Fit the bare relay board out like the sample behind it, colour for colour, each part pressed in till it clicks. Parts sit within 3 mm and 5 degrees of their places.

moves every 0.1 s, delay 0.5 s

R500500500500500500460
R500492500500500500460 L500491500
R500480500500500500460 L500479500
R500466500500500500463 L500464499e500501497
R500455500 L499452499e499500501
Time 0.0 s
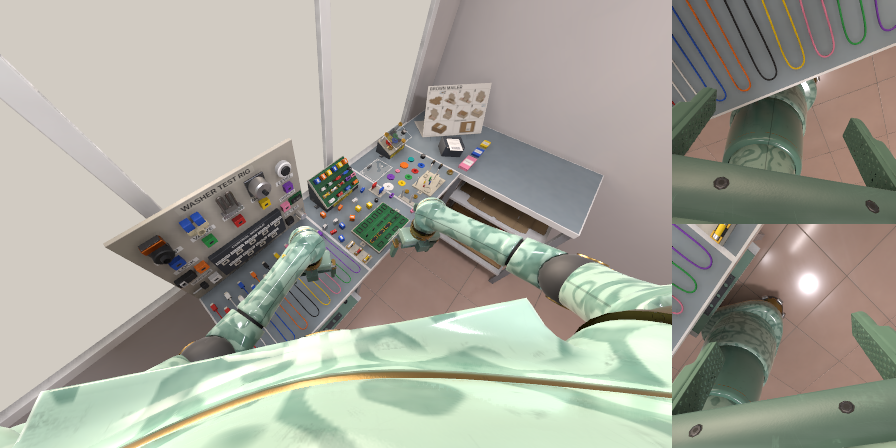C556 R561672336500600500599500517110e599590280 L480673313499600500599501517110e445607251

R499448500 L498445499e498498506
R499446501 L497443500e499496510
R499450502 L496448500e501495512
R498456502 L494454501e499494514
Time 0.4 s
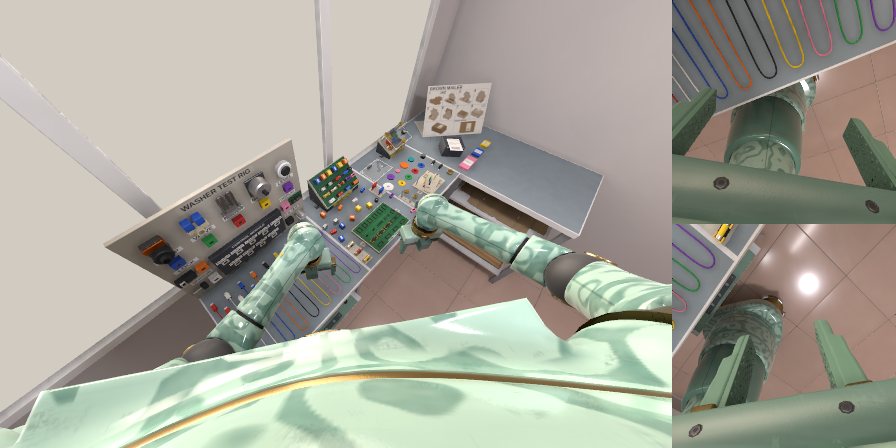C556 R561664336500600501599500517033e602587280 L480664313499600500599501517110e446608250

R498460502 L494458502e471487531
R497456505 L489455503500501500500e436470552
R495451508 L480453502e422452560
R492449512 L471452502497500501500e429441551
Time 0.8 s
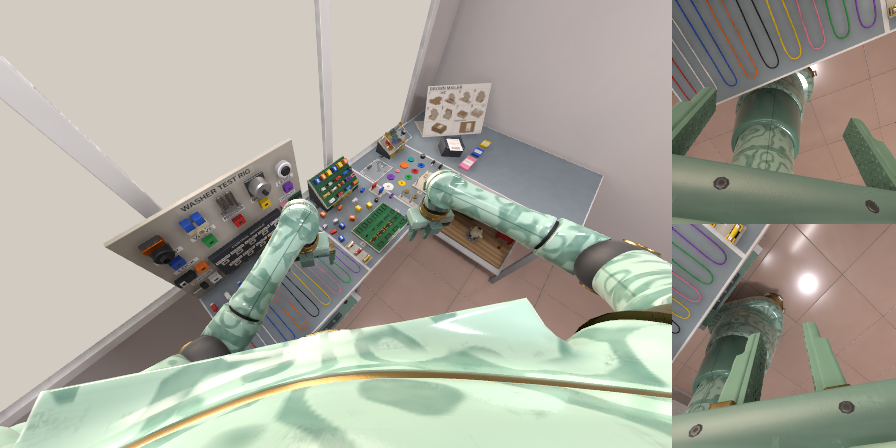C556 R560643336500600501599500517033e609579282 L479642314500600500599500517110e445607253

R491450515 L466454502e440439538
R490451519 L463456504e446442523
R487454522 L460460505e450446512
R484456526 L456464507e454451502
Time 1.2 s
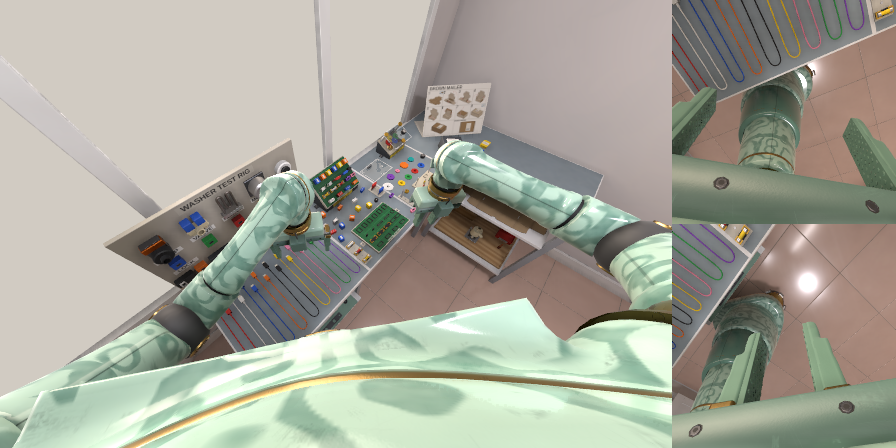C556 R559624338500600501599500517033e611571287 L475622315499600502599500516110e424596270

R482459530 L452467508499499499500e459458494
R481461532 L451469508
R481464532 L451471508
R485470527 L451473508
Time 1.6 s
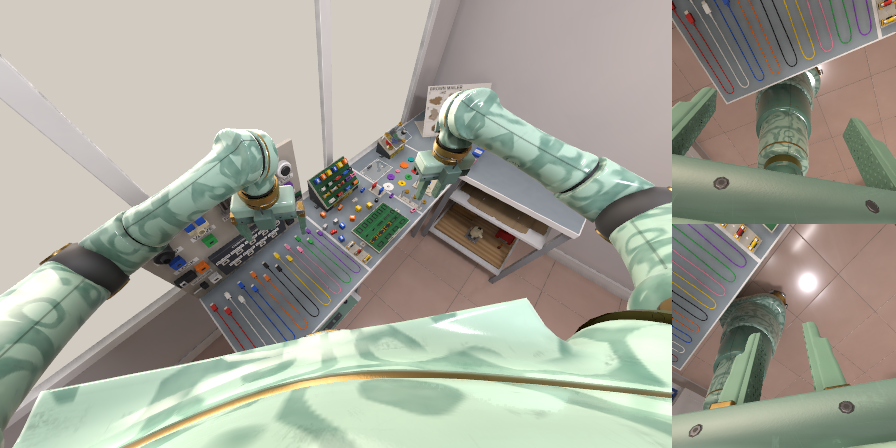C556 R555604346500600500599500517033e607562297 L460604317499600501599501516110e401572281

R489479520 L451474508
R494489511 L459479506
R498496504 L470485505
L484492502
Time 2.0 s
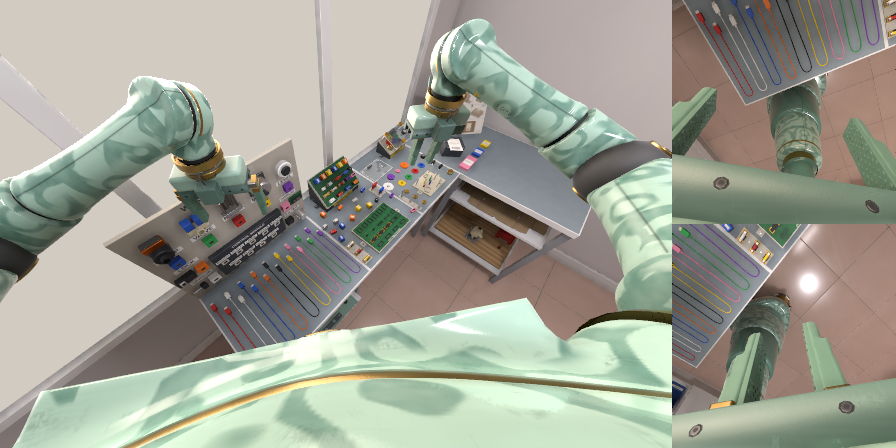C556 R548587359500600500599500517033e596552309 L440591320500600500599500517110e386557277

R501500499500500500500
L500499500
hold
hold
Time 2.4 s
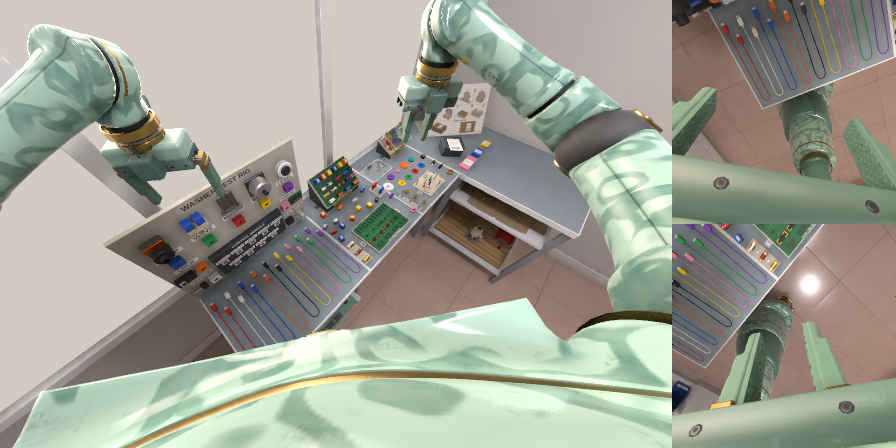C556 R544581365500600500599500517033e590548313 L423582323500600500599500517110e379550271

B500498502
B501492506
B502485511
B502479516
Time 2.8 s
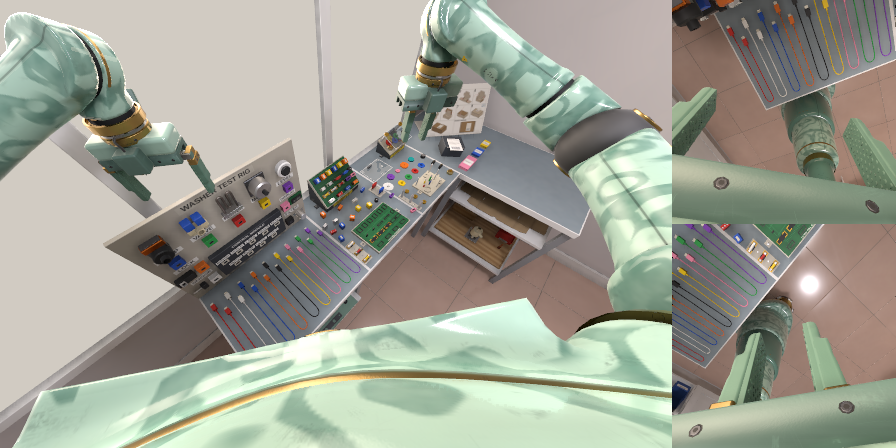C556 R544581365500600500599500517033e590548313 L421581324500600500599500517110e378549271

B503473520
B504467525
B505462529
B505457533
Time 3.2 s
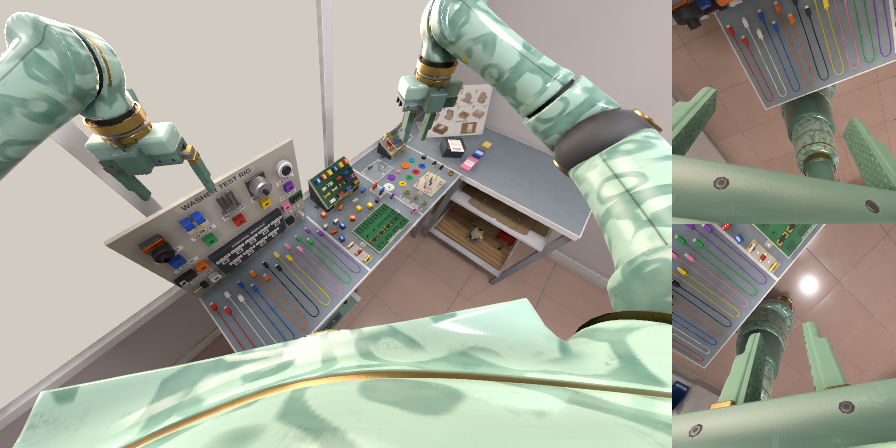C556 R545581365500600500599500517033e591548313 L422581324500600500599500517110e379549271

B506453536
B507449539
B507446541
B508444543
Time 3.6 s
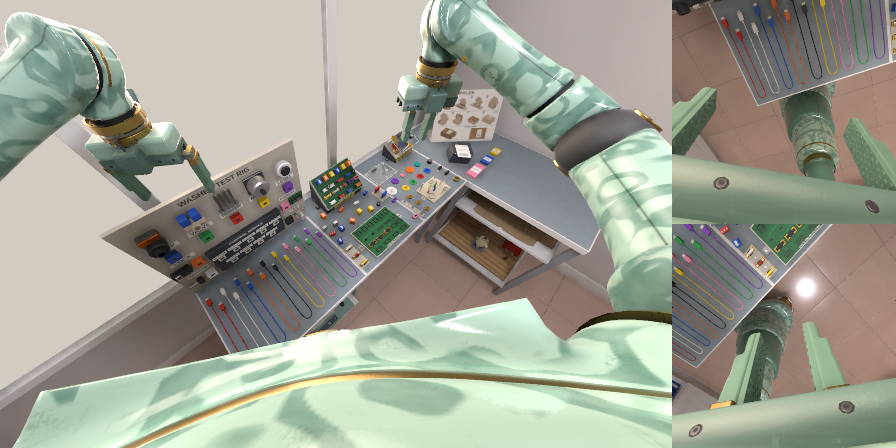C556 R544581365500600500599500517033e590548313 L421581324500600500599500517110e378549271

B508442545
L500500500 B508441545
B508441545
B508442544
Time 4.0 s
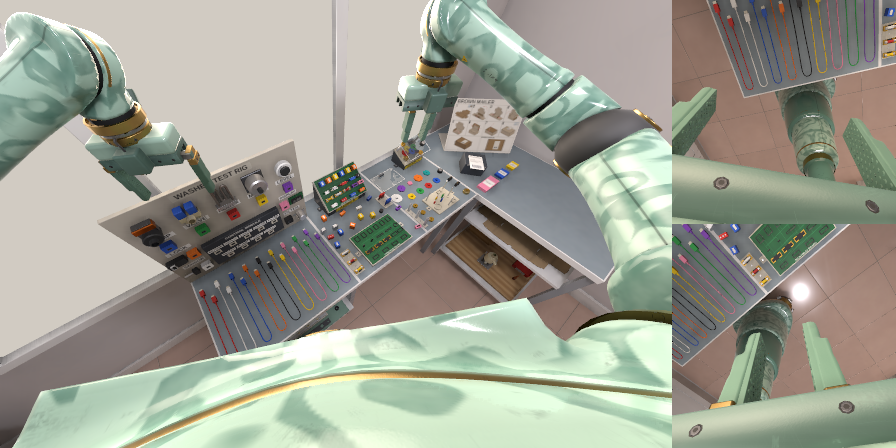C556 R544581365500600500599500517033e590548313 L421581324500600500599500517110e378549271

B508444543
B507447541
B507449539
B506453536
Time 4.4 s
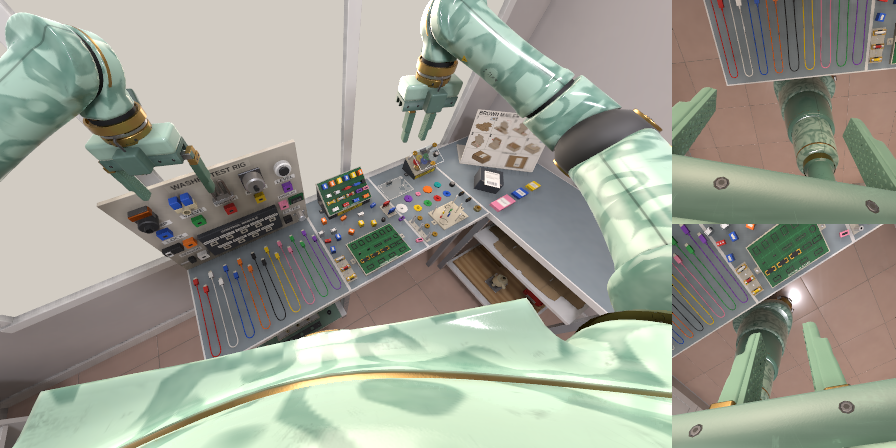C556 R544581365500600500599500517033e590548313 L421581324500600500599500517110e378549271

B506457533
B505462529
B504467525
B503473520
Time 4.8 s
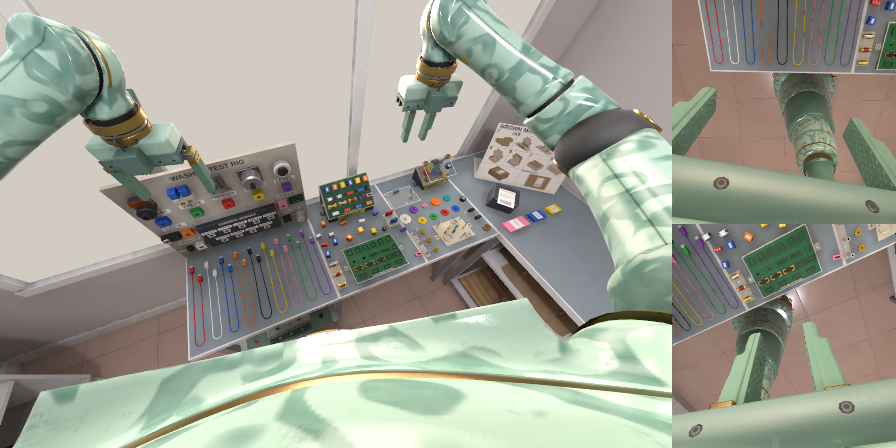C556 R544581365500600500599500517033e590548313 L421581324500600500599500517110e378549271

B502479516
B501486511
B501492506
hold
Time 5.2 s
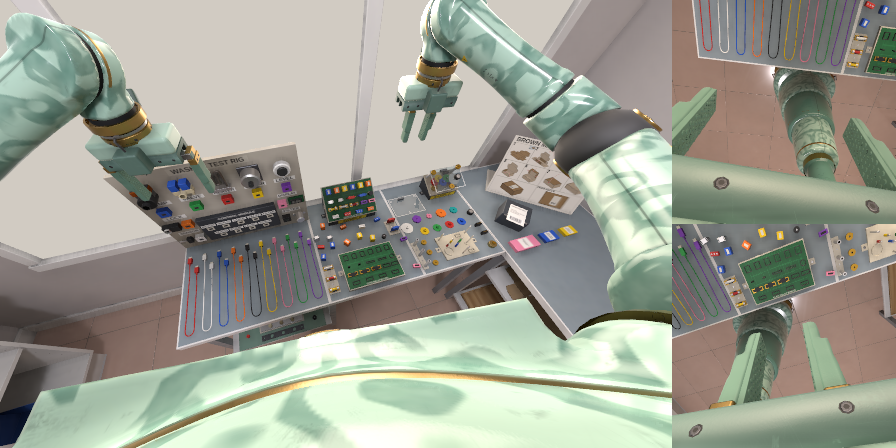C556 R544582365500600500599500517033e589548313 L421581324500600500599500517110e377549271

hold
hold
hold
hold
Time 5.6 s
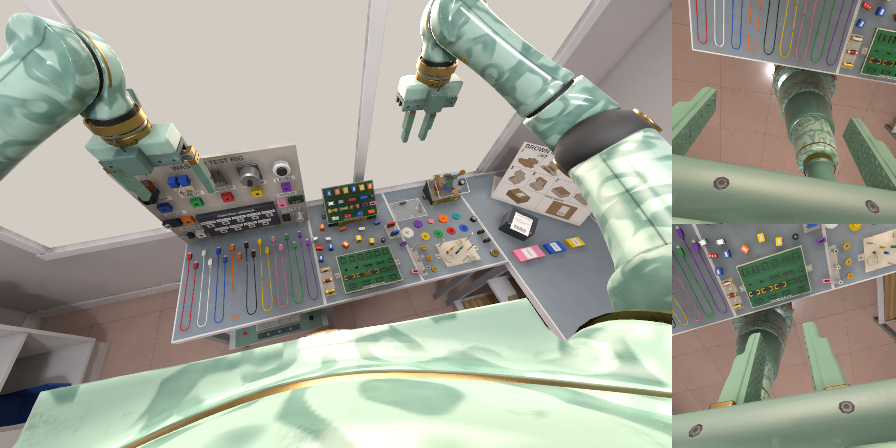C556 R544581365500600500599500517033e590548313 L421581324500600500599500517110e377549271

hold
R500501500 L500501500
R499504500e502499500 L500504499e497497499
R499508499e504499500 L500508499e496496498
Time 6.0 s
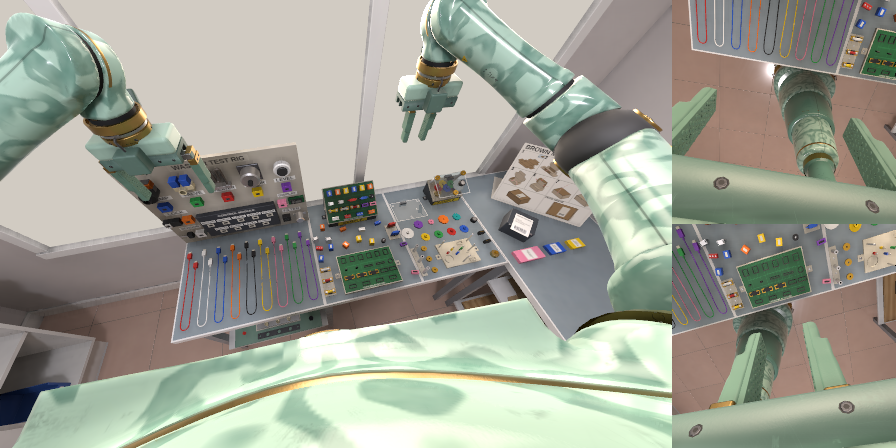C556 R544581365500600500599500517033e590548313 L421581324500600500599500517110e378549271

R501511499e504503500 L499512499e496500498
R501513499e503507500 L500514500e497505499
R500518499e503512500 L500517500e498509499
R500520500e502514500 L500520500e498511499
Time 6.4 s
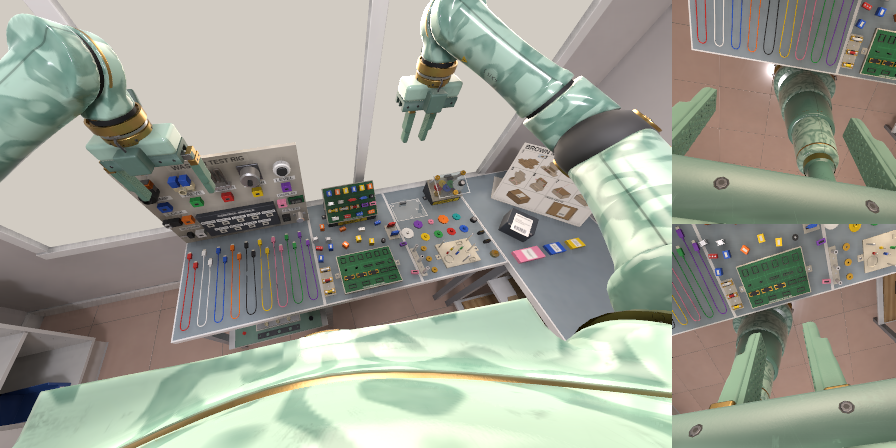C556 R544582365500600500599500517033e590547313 L422581324500600500599500517110e377548271

R500523500e502516500 L500524499e498514499
R500525499e502518500 L500525499e498516499
R500523499e502518500 L500523499e498517500
R500521500e501518500 L500521499e499517500
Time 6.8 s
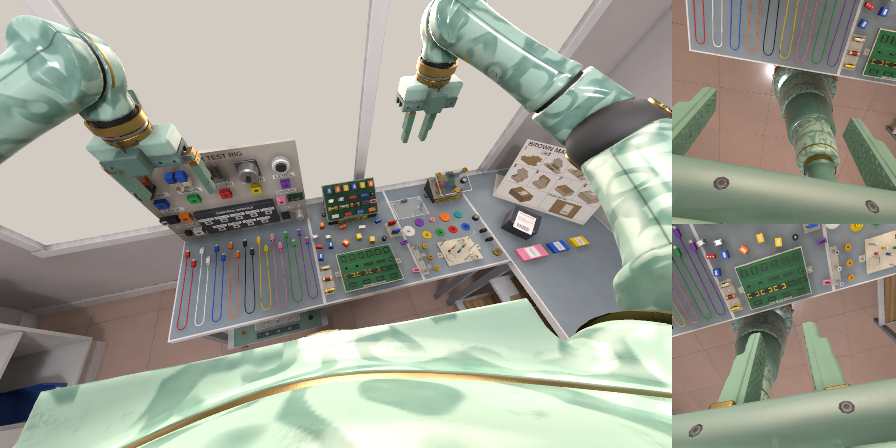C556 R544582365500600500599500517033e592544313 L421582324500600500599500517110e376544270

R500519500e501517500 L501518499e499515500
R500519500e501516500 L500519500e499515500
R500517499e501515501 L500517500e499514501
R500519499e501518501 L500519500e499516500
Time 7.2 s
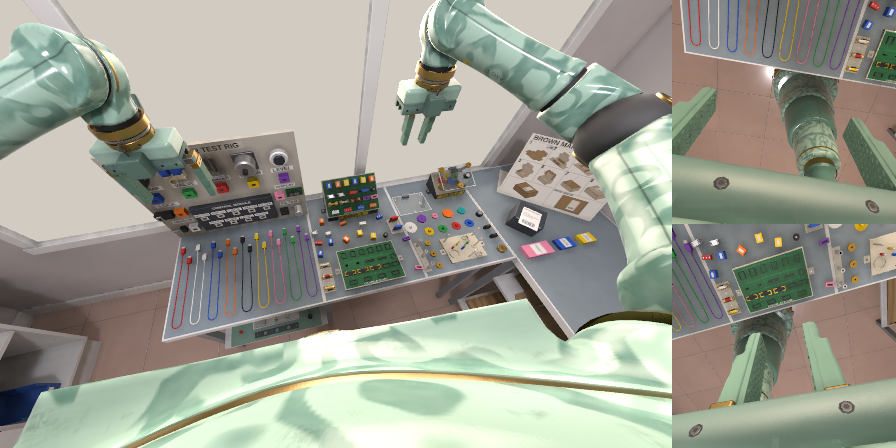C556 R544583365500600500599500517033e593542312 L421583323500600500599500517110e375542269

R500520499e501518501 L500520499e499517500
R500519500e501517501 L500519499e499517500
R500518500e501517501 L500518499e499517501
R501521499e501519501 L500521500e499518501
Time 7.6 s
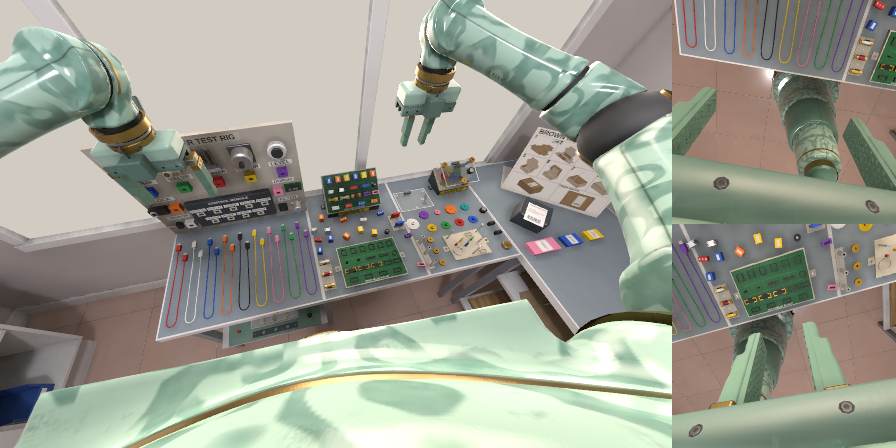C556 R544583364500600500599500517033e593541312 L422583323500600500599500517110e375540269

R500519499e501518501 L500520500e499517501
R500520500e501518501 L500520500e499517501
R500520500e501518501 L500520499e499518501
R500519499e501517501 L500519499e499517501
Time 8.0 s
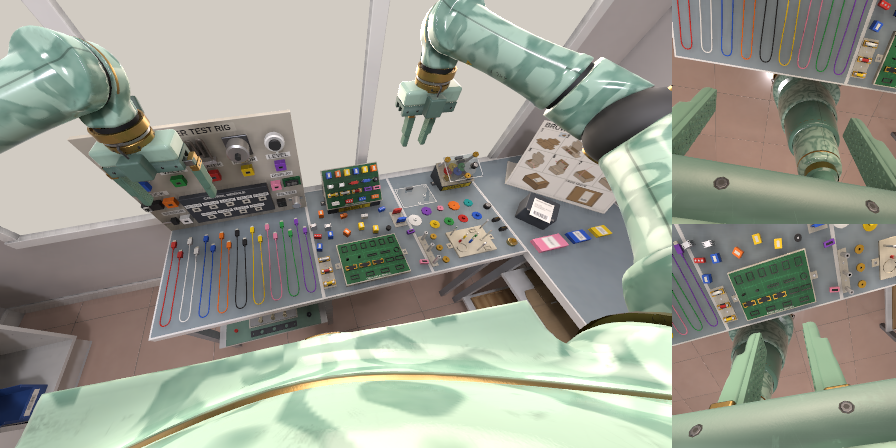C556 R544583364500600500599500517033e594540312 L422583322500600500599500517110e375539268

R500517499e501516501 L500516499e499515501
R500516499e501516501 L500516500e499515501
R500516500e501515502 L500516500e499515502
R500519500e501518502 L500520500e499518502
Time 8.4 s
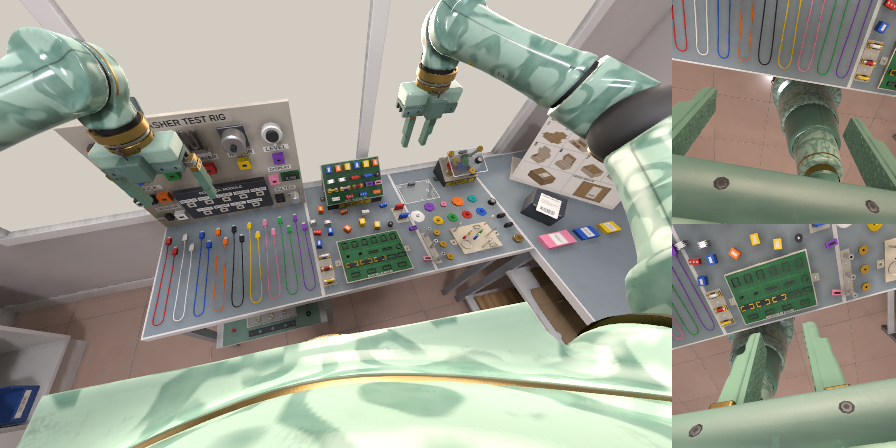C556 R545584363500600500599500517033e595540311 L422584322500600500599500517110e374538268

R500521500e502520502 L500521499499500500500e499519502
R500521500e502520502 L500521499e498519502
R500522499e502520502 L500521499e498520501
R501521499e502519502 L500521500e498519501
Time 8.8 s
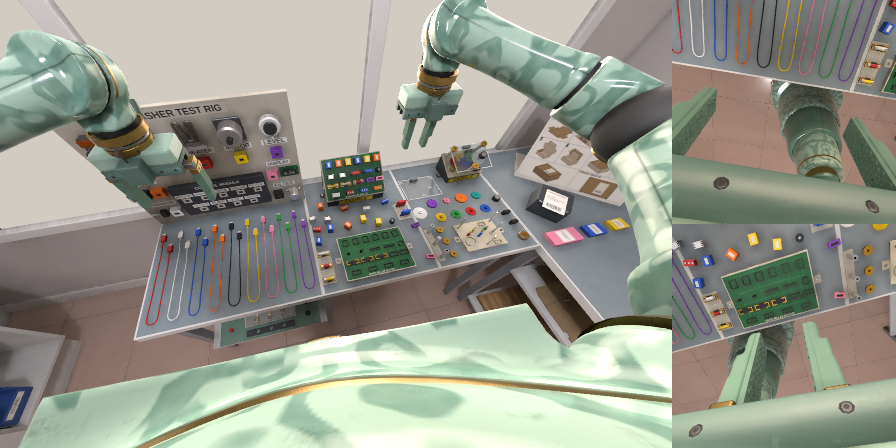C556 R545584362500600500599500517033e595539311 L422583321500600500599500517110e374537267

R500520500e502519502 L500520500e498518501
R500519500e501519503 L500520499e498519501
R500519500e502518503 L500519499e498518501
R500520499e502519503 L500520500e498519502
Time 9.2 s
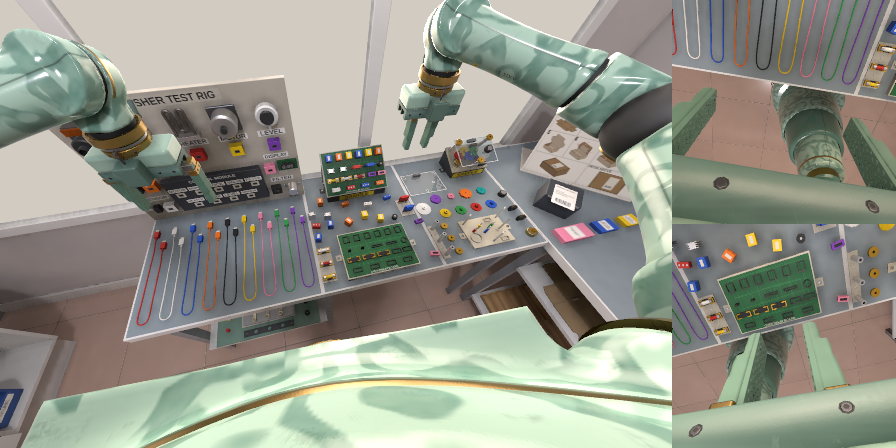C556 R545584360500600500599500517033e596537310 L422583319500600499599500517110e374535266

R500522499e502520503 L500521500e498520502
R500520500e502519503 L500520500e498519502
R501519500e502519503 L500520499e498518502
R500519499e502519503 L501520499e498518502
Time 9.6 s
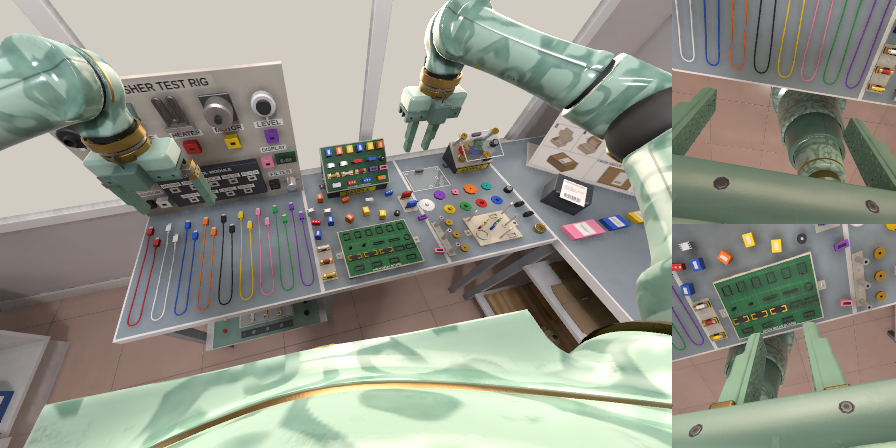C556 R545583359500600500599500517033e598537309 L422583317500600499599500517110e373535265

R500518499e502518503 L500518499e498518502
R500519500e502518503 L500519500e497518502
R500521500e502518503 L500520500e497518502
R500519499e502517503 L500519500e497518502
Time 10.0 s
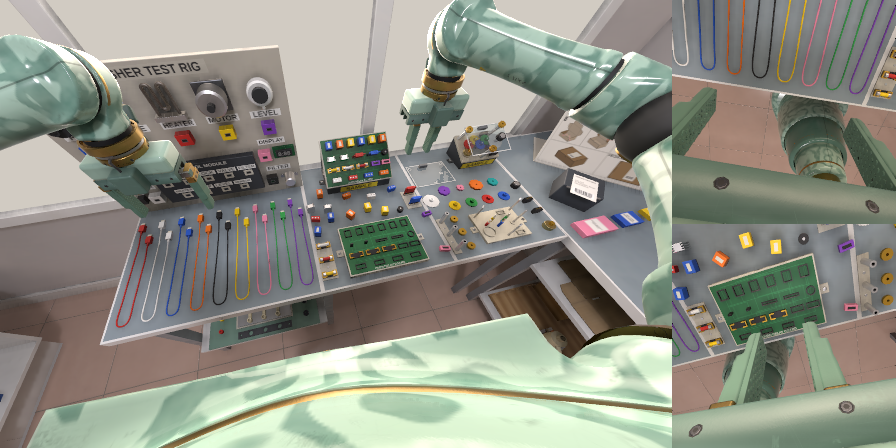C556 R546583356500600500599500517033e599537307 L423583315500600499599500517110e373534263

R500516499e502516503 L500516499e497516502
R500517499e502517503 L500517499e497516502
R500518500e502517503 L500518499e497516502
R500517500e502515503 L500517500e497516503
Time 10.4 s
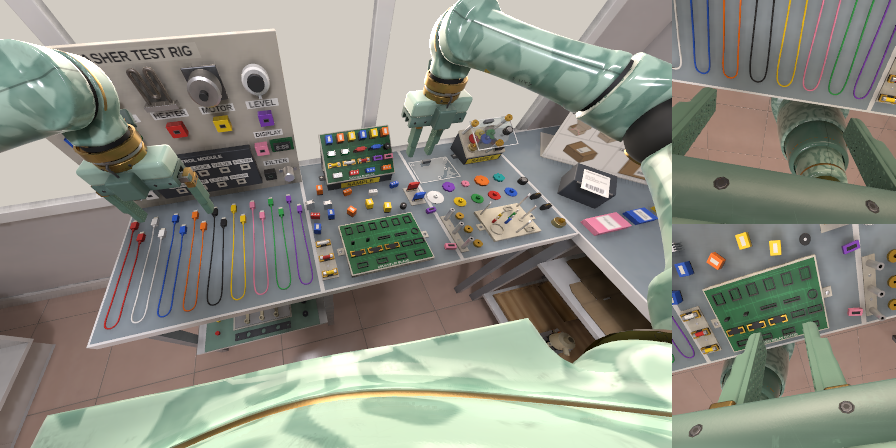C556 R546584354500600500599500517033e600536306 L423583312500600499599500517110e372534262

R500516499e503515503 L500516500e497516503
R501514499e503515504 L500515499e497516503
R501511499e503514503 L500512499e497513502
R500508499e502509502 L500508499e498508501
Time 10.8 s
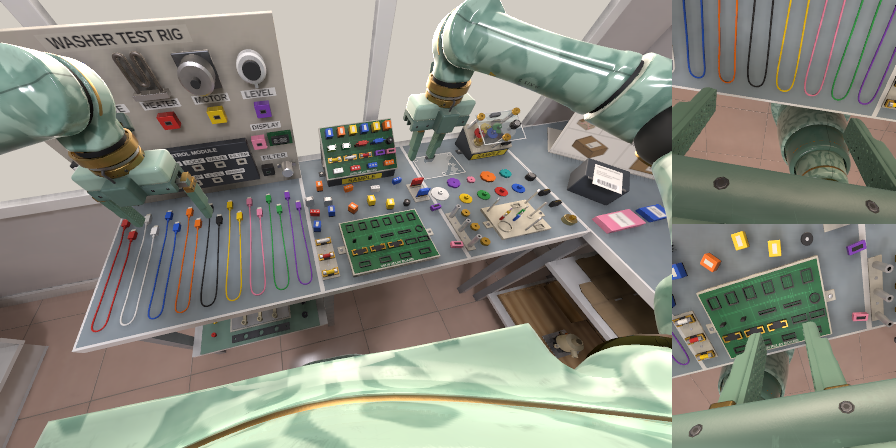C556 R547583351500600500599500517033e602536305 L424583309500600499599500517110e371533260

R500504499 L501504499
hold
hold
hold
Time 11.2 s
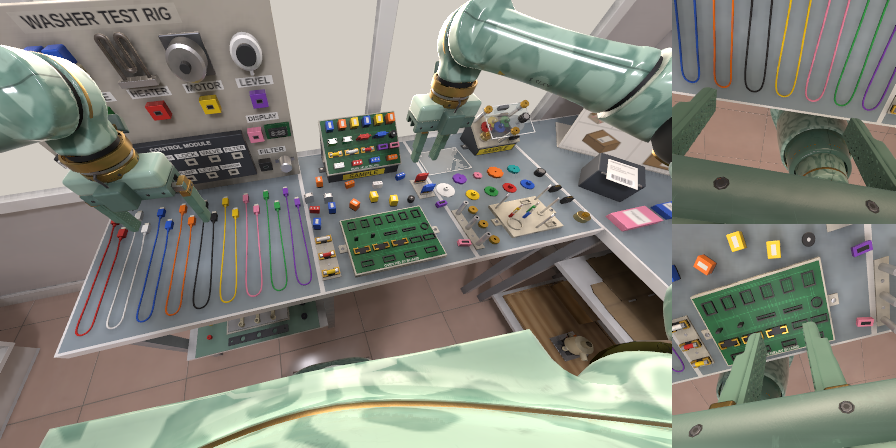C556 R547581347500600500599500517033e604533302 L424581306500600499599500517110e371531258

R500501500e500500501 Le499501500
R500505500e501502501 L500505500e499502500
R500513500e501508503 L499512500e498508501
R500521500e502515504 L500520500e497514502
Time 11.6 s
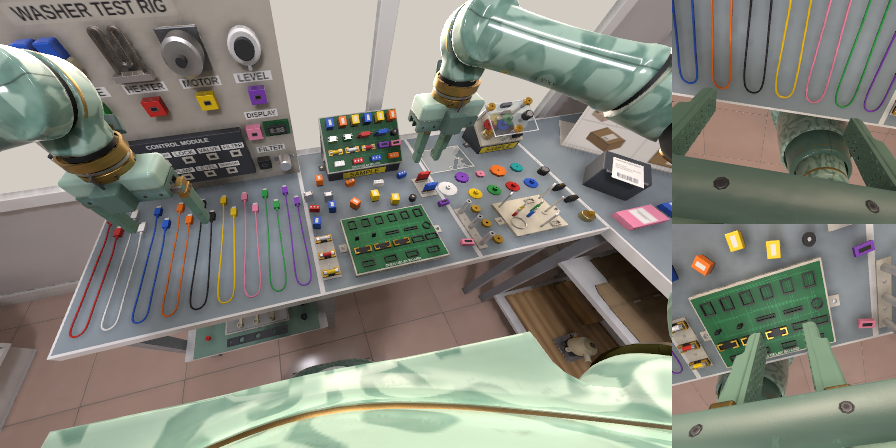C556 R547581347500600500599500517033e604533302 L425581306500600499599500517110e371531258

R500527500499500500500e502520505 L500527500e497520504
R500525501e502520505 L500526500e497520504
R500523500e502520505 L500523500e497521504
R500521499e503519504 L500520499e497520504
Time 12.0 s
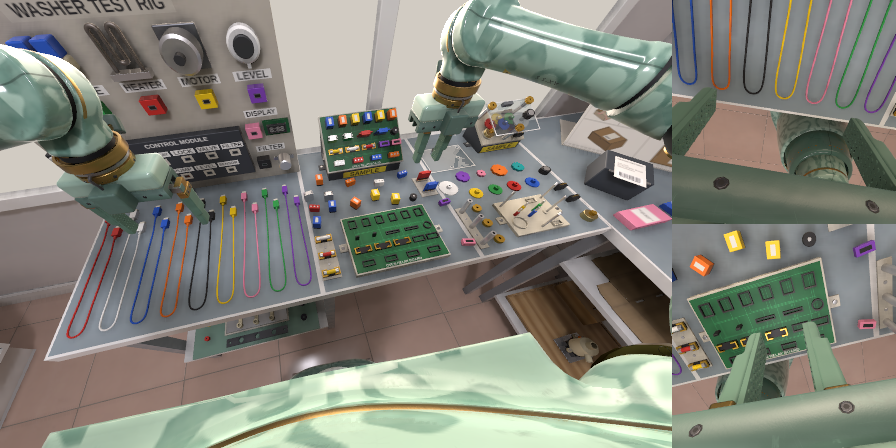C556 R547581346500600500599500517033e605532302 L425581305500600500599500517110e371530257

R500520499e503519504 L500519499e497519504
R500518500e503519505 L500519499e497518504
R500520500e503520505 L500521499e496520504
R500520499e503520505 L500520500e496521504
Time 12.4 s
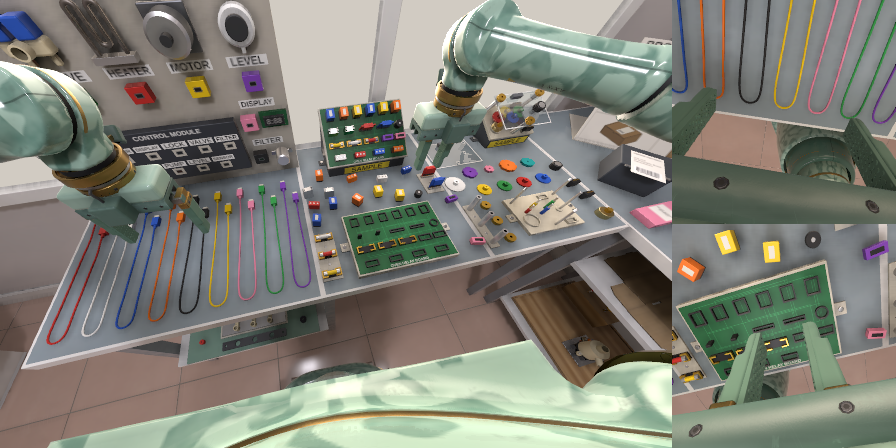C556 R548583342500600499599500517033e606531299 L425583301500600499599500517110e370529254

R500517499e504519504 L500517499e496519504
R500510499501500500500e504514504 L500511499e497515503
R500503498 L500504498
L500499499
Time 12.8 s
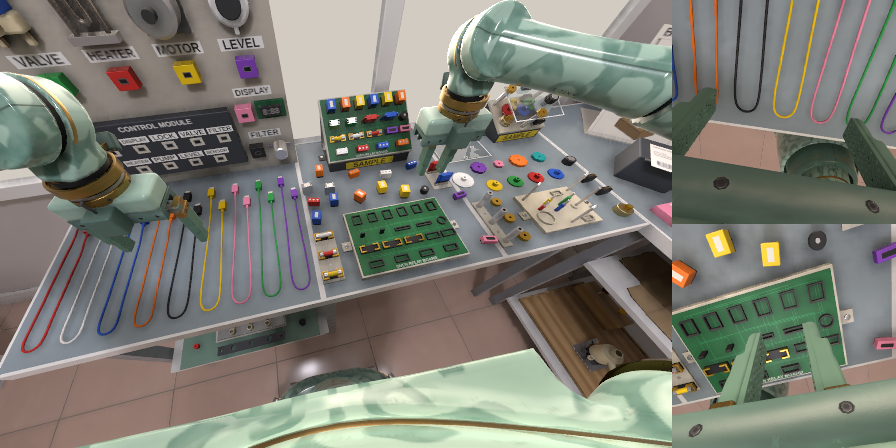C556 R549582338500600499599500517033e609530297 L426582296500600500599500517110e369528251

hold
hold
L500501500500500500500
R500502503
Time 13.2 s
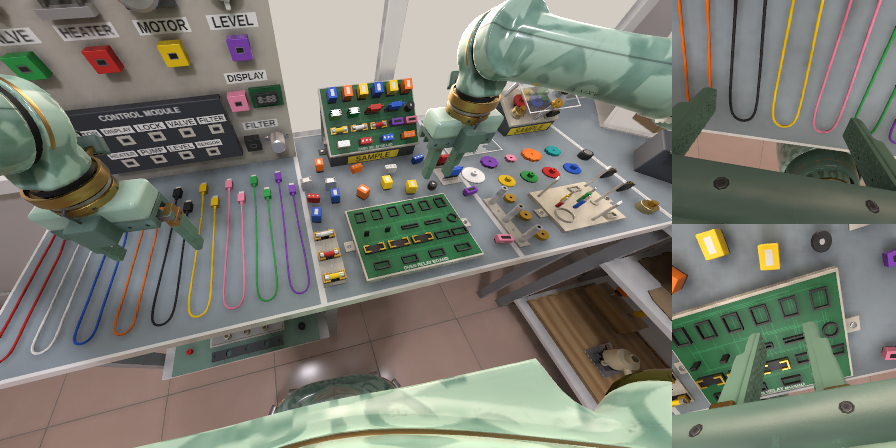C556 R550579333500600500599500517033e611528293 L427579291500600499599500517110e369526248

R498503512500503500500
R496507524500507500500
R494515535500510500500 L500501500
R494521537500510500500
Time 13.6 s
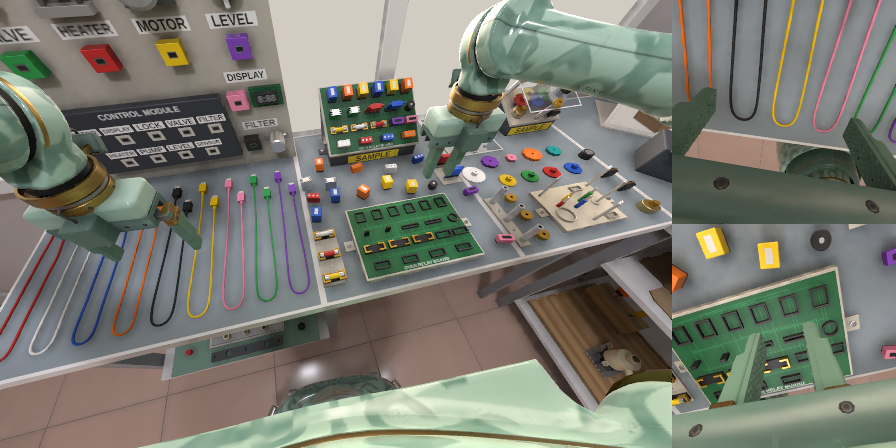C556 R550579333500600500599500517033e611528294 L427579292500600500599500517110e369526249

R496523525500507500500
R499521511501503500500
R500513502
hold
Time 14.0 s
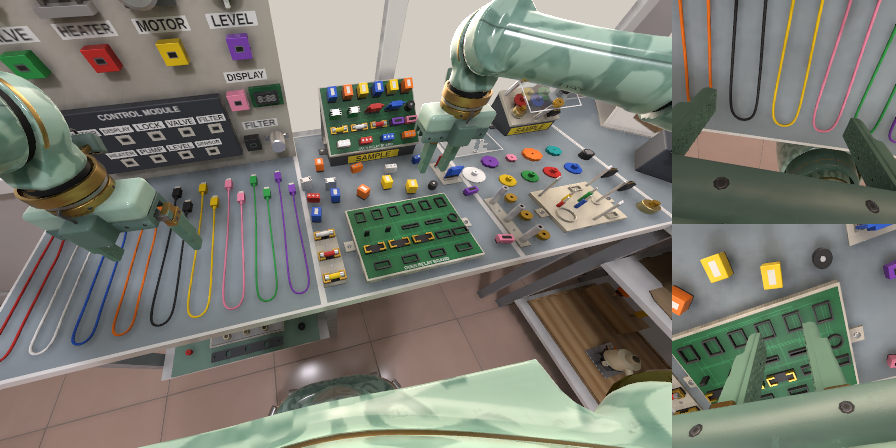C556 R548583342500600499600500508033e606530298 L427579292500600500599500517110e369526249

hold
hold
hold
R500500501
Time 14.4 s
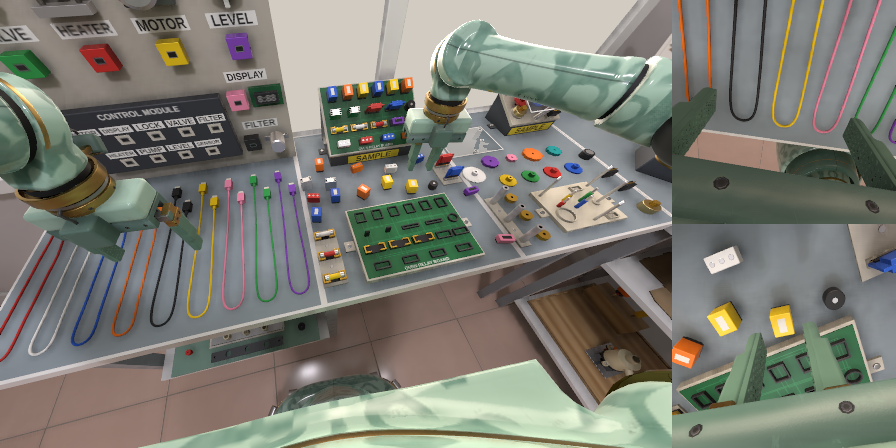C556 R547591349500600499600500502033e601534301 L427579292500600500599500517110e369526249

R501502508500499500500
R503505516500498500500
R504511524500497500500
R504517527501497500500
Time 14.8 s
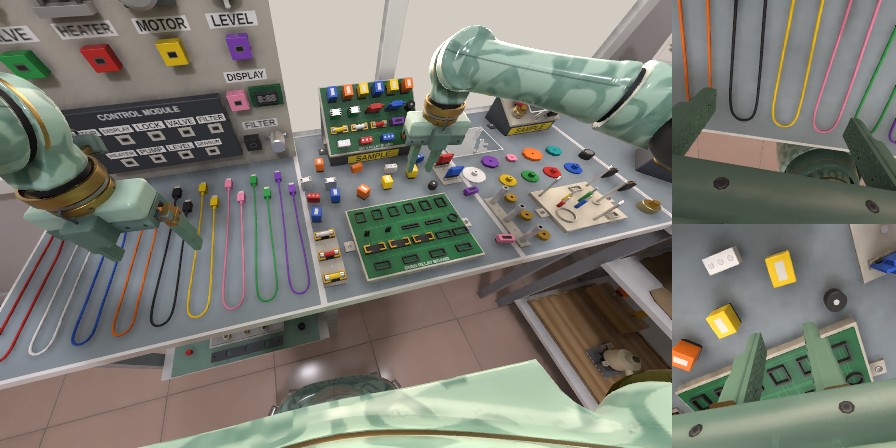C556 R547591349500600500600500502033e602534301 L427579292500600500599500517110e369526249

R503521520501497500500
R502521509
R501518502
R500514500
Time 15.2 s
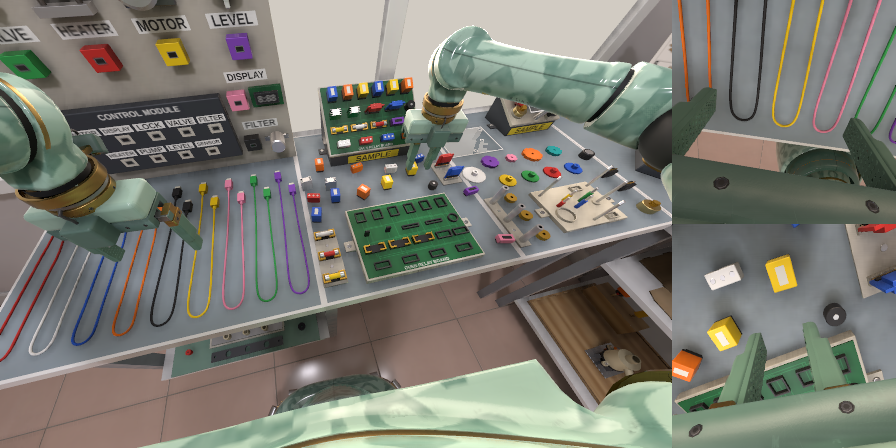C556 R548593355500600499600500505033e598536303 L427579292500600500599500517110e369526249

R500508500
hold
hold
R500500499500500500467
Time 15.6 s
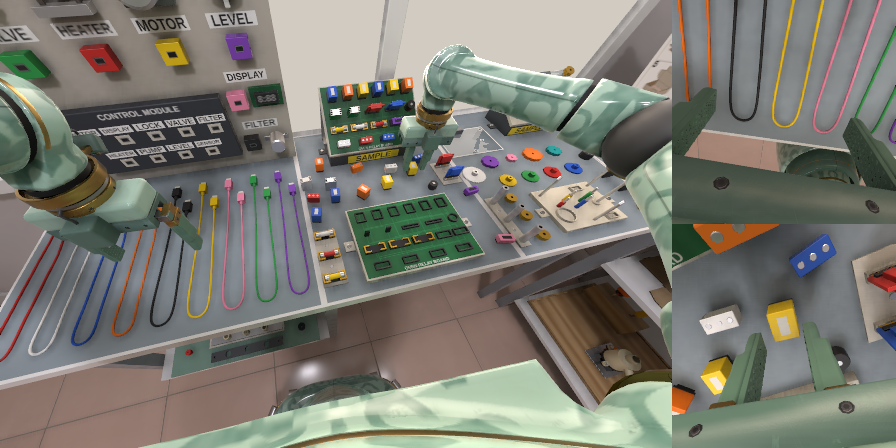C556 R549602361500600500600500507033e595541305 L427579292500600500599500517110e369526249

hold
hold
hold
R500498499
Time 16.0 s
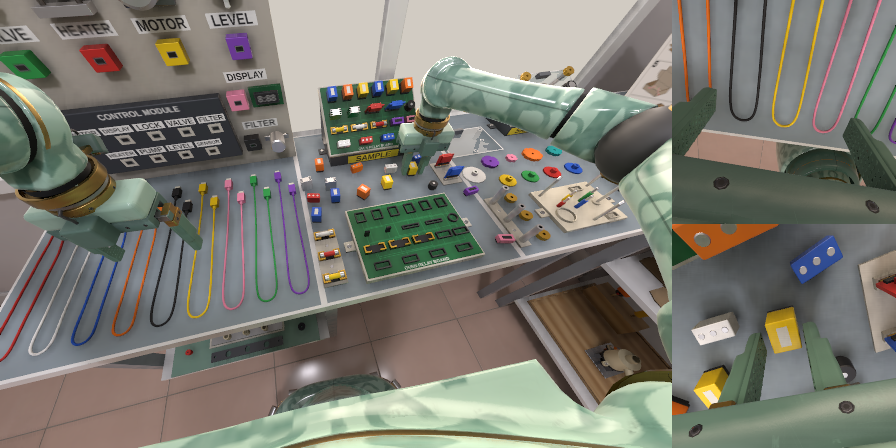C556 R549604361500600500600500507033e595542305 L427579292500600500599500517110e369526249

R500490499
R501481497
R501479485500498500500
R502483472500496500500
R503488462500494500500
R504491457500494500500
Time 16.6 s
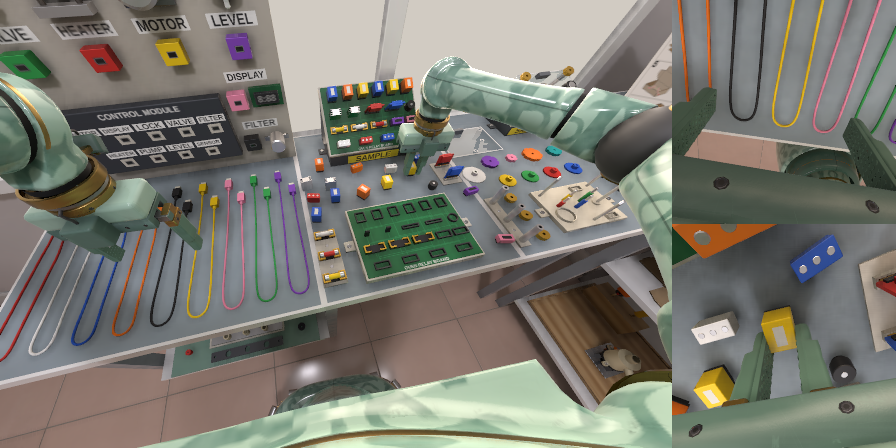C556 R549604361500600500600500507021e595541305 L427579292500600500599500517110e369526249

R504494454499493500500
R504497456499493500500
R503502467499495500500
R501506479
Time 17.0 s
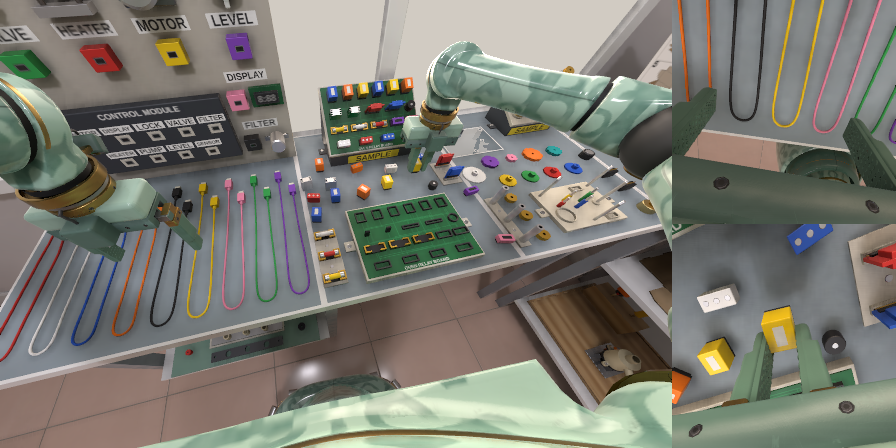C556 R550596353500600501599500511021e602537301 L427579292500600500599500517110e369526249

R500506490499499500500
hold
hold
hold
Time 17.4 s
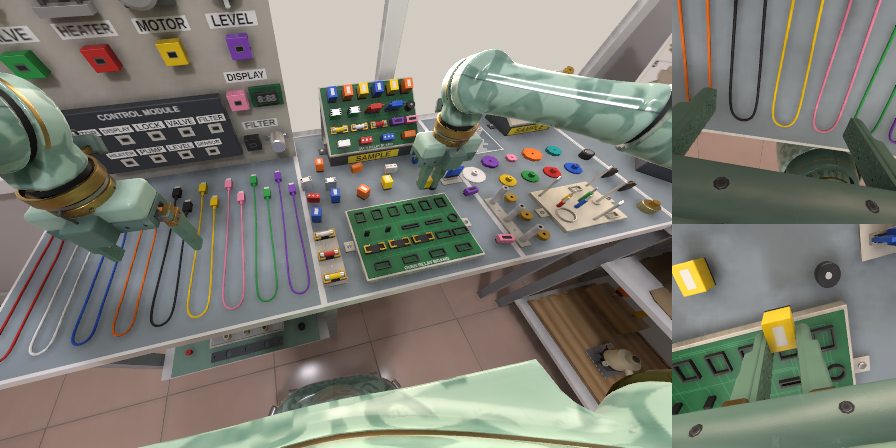C556 R551594336500600501598500521021e612536293 L427579292500600500599500517110e369526249

R498496506
R496494513
R493501524501500500500
R491512530
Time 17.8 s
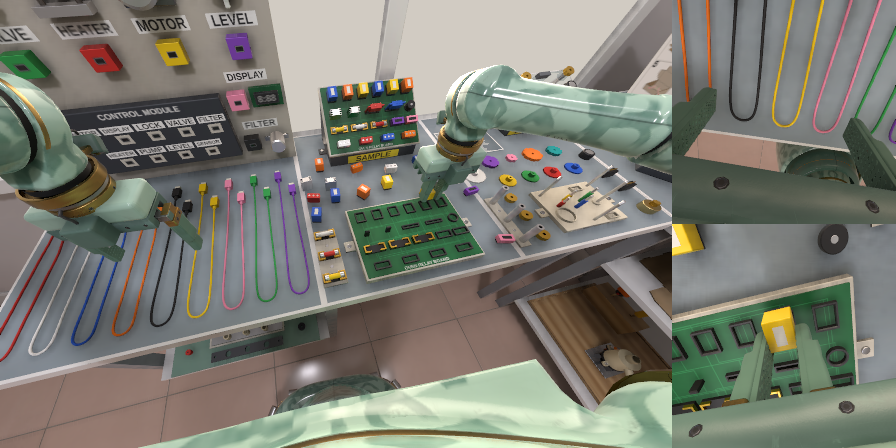C556 R551596332500600500598500522021e612537293 L427579292500600500599500517110e369526249

R492517524
R496517513
R498513504
R500509500
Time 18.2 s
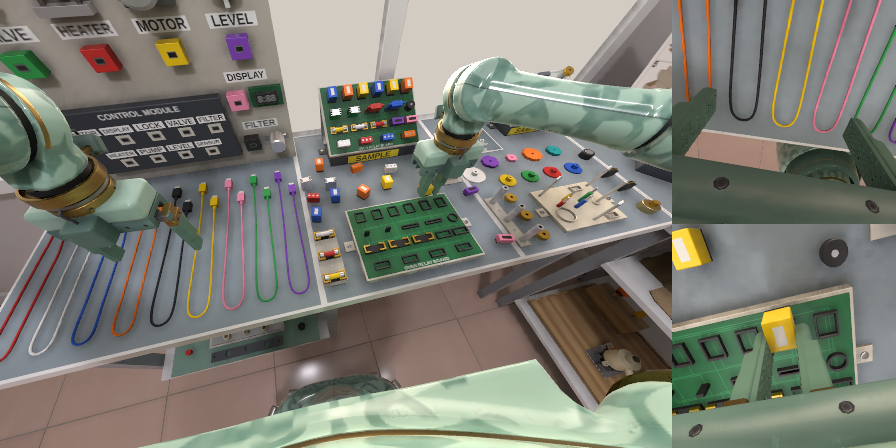C556 R550595337500600501598500522021e609537296 L427579292500600500599500517110e369526249

R500506499
R500504500
hold
hold
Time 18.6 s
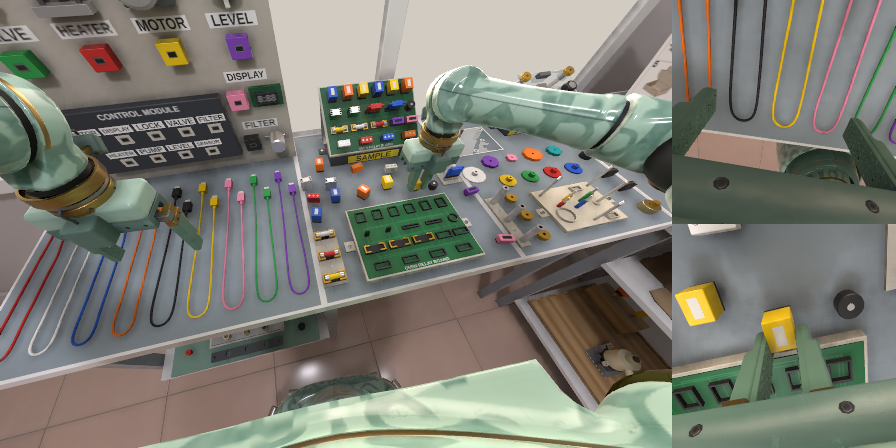C556 R547602344500600501598500522021e604541299 L427579292500600500599500517110e369526249

R500500499
hold
R500500499500500500513
hold
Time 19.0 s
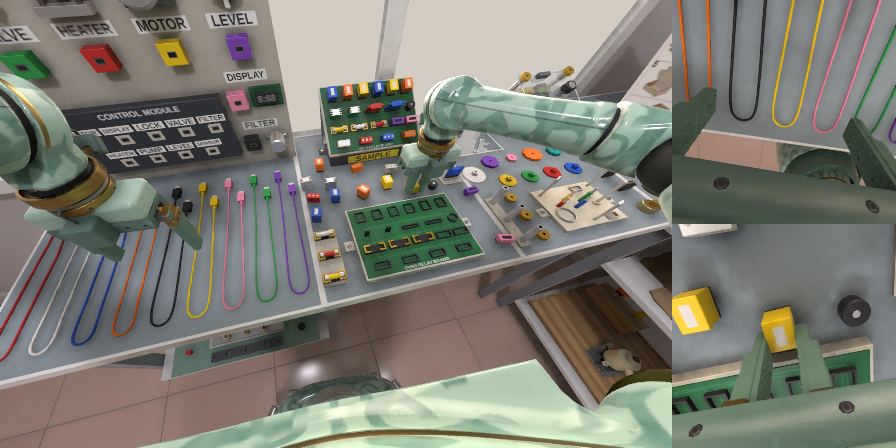C556 R547604344500600501598500522021e604542299 L427579292500600500599500517110e369526249

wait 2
R500497500
R500489500
R500479500
R499475504500499500500
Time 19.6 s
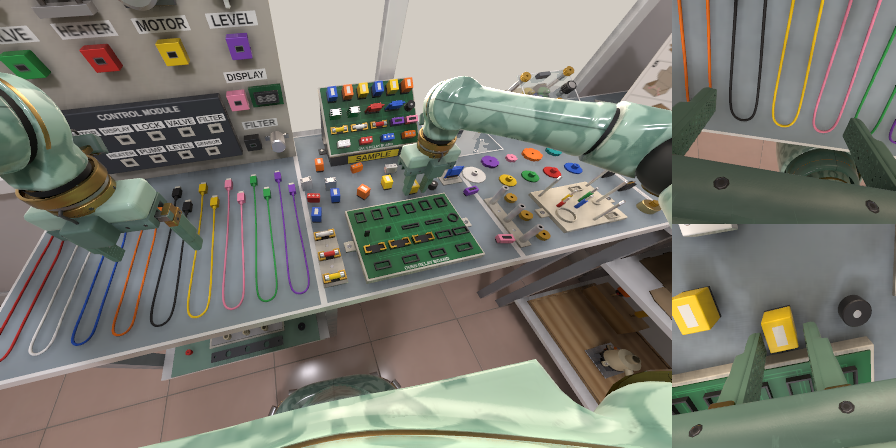C556 R547604344500600501598500522034e604542299 L427579292500600500599500517110e369526249

R498478508
R498491507499499500500
R499502504
R501505501
hold
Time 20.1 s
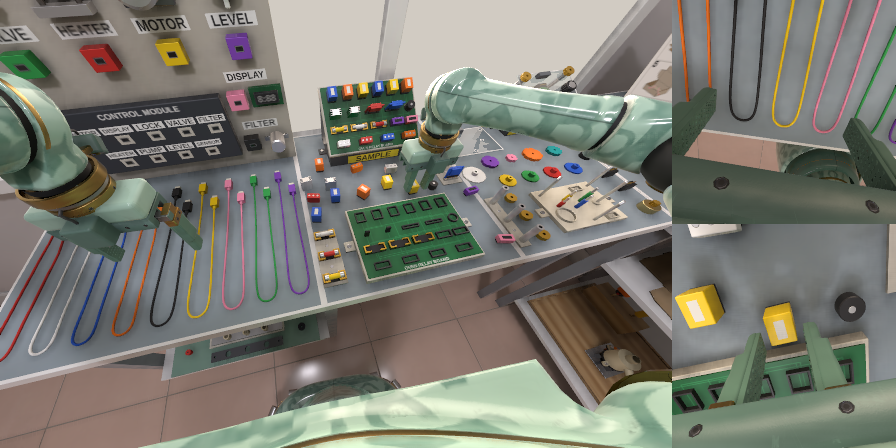C556 R547599344500600501598500522034e604539299 L427579292500600500599500517110e369526249

R500500500
hold
R500501500
R500509499
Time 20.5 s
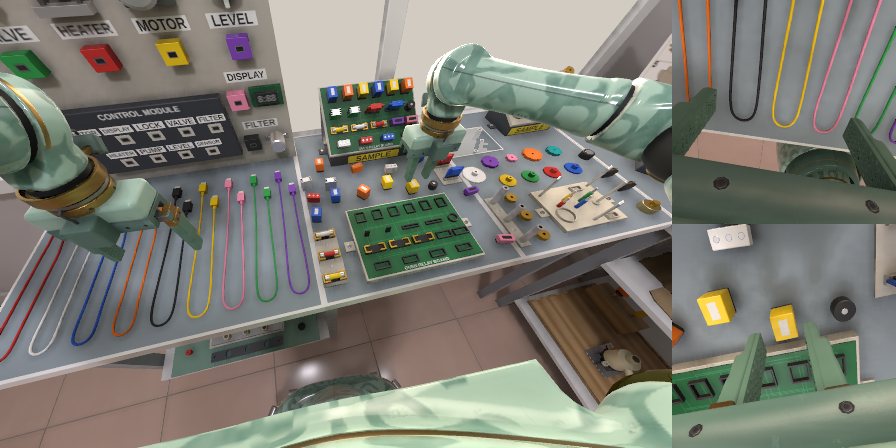C556 R547596347500600500597500523034e603538300 L427579292500600500599500517110e369526249

R500517499
R500519499
R500514499
R500507499
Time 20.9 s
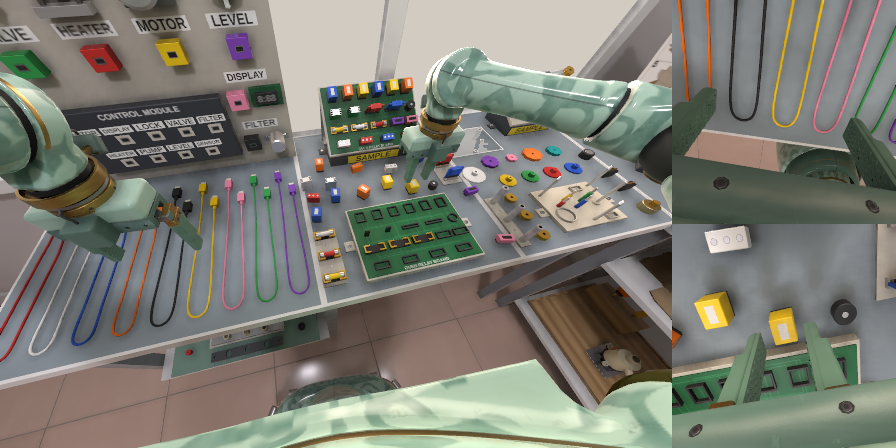C556 R547597347500600500597500523034e602538300 L427579292500600500599500517110e369526249

hold
hold
R500499500500500500466
hold
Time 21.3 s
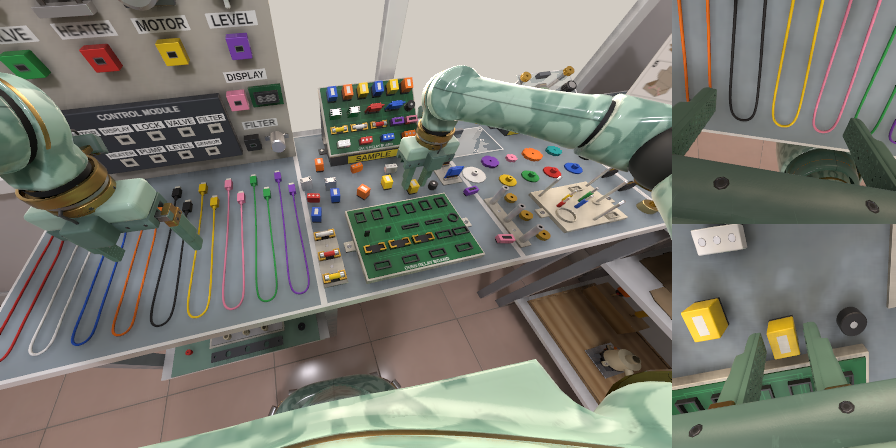C556 R547604347500600500597500523034e602542300 L427579292500600500599500517110e369526249

hold
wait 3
R500498499
R500490499
R501481498
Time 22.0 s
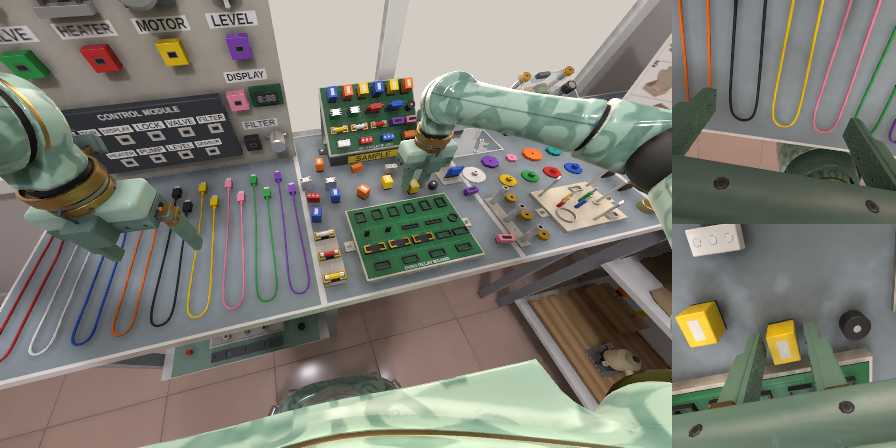C556 R547604347500600500597500523031e602542300 L427579292500600500599500517110e369526249

R503479489
R507482478
R509486469
R510491467499501500500
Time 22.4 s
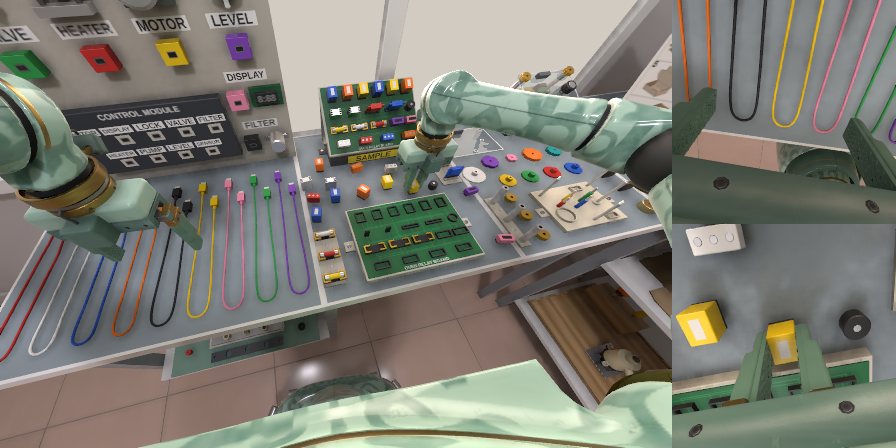C556 R547602347500600501597500523021e602541300 L427579292500600500599500517110e369526249

R508499474
R505506484
R502506493
hold
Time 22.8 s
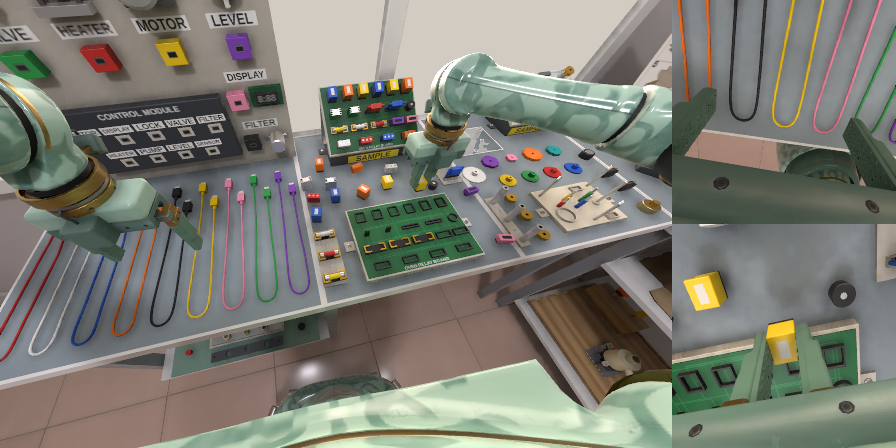C556 R549595340500600501597500523021e608537296 L427579292500600500599500517110e369526249

hold
R500502499
R500506499
R501508499
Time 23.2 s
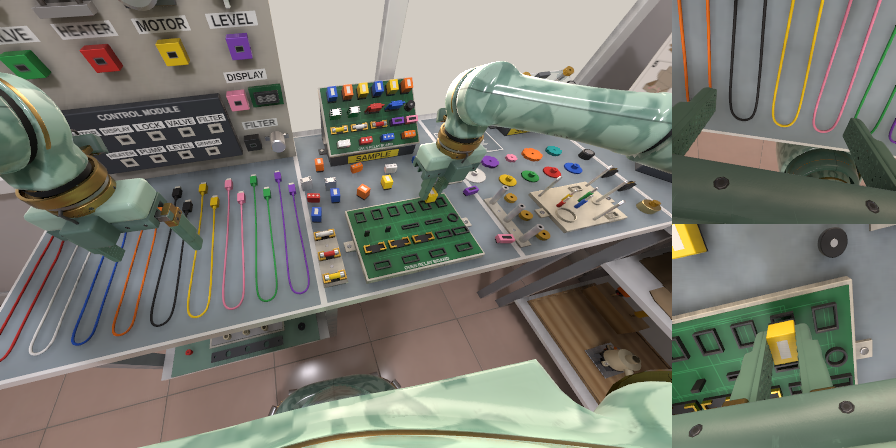C556 R551596332500600500597500522021e612537293 L427579292500600500599500517110e369526249

R501509499
R501510498
R501513498500500499500
R501515498
R501516497
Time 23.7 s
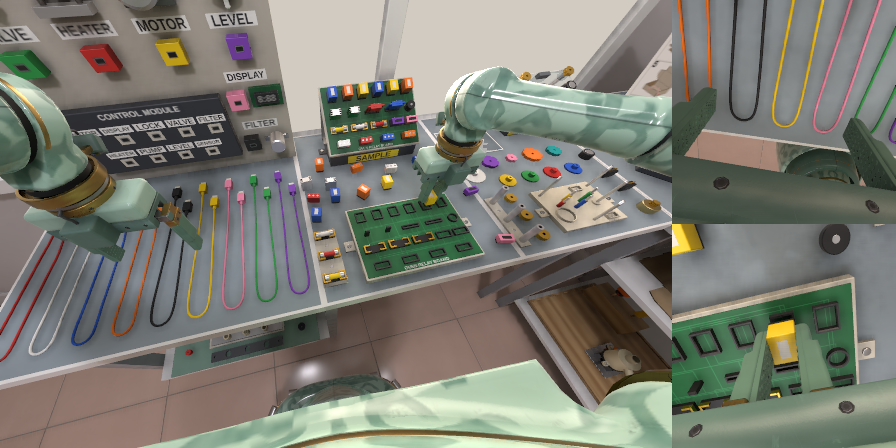C556 R551598332500600500597500522021e612538293 L427579292500600500599500517110e369526249

R501517497
R501515498
R501506498
R501499499
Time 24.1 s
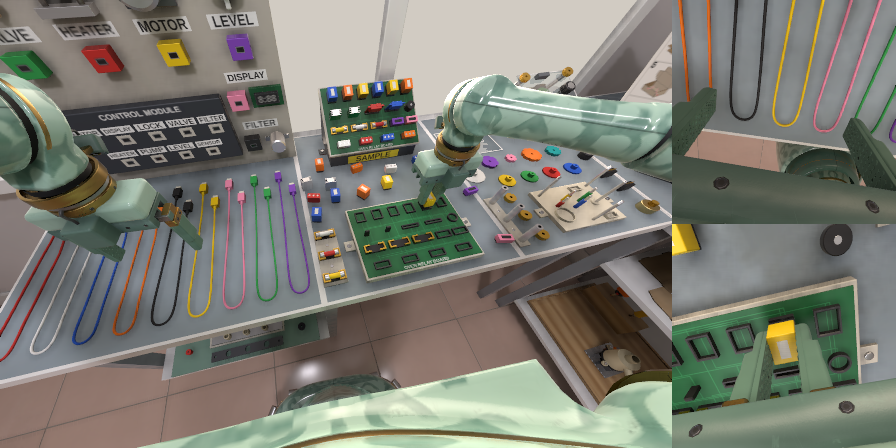C556 R551599333500600502597499522021e612539293 L427580292500600500599500517110e369526249

R501497499
hold
hold
hold
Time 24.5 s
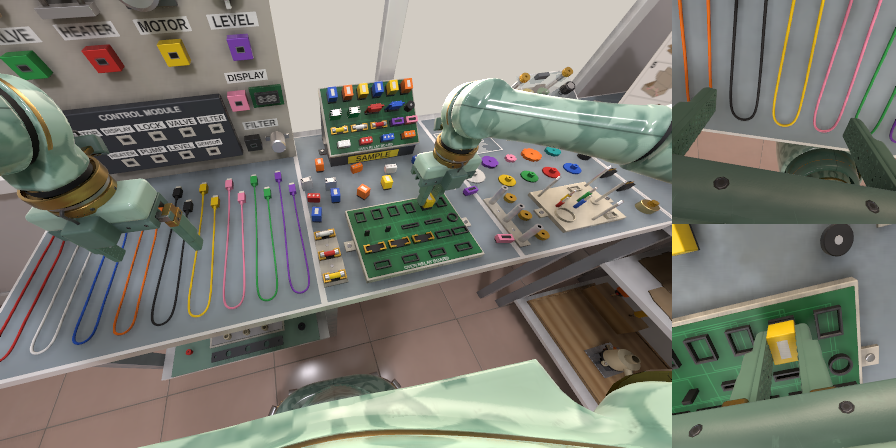C556 R551600332500600502597499522021e612539293 L427580292500600500599500517110e369526249

R500497499500500500510
R500497499500500500508
hold
hold
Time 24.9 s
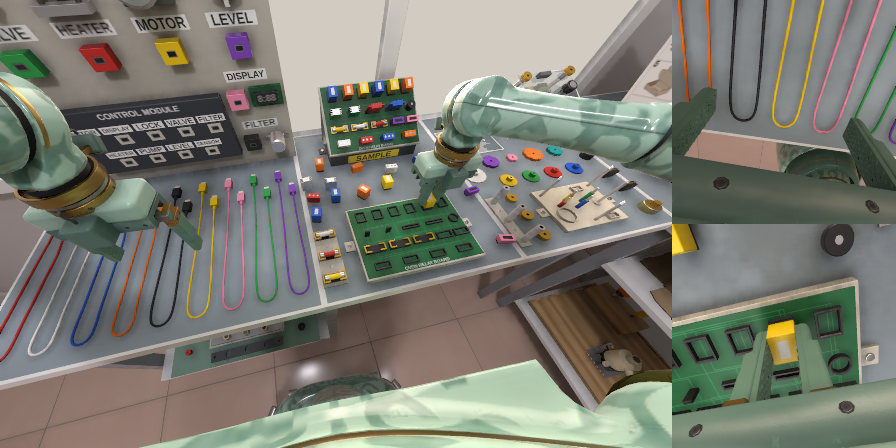C556 R551599332500600500597500522021e612539292 L427579292500600500599500517110e369526248

R500498500
R500489500
R501480502
R502482516500498500500
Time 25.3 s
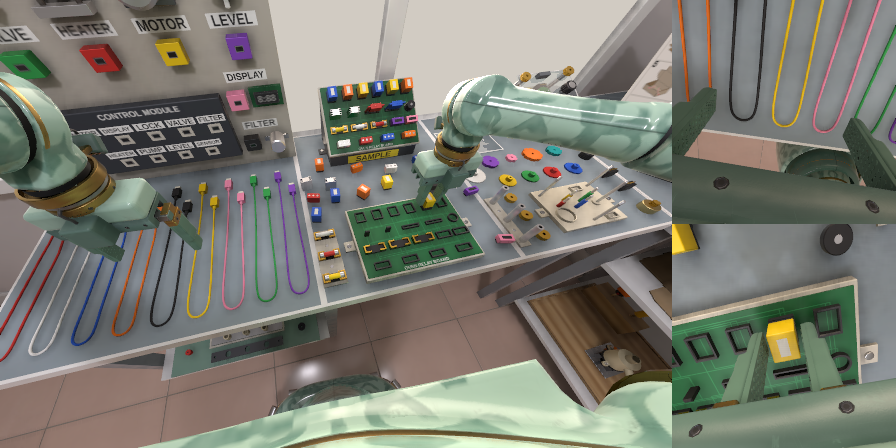C556 R551599332500600501597500522029e612539293 L427579292500600500599500517110e369526249

R504489532500496500500
R505496544500494500500
R505499548500493500513
R506502549500493500500
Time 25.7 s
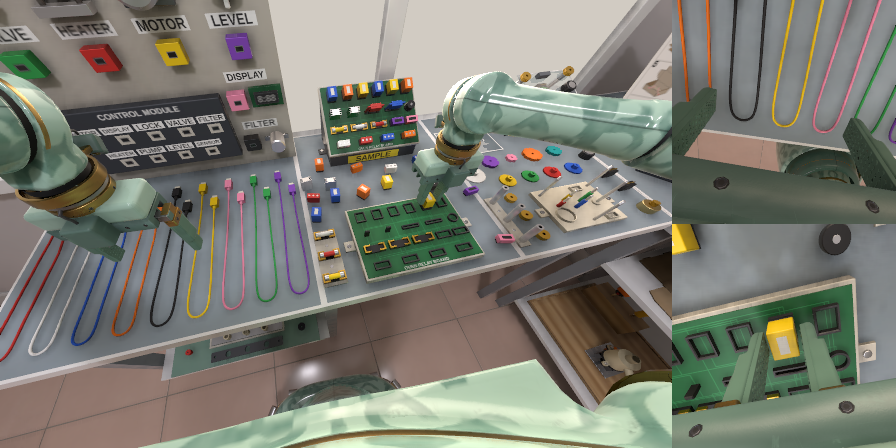C556 R551596332500600500597500522029e612537293 L427579292500600500599500517110e369526249

R506502550501493500500
R506504550501494500500
R506505547501494500500
R505508535501495500500
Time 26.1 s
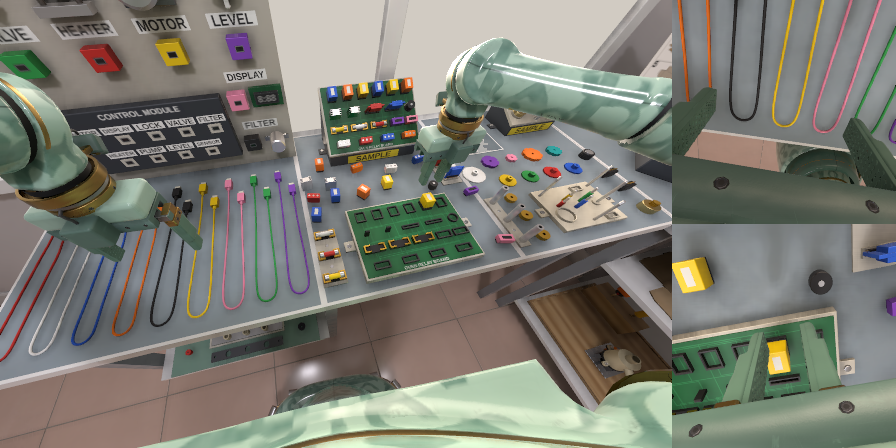C556 R553592346500600500596500529030e605537298 L427579292500600500599500517110e369526249

R503510521
R502507510502499499500
hold
R500500500
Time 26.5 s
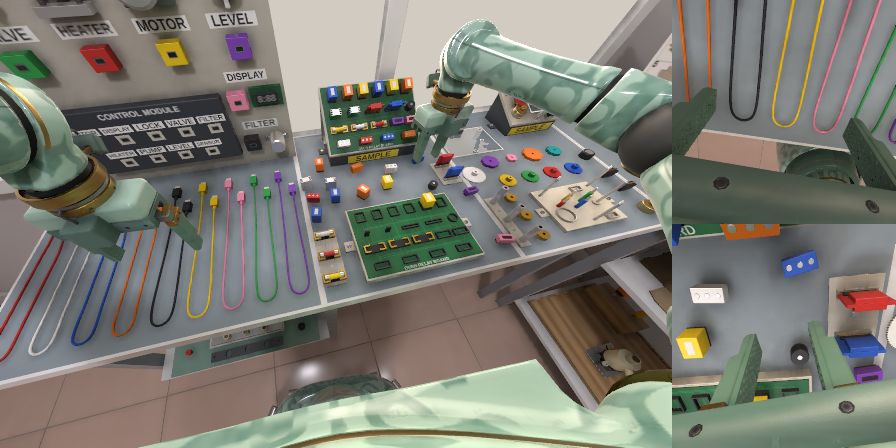C556 R555593367500600499593501537042e592539307 L427579292500600500599500517110e369526249

hold
R500502500
R500511501500499500500
R499521501
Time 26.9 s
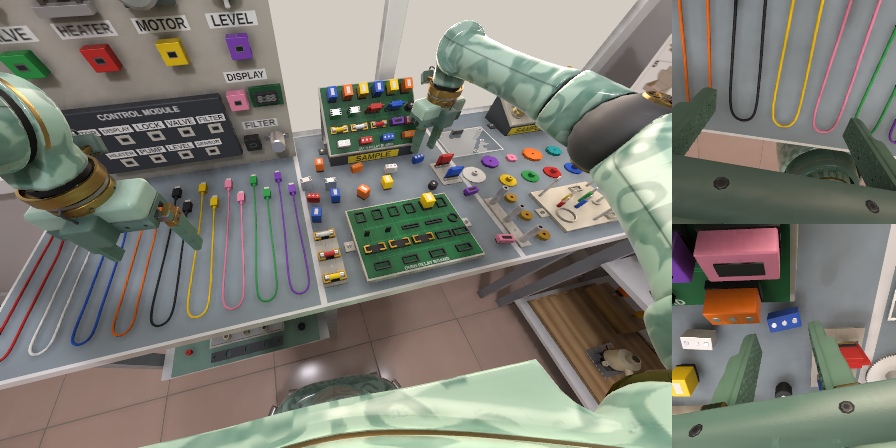C556 R557596375500600500591500541042e586541309 L427579292500600500599500517110e369526249

R500523500
R500516500
R500508499
hold
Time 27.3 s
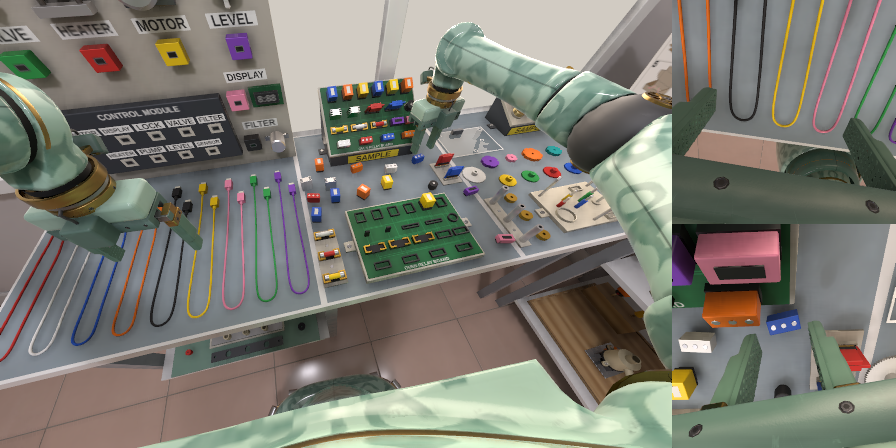C556 R557597375500600501591500541042e586542309 L427579292500600500599500517110e369526249

hold
R500499500500500500460
R500499500500500500460
R500499499500500500465
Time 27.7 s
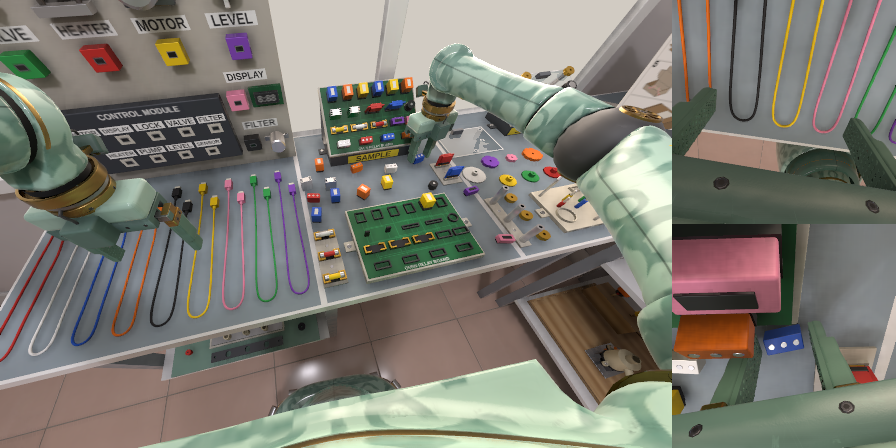C556 R556605376500600500591500542042e585545309 L427579292500600500599500517110e369526249

hold
R500498499
R500490500
R500480498
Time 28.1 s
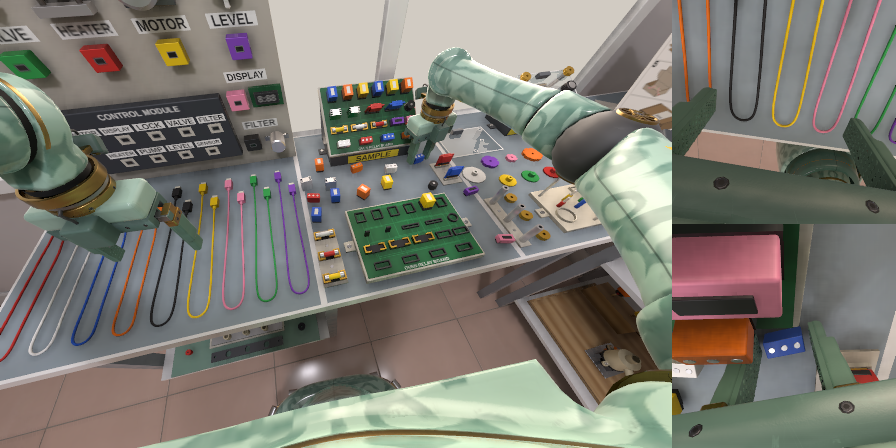C556 R556606376500600500591500542030e585545309 L427579292500600500599500517110e369526249

R499472488
R499471475500502500500e528482490
R498477461500503501500
R497486450499504501500
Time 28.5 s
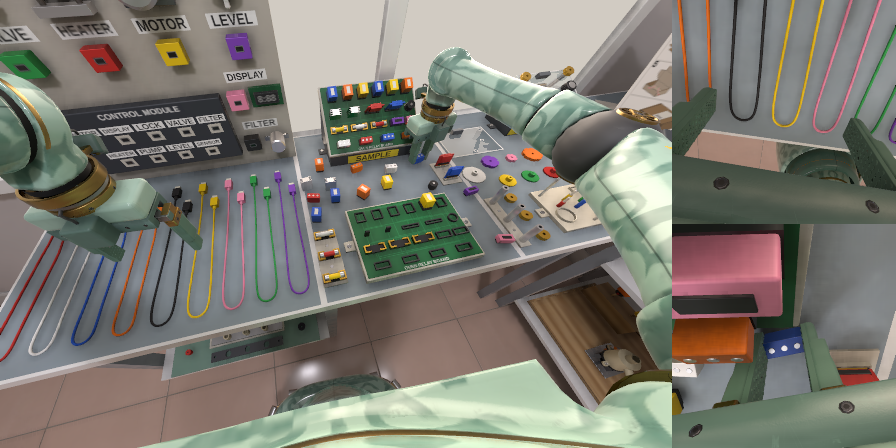C556 R556605375500600500591500542030e585545309 L427579292500600500599500517110e369526249

R496492445498504500500
R496494445498504500500
R496495444499504500500
R497496445499505500500
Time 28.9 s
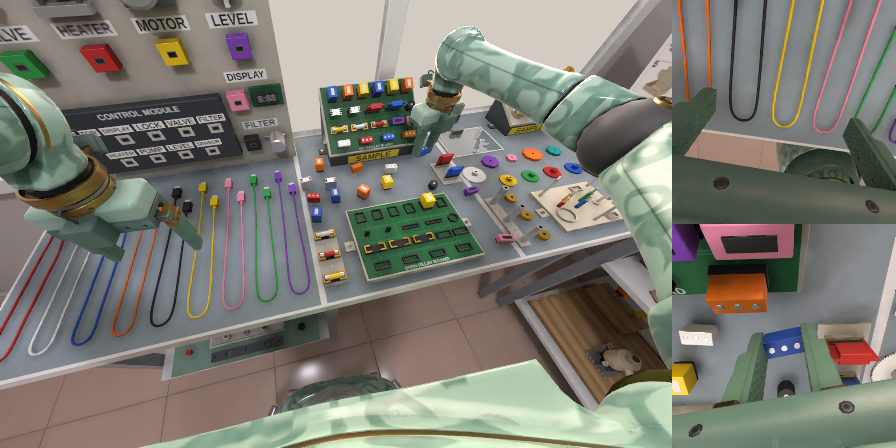C556 R556594369500600502592499540030e596538305 L427579292500600500599500517110e369526249

R497497445499505500500
R496498445499504500500
R496499444499504500500
R496501444499504500500
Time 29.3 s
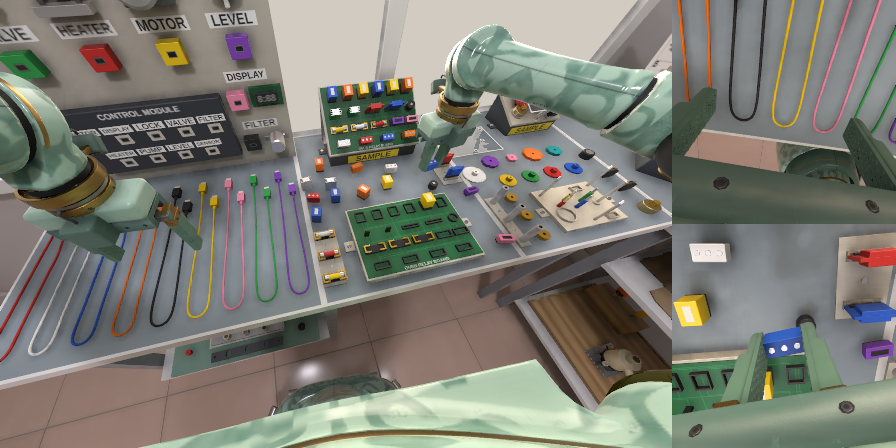C556 R554591347500600501594499535030e609536296 L427579292500600500599500517110e369526249

R496505446499504501500
R496510450499504501500
R498516465498503500500
R499519482
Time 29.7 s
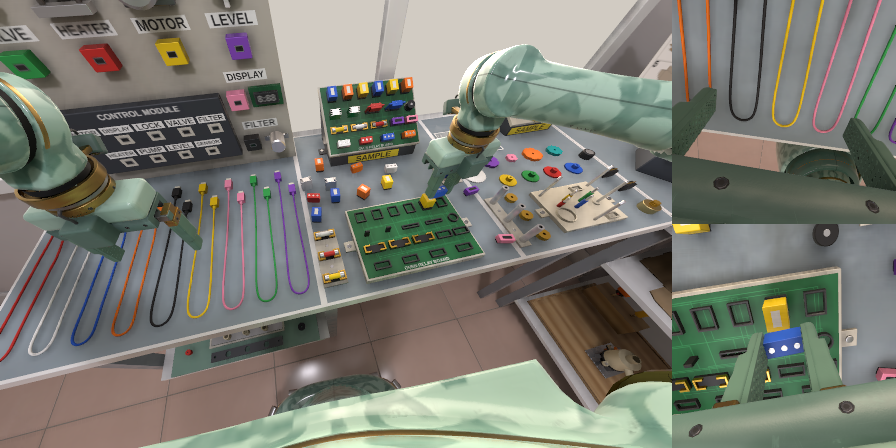C556 R553590324500600502596499529030e617534288 L427579292500600500599500517110e369526249

R499513494
hold
hold
hold
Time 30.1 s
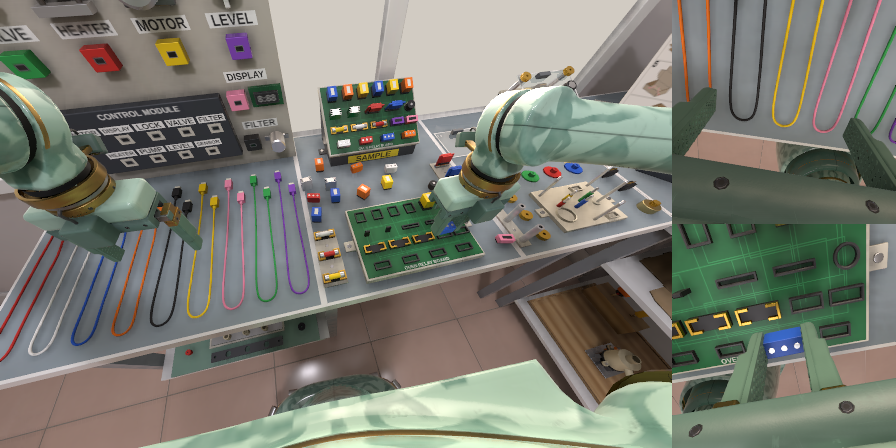C556 R551593303500600501597500523030e621535283 L427579292500600500599500517110e369526249

R500504500501501500500
R499507500
R499508499
R500507499
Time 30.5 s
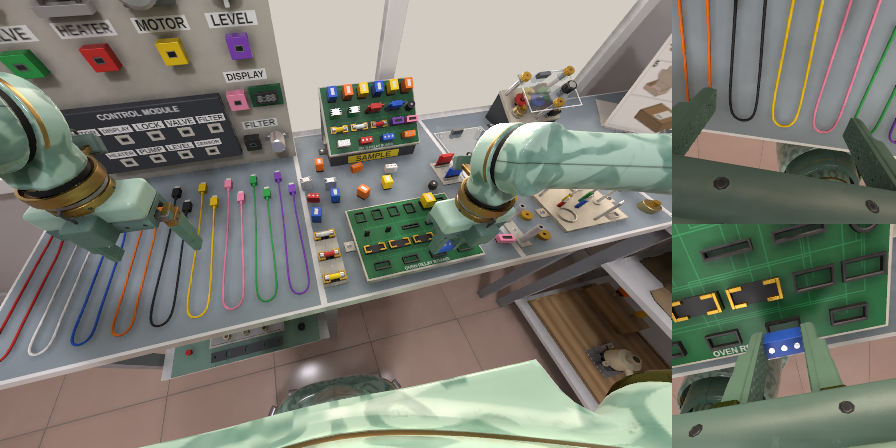C556 R551597300500600500597500523030e621537283 L427579292500600500599500517110e369526249

R502505500
R502506500
R502511499
R500513498
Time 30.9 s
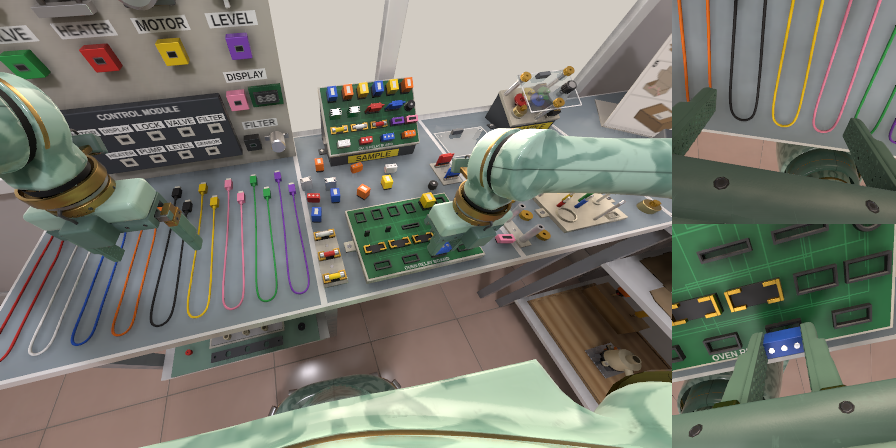C556 R550600300500600501598500522030e621538283 L427579292500600500599500517110e369526249

R500513497
R500512497
R500505498
R500498499
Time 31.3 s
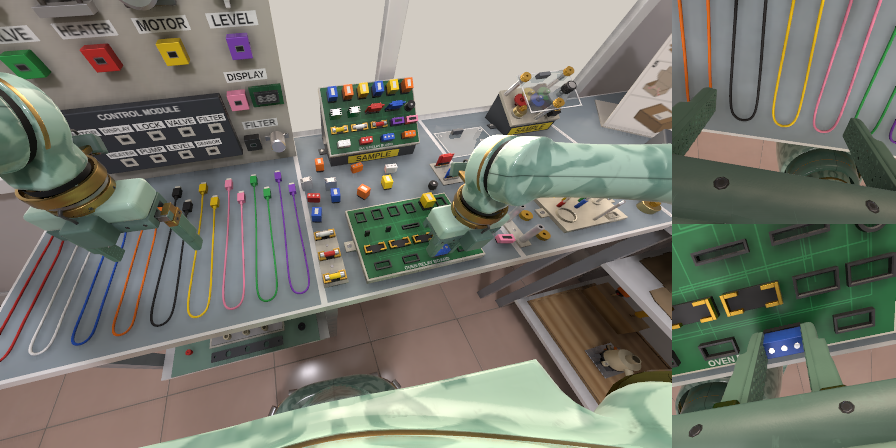C556 R551601301500600501598500522030e621539283 L427579292500600500599500517110e369526249

R500497499
hold
hold
hold
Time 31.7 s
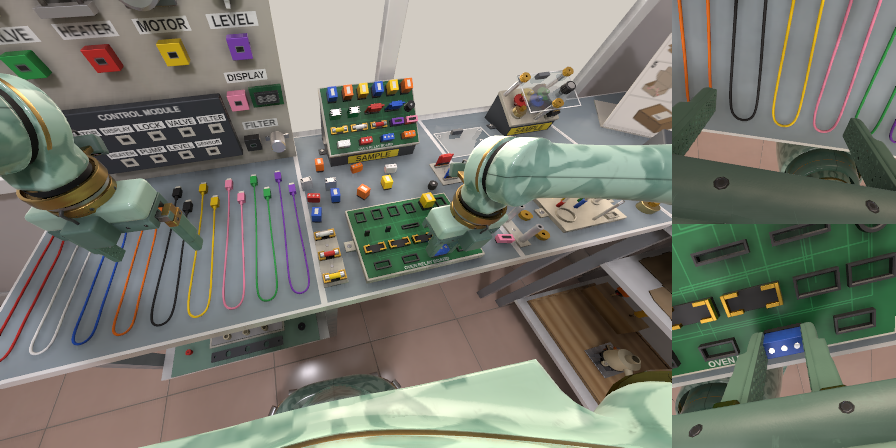C556 R551601301500600501598500522030e621539283 L427580292500600500599500517110e369526249

R500496499500500500510
R500496499500500500508
R500496500
R500490500
R498481502501500500500
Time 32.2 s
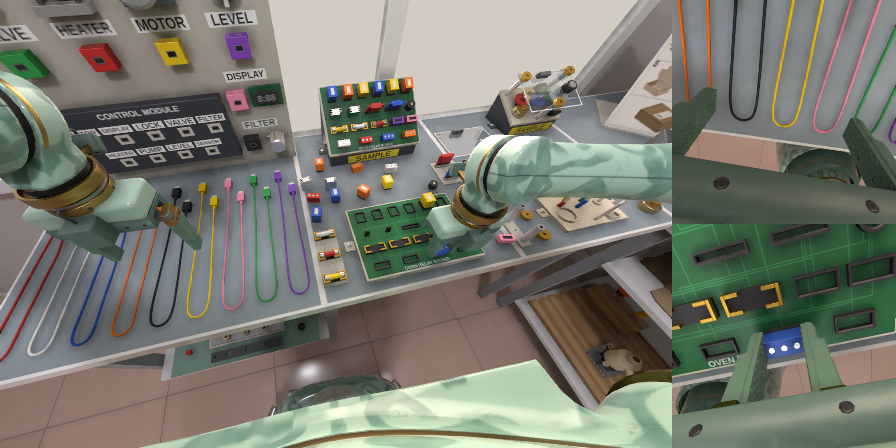C556 R551601300500600501598500522030e621538283 L427579292500600500599500517110e369526248

R486482514504500501500
R471489527506501502500
R461495537508502502500
R458497539510502502500
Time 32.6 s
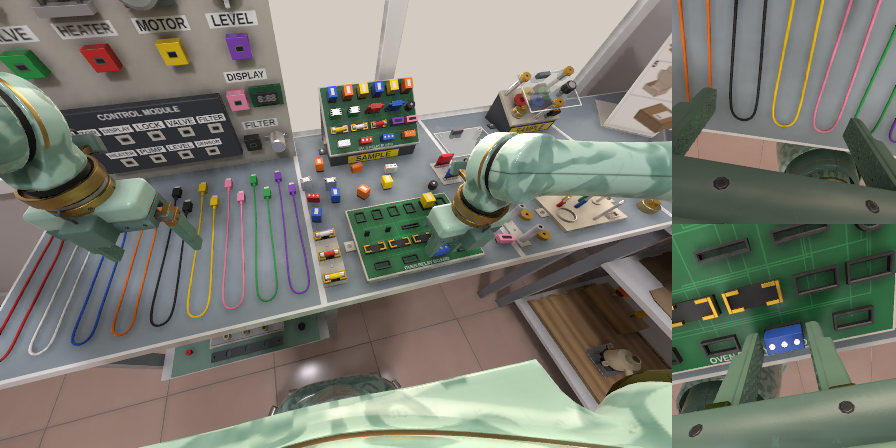C556 R551599300500600501598500522038e621537283 L427579292500600500599500517110e369526249

R458498540511501502500
R458499540510501502492
R458500541510502502500
R457500541511502503500
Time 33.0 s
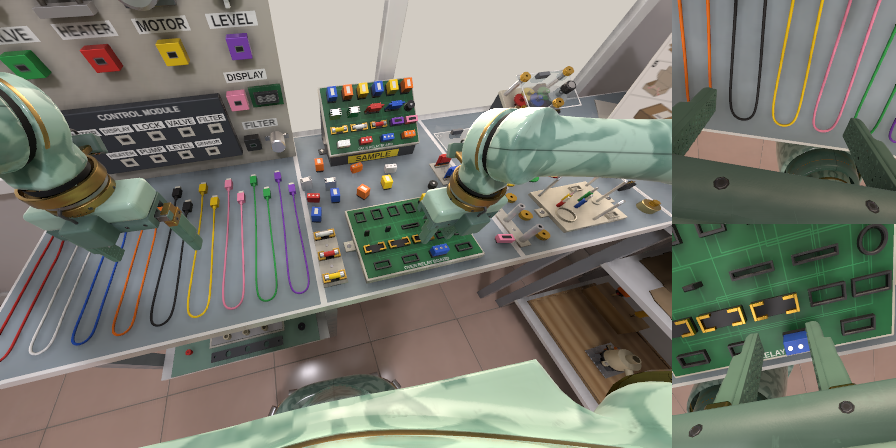C556 R543593308498600507598500521038e613536292 L427579292500600500599500517110e369526249

R457499541511501503500
R458499540511501502500
R458500541511502502500
R458500541511502502500
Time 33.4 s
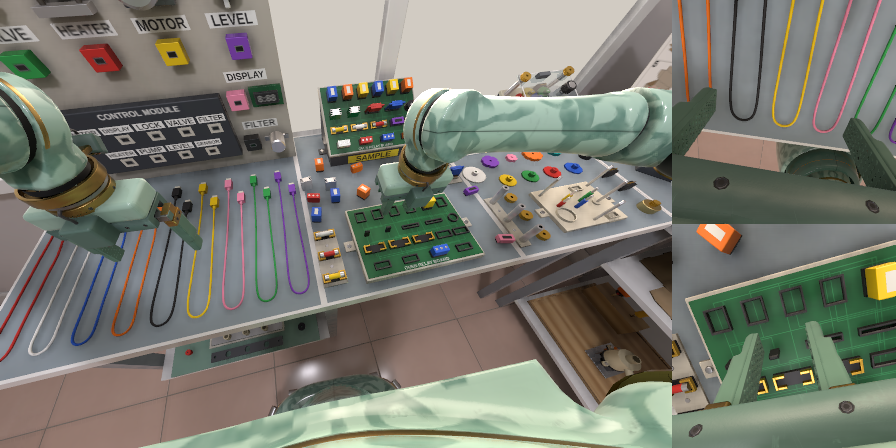C556 R525593325497598520598499519030e597536304 L427579292500600500599500517110e369526249

R459501541511501502500
R461502539510501502500
R470504531508501502500
R481506522506501501500
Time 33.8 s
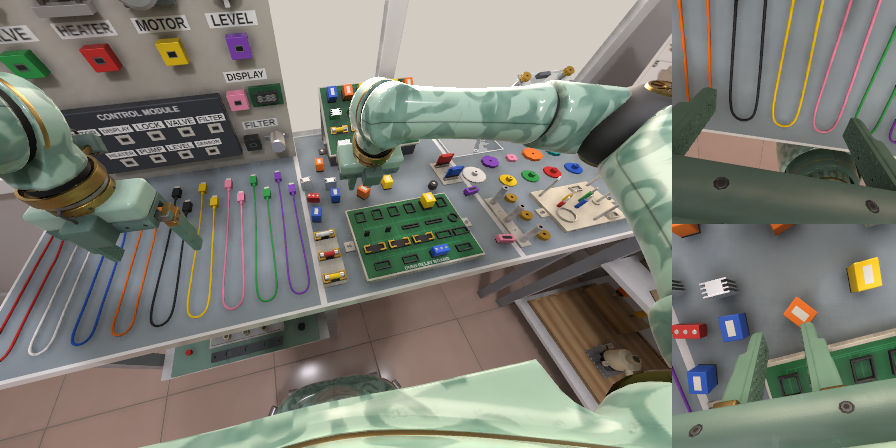C556 R507593342495594534599499516030e579539311 L427579292500600500599500517110e369526249

R492504512
R498502504
hold
hold
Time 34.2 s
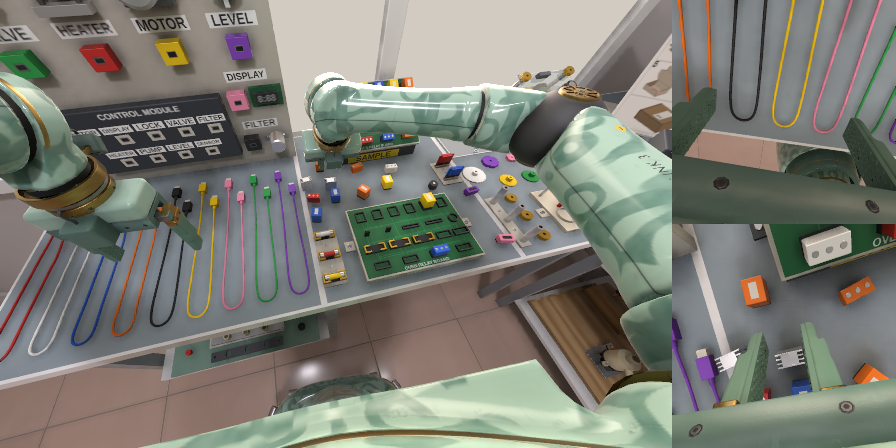C556 R491594359494588546599500514030e563543313 L427579292500600500599500517110e369526249

R500509506500498501500
R499518511500496500500
R499519511
R499514508
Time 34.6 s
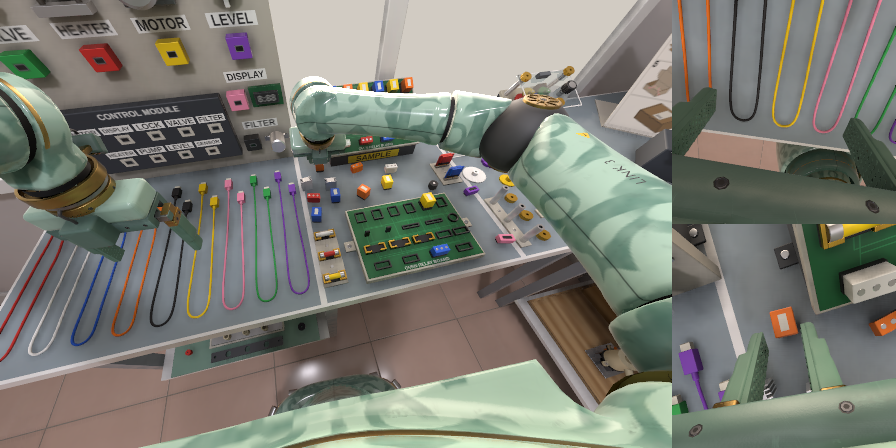C556 R487595364494586550599500513030e560544313 L427579292500600500599500517110e369526249

hold
R500502500
hold
R500500499500500500470
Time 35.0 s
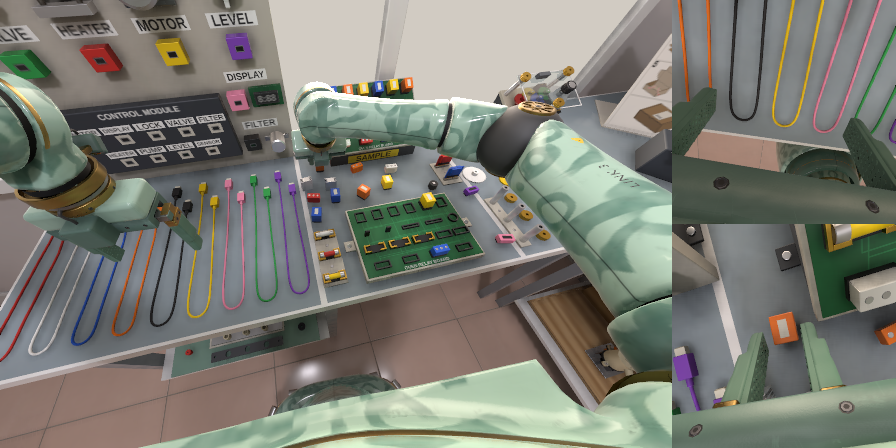C556 R487601367492587549599500517030e559548313 L427579292500600500599500517110e369526249

R500499500
hold
hold
R500497498
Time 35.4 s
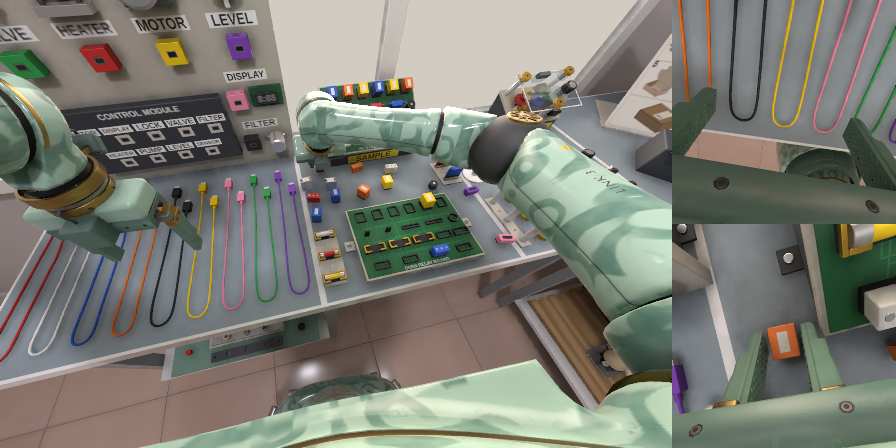C556 R487603368492586550599500517030e558549313 L427579292500600500599500517110e369526249

R501490494
R503483489
R508477481
R515475473500499500500e525482501
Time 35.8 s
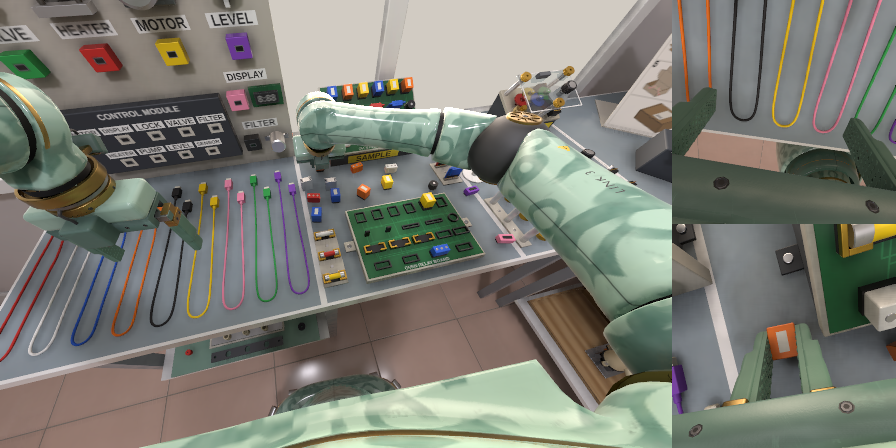C556 R487603368492586550599500517021e558549313 L427579292500600500599500517110e369526249

R524481467
R531489464500499500500
R534495462499499500500
R535497462499498500500
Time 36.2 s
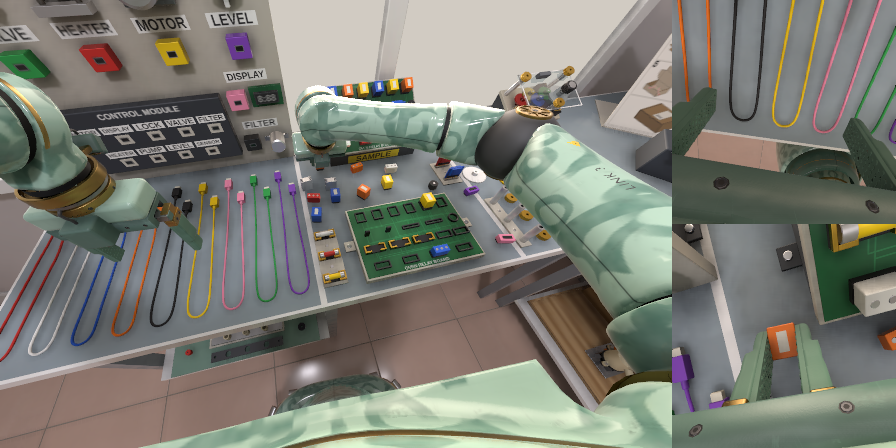C556 R488597364492586550599500517021e562546313 L427579292500600500599500517110e369526249

R536499462
R536500462499499499500
R536502462499498499500
R534504464
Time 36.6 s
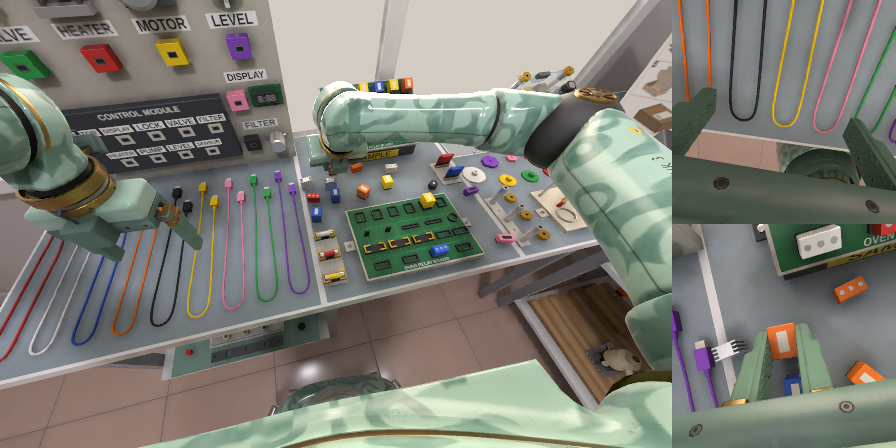C556 R500591349490586550598500519021e577541312 L427580292500600500599500517110e369526249

R526509473
R515512484
R506509493
R502504497500499500500
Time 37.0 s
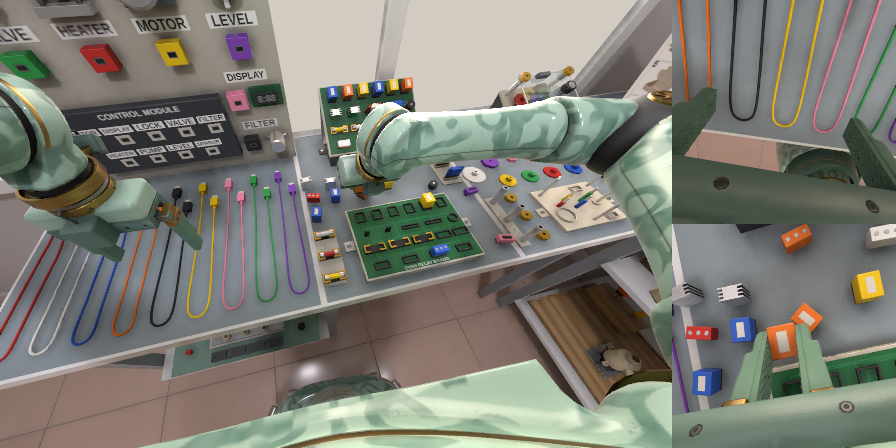C556 R516591332489586550598500522021e593540306 L427579292500600500599500517110e369526249

hold
hold
R500502499
R501505498
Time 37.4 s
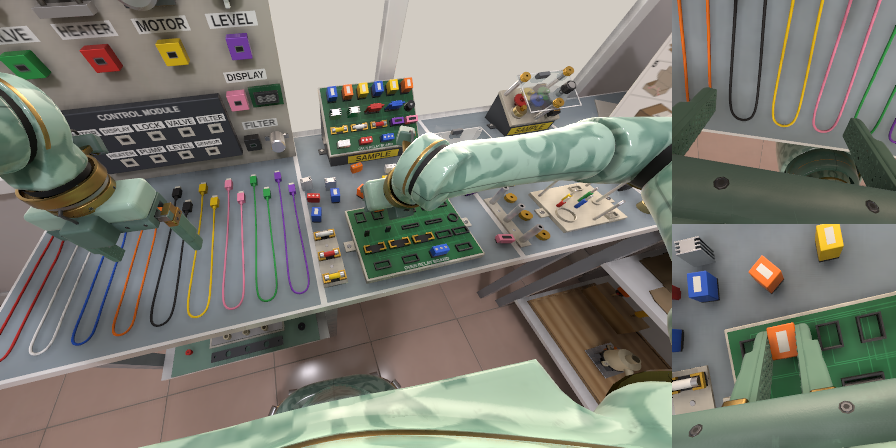C556 R522595326489586549598500522021e600542302 L427579292500600500599500517110e369526249

R501508498
R501509499
R501510498
R501513498
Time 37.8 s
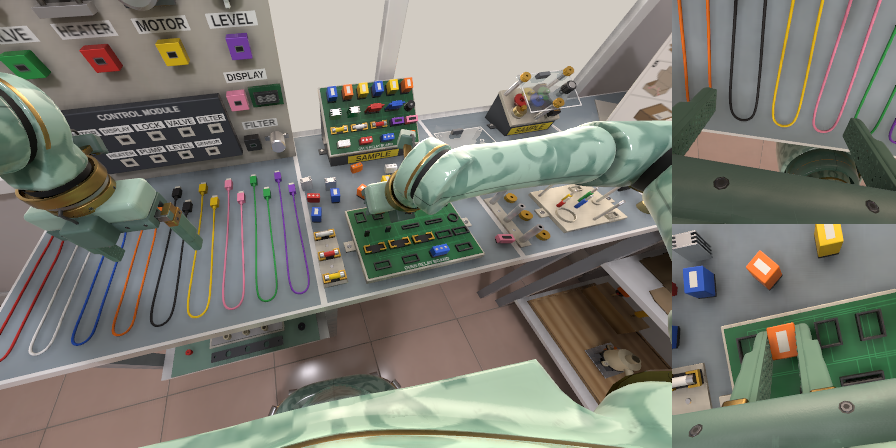C556 R522596326488586549597500523021e600542301 L427579292500600500599500517110e369526249

R501514498
R501515497
R501514497
R501513498
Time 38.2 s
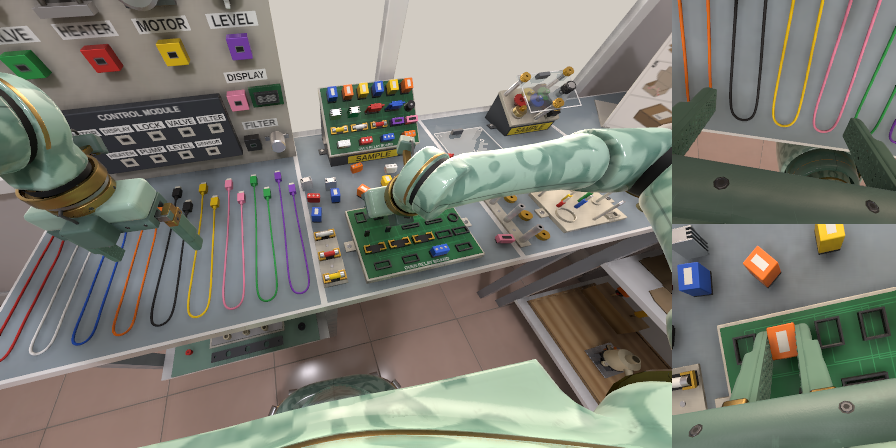C556 R522598326488585551597500523021e601545301 L427580292500600500599500517110e369526249

R501506498
R500499499
R500497499
hold
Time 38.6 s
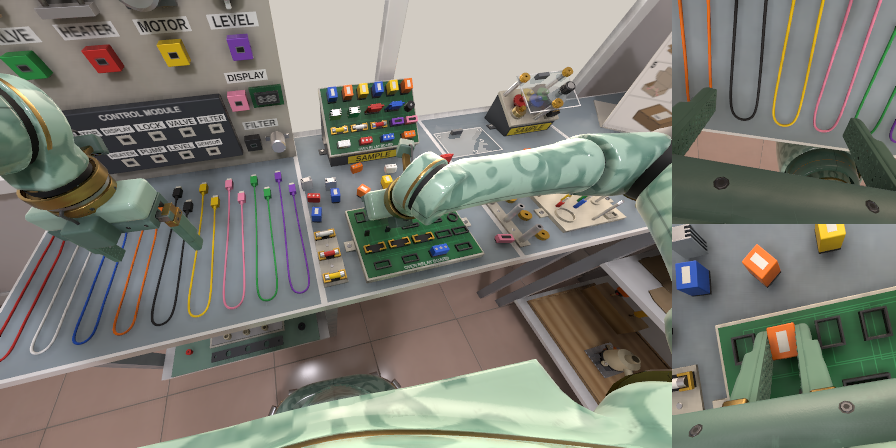C556 R522599326488585552597500523021e601545301 L427580292500600500599500517110e369526249

hold
hold
R500497499500500500510
R500497499500500500509
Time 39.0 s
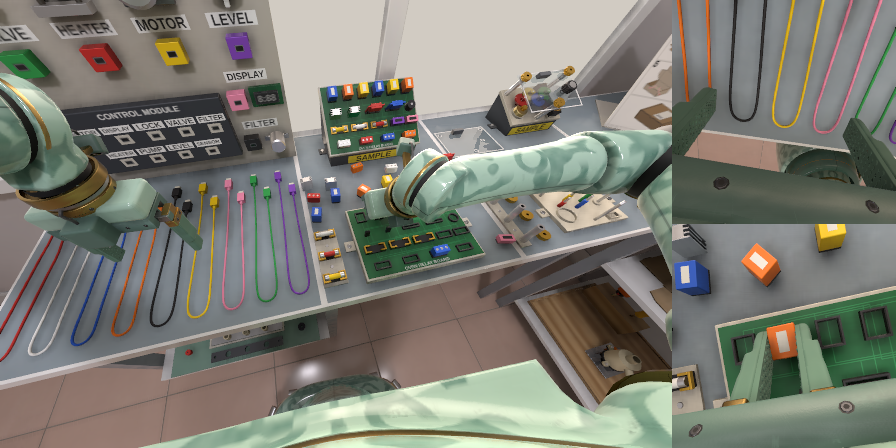C556 R522598325488586549597500523021e600544301 L427579292500600500599500517110e369526248

hold
hold
R501498500
R501489499
R499481502499500499500
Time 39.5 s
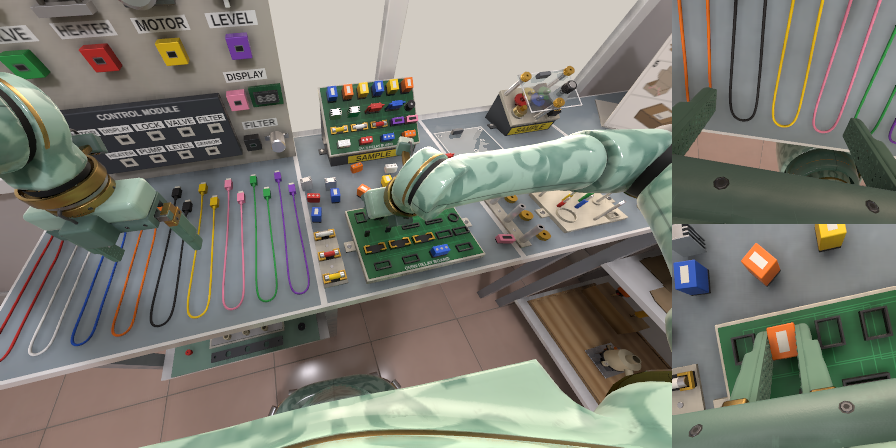C556 R522598325488586549597500523031e600544301 L427579292500600500599500517110e369526249

R496483516495498498500
R492491531489496497500
R490497540485494496500
R489500544484494496512
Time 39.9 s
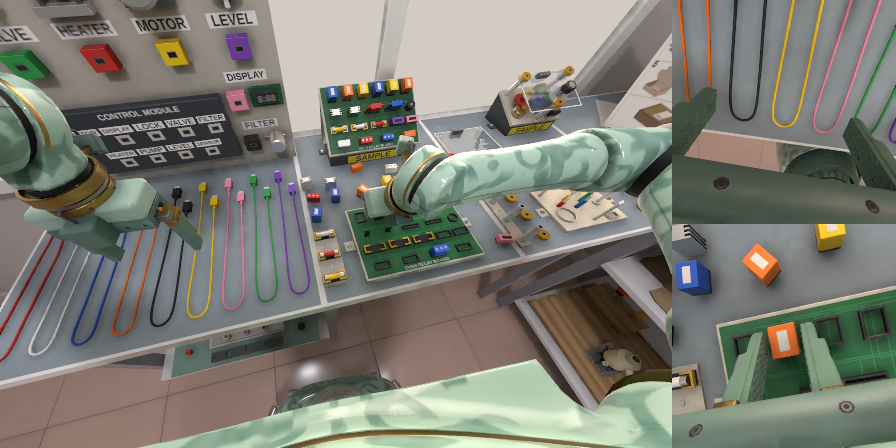C556 R522597325488586549597500523030e601543301 L427579292500600500599500517110e369526249

R488502545484494496500
R489503546484493495500
R490504545485493494500
R490504543486494494500
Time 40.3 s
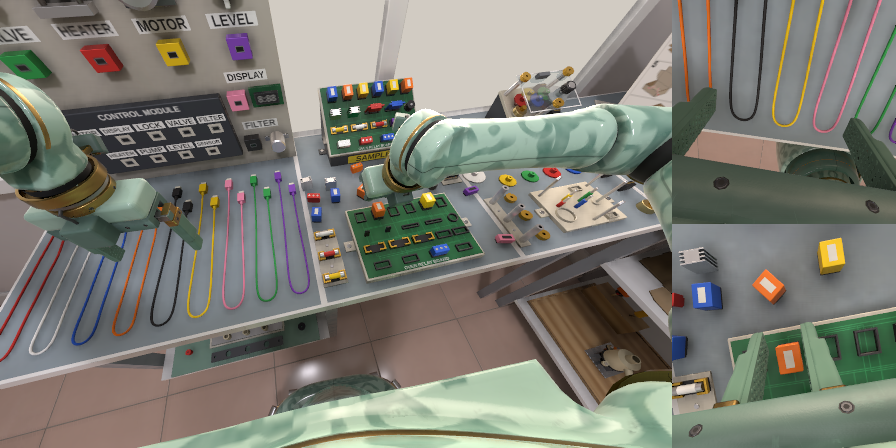C556 R520592334490591539596499526030e596539304 L427579292500600500599500517110e369526249

R493507532489495495500
R496510520493497497500
R499509510
hold
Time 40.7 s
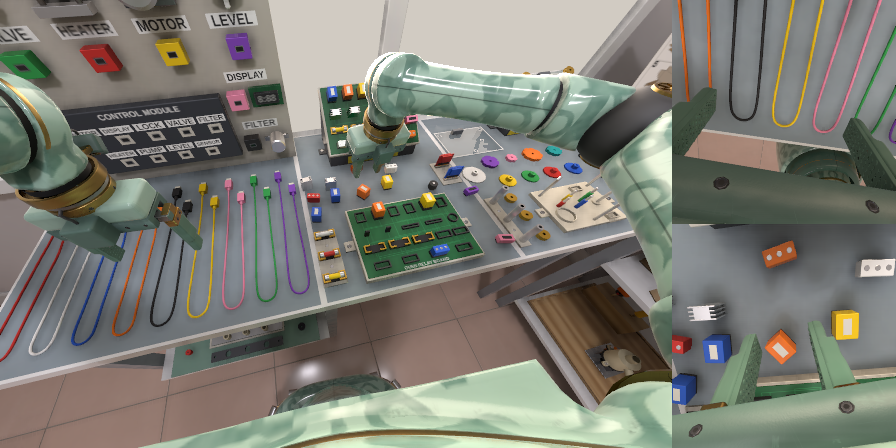C556 R515593354494599515593500536042e579538311 L427579292500600500599500517110e369526249

R500500500501500499500
hold
hold
R501512500
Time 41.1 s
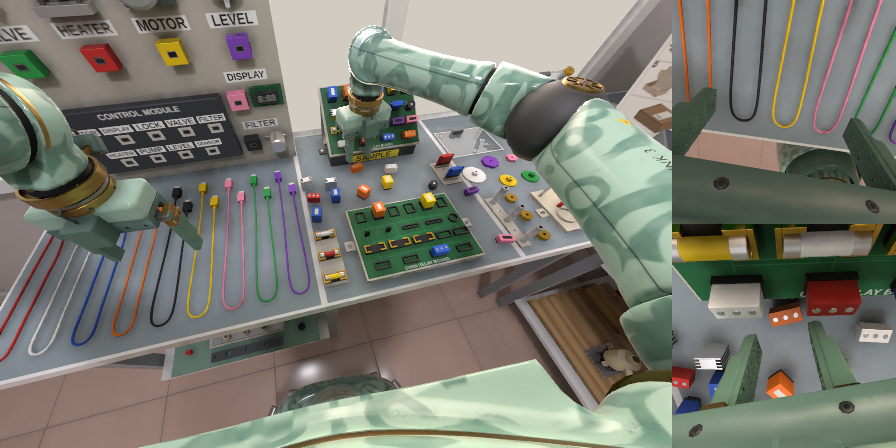C556 R512596366499600500591501541042e563540314 L427579292500600500599500517110e369526249

R502523500500499500500
R502524499
R501516500
R500508499
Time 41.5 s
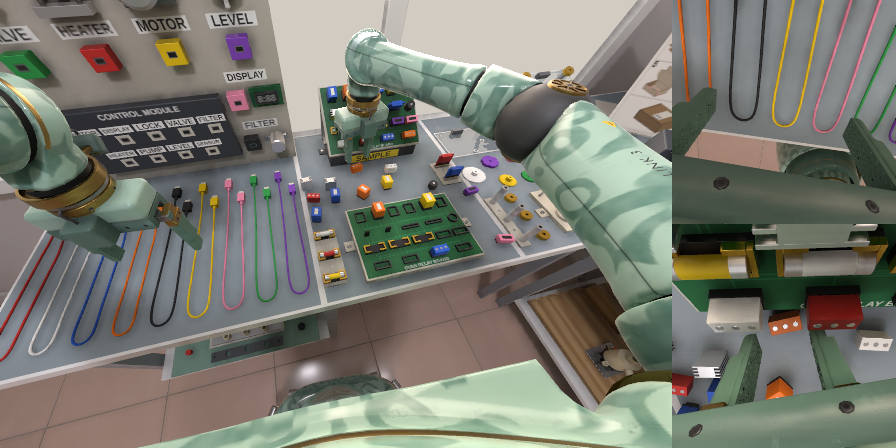C556 R512596366500600500591500541042e563540314 L427579292500600500599500517110e369526249

hold
hold
R501499500500500500460
R501499500500500500460
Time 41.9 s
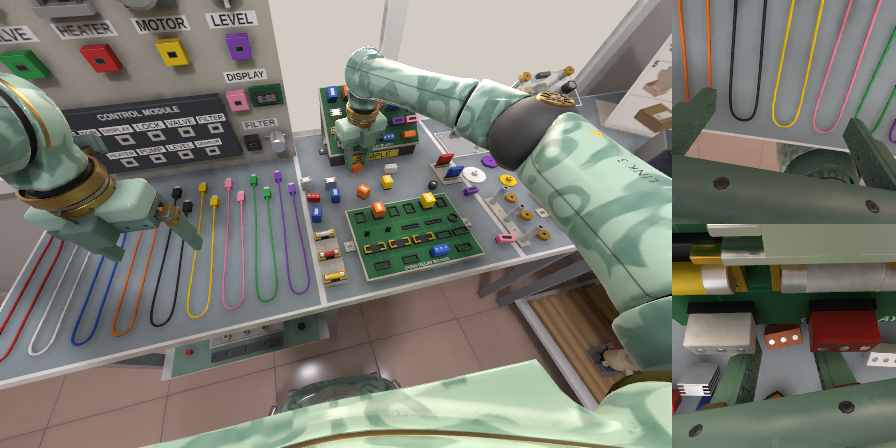C556 R513604366500600500591500542042e562545313 L427579292500600500599500517110e369526249

R500499500500500500460
R500499499500500500490
R500498499500500500490
R500490500501500500490
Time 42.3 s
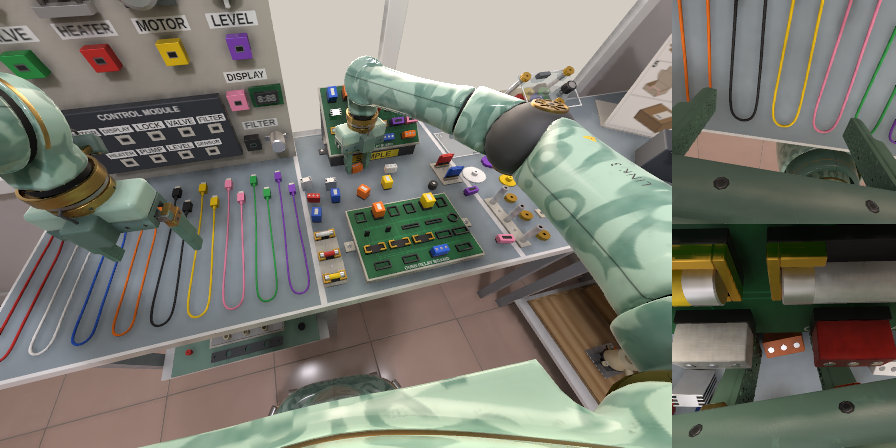C556 R513606366500600500591500542042e562545313 L427579292500600500599500517110e369526249

R502480498
R511474487500501500500
R521475475499502500500
R530481465499504500500
R535487458499504500500
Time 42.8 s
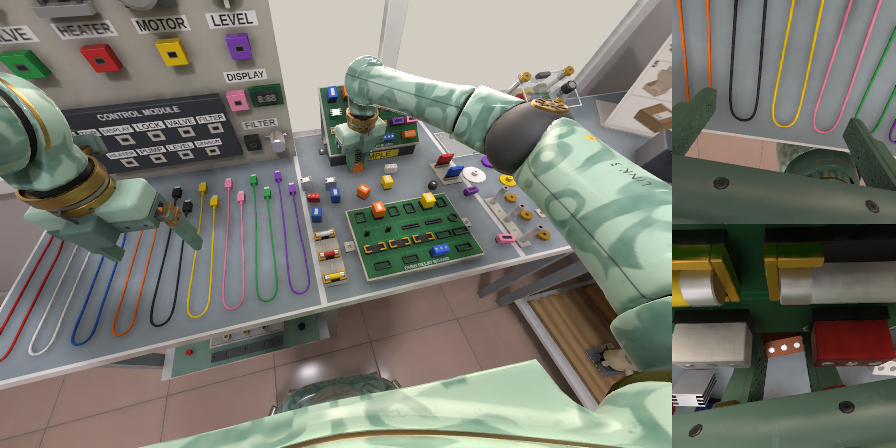C556 R513605366500600500591500542030e563544313 L427579292500600500599500517110e369526249

R537491455499504500500
R538493455499504500500
R538494455499505500500
R538494455498505499500
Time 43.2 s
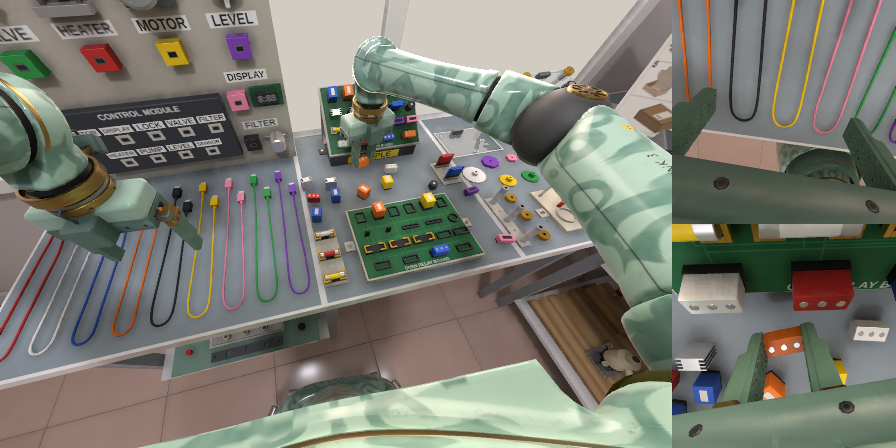C556 R520595357500600501592500539030e577539312 L427579292500600500599500517110e369526249

R538495455498504499500
R538496455499504500500
R538497455499505500500
R538499454499505500500
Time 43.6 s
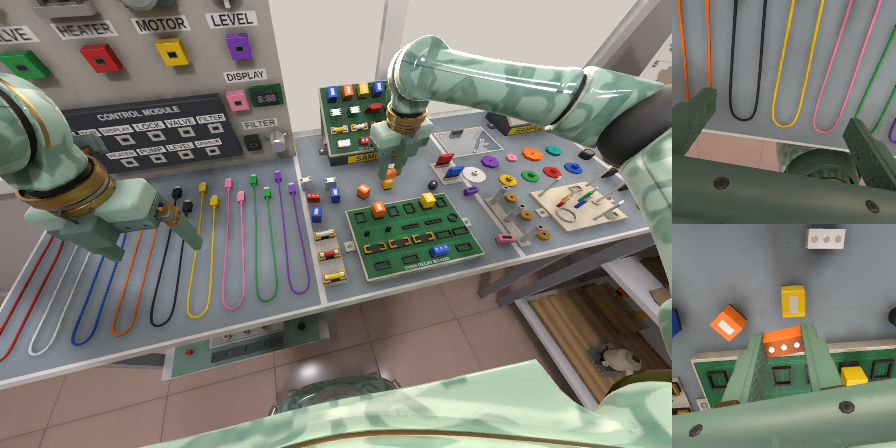C556 R534592341499600502594500535030e599536303 L427579292500600500599500517110e369526249

R538504455499504499500
R535510459499504499500
R524517472
R511520486499501500500
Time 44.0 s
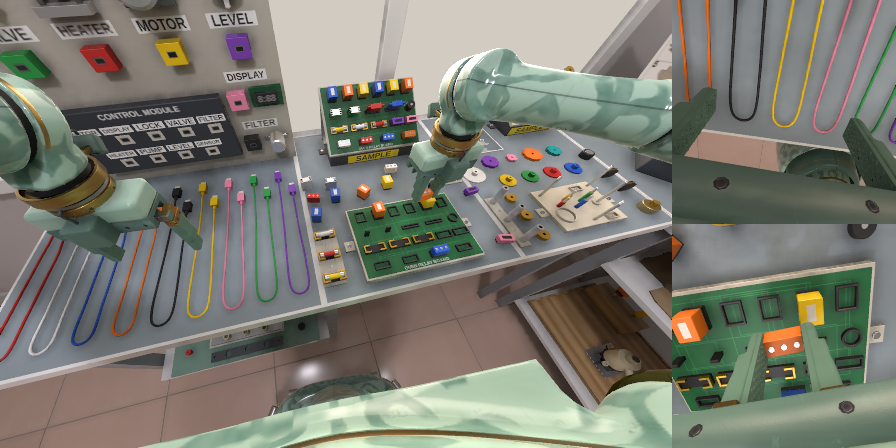C556 R549590323499600501596500529030e617534288 L427579292500600500599500517110e369526249

R503514496
R501505499
hold
hold
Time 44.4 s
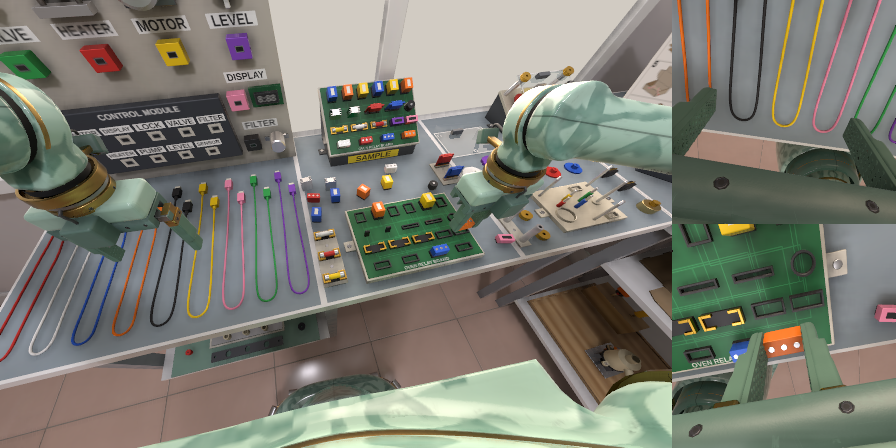C556 R564593306500600501597500523030e629535271 L427579292500600500599500517110e369526249

R499503499
R499507498
R499508498
R500507499
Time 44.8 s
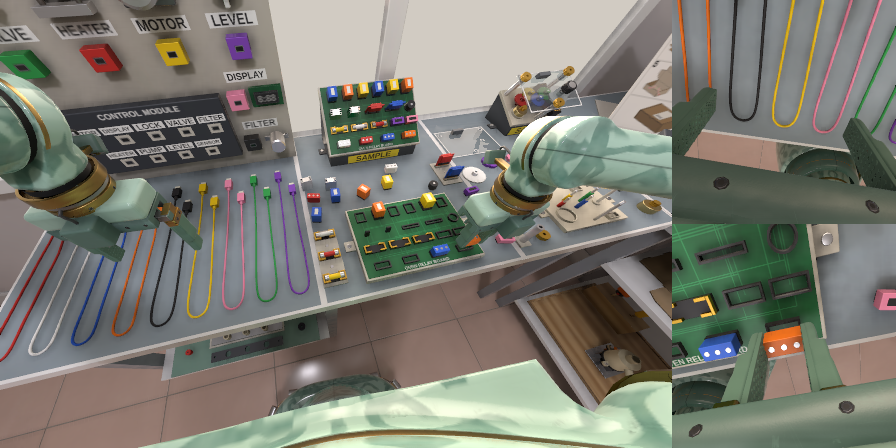C556 R565597304500600500597500522030e629536269 L427579292500600500599500517110e369526249

R501505500
R502506499
R501511498
R501516498
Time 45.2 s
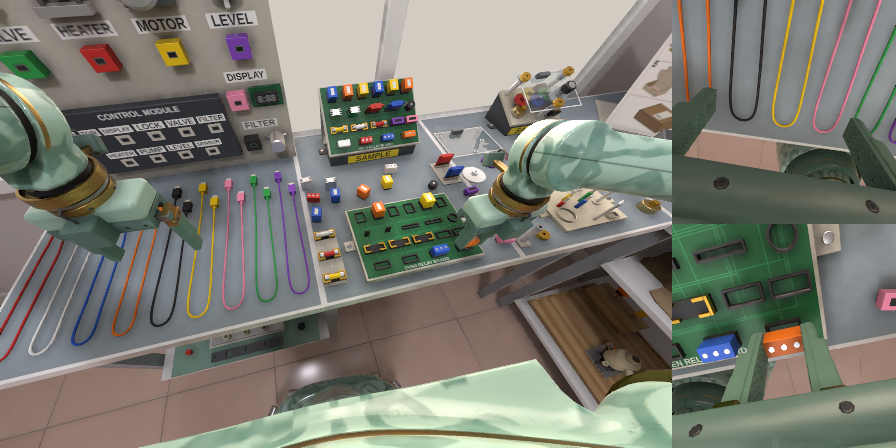C556 R565599303500600500597500522030e629537270 L427579292500600500599500517110e369526249

R500517497
R500516497
R501501501500500500500
hold
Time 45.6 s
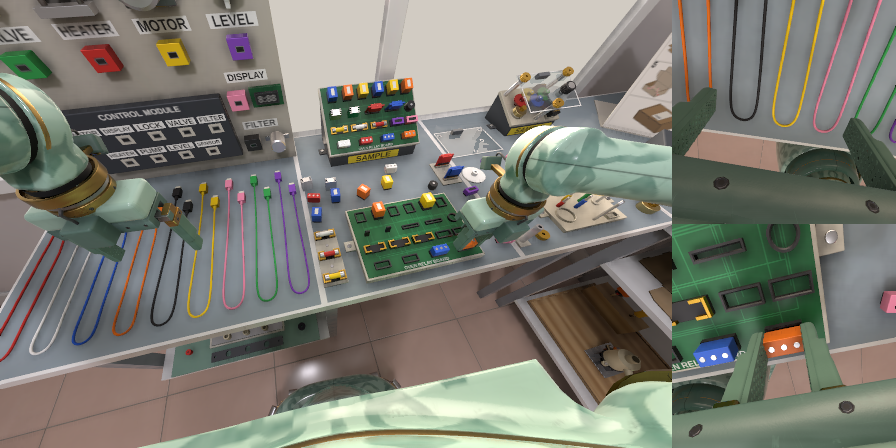C556 R565600304499600501597500523030e629537270 L427580292500600500599500517110e369526249

hold
hold
hold
R500497500
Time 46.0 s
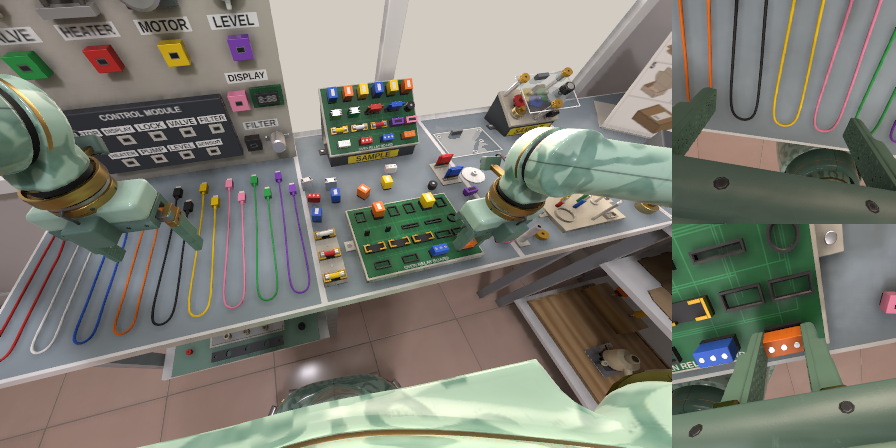C556 R565600304500600501597500523030e629537270 L427580292500600500599500517110e369526249

R500494500499500500500
R500493500
R500493499499501500500
hold
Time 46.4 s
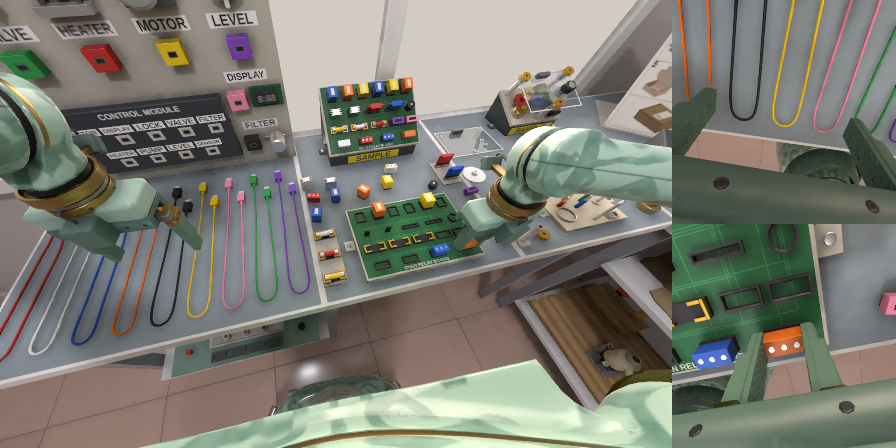C556 R565601304500600501597500523030e629537269 L427579292500600500599500517110e369526249

hold
R500500500
hold
hold
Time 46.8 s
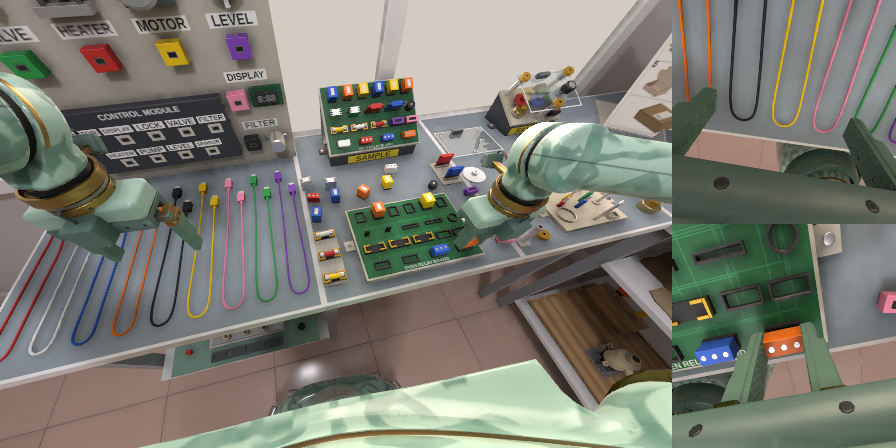C556 R565599304500600500597500523030e629537269 L427579292500600500599500517110e369526249

R499502499500499500500
R499505499
R499507499
R500507499
R501505499
R502507499
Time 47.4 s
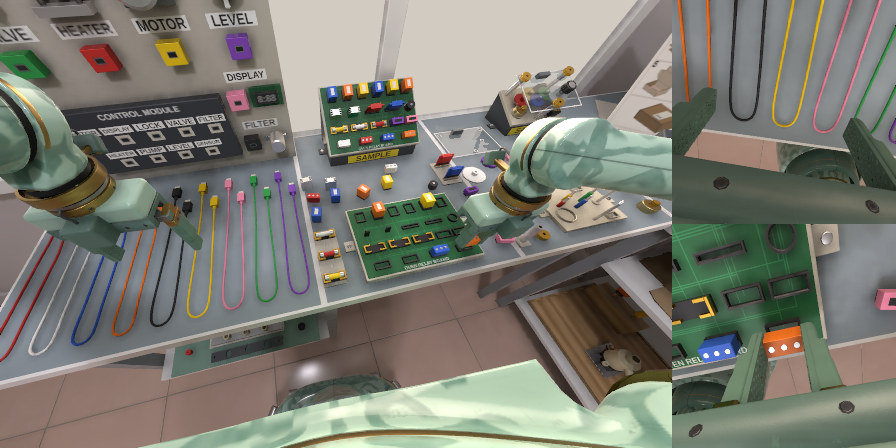C556 R565598304500600500598500522030e629537270 L427579292500600500599500517110e369526249

R502511499500500499500
R501514498
R499514497
hold
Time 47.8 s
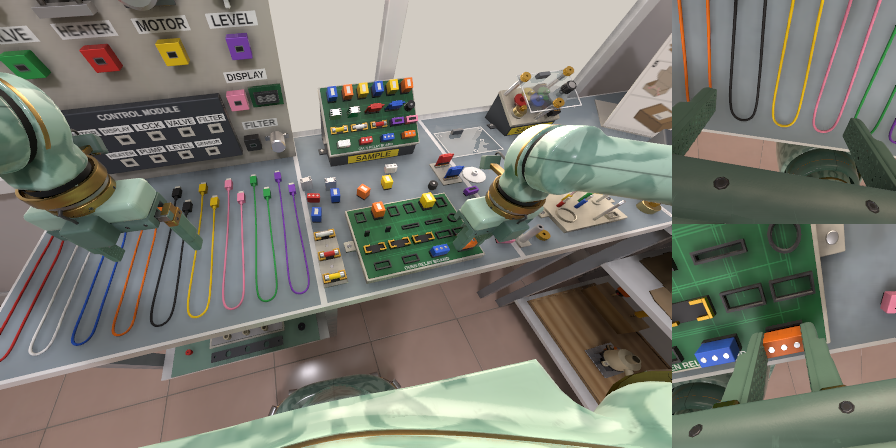C556 R565600304499600500597500523030e629537270 L427579292500600500599500517110e369526249

hold
R500513497
R500506498
R500498499
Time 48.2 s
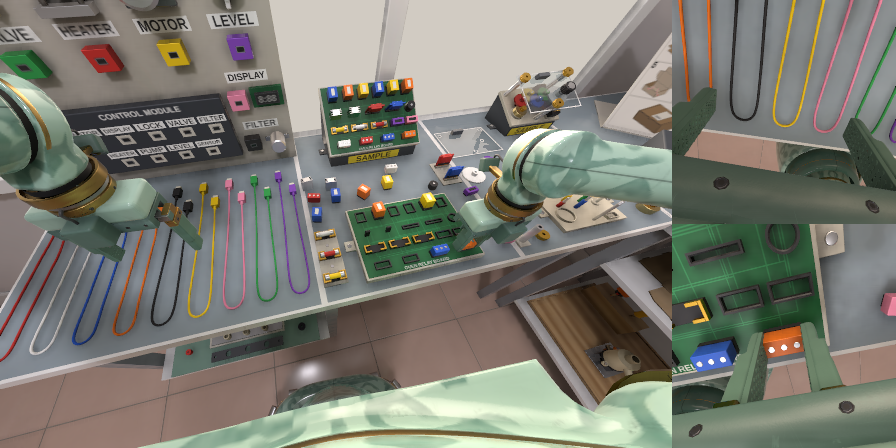C556 R566602304500600501597499523030e629538271 L427580292500600500599500517110e369526249

R500497499
hold
hold
hold
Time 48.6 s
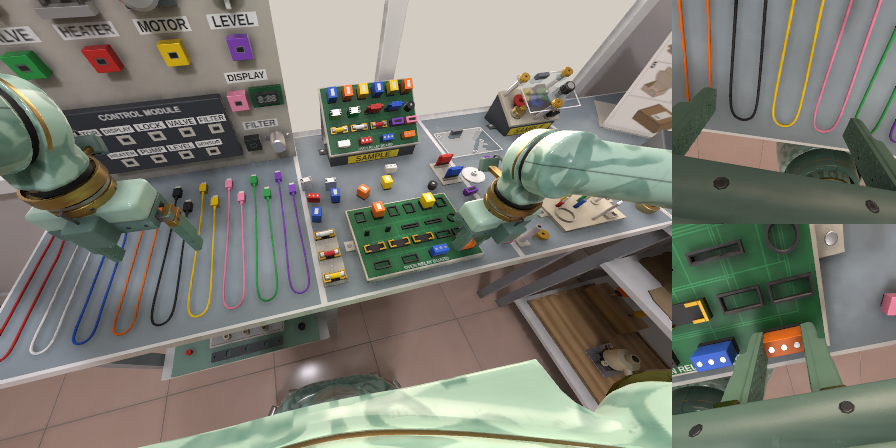C556 R565601304500600501597499523030e629538270 L427580292500600500599500517110e369526249

R499497499499500500510
R499497499499500500508
R500497499
hold
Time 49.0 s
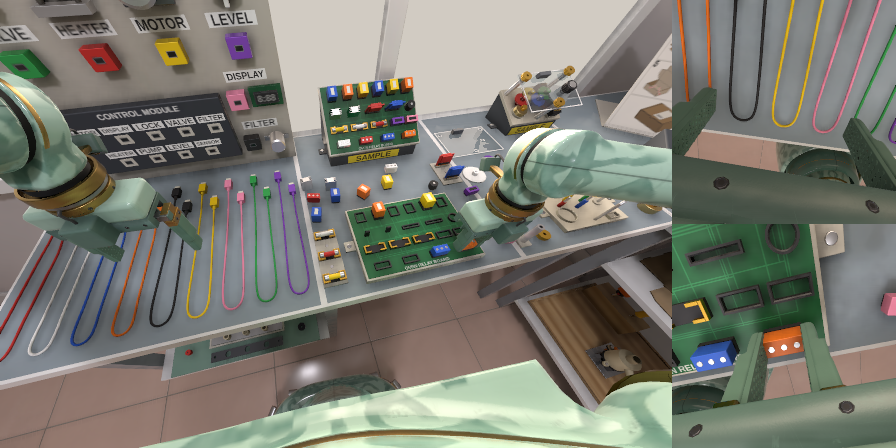C556 R565601304500600501597500523030e629538270 L427579292500600500599500517110e369526249

R501498500
R500489500
R497481501500499500500
R485481506500493500500
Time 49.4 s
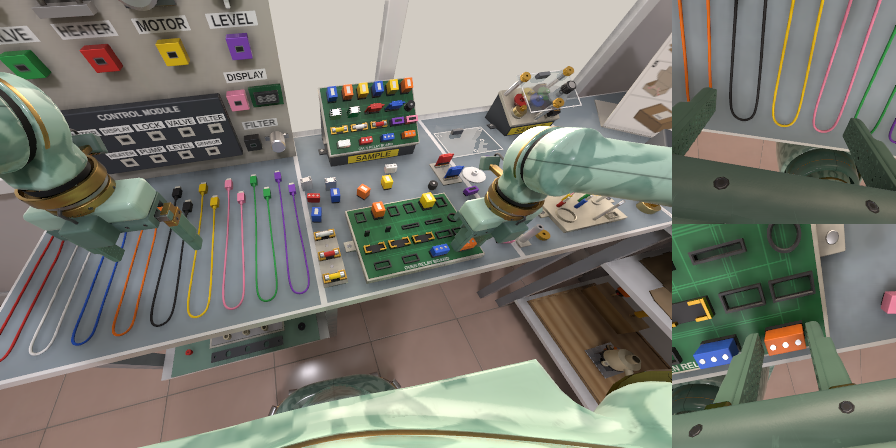C556 R565600304500600500597500523038e629537270 L427579292500600500599500517110e369526249

R472486512500487500500
R463492516500483500500
R459496517500481500500
R458498517500481501500
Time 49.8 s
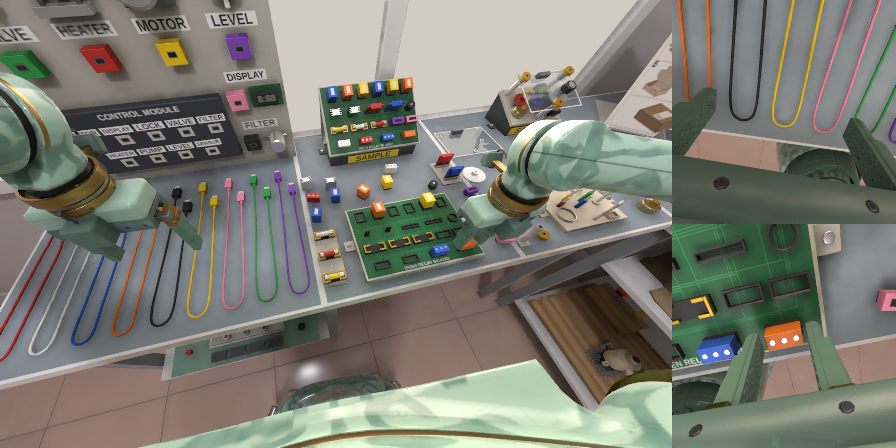C556 R565596304500600500597500523038e629536270 L427579292500600500599500517110e369526249

R458499518500481501500e466499535
R458500518500481500500
R458499518501481500488
R458499517501480501500
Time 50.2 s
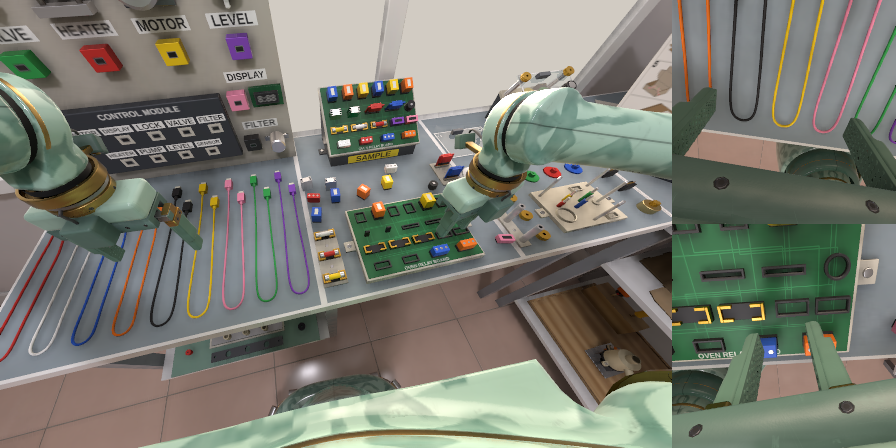C556 R551592310500600500590500544038e619536286 L427579292500600500599500517110e369526249

R459500517501480501500
R459500518500481501500
R458500518500481501500
R458501518501481501500
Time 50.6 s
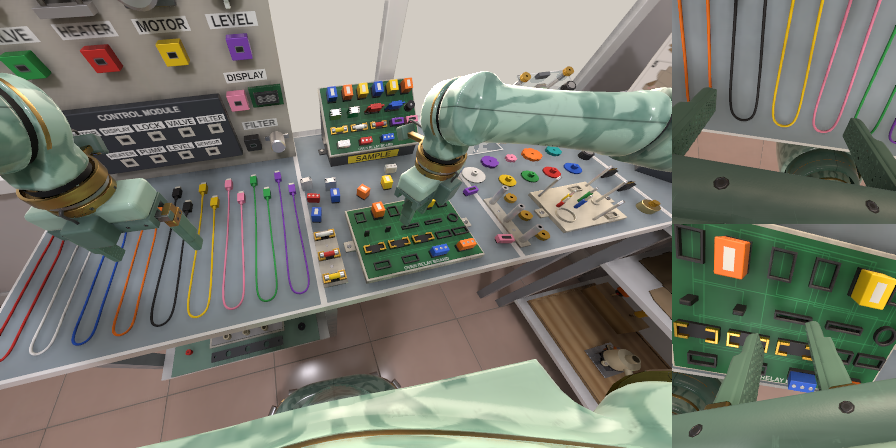C556 R533592318501600499574500567026e603536300 L427580292500600500599500517110e369526249

R458501518501481500500
R459501518501481500500
R459502518501480501500
R459503518501481501500
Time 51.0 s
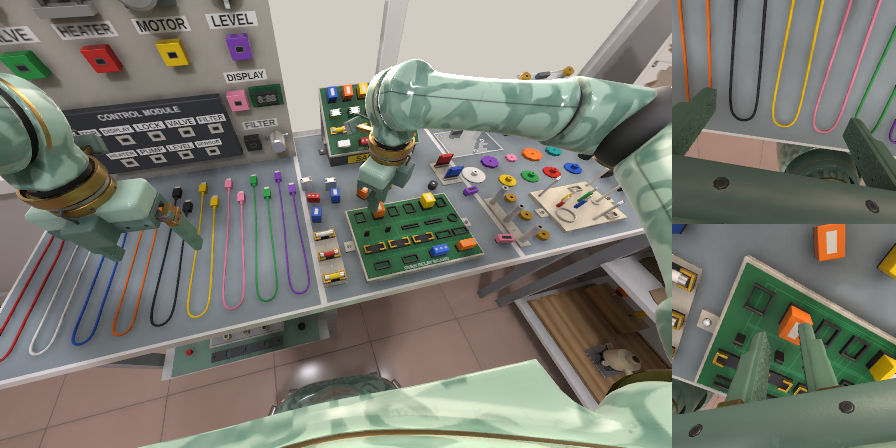C556 R515592325500600499552501586026e586538309 L427580292500600500599500517110e369526249

R461505518500482501500
R470508513500486500500e465513498
R481511508501491500500
R492508505
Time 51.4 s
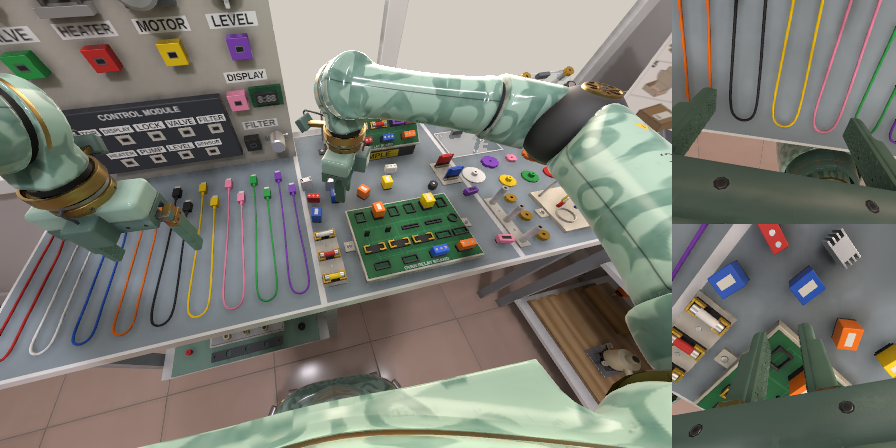C556 R498593333500600499526501597026e568541313 L427580292500600500599500517110e369526249

R498503502501498501500
hold
hold
hold
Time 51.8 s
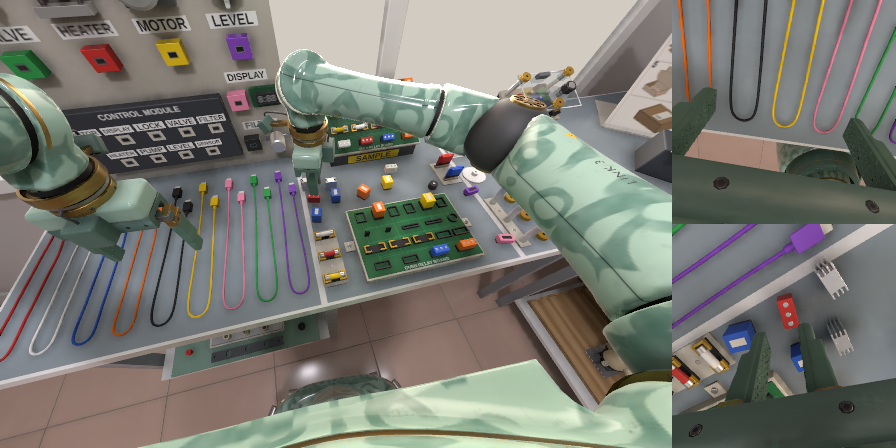C556 R485596338501600499505501600026e552545313 L427580292500600500599500517110e369526249

hold
R501499500
hold
hold
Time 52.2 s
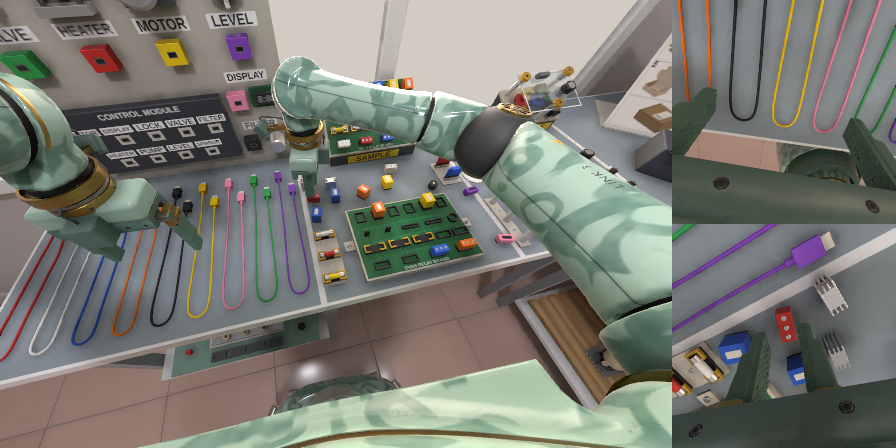C556 R484597339500600500503500600026e552546313 L427580292500600500599500517110e369526249

hold
R501511500
R501522500
R501523500
R501516500
R500508499
R500502499
hold
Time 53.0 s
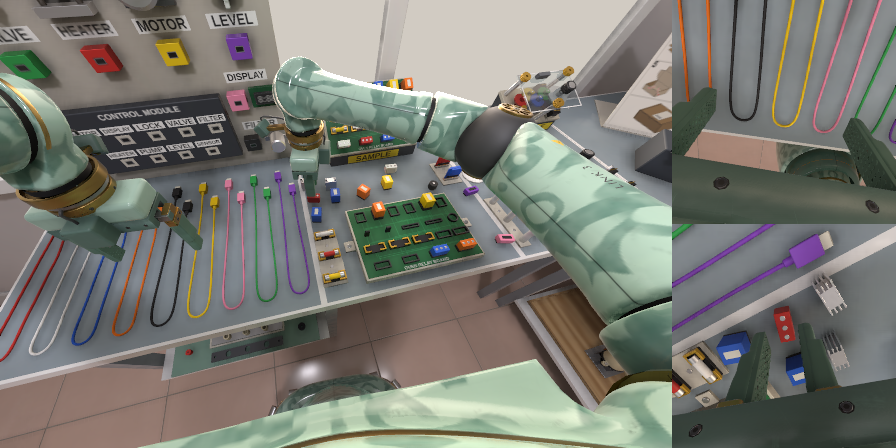C556 R484600339500600500503500600026e552549312 L427580292500600500599500517110e369526249

R500499500501500500474
hold
hold
hold
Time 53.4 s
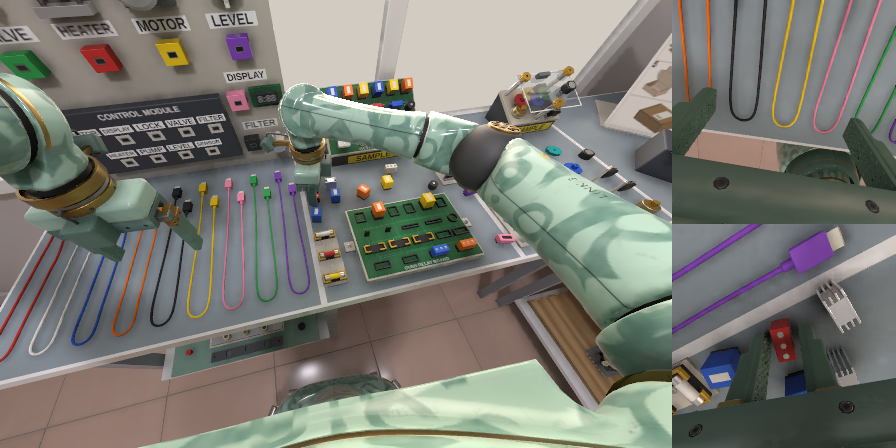C556 R484605339500600500503500600026e552552312 L427580292500600500599500517110e369526249

R501498499
R501490499
R502480498
R510474491500499500500
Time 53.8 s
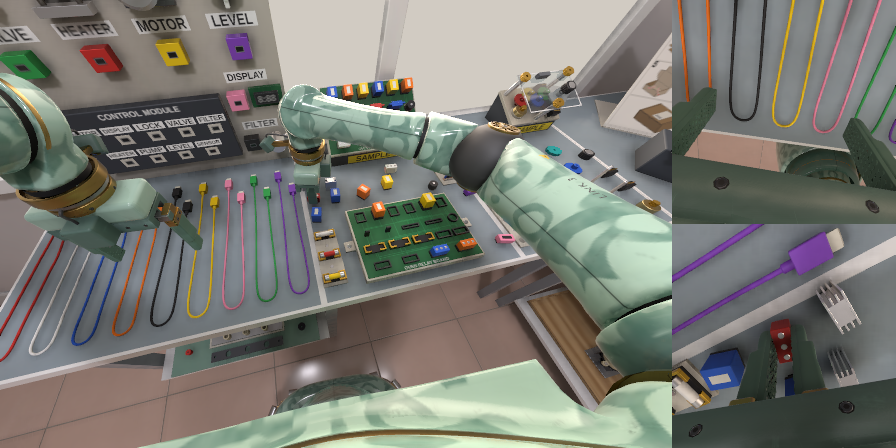C556 R484605339500600500503500600014e552552312 L427580292500600500599500517110e369526249

R521475482499497500500
R532481474499495500500
R539489469499494500500
R542494466499494499500
R543496464499494499500
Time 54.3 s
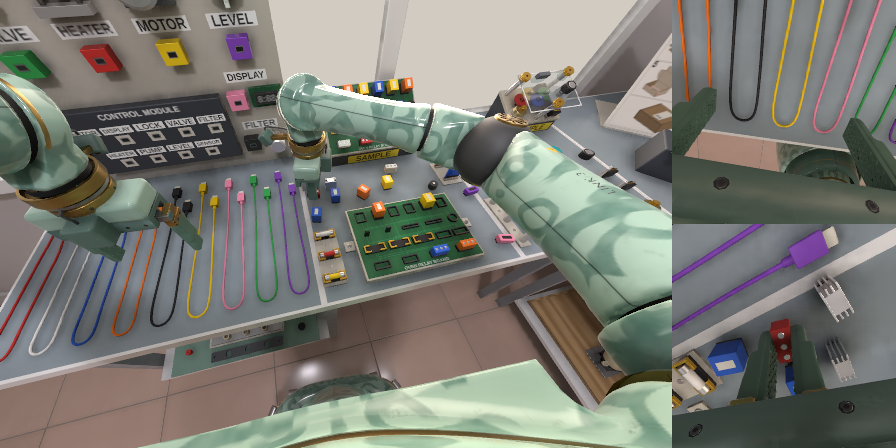C556 R486599338500600501503499600014e555548313 L427580292500600500599500517110e369526249

R543497464499494499500
R543499464499494499500
R543499465499494499500e543502483
R543500465499494500500
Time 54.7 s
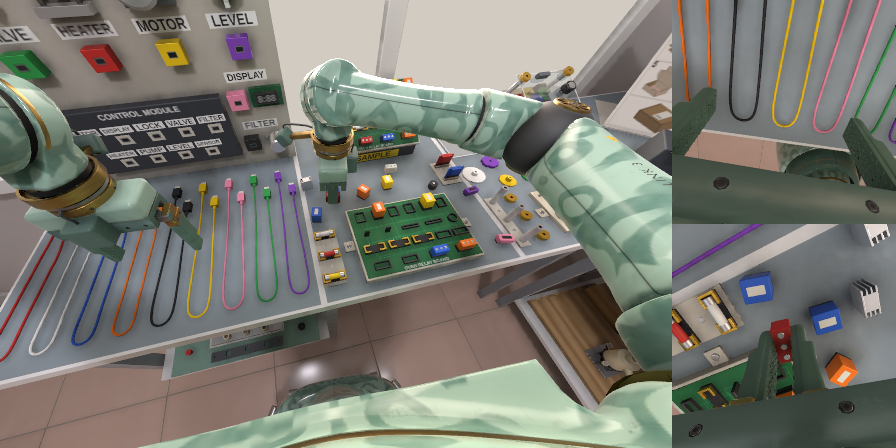C556 R501593326499600501495499600014e572544312 L427580292500600500599500517110e369526249

R543502465499493500500
R540505466499494499500
R529510475499496499500
R517514485499497499500
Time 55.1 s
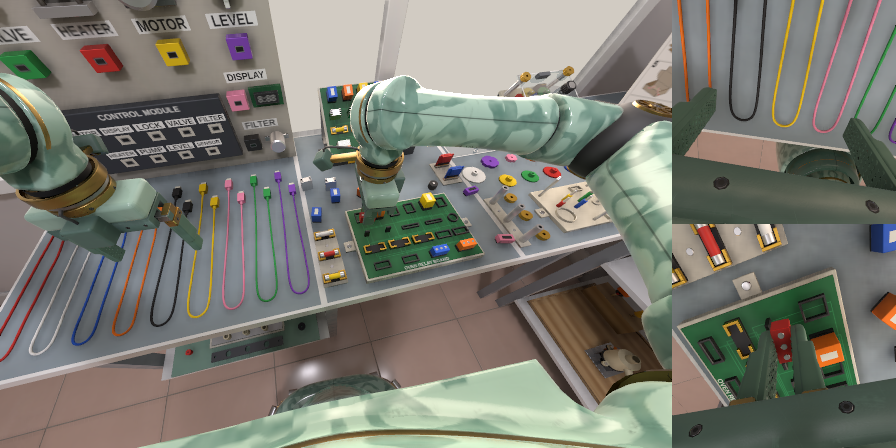C556 R519592311500600501487499599014e591543306 L427580292500600500599500517110e369526249

R508511493
R502504497500500500500
hold
R500499500
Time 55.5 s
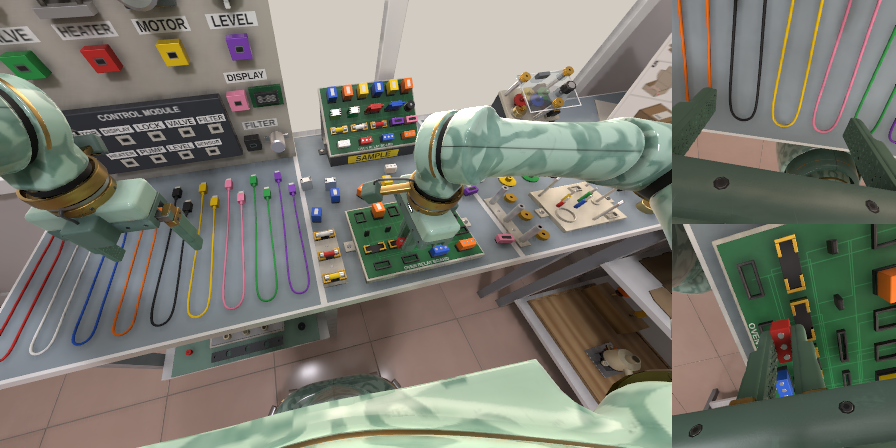C556 R534595299499600500479499598014e607545297 L427580292500600500599500517110e369526249

hold
R501503500
R501506500501499500500
R501507500
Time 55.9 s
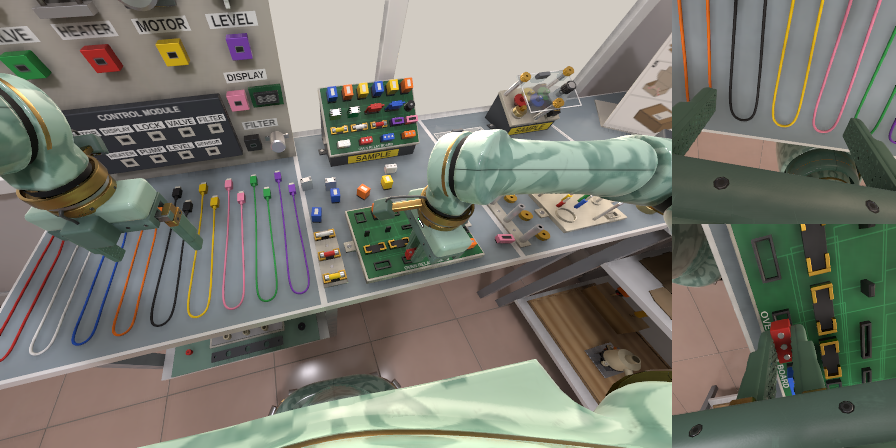C556 R536597297500600500478500597014e608546295 L427580292500600500599500517110e369526249

R500507499
R499506499
R499506499
R500510499
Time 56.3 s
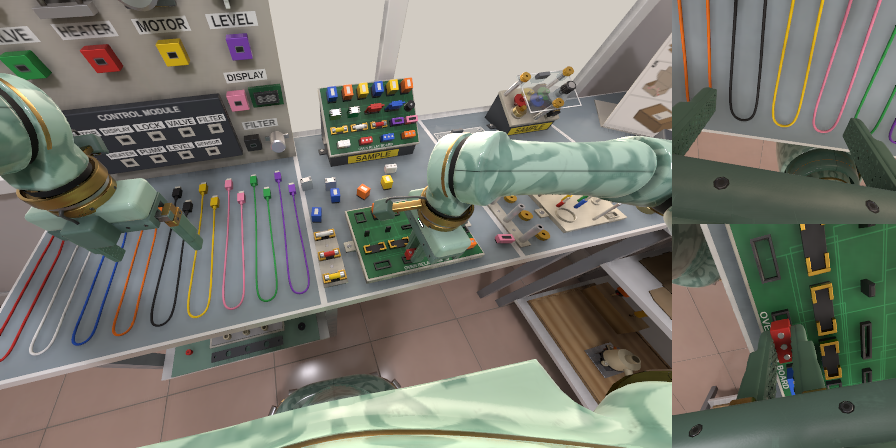C556 R536599297500600500477500597014e609547294 L427580292500600500599500517110e369526249

R501512498
R501514498
R501513498
R501501501500500500500
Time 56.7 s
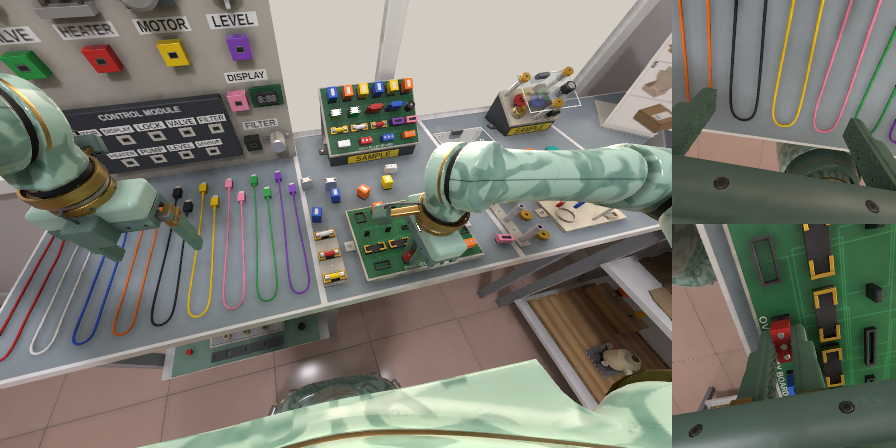C556 R536601297500600500477500597014e609549294 L427580292500600500599500517110e369526249

hold
hold
hold
hold
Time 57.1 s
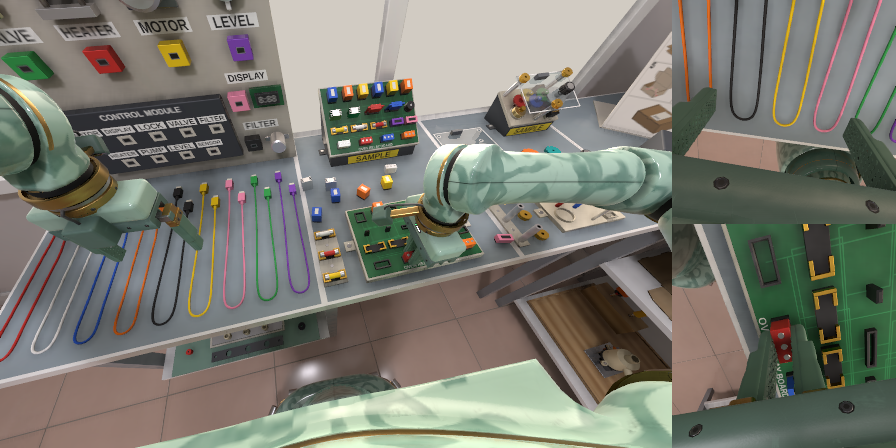C556 R536601298499600501477499597014e609549294 L427580292500600500599500517110e369526249

R500499501
R500498501
hold
hold
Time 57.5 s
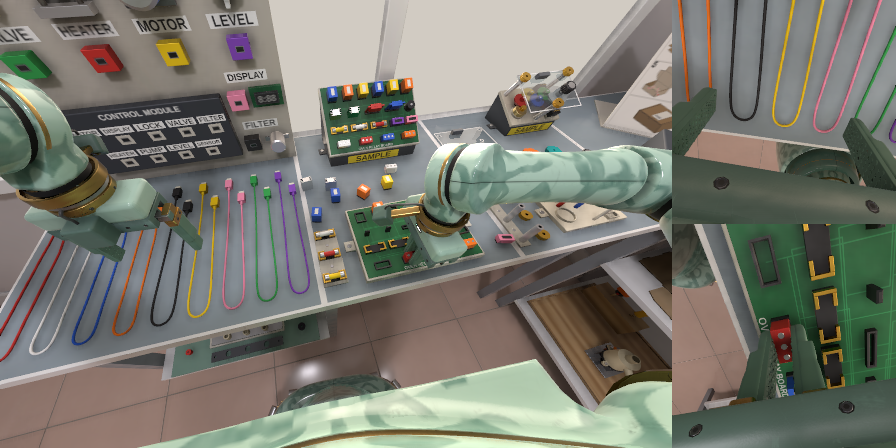C556 R536601297499600501477499597014e609549294 L427580292500600500599500517110e369526249

R501498501500500500510
R501498501500500500508
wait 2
R500494499
R500484499
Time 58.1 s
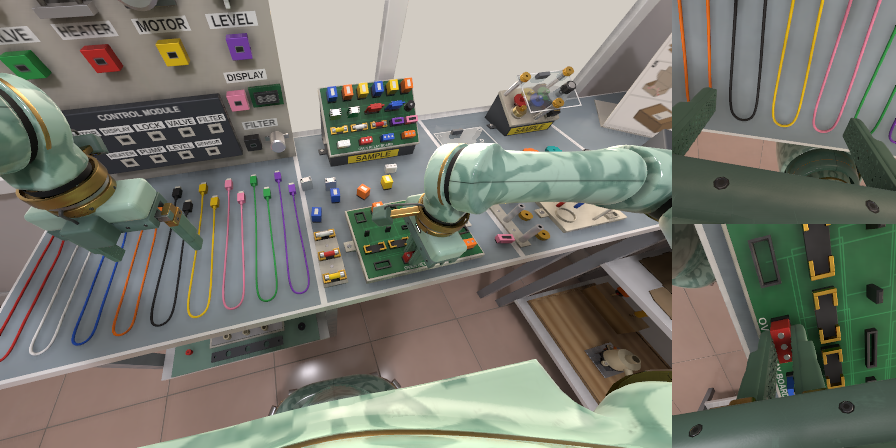C556 R536601297499600501477499597020e609549294 L427580292500600500599500517110e369526249

R496480508500497500500
R490484522500491500500
R484491533500486500500
R482495539500484500500
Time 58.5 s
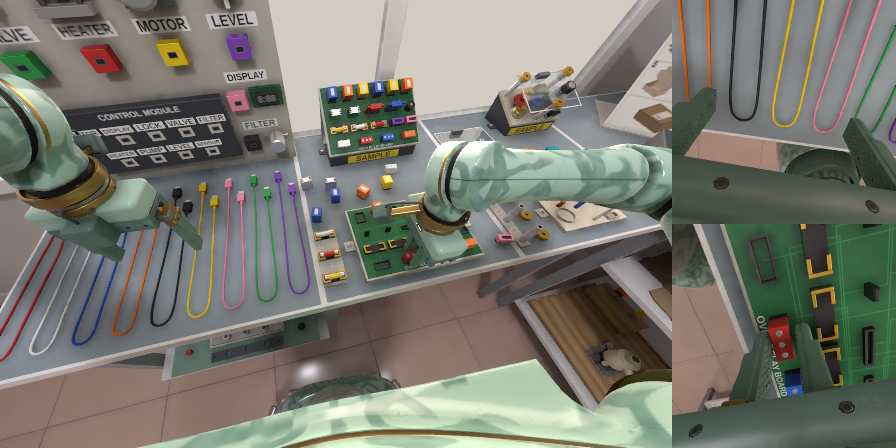C556 R536600297499600501477499597022e609548294 L427580292500600500599500517110e369526249

R481498542500483500515
R481499542500483500500
R480500542500483500500
R481500542501483500500
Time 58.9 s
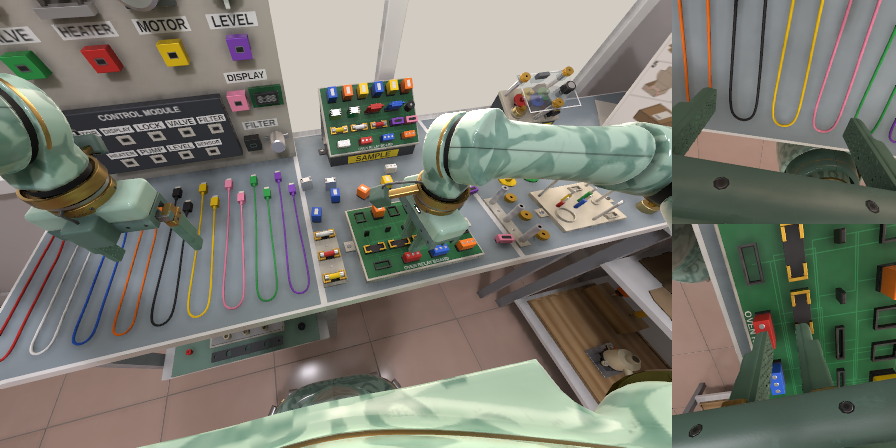C556 R533593305499600501466499594022e605545298 L427580292500600500599500517110e369526249

R481501542501483500500e469512511
R481503542501483500500
R484507535501485500500
R489511524501490500500
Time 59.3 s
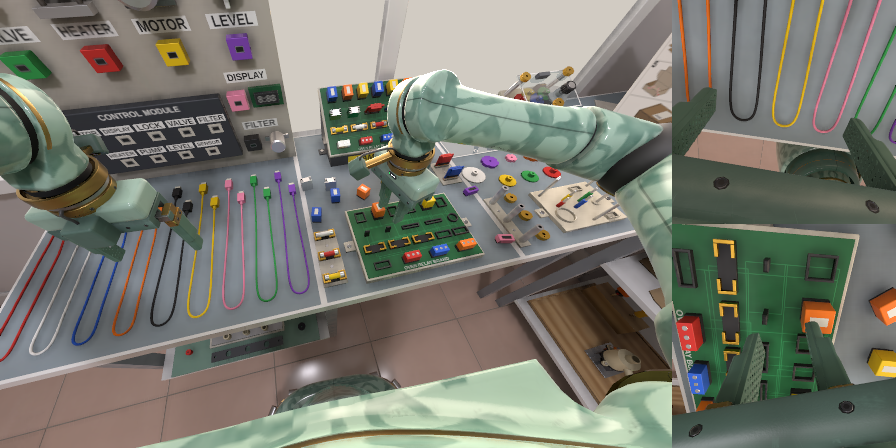C556 R525593323500600499444501583037e594547304 L427580292500600500599500517110e369526249

R494510512501495500500
R498506505
hold
hold
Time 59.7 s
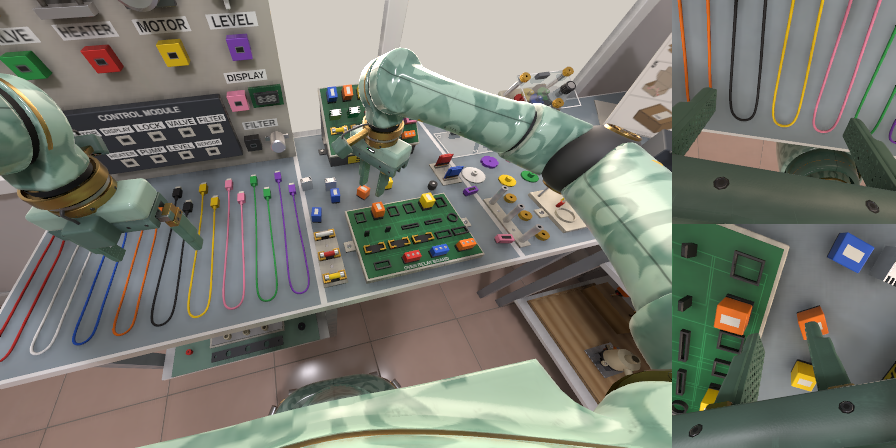C556 R517594340500600499426501567037e581551309 L427580292500600500599500517110e369526249

hold
R500509498
R500517497500499501500
R500518498
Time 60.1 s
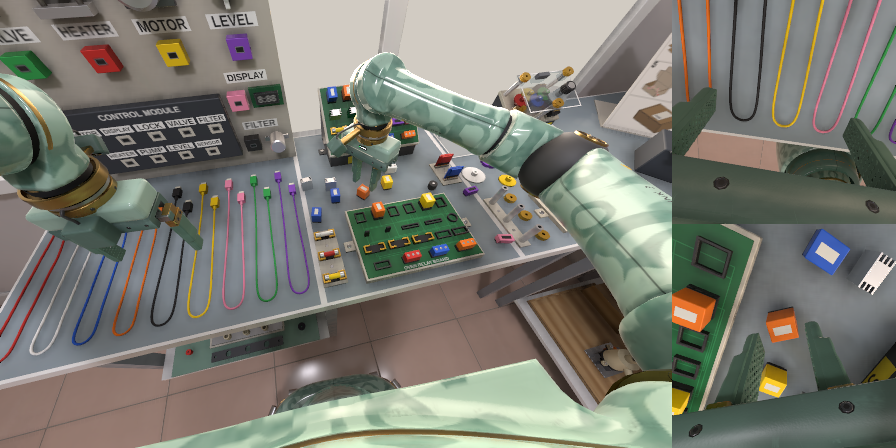C556 R515597344500600500423500564037e578553309 L427580292500600500599500517110e369526249

R500513499
R500506499
hold
R500500500
R500500500500500500463
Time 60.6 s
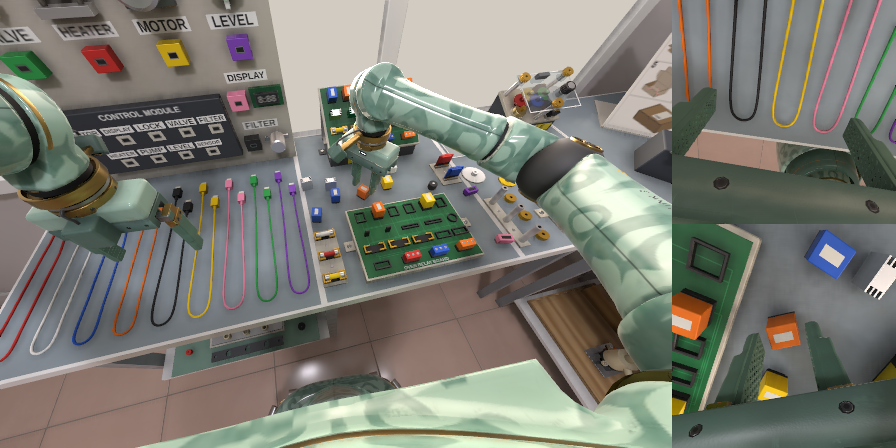C556 R515602343499600500423500563037e579557308 L427580292500600500599500517110e369526249

hold
hold
hold
R500497499
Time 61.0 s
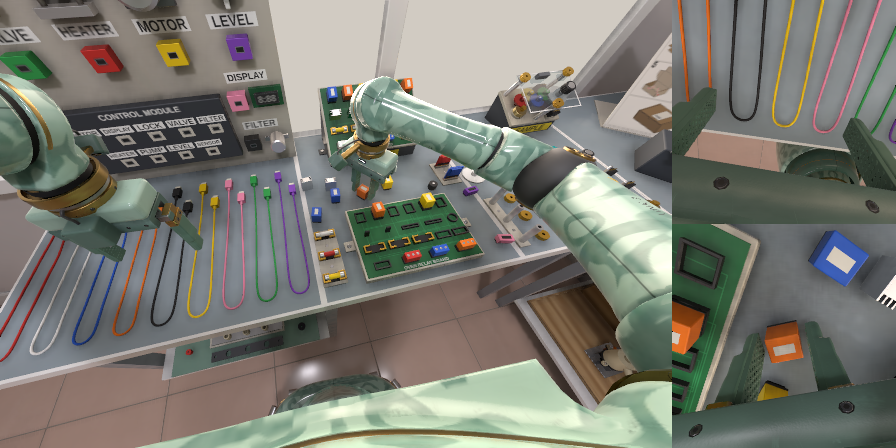C556 R515604343499600500423500563037e578558308 L427580292500600500599500517110e369526249

R500489499
R503481499500501500500
R516477497500507500500
R531478494500513500500
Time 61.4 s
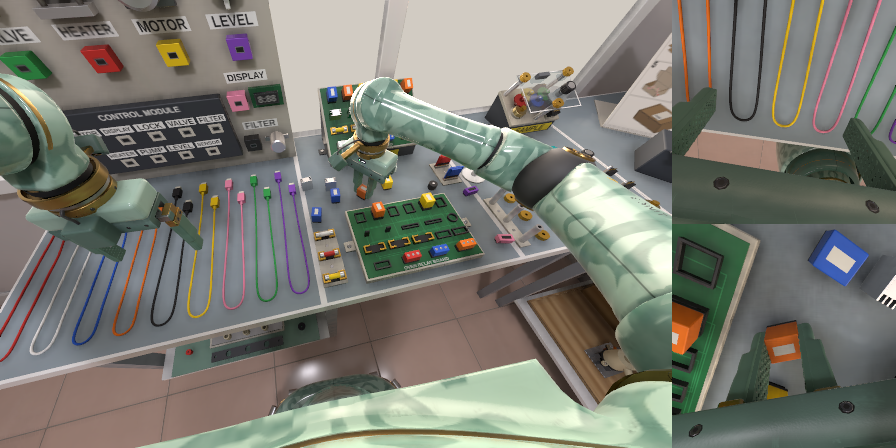C556 R515605343499600500423500563025e578558308 L427580292500600500599500517110e369526249

R541480492500517500500
R545483491500518500500
R546484491499519500500
R547486490499519499500
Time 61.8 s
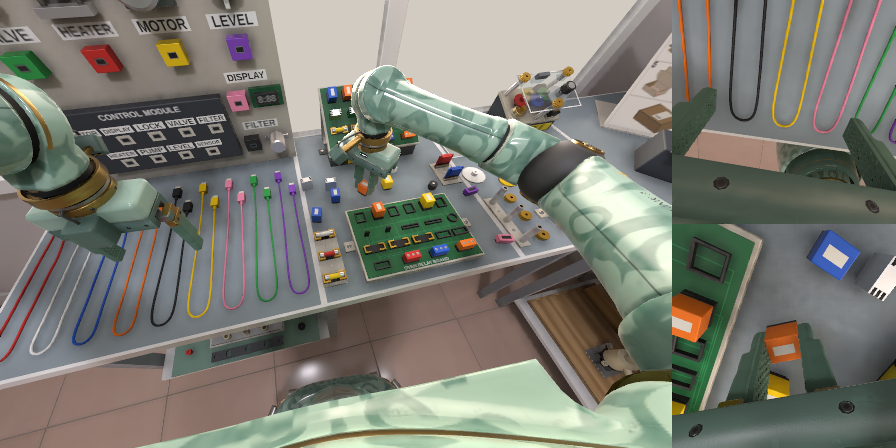C556 R518598342499600500425500566025e582554308 L427580292500600500599500517110e369526249

R548488490499519499500
R547492490499519500500
R544503491500519500500
R538514492500516499500
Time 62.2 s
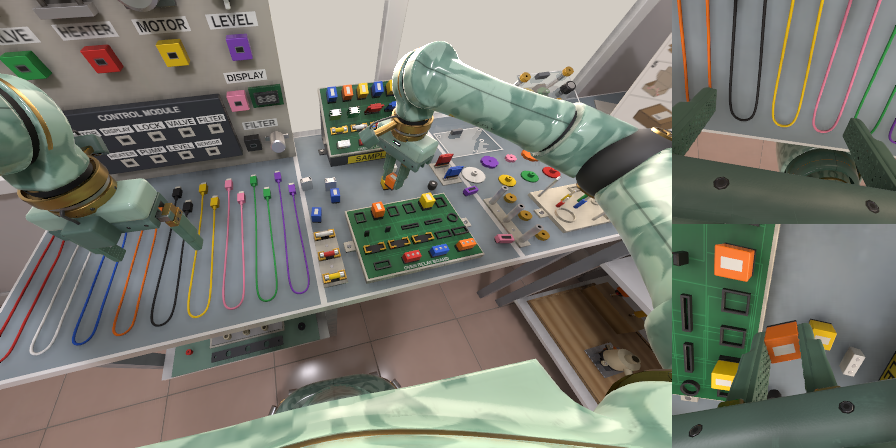C556 R535591339499600501444499583025e598547302 L427580292500600500599500517110e369526249

R524521495500510499500
R510522498
R502514500
R500505500500500500500
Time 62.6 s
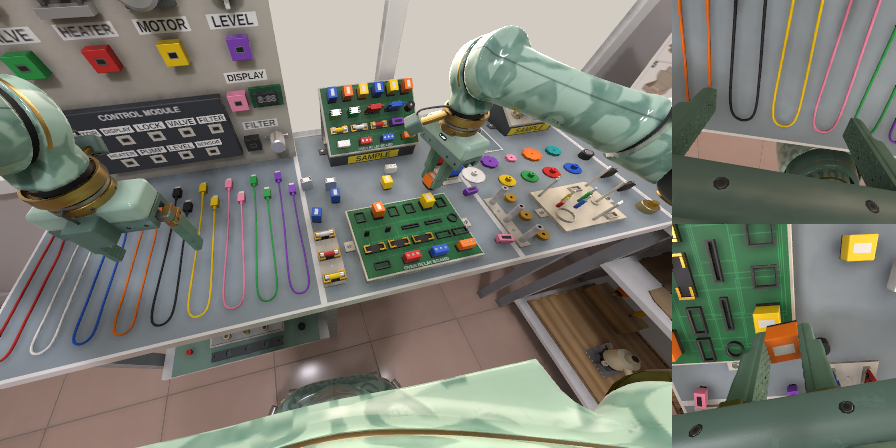C556 R555588335499600500469499595025e613543292 L427580292500600500599500517110e369526249

hold
hold
R500502500
R500505500
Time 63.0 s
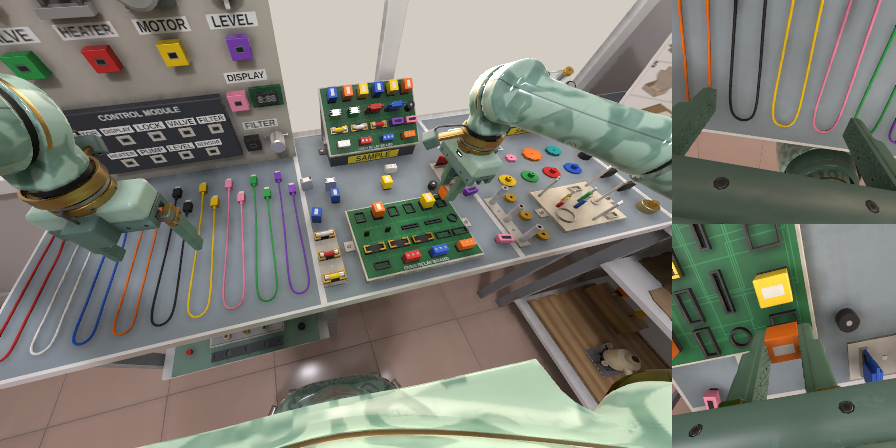C556 R561596334500600500477500597025e616546287 L427580292500600500599500517110e369526249

R500508499
R500509499
R500509498
R500512498
R500514498
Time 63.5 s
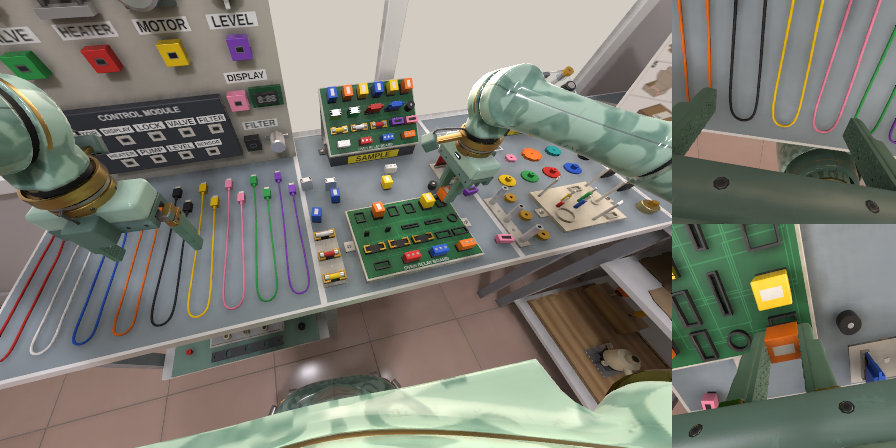C556 R561597334500600500477500597025e616547287 L427580292500600500599500517110e369526249

R500515498
hold
hold
R500505498
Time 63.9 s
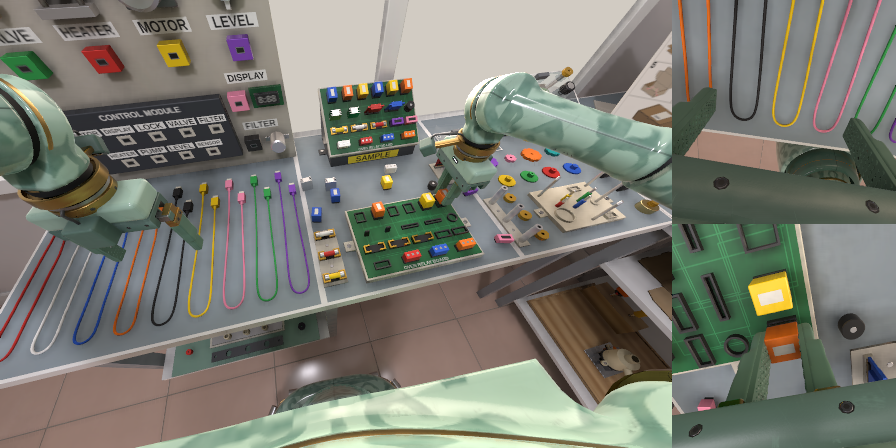C556 R561599335500600501478499597025e617548287 L427580292500600500599500517110e369526249

R500498499
R500496499
hold
hold
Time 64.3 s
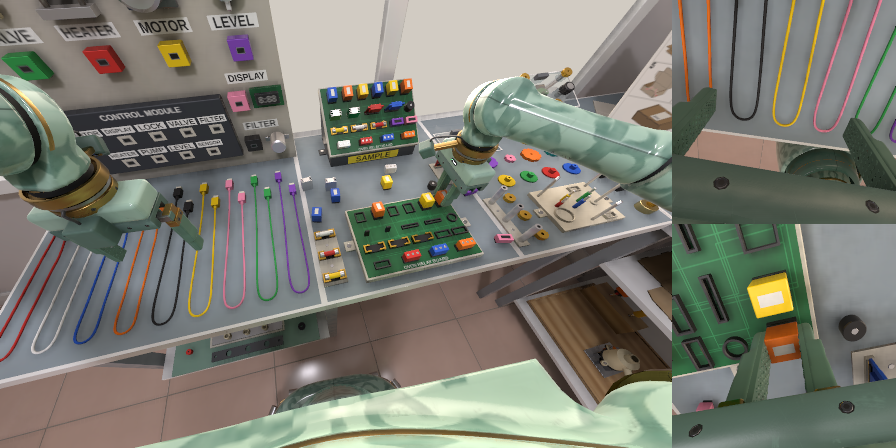C556 R561600335500600502478498597025e617548287 L427580292500600500599500517110e369526249

hold
R500496499500500500510
R500496499500500500508
hold
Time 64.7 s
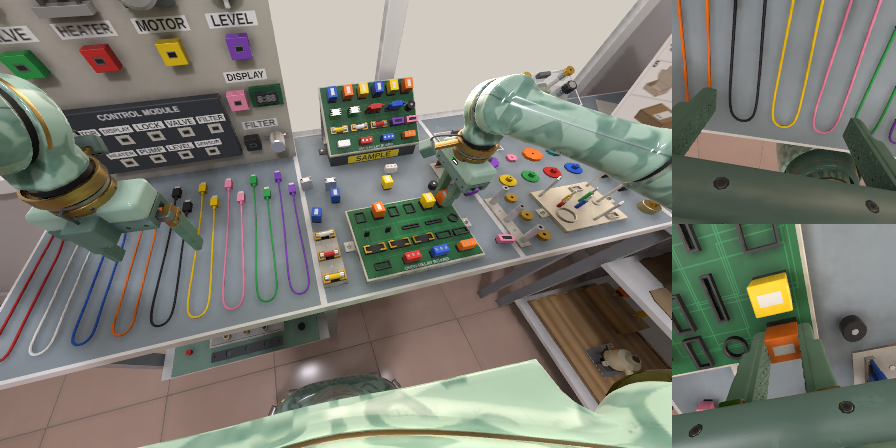C556 R561600334500600500478500597025e616547287 L427580292500600500599500517110e369526248

hold
R500499500
R500489500
R500480502
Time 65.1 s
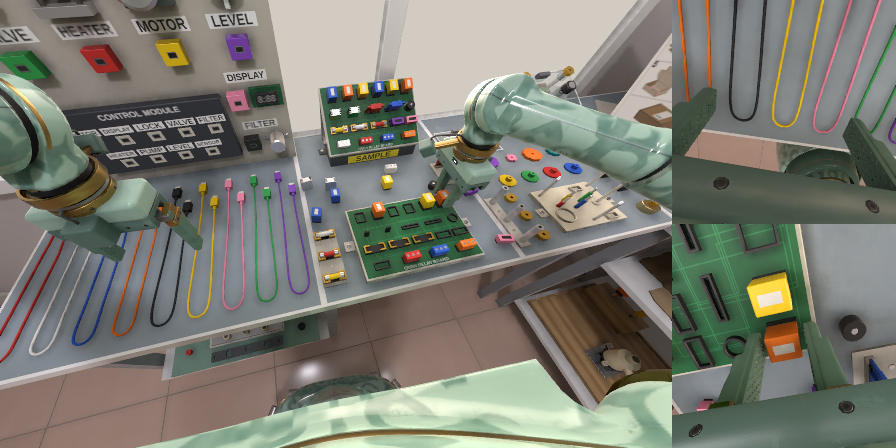C556 R561599334500600500478500597033e616547287 L427580292500600500599500517110e369526249

R500482512
R500490523
R500499532
R500504534
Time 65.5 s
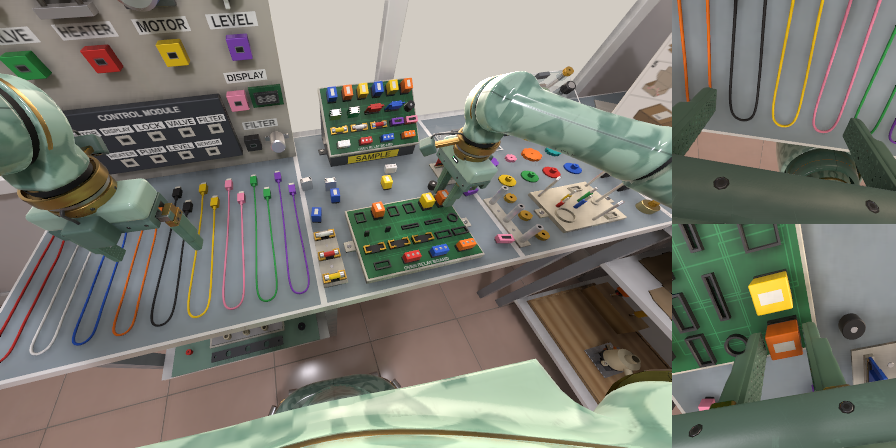C556 R561597334500600500478500597033e616546287 L427580292500600500599500517110e369526249

R500509525
R500511513
R500508504
R500503501
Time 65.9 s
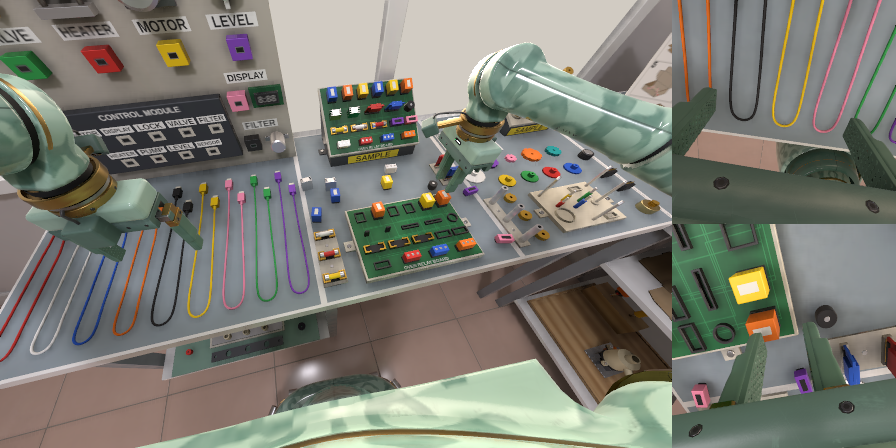C556 R561593343500600500478500597033e612545292 L427580292500600500599500517110e369526249

hold
hold
R501512500
R501523500
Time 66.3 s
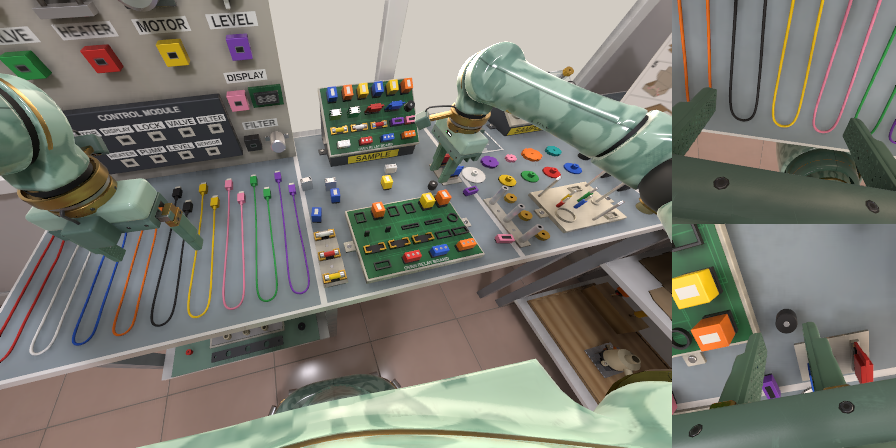C556 R561596350500600500478500597033e608547295 L427580292500600500599500517110e369526249

R500524500
R500516500
R500508499
hold
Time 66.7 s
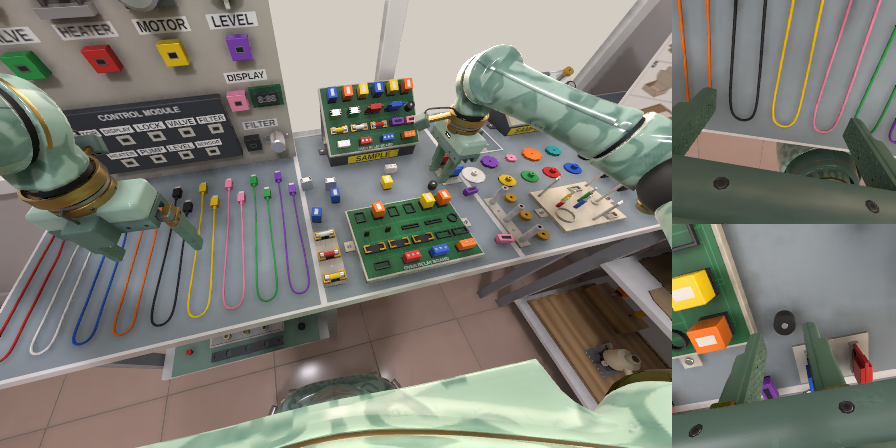C556 R561598350500600500478500597033e608548295 L427580292500600500599500517110e369526249

hold
R500499499500500500467
hold
hold
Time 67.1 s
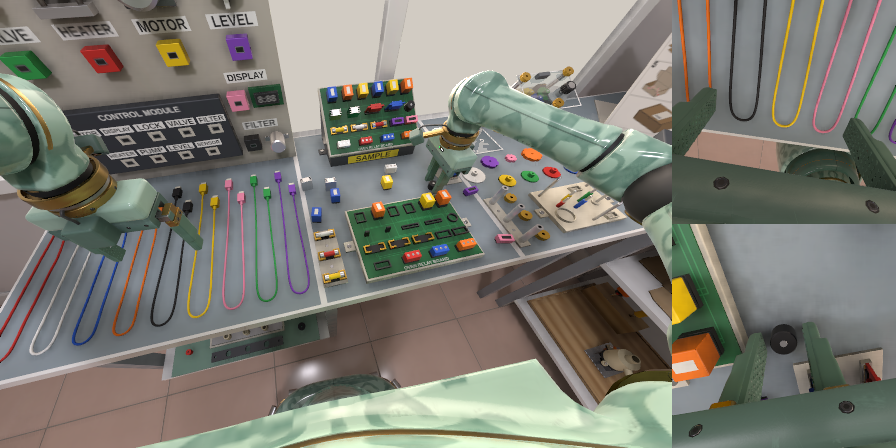C556 R561606350500600500478500597033e607552294 L427580292500600500599500517110e369526249

hold
R501498500
R500489500
R500479499
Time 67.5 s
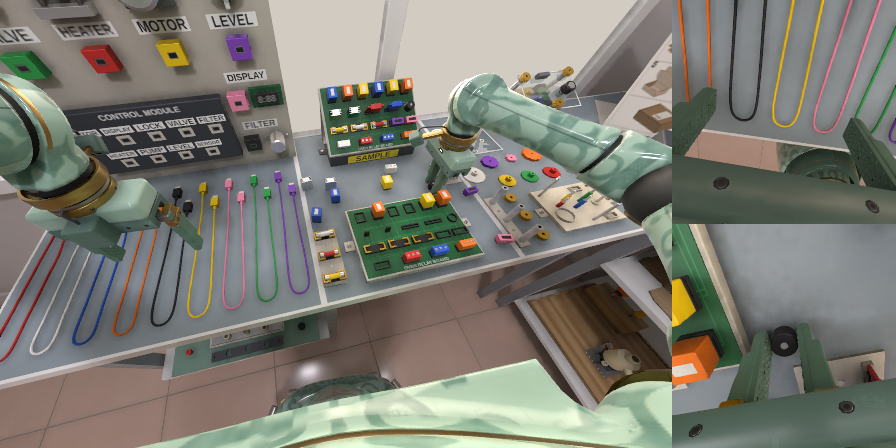C556 R561606350500600500478500597020e607552294 L427580292500600500599500517110e369526249

R501467492
R503462481
R505468465
R507482451
R509499445
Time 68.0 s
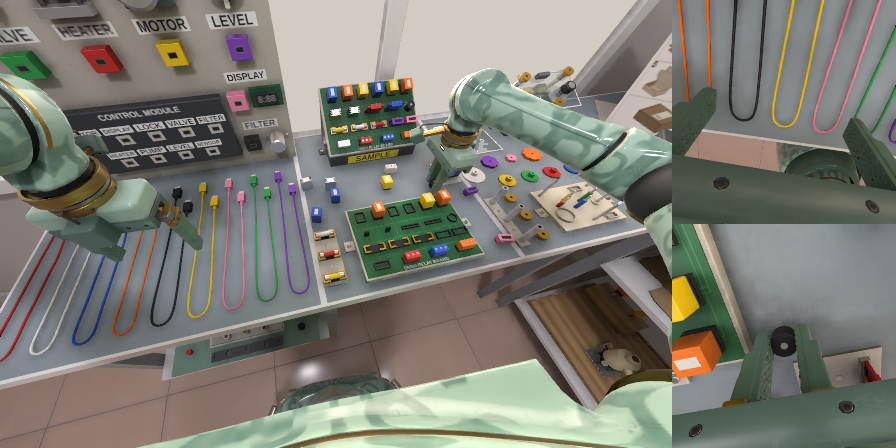C556 R561602350500600500478500597020e608550294 L427580292500600500599500517110e369526249

R508511449
R505520466
R502522485
R500515496
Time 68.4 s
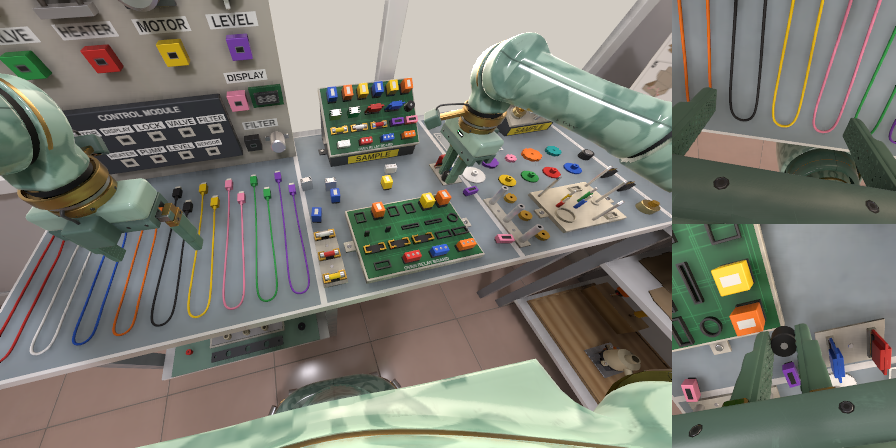C556 R563590337500600501478499597020e616543288 L427580292500600500599500517110e369526249

R499506499
hold
hold
R501502500
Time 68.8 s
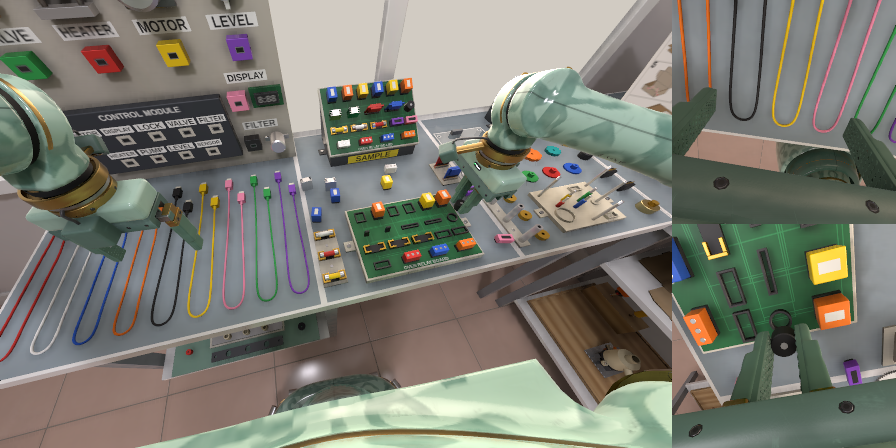C556 R565596323500600500478500597020e623544279 L427580292500600500599500517110e369526249

R501506500501500500500
R500509499
R500510499
R500511498
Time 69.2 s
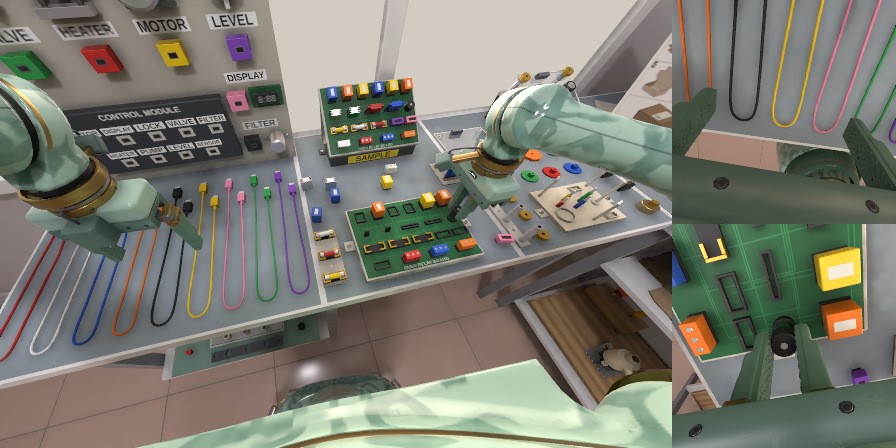C556 R565598323500600500478500597020e623545279 L427580292500600500599500517110e369526249

R500511498
R500512498
R500511498
R500504498
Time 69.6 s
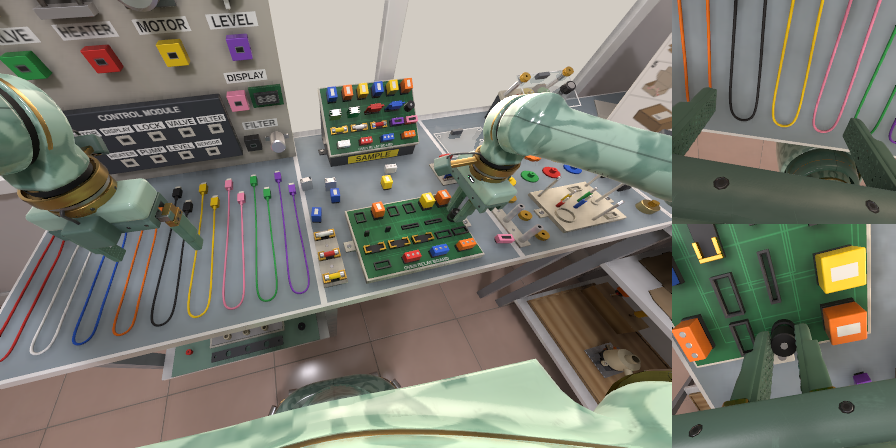C556 R565601323500600501478499597020e623546279 L427580292500600500599500517110e369526249

R501498499
R500496499
hold
hold
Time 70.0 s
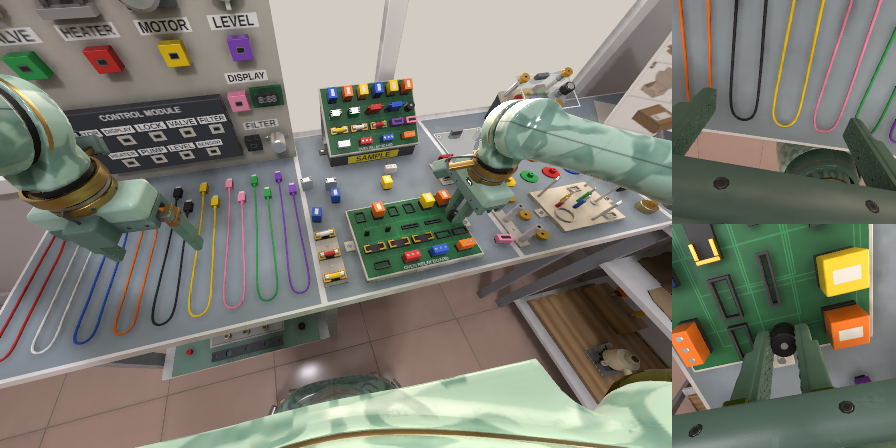C556 R565602323500600502478498597020e623546279 L427580292500600500599500517110e369526249

hold
R500496499500500500510
R500496499500500500509
L500500499
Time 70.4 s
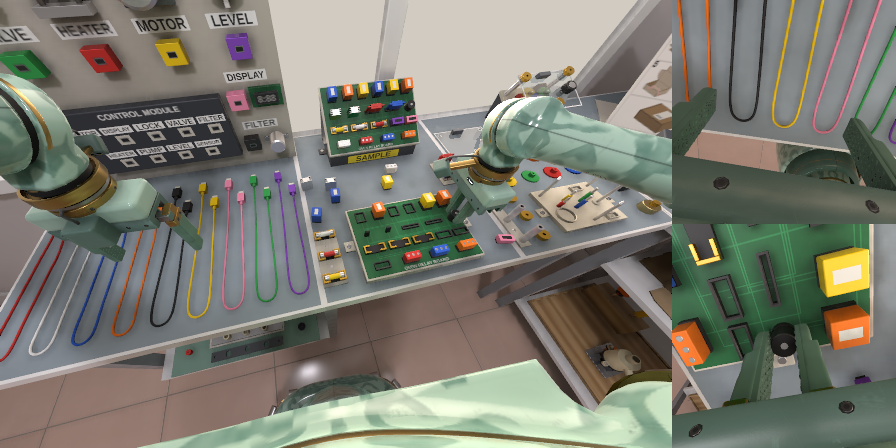C556 R565601322500600501478499597020e623546278 L427580292500600500599500517110e369526249

hold
R500498500
R500489500
R502479501
R507474507500499500500
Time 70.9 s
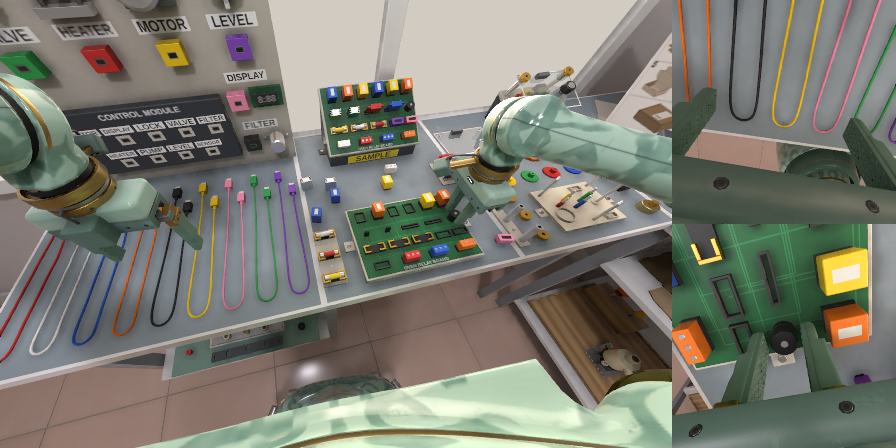C556 R565601323500600501478499597029e623546279 L427580292500600500599500517110e369526249

R514475516500498500497
R523486527499497500500
R529499535499496500500
R532508538500495500500
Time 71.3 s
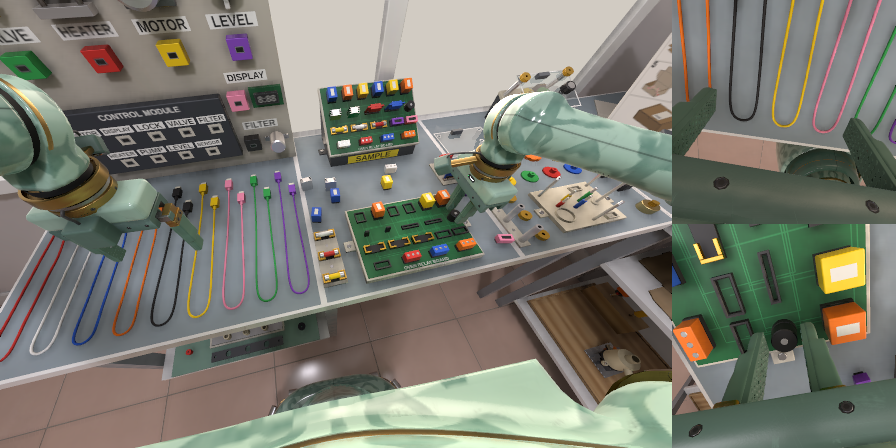C556 R565598323500600501478499597029e623544279 L427580292500600500599500517110e369526249

R531512536501496500500
R523514526501497499500
R514515515
R506509507
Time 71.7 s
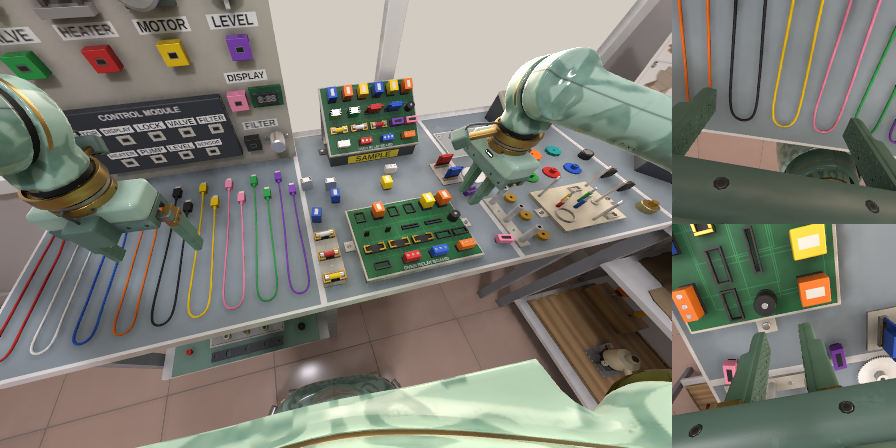C556 R572590331499600500474500597026e623542280 L427580292500600500599500517110e369526249

R502503502
hold
hold
R500512500500499500500
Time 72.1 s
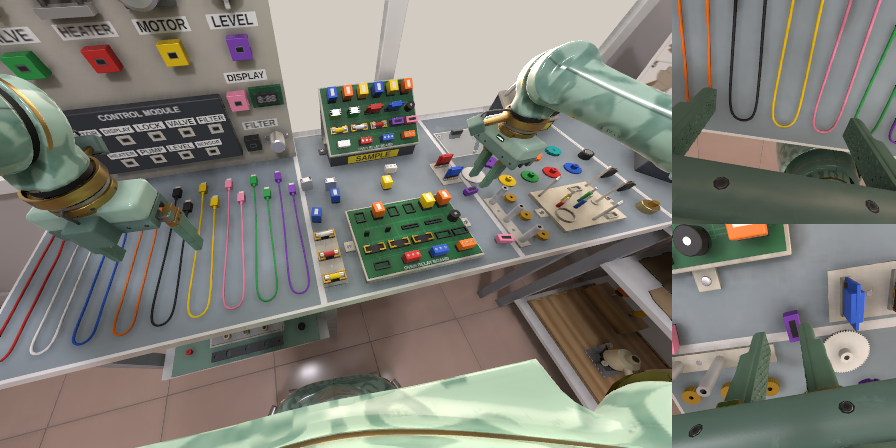C556 R583595344499600500469500595026e620545282 L427580292500600500599500517110e369526249

R500523500
R500524499500499500500
R500516499
R500508499
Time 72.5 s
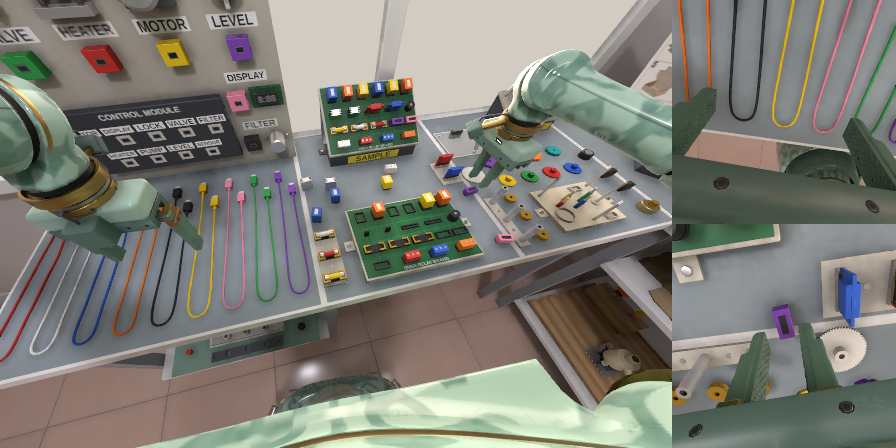C556 R584597345500600500469500595026e620546282 L427580292500600500599500517110e369526249

hold
hold
R501499500500500500474
hold
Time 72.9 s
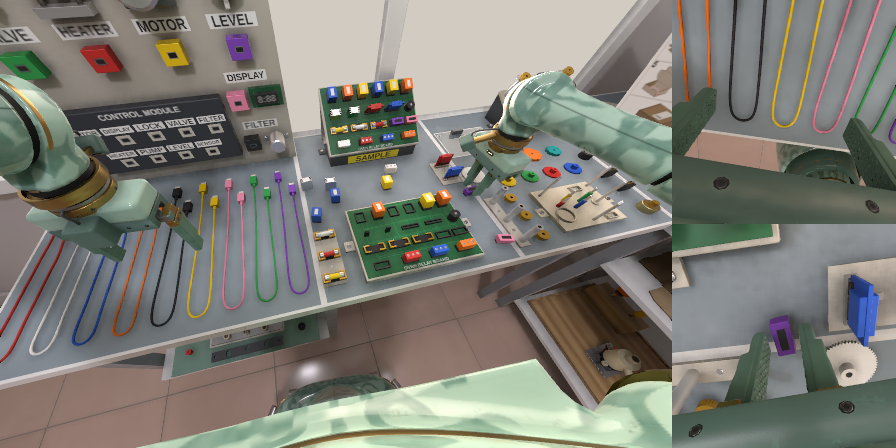C556 R584605345500600500468500595026e620549282 L427580292500600500599500517110e369526249

hold
hold
R500497499
R500489499
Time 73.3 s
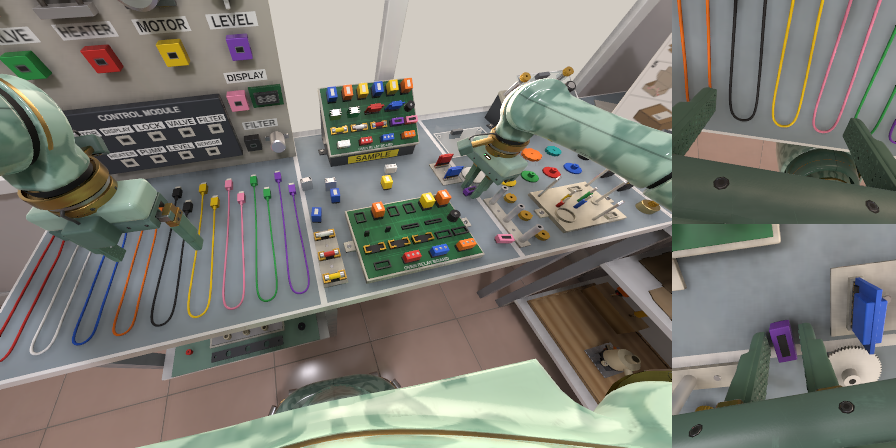C556 R584606345500600500468500595023e620549282 L427580292500600500599500517110e369526249

R498481498
R491475489500501500500
R482474478500502500500
R474480467500503500500
R469487460499503500500
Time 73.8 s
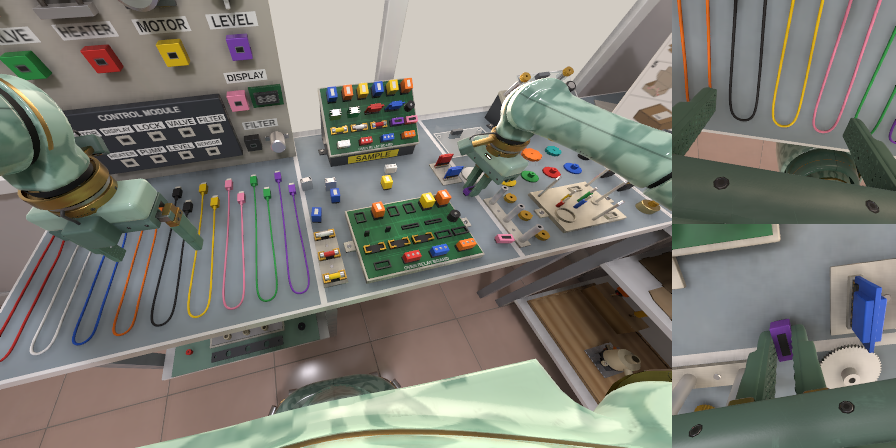C556 R584605345500600500468500595015e620549282 L427580292500600500599500517110e369526249

R466493457499503501500
R466496457499504501500
R465499456499504501500
R467503459499503500500
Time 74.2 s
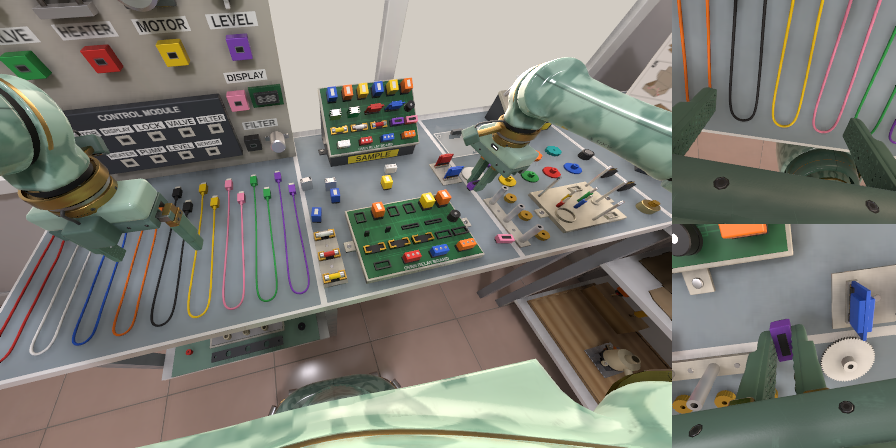C556 R579595339500600501470499595015e622544280 L427580292500600500599500517110e369526249

R477510471499502500500
R488516484
R495512493
hold
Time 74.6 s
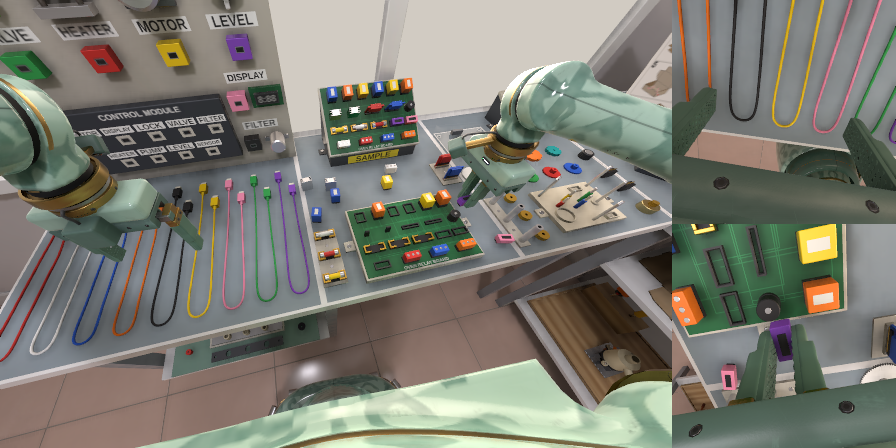C556 R565593322500600501475499597015e623543279 L427580292500600500599500517110e369526249

hold
R500500500
hold
R500503500500501500500
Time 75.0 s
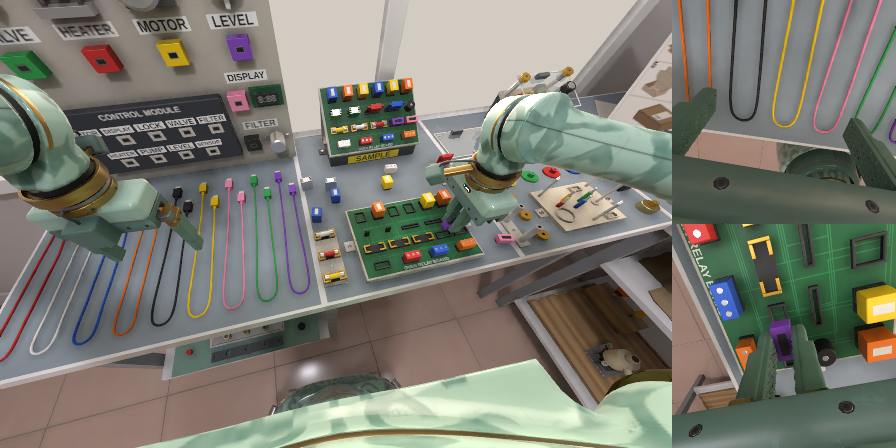C556 R557597312500600500477500597015e622545280 L427580292500600500599500517110e369526249

R500507499
R500509499
R500509499501500499500
R499508499501500498500
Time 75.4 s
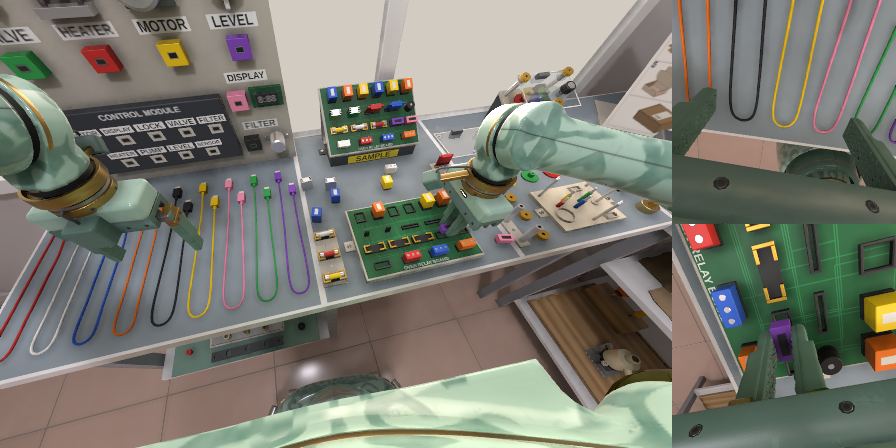C556 R557598312500600500477500597015e622545280 L427580292500600500599500517110e369526249

R498510499
R500510499499500501500
R502511499498500504500
R502512499
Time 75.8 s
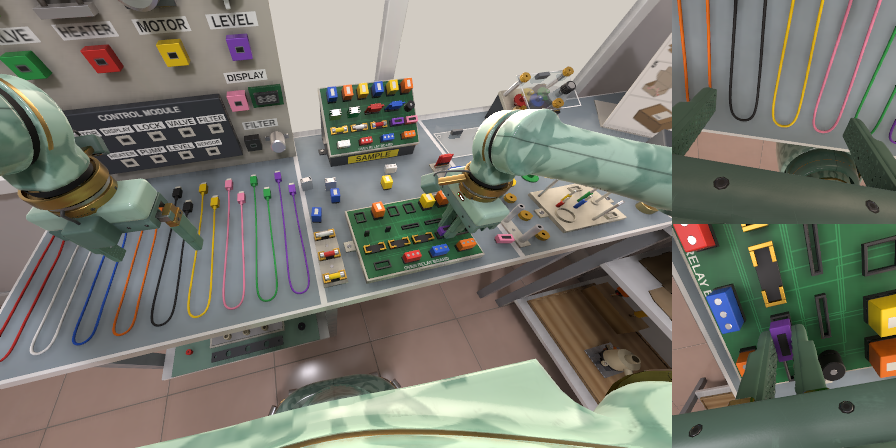C556 R557600312500600500478500598015e622547280 L427580292500600500599500517110e369526249

R501514498500500499500
R500514498500500498500
R500512498
R500505499
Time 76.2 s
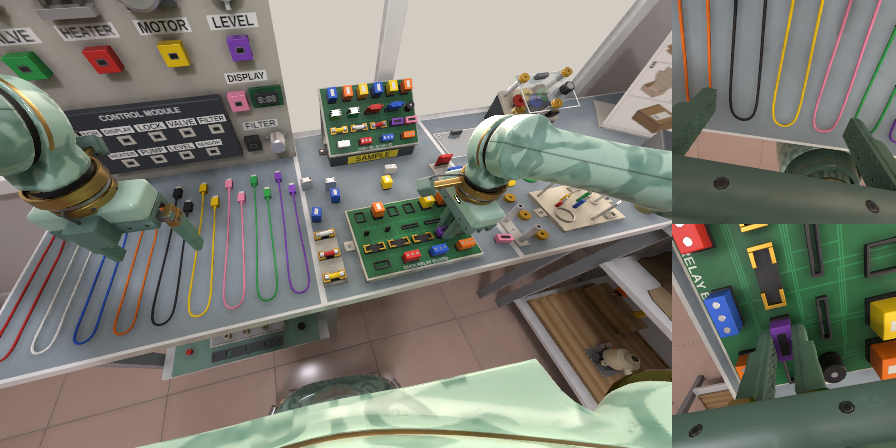C556 R557601312500600501478499598015e622547280 L427580292500600500599500517110e369526249

R500498500
R500497500
hold
hold
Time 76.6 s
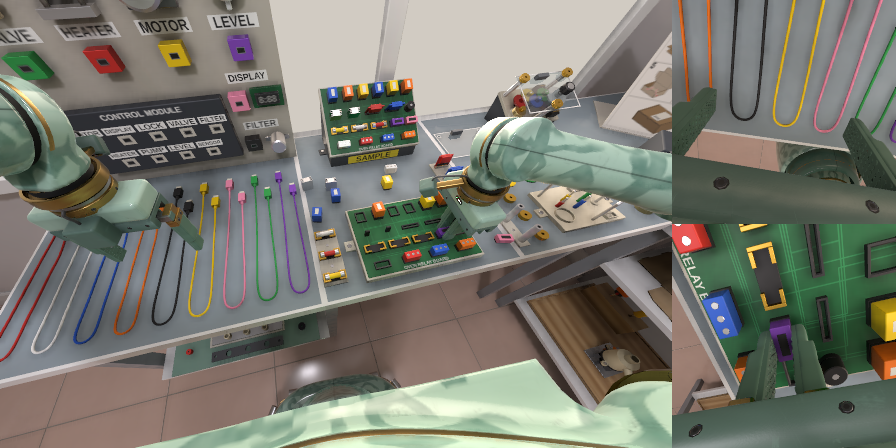C556 R557602312500600502478498598015e622547280 L427580292500600500599500517110e369526249

hold
R500497500500500500510
R500497500500500500508
hold
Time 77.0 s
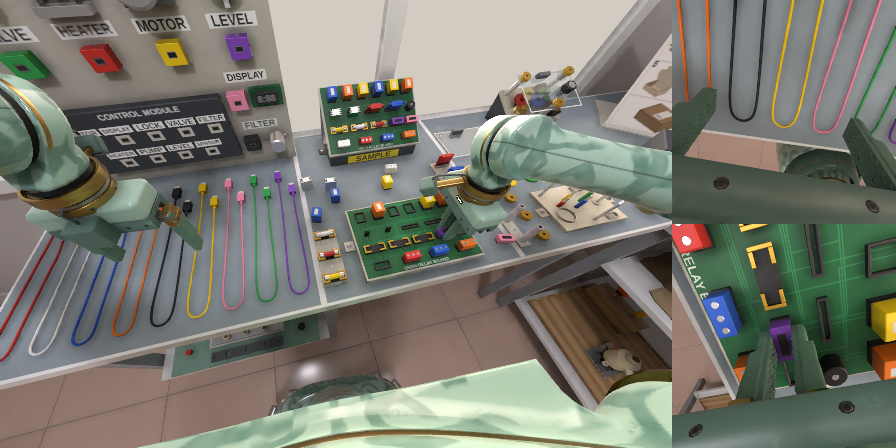C556 R557601311500600500478500598015e622547280 L427580292500600500599500517110e369526249

hold
R500498499
R500489499
R503480499
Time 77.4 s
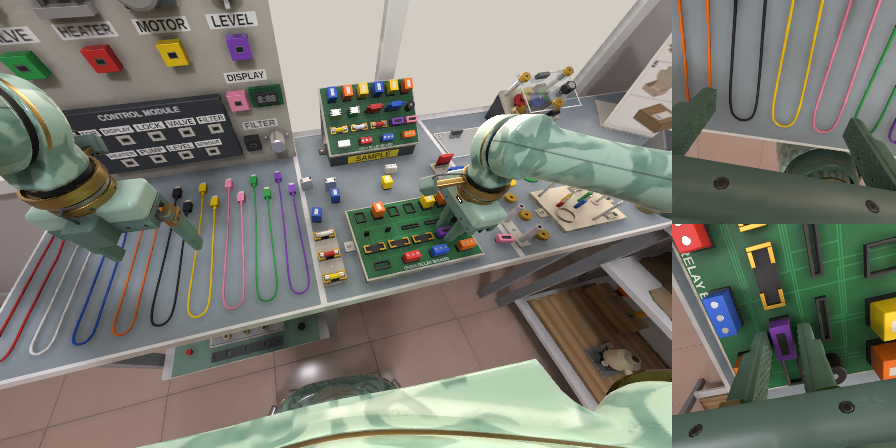C556 R557601312500600501478499598023e622547280 L427580292500600500599500517110e369526249

R518481499500503500500
R534488499500507500504
R546495498500509500500
R550498497500509500500
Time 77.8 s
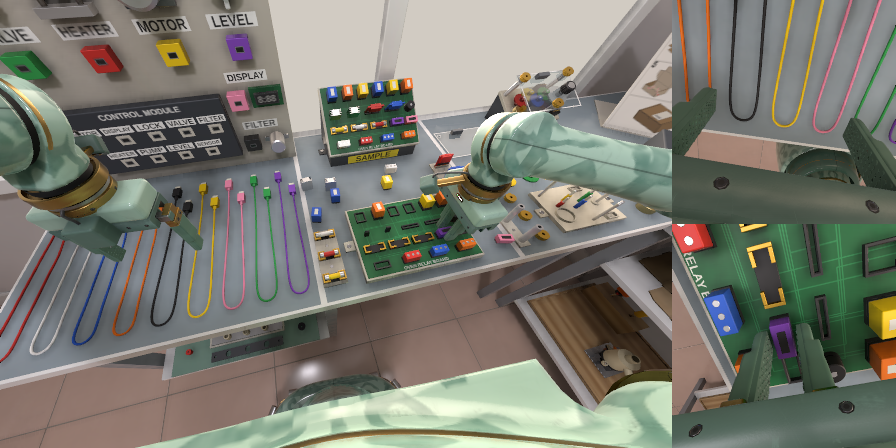C556 R557599312500600500478500598023e622546280 L427580292500600500599500517110e369526249

R551500497500510500500
R549502497500509500500
R537506498500507500500
R523509498500504499500
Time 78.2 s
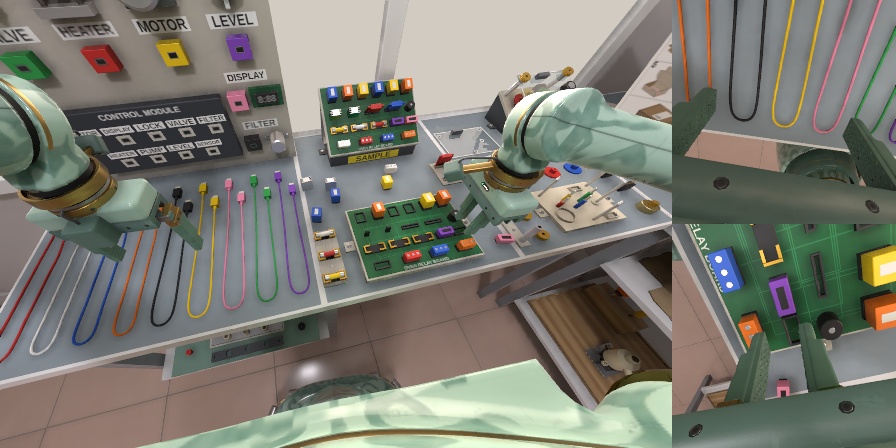C556 R569594311500600501486499599027e629540270 L427580292500600500599500517110e369526249

R511507499500502499500
hold
R500500500
hold
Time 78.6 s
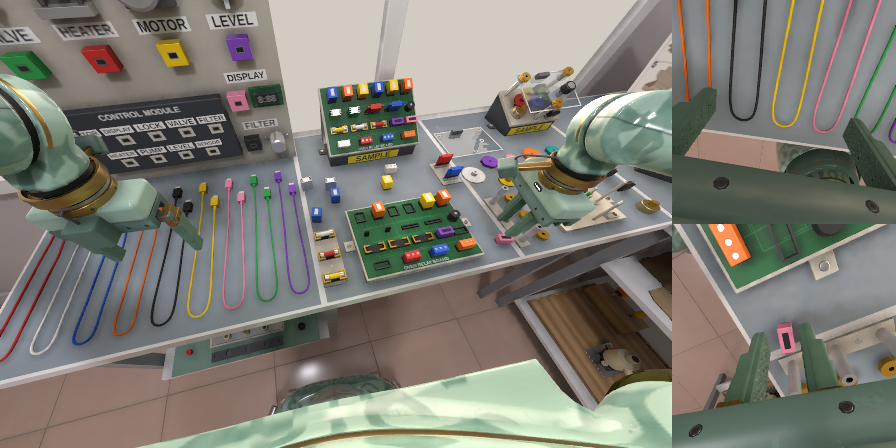C556 R588595310499600501498499600027e635534254 L427580292500600500599500517110e369526249

hold
hold
hold
R499500499
hold
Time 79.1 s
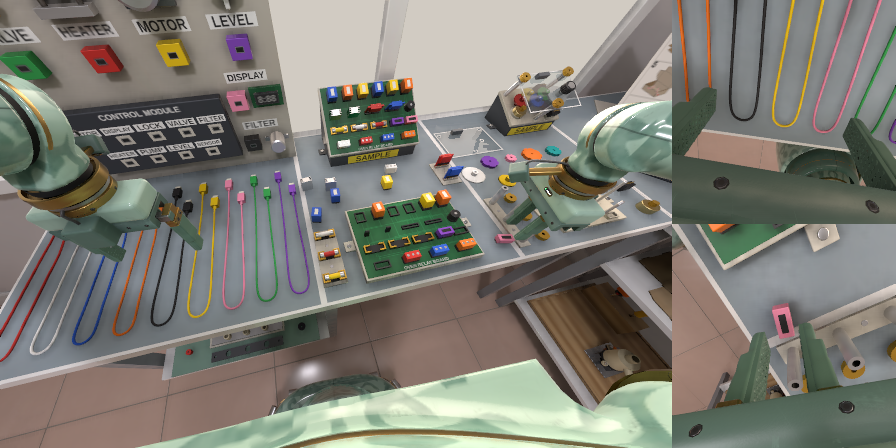C556 R591597310500600500500500600027e635533253 L427580292500600500599500517110e369526249

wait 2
R500511500500501500500
R501522500
R501523499
R500516499
R500508500
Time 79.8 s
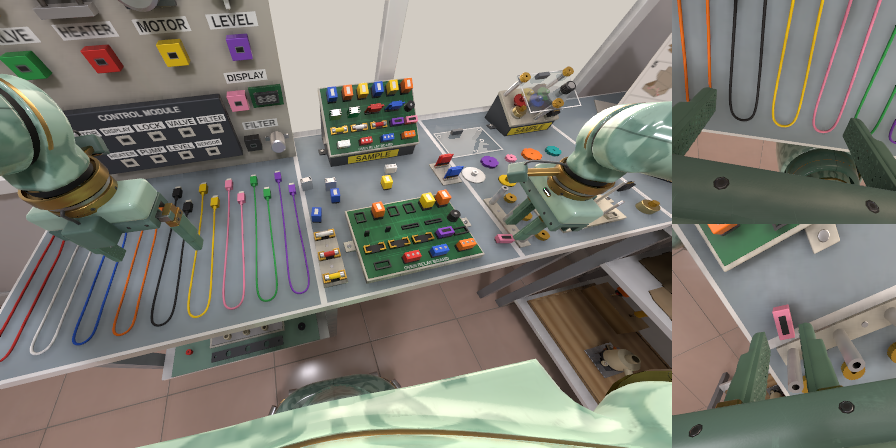C556 R590597310500600501500499600027e635533253 L427580292500600500599500517110e369526249

R500503500
hold
R500499499500500500473
hold
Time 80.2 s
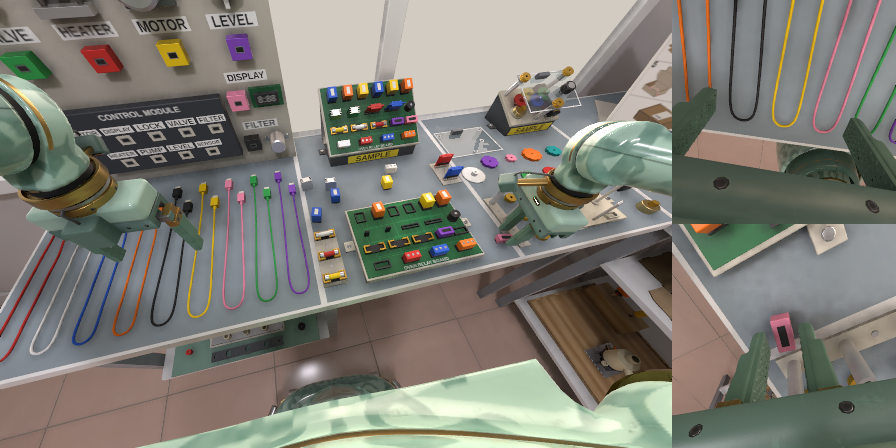C556 R591605310500600500501500600027e635535254 L427580292500600500599500517110e369526249

hold
hold
R500498500
R500490500
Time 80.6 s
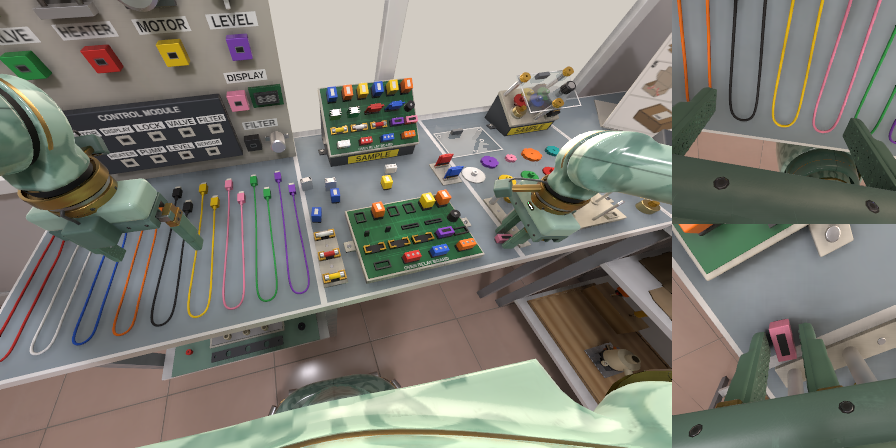C556 R591606310500600500501500600024e635535254 L427580292500600500599500517110e369526249

R497481500
R482478502500495500500
R464480505500490500500
R451484508500487500500
R449490508500486500500
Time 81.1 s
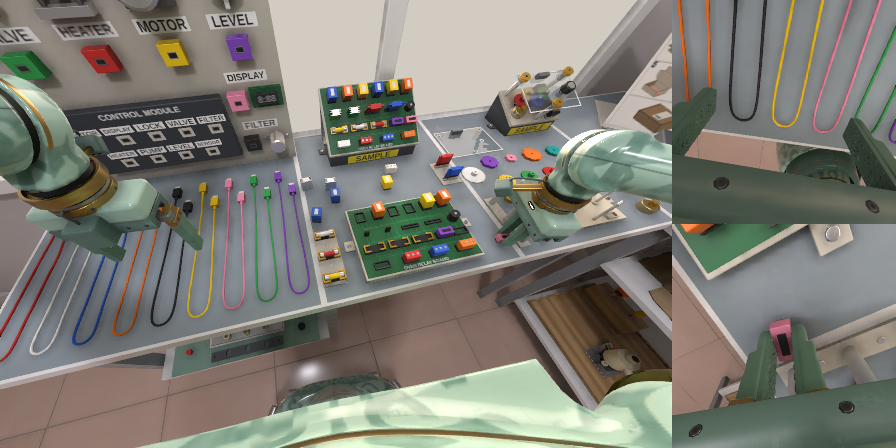C556 R591604310500600500501500600015e635535254 L427580292500600500599500517110e369526249

R461500506500489500500
R477508503500493501500e488509520
R490508501e495502508
hold
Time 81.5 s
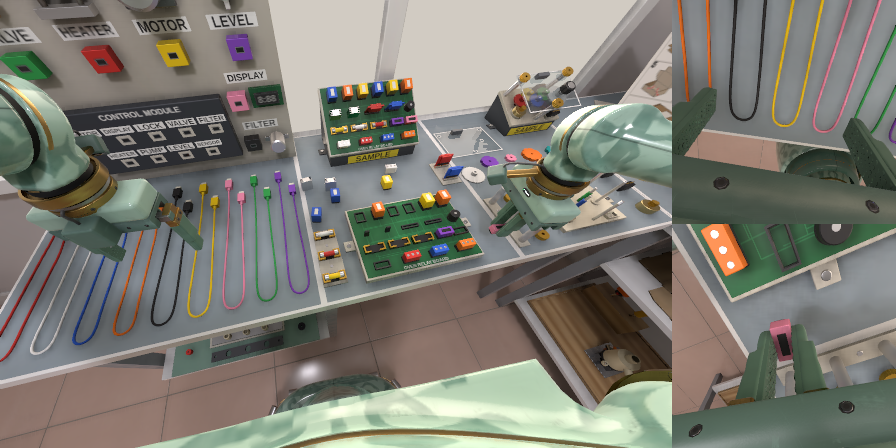C556 R578596312500600501489499599015e632539263 L427580292500600500599500517110e369526249

R500500499500500500500
hold
hold
R500502499
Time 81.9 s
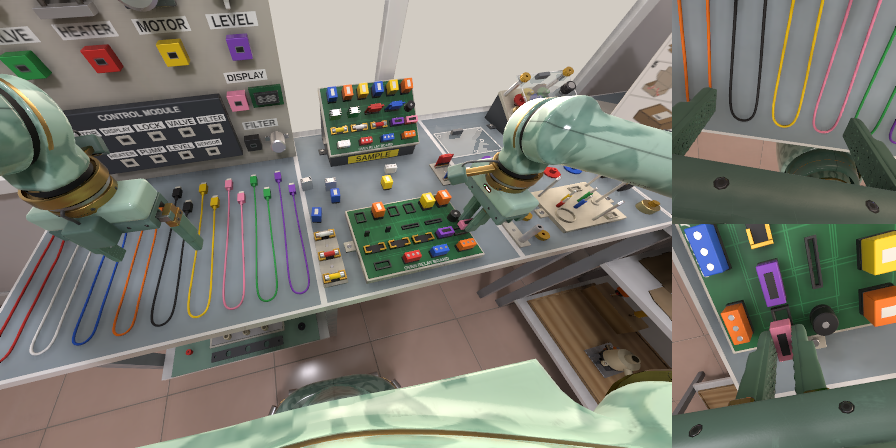C556 R566598314500600500478500597015e627543273 L427580292500600500599500517110e369526249

R500506499
R500508499500500499500
R501509499
R500508498501500498500
R499509498
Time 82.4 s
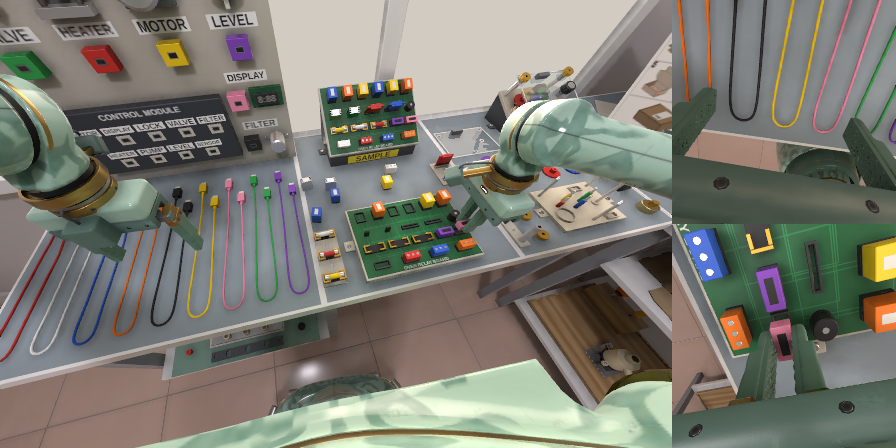C556 R566598314500600500478500597015e627543273 L427580292500600500599500517110e369526249

R501510498499500501500
R502512499498500504500
R502513498498500502500
R501515498499500498500
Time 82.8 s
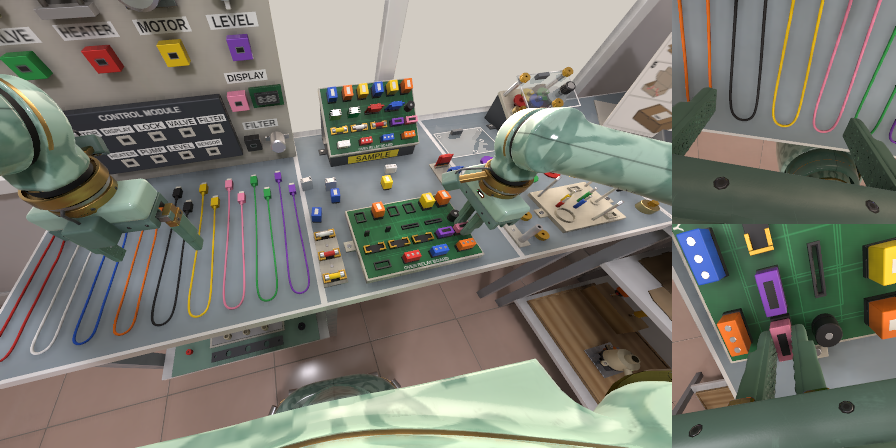C556 R566601314501600502478499598015e627544274 L427580292500600500599500517110e369526249

R500515498
hold
R500505499
R500498499
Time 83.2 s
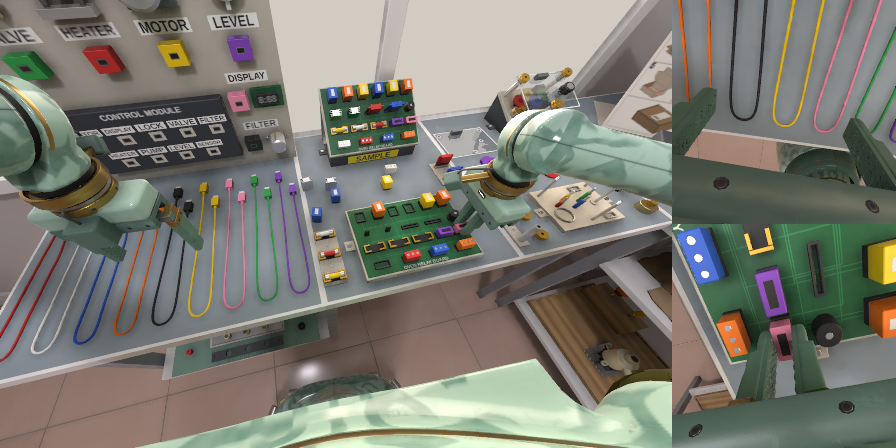C556 R567601314498600501478498597015e627544273 L427580292500600500599500517110e369526250

R500497500
hold
hold
hold
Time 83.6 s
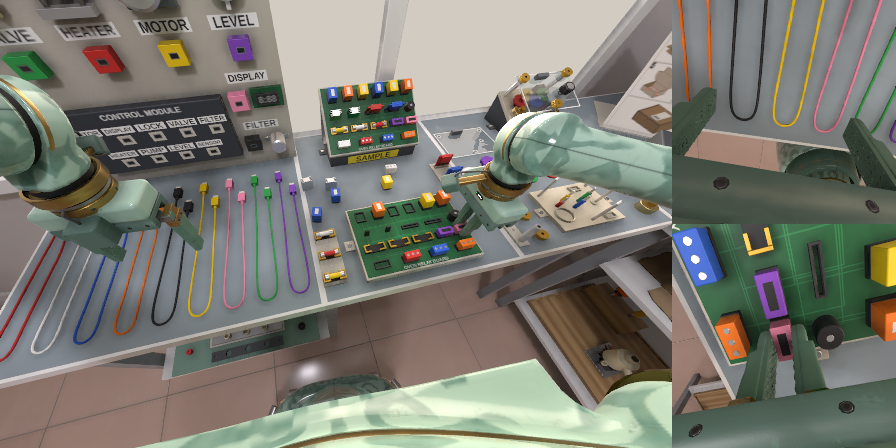C556 R566601314500600501478499597015e627544273 L427580292500600500599500517110e369526249

R500496499500500500510
R500496499500500500508
hold
hold
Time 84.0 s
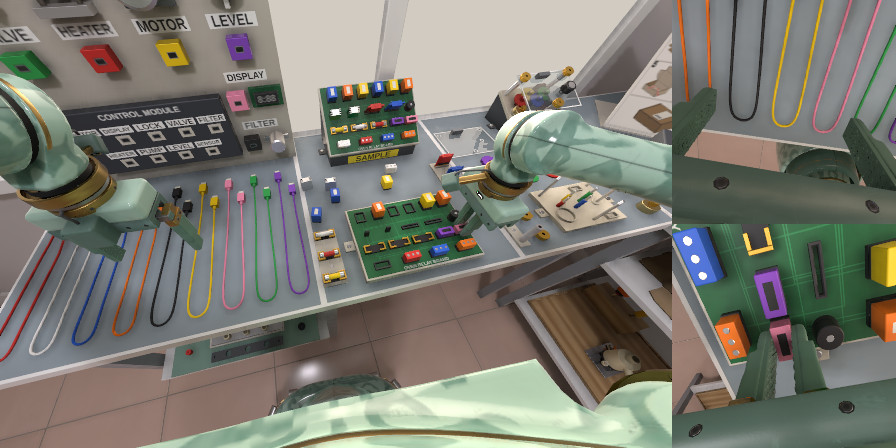C556 R566601314500600500478500597015e626544273 L427580292500600500599500517110e369526249

R501499500
R500490500
R500480502
R503480516
R507487533
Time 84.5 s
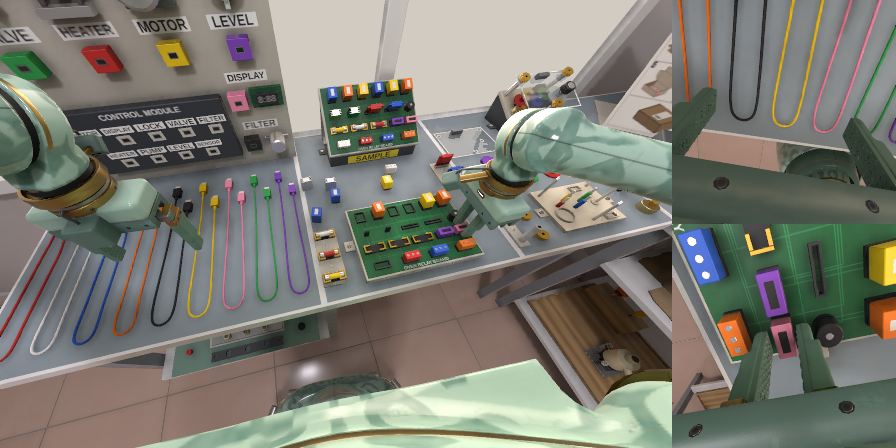C556 R566600314500600500478500597023e627544273 L427580292500600500599500517110e369526249

R509493545
R509495549
R510496550
R510497550
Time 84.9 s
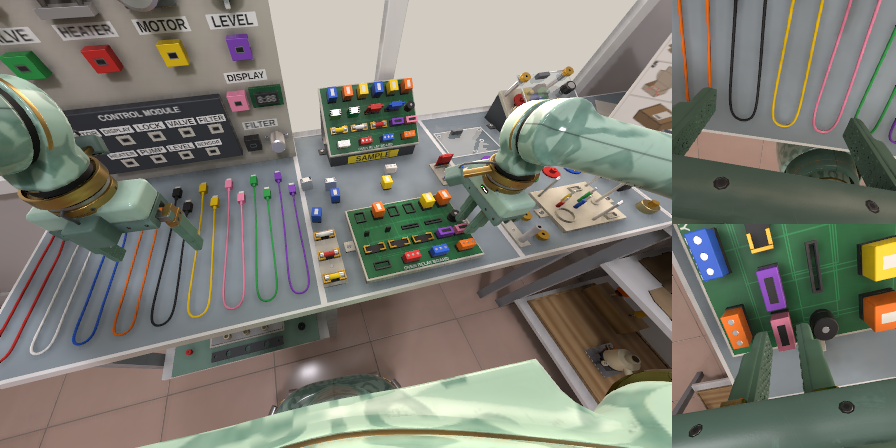C556 R567595315500600500478500597023e626542275 L427580292500600500599500517110e369526249

R510499550
R509501548501500500500
R507505536
R505508523
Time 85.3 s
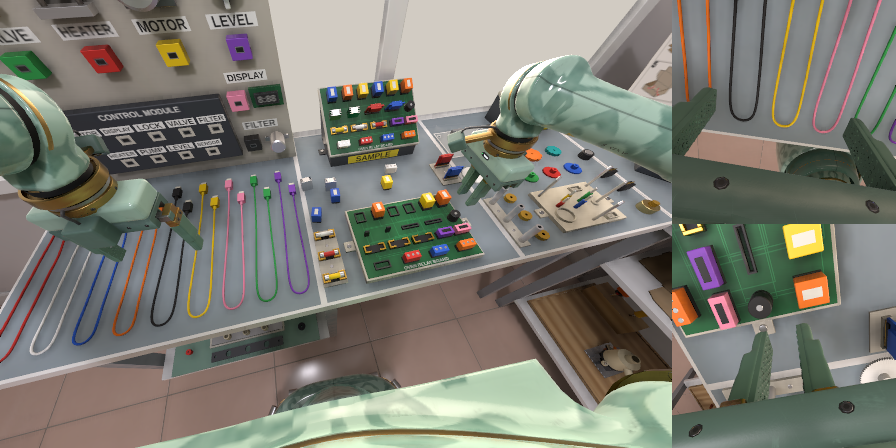C556 R570592334500600500478500597023e620544283 L427580292500600500599500517110e369526249

R503507510
R501503503
hold
hold
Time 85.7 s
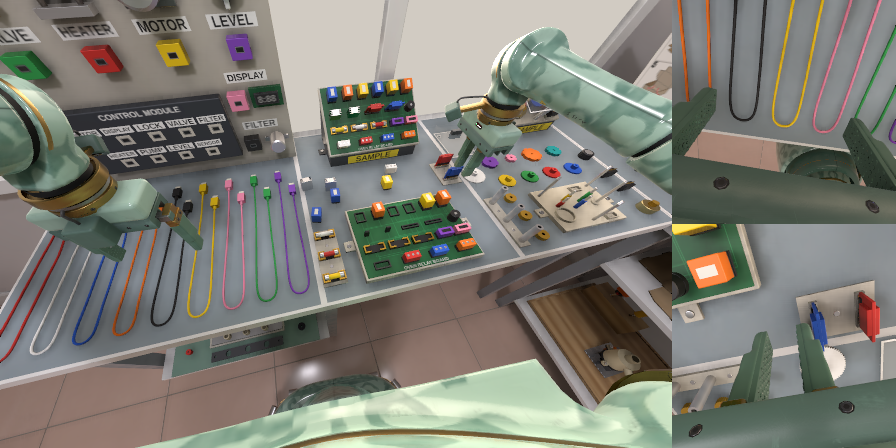C556 R574592354500600499478501597023e611546293 L427580292500600500599500517110e369526249

R500509500
R500517501
R500518500
R500513500
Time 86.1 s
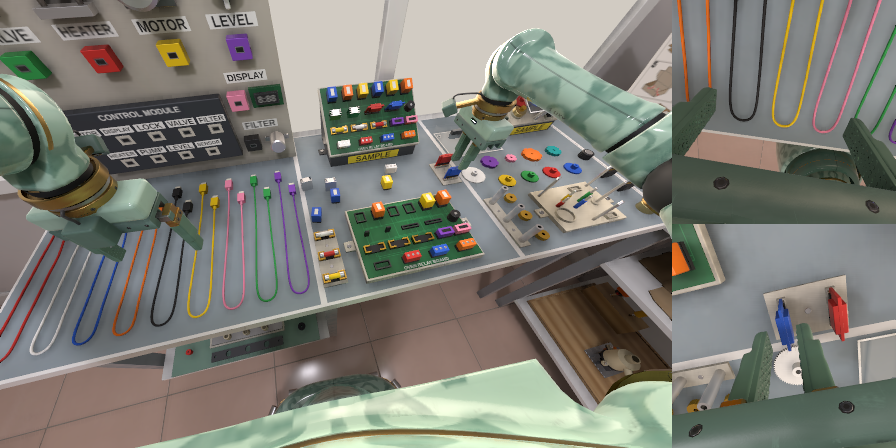C556 R575594358500600500478500597023e609547294 L427580292500600500599500517110e369526249

R500507499
hold
hold
R500499500500500500477
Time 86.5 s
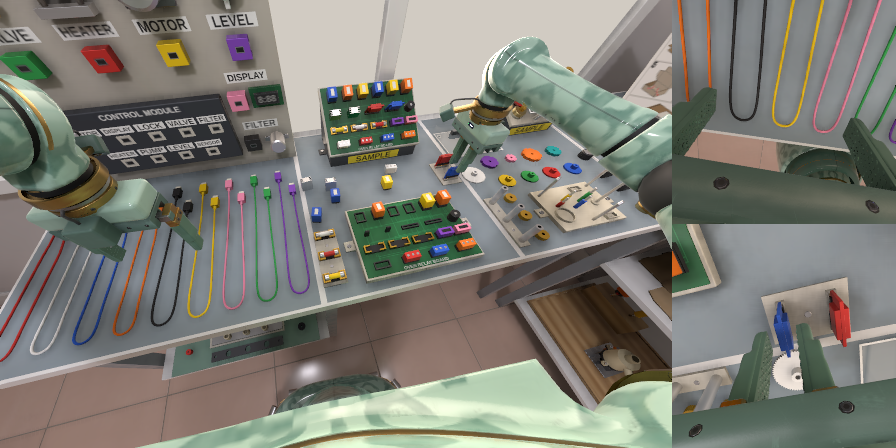C556 R575599358500600500478500597023e609550294 L427580292500600500599500517110e369526249

hold
hold
hold
R500498500
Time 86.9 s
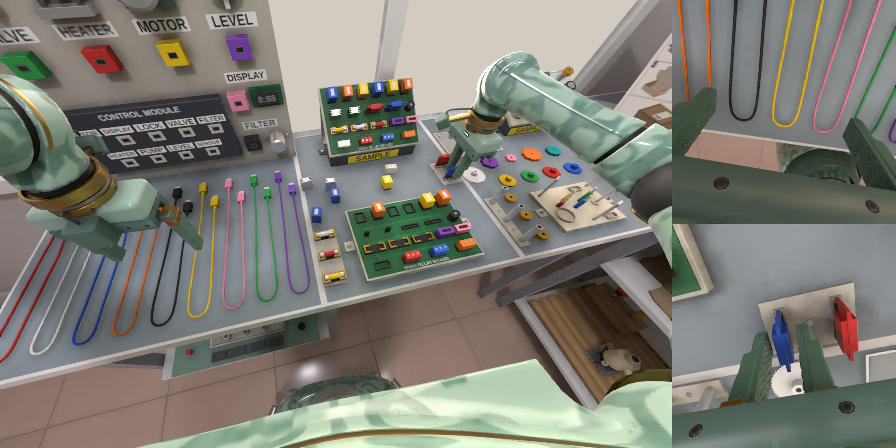C556 R575602358500600500478500597023e609551294 L427580292500600500599500517110e369526249

R500489500
R499479498
R494471488
R487469476
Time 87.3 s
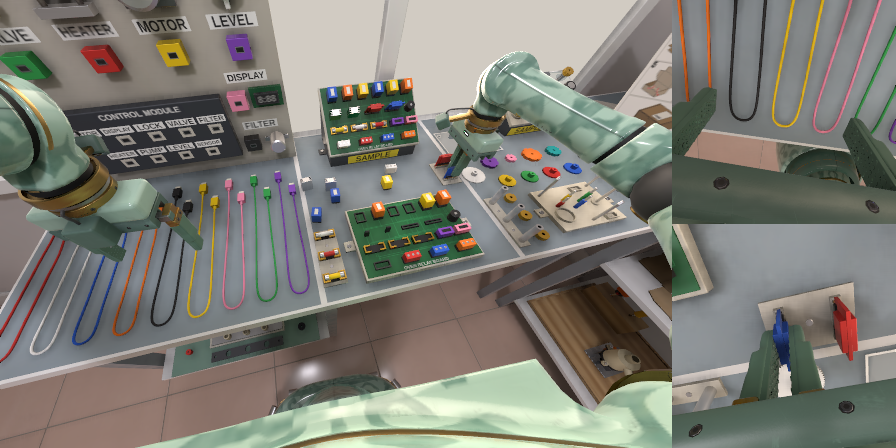C556 R575602358500600500478500597011e608551294 L427580292500600500599500517110e369526249

R480476463
R474486454
R471493449
R471497449
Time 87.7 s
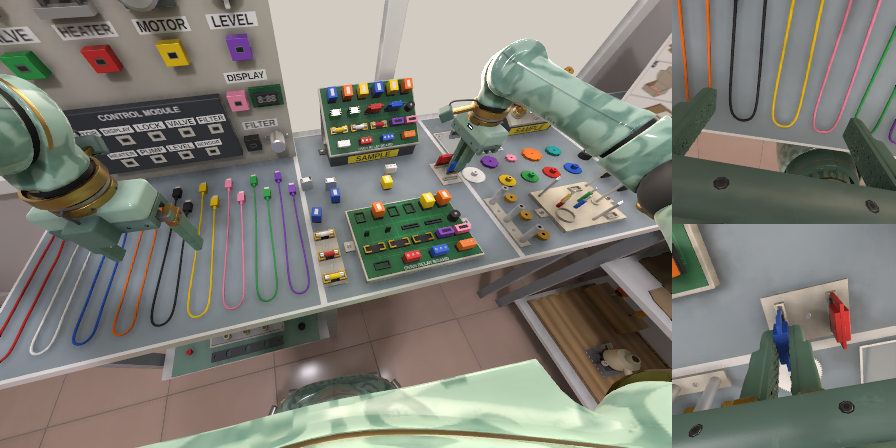C556 R573593355500600501478499597011e610547293 L427580292500600500599500517110e369526249

R471503449
R473509452
R482517467
R492521484
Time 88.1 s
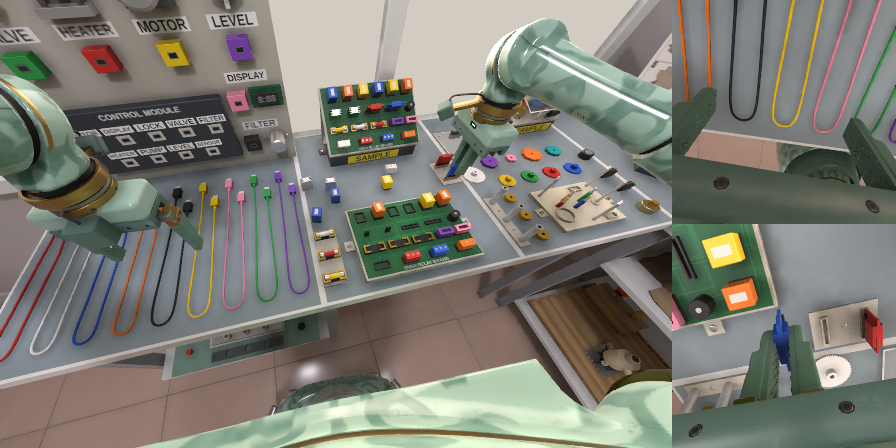C556 R564587339500600501478499597011e616543289 L427580292500600500599500517110e369526249

R497515495
R499505498
hold
hold
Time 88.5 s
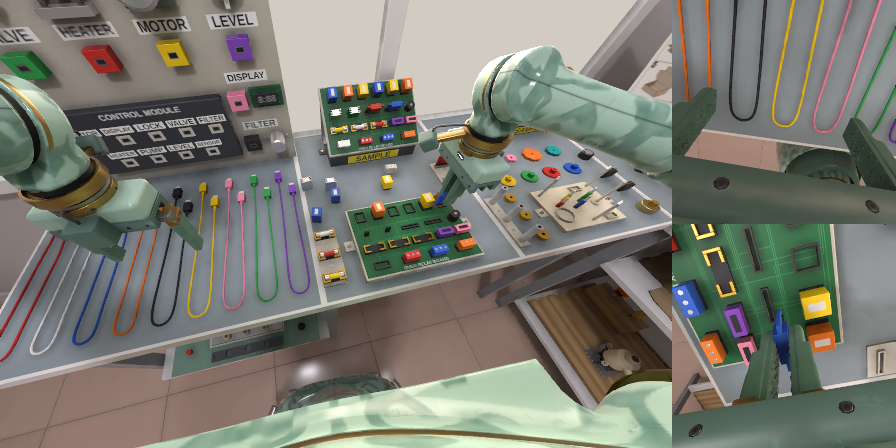C556 R554591322500600501478499597011e617544287 L427580292500600500599500517110e369526249

R500503500501500500500
R500507499501500499500
R499509498
R499510498500500499500
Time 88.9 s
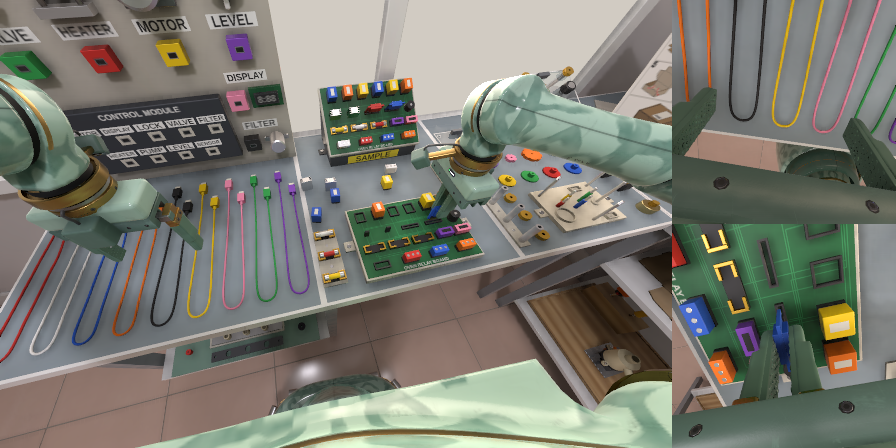C556 R553594320500600500478500597011e617545286 L427580292500600500599500517110e369526249

R502509499500500501500
R503511499499500503500
R502513499499500500500
R499515498500500496500
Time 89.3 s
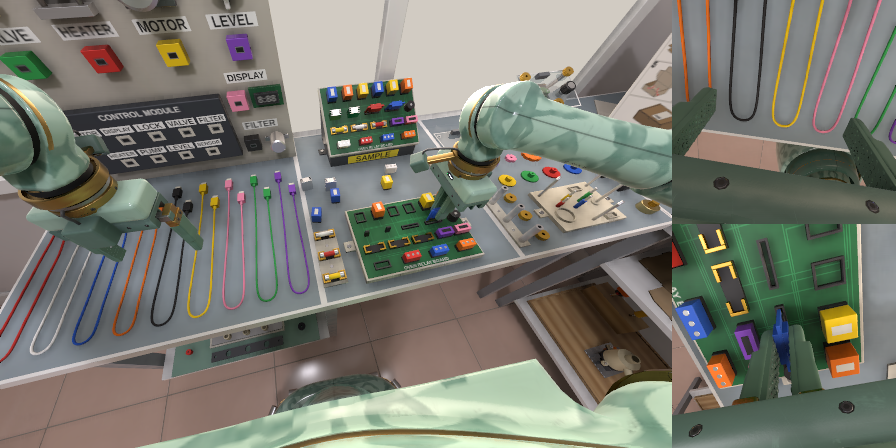C556 R553597320501600501478499597011e617546286 L427580292500600500599500517110e369526249

R499513498
R500512498499500500500
R501506499
R500499500
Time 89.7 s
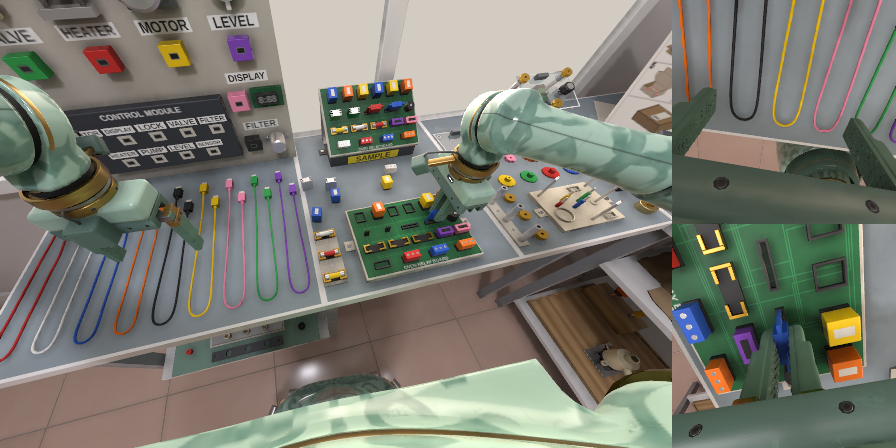C556 R553598320499600502478498597011e618547286 L427580292500600500599500517110e369526249

R500497500
hold
hold
hold
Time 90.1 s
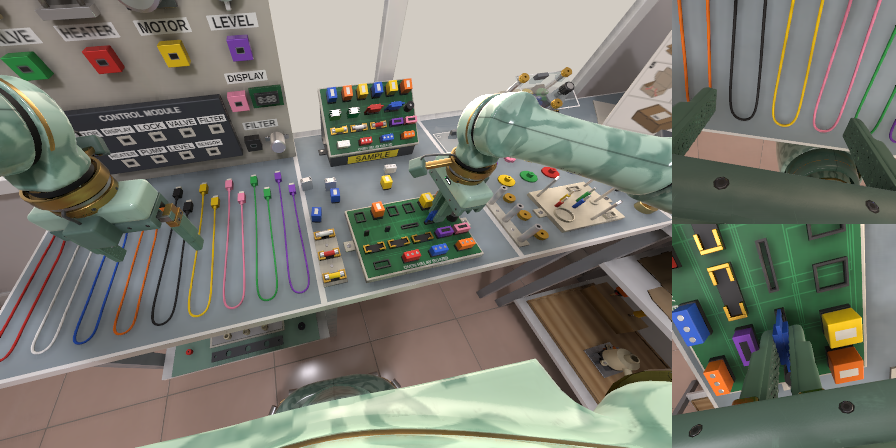C556 R553598320500600502478498597011e618547286 L427580292500600500599500517110e369526249

R500497500500500500510
R500497500500500500508
R500496499
R500489499
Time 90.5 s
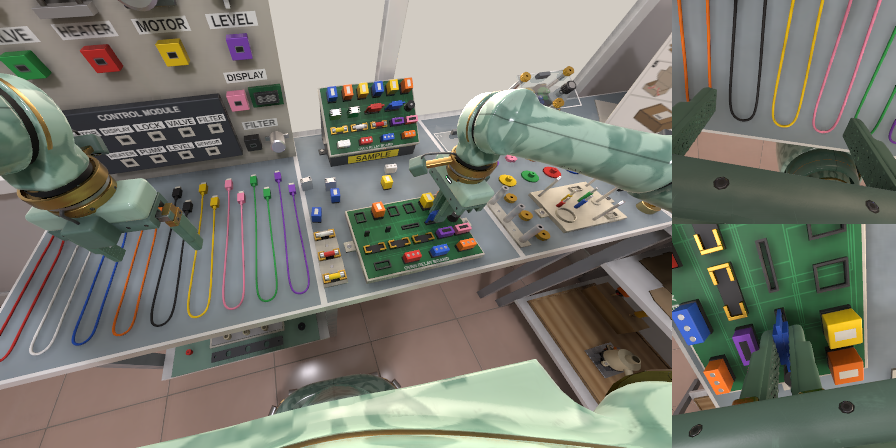C556 R553598320500600501478499597011e617547286 L427580292500600500599500517110e369526249

R501481502
R506482515
R512489531
R516495541
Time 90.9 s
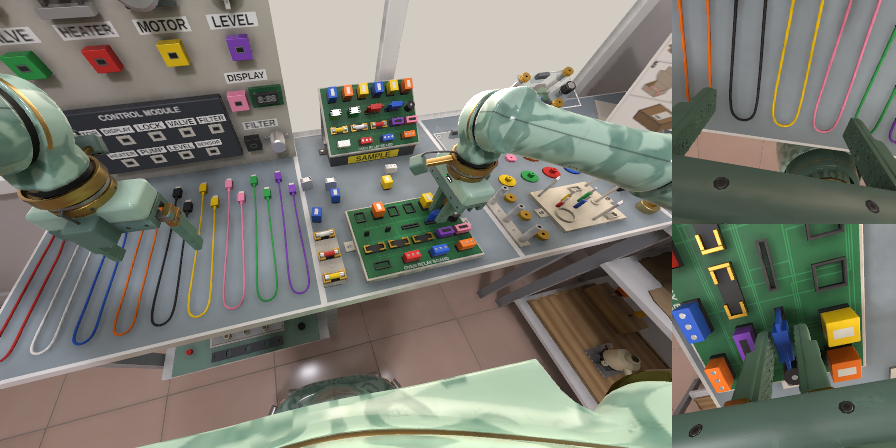C556 R553597320500600501478499597019e617547286 L427580292500600500599500517110e369526249

R517498544500500500504
R518500545
R518501546
R518502546
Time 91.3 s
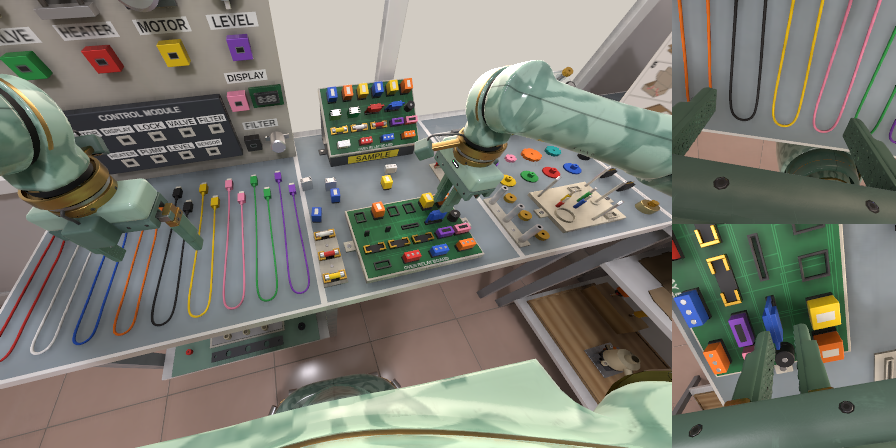C556 R556591327500600501478499597019e616544288 L427580292500600500599500517110e369526249

R518502546
R518502546
R517504544
R513507533
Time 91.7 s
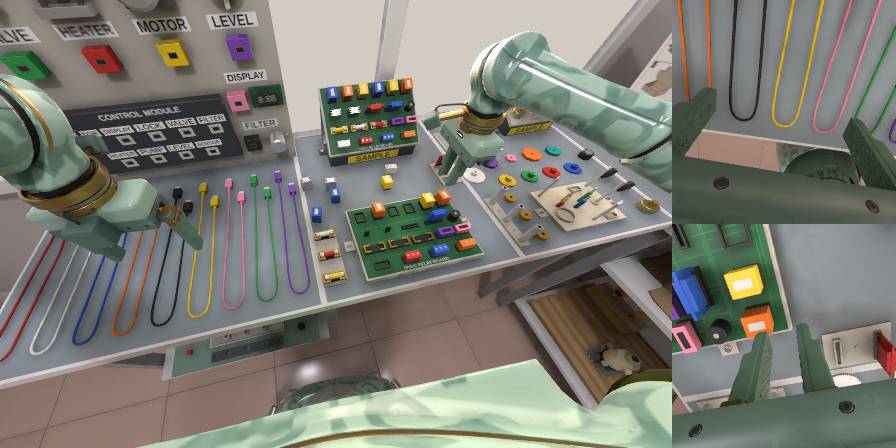C556 R563590346500600500478500597023e612545292 L427580292500600500599500517110e369526249

R508509521
R504507509
R502503503
hold
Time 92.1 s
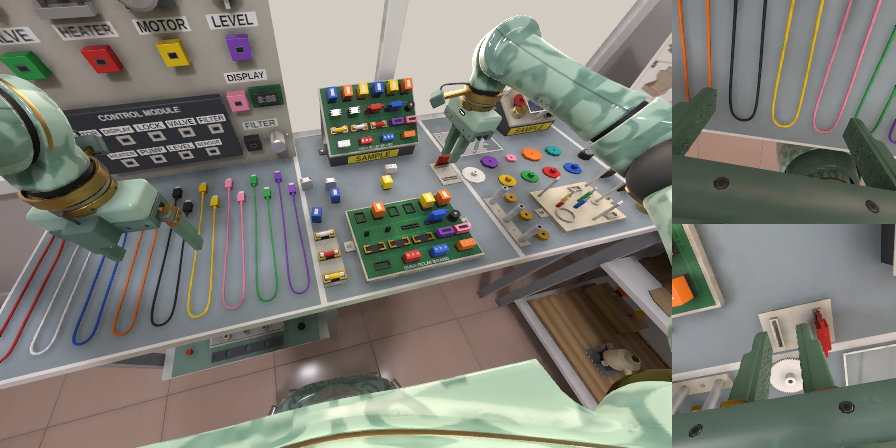C556 R570591365500600500478500597023e602546300 L427580292500600500599500517110e369526249

R500499500500500500500
hold
hold
R500509499
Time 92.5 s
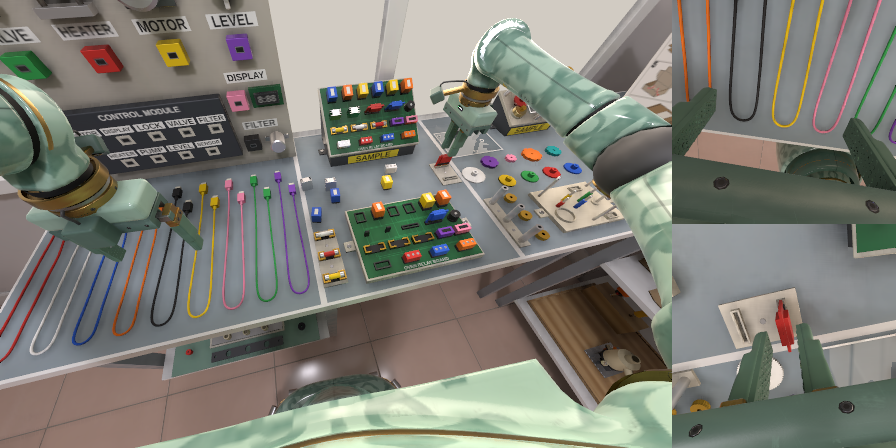C556 R572594370500600500478500597023e598547302 L427580292500600500599500517110e369526249

R500517499
R500518500
R500513500
R500507499
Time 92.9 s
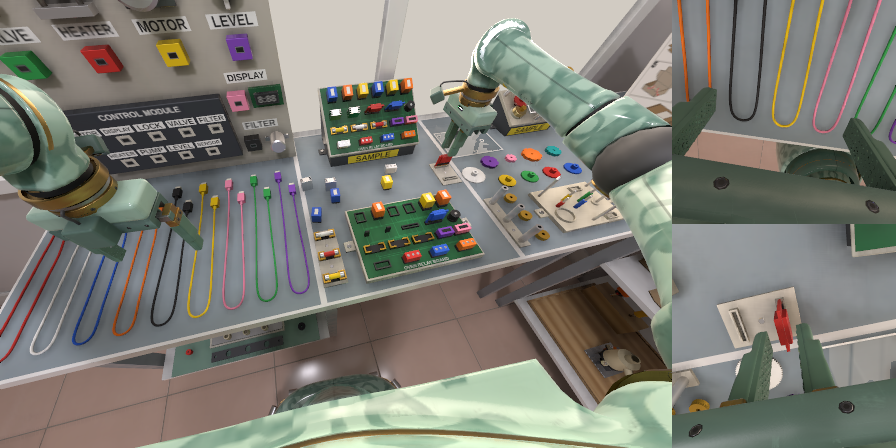C556 R572594370500600500478500597023e597547303 L427580292500600500599500517110e369526249

hold
hold
R501499500500500500477
hold
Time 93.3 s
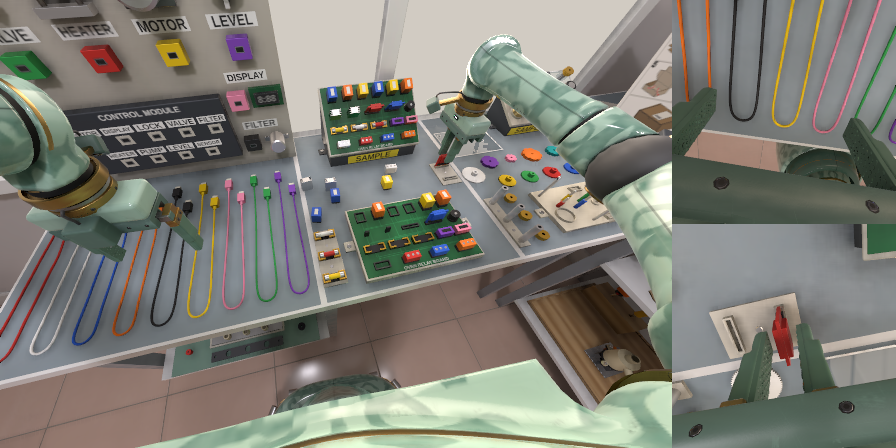C556 R572601370500600500478500597023e597550302 L427580292500600500599500517110e369526249

hold
hold
R499498499
R499490499
R499481497
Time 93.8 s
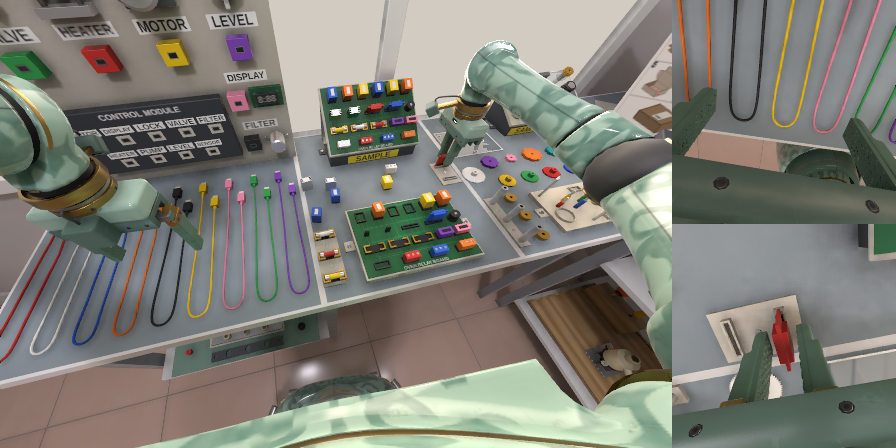C556 R573602370500600500478500597011e597551302 L427580292500600500599500517110e369526249

R491476485
R482476470
R475478459
R473481454
R472482452
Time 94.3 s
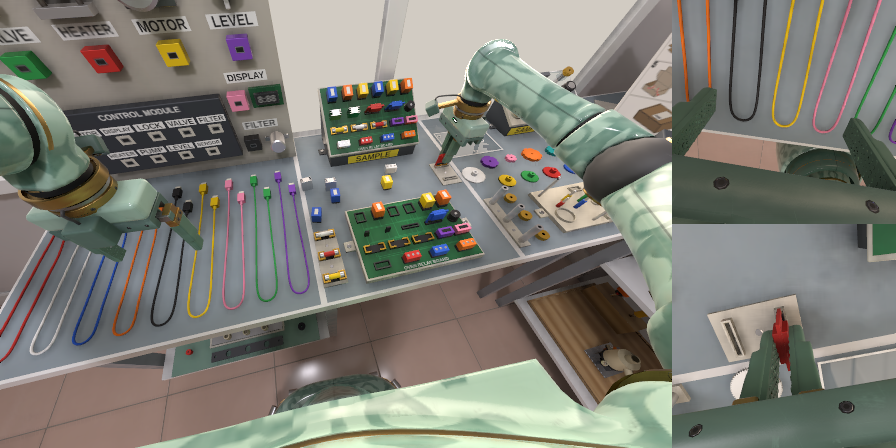C556 R572599370500600500478500597011e597549302 L427580292500600500599500517110e369526249

R471483452
R471484452
R471486452
R471490451
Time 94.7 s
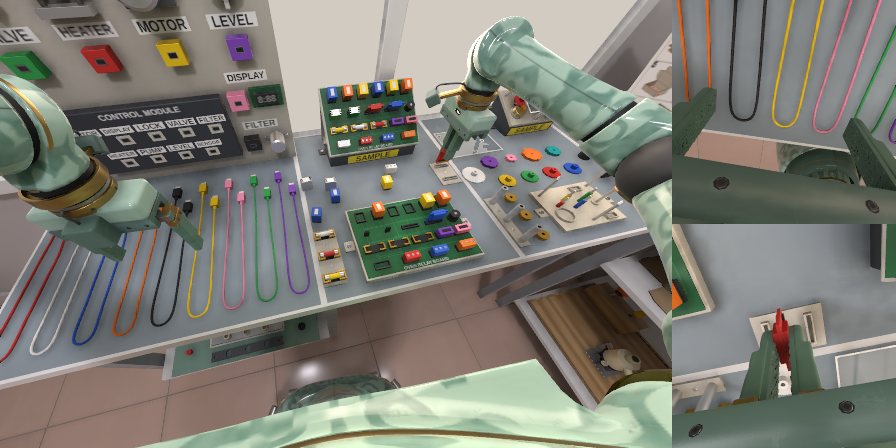C556 R564590358500600501478499597011e606545297 L427580292500600500599500517110e369526249

R471496451
R475513459
R480529469
R489534482
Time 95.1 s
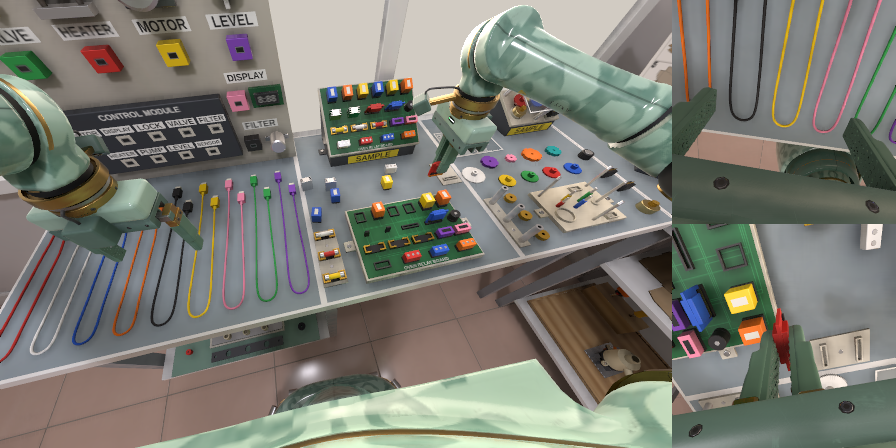C556 R552583338500600501478499597011e610540295 L427580292500600500599500517110e369526249

R496527493
R500514498
R500504499
R500500500501500500500
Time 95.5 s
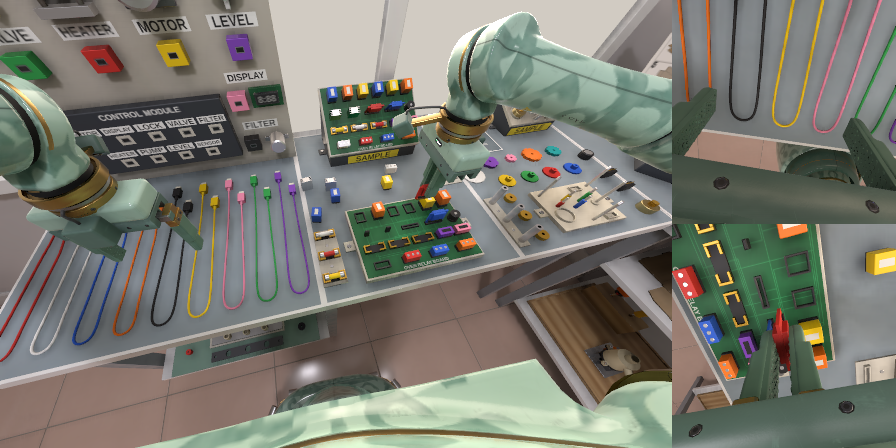C556 R541585320500600501478500597011e609541296 L427580292500600500599500517110e369526249

hold
hold
R500503499
R501506499
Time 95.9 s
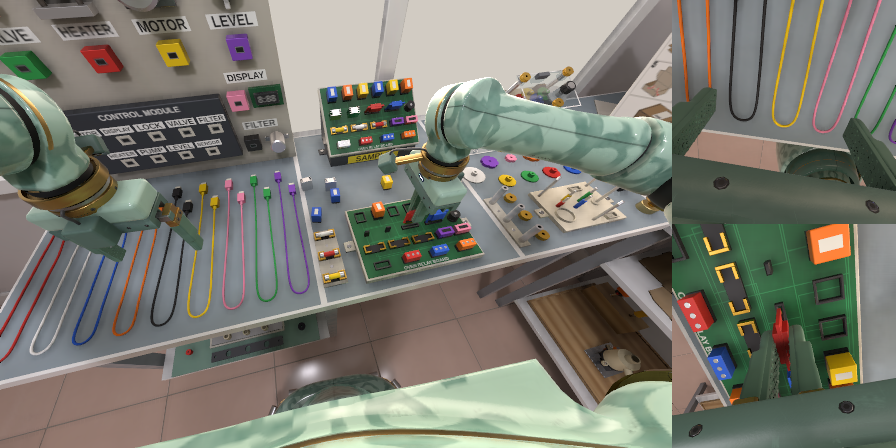C556 R540594317500600500478500597011e609546295 L427580292500600500599500517110e369526249

R501509498
R501510498500500501500
R499509498500500499500
R498510498500500497500
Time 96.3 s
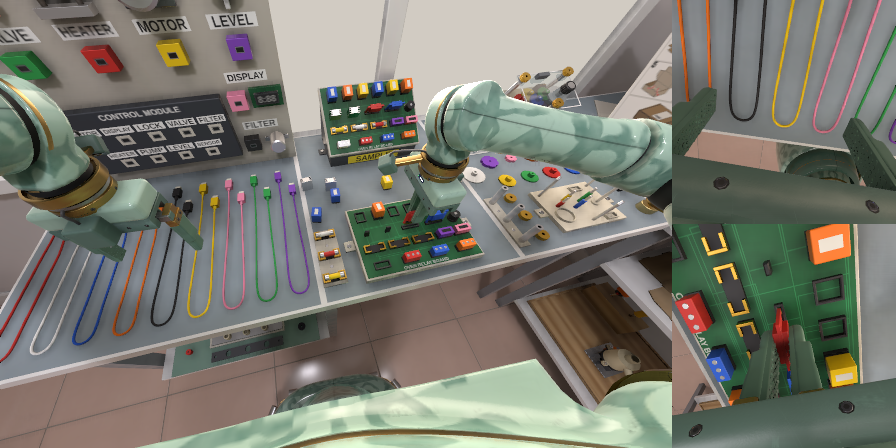C556 R540595317500600501478499597011e609546295 L427580292500600500599500517110e369526249

R500512498499500499500
R502512498498500503500
R502513498
R501512498499500499500
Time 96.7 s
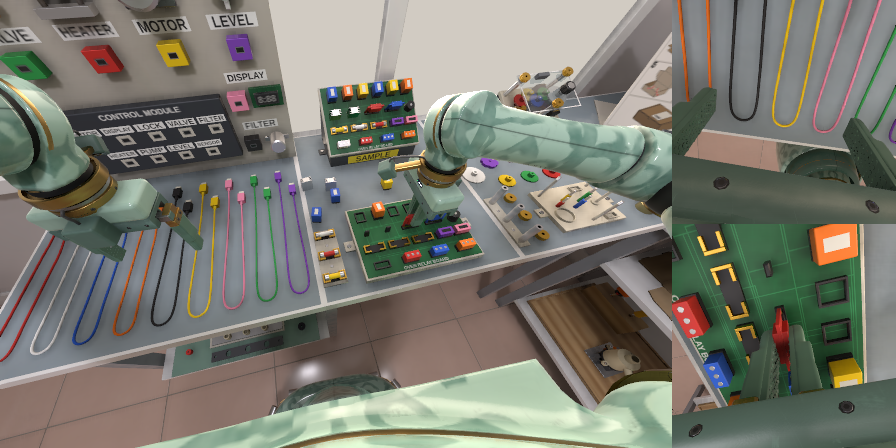C556 R540598317499600501478499597011e609548295 L427580292500600500599500517110e369526249

R500505499
R500498500
R500497500
hold
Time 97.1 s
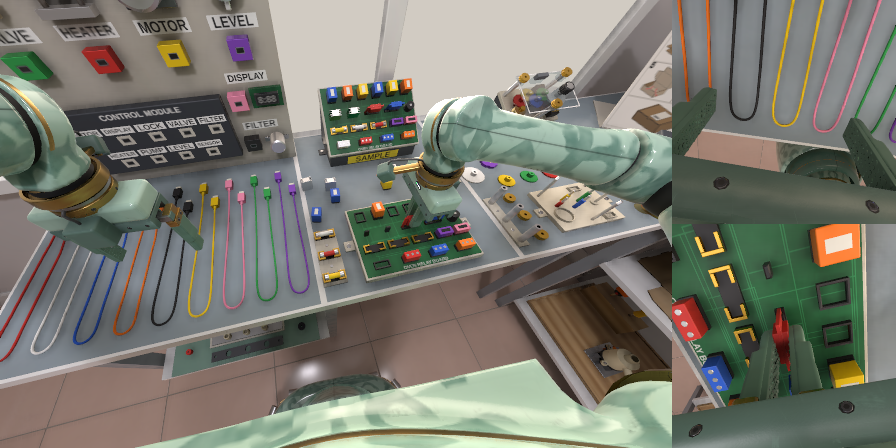C556 R540598317499600502478498597011e609549295 L427580292500600500599500517110e369526249

hold
hold
R500497500500500500510
R500497500500500500508
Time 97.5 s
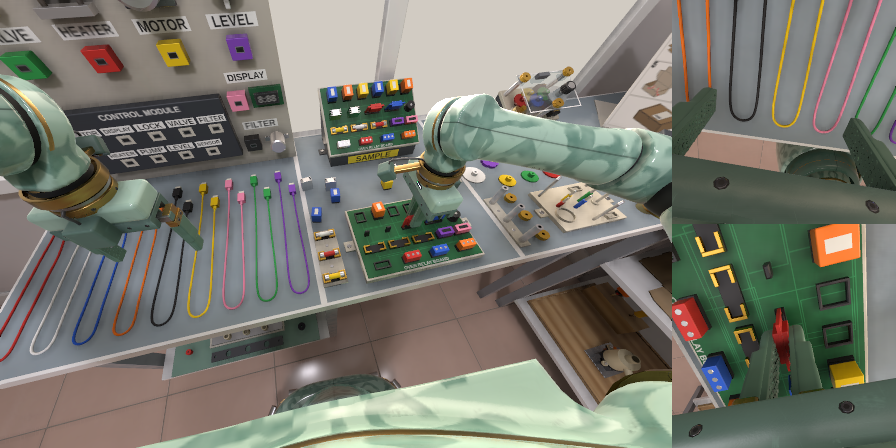C556 R540598317500600500478500597011e609548294 L427580292500600500599500517110e369526249

hold
hold
R500498499
R500489499
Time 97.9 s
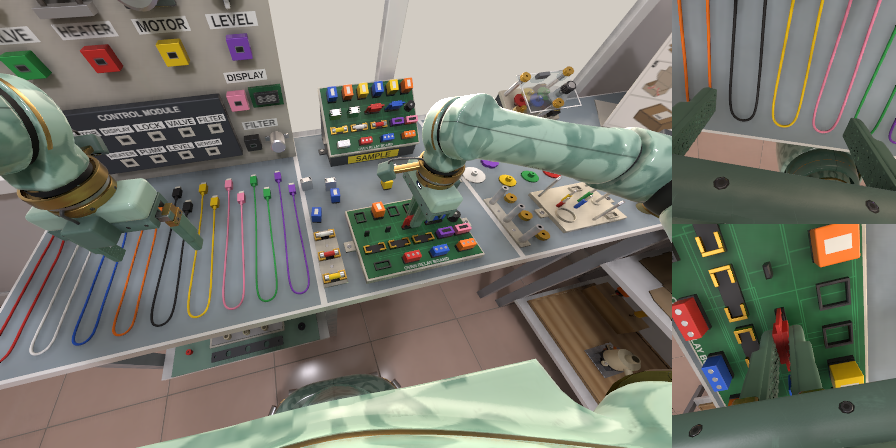C556 R540598317500600500478500597011e609548294 L427580292500600500599500517110e369526249

R500481502
R496483517
R491491534500500500518
R487499546500501500500
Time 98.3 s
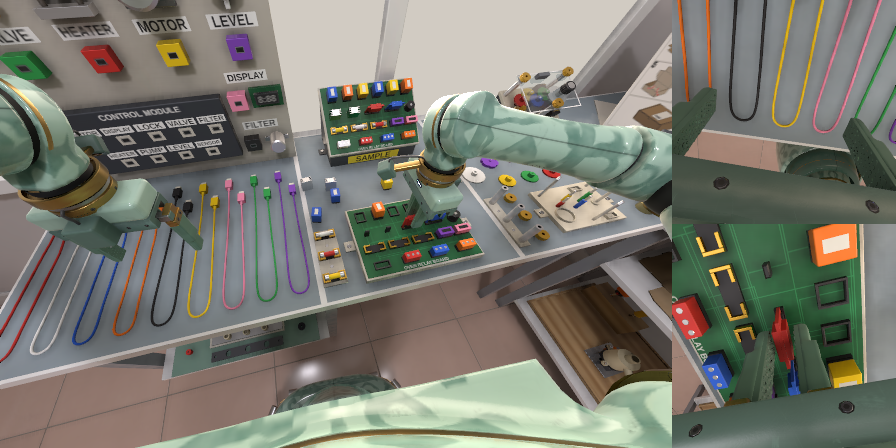C556 R540597317500600500478500597019e609547295 L427580292500600500599500517110e369526249

R486503550
R487506551
R488508548
R491511536
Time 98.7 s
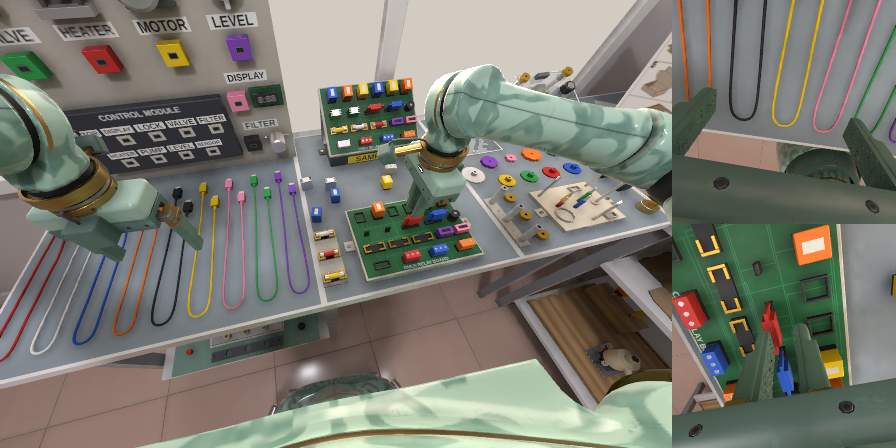C556 R538591324500600500478500597031e605544298 L427580292500600500599500517110e369526249

R494512523501501500500e483512505
R498508510
R499503503
R500500500
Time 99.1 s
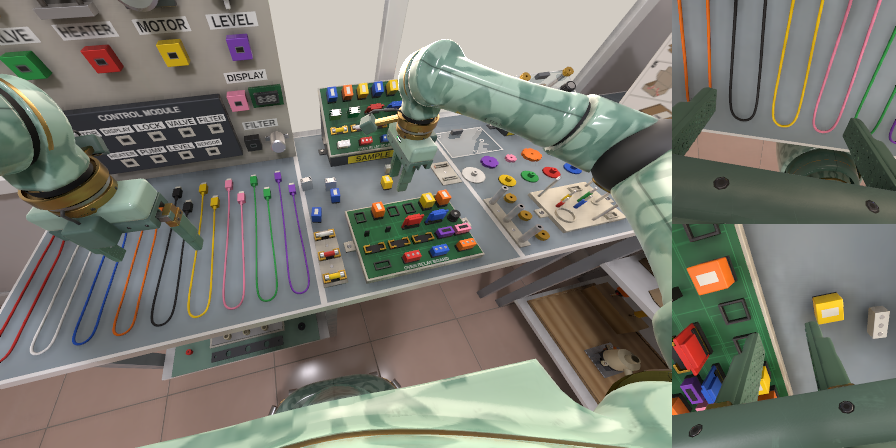C556 R532593345500600499478501598037e593546305 L427580292500600500599500517110e369526249

hold
hold
hold
R500510500
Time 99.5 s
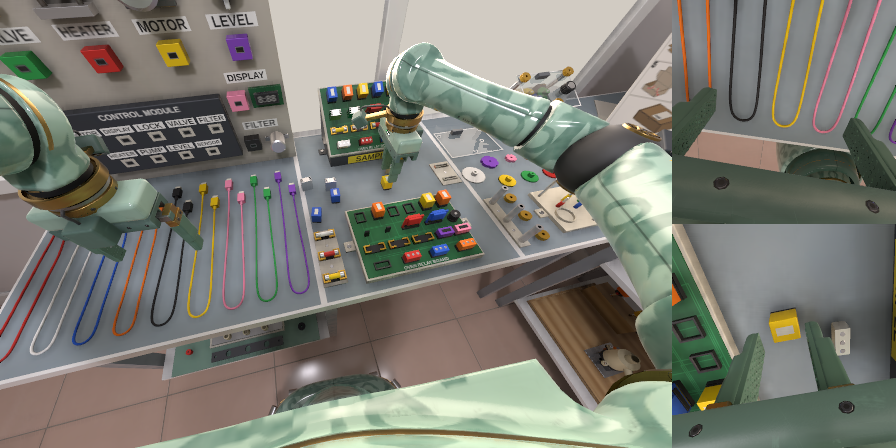C556 R531597351500600500479500598037e588549307 L427580292500600500599500517110e369526249

R500519500500501500500
R501520500
R501514499
R500508499
hold
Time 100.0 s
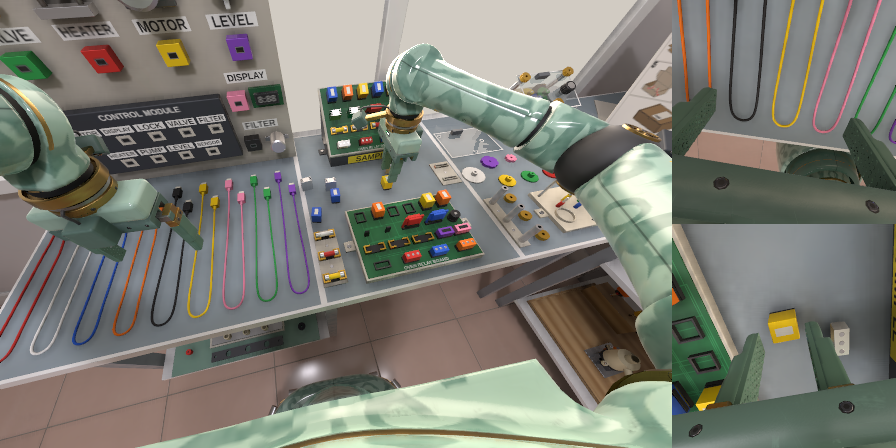C556 R531597351500600500479500598037e588550307 L427580292500600500599500517110e369526249

hold
R500499499500500500463
hold
hold
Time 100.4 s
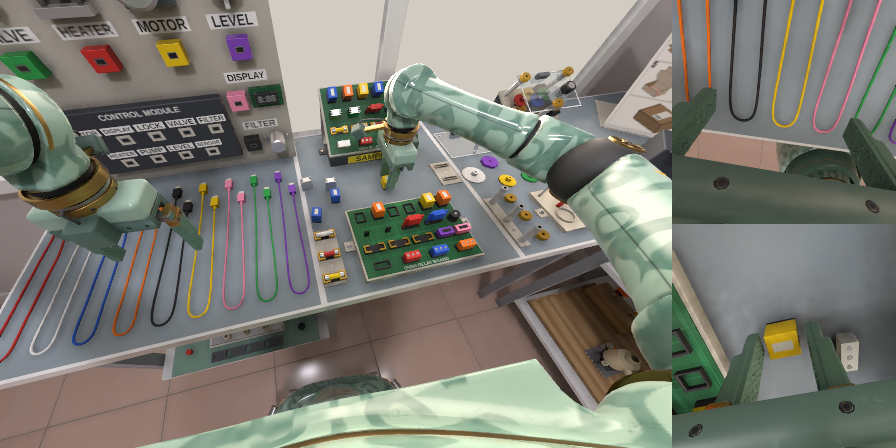C556 R531604351500600500480500598037e587554306 L427580292500600500599500517110e369526249

hold
R500498500
R500489500
R500481497
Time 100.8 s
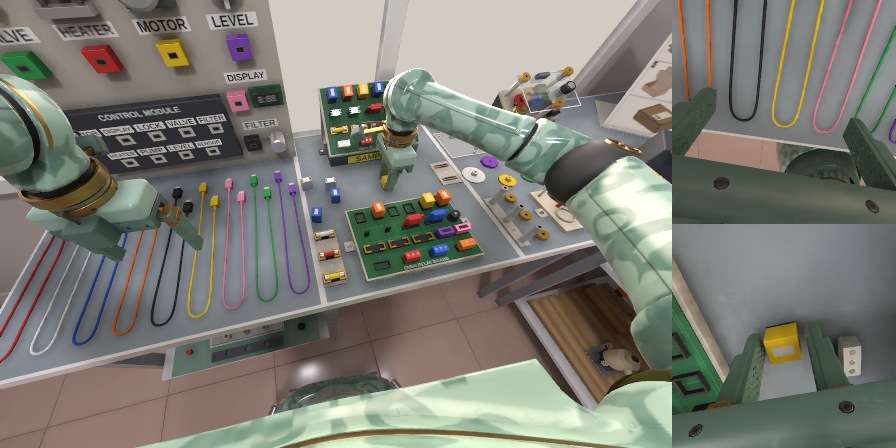C556 R531605351500600500480500598025e587554306 L427580292500600500599500517110e369526249

R501478482
R501481465500499500500
R502485454500498500500
R502491451
R501499461499499500500
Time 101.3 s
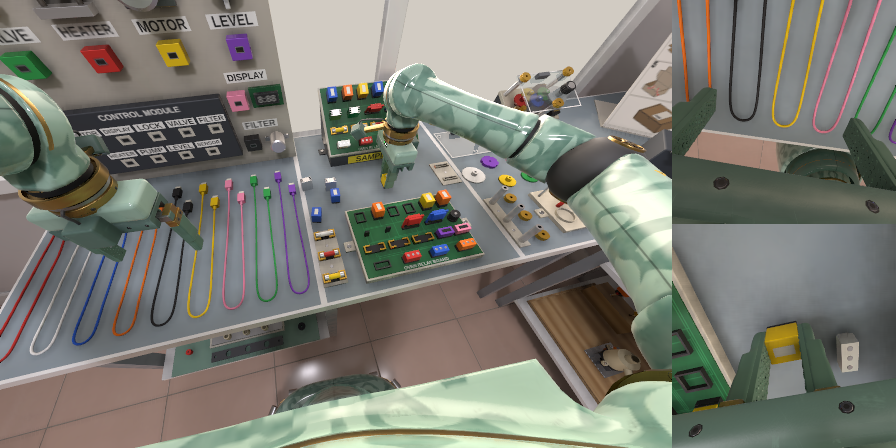C556 R531601351500600500480500598025e588552306 L427580292500600500599500517110e369526249

R501506474
R501506487
hold
hold
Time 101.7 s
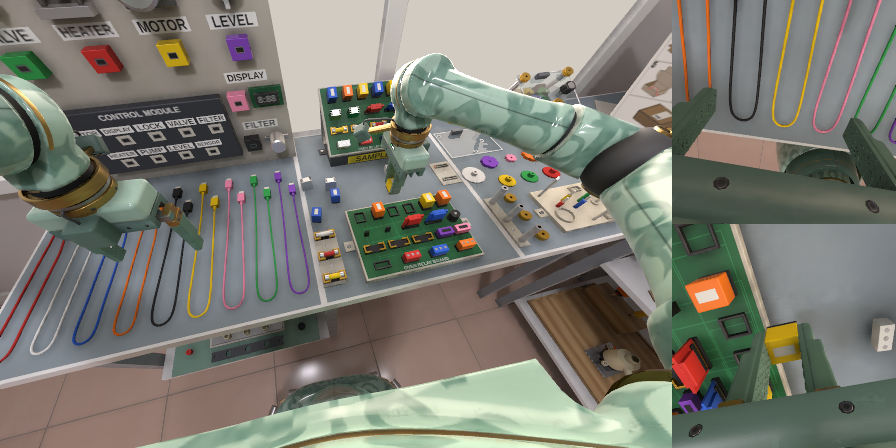C556 R531595334500600502478498598025e597547303 L427580292500600500599500517110e369526249

hold
R500503499
R499506499500499499500
R500508499
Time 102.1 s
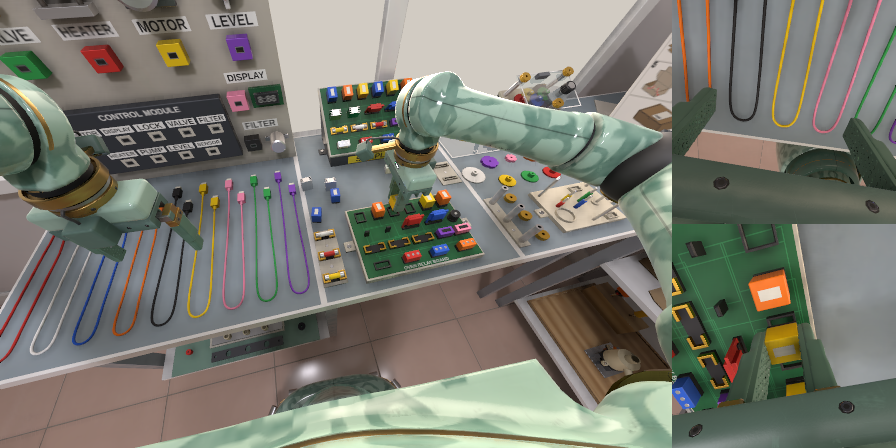C556 R532597328500600500478500598025e599548301 L427580292500600500599500517110e369526249

R500509499
R500510499
R501512498
R501513498
R501514498
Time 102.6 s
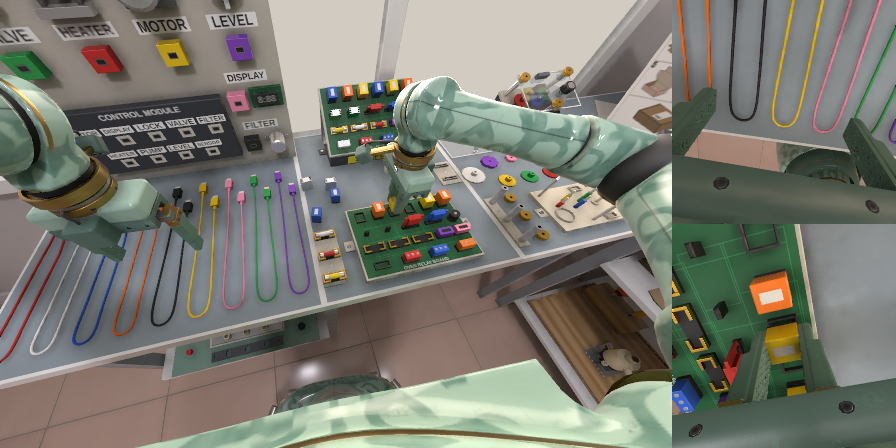C556 R531599327501600500477500597025e599549301 L427580292500600500599500517110e369526249

R501513498
R501512498
R500505499
R500498500
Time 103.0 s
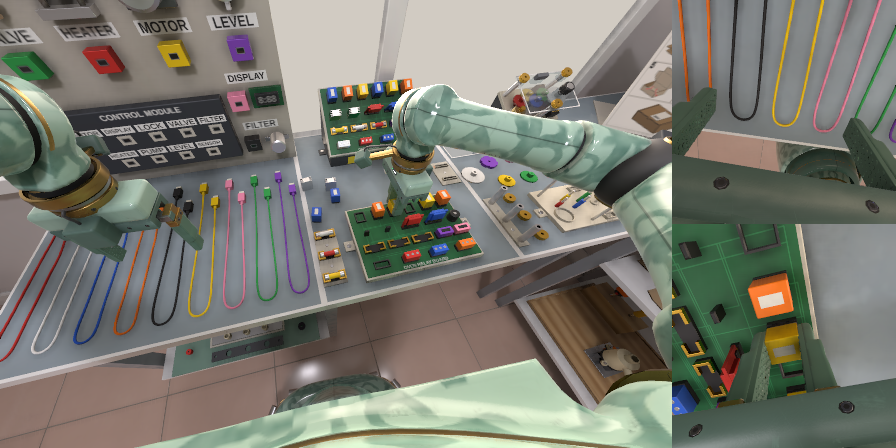C556 R532600328500600501477499597025e599551301 L427580292500600500599500517110e369526249

R500496500
hold
hold
hold
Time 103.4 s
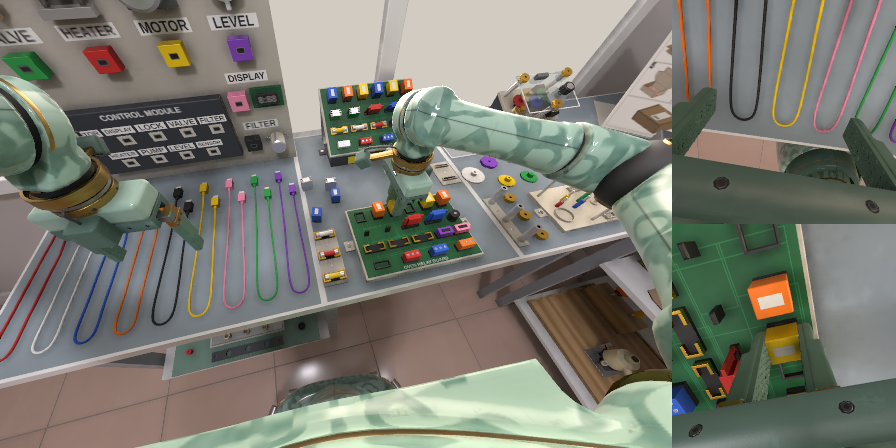C556 R531600328500600501477499597025e599550301 L427580292500600500599500517110e369526249

R500496500501500500510
R500496500501500500508
hold
hold
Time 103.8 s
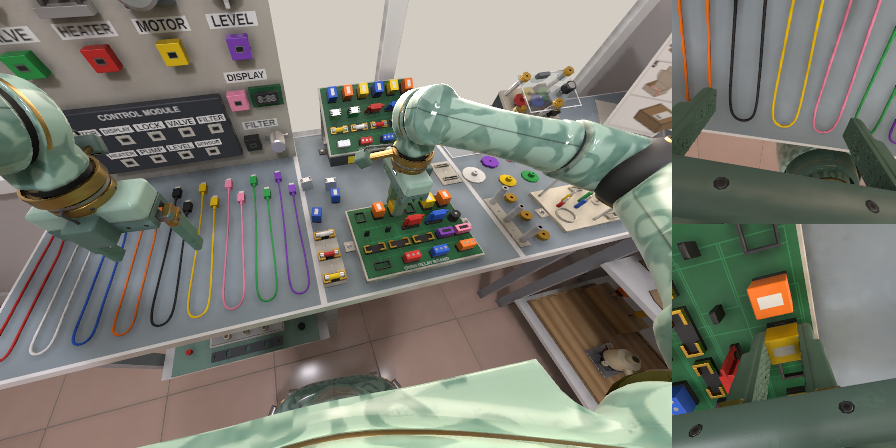C556 R531600327501600500477500597025e599550301 L427580292500600500599500517110e369526249

R500499499
R500489499
R498480500
R486482508500501500500
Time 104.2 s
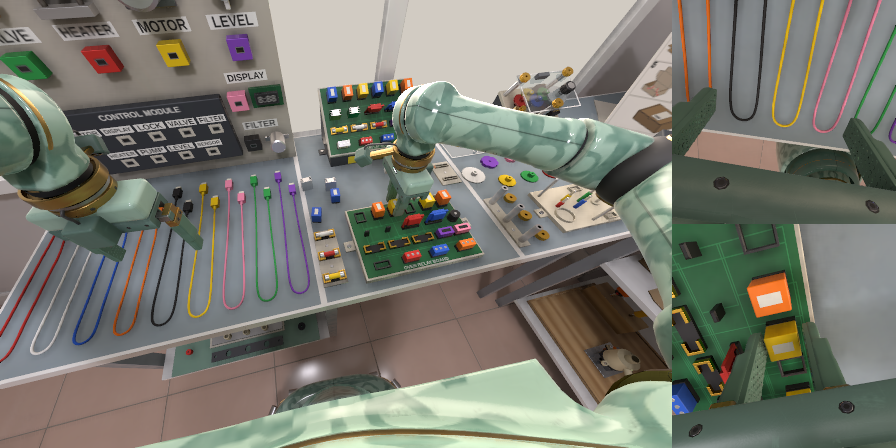C556 R531599328500600501477499597033e599549301 L427580292500600500599500517110e369526249

R472490517e470498516
R462496523
R459499525500501500492
R458500526
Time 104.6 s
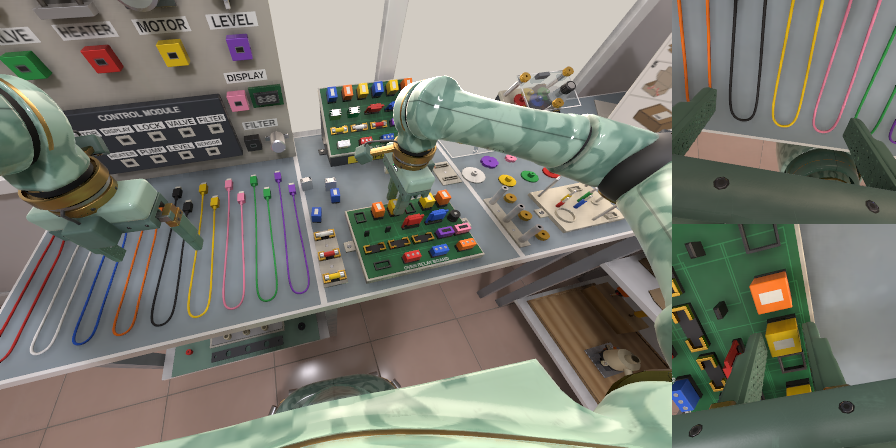C556 R531595328500600501477499597033e599547302 L427580292500600500599500517110e369526249

R458502526501502501500
R458503526
R460505524
R469508518501501500500
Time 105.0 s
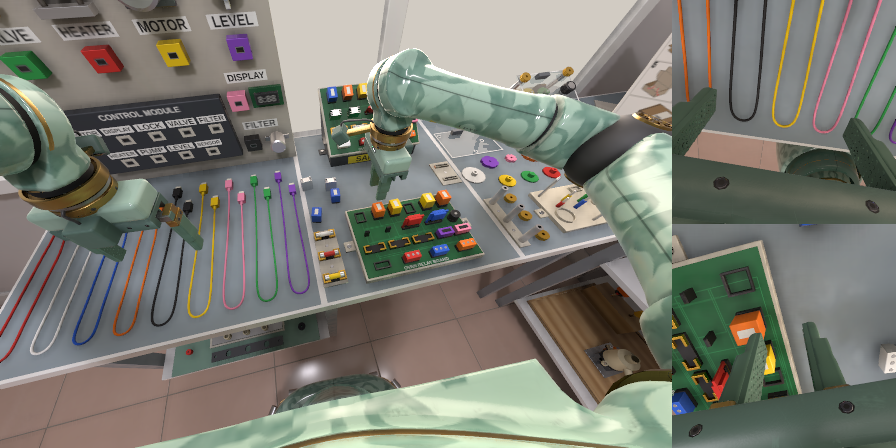C556 R517593336501600500478500598025e583546309 L427580292500600500599500517110e369526249

R481510511
R492507505
hold
hold
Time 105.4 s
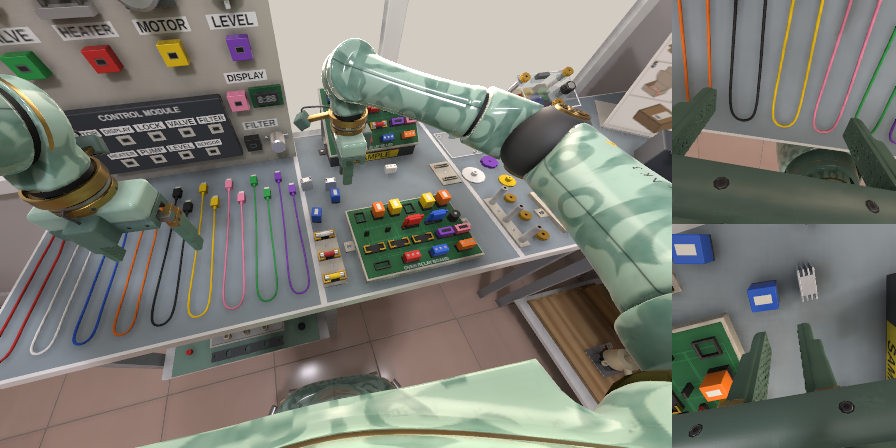C556 R500594347500600500480500598025e563546313 L427580292500600500599500517110e369526249

hold
R500509500
R499518500500501500500
R499520499
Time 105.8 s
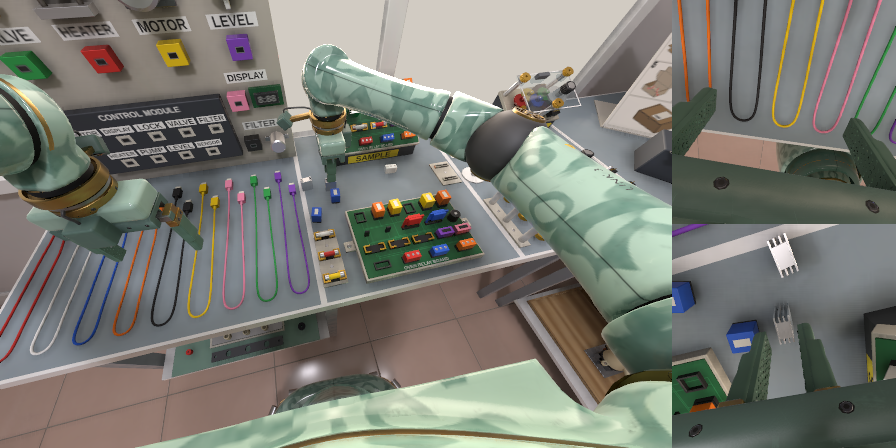C556 R495597350501600500481500598025e556548313 L427580292500600500599500517110e369526249

R500514499
R501507499
hold
hold
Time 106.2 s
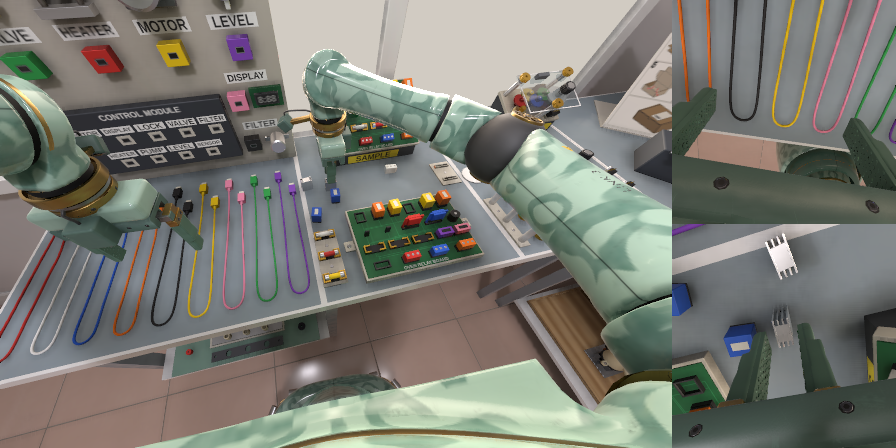C556 R495600350500600500481500598025e556550312 L427580292500600500599500517110e369526249

R500499500500500501475
hold
R500499500500500500500
hold
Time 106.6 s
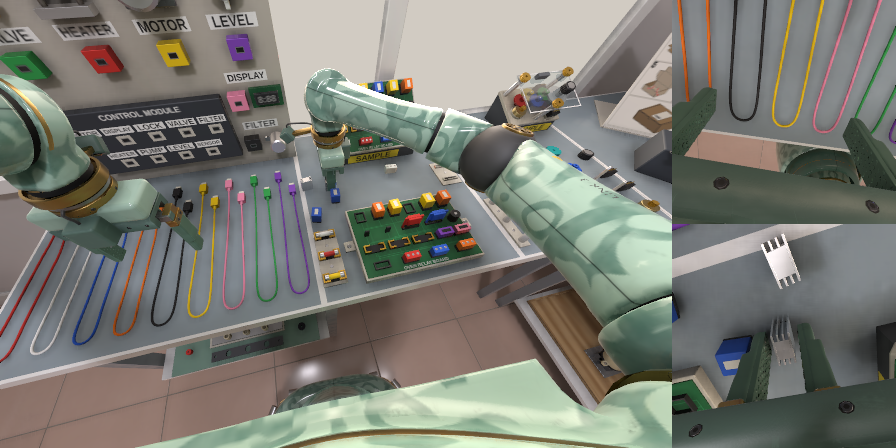C556 R495604350500600500482500598025e556552312 L427580292500600500599500517110e369526249

R500498499
R500490499
R501480498
R506471493
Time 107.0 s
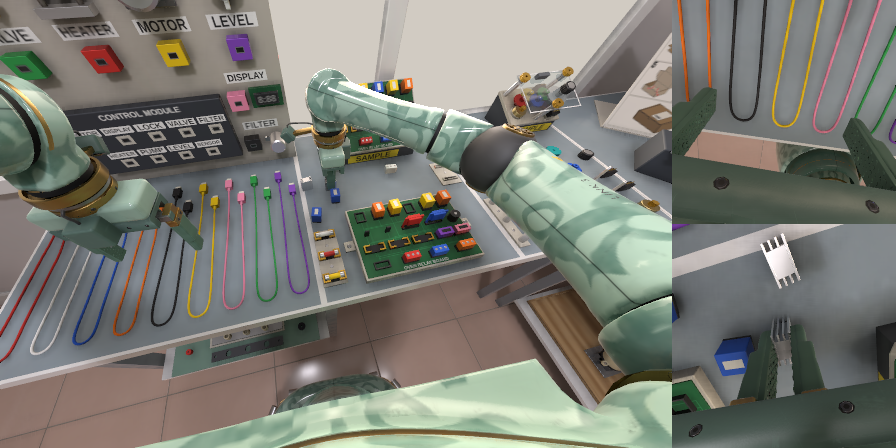C556 R495604350500600500482500598013e556552312 L427580292500600500599500517110e369526249

R513468486
R522474475500499500500
R529483467
R533490463499499500500
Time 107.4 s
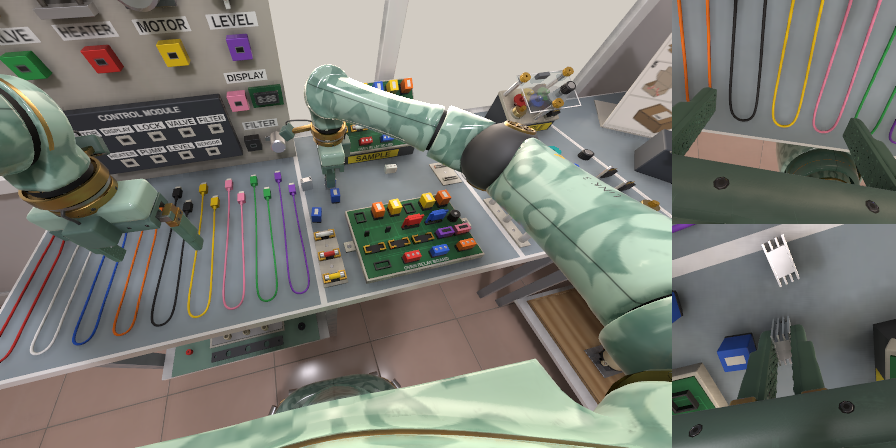C556 R495600350500600500482500598013e557550312 L427580292500600500599500517110e369526249

R534494462
R534496461498498499500e540498490
R534497460
R534501461499498499500
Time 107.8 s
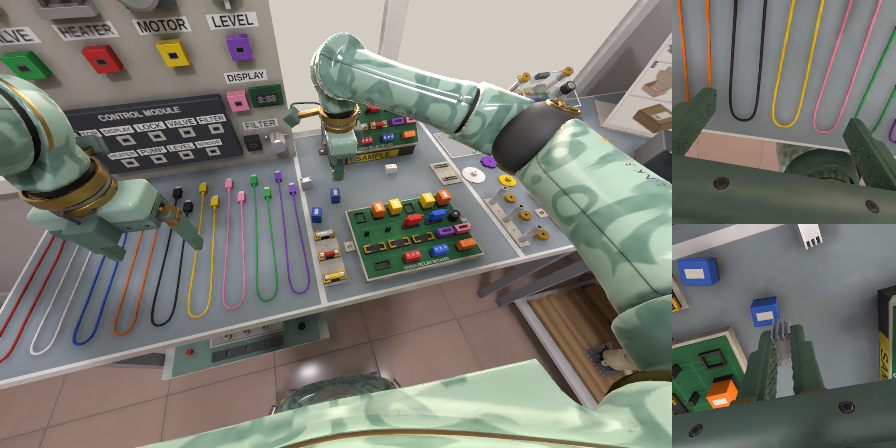C556 R503590341500600502481498598013e570544313 L427580292500600500599500517110e369526249

R532505464
R522511474
R512516486
R504512495
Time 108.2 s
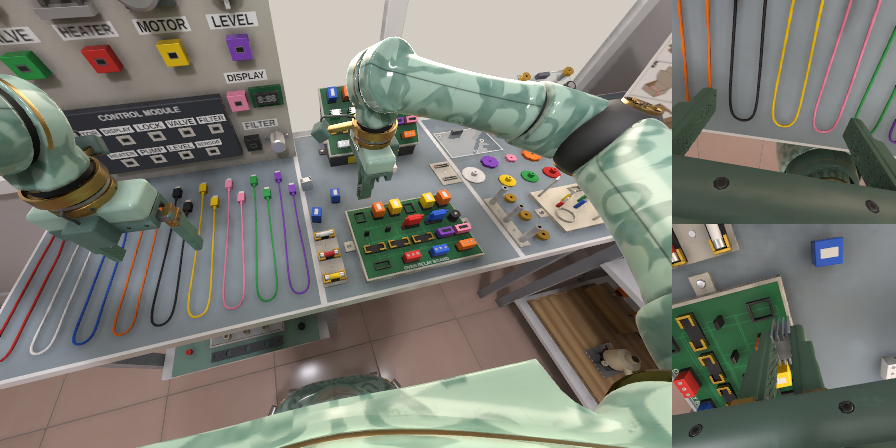C556 R517588325500600501479499598013e587542308 L427580292500600500599500517110e369526249

hold
hold
R500503498
R500507498
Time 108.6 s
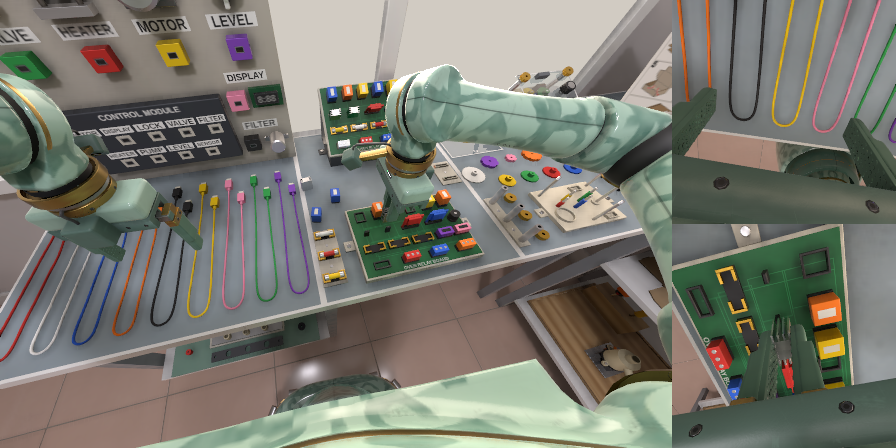C556 R526592314500600501478500598013e597544303 L427580292500600500599500517110e369526249

R501509499
R501510500
R500512499
R500513499
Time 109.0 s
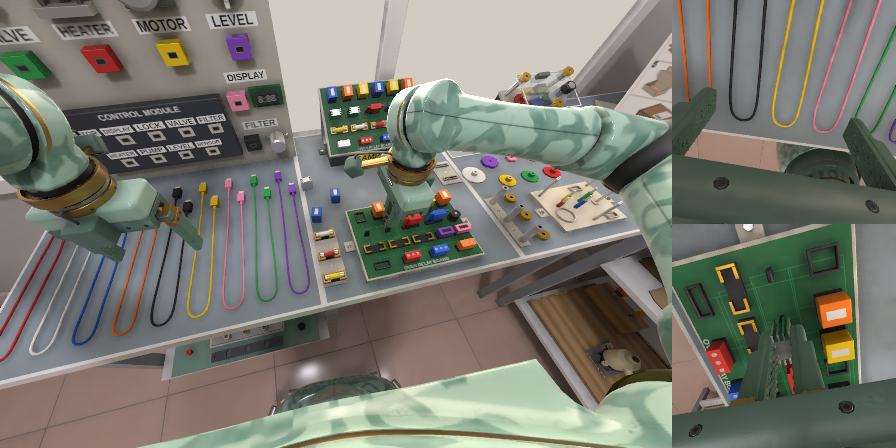C556 R526594314500600500478500598013e597545303 L427580292500600500599500517110e369526249

R501513498
R501512498
R501513498
R501512498
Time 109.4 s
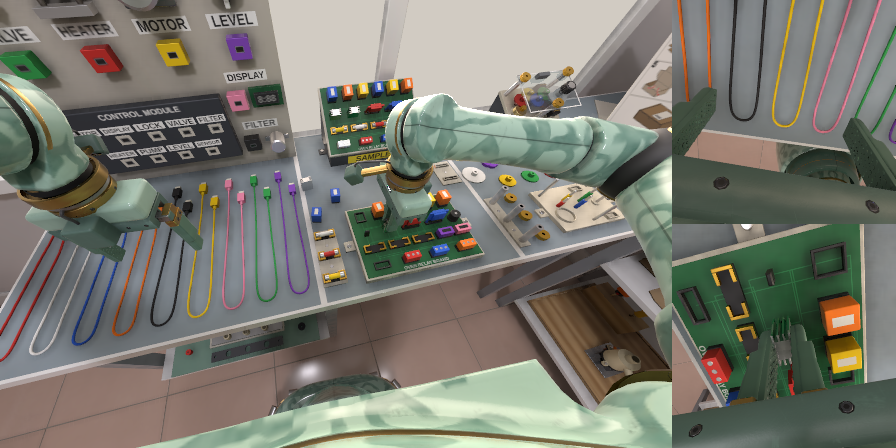C556 R526598314500600500478500598013e598548302 L427580292500600500599500517110e369526249

R501505498
R500498499
R500497499
hold
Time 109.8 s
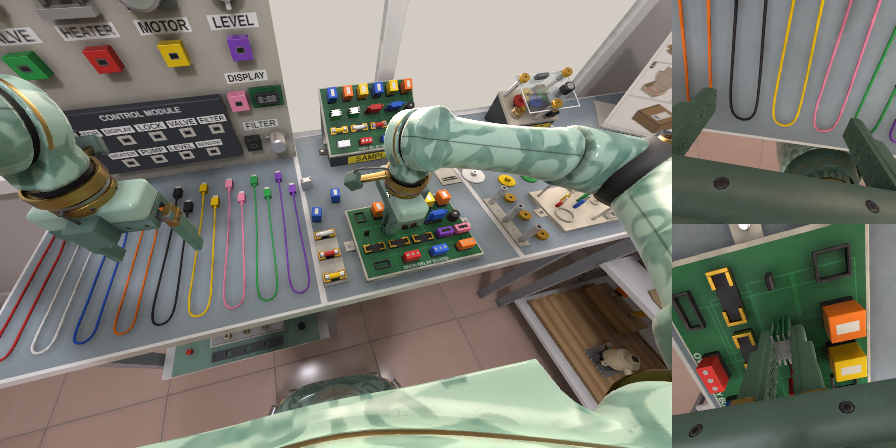C556 R526600314500600501478499598013e598550302 L427580292500600500599500517110e369526249

hold
R500497499500499500500
hold
hold
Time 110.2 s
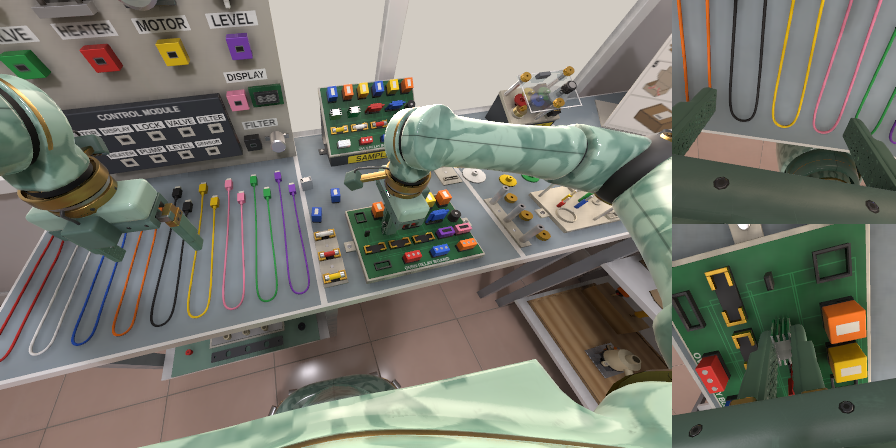C556 R526600313500600500478500598013e598549302 L427580292500600500599500517110e369526249

R500497499500500500510
R500497499500500500508
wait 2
R500498500
R500489500
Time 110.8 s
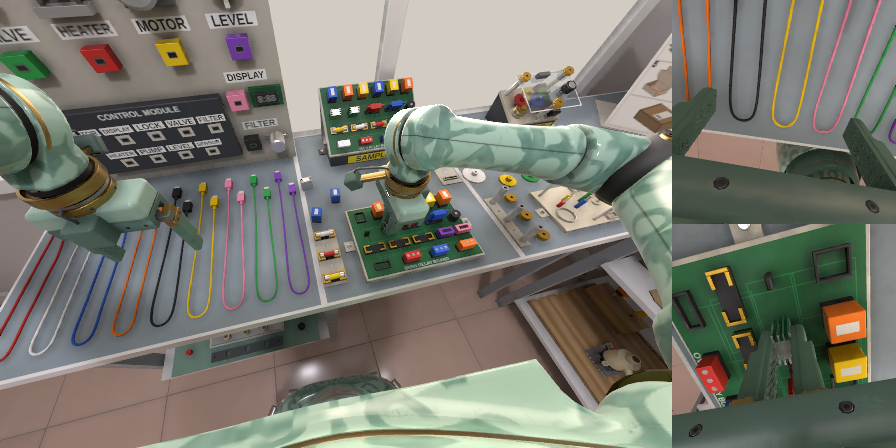C556 R526600314500600501478499598019e598549302 L427580292500600500599500517110e369526249

R498480501
R485482511500499500500e484492510
R471489522500498500500e469499515
R461496530500497500500
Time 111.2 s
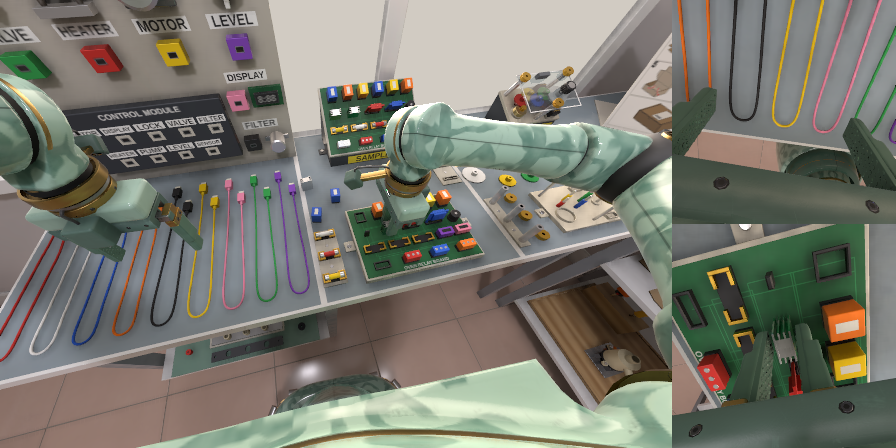C556 R526599314500600500478500597021e598549302 L427580292500600500599500517110e369526249

R458499532500497500504
R457501533500497500500
R457501533
R456501533501498501500
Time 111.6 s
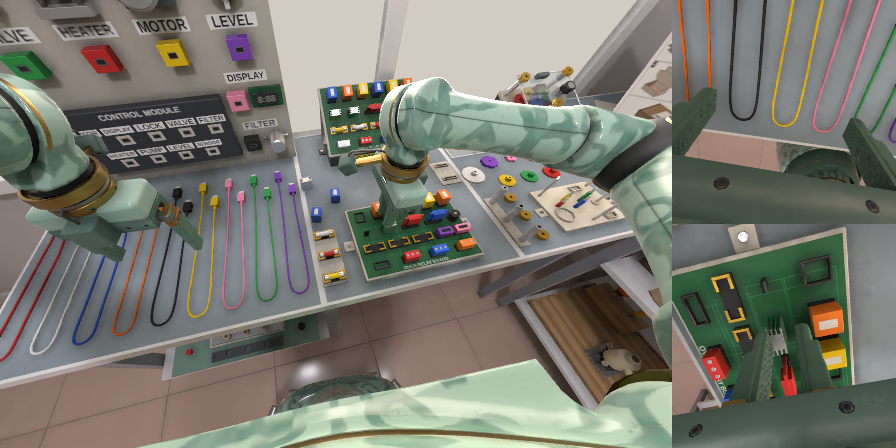C556 R520593319500600500476500597021e591546306 L427580292500600500599500517110e369526249

R457502533501497501500
R457503534501497501500
R459505532502497500500
R468508524502498500500
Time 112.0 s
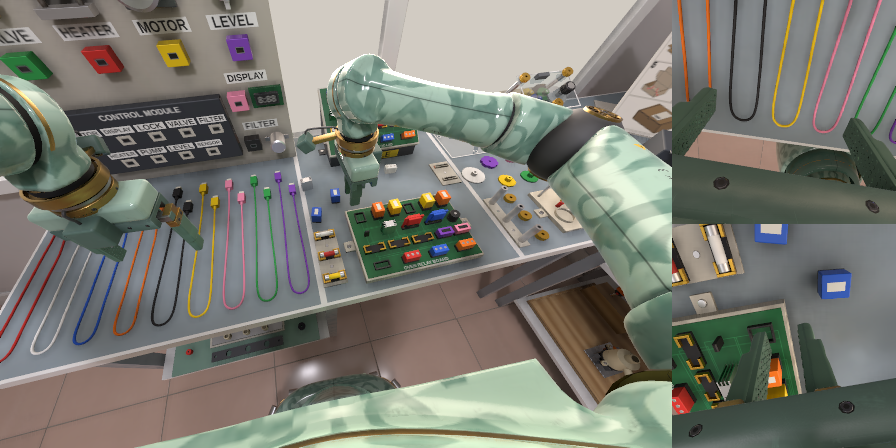C556 R503593332501600499473501596025e571546312 L427580292500600500599500517110e369526249

R480510515
R491507508
hold
hold
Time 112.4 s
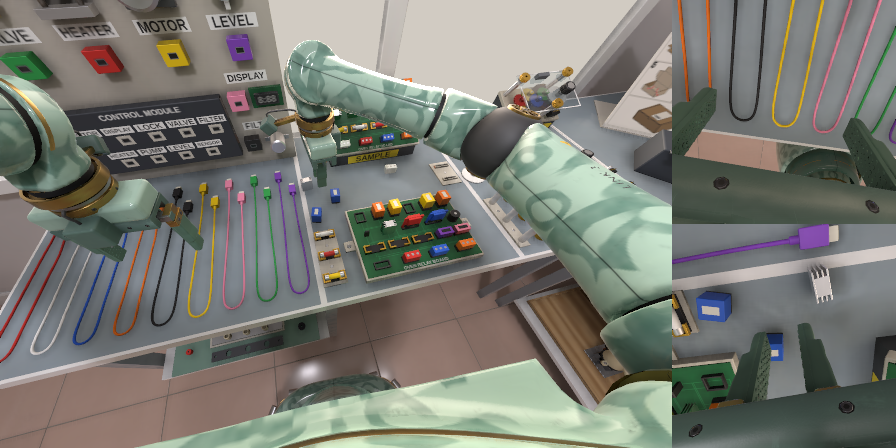C556 R485594346500600499469501595025e548546312 L427580292500600500599500517110e369526249

hold
hold
hold
R501500499
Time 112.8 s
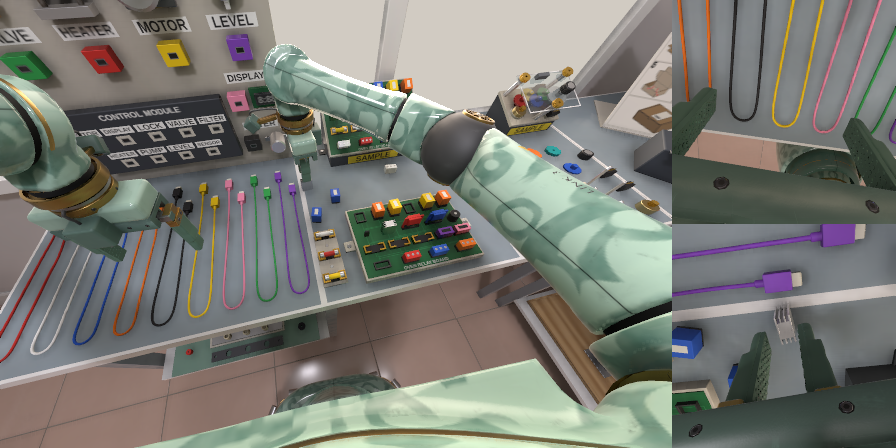C556 R479597351500600500468500595025e539547311 L427580292500600500599500517110e369526249

hold
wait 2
R500509500500498500500
R500518500500496500500
R500519500
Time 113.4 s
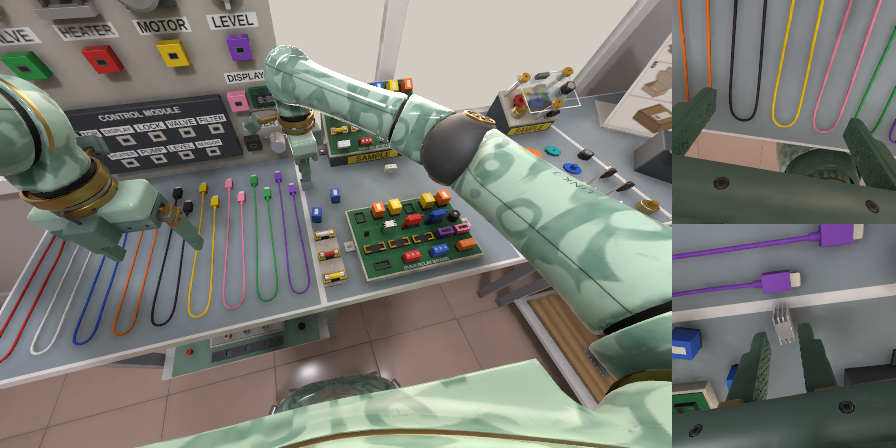C556 R479597351500600501468499595025e540547311 L427580292500600500599500517110e369526249

R500513500
R500506499
R500502499
hold
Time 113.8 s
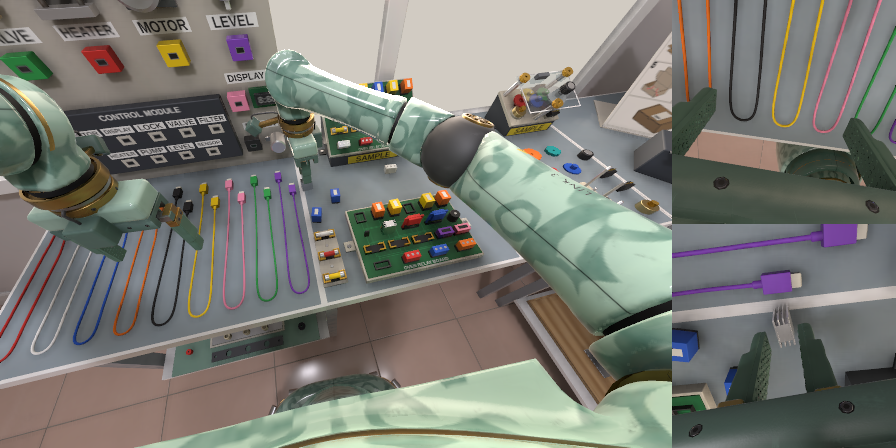C556 R479601351500600501465500594025e540550310 L427580292500600500599500517110e369526249

R500500500500500500475
hold
R500499499
hold
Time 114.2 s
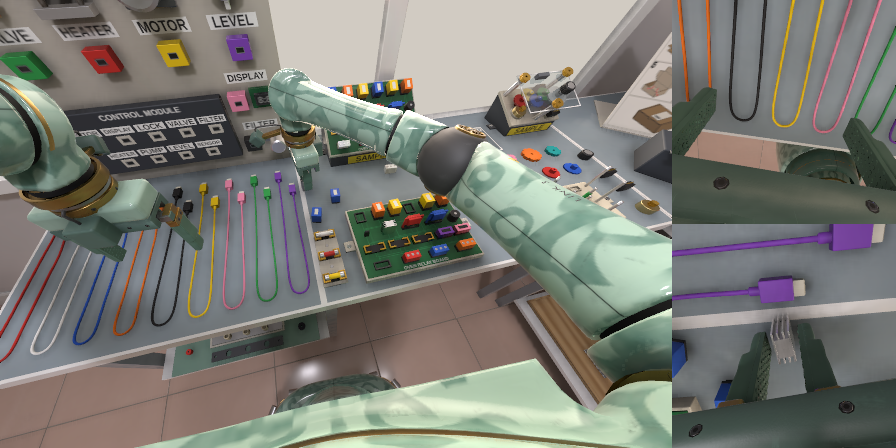C556 R479604351500600501465500594025e539552310 L427580292500600500599500517110e369526249

R500498499
R500489500
R502480498
R510477489500501500500
R520480479500502500500
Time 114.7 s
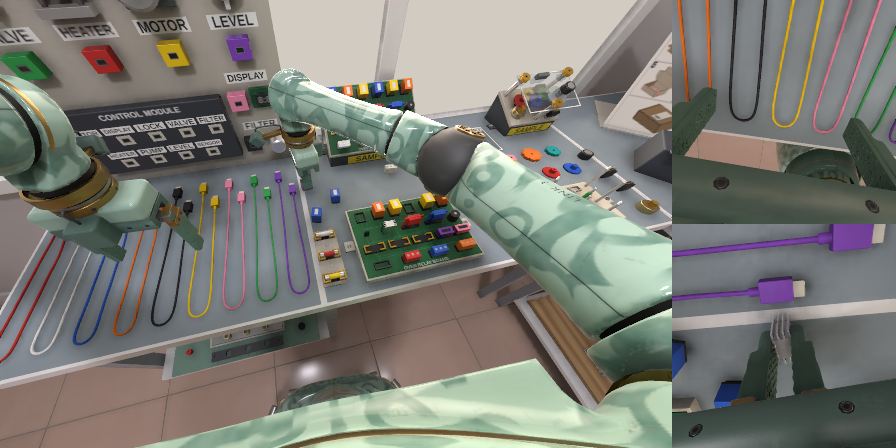C556 R479605351500600500465500594013e539552310 L427580292500600500599500517110e369526249

R528485470499503500500
R532490464499503500500
R534493462499504500500
R535494462499504500500
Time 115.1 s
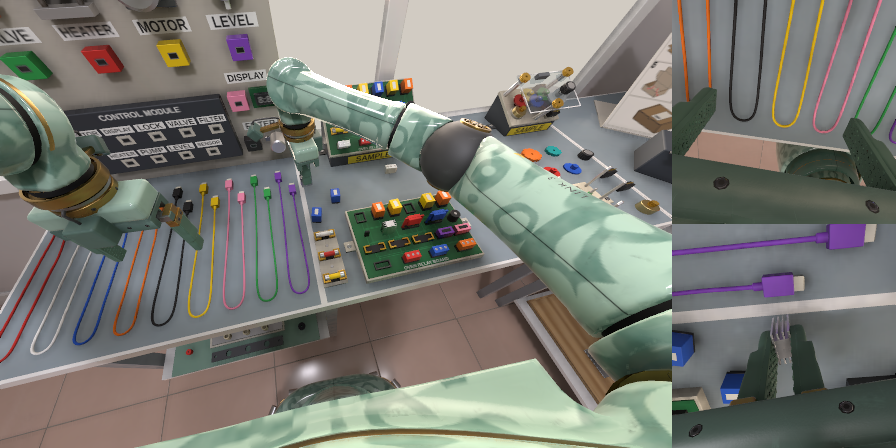C556 R481598349500600501465499594013e543549311 L427580292500600500599500517110e369526249

R534495462498504499500
R534495462498504499500
R534496462499503499500e537496493
R533498464499503500500
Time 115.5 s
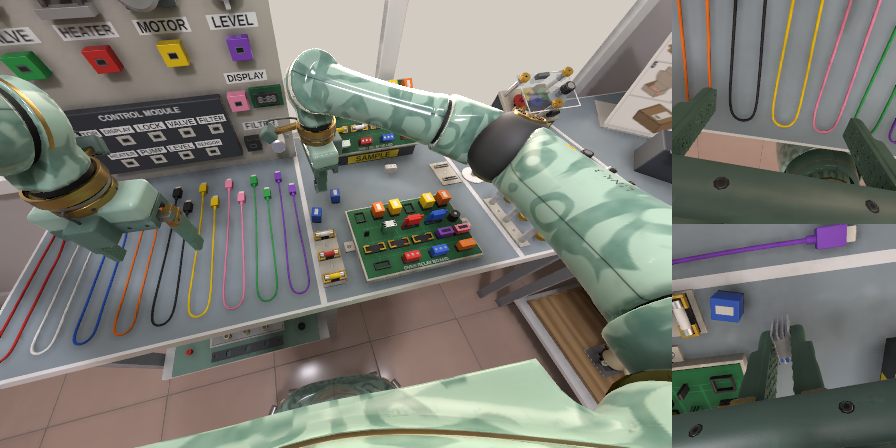C556 R493593335499600502470498595013e562548313 L427580292500600500599500517110e369526249

R525503472499503500500
R516506482
R508506491499501499500
hold
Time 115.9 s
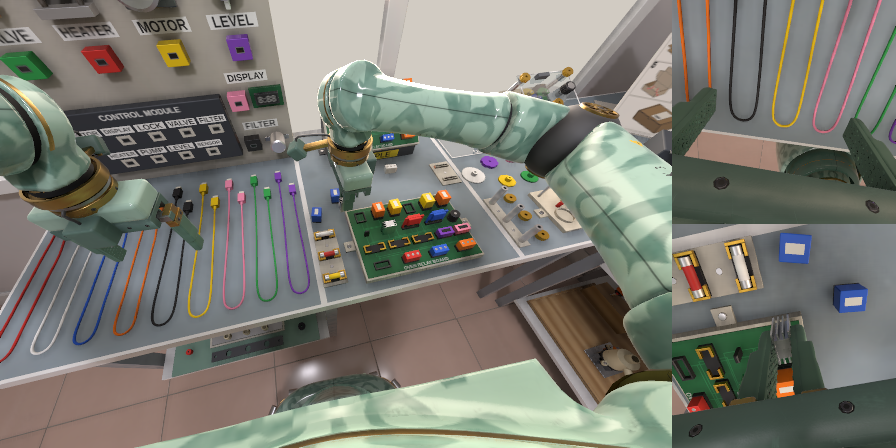C556 R507591320500600501475499597013e579545311 L427580292500600500599500517110e369526249

R500500499
hold
R500499499
hold
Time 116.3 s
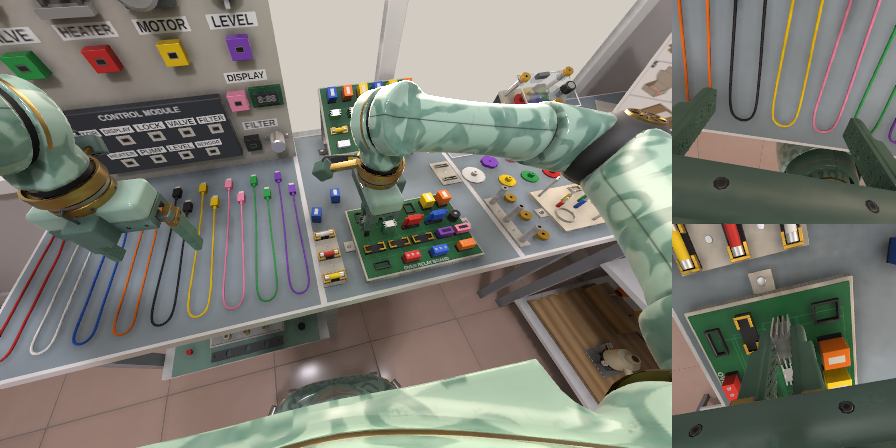C556 R515593312500600501477499597013e587545308 L427580292500600500599500517110e369526249

R500501499
R500505499
R500508499
R501510500
R501511500
R500513499
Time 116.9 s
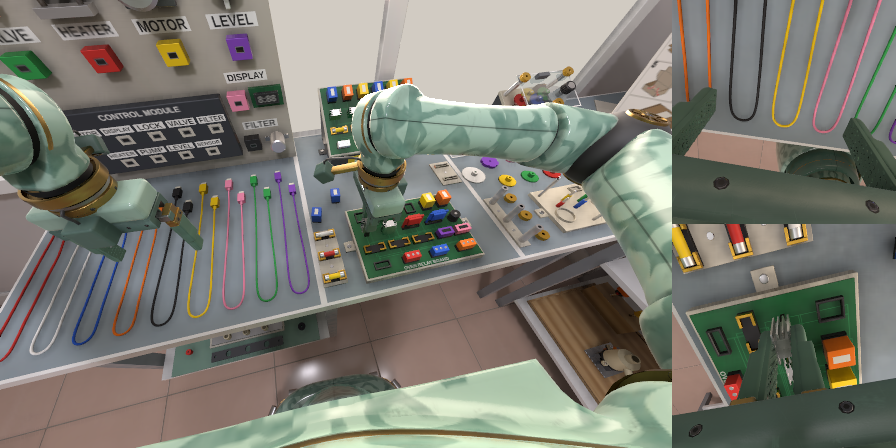C556 R515593311500600500478500597013e587545308 L427580292500600500599500517110e369526249

R500513499
R501512498
R501512498
hold
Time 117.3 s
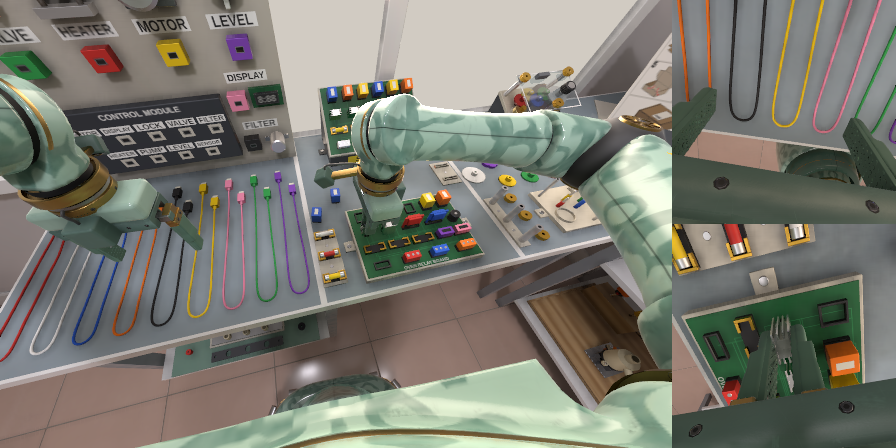C556 R515597311500600500478500597013e587549307 L427580292500600500599500517110e369526249

R501508498
R500501499
R500497499
hold
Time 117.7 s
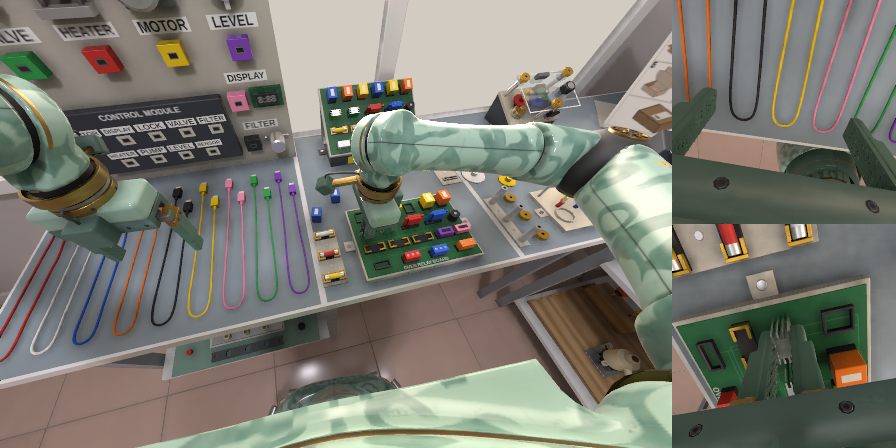C556 R515600312500600501478499597013e587551307 L427580292500600500599500517110e369526249

hold
hold
hold
R500497499500500500510
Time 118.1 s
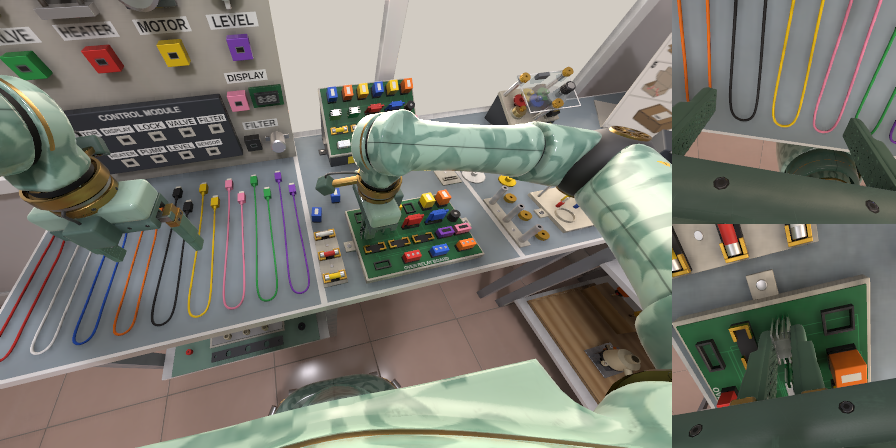C556 R515600311500600500478500597013e587550307 L427580292500600500599500517110e369526249

R500497499500500500508
hold
hold
R501494500
R500484500
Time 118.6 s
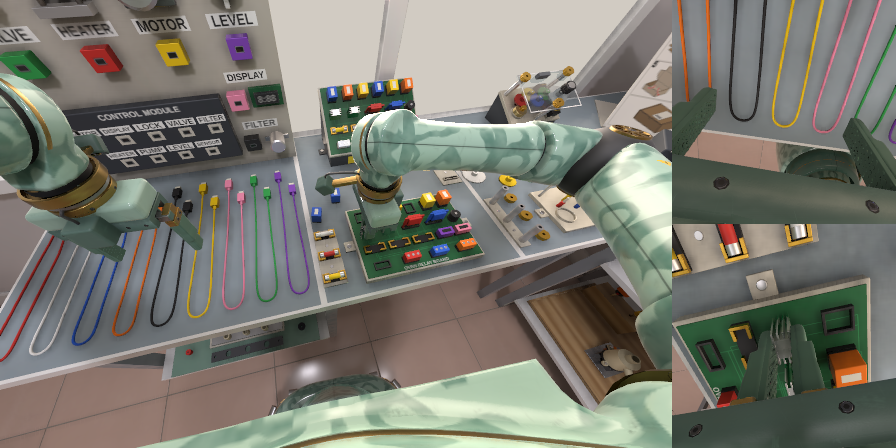C556 R515600311500600500478500597013e587550307 L427580292500600500599500517110e369526249

R492480504500502500500
R478485510500505500500e478492509
R466493516500508500516
R460499520500510500500
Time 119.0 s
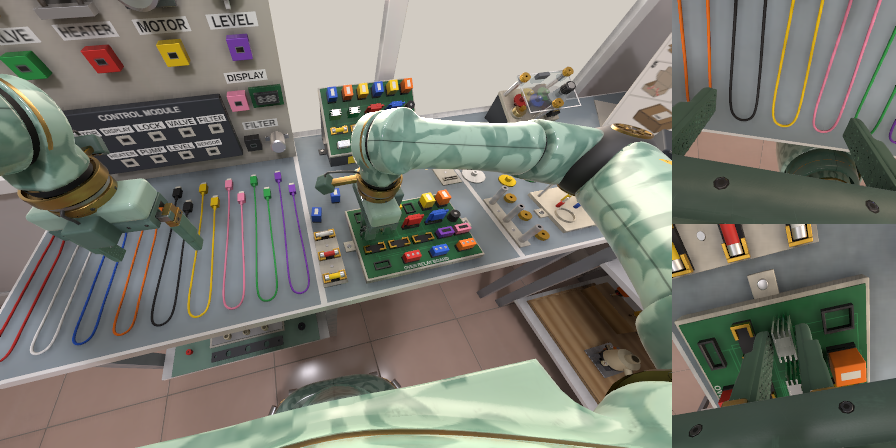C556 R515599311500600500478500597021e587549307 L427580292500600500599500517110e369526249

R458502521500511500500
R457503521501511500500
R464506517501509500500
R476510511501506501500
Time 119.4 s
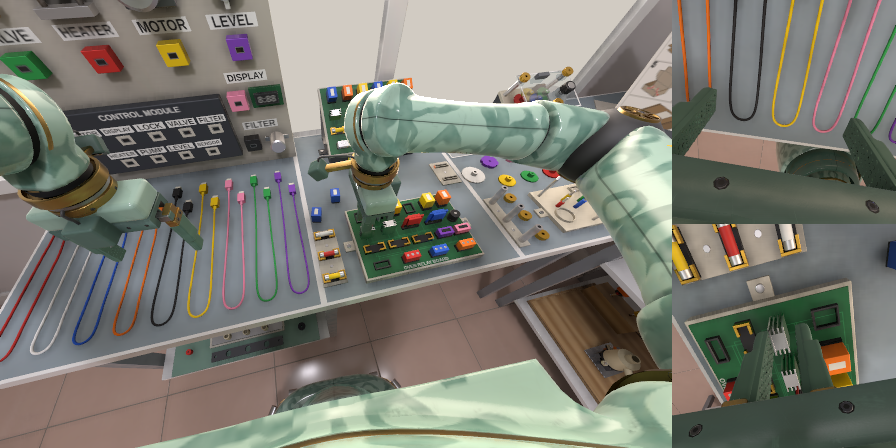C556 R509593314500600500482500598022e579545311 L427580292500600500599500517110e369526249

R488510506501503501500
hold
R499501500
hold
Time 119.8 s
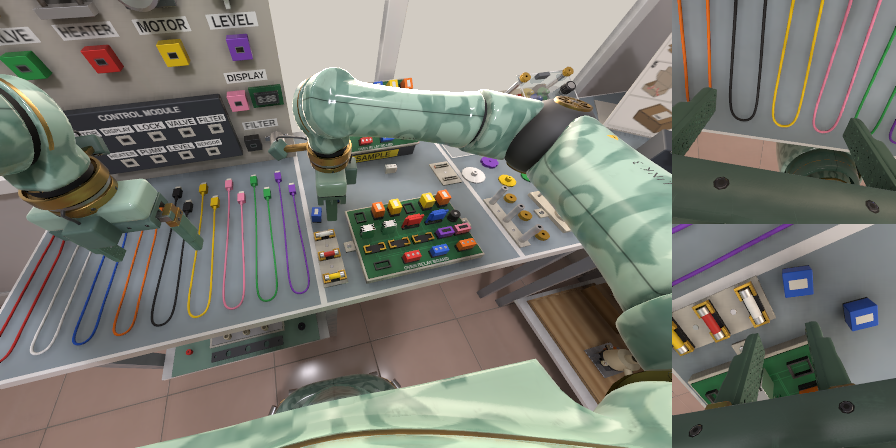C556 R492594323501600500497500600037e561544313 L427580292500600500599500517110e369526249

hold
R500510500500502500500
R501519500
R501520500
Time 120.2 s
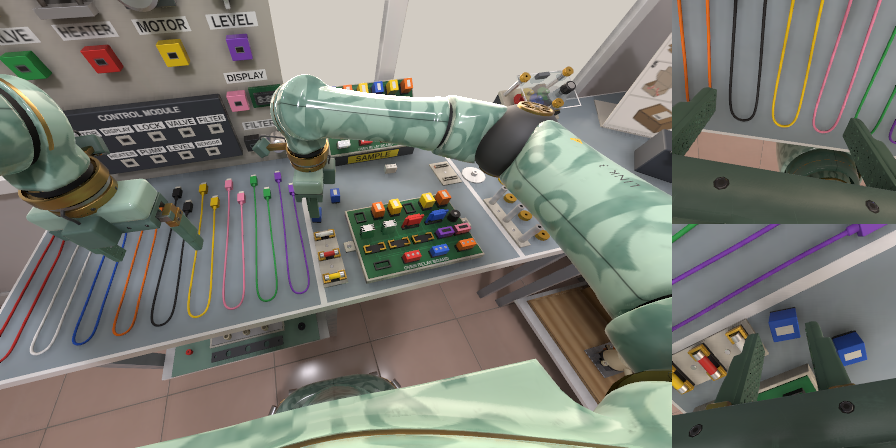C556 R487597325500600500501500600037e558546313 L427580292500600500599500517110e369526249

R501515500500501500500
R500508500
hold
hold
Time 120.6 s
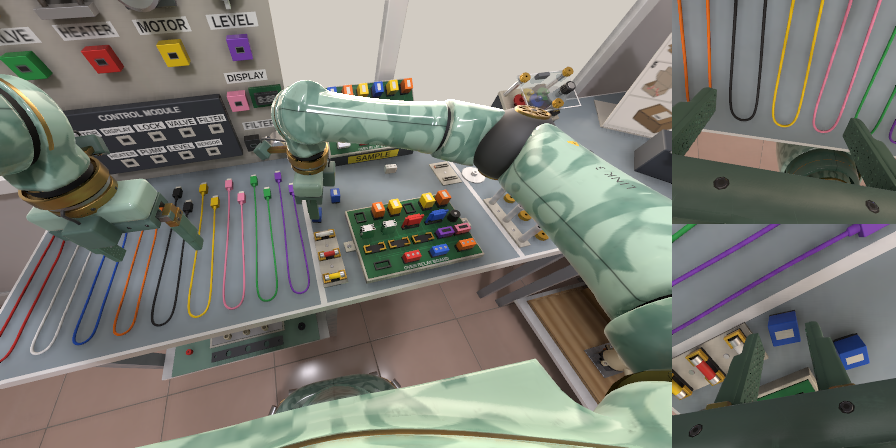C556 R487602325500600500503500600037e558549313 L427580292500600500599500517110e369526249

R500499499500500500463
hold
hold
hold
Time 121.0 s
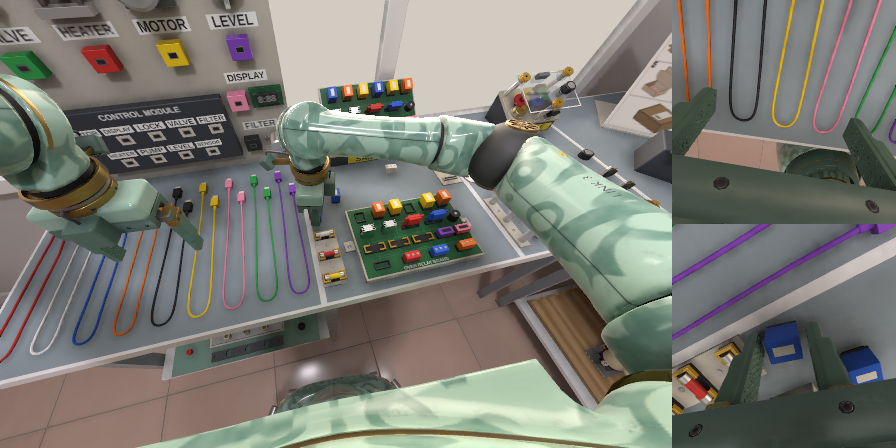C556 R487605326500600500504500600037e558551312 L427580292500600500599500517110e369526249

R500498500
R500490500
R503481499500499500500e504492502
R519478497500494500500
R536481496500489500500
R549485496500486500500
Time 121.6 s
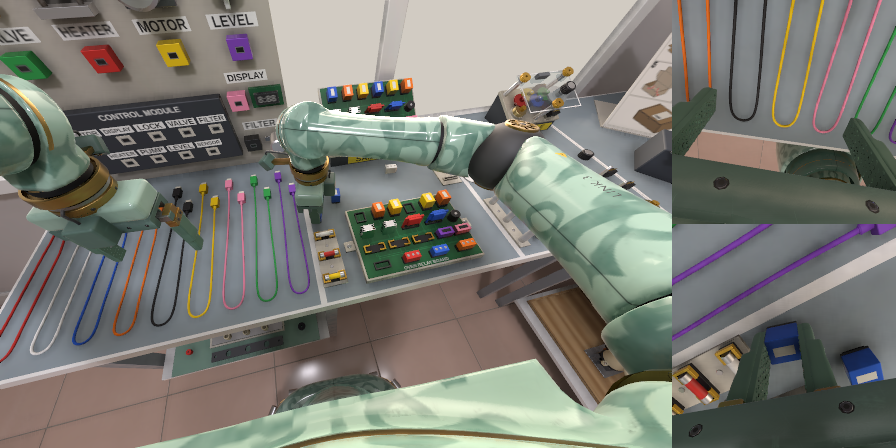C556 R487605325500600500504500600025e558551312 L427580292500600500599500517110e369526249

R552491495499485500500
R542499495499487499500
R527506496499492499500
R513506498500496499500
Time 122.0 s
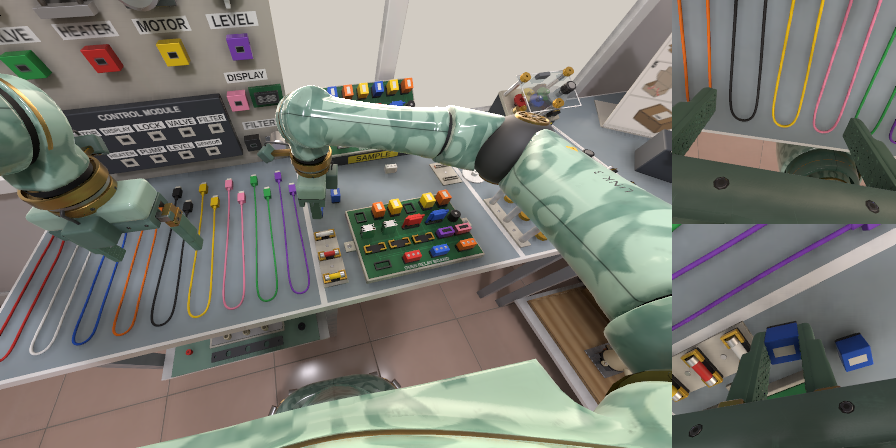C556 R492598325500600501498499600025e566547313 L427580292500600500599500517110e369526249

hold
R501500500500500500500
hold
hold
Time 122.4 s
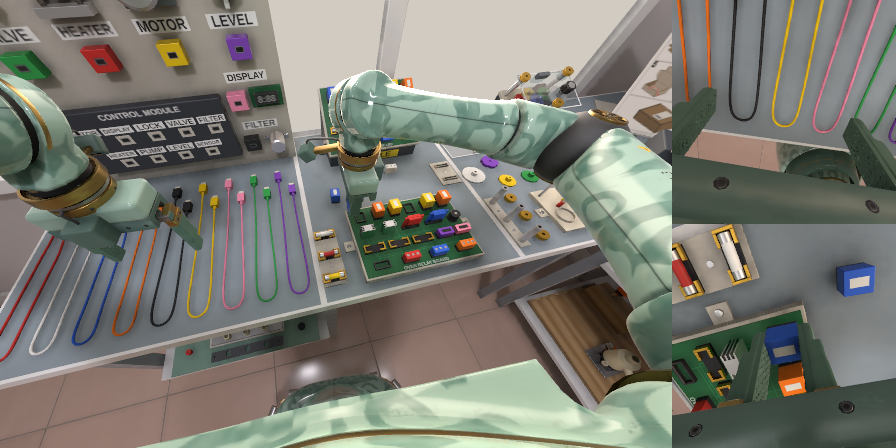C556 R510595323500600500479500598025e582548309 L427580292500600500599500517110e369526249

R500503499
R500506499
R500508499
R500509499
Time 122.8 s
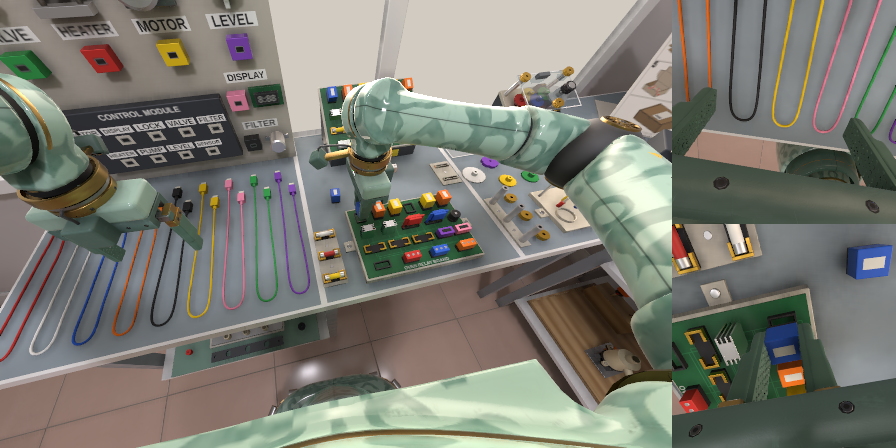C556 R512596323500600500477500597025e583548309 L427580292500600500599500517110e369526249

R501509499
R501512499500501500500
R501514498
R501514498
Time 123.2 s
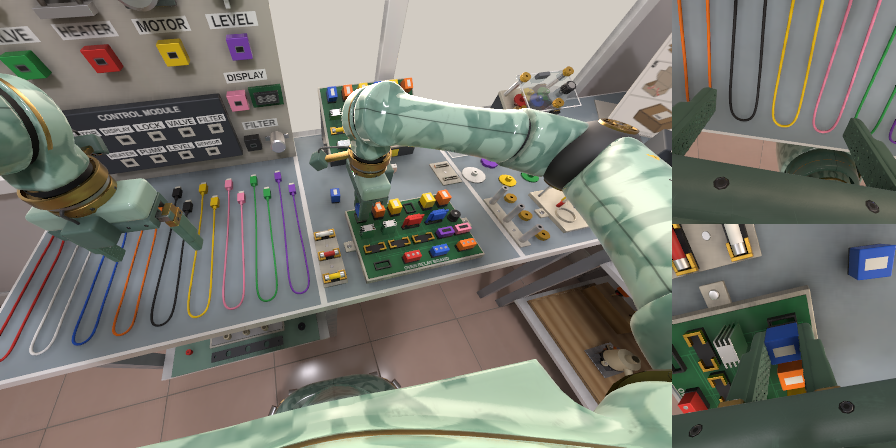C556 R512598323500600500478500597025e583550309 L427580292500600500599500517110e369526249

hold
hold
R501505499
R501498500e500501499
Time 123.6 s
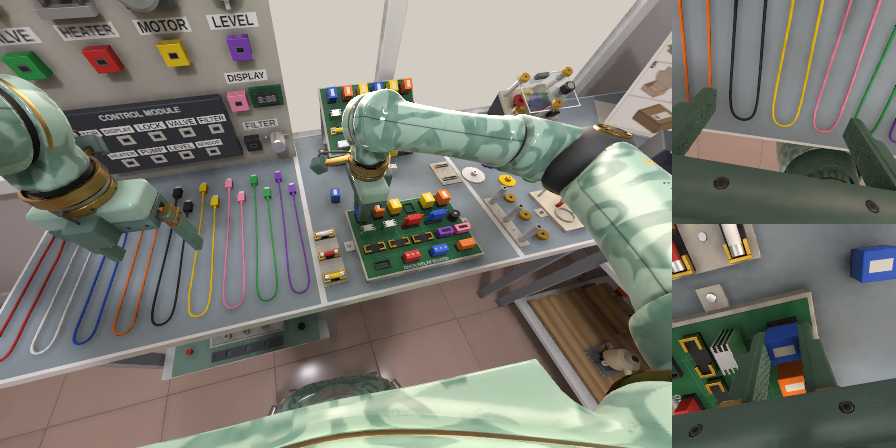C556 R512600323500600501478499598025e583551309 L427580292500600500599500517110e369526249

R500496500
hold
hold
hold
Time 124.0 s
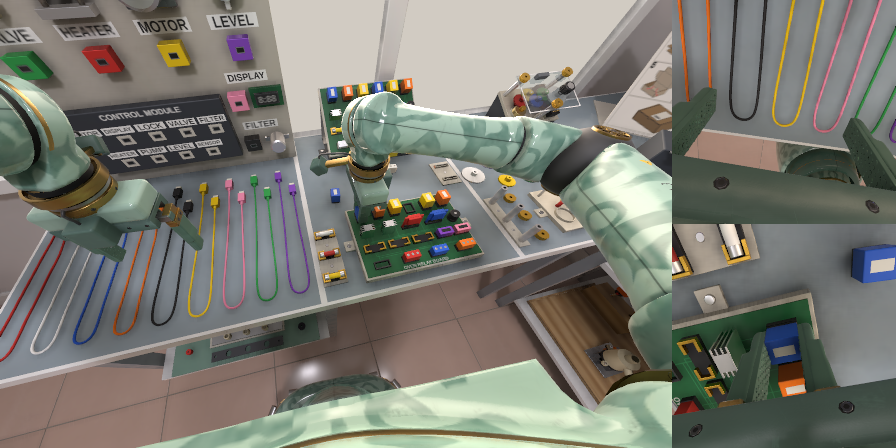C556 R512600323500600501478499598025e583551309 L427580292500600500599500517110e369526249

R500496500500500500510
R500496500500500500508
hold
hold
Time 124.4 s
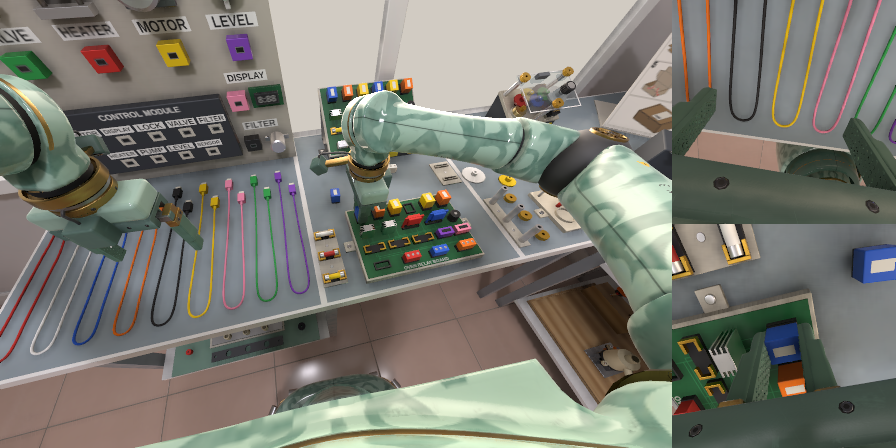C556 R512600323500600500478500598025e583552308 L427580292500600500599500517110e369526249

R501498499
R501489499
R498481501
R489483512500502500500
R478490525500505500504
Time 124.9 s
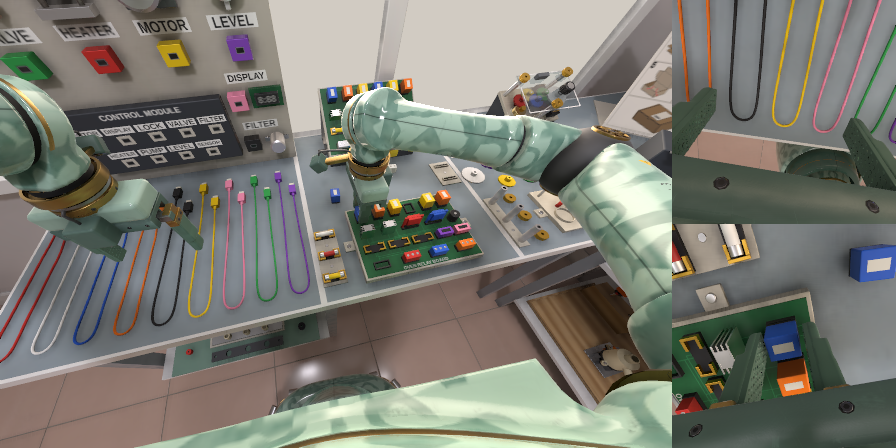C556 R512599323500600500478500598033e583551308 L427580292500600500599500517110e369526249

R471498534500506500500
R470503535501506500500
R477509526501505500500
R486511516501504500500
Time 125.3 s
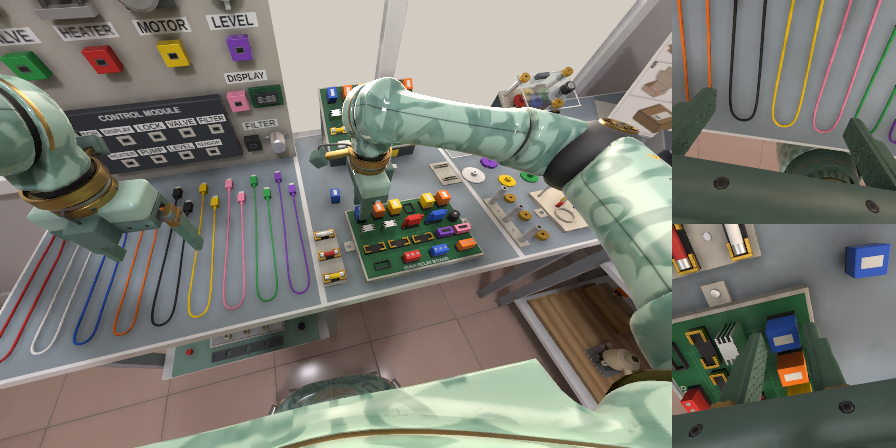C556 R511594324500600500479500598033e581547310 L427580292500600500599500517110e369526249

R495508507
R499503502
hold
R500500499
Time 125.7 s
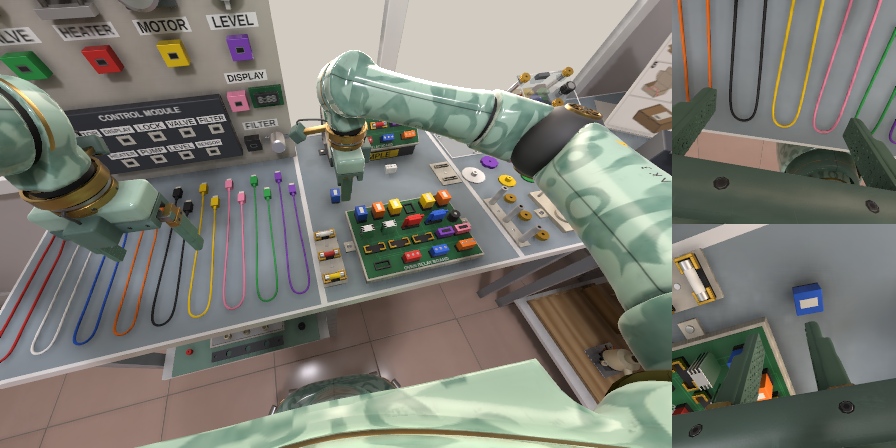C556 R500594337500600500487500599037e566546313 L427580292500600500599500517110e369526249

hold
hold
R501509500500499500500
R501519500
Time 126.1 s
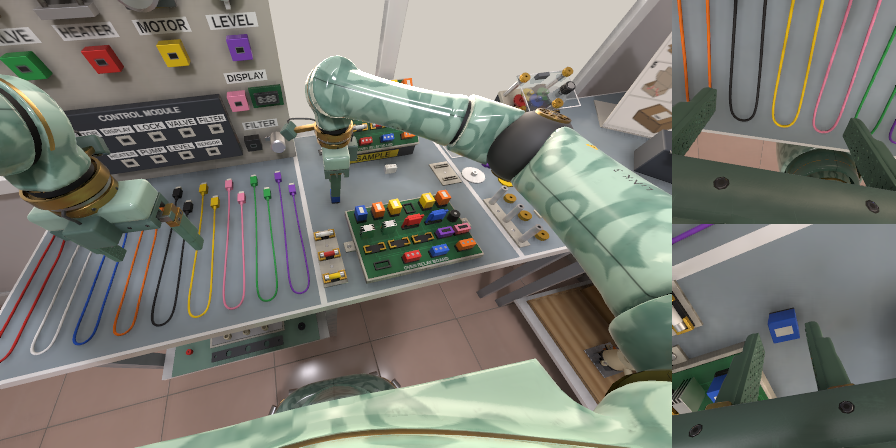C556 R498597340500600500489500599037e564548313 L427580292500600500599500517110e369526249

R501520500
R500514500e500514497
R500507499
hold
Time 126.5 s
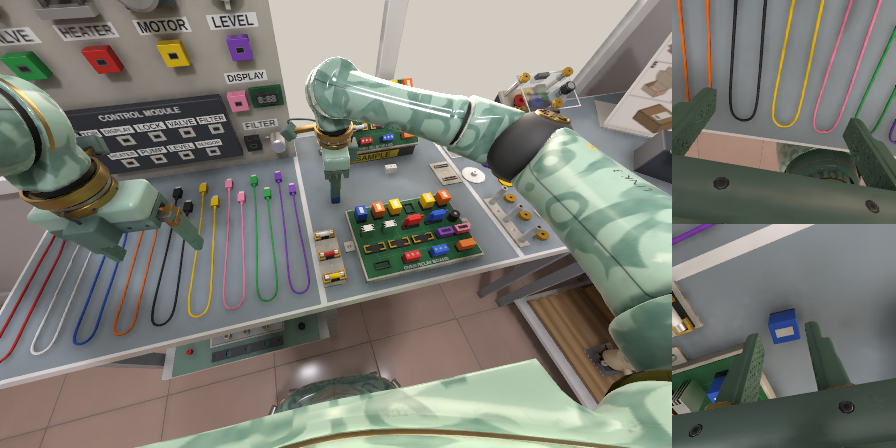C556 R498598340500600500489500599037e564549313 L427580292500600500599500517110e369526249

R500500499
R500500499500500500463
hold
hold
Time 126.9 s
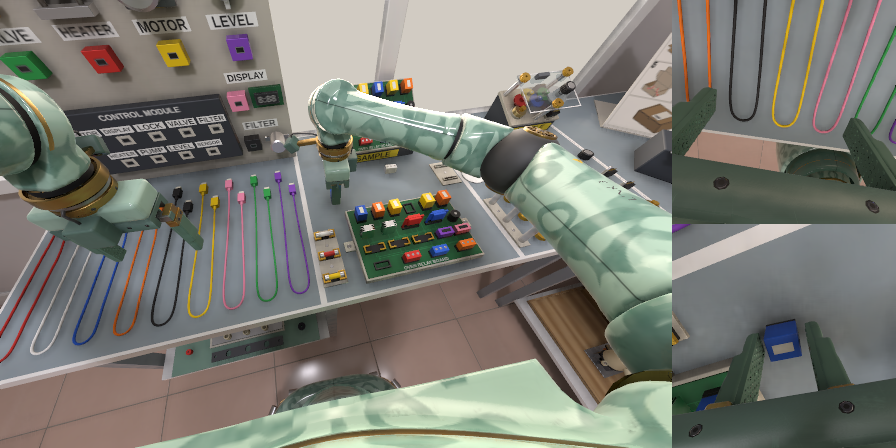C556 R498605340500600500488500599037e564554311 L427580292500600500599500517110e369526249

hold
R500498500
R500490500
R502480499
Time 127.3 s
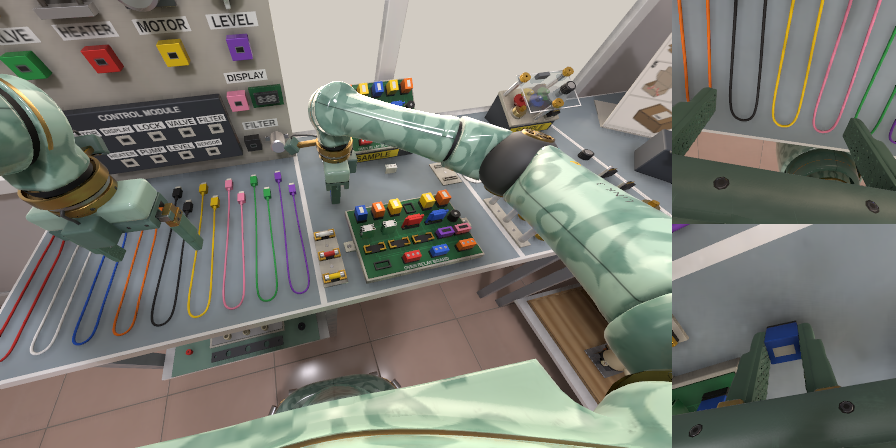C556 R498605340500600500488500599025e564554311 L427580292500600500599500517110e369526249

R511474497500499500500
R523473494500498500500
R535477491500498500500
R543483490500497500500
R546487489499497500500
R547490488499497500500
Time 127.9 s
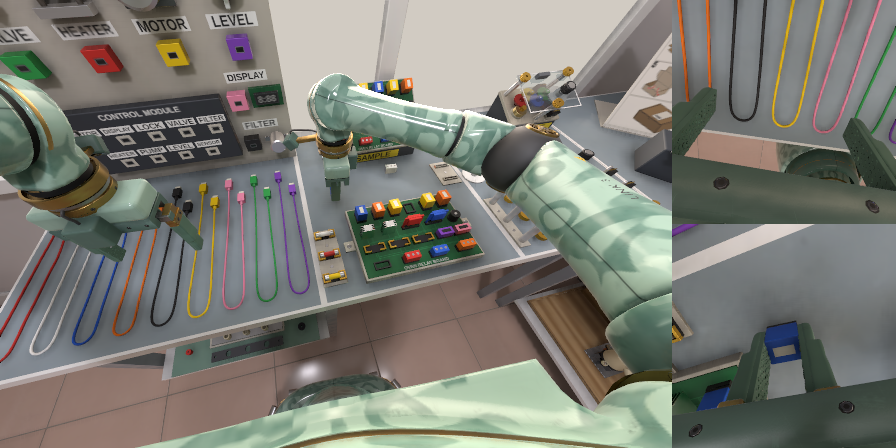C556 R498599340500600500488500599025e566550312 L427580292500600500599500517110e369526249

R548492488499497499500
R547495489499496499500
R544504489499496500500
R539514490500497500500
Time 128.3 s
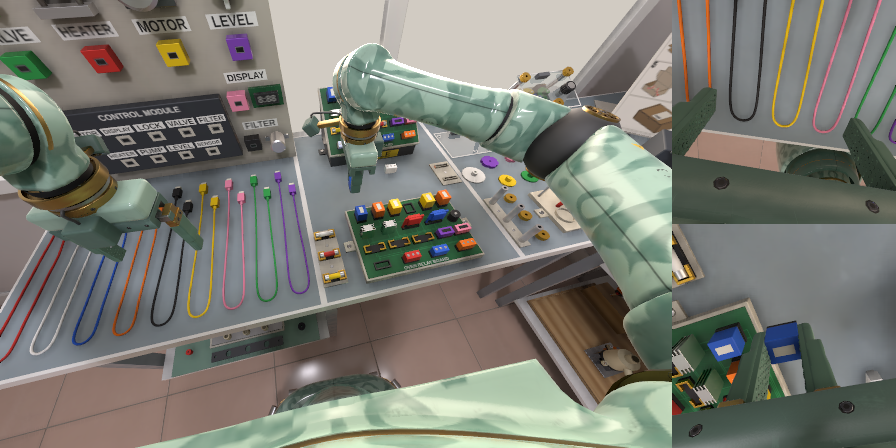C556 R513591337500600501484499599025e583545309 L427580292500600500599500517110e369526249

R525520494
R510520498
R502513499
hold
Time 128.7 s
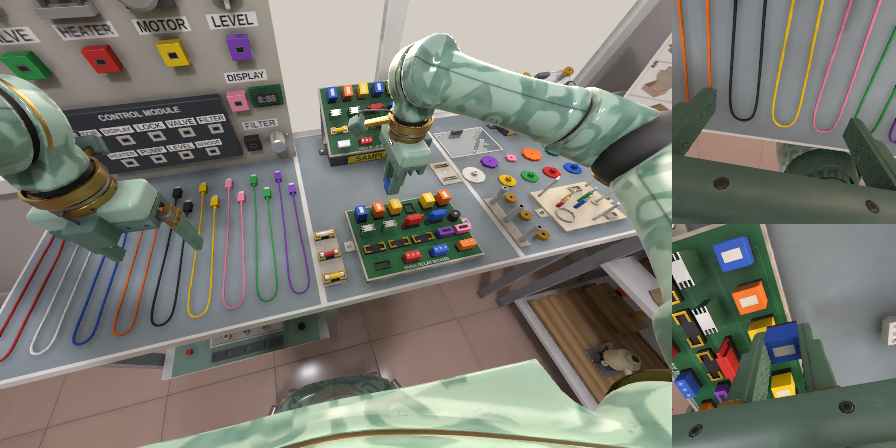C556 R533588332500600501480499598025e600544301 L427580292500600500599500517110e369526249

hold
hold
R500503500e498505500
R500506499500500499500e498507500
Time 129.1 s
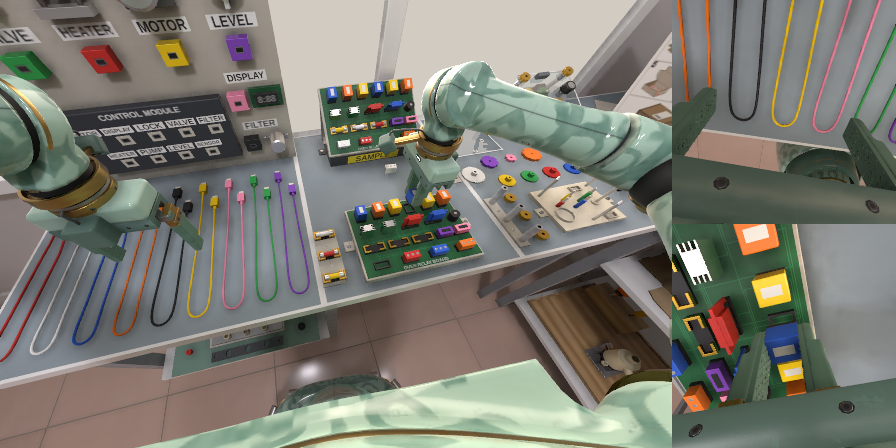C556 R541596330500600500478500597025e606548297 L427580292500600500599500517110e369526249

R500508499
R500508499
R501509499
R501512498
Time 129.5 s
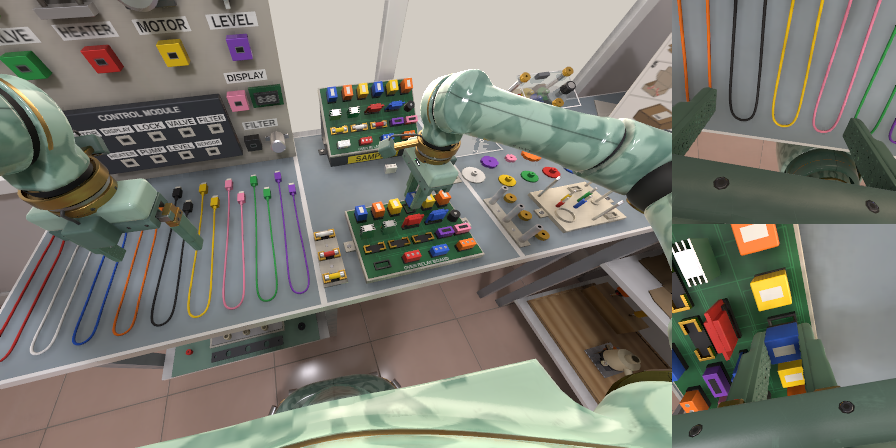C556 R541597330500600501478499597025e606549297 L427580292500600500599500517110e369526249

R501514498
R501515498
R501515498
R501514498
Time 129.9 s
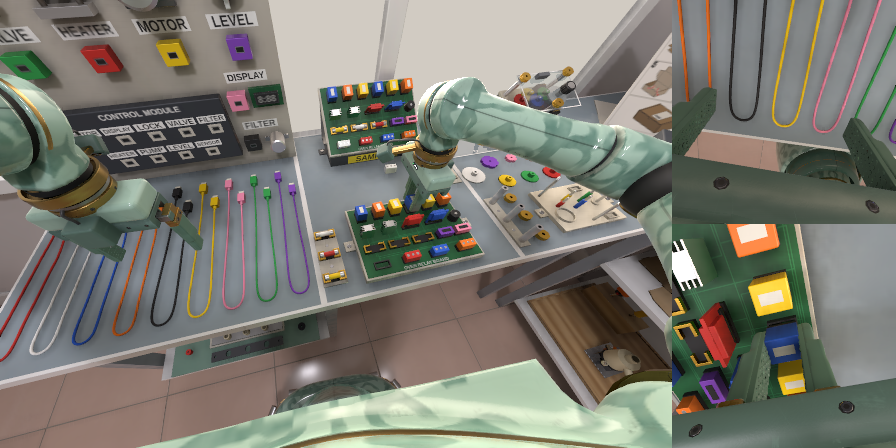C556 R541599330501600501478499597025e605551297 L427580292500600500599500517110e369526249

R501507499
R501499500
R500498500
R500497500
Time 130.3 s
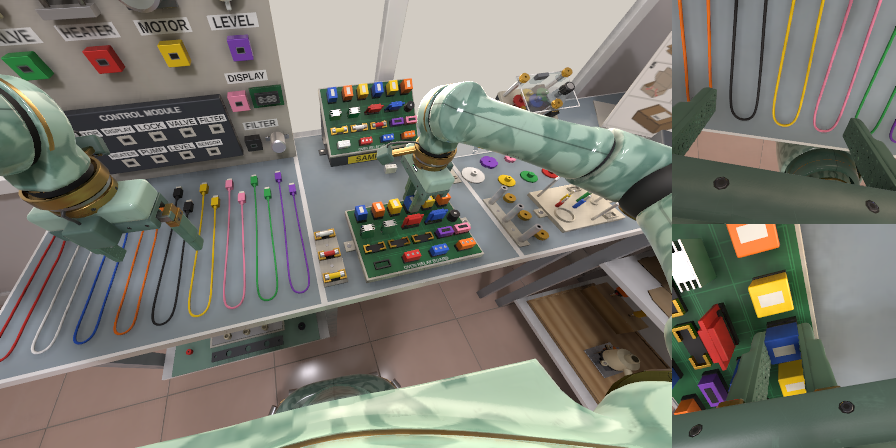C556 R541600330500600502478498597025e606551297 L427580292500600500599500517110e369526250

hold
hold
R503503499500500502500
R504507499499500503500
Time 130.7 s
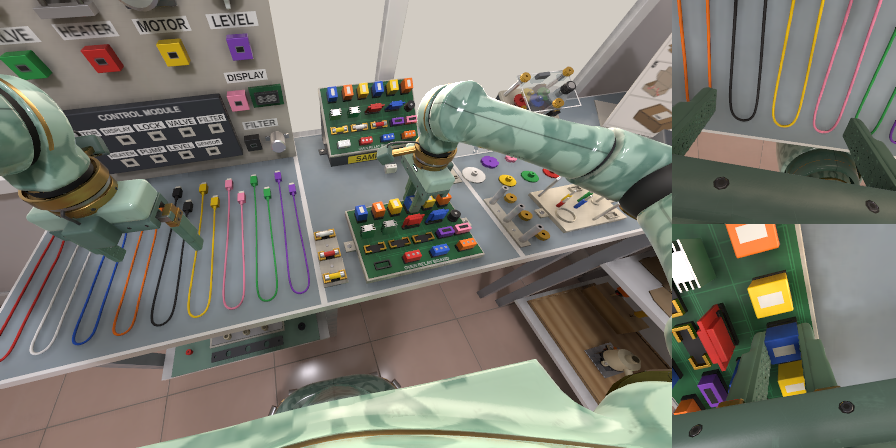C556 R541600329501600500478500598025e605551296 L427580292500600500599500517110e369526249

R501509498500500499500
R497510498500500494500
R498512498
R501514498499500501500
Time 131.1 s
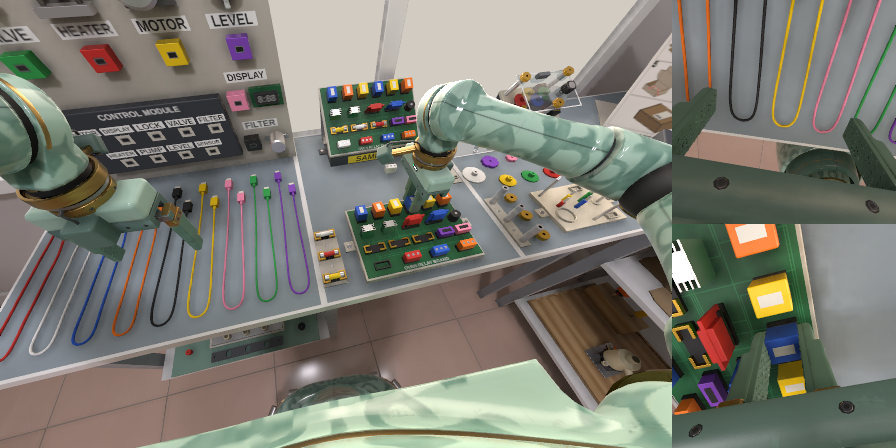C556 R541600329500600500478500597025e606551296 L427580292500600500599500517110e369526249

hold
R502513498498500501500
R501506499
R501498500
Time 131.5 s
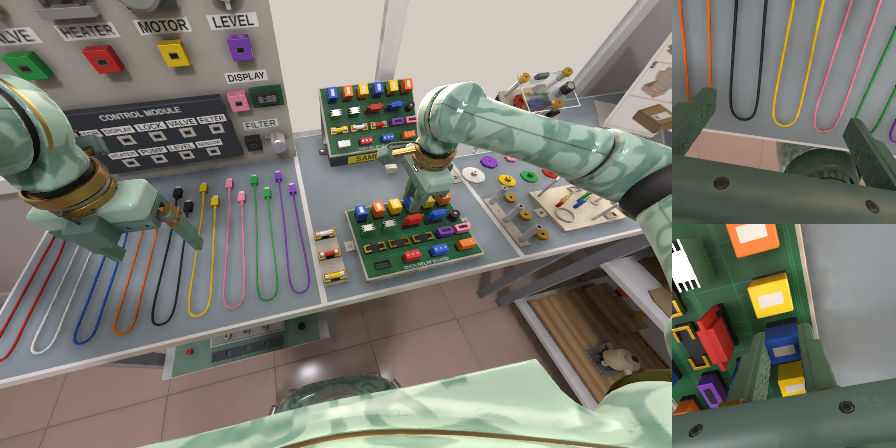C556 R541600330503600502478499598025e604551298 L427580292500600500599500517110e369526249

R500497500
hold
hold
hold
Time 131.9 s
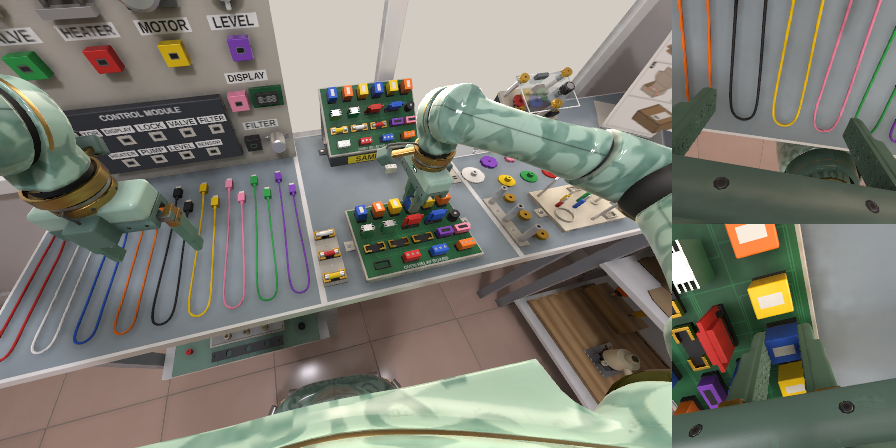C556 R541600330501600501478499598025e606551297 L427580292500600500599500517110e369526249

R500496500500500500510
R500496500500500500508
hold
hold
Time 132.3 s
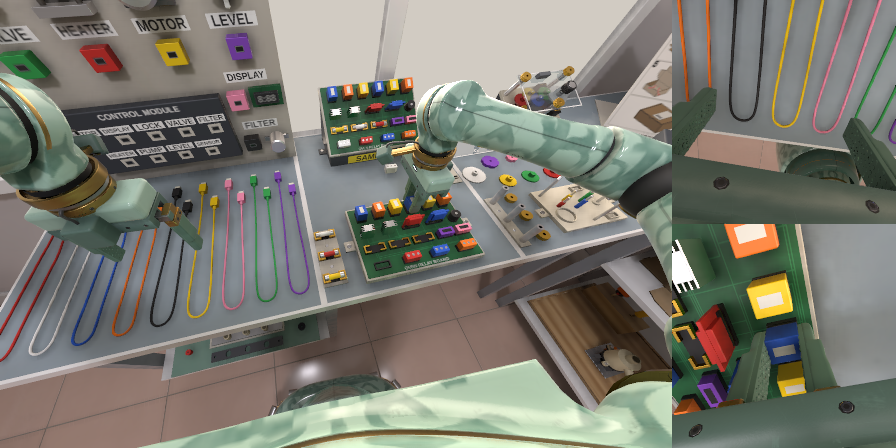C556 R541600329501600500478500598025e605551296 L427580292500600500599500517110e369526249

R500499499
R500490499
R500481502
R498482518500501500500
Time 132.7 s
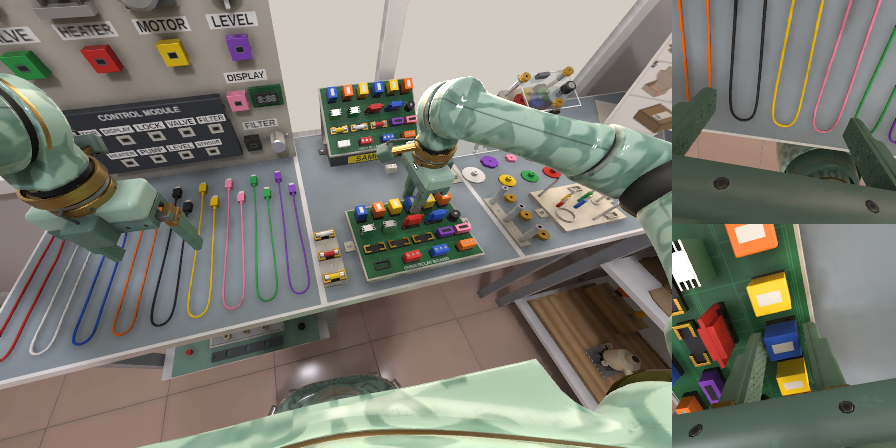C556 R541599330501600500478500598033e605550297 L427580292500600500599500517110e369526249

R494489535500502500493
R492497547500503500500
R491500552501504501500
R491503554501504501500
R491505551501504500500
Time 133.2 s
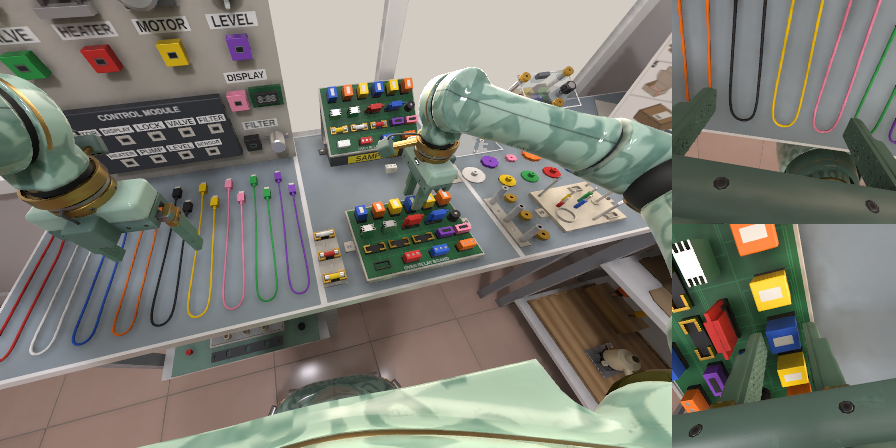C556 R541594331501600500478500598033e604547298 L427580292500600500599500517110e369526249

R494509538
R496510524501502500500
R499508511
hold
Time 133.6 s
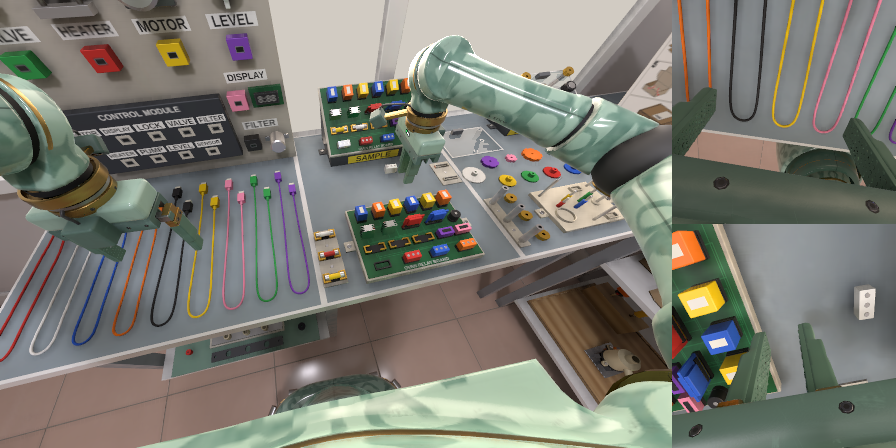C556 R538593351500600500483500598026e591547306 L427580292500600500599500517110e369526249

hold
hold
R500511500
R500522501
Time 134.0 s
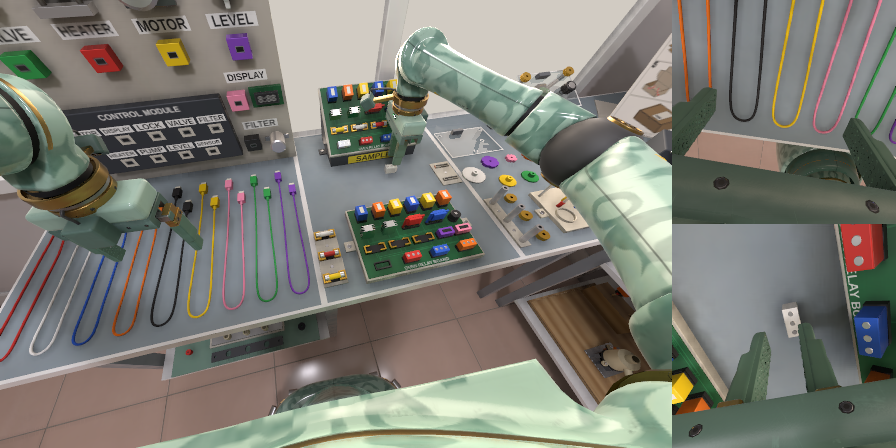C556 R535596365500600499486501599026e581549309 L427580292500600500599500517110e369526249

R500523501
R500516500
R500508499
hold
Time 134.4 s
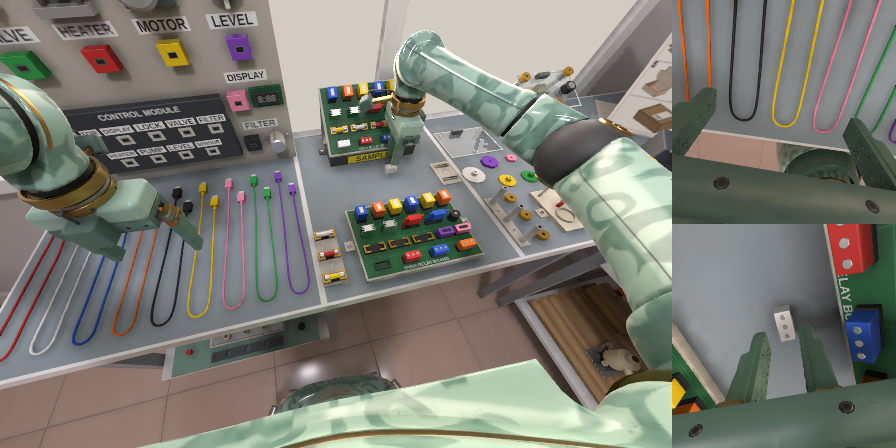C556 R536597365500600500486500599026e581550309 L427580292500600500599500517110e369526249

hold
R500499500501500500474
hold
R500499499500500500500
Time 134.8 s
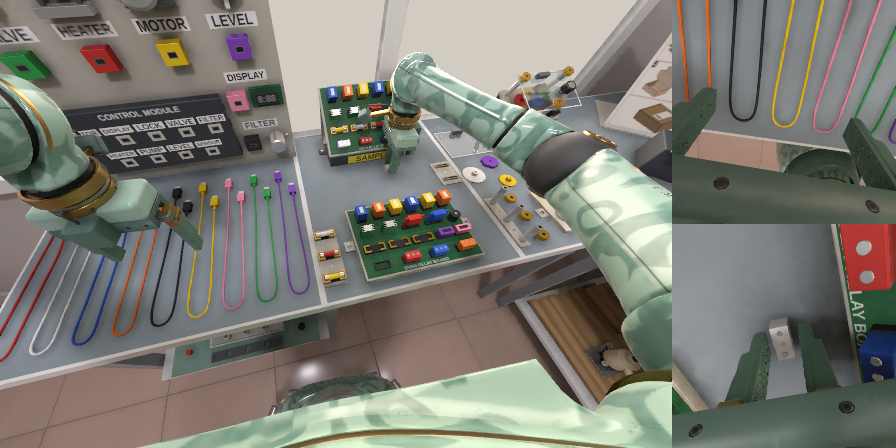C556 R536605366500600500486500599026e580554308 L427580292500600500599500517110e369526249

hold
R500498500
R500490500
R500480498
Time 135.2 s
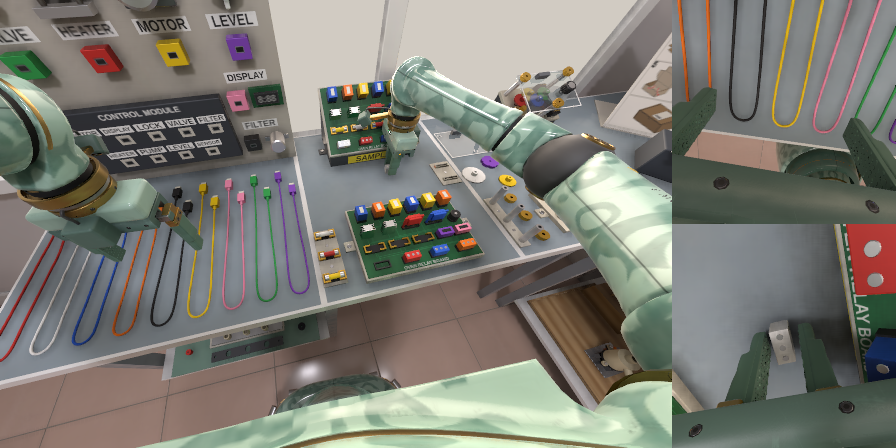C556 R535606366500600501486499599014e580554308 L427580292500600500599500517110e369526249

R499472489
R496469477500499500500
R493475464
R491484453499498500500
R490491448
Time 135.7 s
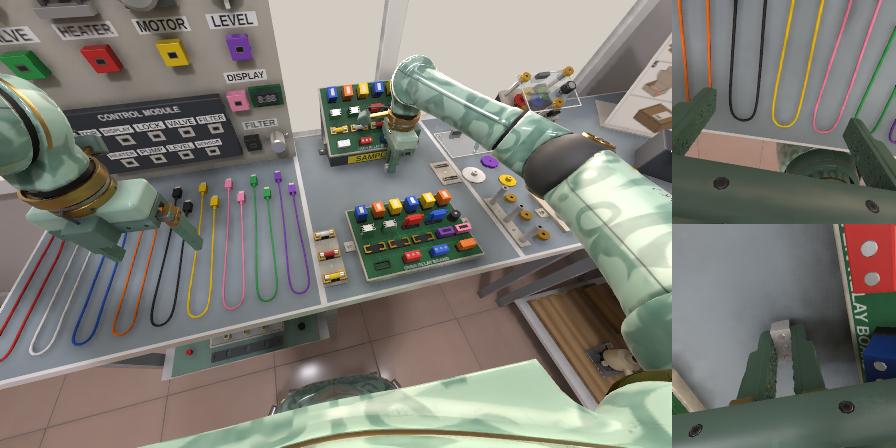C556 R535603366500600500486500599014e581552309 L427580292500600500599500517110e369526249

R490494446499498500500e518498492
R490496446499498500500
R490497446499498500500
R490498447
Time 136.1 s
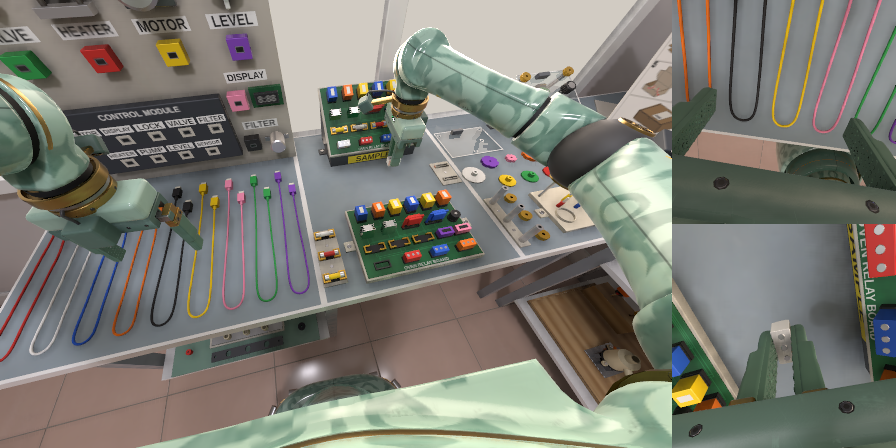C556 R533592355500600501485499599014e589547307 L427580292500600500599500517110e369526249

R490499447499498500500
R490499446
R490501446499498500500
R490506447499498500500
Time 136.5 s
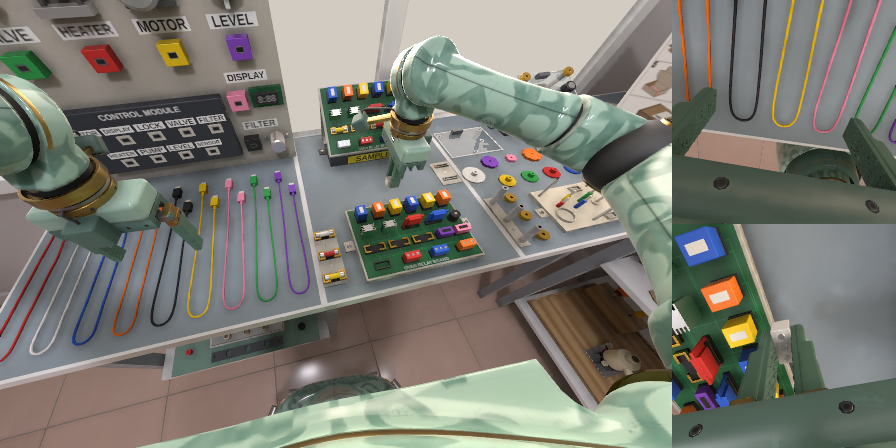C556 R529590333500600502482498598014e596545304 L427580292500600500599500517110e369526249

R490511451499498500500e489508505
R493517466
R497519484
R499513494
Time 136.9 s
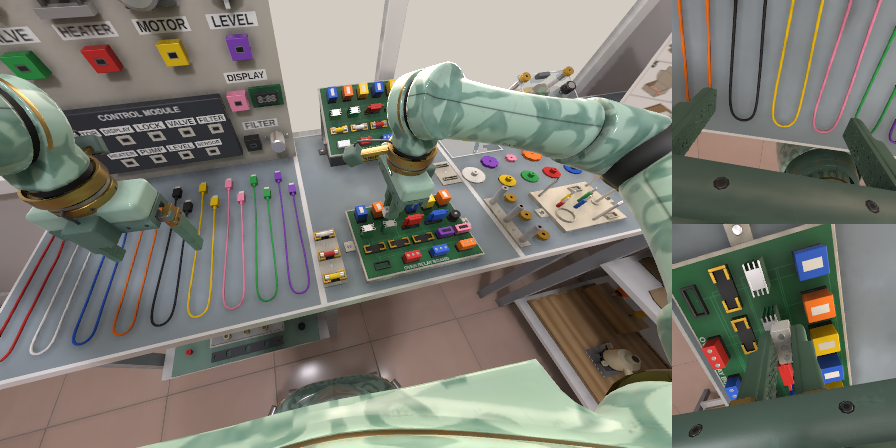C556 R525590311500600502480498598014e596543304 L427580292500600500599500517110e369526249

R500505498
hold
hold
R500503500499499501500
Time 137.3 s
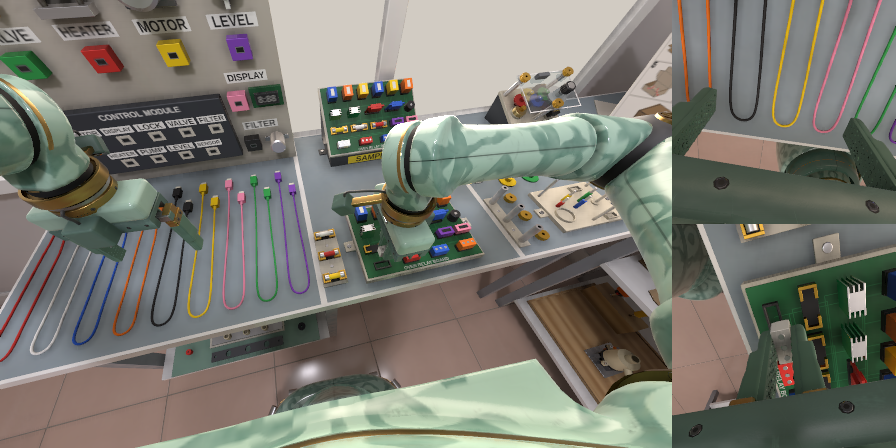C556 R521595295500600501478499598014e593547305 L427580292500600500599500517110e369526249

R500506499
R501507499
R500506499500499500500
R499505499
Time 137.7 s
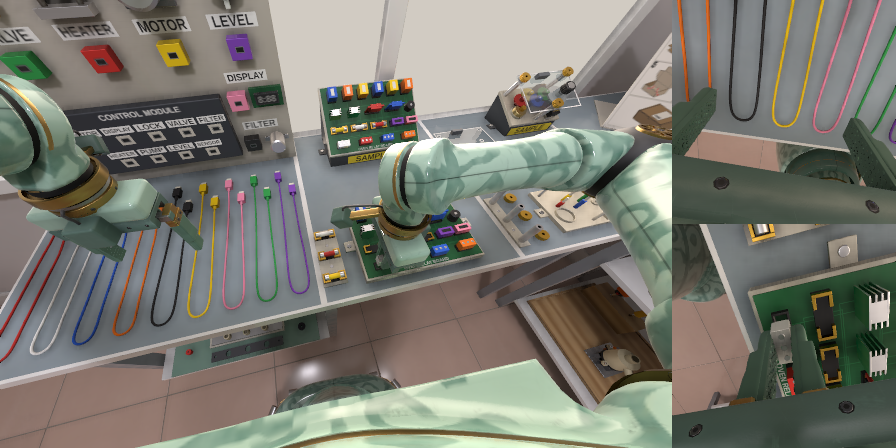C556 R521598294500600501478499598014e593548305 L427580292500600500599500517110e369526249

R499506499
R500510498
R501514498
R502515498
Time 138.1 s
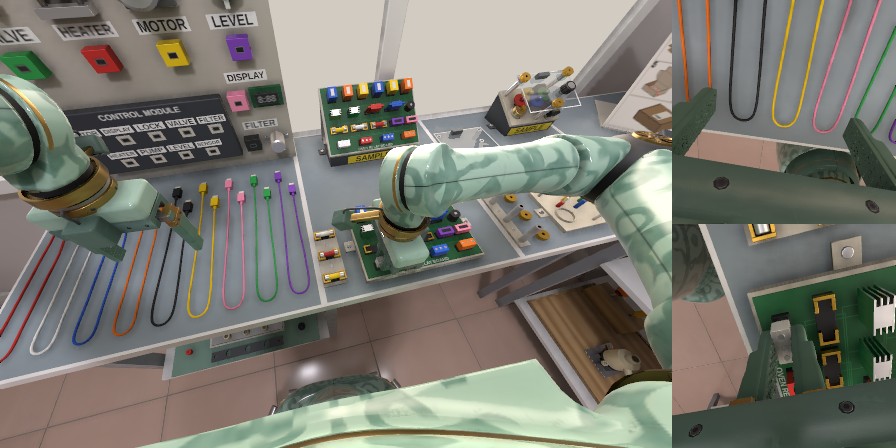C556 R522600294499600500477500597014e593551304 L427580292500600500599500517110e369526249

R502513498
R500500501500500500500
hold
hold
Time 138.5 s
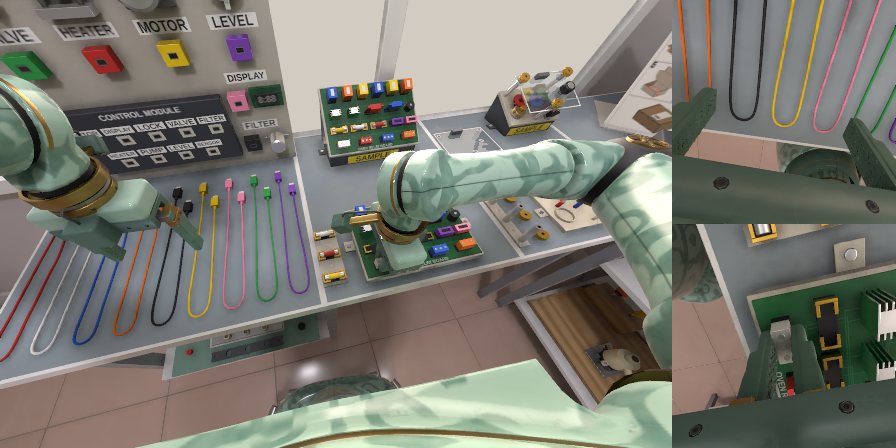C556 R521602294499600501476499597014e593552304 L427580292500600500599500517110e369526249

hold
hold
R500499501
R500498501
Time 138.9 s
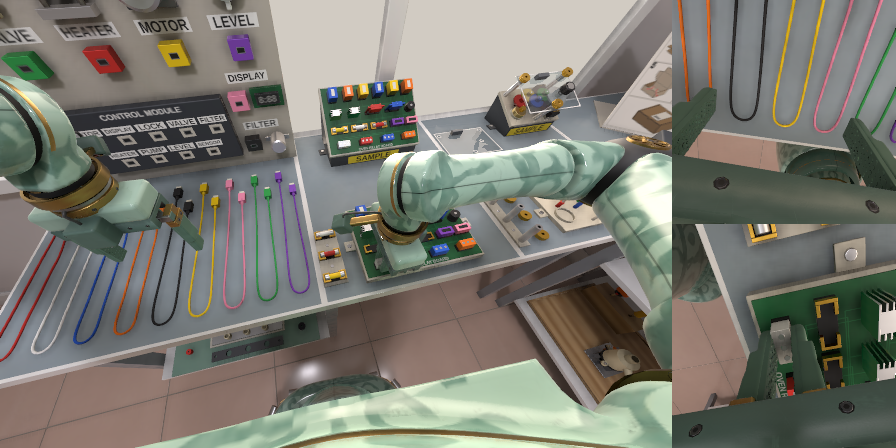C556 R521601294500600500476500597014e593551304 L427580292500600500599500517110e369526249

R500497501
hold
hold
R500497501500500500510
R500497501500500500508
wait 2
R500494499
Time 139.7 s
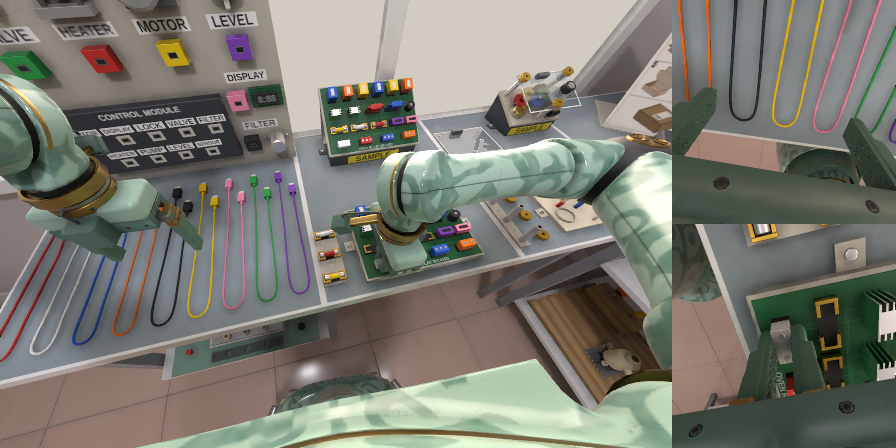C556 R521601294500600500476500597014e593551304 L427580292500600500599500517110e369526249

R500484499
R494480498501500498500
R482485496502500493500
R472491494503501488503
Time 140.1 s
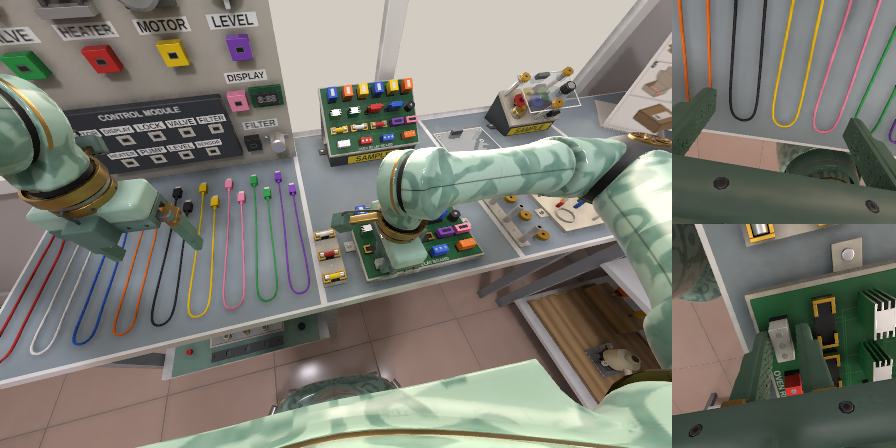C556 R521601294500600500476500597022e593551304 L427580292500600500599500517110e369526249

R467496493503501485500
R466499493504501485500e430478512
R466501493504501486500
R471504493503501488500
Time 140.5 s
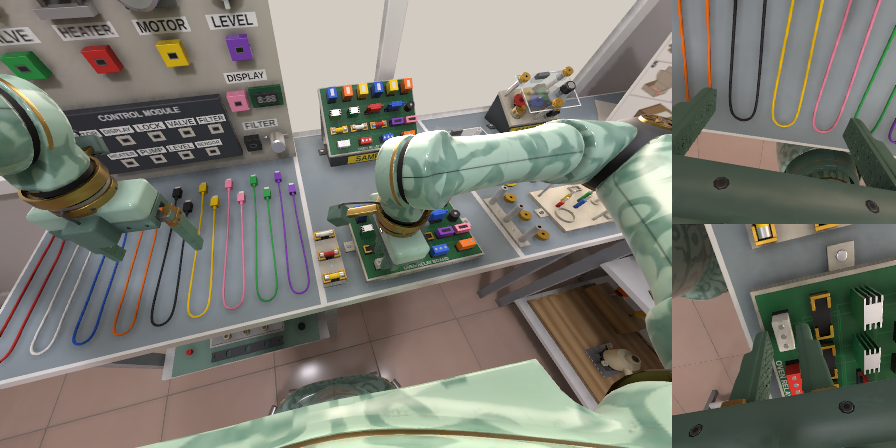C556 R518594293504600502476499597022e586543309 L427580292500600500599500517110e369526249

R480508495502500492500
R490508497501500496500
R497504499
hold
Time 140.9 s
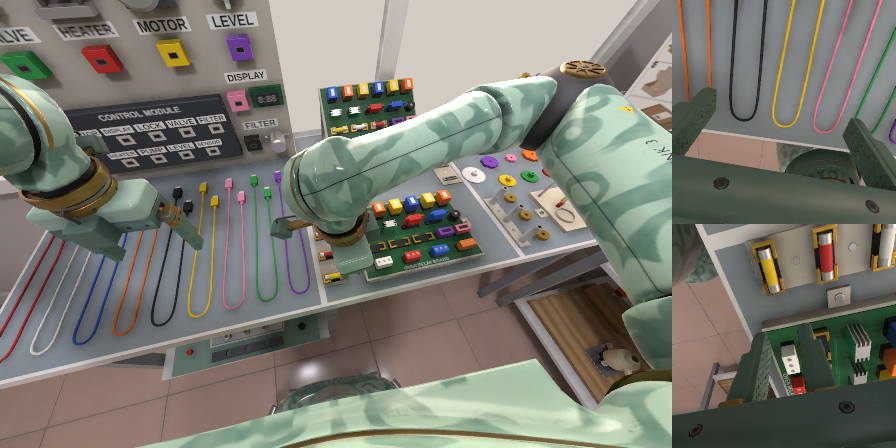C556 R504594291526596506478499598025e557533314 L427580292500600500599500517110e369526249

hold
R500510499
R500519498500499500500
R500519498
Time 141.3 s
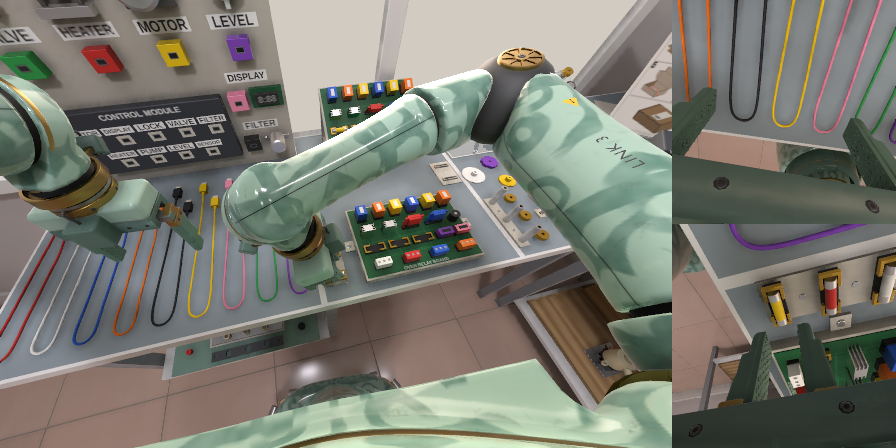C556 R498597289534594508478499598025e545532313 L427580292500600500599500517110e369526249

R500514499e503516500
R501507499500500501500
R501502499
hold
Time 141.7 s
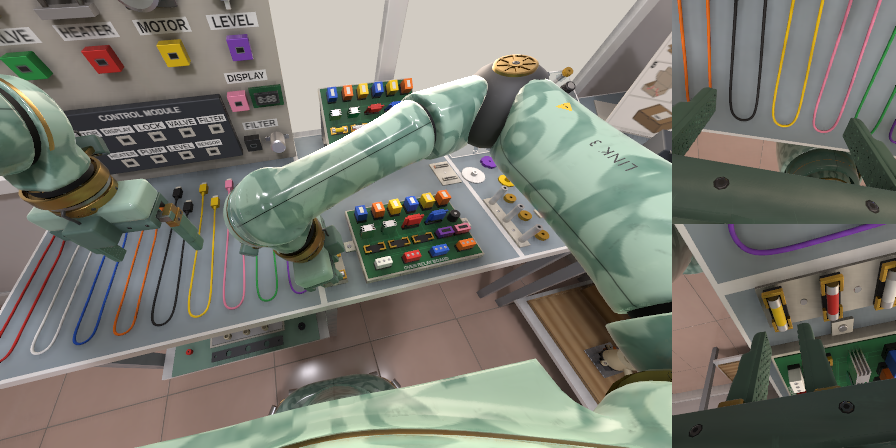C556 R498601289534594508478500597025e545536313 L427580292500600500599500517110e369526249

R500500500500500500475
hold
hold
hold
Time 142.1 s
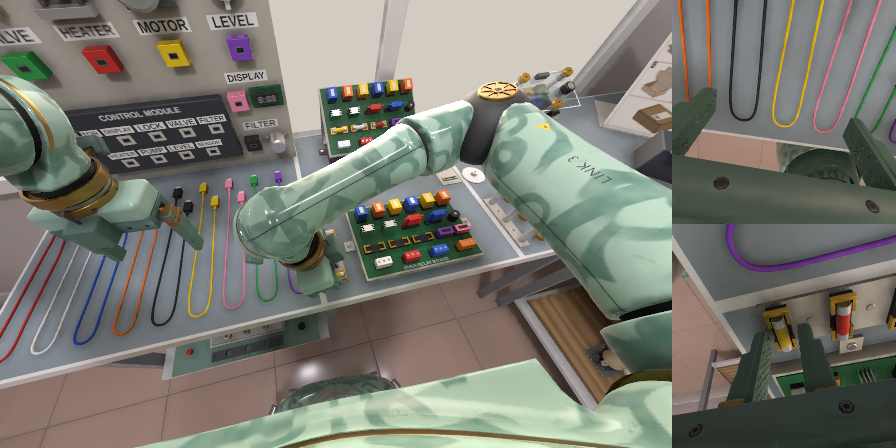C556 R498605289533594508477500597025e546540313 L427580292500600500599500517110e369526249

R500498499
R500490499
R502482501
R515480510
R530483521
R541488528e550495503
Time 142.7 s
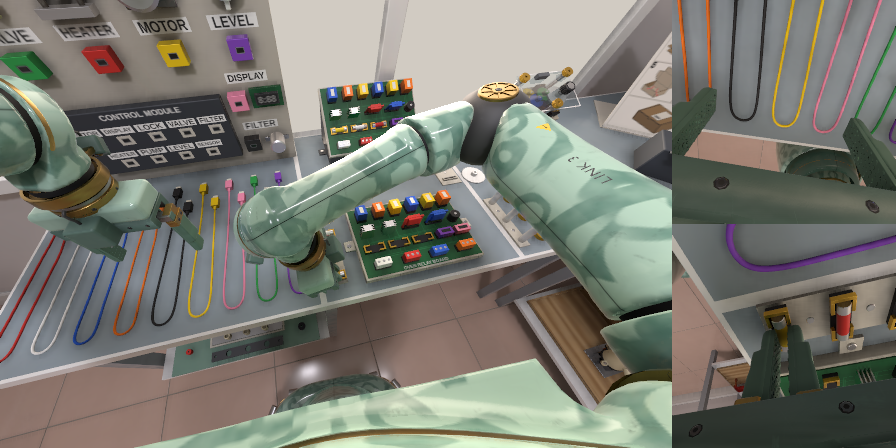C556 R498605289533594508477500597009e546540313 L427580292500600500599500517110e369526249

R543493528
R534501521
R521506514
R510506507
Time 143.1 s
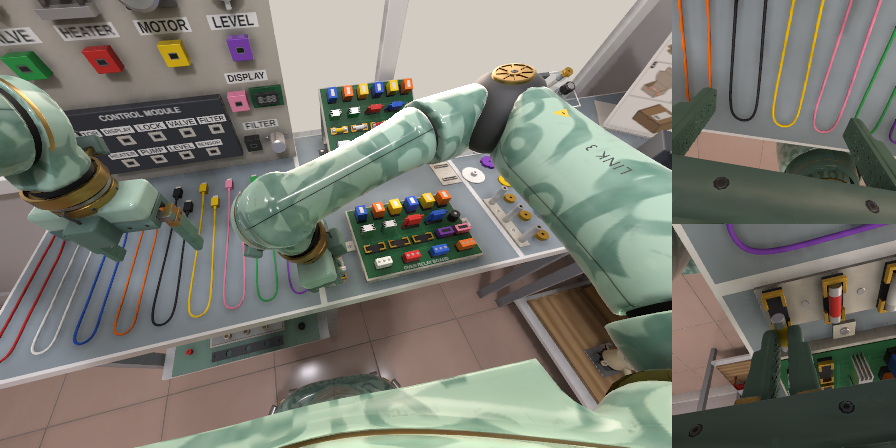C556 R503598292533594508477500597009e554533314 L427580292500600500599500517110e369526249

R503503502
hold
hold
hold
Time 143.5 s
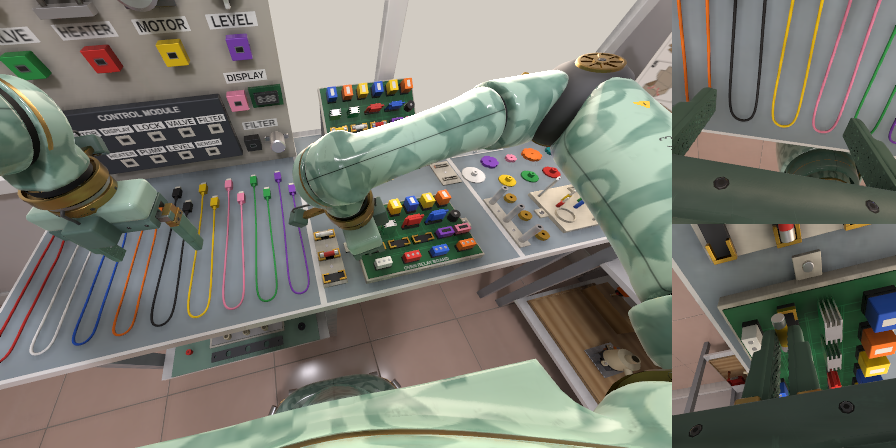C556 R518596302532594508478500597009e570535313 L427580292500600500599500517110e369526249

hold
R500502499
R500506499
R501509499
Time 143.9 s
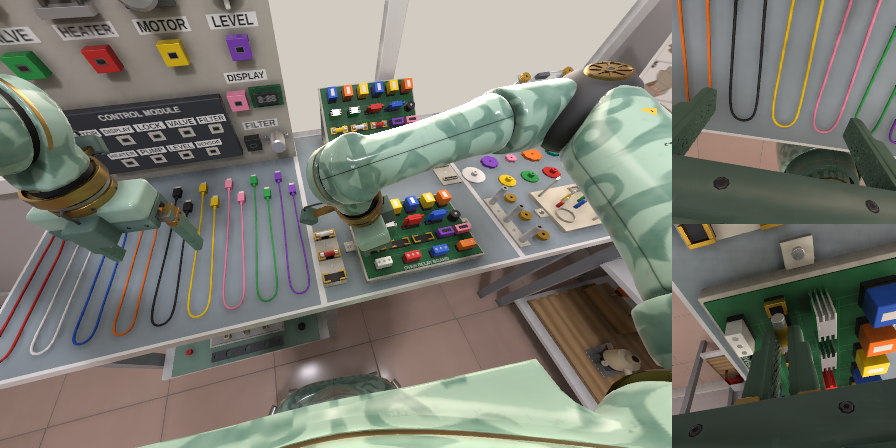C556 R519598303533594508477500597009e571535313 L427580292500600500599500517110e369526249

R501509499
R501509499
R501509499
R501510499499500500500
hold
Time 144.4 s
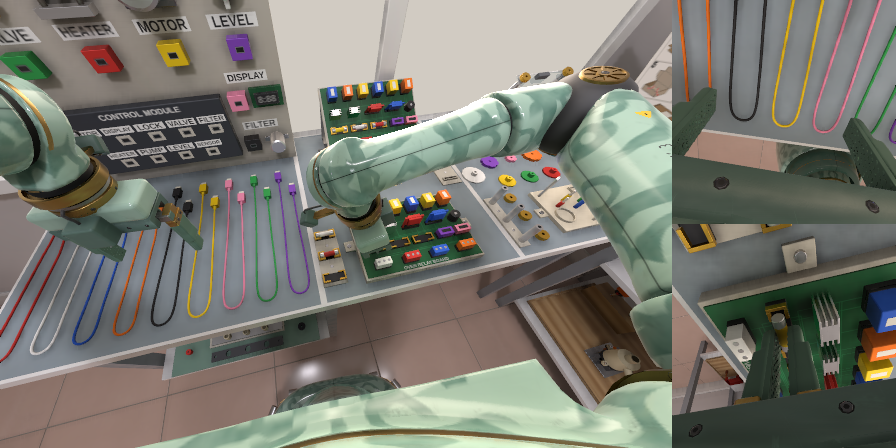C556 R519600303533594508477500597009e571537313 L427580292500600500599500517110e369526249

R500504499
R500498500e501501500
R500496500e500501499
hold
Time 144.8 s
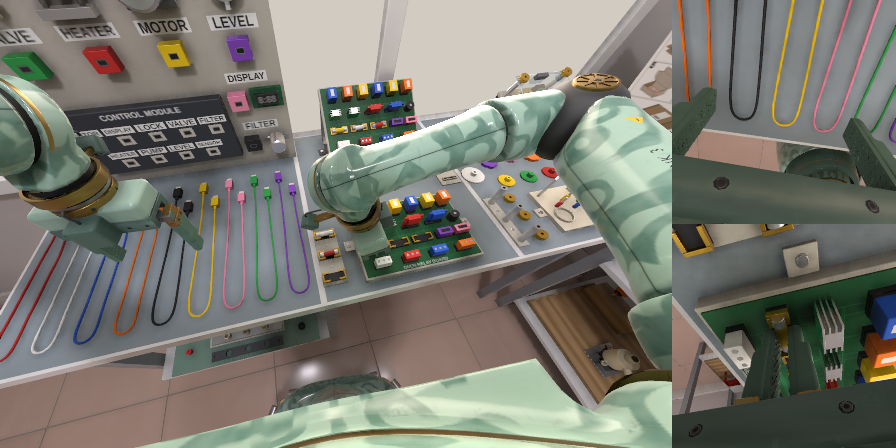C556 R519601304533594509477499597009e571538314 L427580292500600500599500517110e369526249

hold
hold
R500497500500500500510
hold
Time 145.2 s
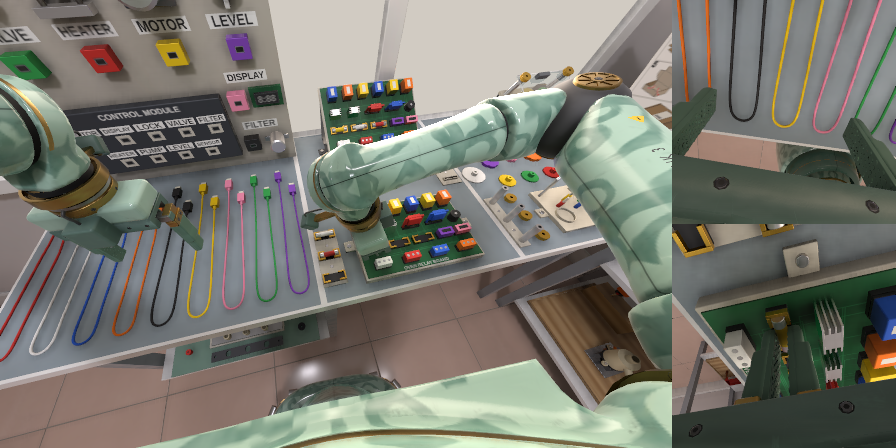C556 R519601303533594507477500597009e571538313 L427580292500600500599500517110e369526249

hold
hold
R500498499
R500489499
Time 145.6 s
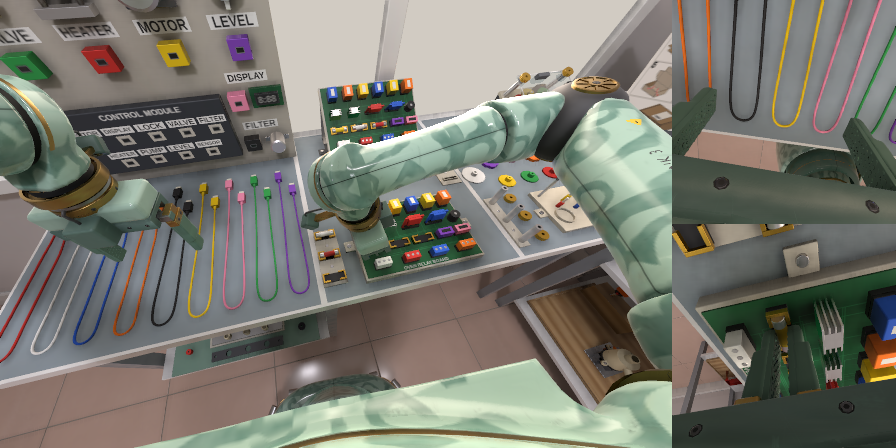C556 R519601303533594508477500597018e572539313 L427580292500600500599500517110e369526249

R498479500
R490475503
R479477508500500500505
R467488512
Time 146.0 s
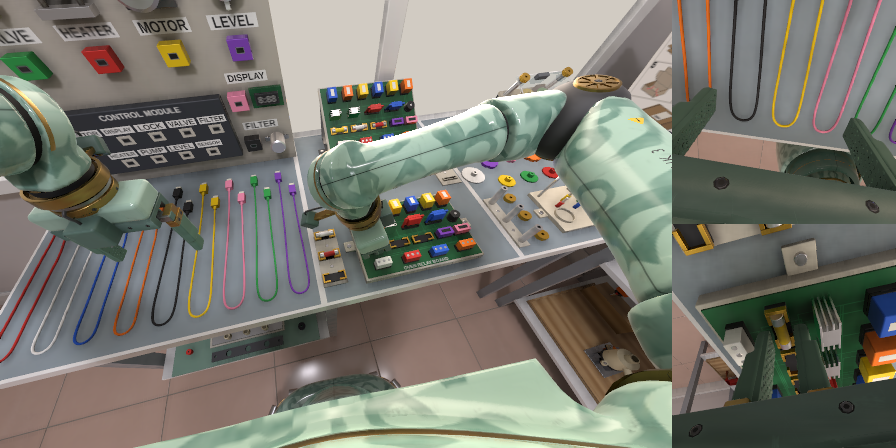C556 R519600303533594507478500597019e571538313 L427580292500600500599500517110e369526249

R459500515e461505502
R456507516e457513500
R458511516e460515498
R468513511e470515497
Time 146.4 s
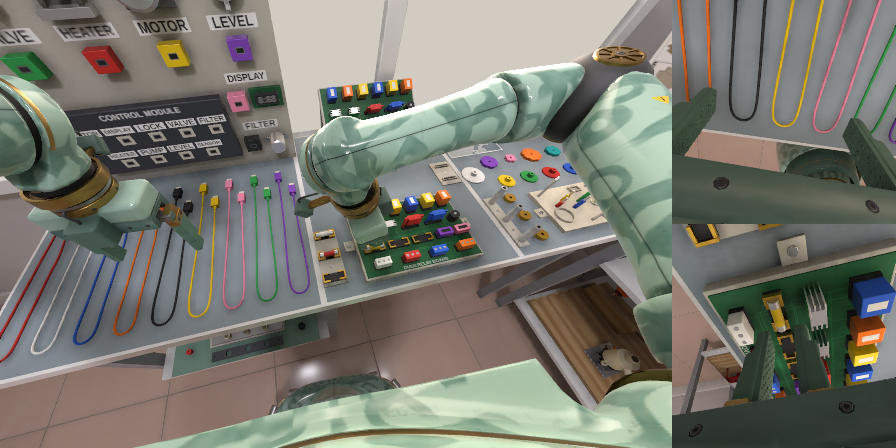C556 R515591305533594508478500597023e567530314 L427580292500600500599500517110e369526249

R481514506e482515498
R492509503
hold
hold
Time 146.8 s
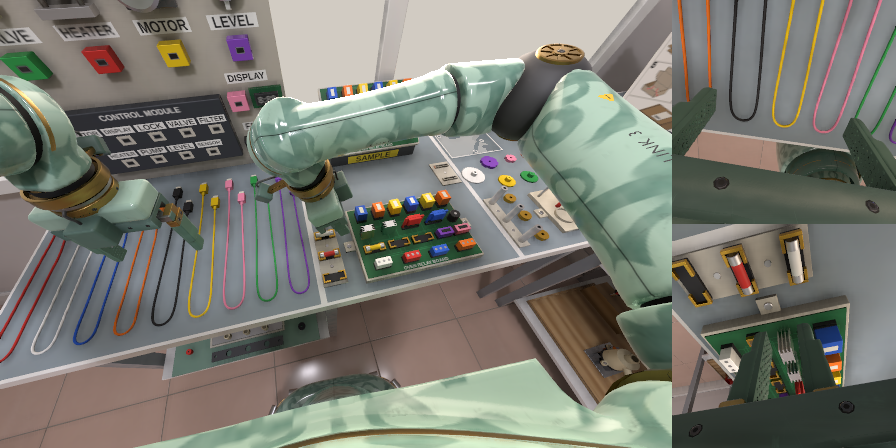C556 R498593312534594507478501597024e551533314 L427580292500600500599500517110e369526249

hold
R501510500
R502519500501501500500
R502520499
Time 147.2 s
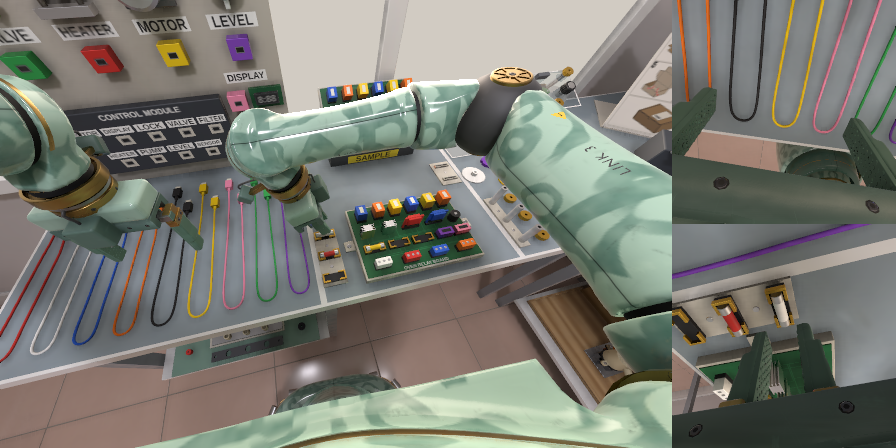C556 R492596313533594507477500597024e546536313 L427580292500600500599500517110e369526249

R501515499500500500500
hold
hold
R500500500
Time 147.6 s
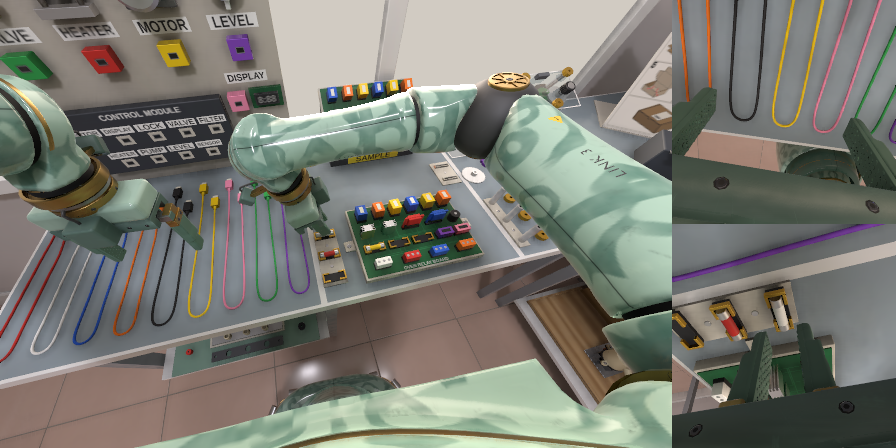C556 R493600314533594508478500598024e546540313 L427580292500600500599500517110e369526249

R500500500500500500476
hold
hold
hold
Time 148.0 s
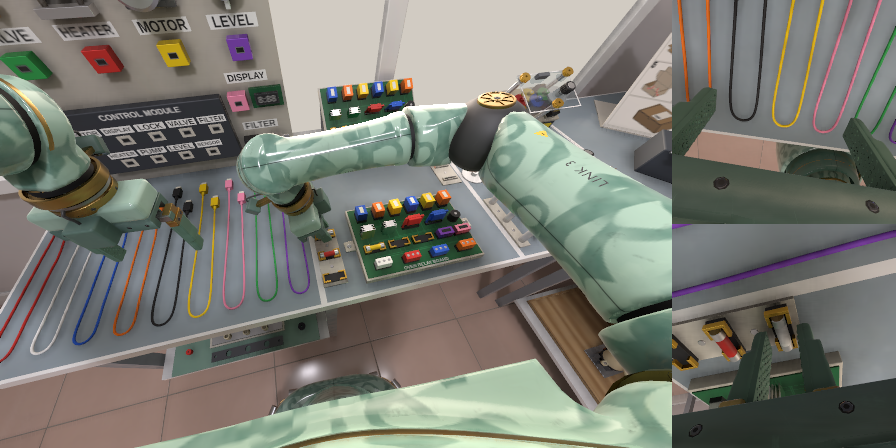C556 R493604313533594508478500598024e546543313 L427580292500600500599500517110e369526249

R501494499
R501485499
R507476498
R518472497e517479503
R531475494e530481503
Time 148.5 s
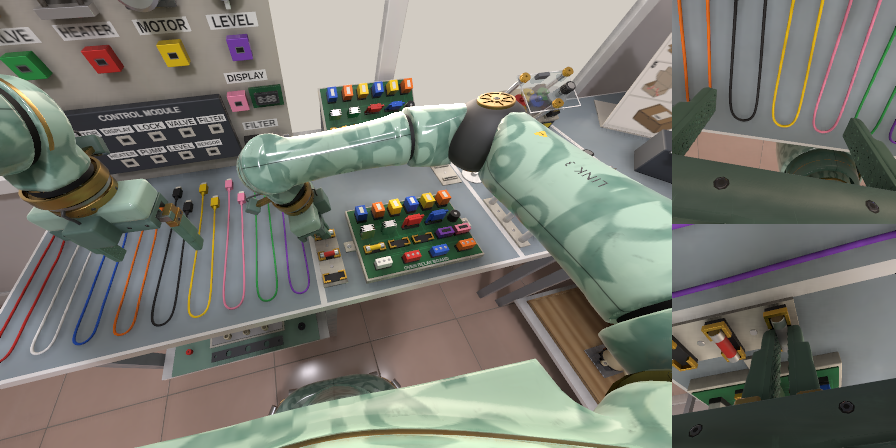C556 R493605314533594508478500598009e546543313 L427580292500600500599500517110e369526249

R543483492e541485502
R550491491e547490500
R552495490e550494497
R552499490e550498493
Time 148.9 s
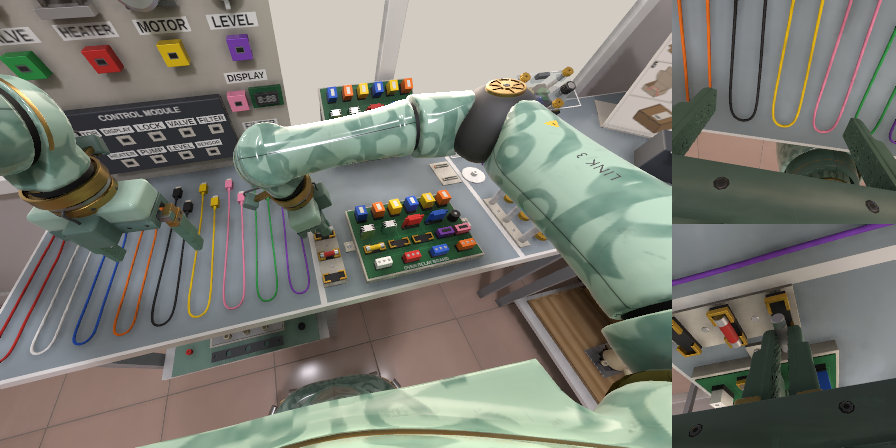C556 R495598313533594508478500598009e550536314 L427580292500600500599500517110e369526249

R552504490e550503489
R542511492
R524518495
R509517498500500499500
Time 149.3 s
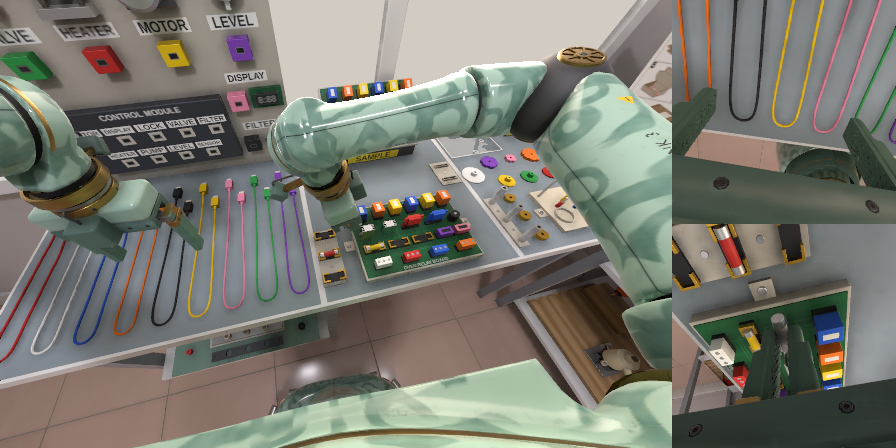C556 R513591310533594508478499597009e569531313 L427580292500600500599500517110e369526249

R502508499
hold
hold
R500503499
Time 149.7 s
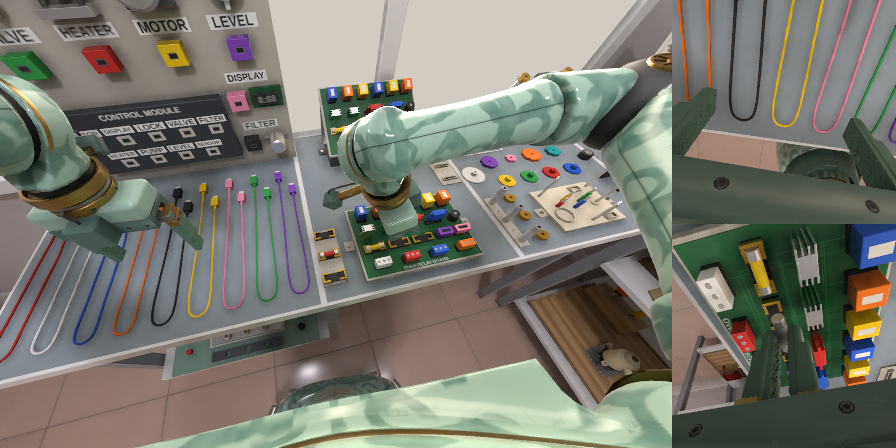C556 R531594307533594508478500598009e585535310 L427580292500600500599500517110e369526249

R500507499
R501509499
R501509499
R501510498
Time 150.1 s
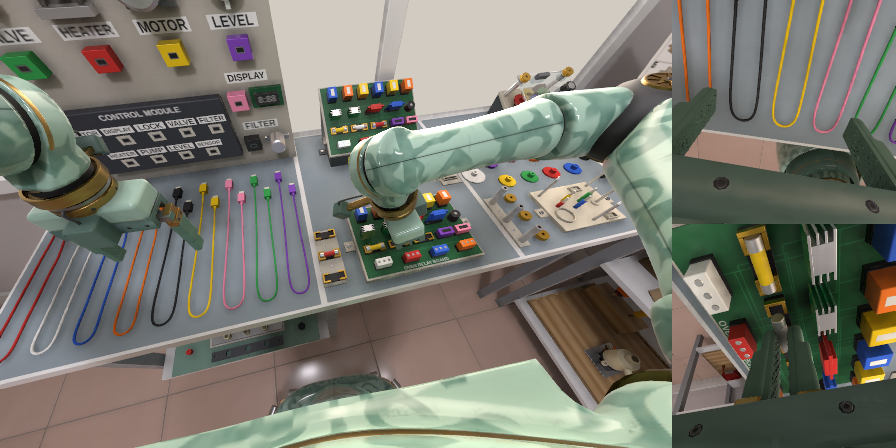C556 R532598306533594508478500597009e586536309 L427580292500600500599500517110e369526249

R500510498
R501510498
hold
R500504499
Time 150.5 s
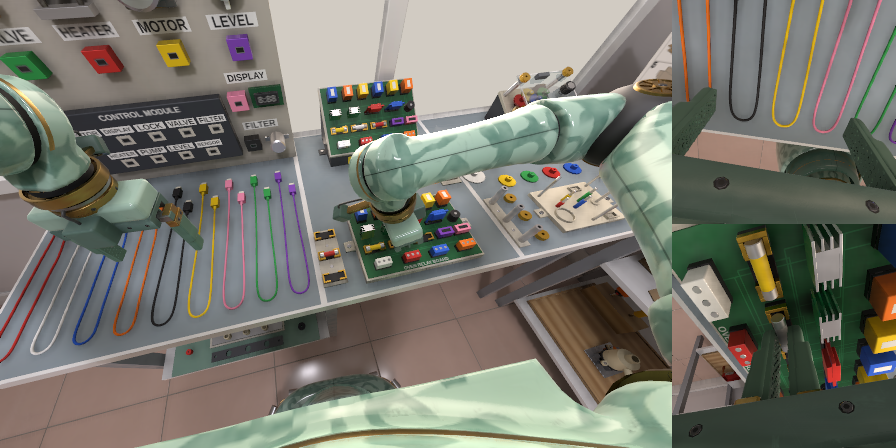C556 R533601306533594508478500598009e586539309 L427580292500600500599500517110e369526249

R500498499
R500496499499500501500
hold
hold
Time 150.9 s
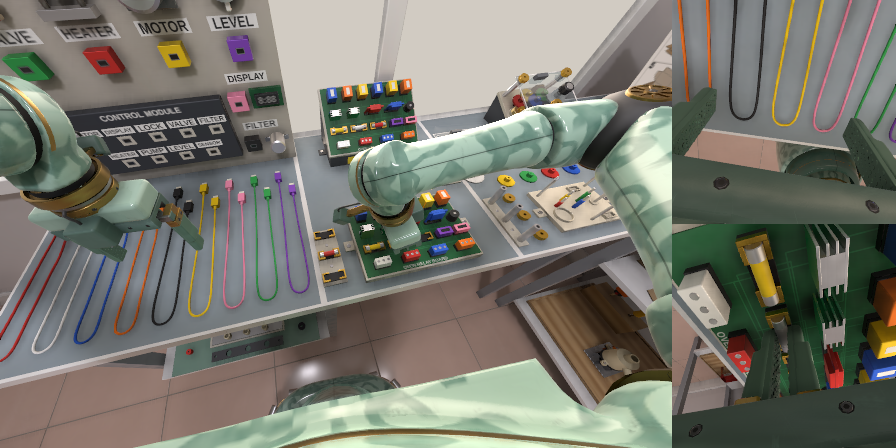C556 R533601307534594509478499597009e585539310 L427580292500600500599500517110e369527249

hold
R500496499500500500510
hold
hold
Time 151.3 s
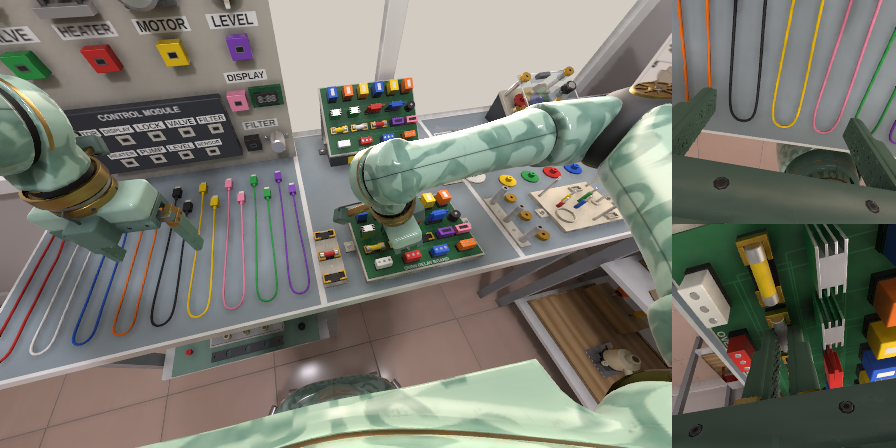C556 R533601306533594508478499597009e586539309 L427580292500600500599500517110e369526249

R500499500
R500498500
R500489500e501495500
R498480499
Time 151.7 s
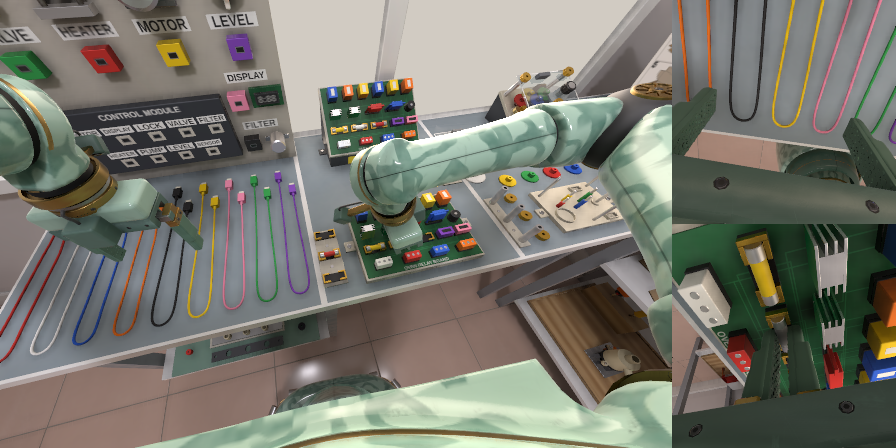C556 R533600306533594508478499597019e586538309 L427580292500600500599500517110e369526249

R487478498
R475482496
R464489495
R458496494500500500505
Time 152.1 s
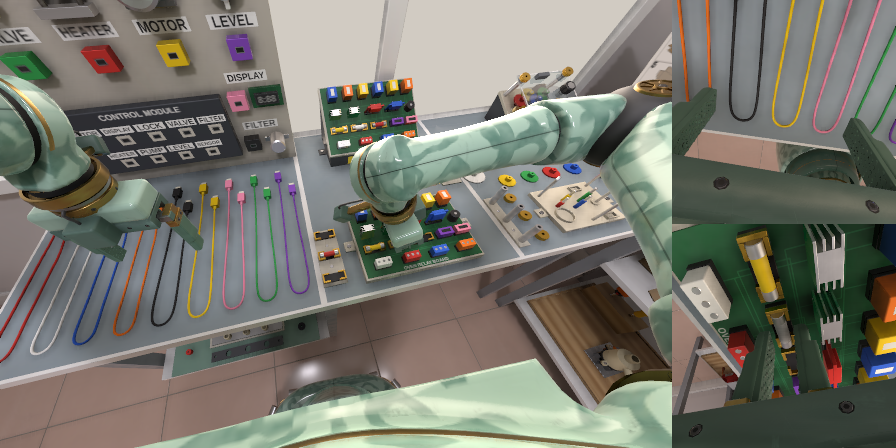C556 R533598306533594508478499597019e586537309 L427580292500600500599500517110e369526249

R455500493e453501507
R455502493
R455504494
R458507494
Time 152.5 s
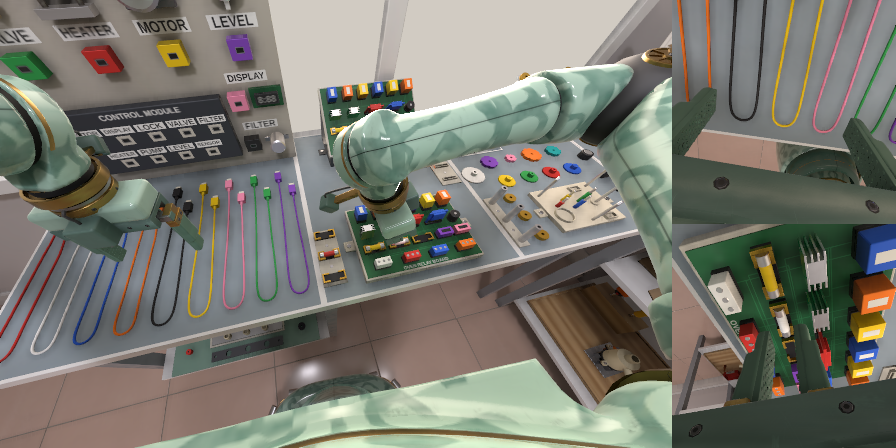C556 R523591305533594508478499597019e576530312 L427580292500600500599500517110e369526249

R470511495
R483513497
R494509499
hold
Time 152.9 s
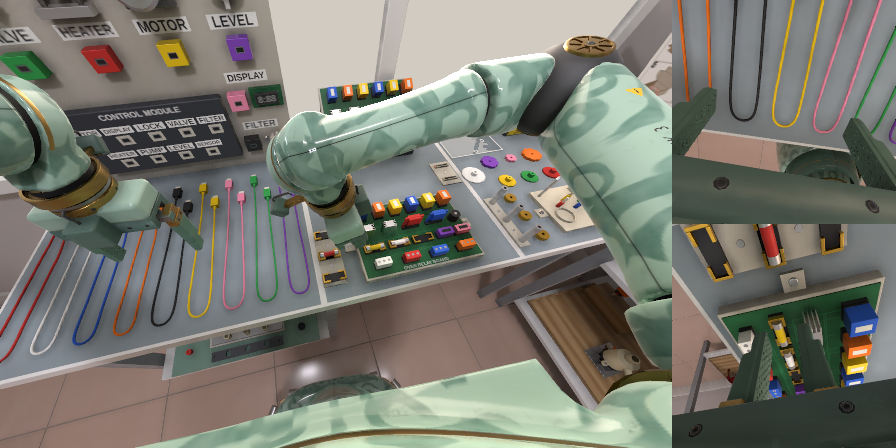C556 R504592302534594508478500597024e556530314 L427580292500600500599500517110e369526249

R500500500
hold
R500501500
R501510500e501512500
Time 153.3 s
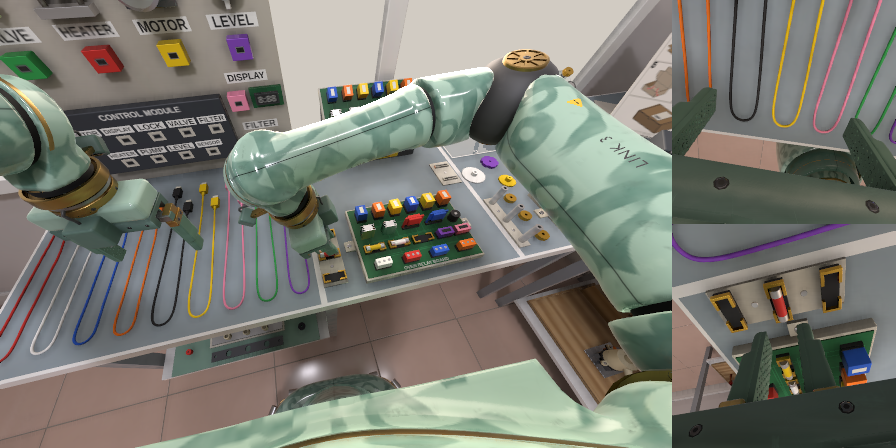C556 R496596301534594508478500597024e547533313 L427580292500600500599500517110e369526249

R501519500500501500500e501520499
R501520499e500519499
R501514499500500500500
R500507499
R500502500
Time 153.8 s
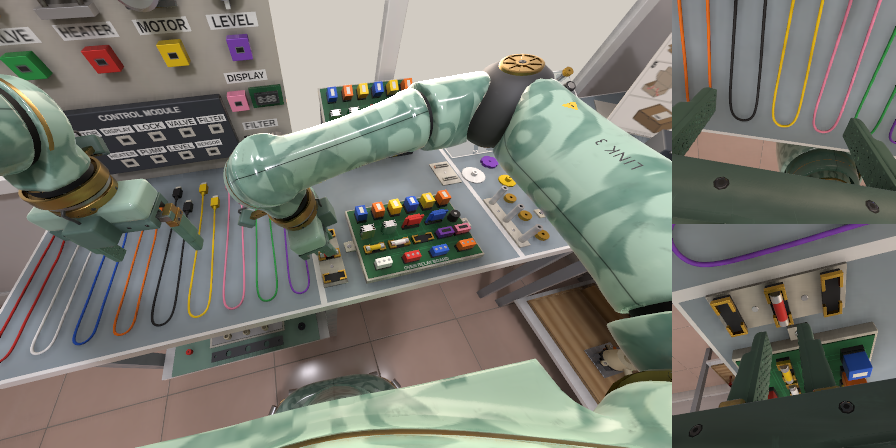C556 R495597301533594508478499597024e547535313 L427580292500600500599500517110e369526249

hold
R500500499500500500476
hold
hold
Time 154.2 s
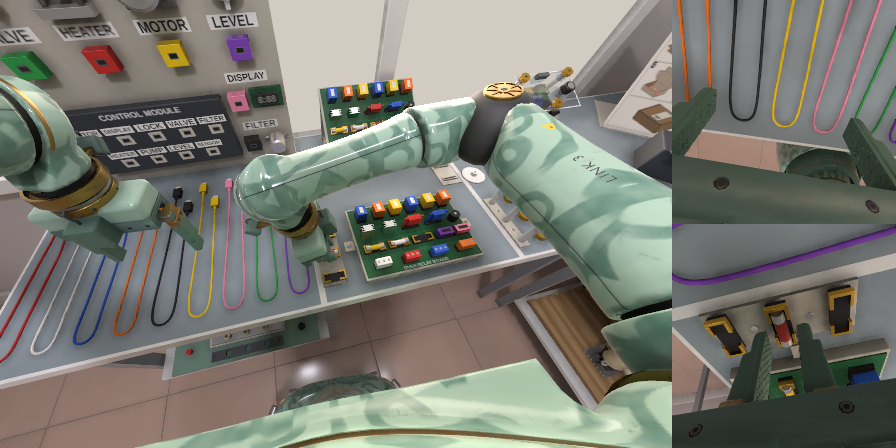C556 R496604301533594508478500598024e547541313 L427580292500600500599500517110e369526249

R501499500
R501497500
R500489500
R502481500
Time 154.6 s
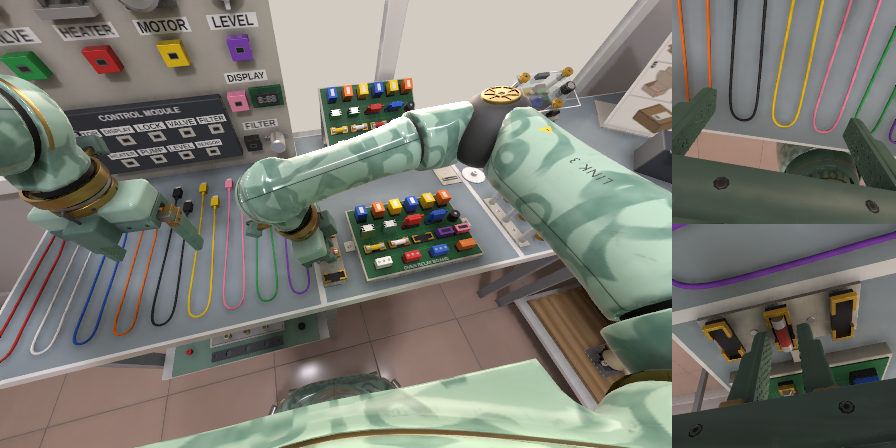C556 R496605301533594508478500598009e547541313 L427580292500600500599500517110e369526249

R512475501
R524474504
R537480506e538486502
R546489507e547494500
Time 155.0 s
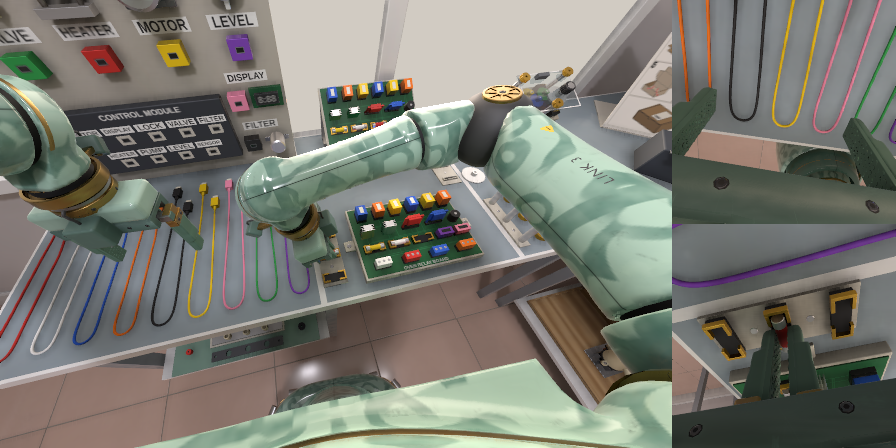C556 R496603301533594508478500598009e547540313 L427580292500600500599500517110e369526249

R551495507e551498497
R551497508e552499494
R551498508e552501490
R551499508e552503485
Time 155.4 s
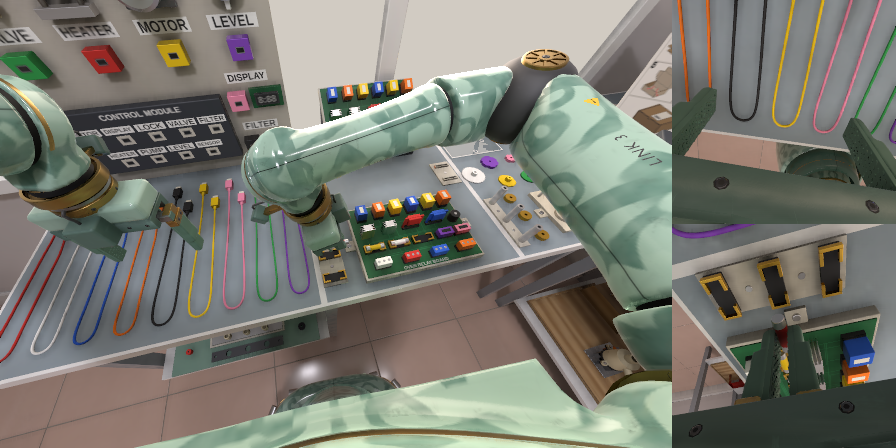C556 R505593303533594508478499598009e557532314 L427580292500600500599500517110e369526249

R551502508e552507481
R548507507
R533514505500499499500
R517516502
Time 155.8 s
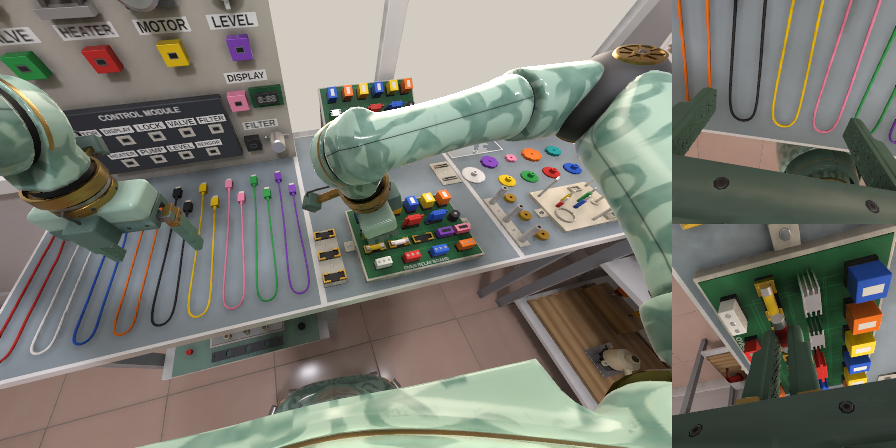C556 R526592306533594508478500598009e579531311 L427580292500600500599500517110e369526249

R506511500
hold
hold
hold
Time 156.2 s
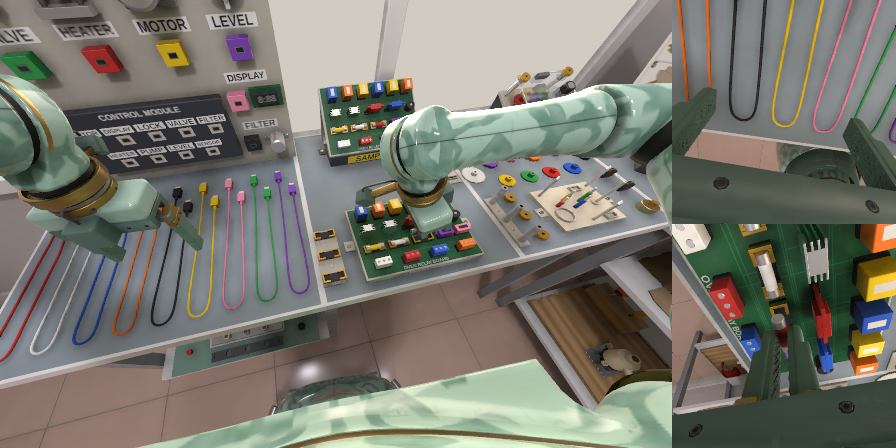C556 R544595309533594508478500598009e598536303 L427580292500600500599500517110e369526249

hold
hold
R499499500
hold
hold
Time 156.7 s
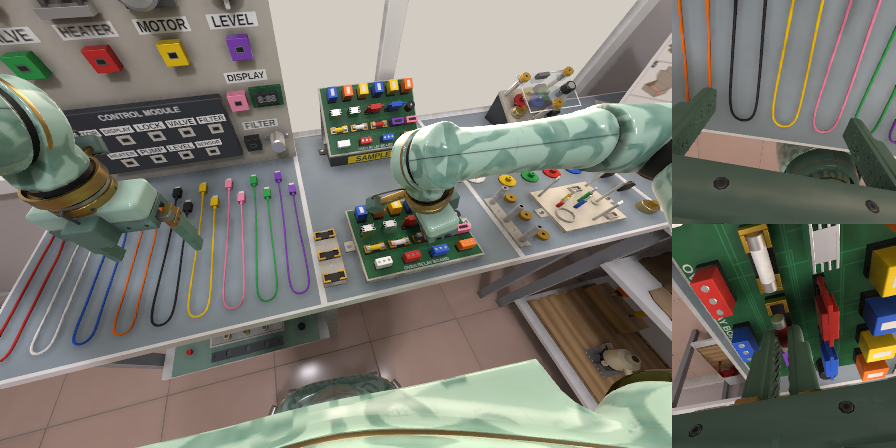C556 R546598309533594508477500597009e600538302 L427580292500600500599500517110e369526249

hold
R500503499
R500507498500501500500
R500509499
R500509499
R500510499
R501510498
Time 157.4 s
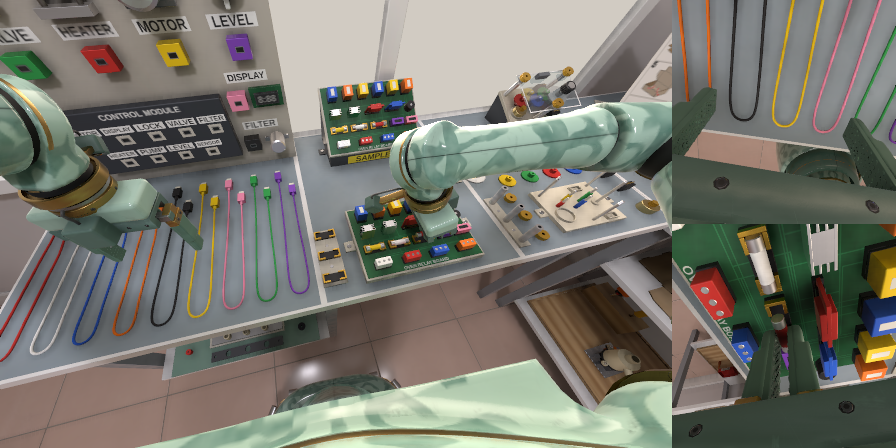C556 R545598309533594508477500597009e599538303 L427580292500600500599500517110e369526249

R501510498
R501509498
R501503499
R500498500
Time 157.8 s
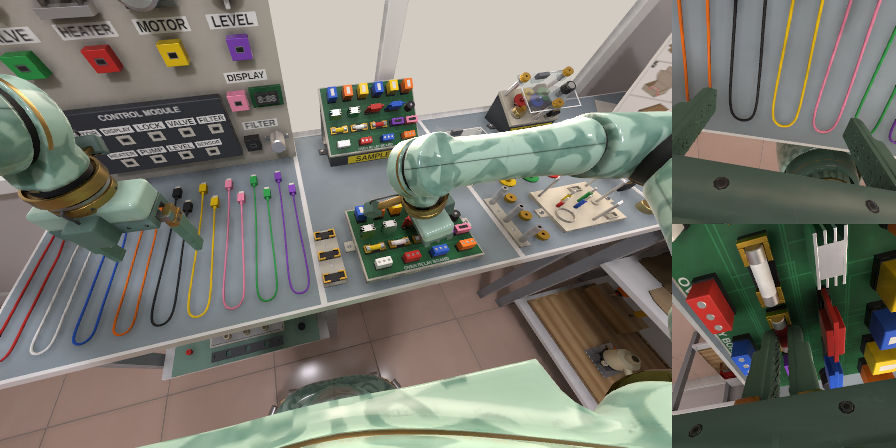C556 R545601309533594508478500598009e599540303 L427580292500600500599500517110e369526249

R500496500
hold
hold
hold
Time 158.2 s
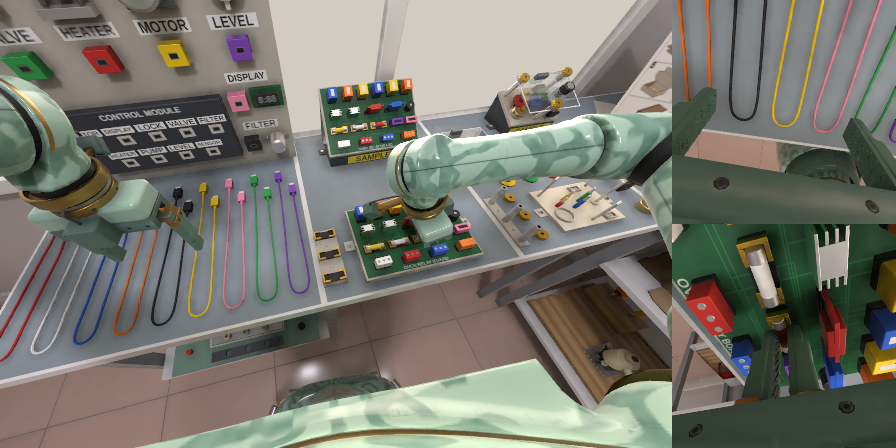C556 R545601309534594508478499598009e599540303 L427580292500600500599500517110e369526249

R500496499500500500510
hold
hold
hold
R500499500
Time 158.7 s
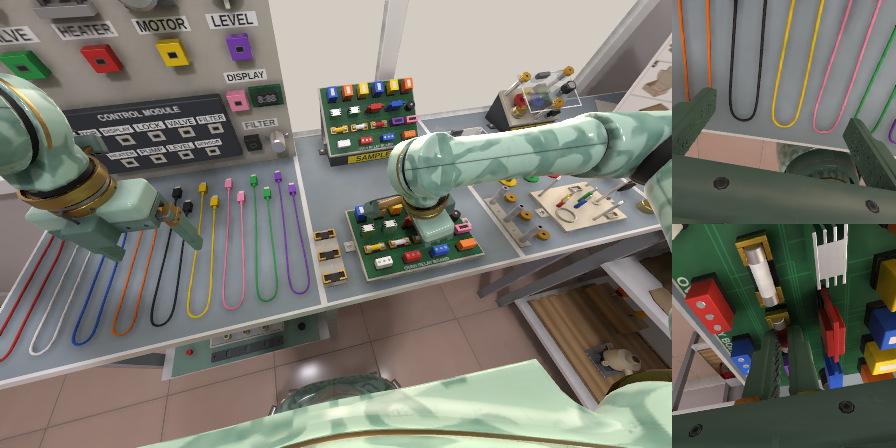C556 R546601309533594508478500598009e599540302 L427580292500600500599500517110e369526249

R500490500
R501478499
R505465499500500501500
R511458499499500503500e517475488
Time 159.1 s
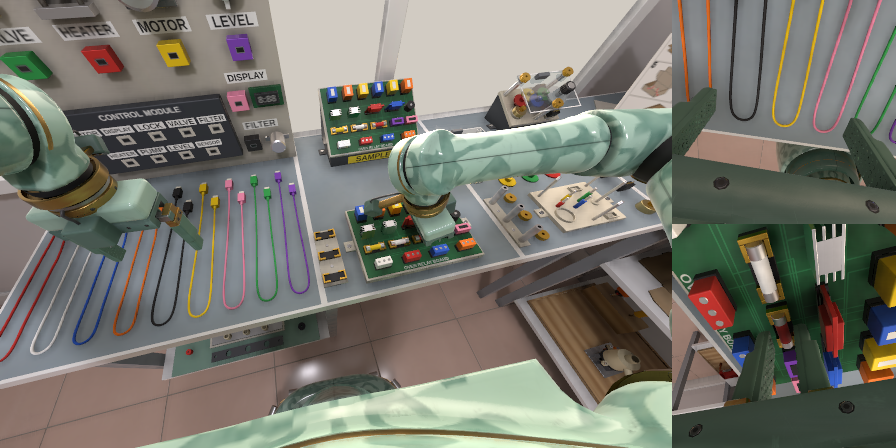C556 R546600309533594508478500598019e599539303 L427580292500600500599500517110e369526249

R526462499499500505500e535484474
R541472498498500507540e550496459
R551481497497500509540
R553486498497500510540
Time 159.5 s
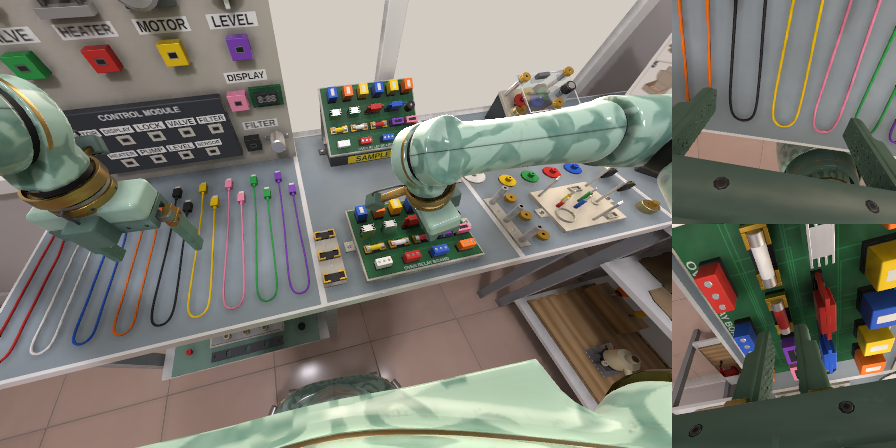C556 R546592309533594508478499598019e601533302 L427580292500600500599500517110e369526249

R554490497498500510521
R555491497498500509500
R555492498498501509500
R552493498498501509500
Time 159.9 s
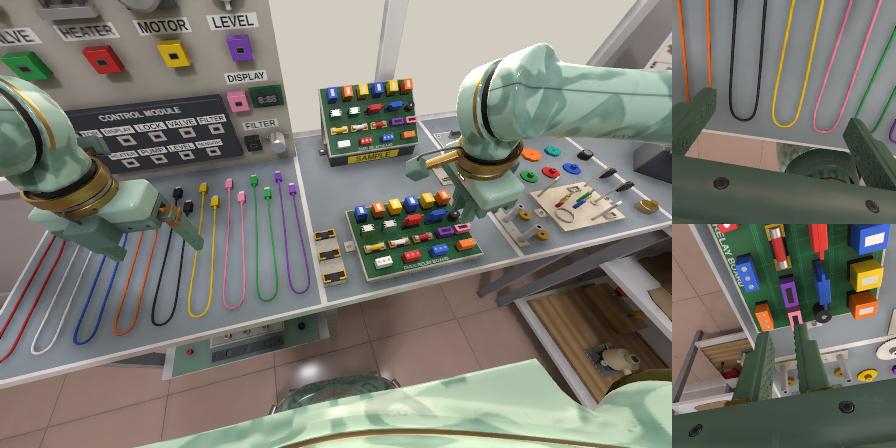C556 R561579309523597505478500598049e618530286 L427580292500600500599500517110e369526249

R542495498498500507500
R529496498499499505500
R515497499
R505499500500500500500
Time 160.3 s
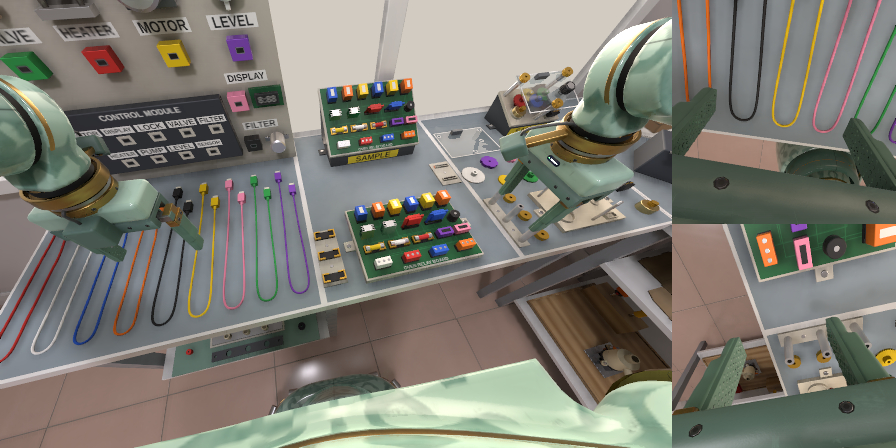C556 R584575308508600502478499598070e633532259 L427580292500600500599500517110e369526249

hold
hold
hold
hold
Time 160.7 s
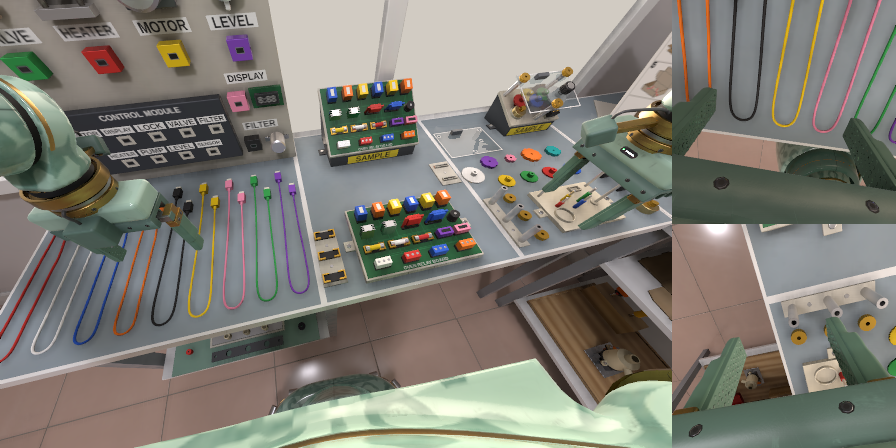C556 R597573307499600501478499598070e636533247 L427580292500600500599500517110e369526249

hold
hold
hold
hold
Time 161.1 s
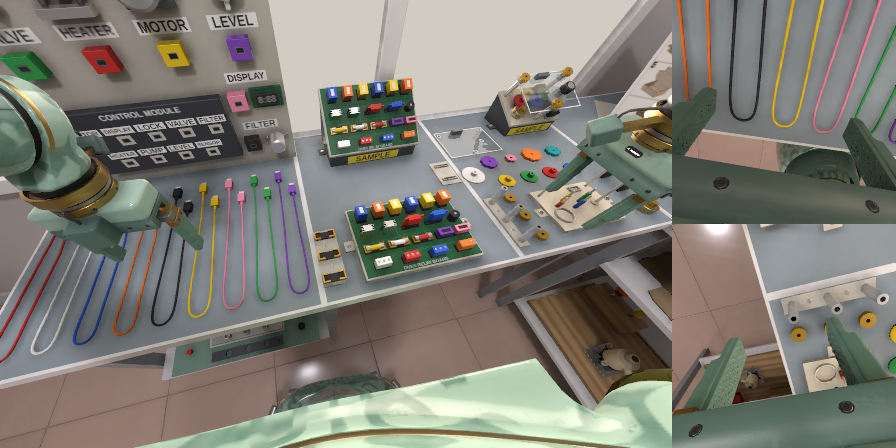C556 R597574307500600500478500598070e636533247 L427580292500600500599500517110e369526249

hold
hold
hold
hold
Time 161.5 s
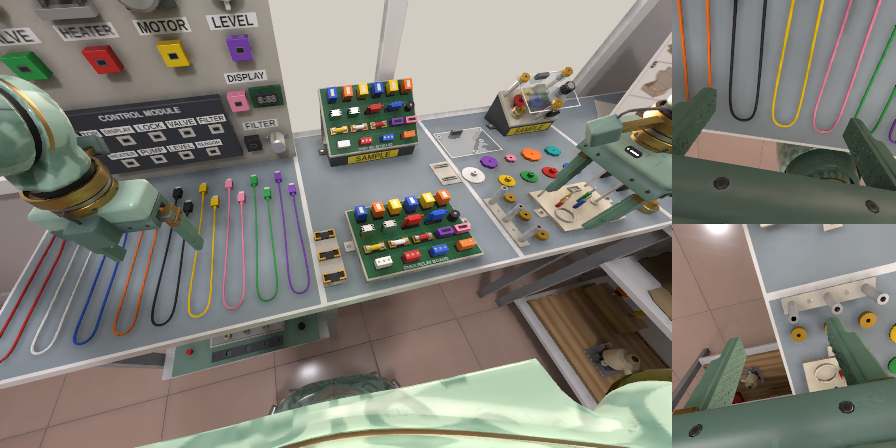C556 R597574307500600500478500598070e636533247 L427580292500600500599500517110e369526249

hold
hold
hold
hold
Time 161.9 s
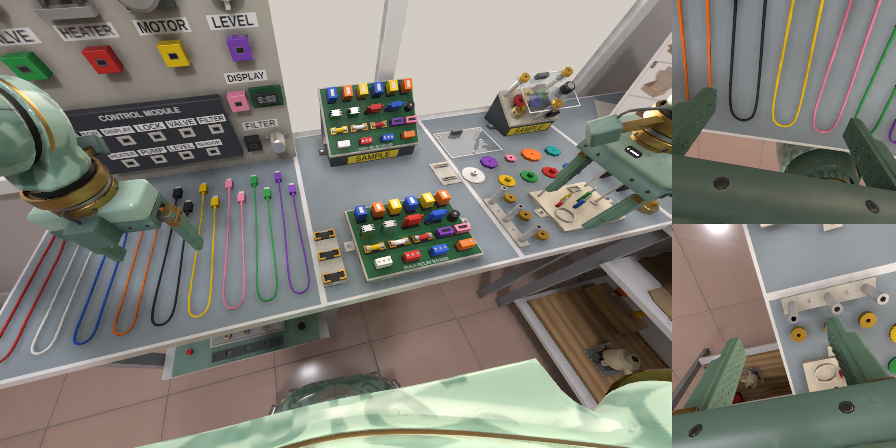C556 R597574307500600500478500598070e636533247 L427580292500600500599500517110e369526249

done
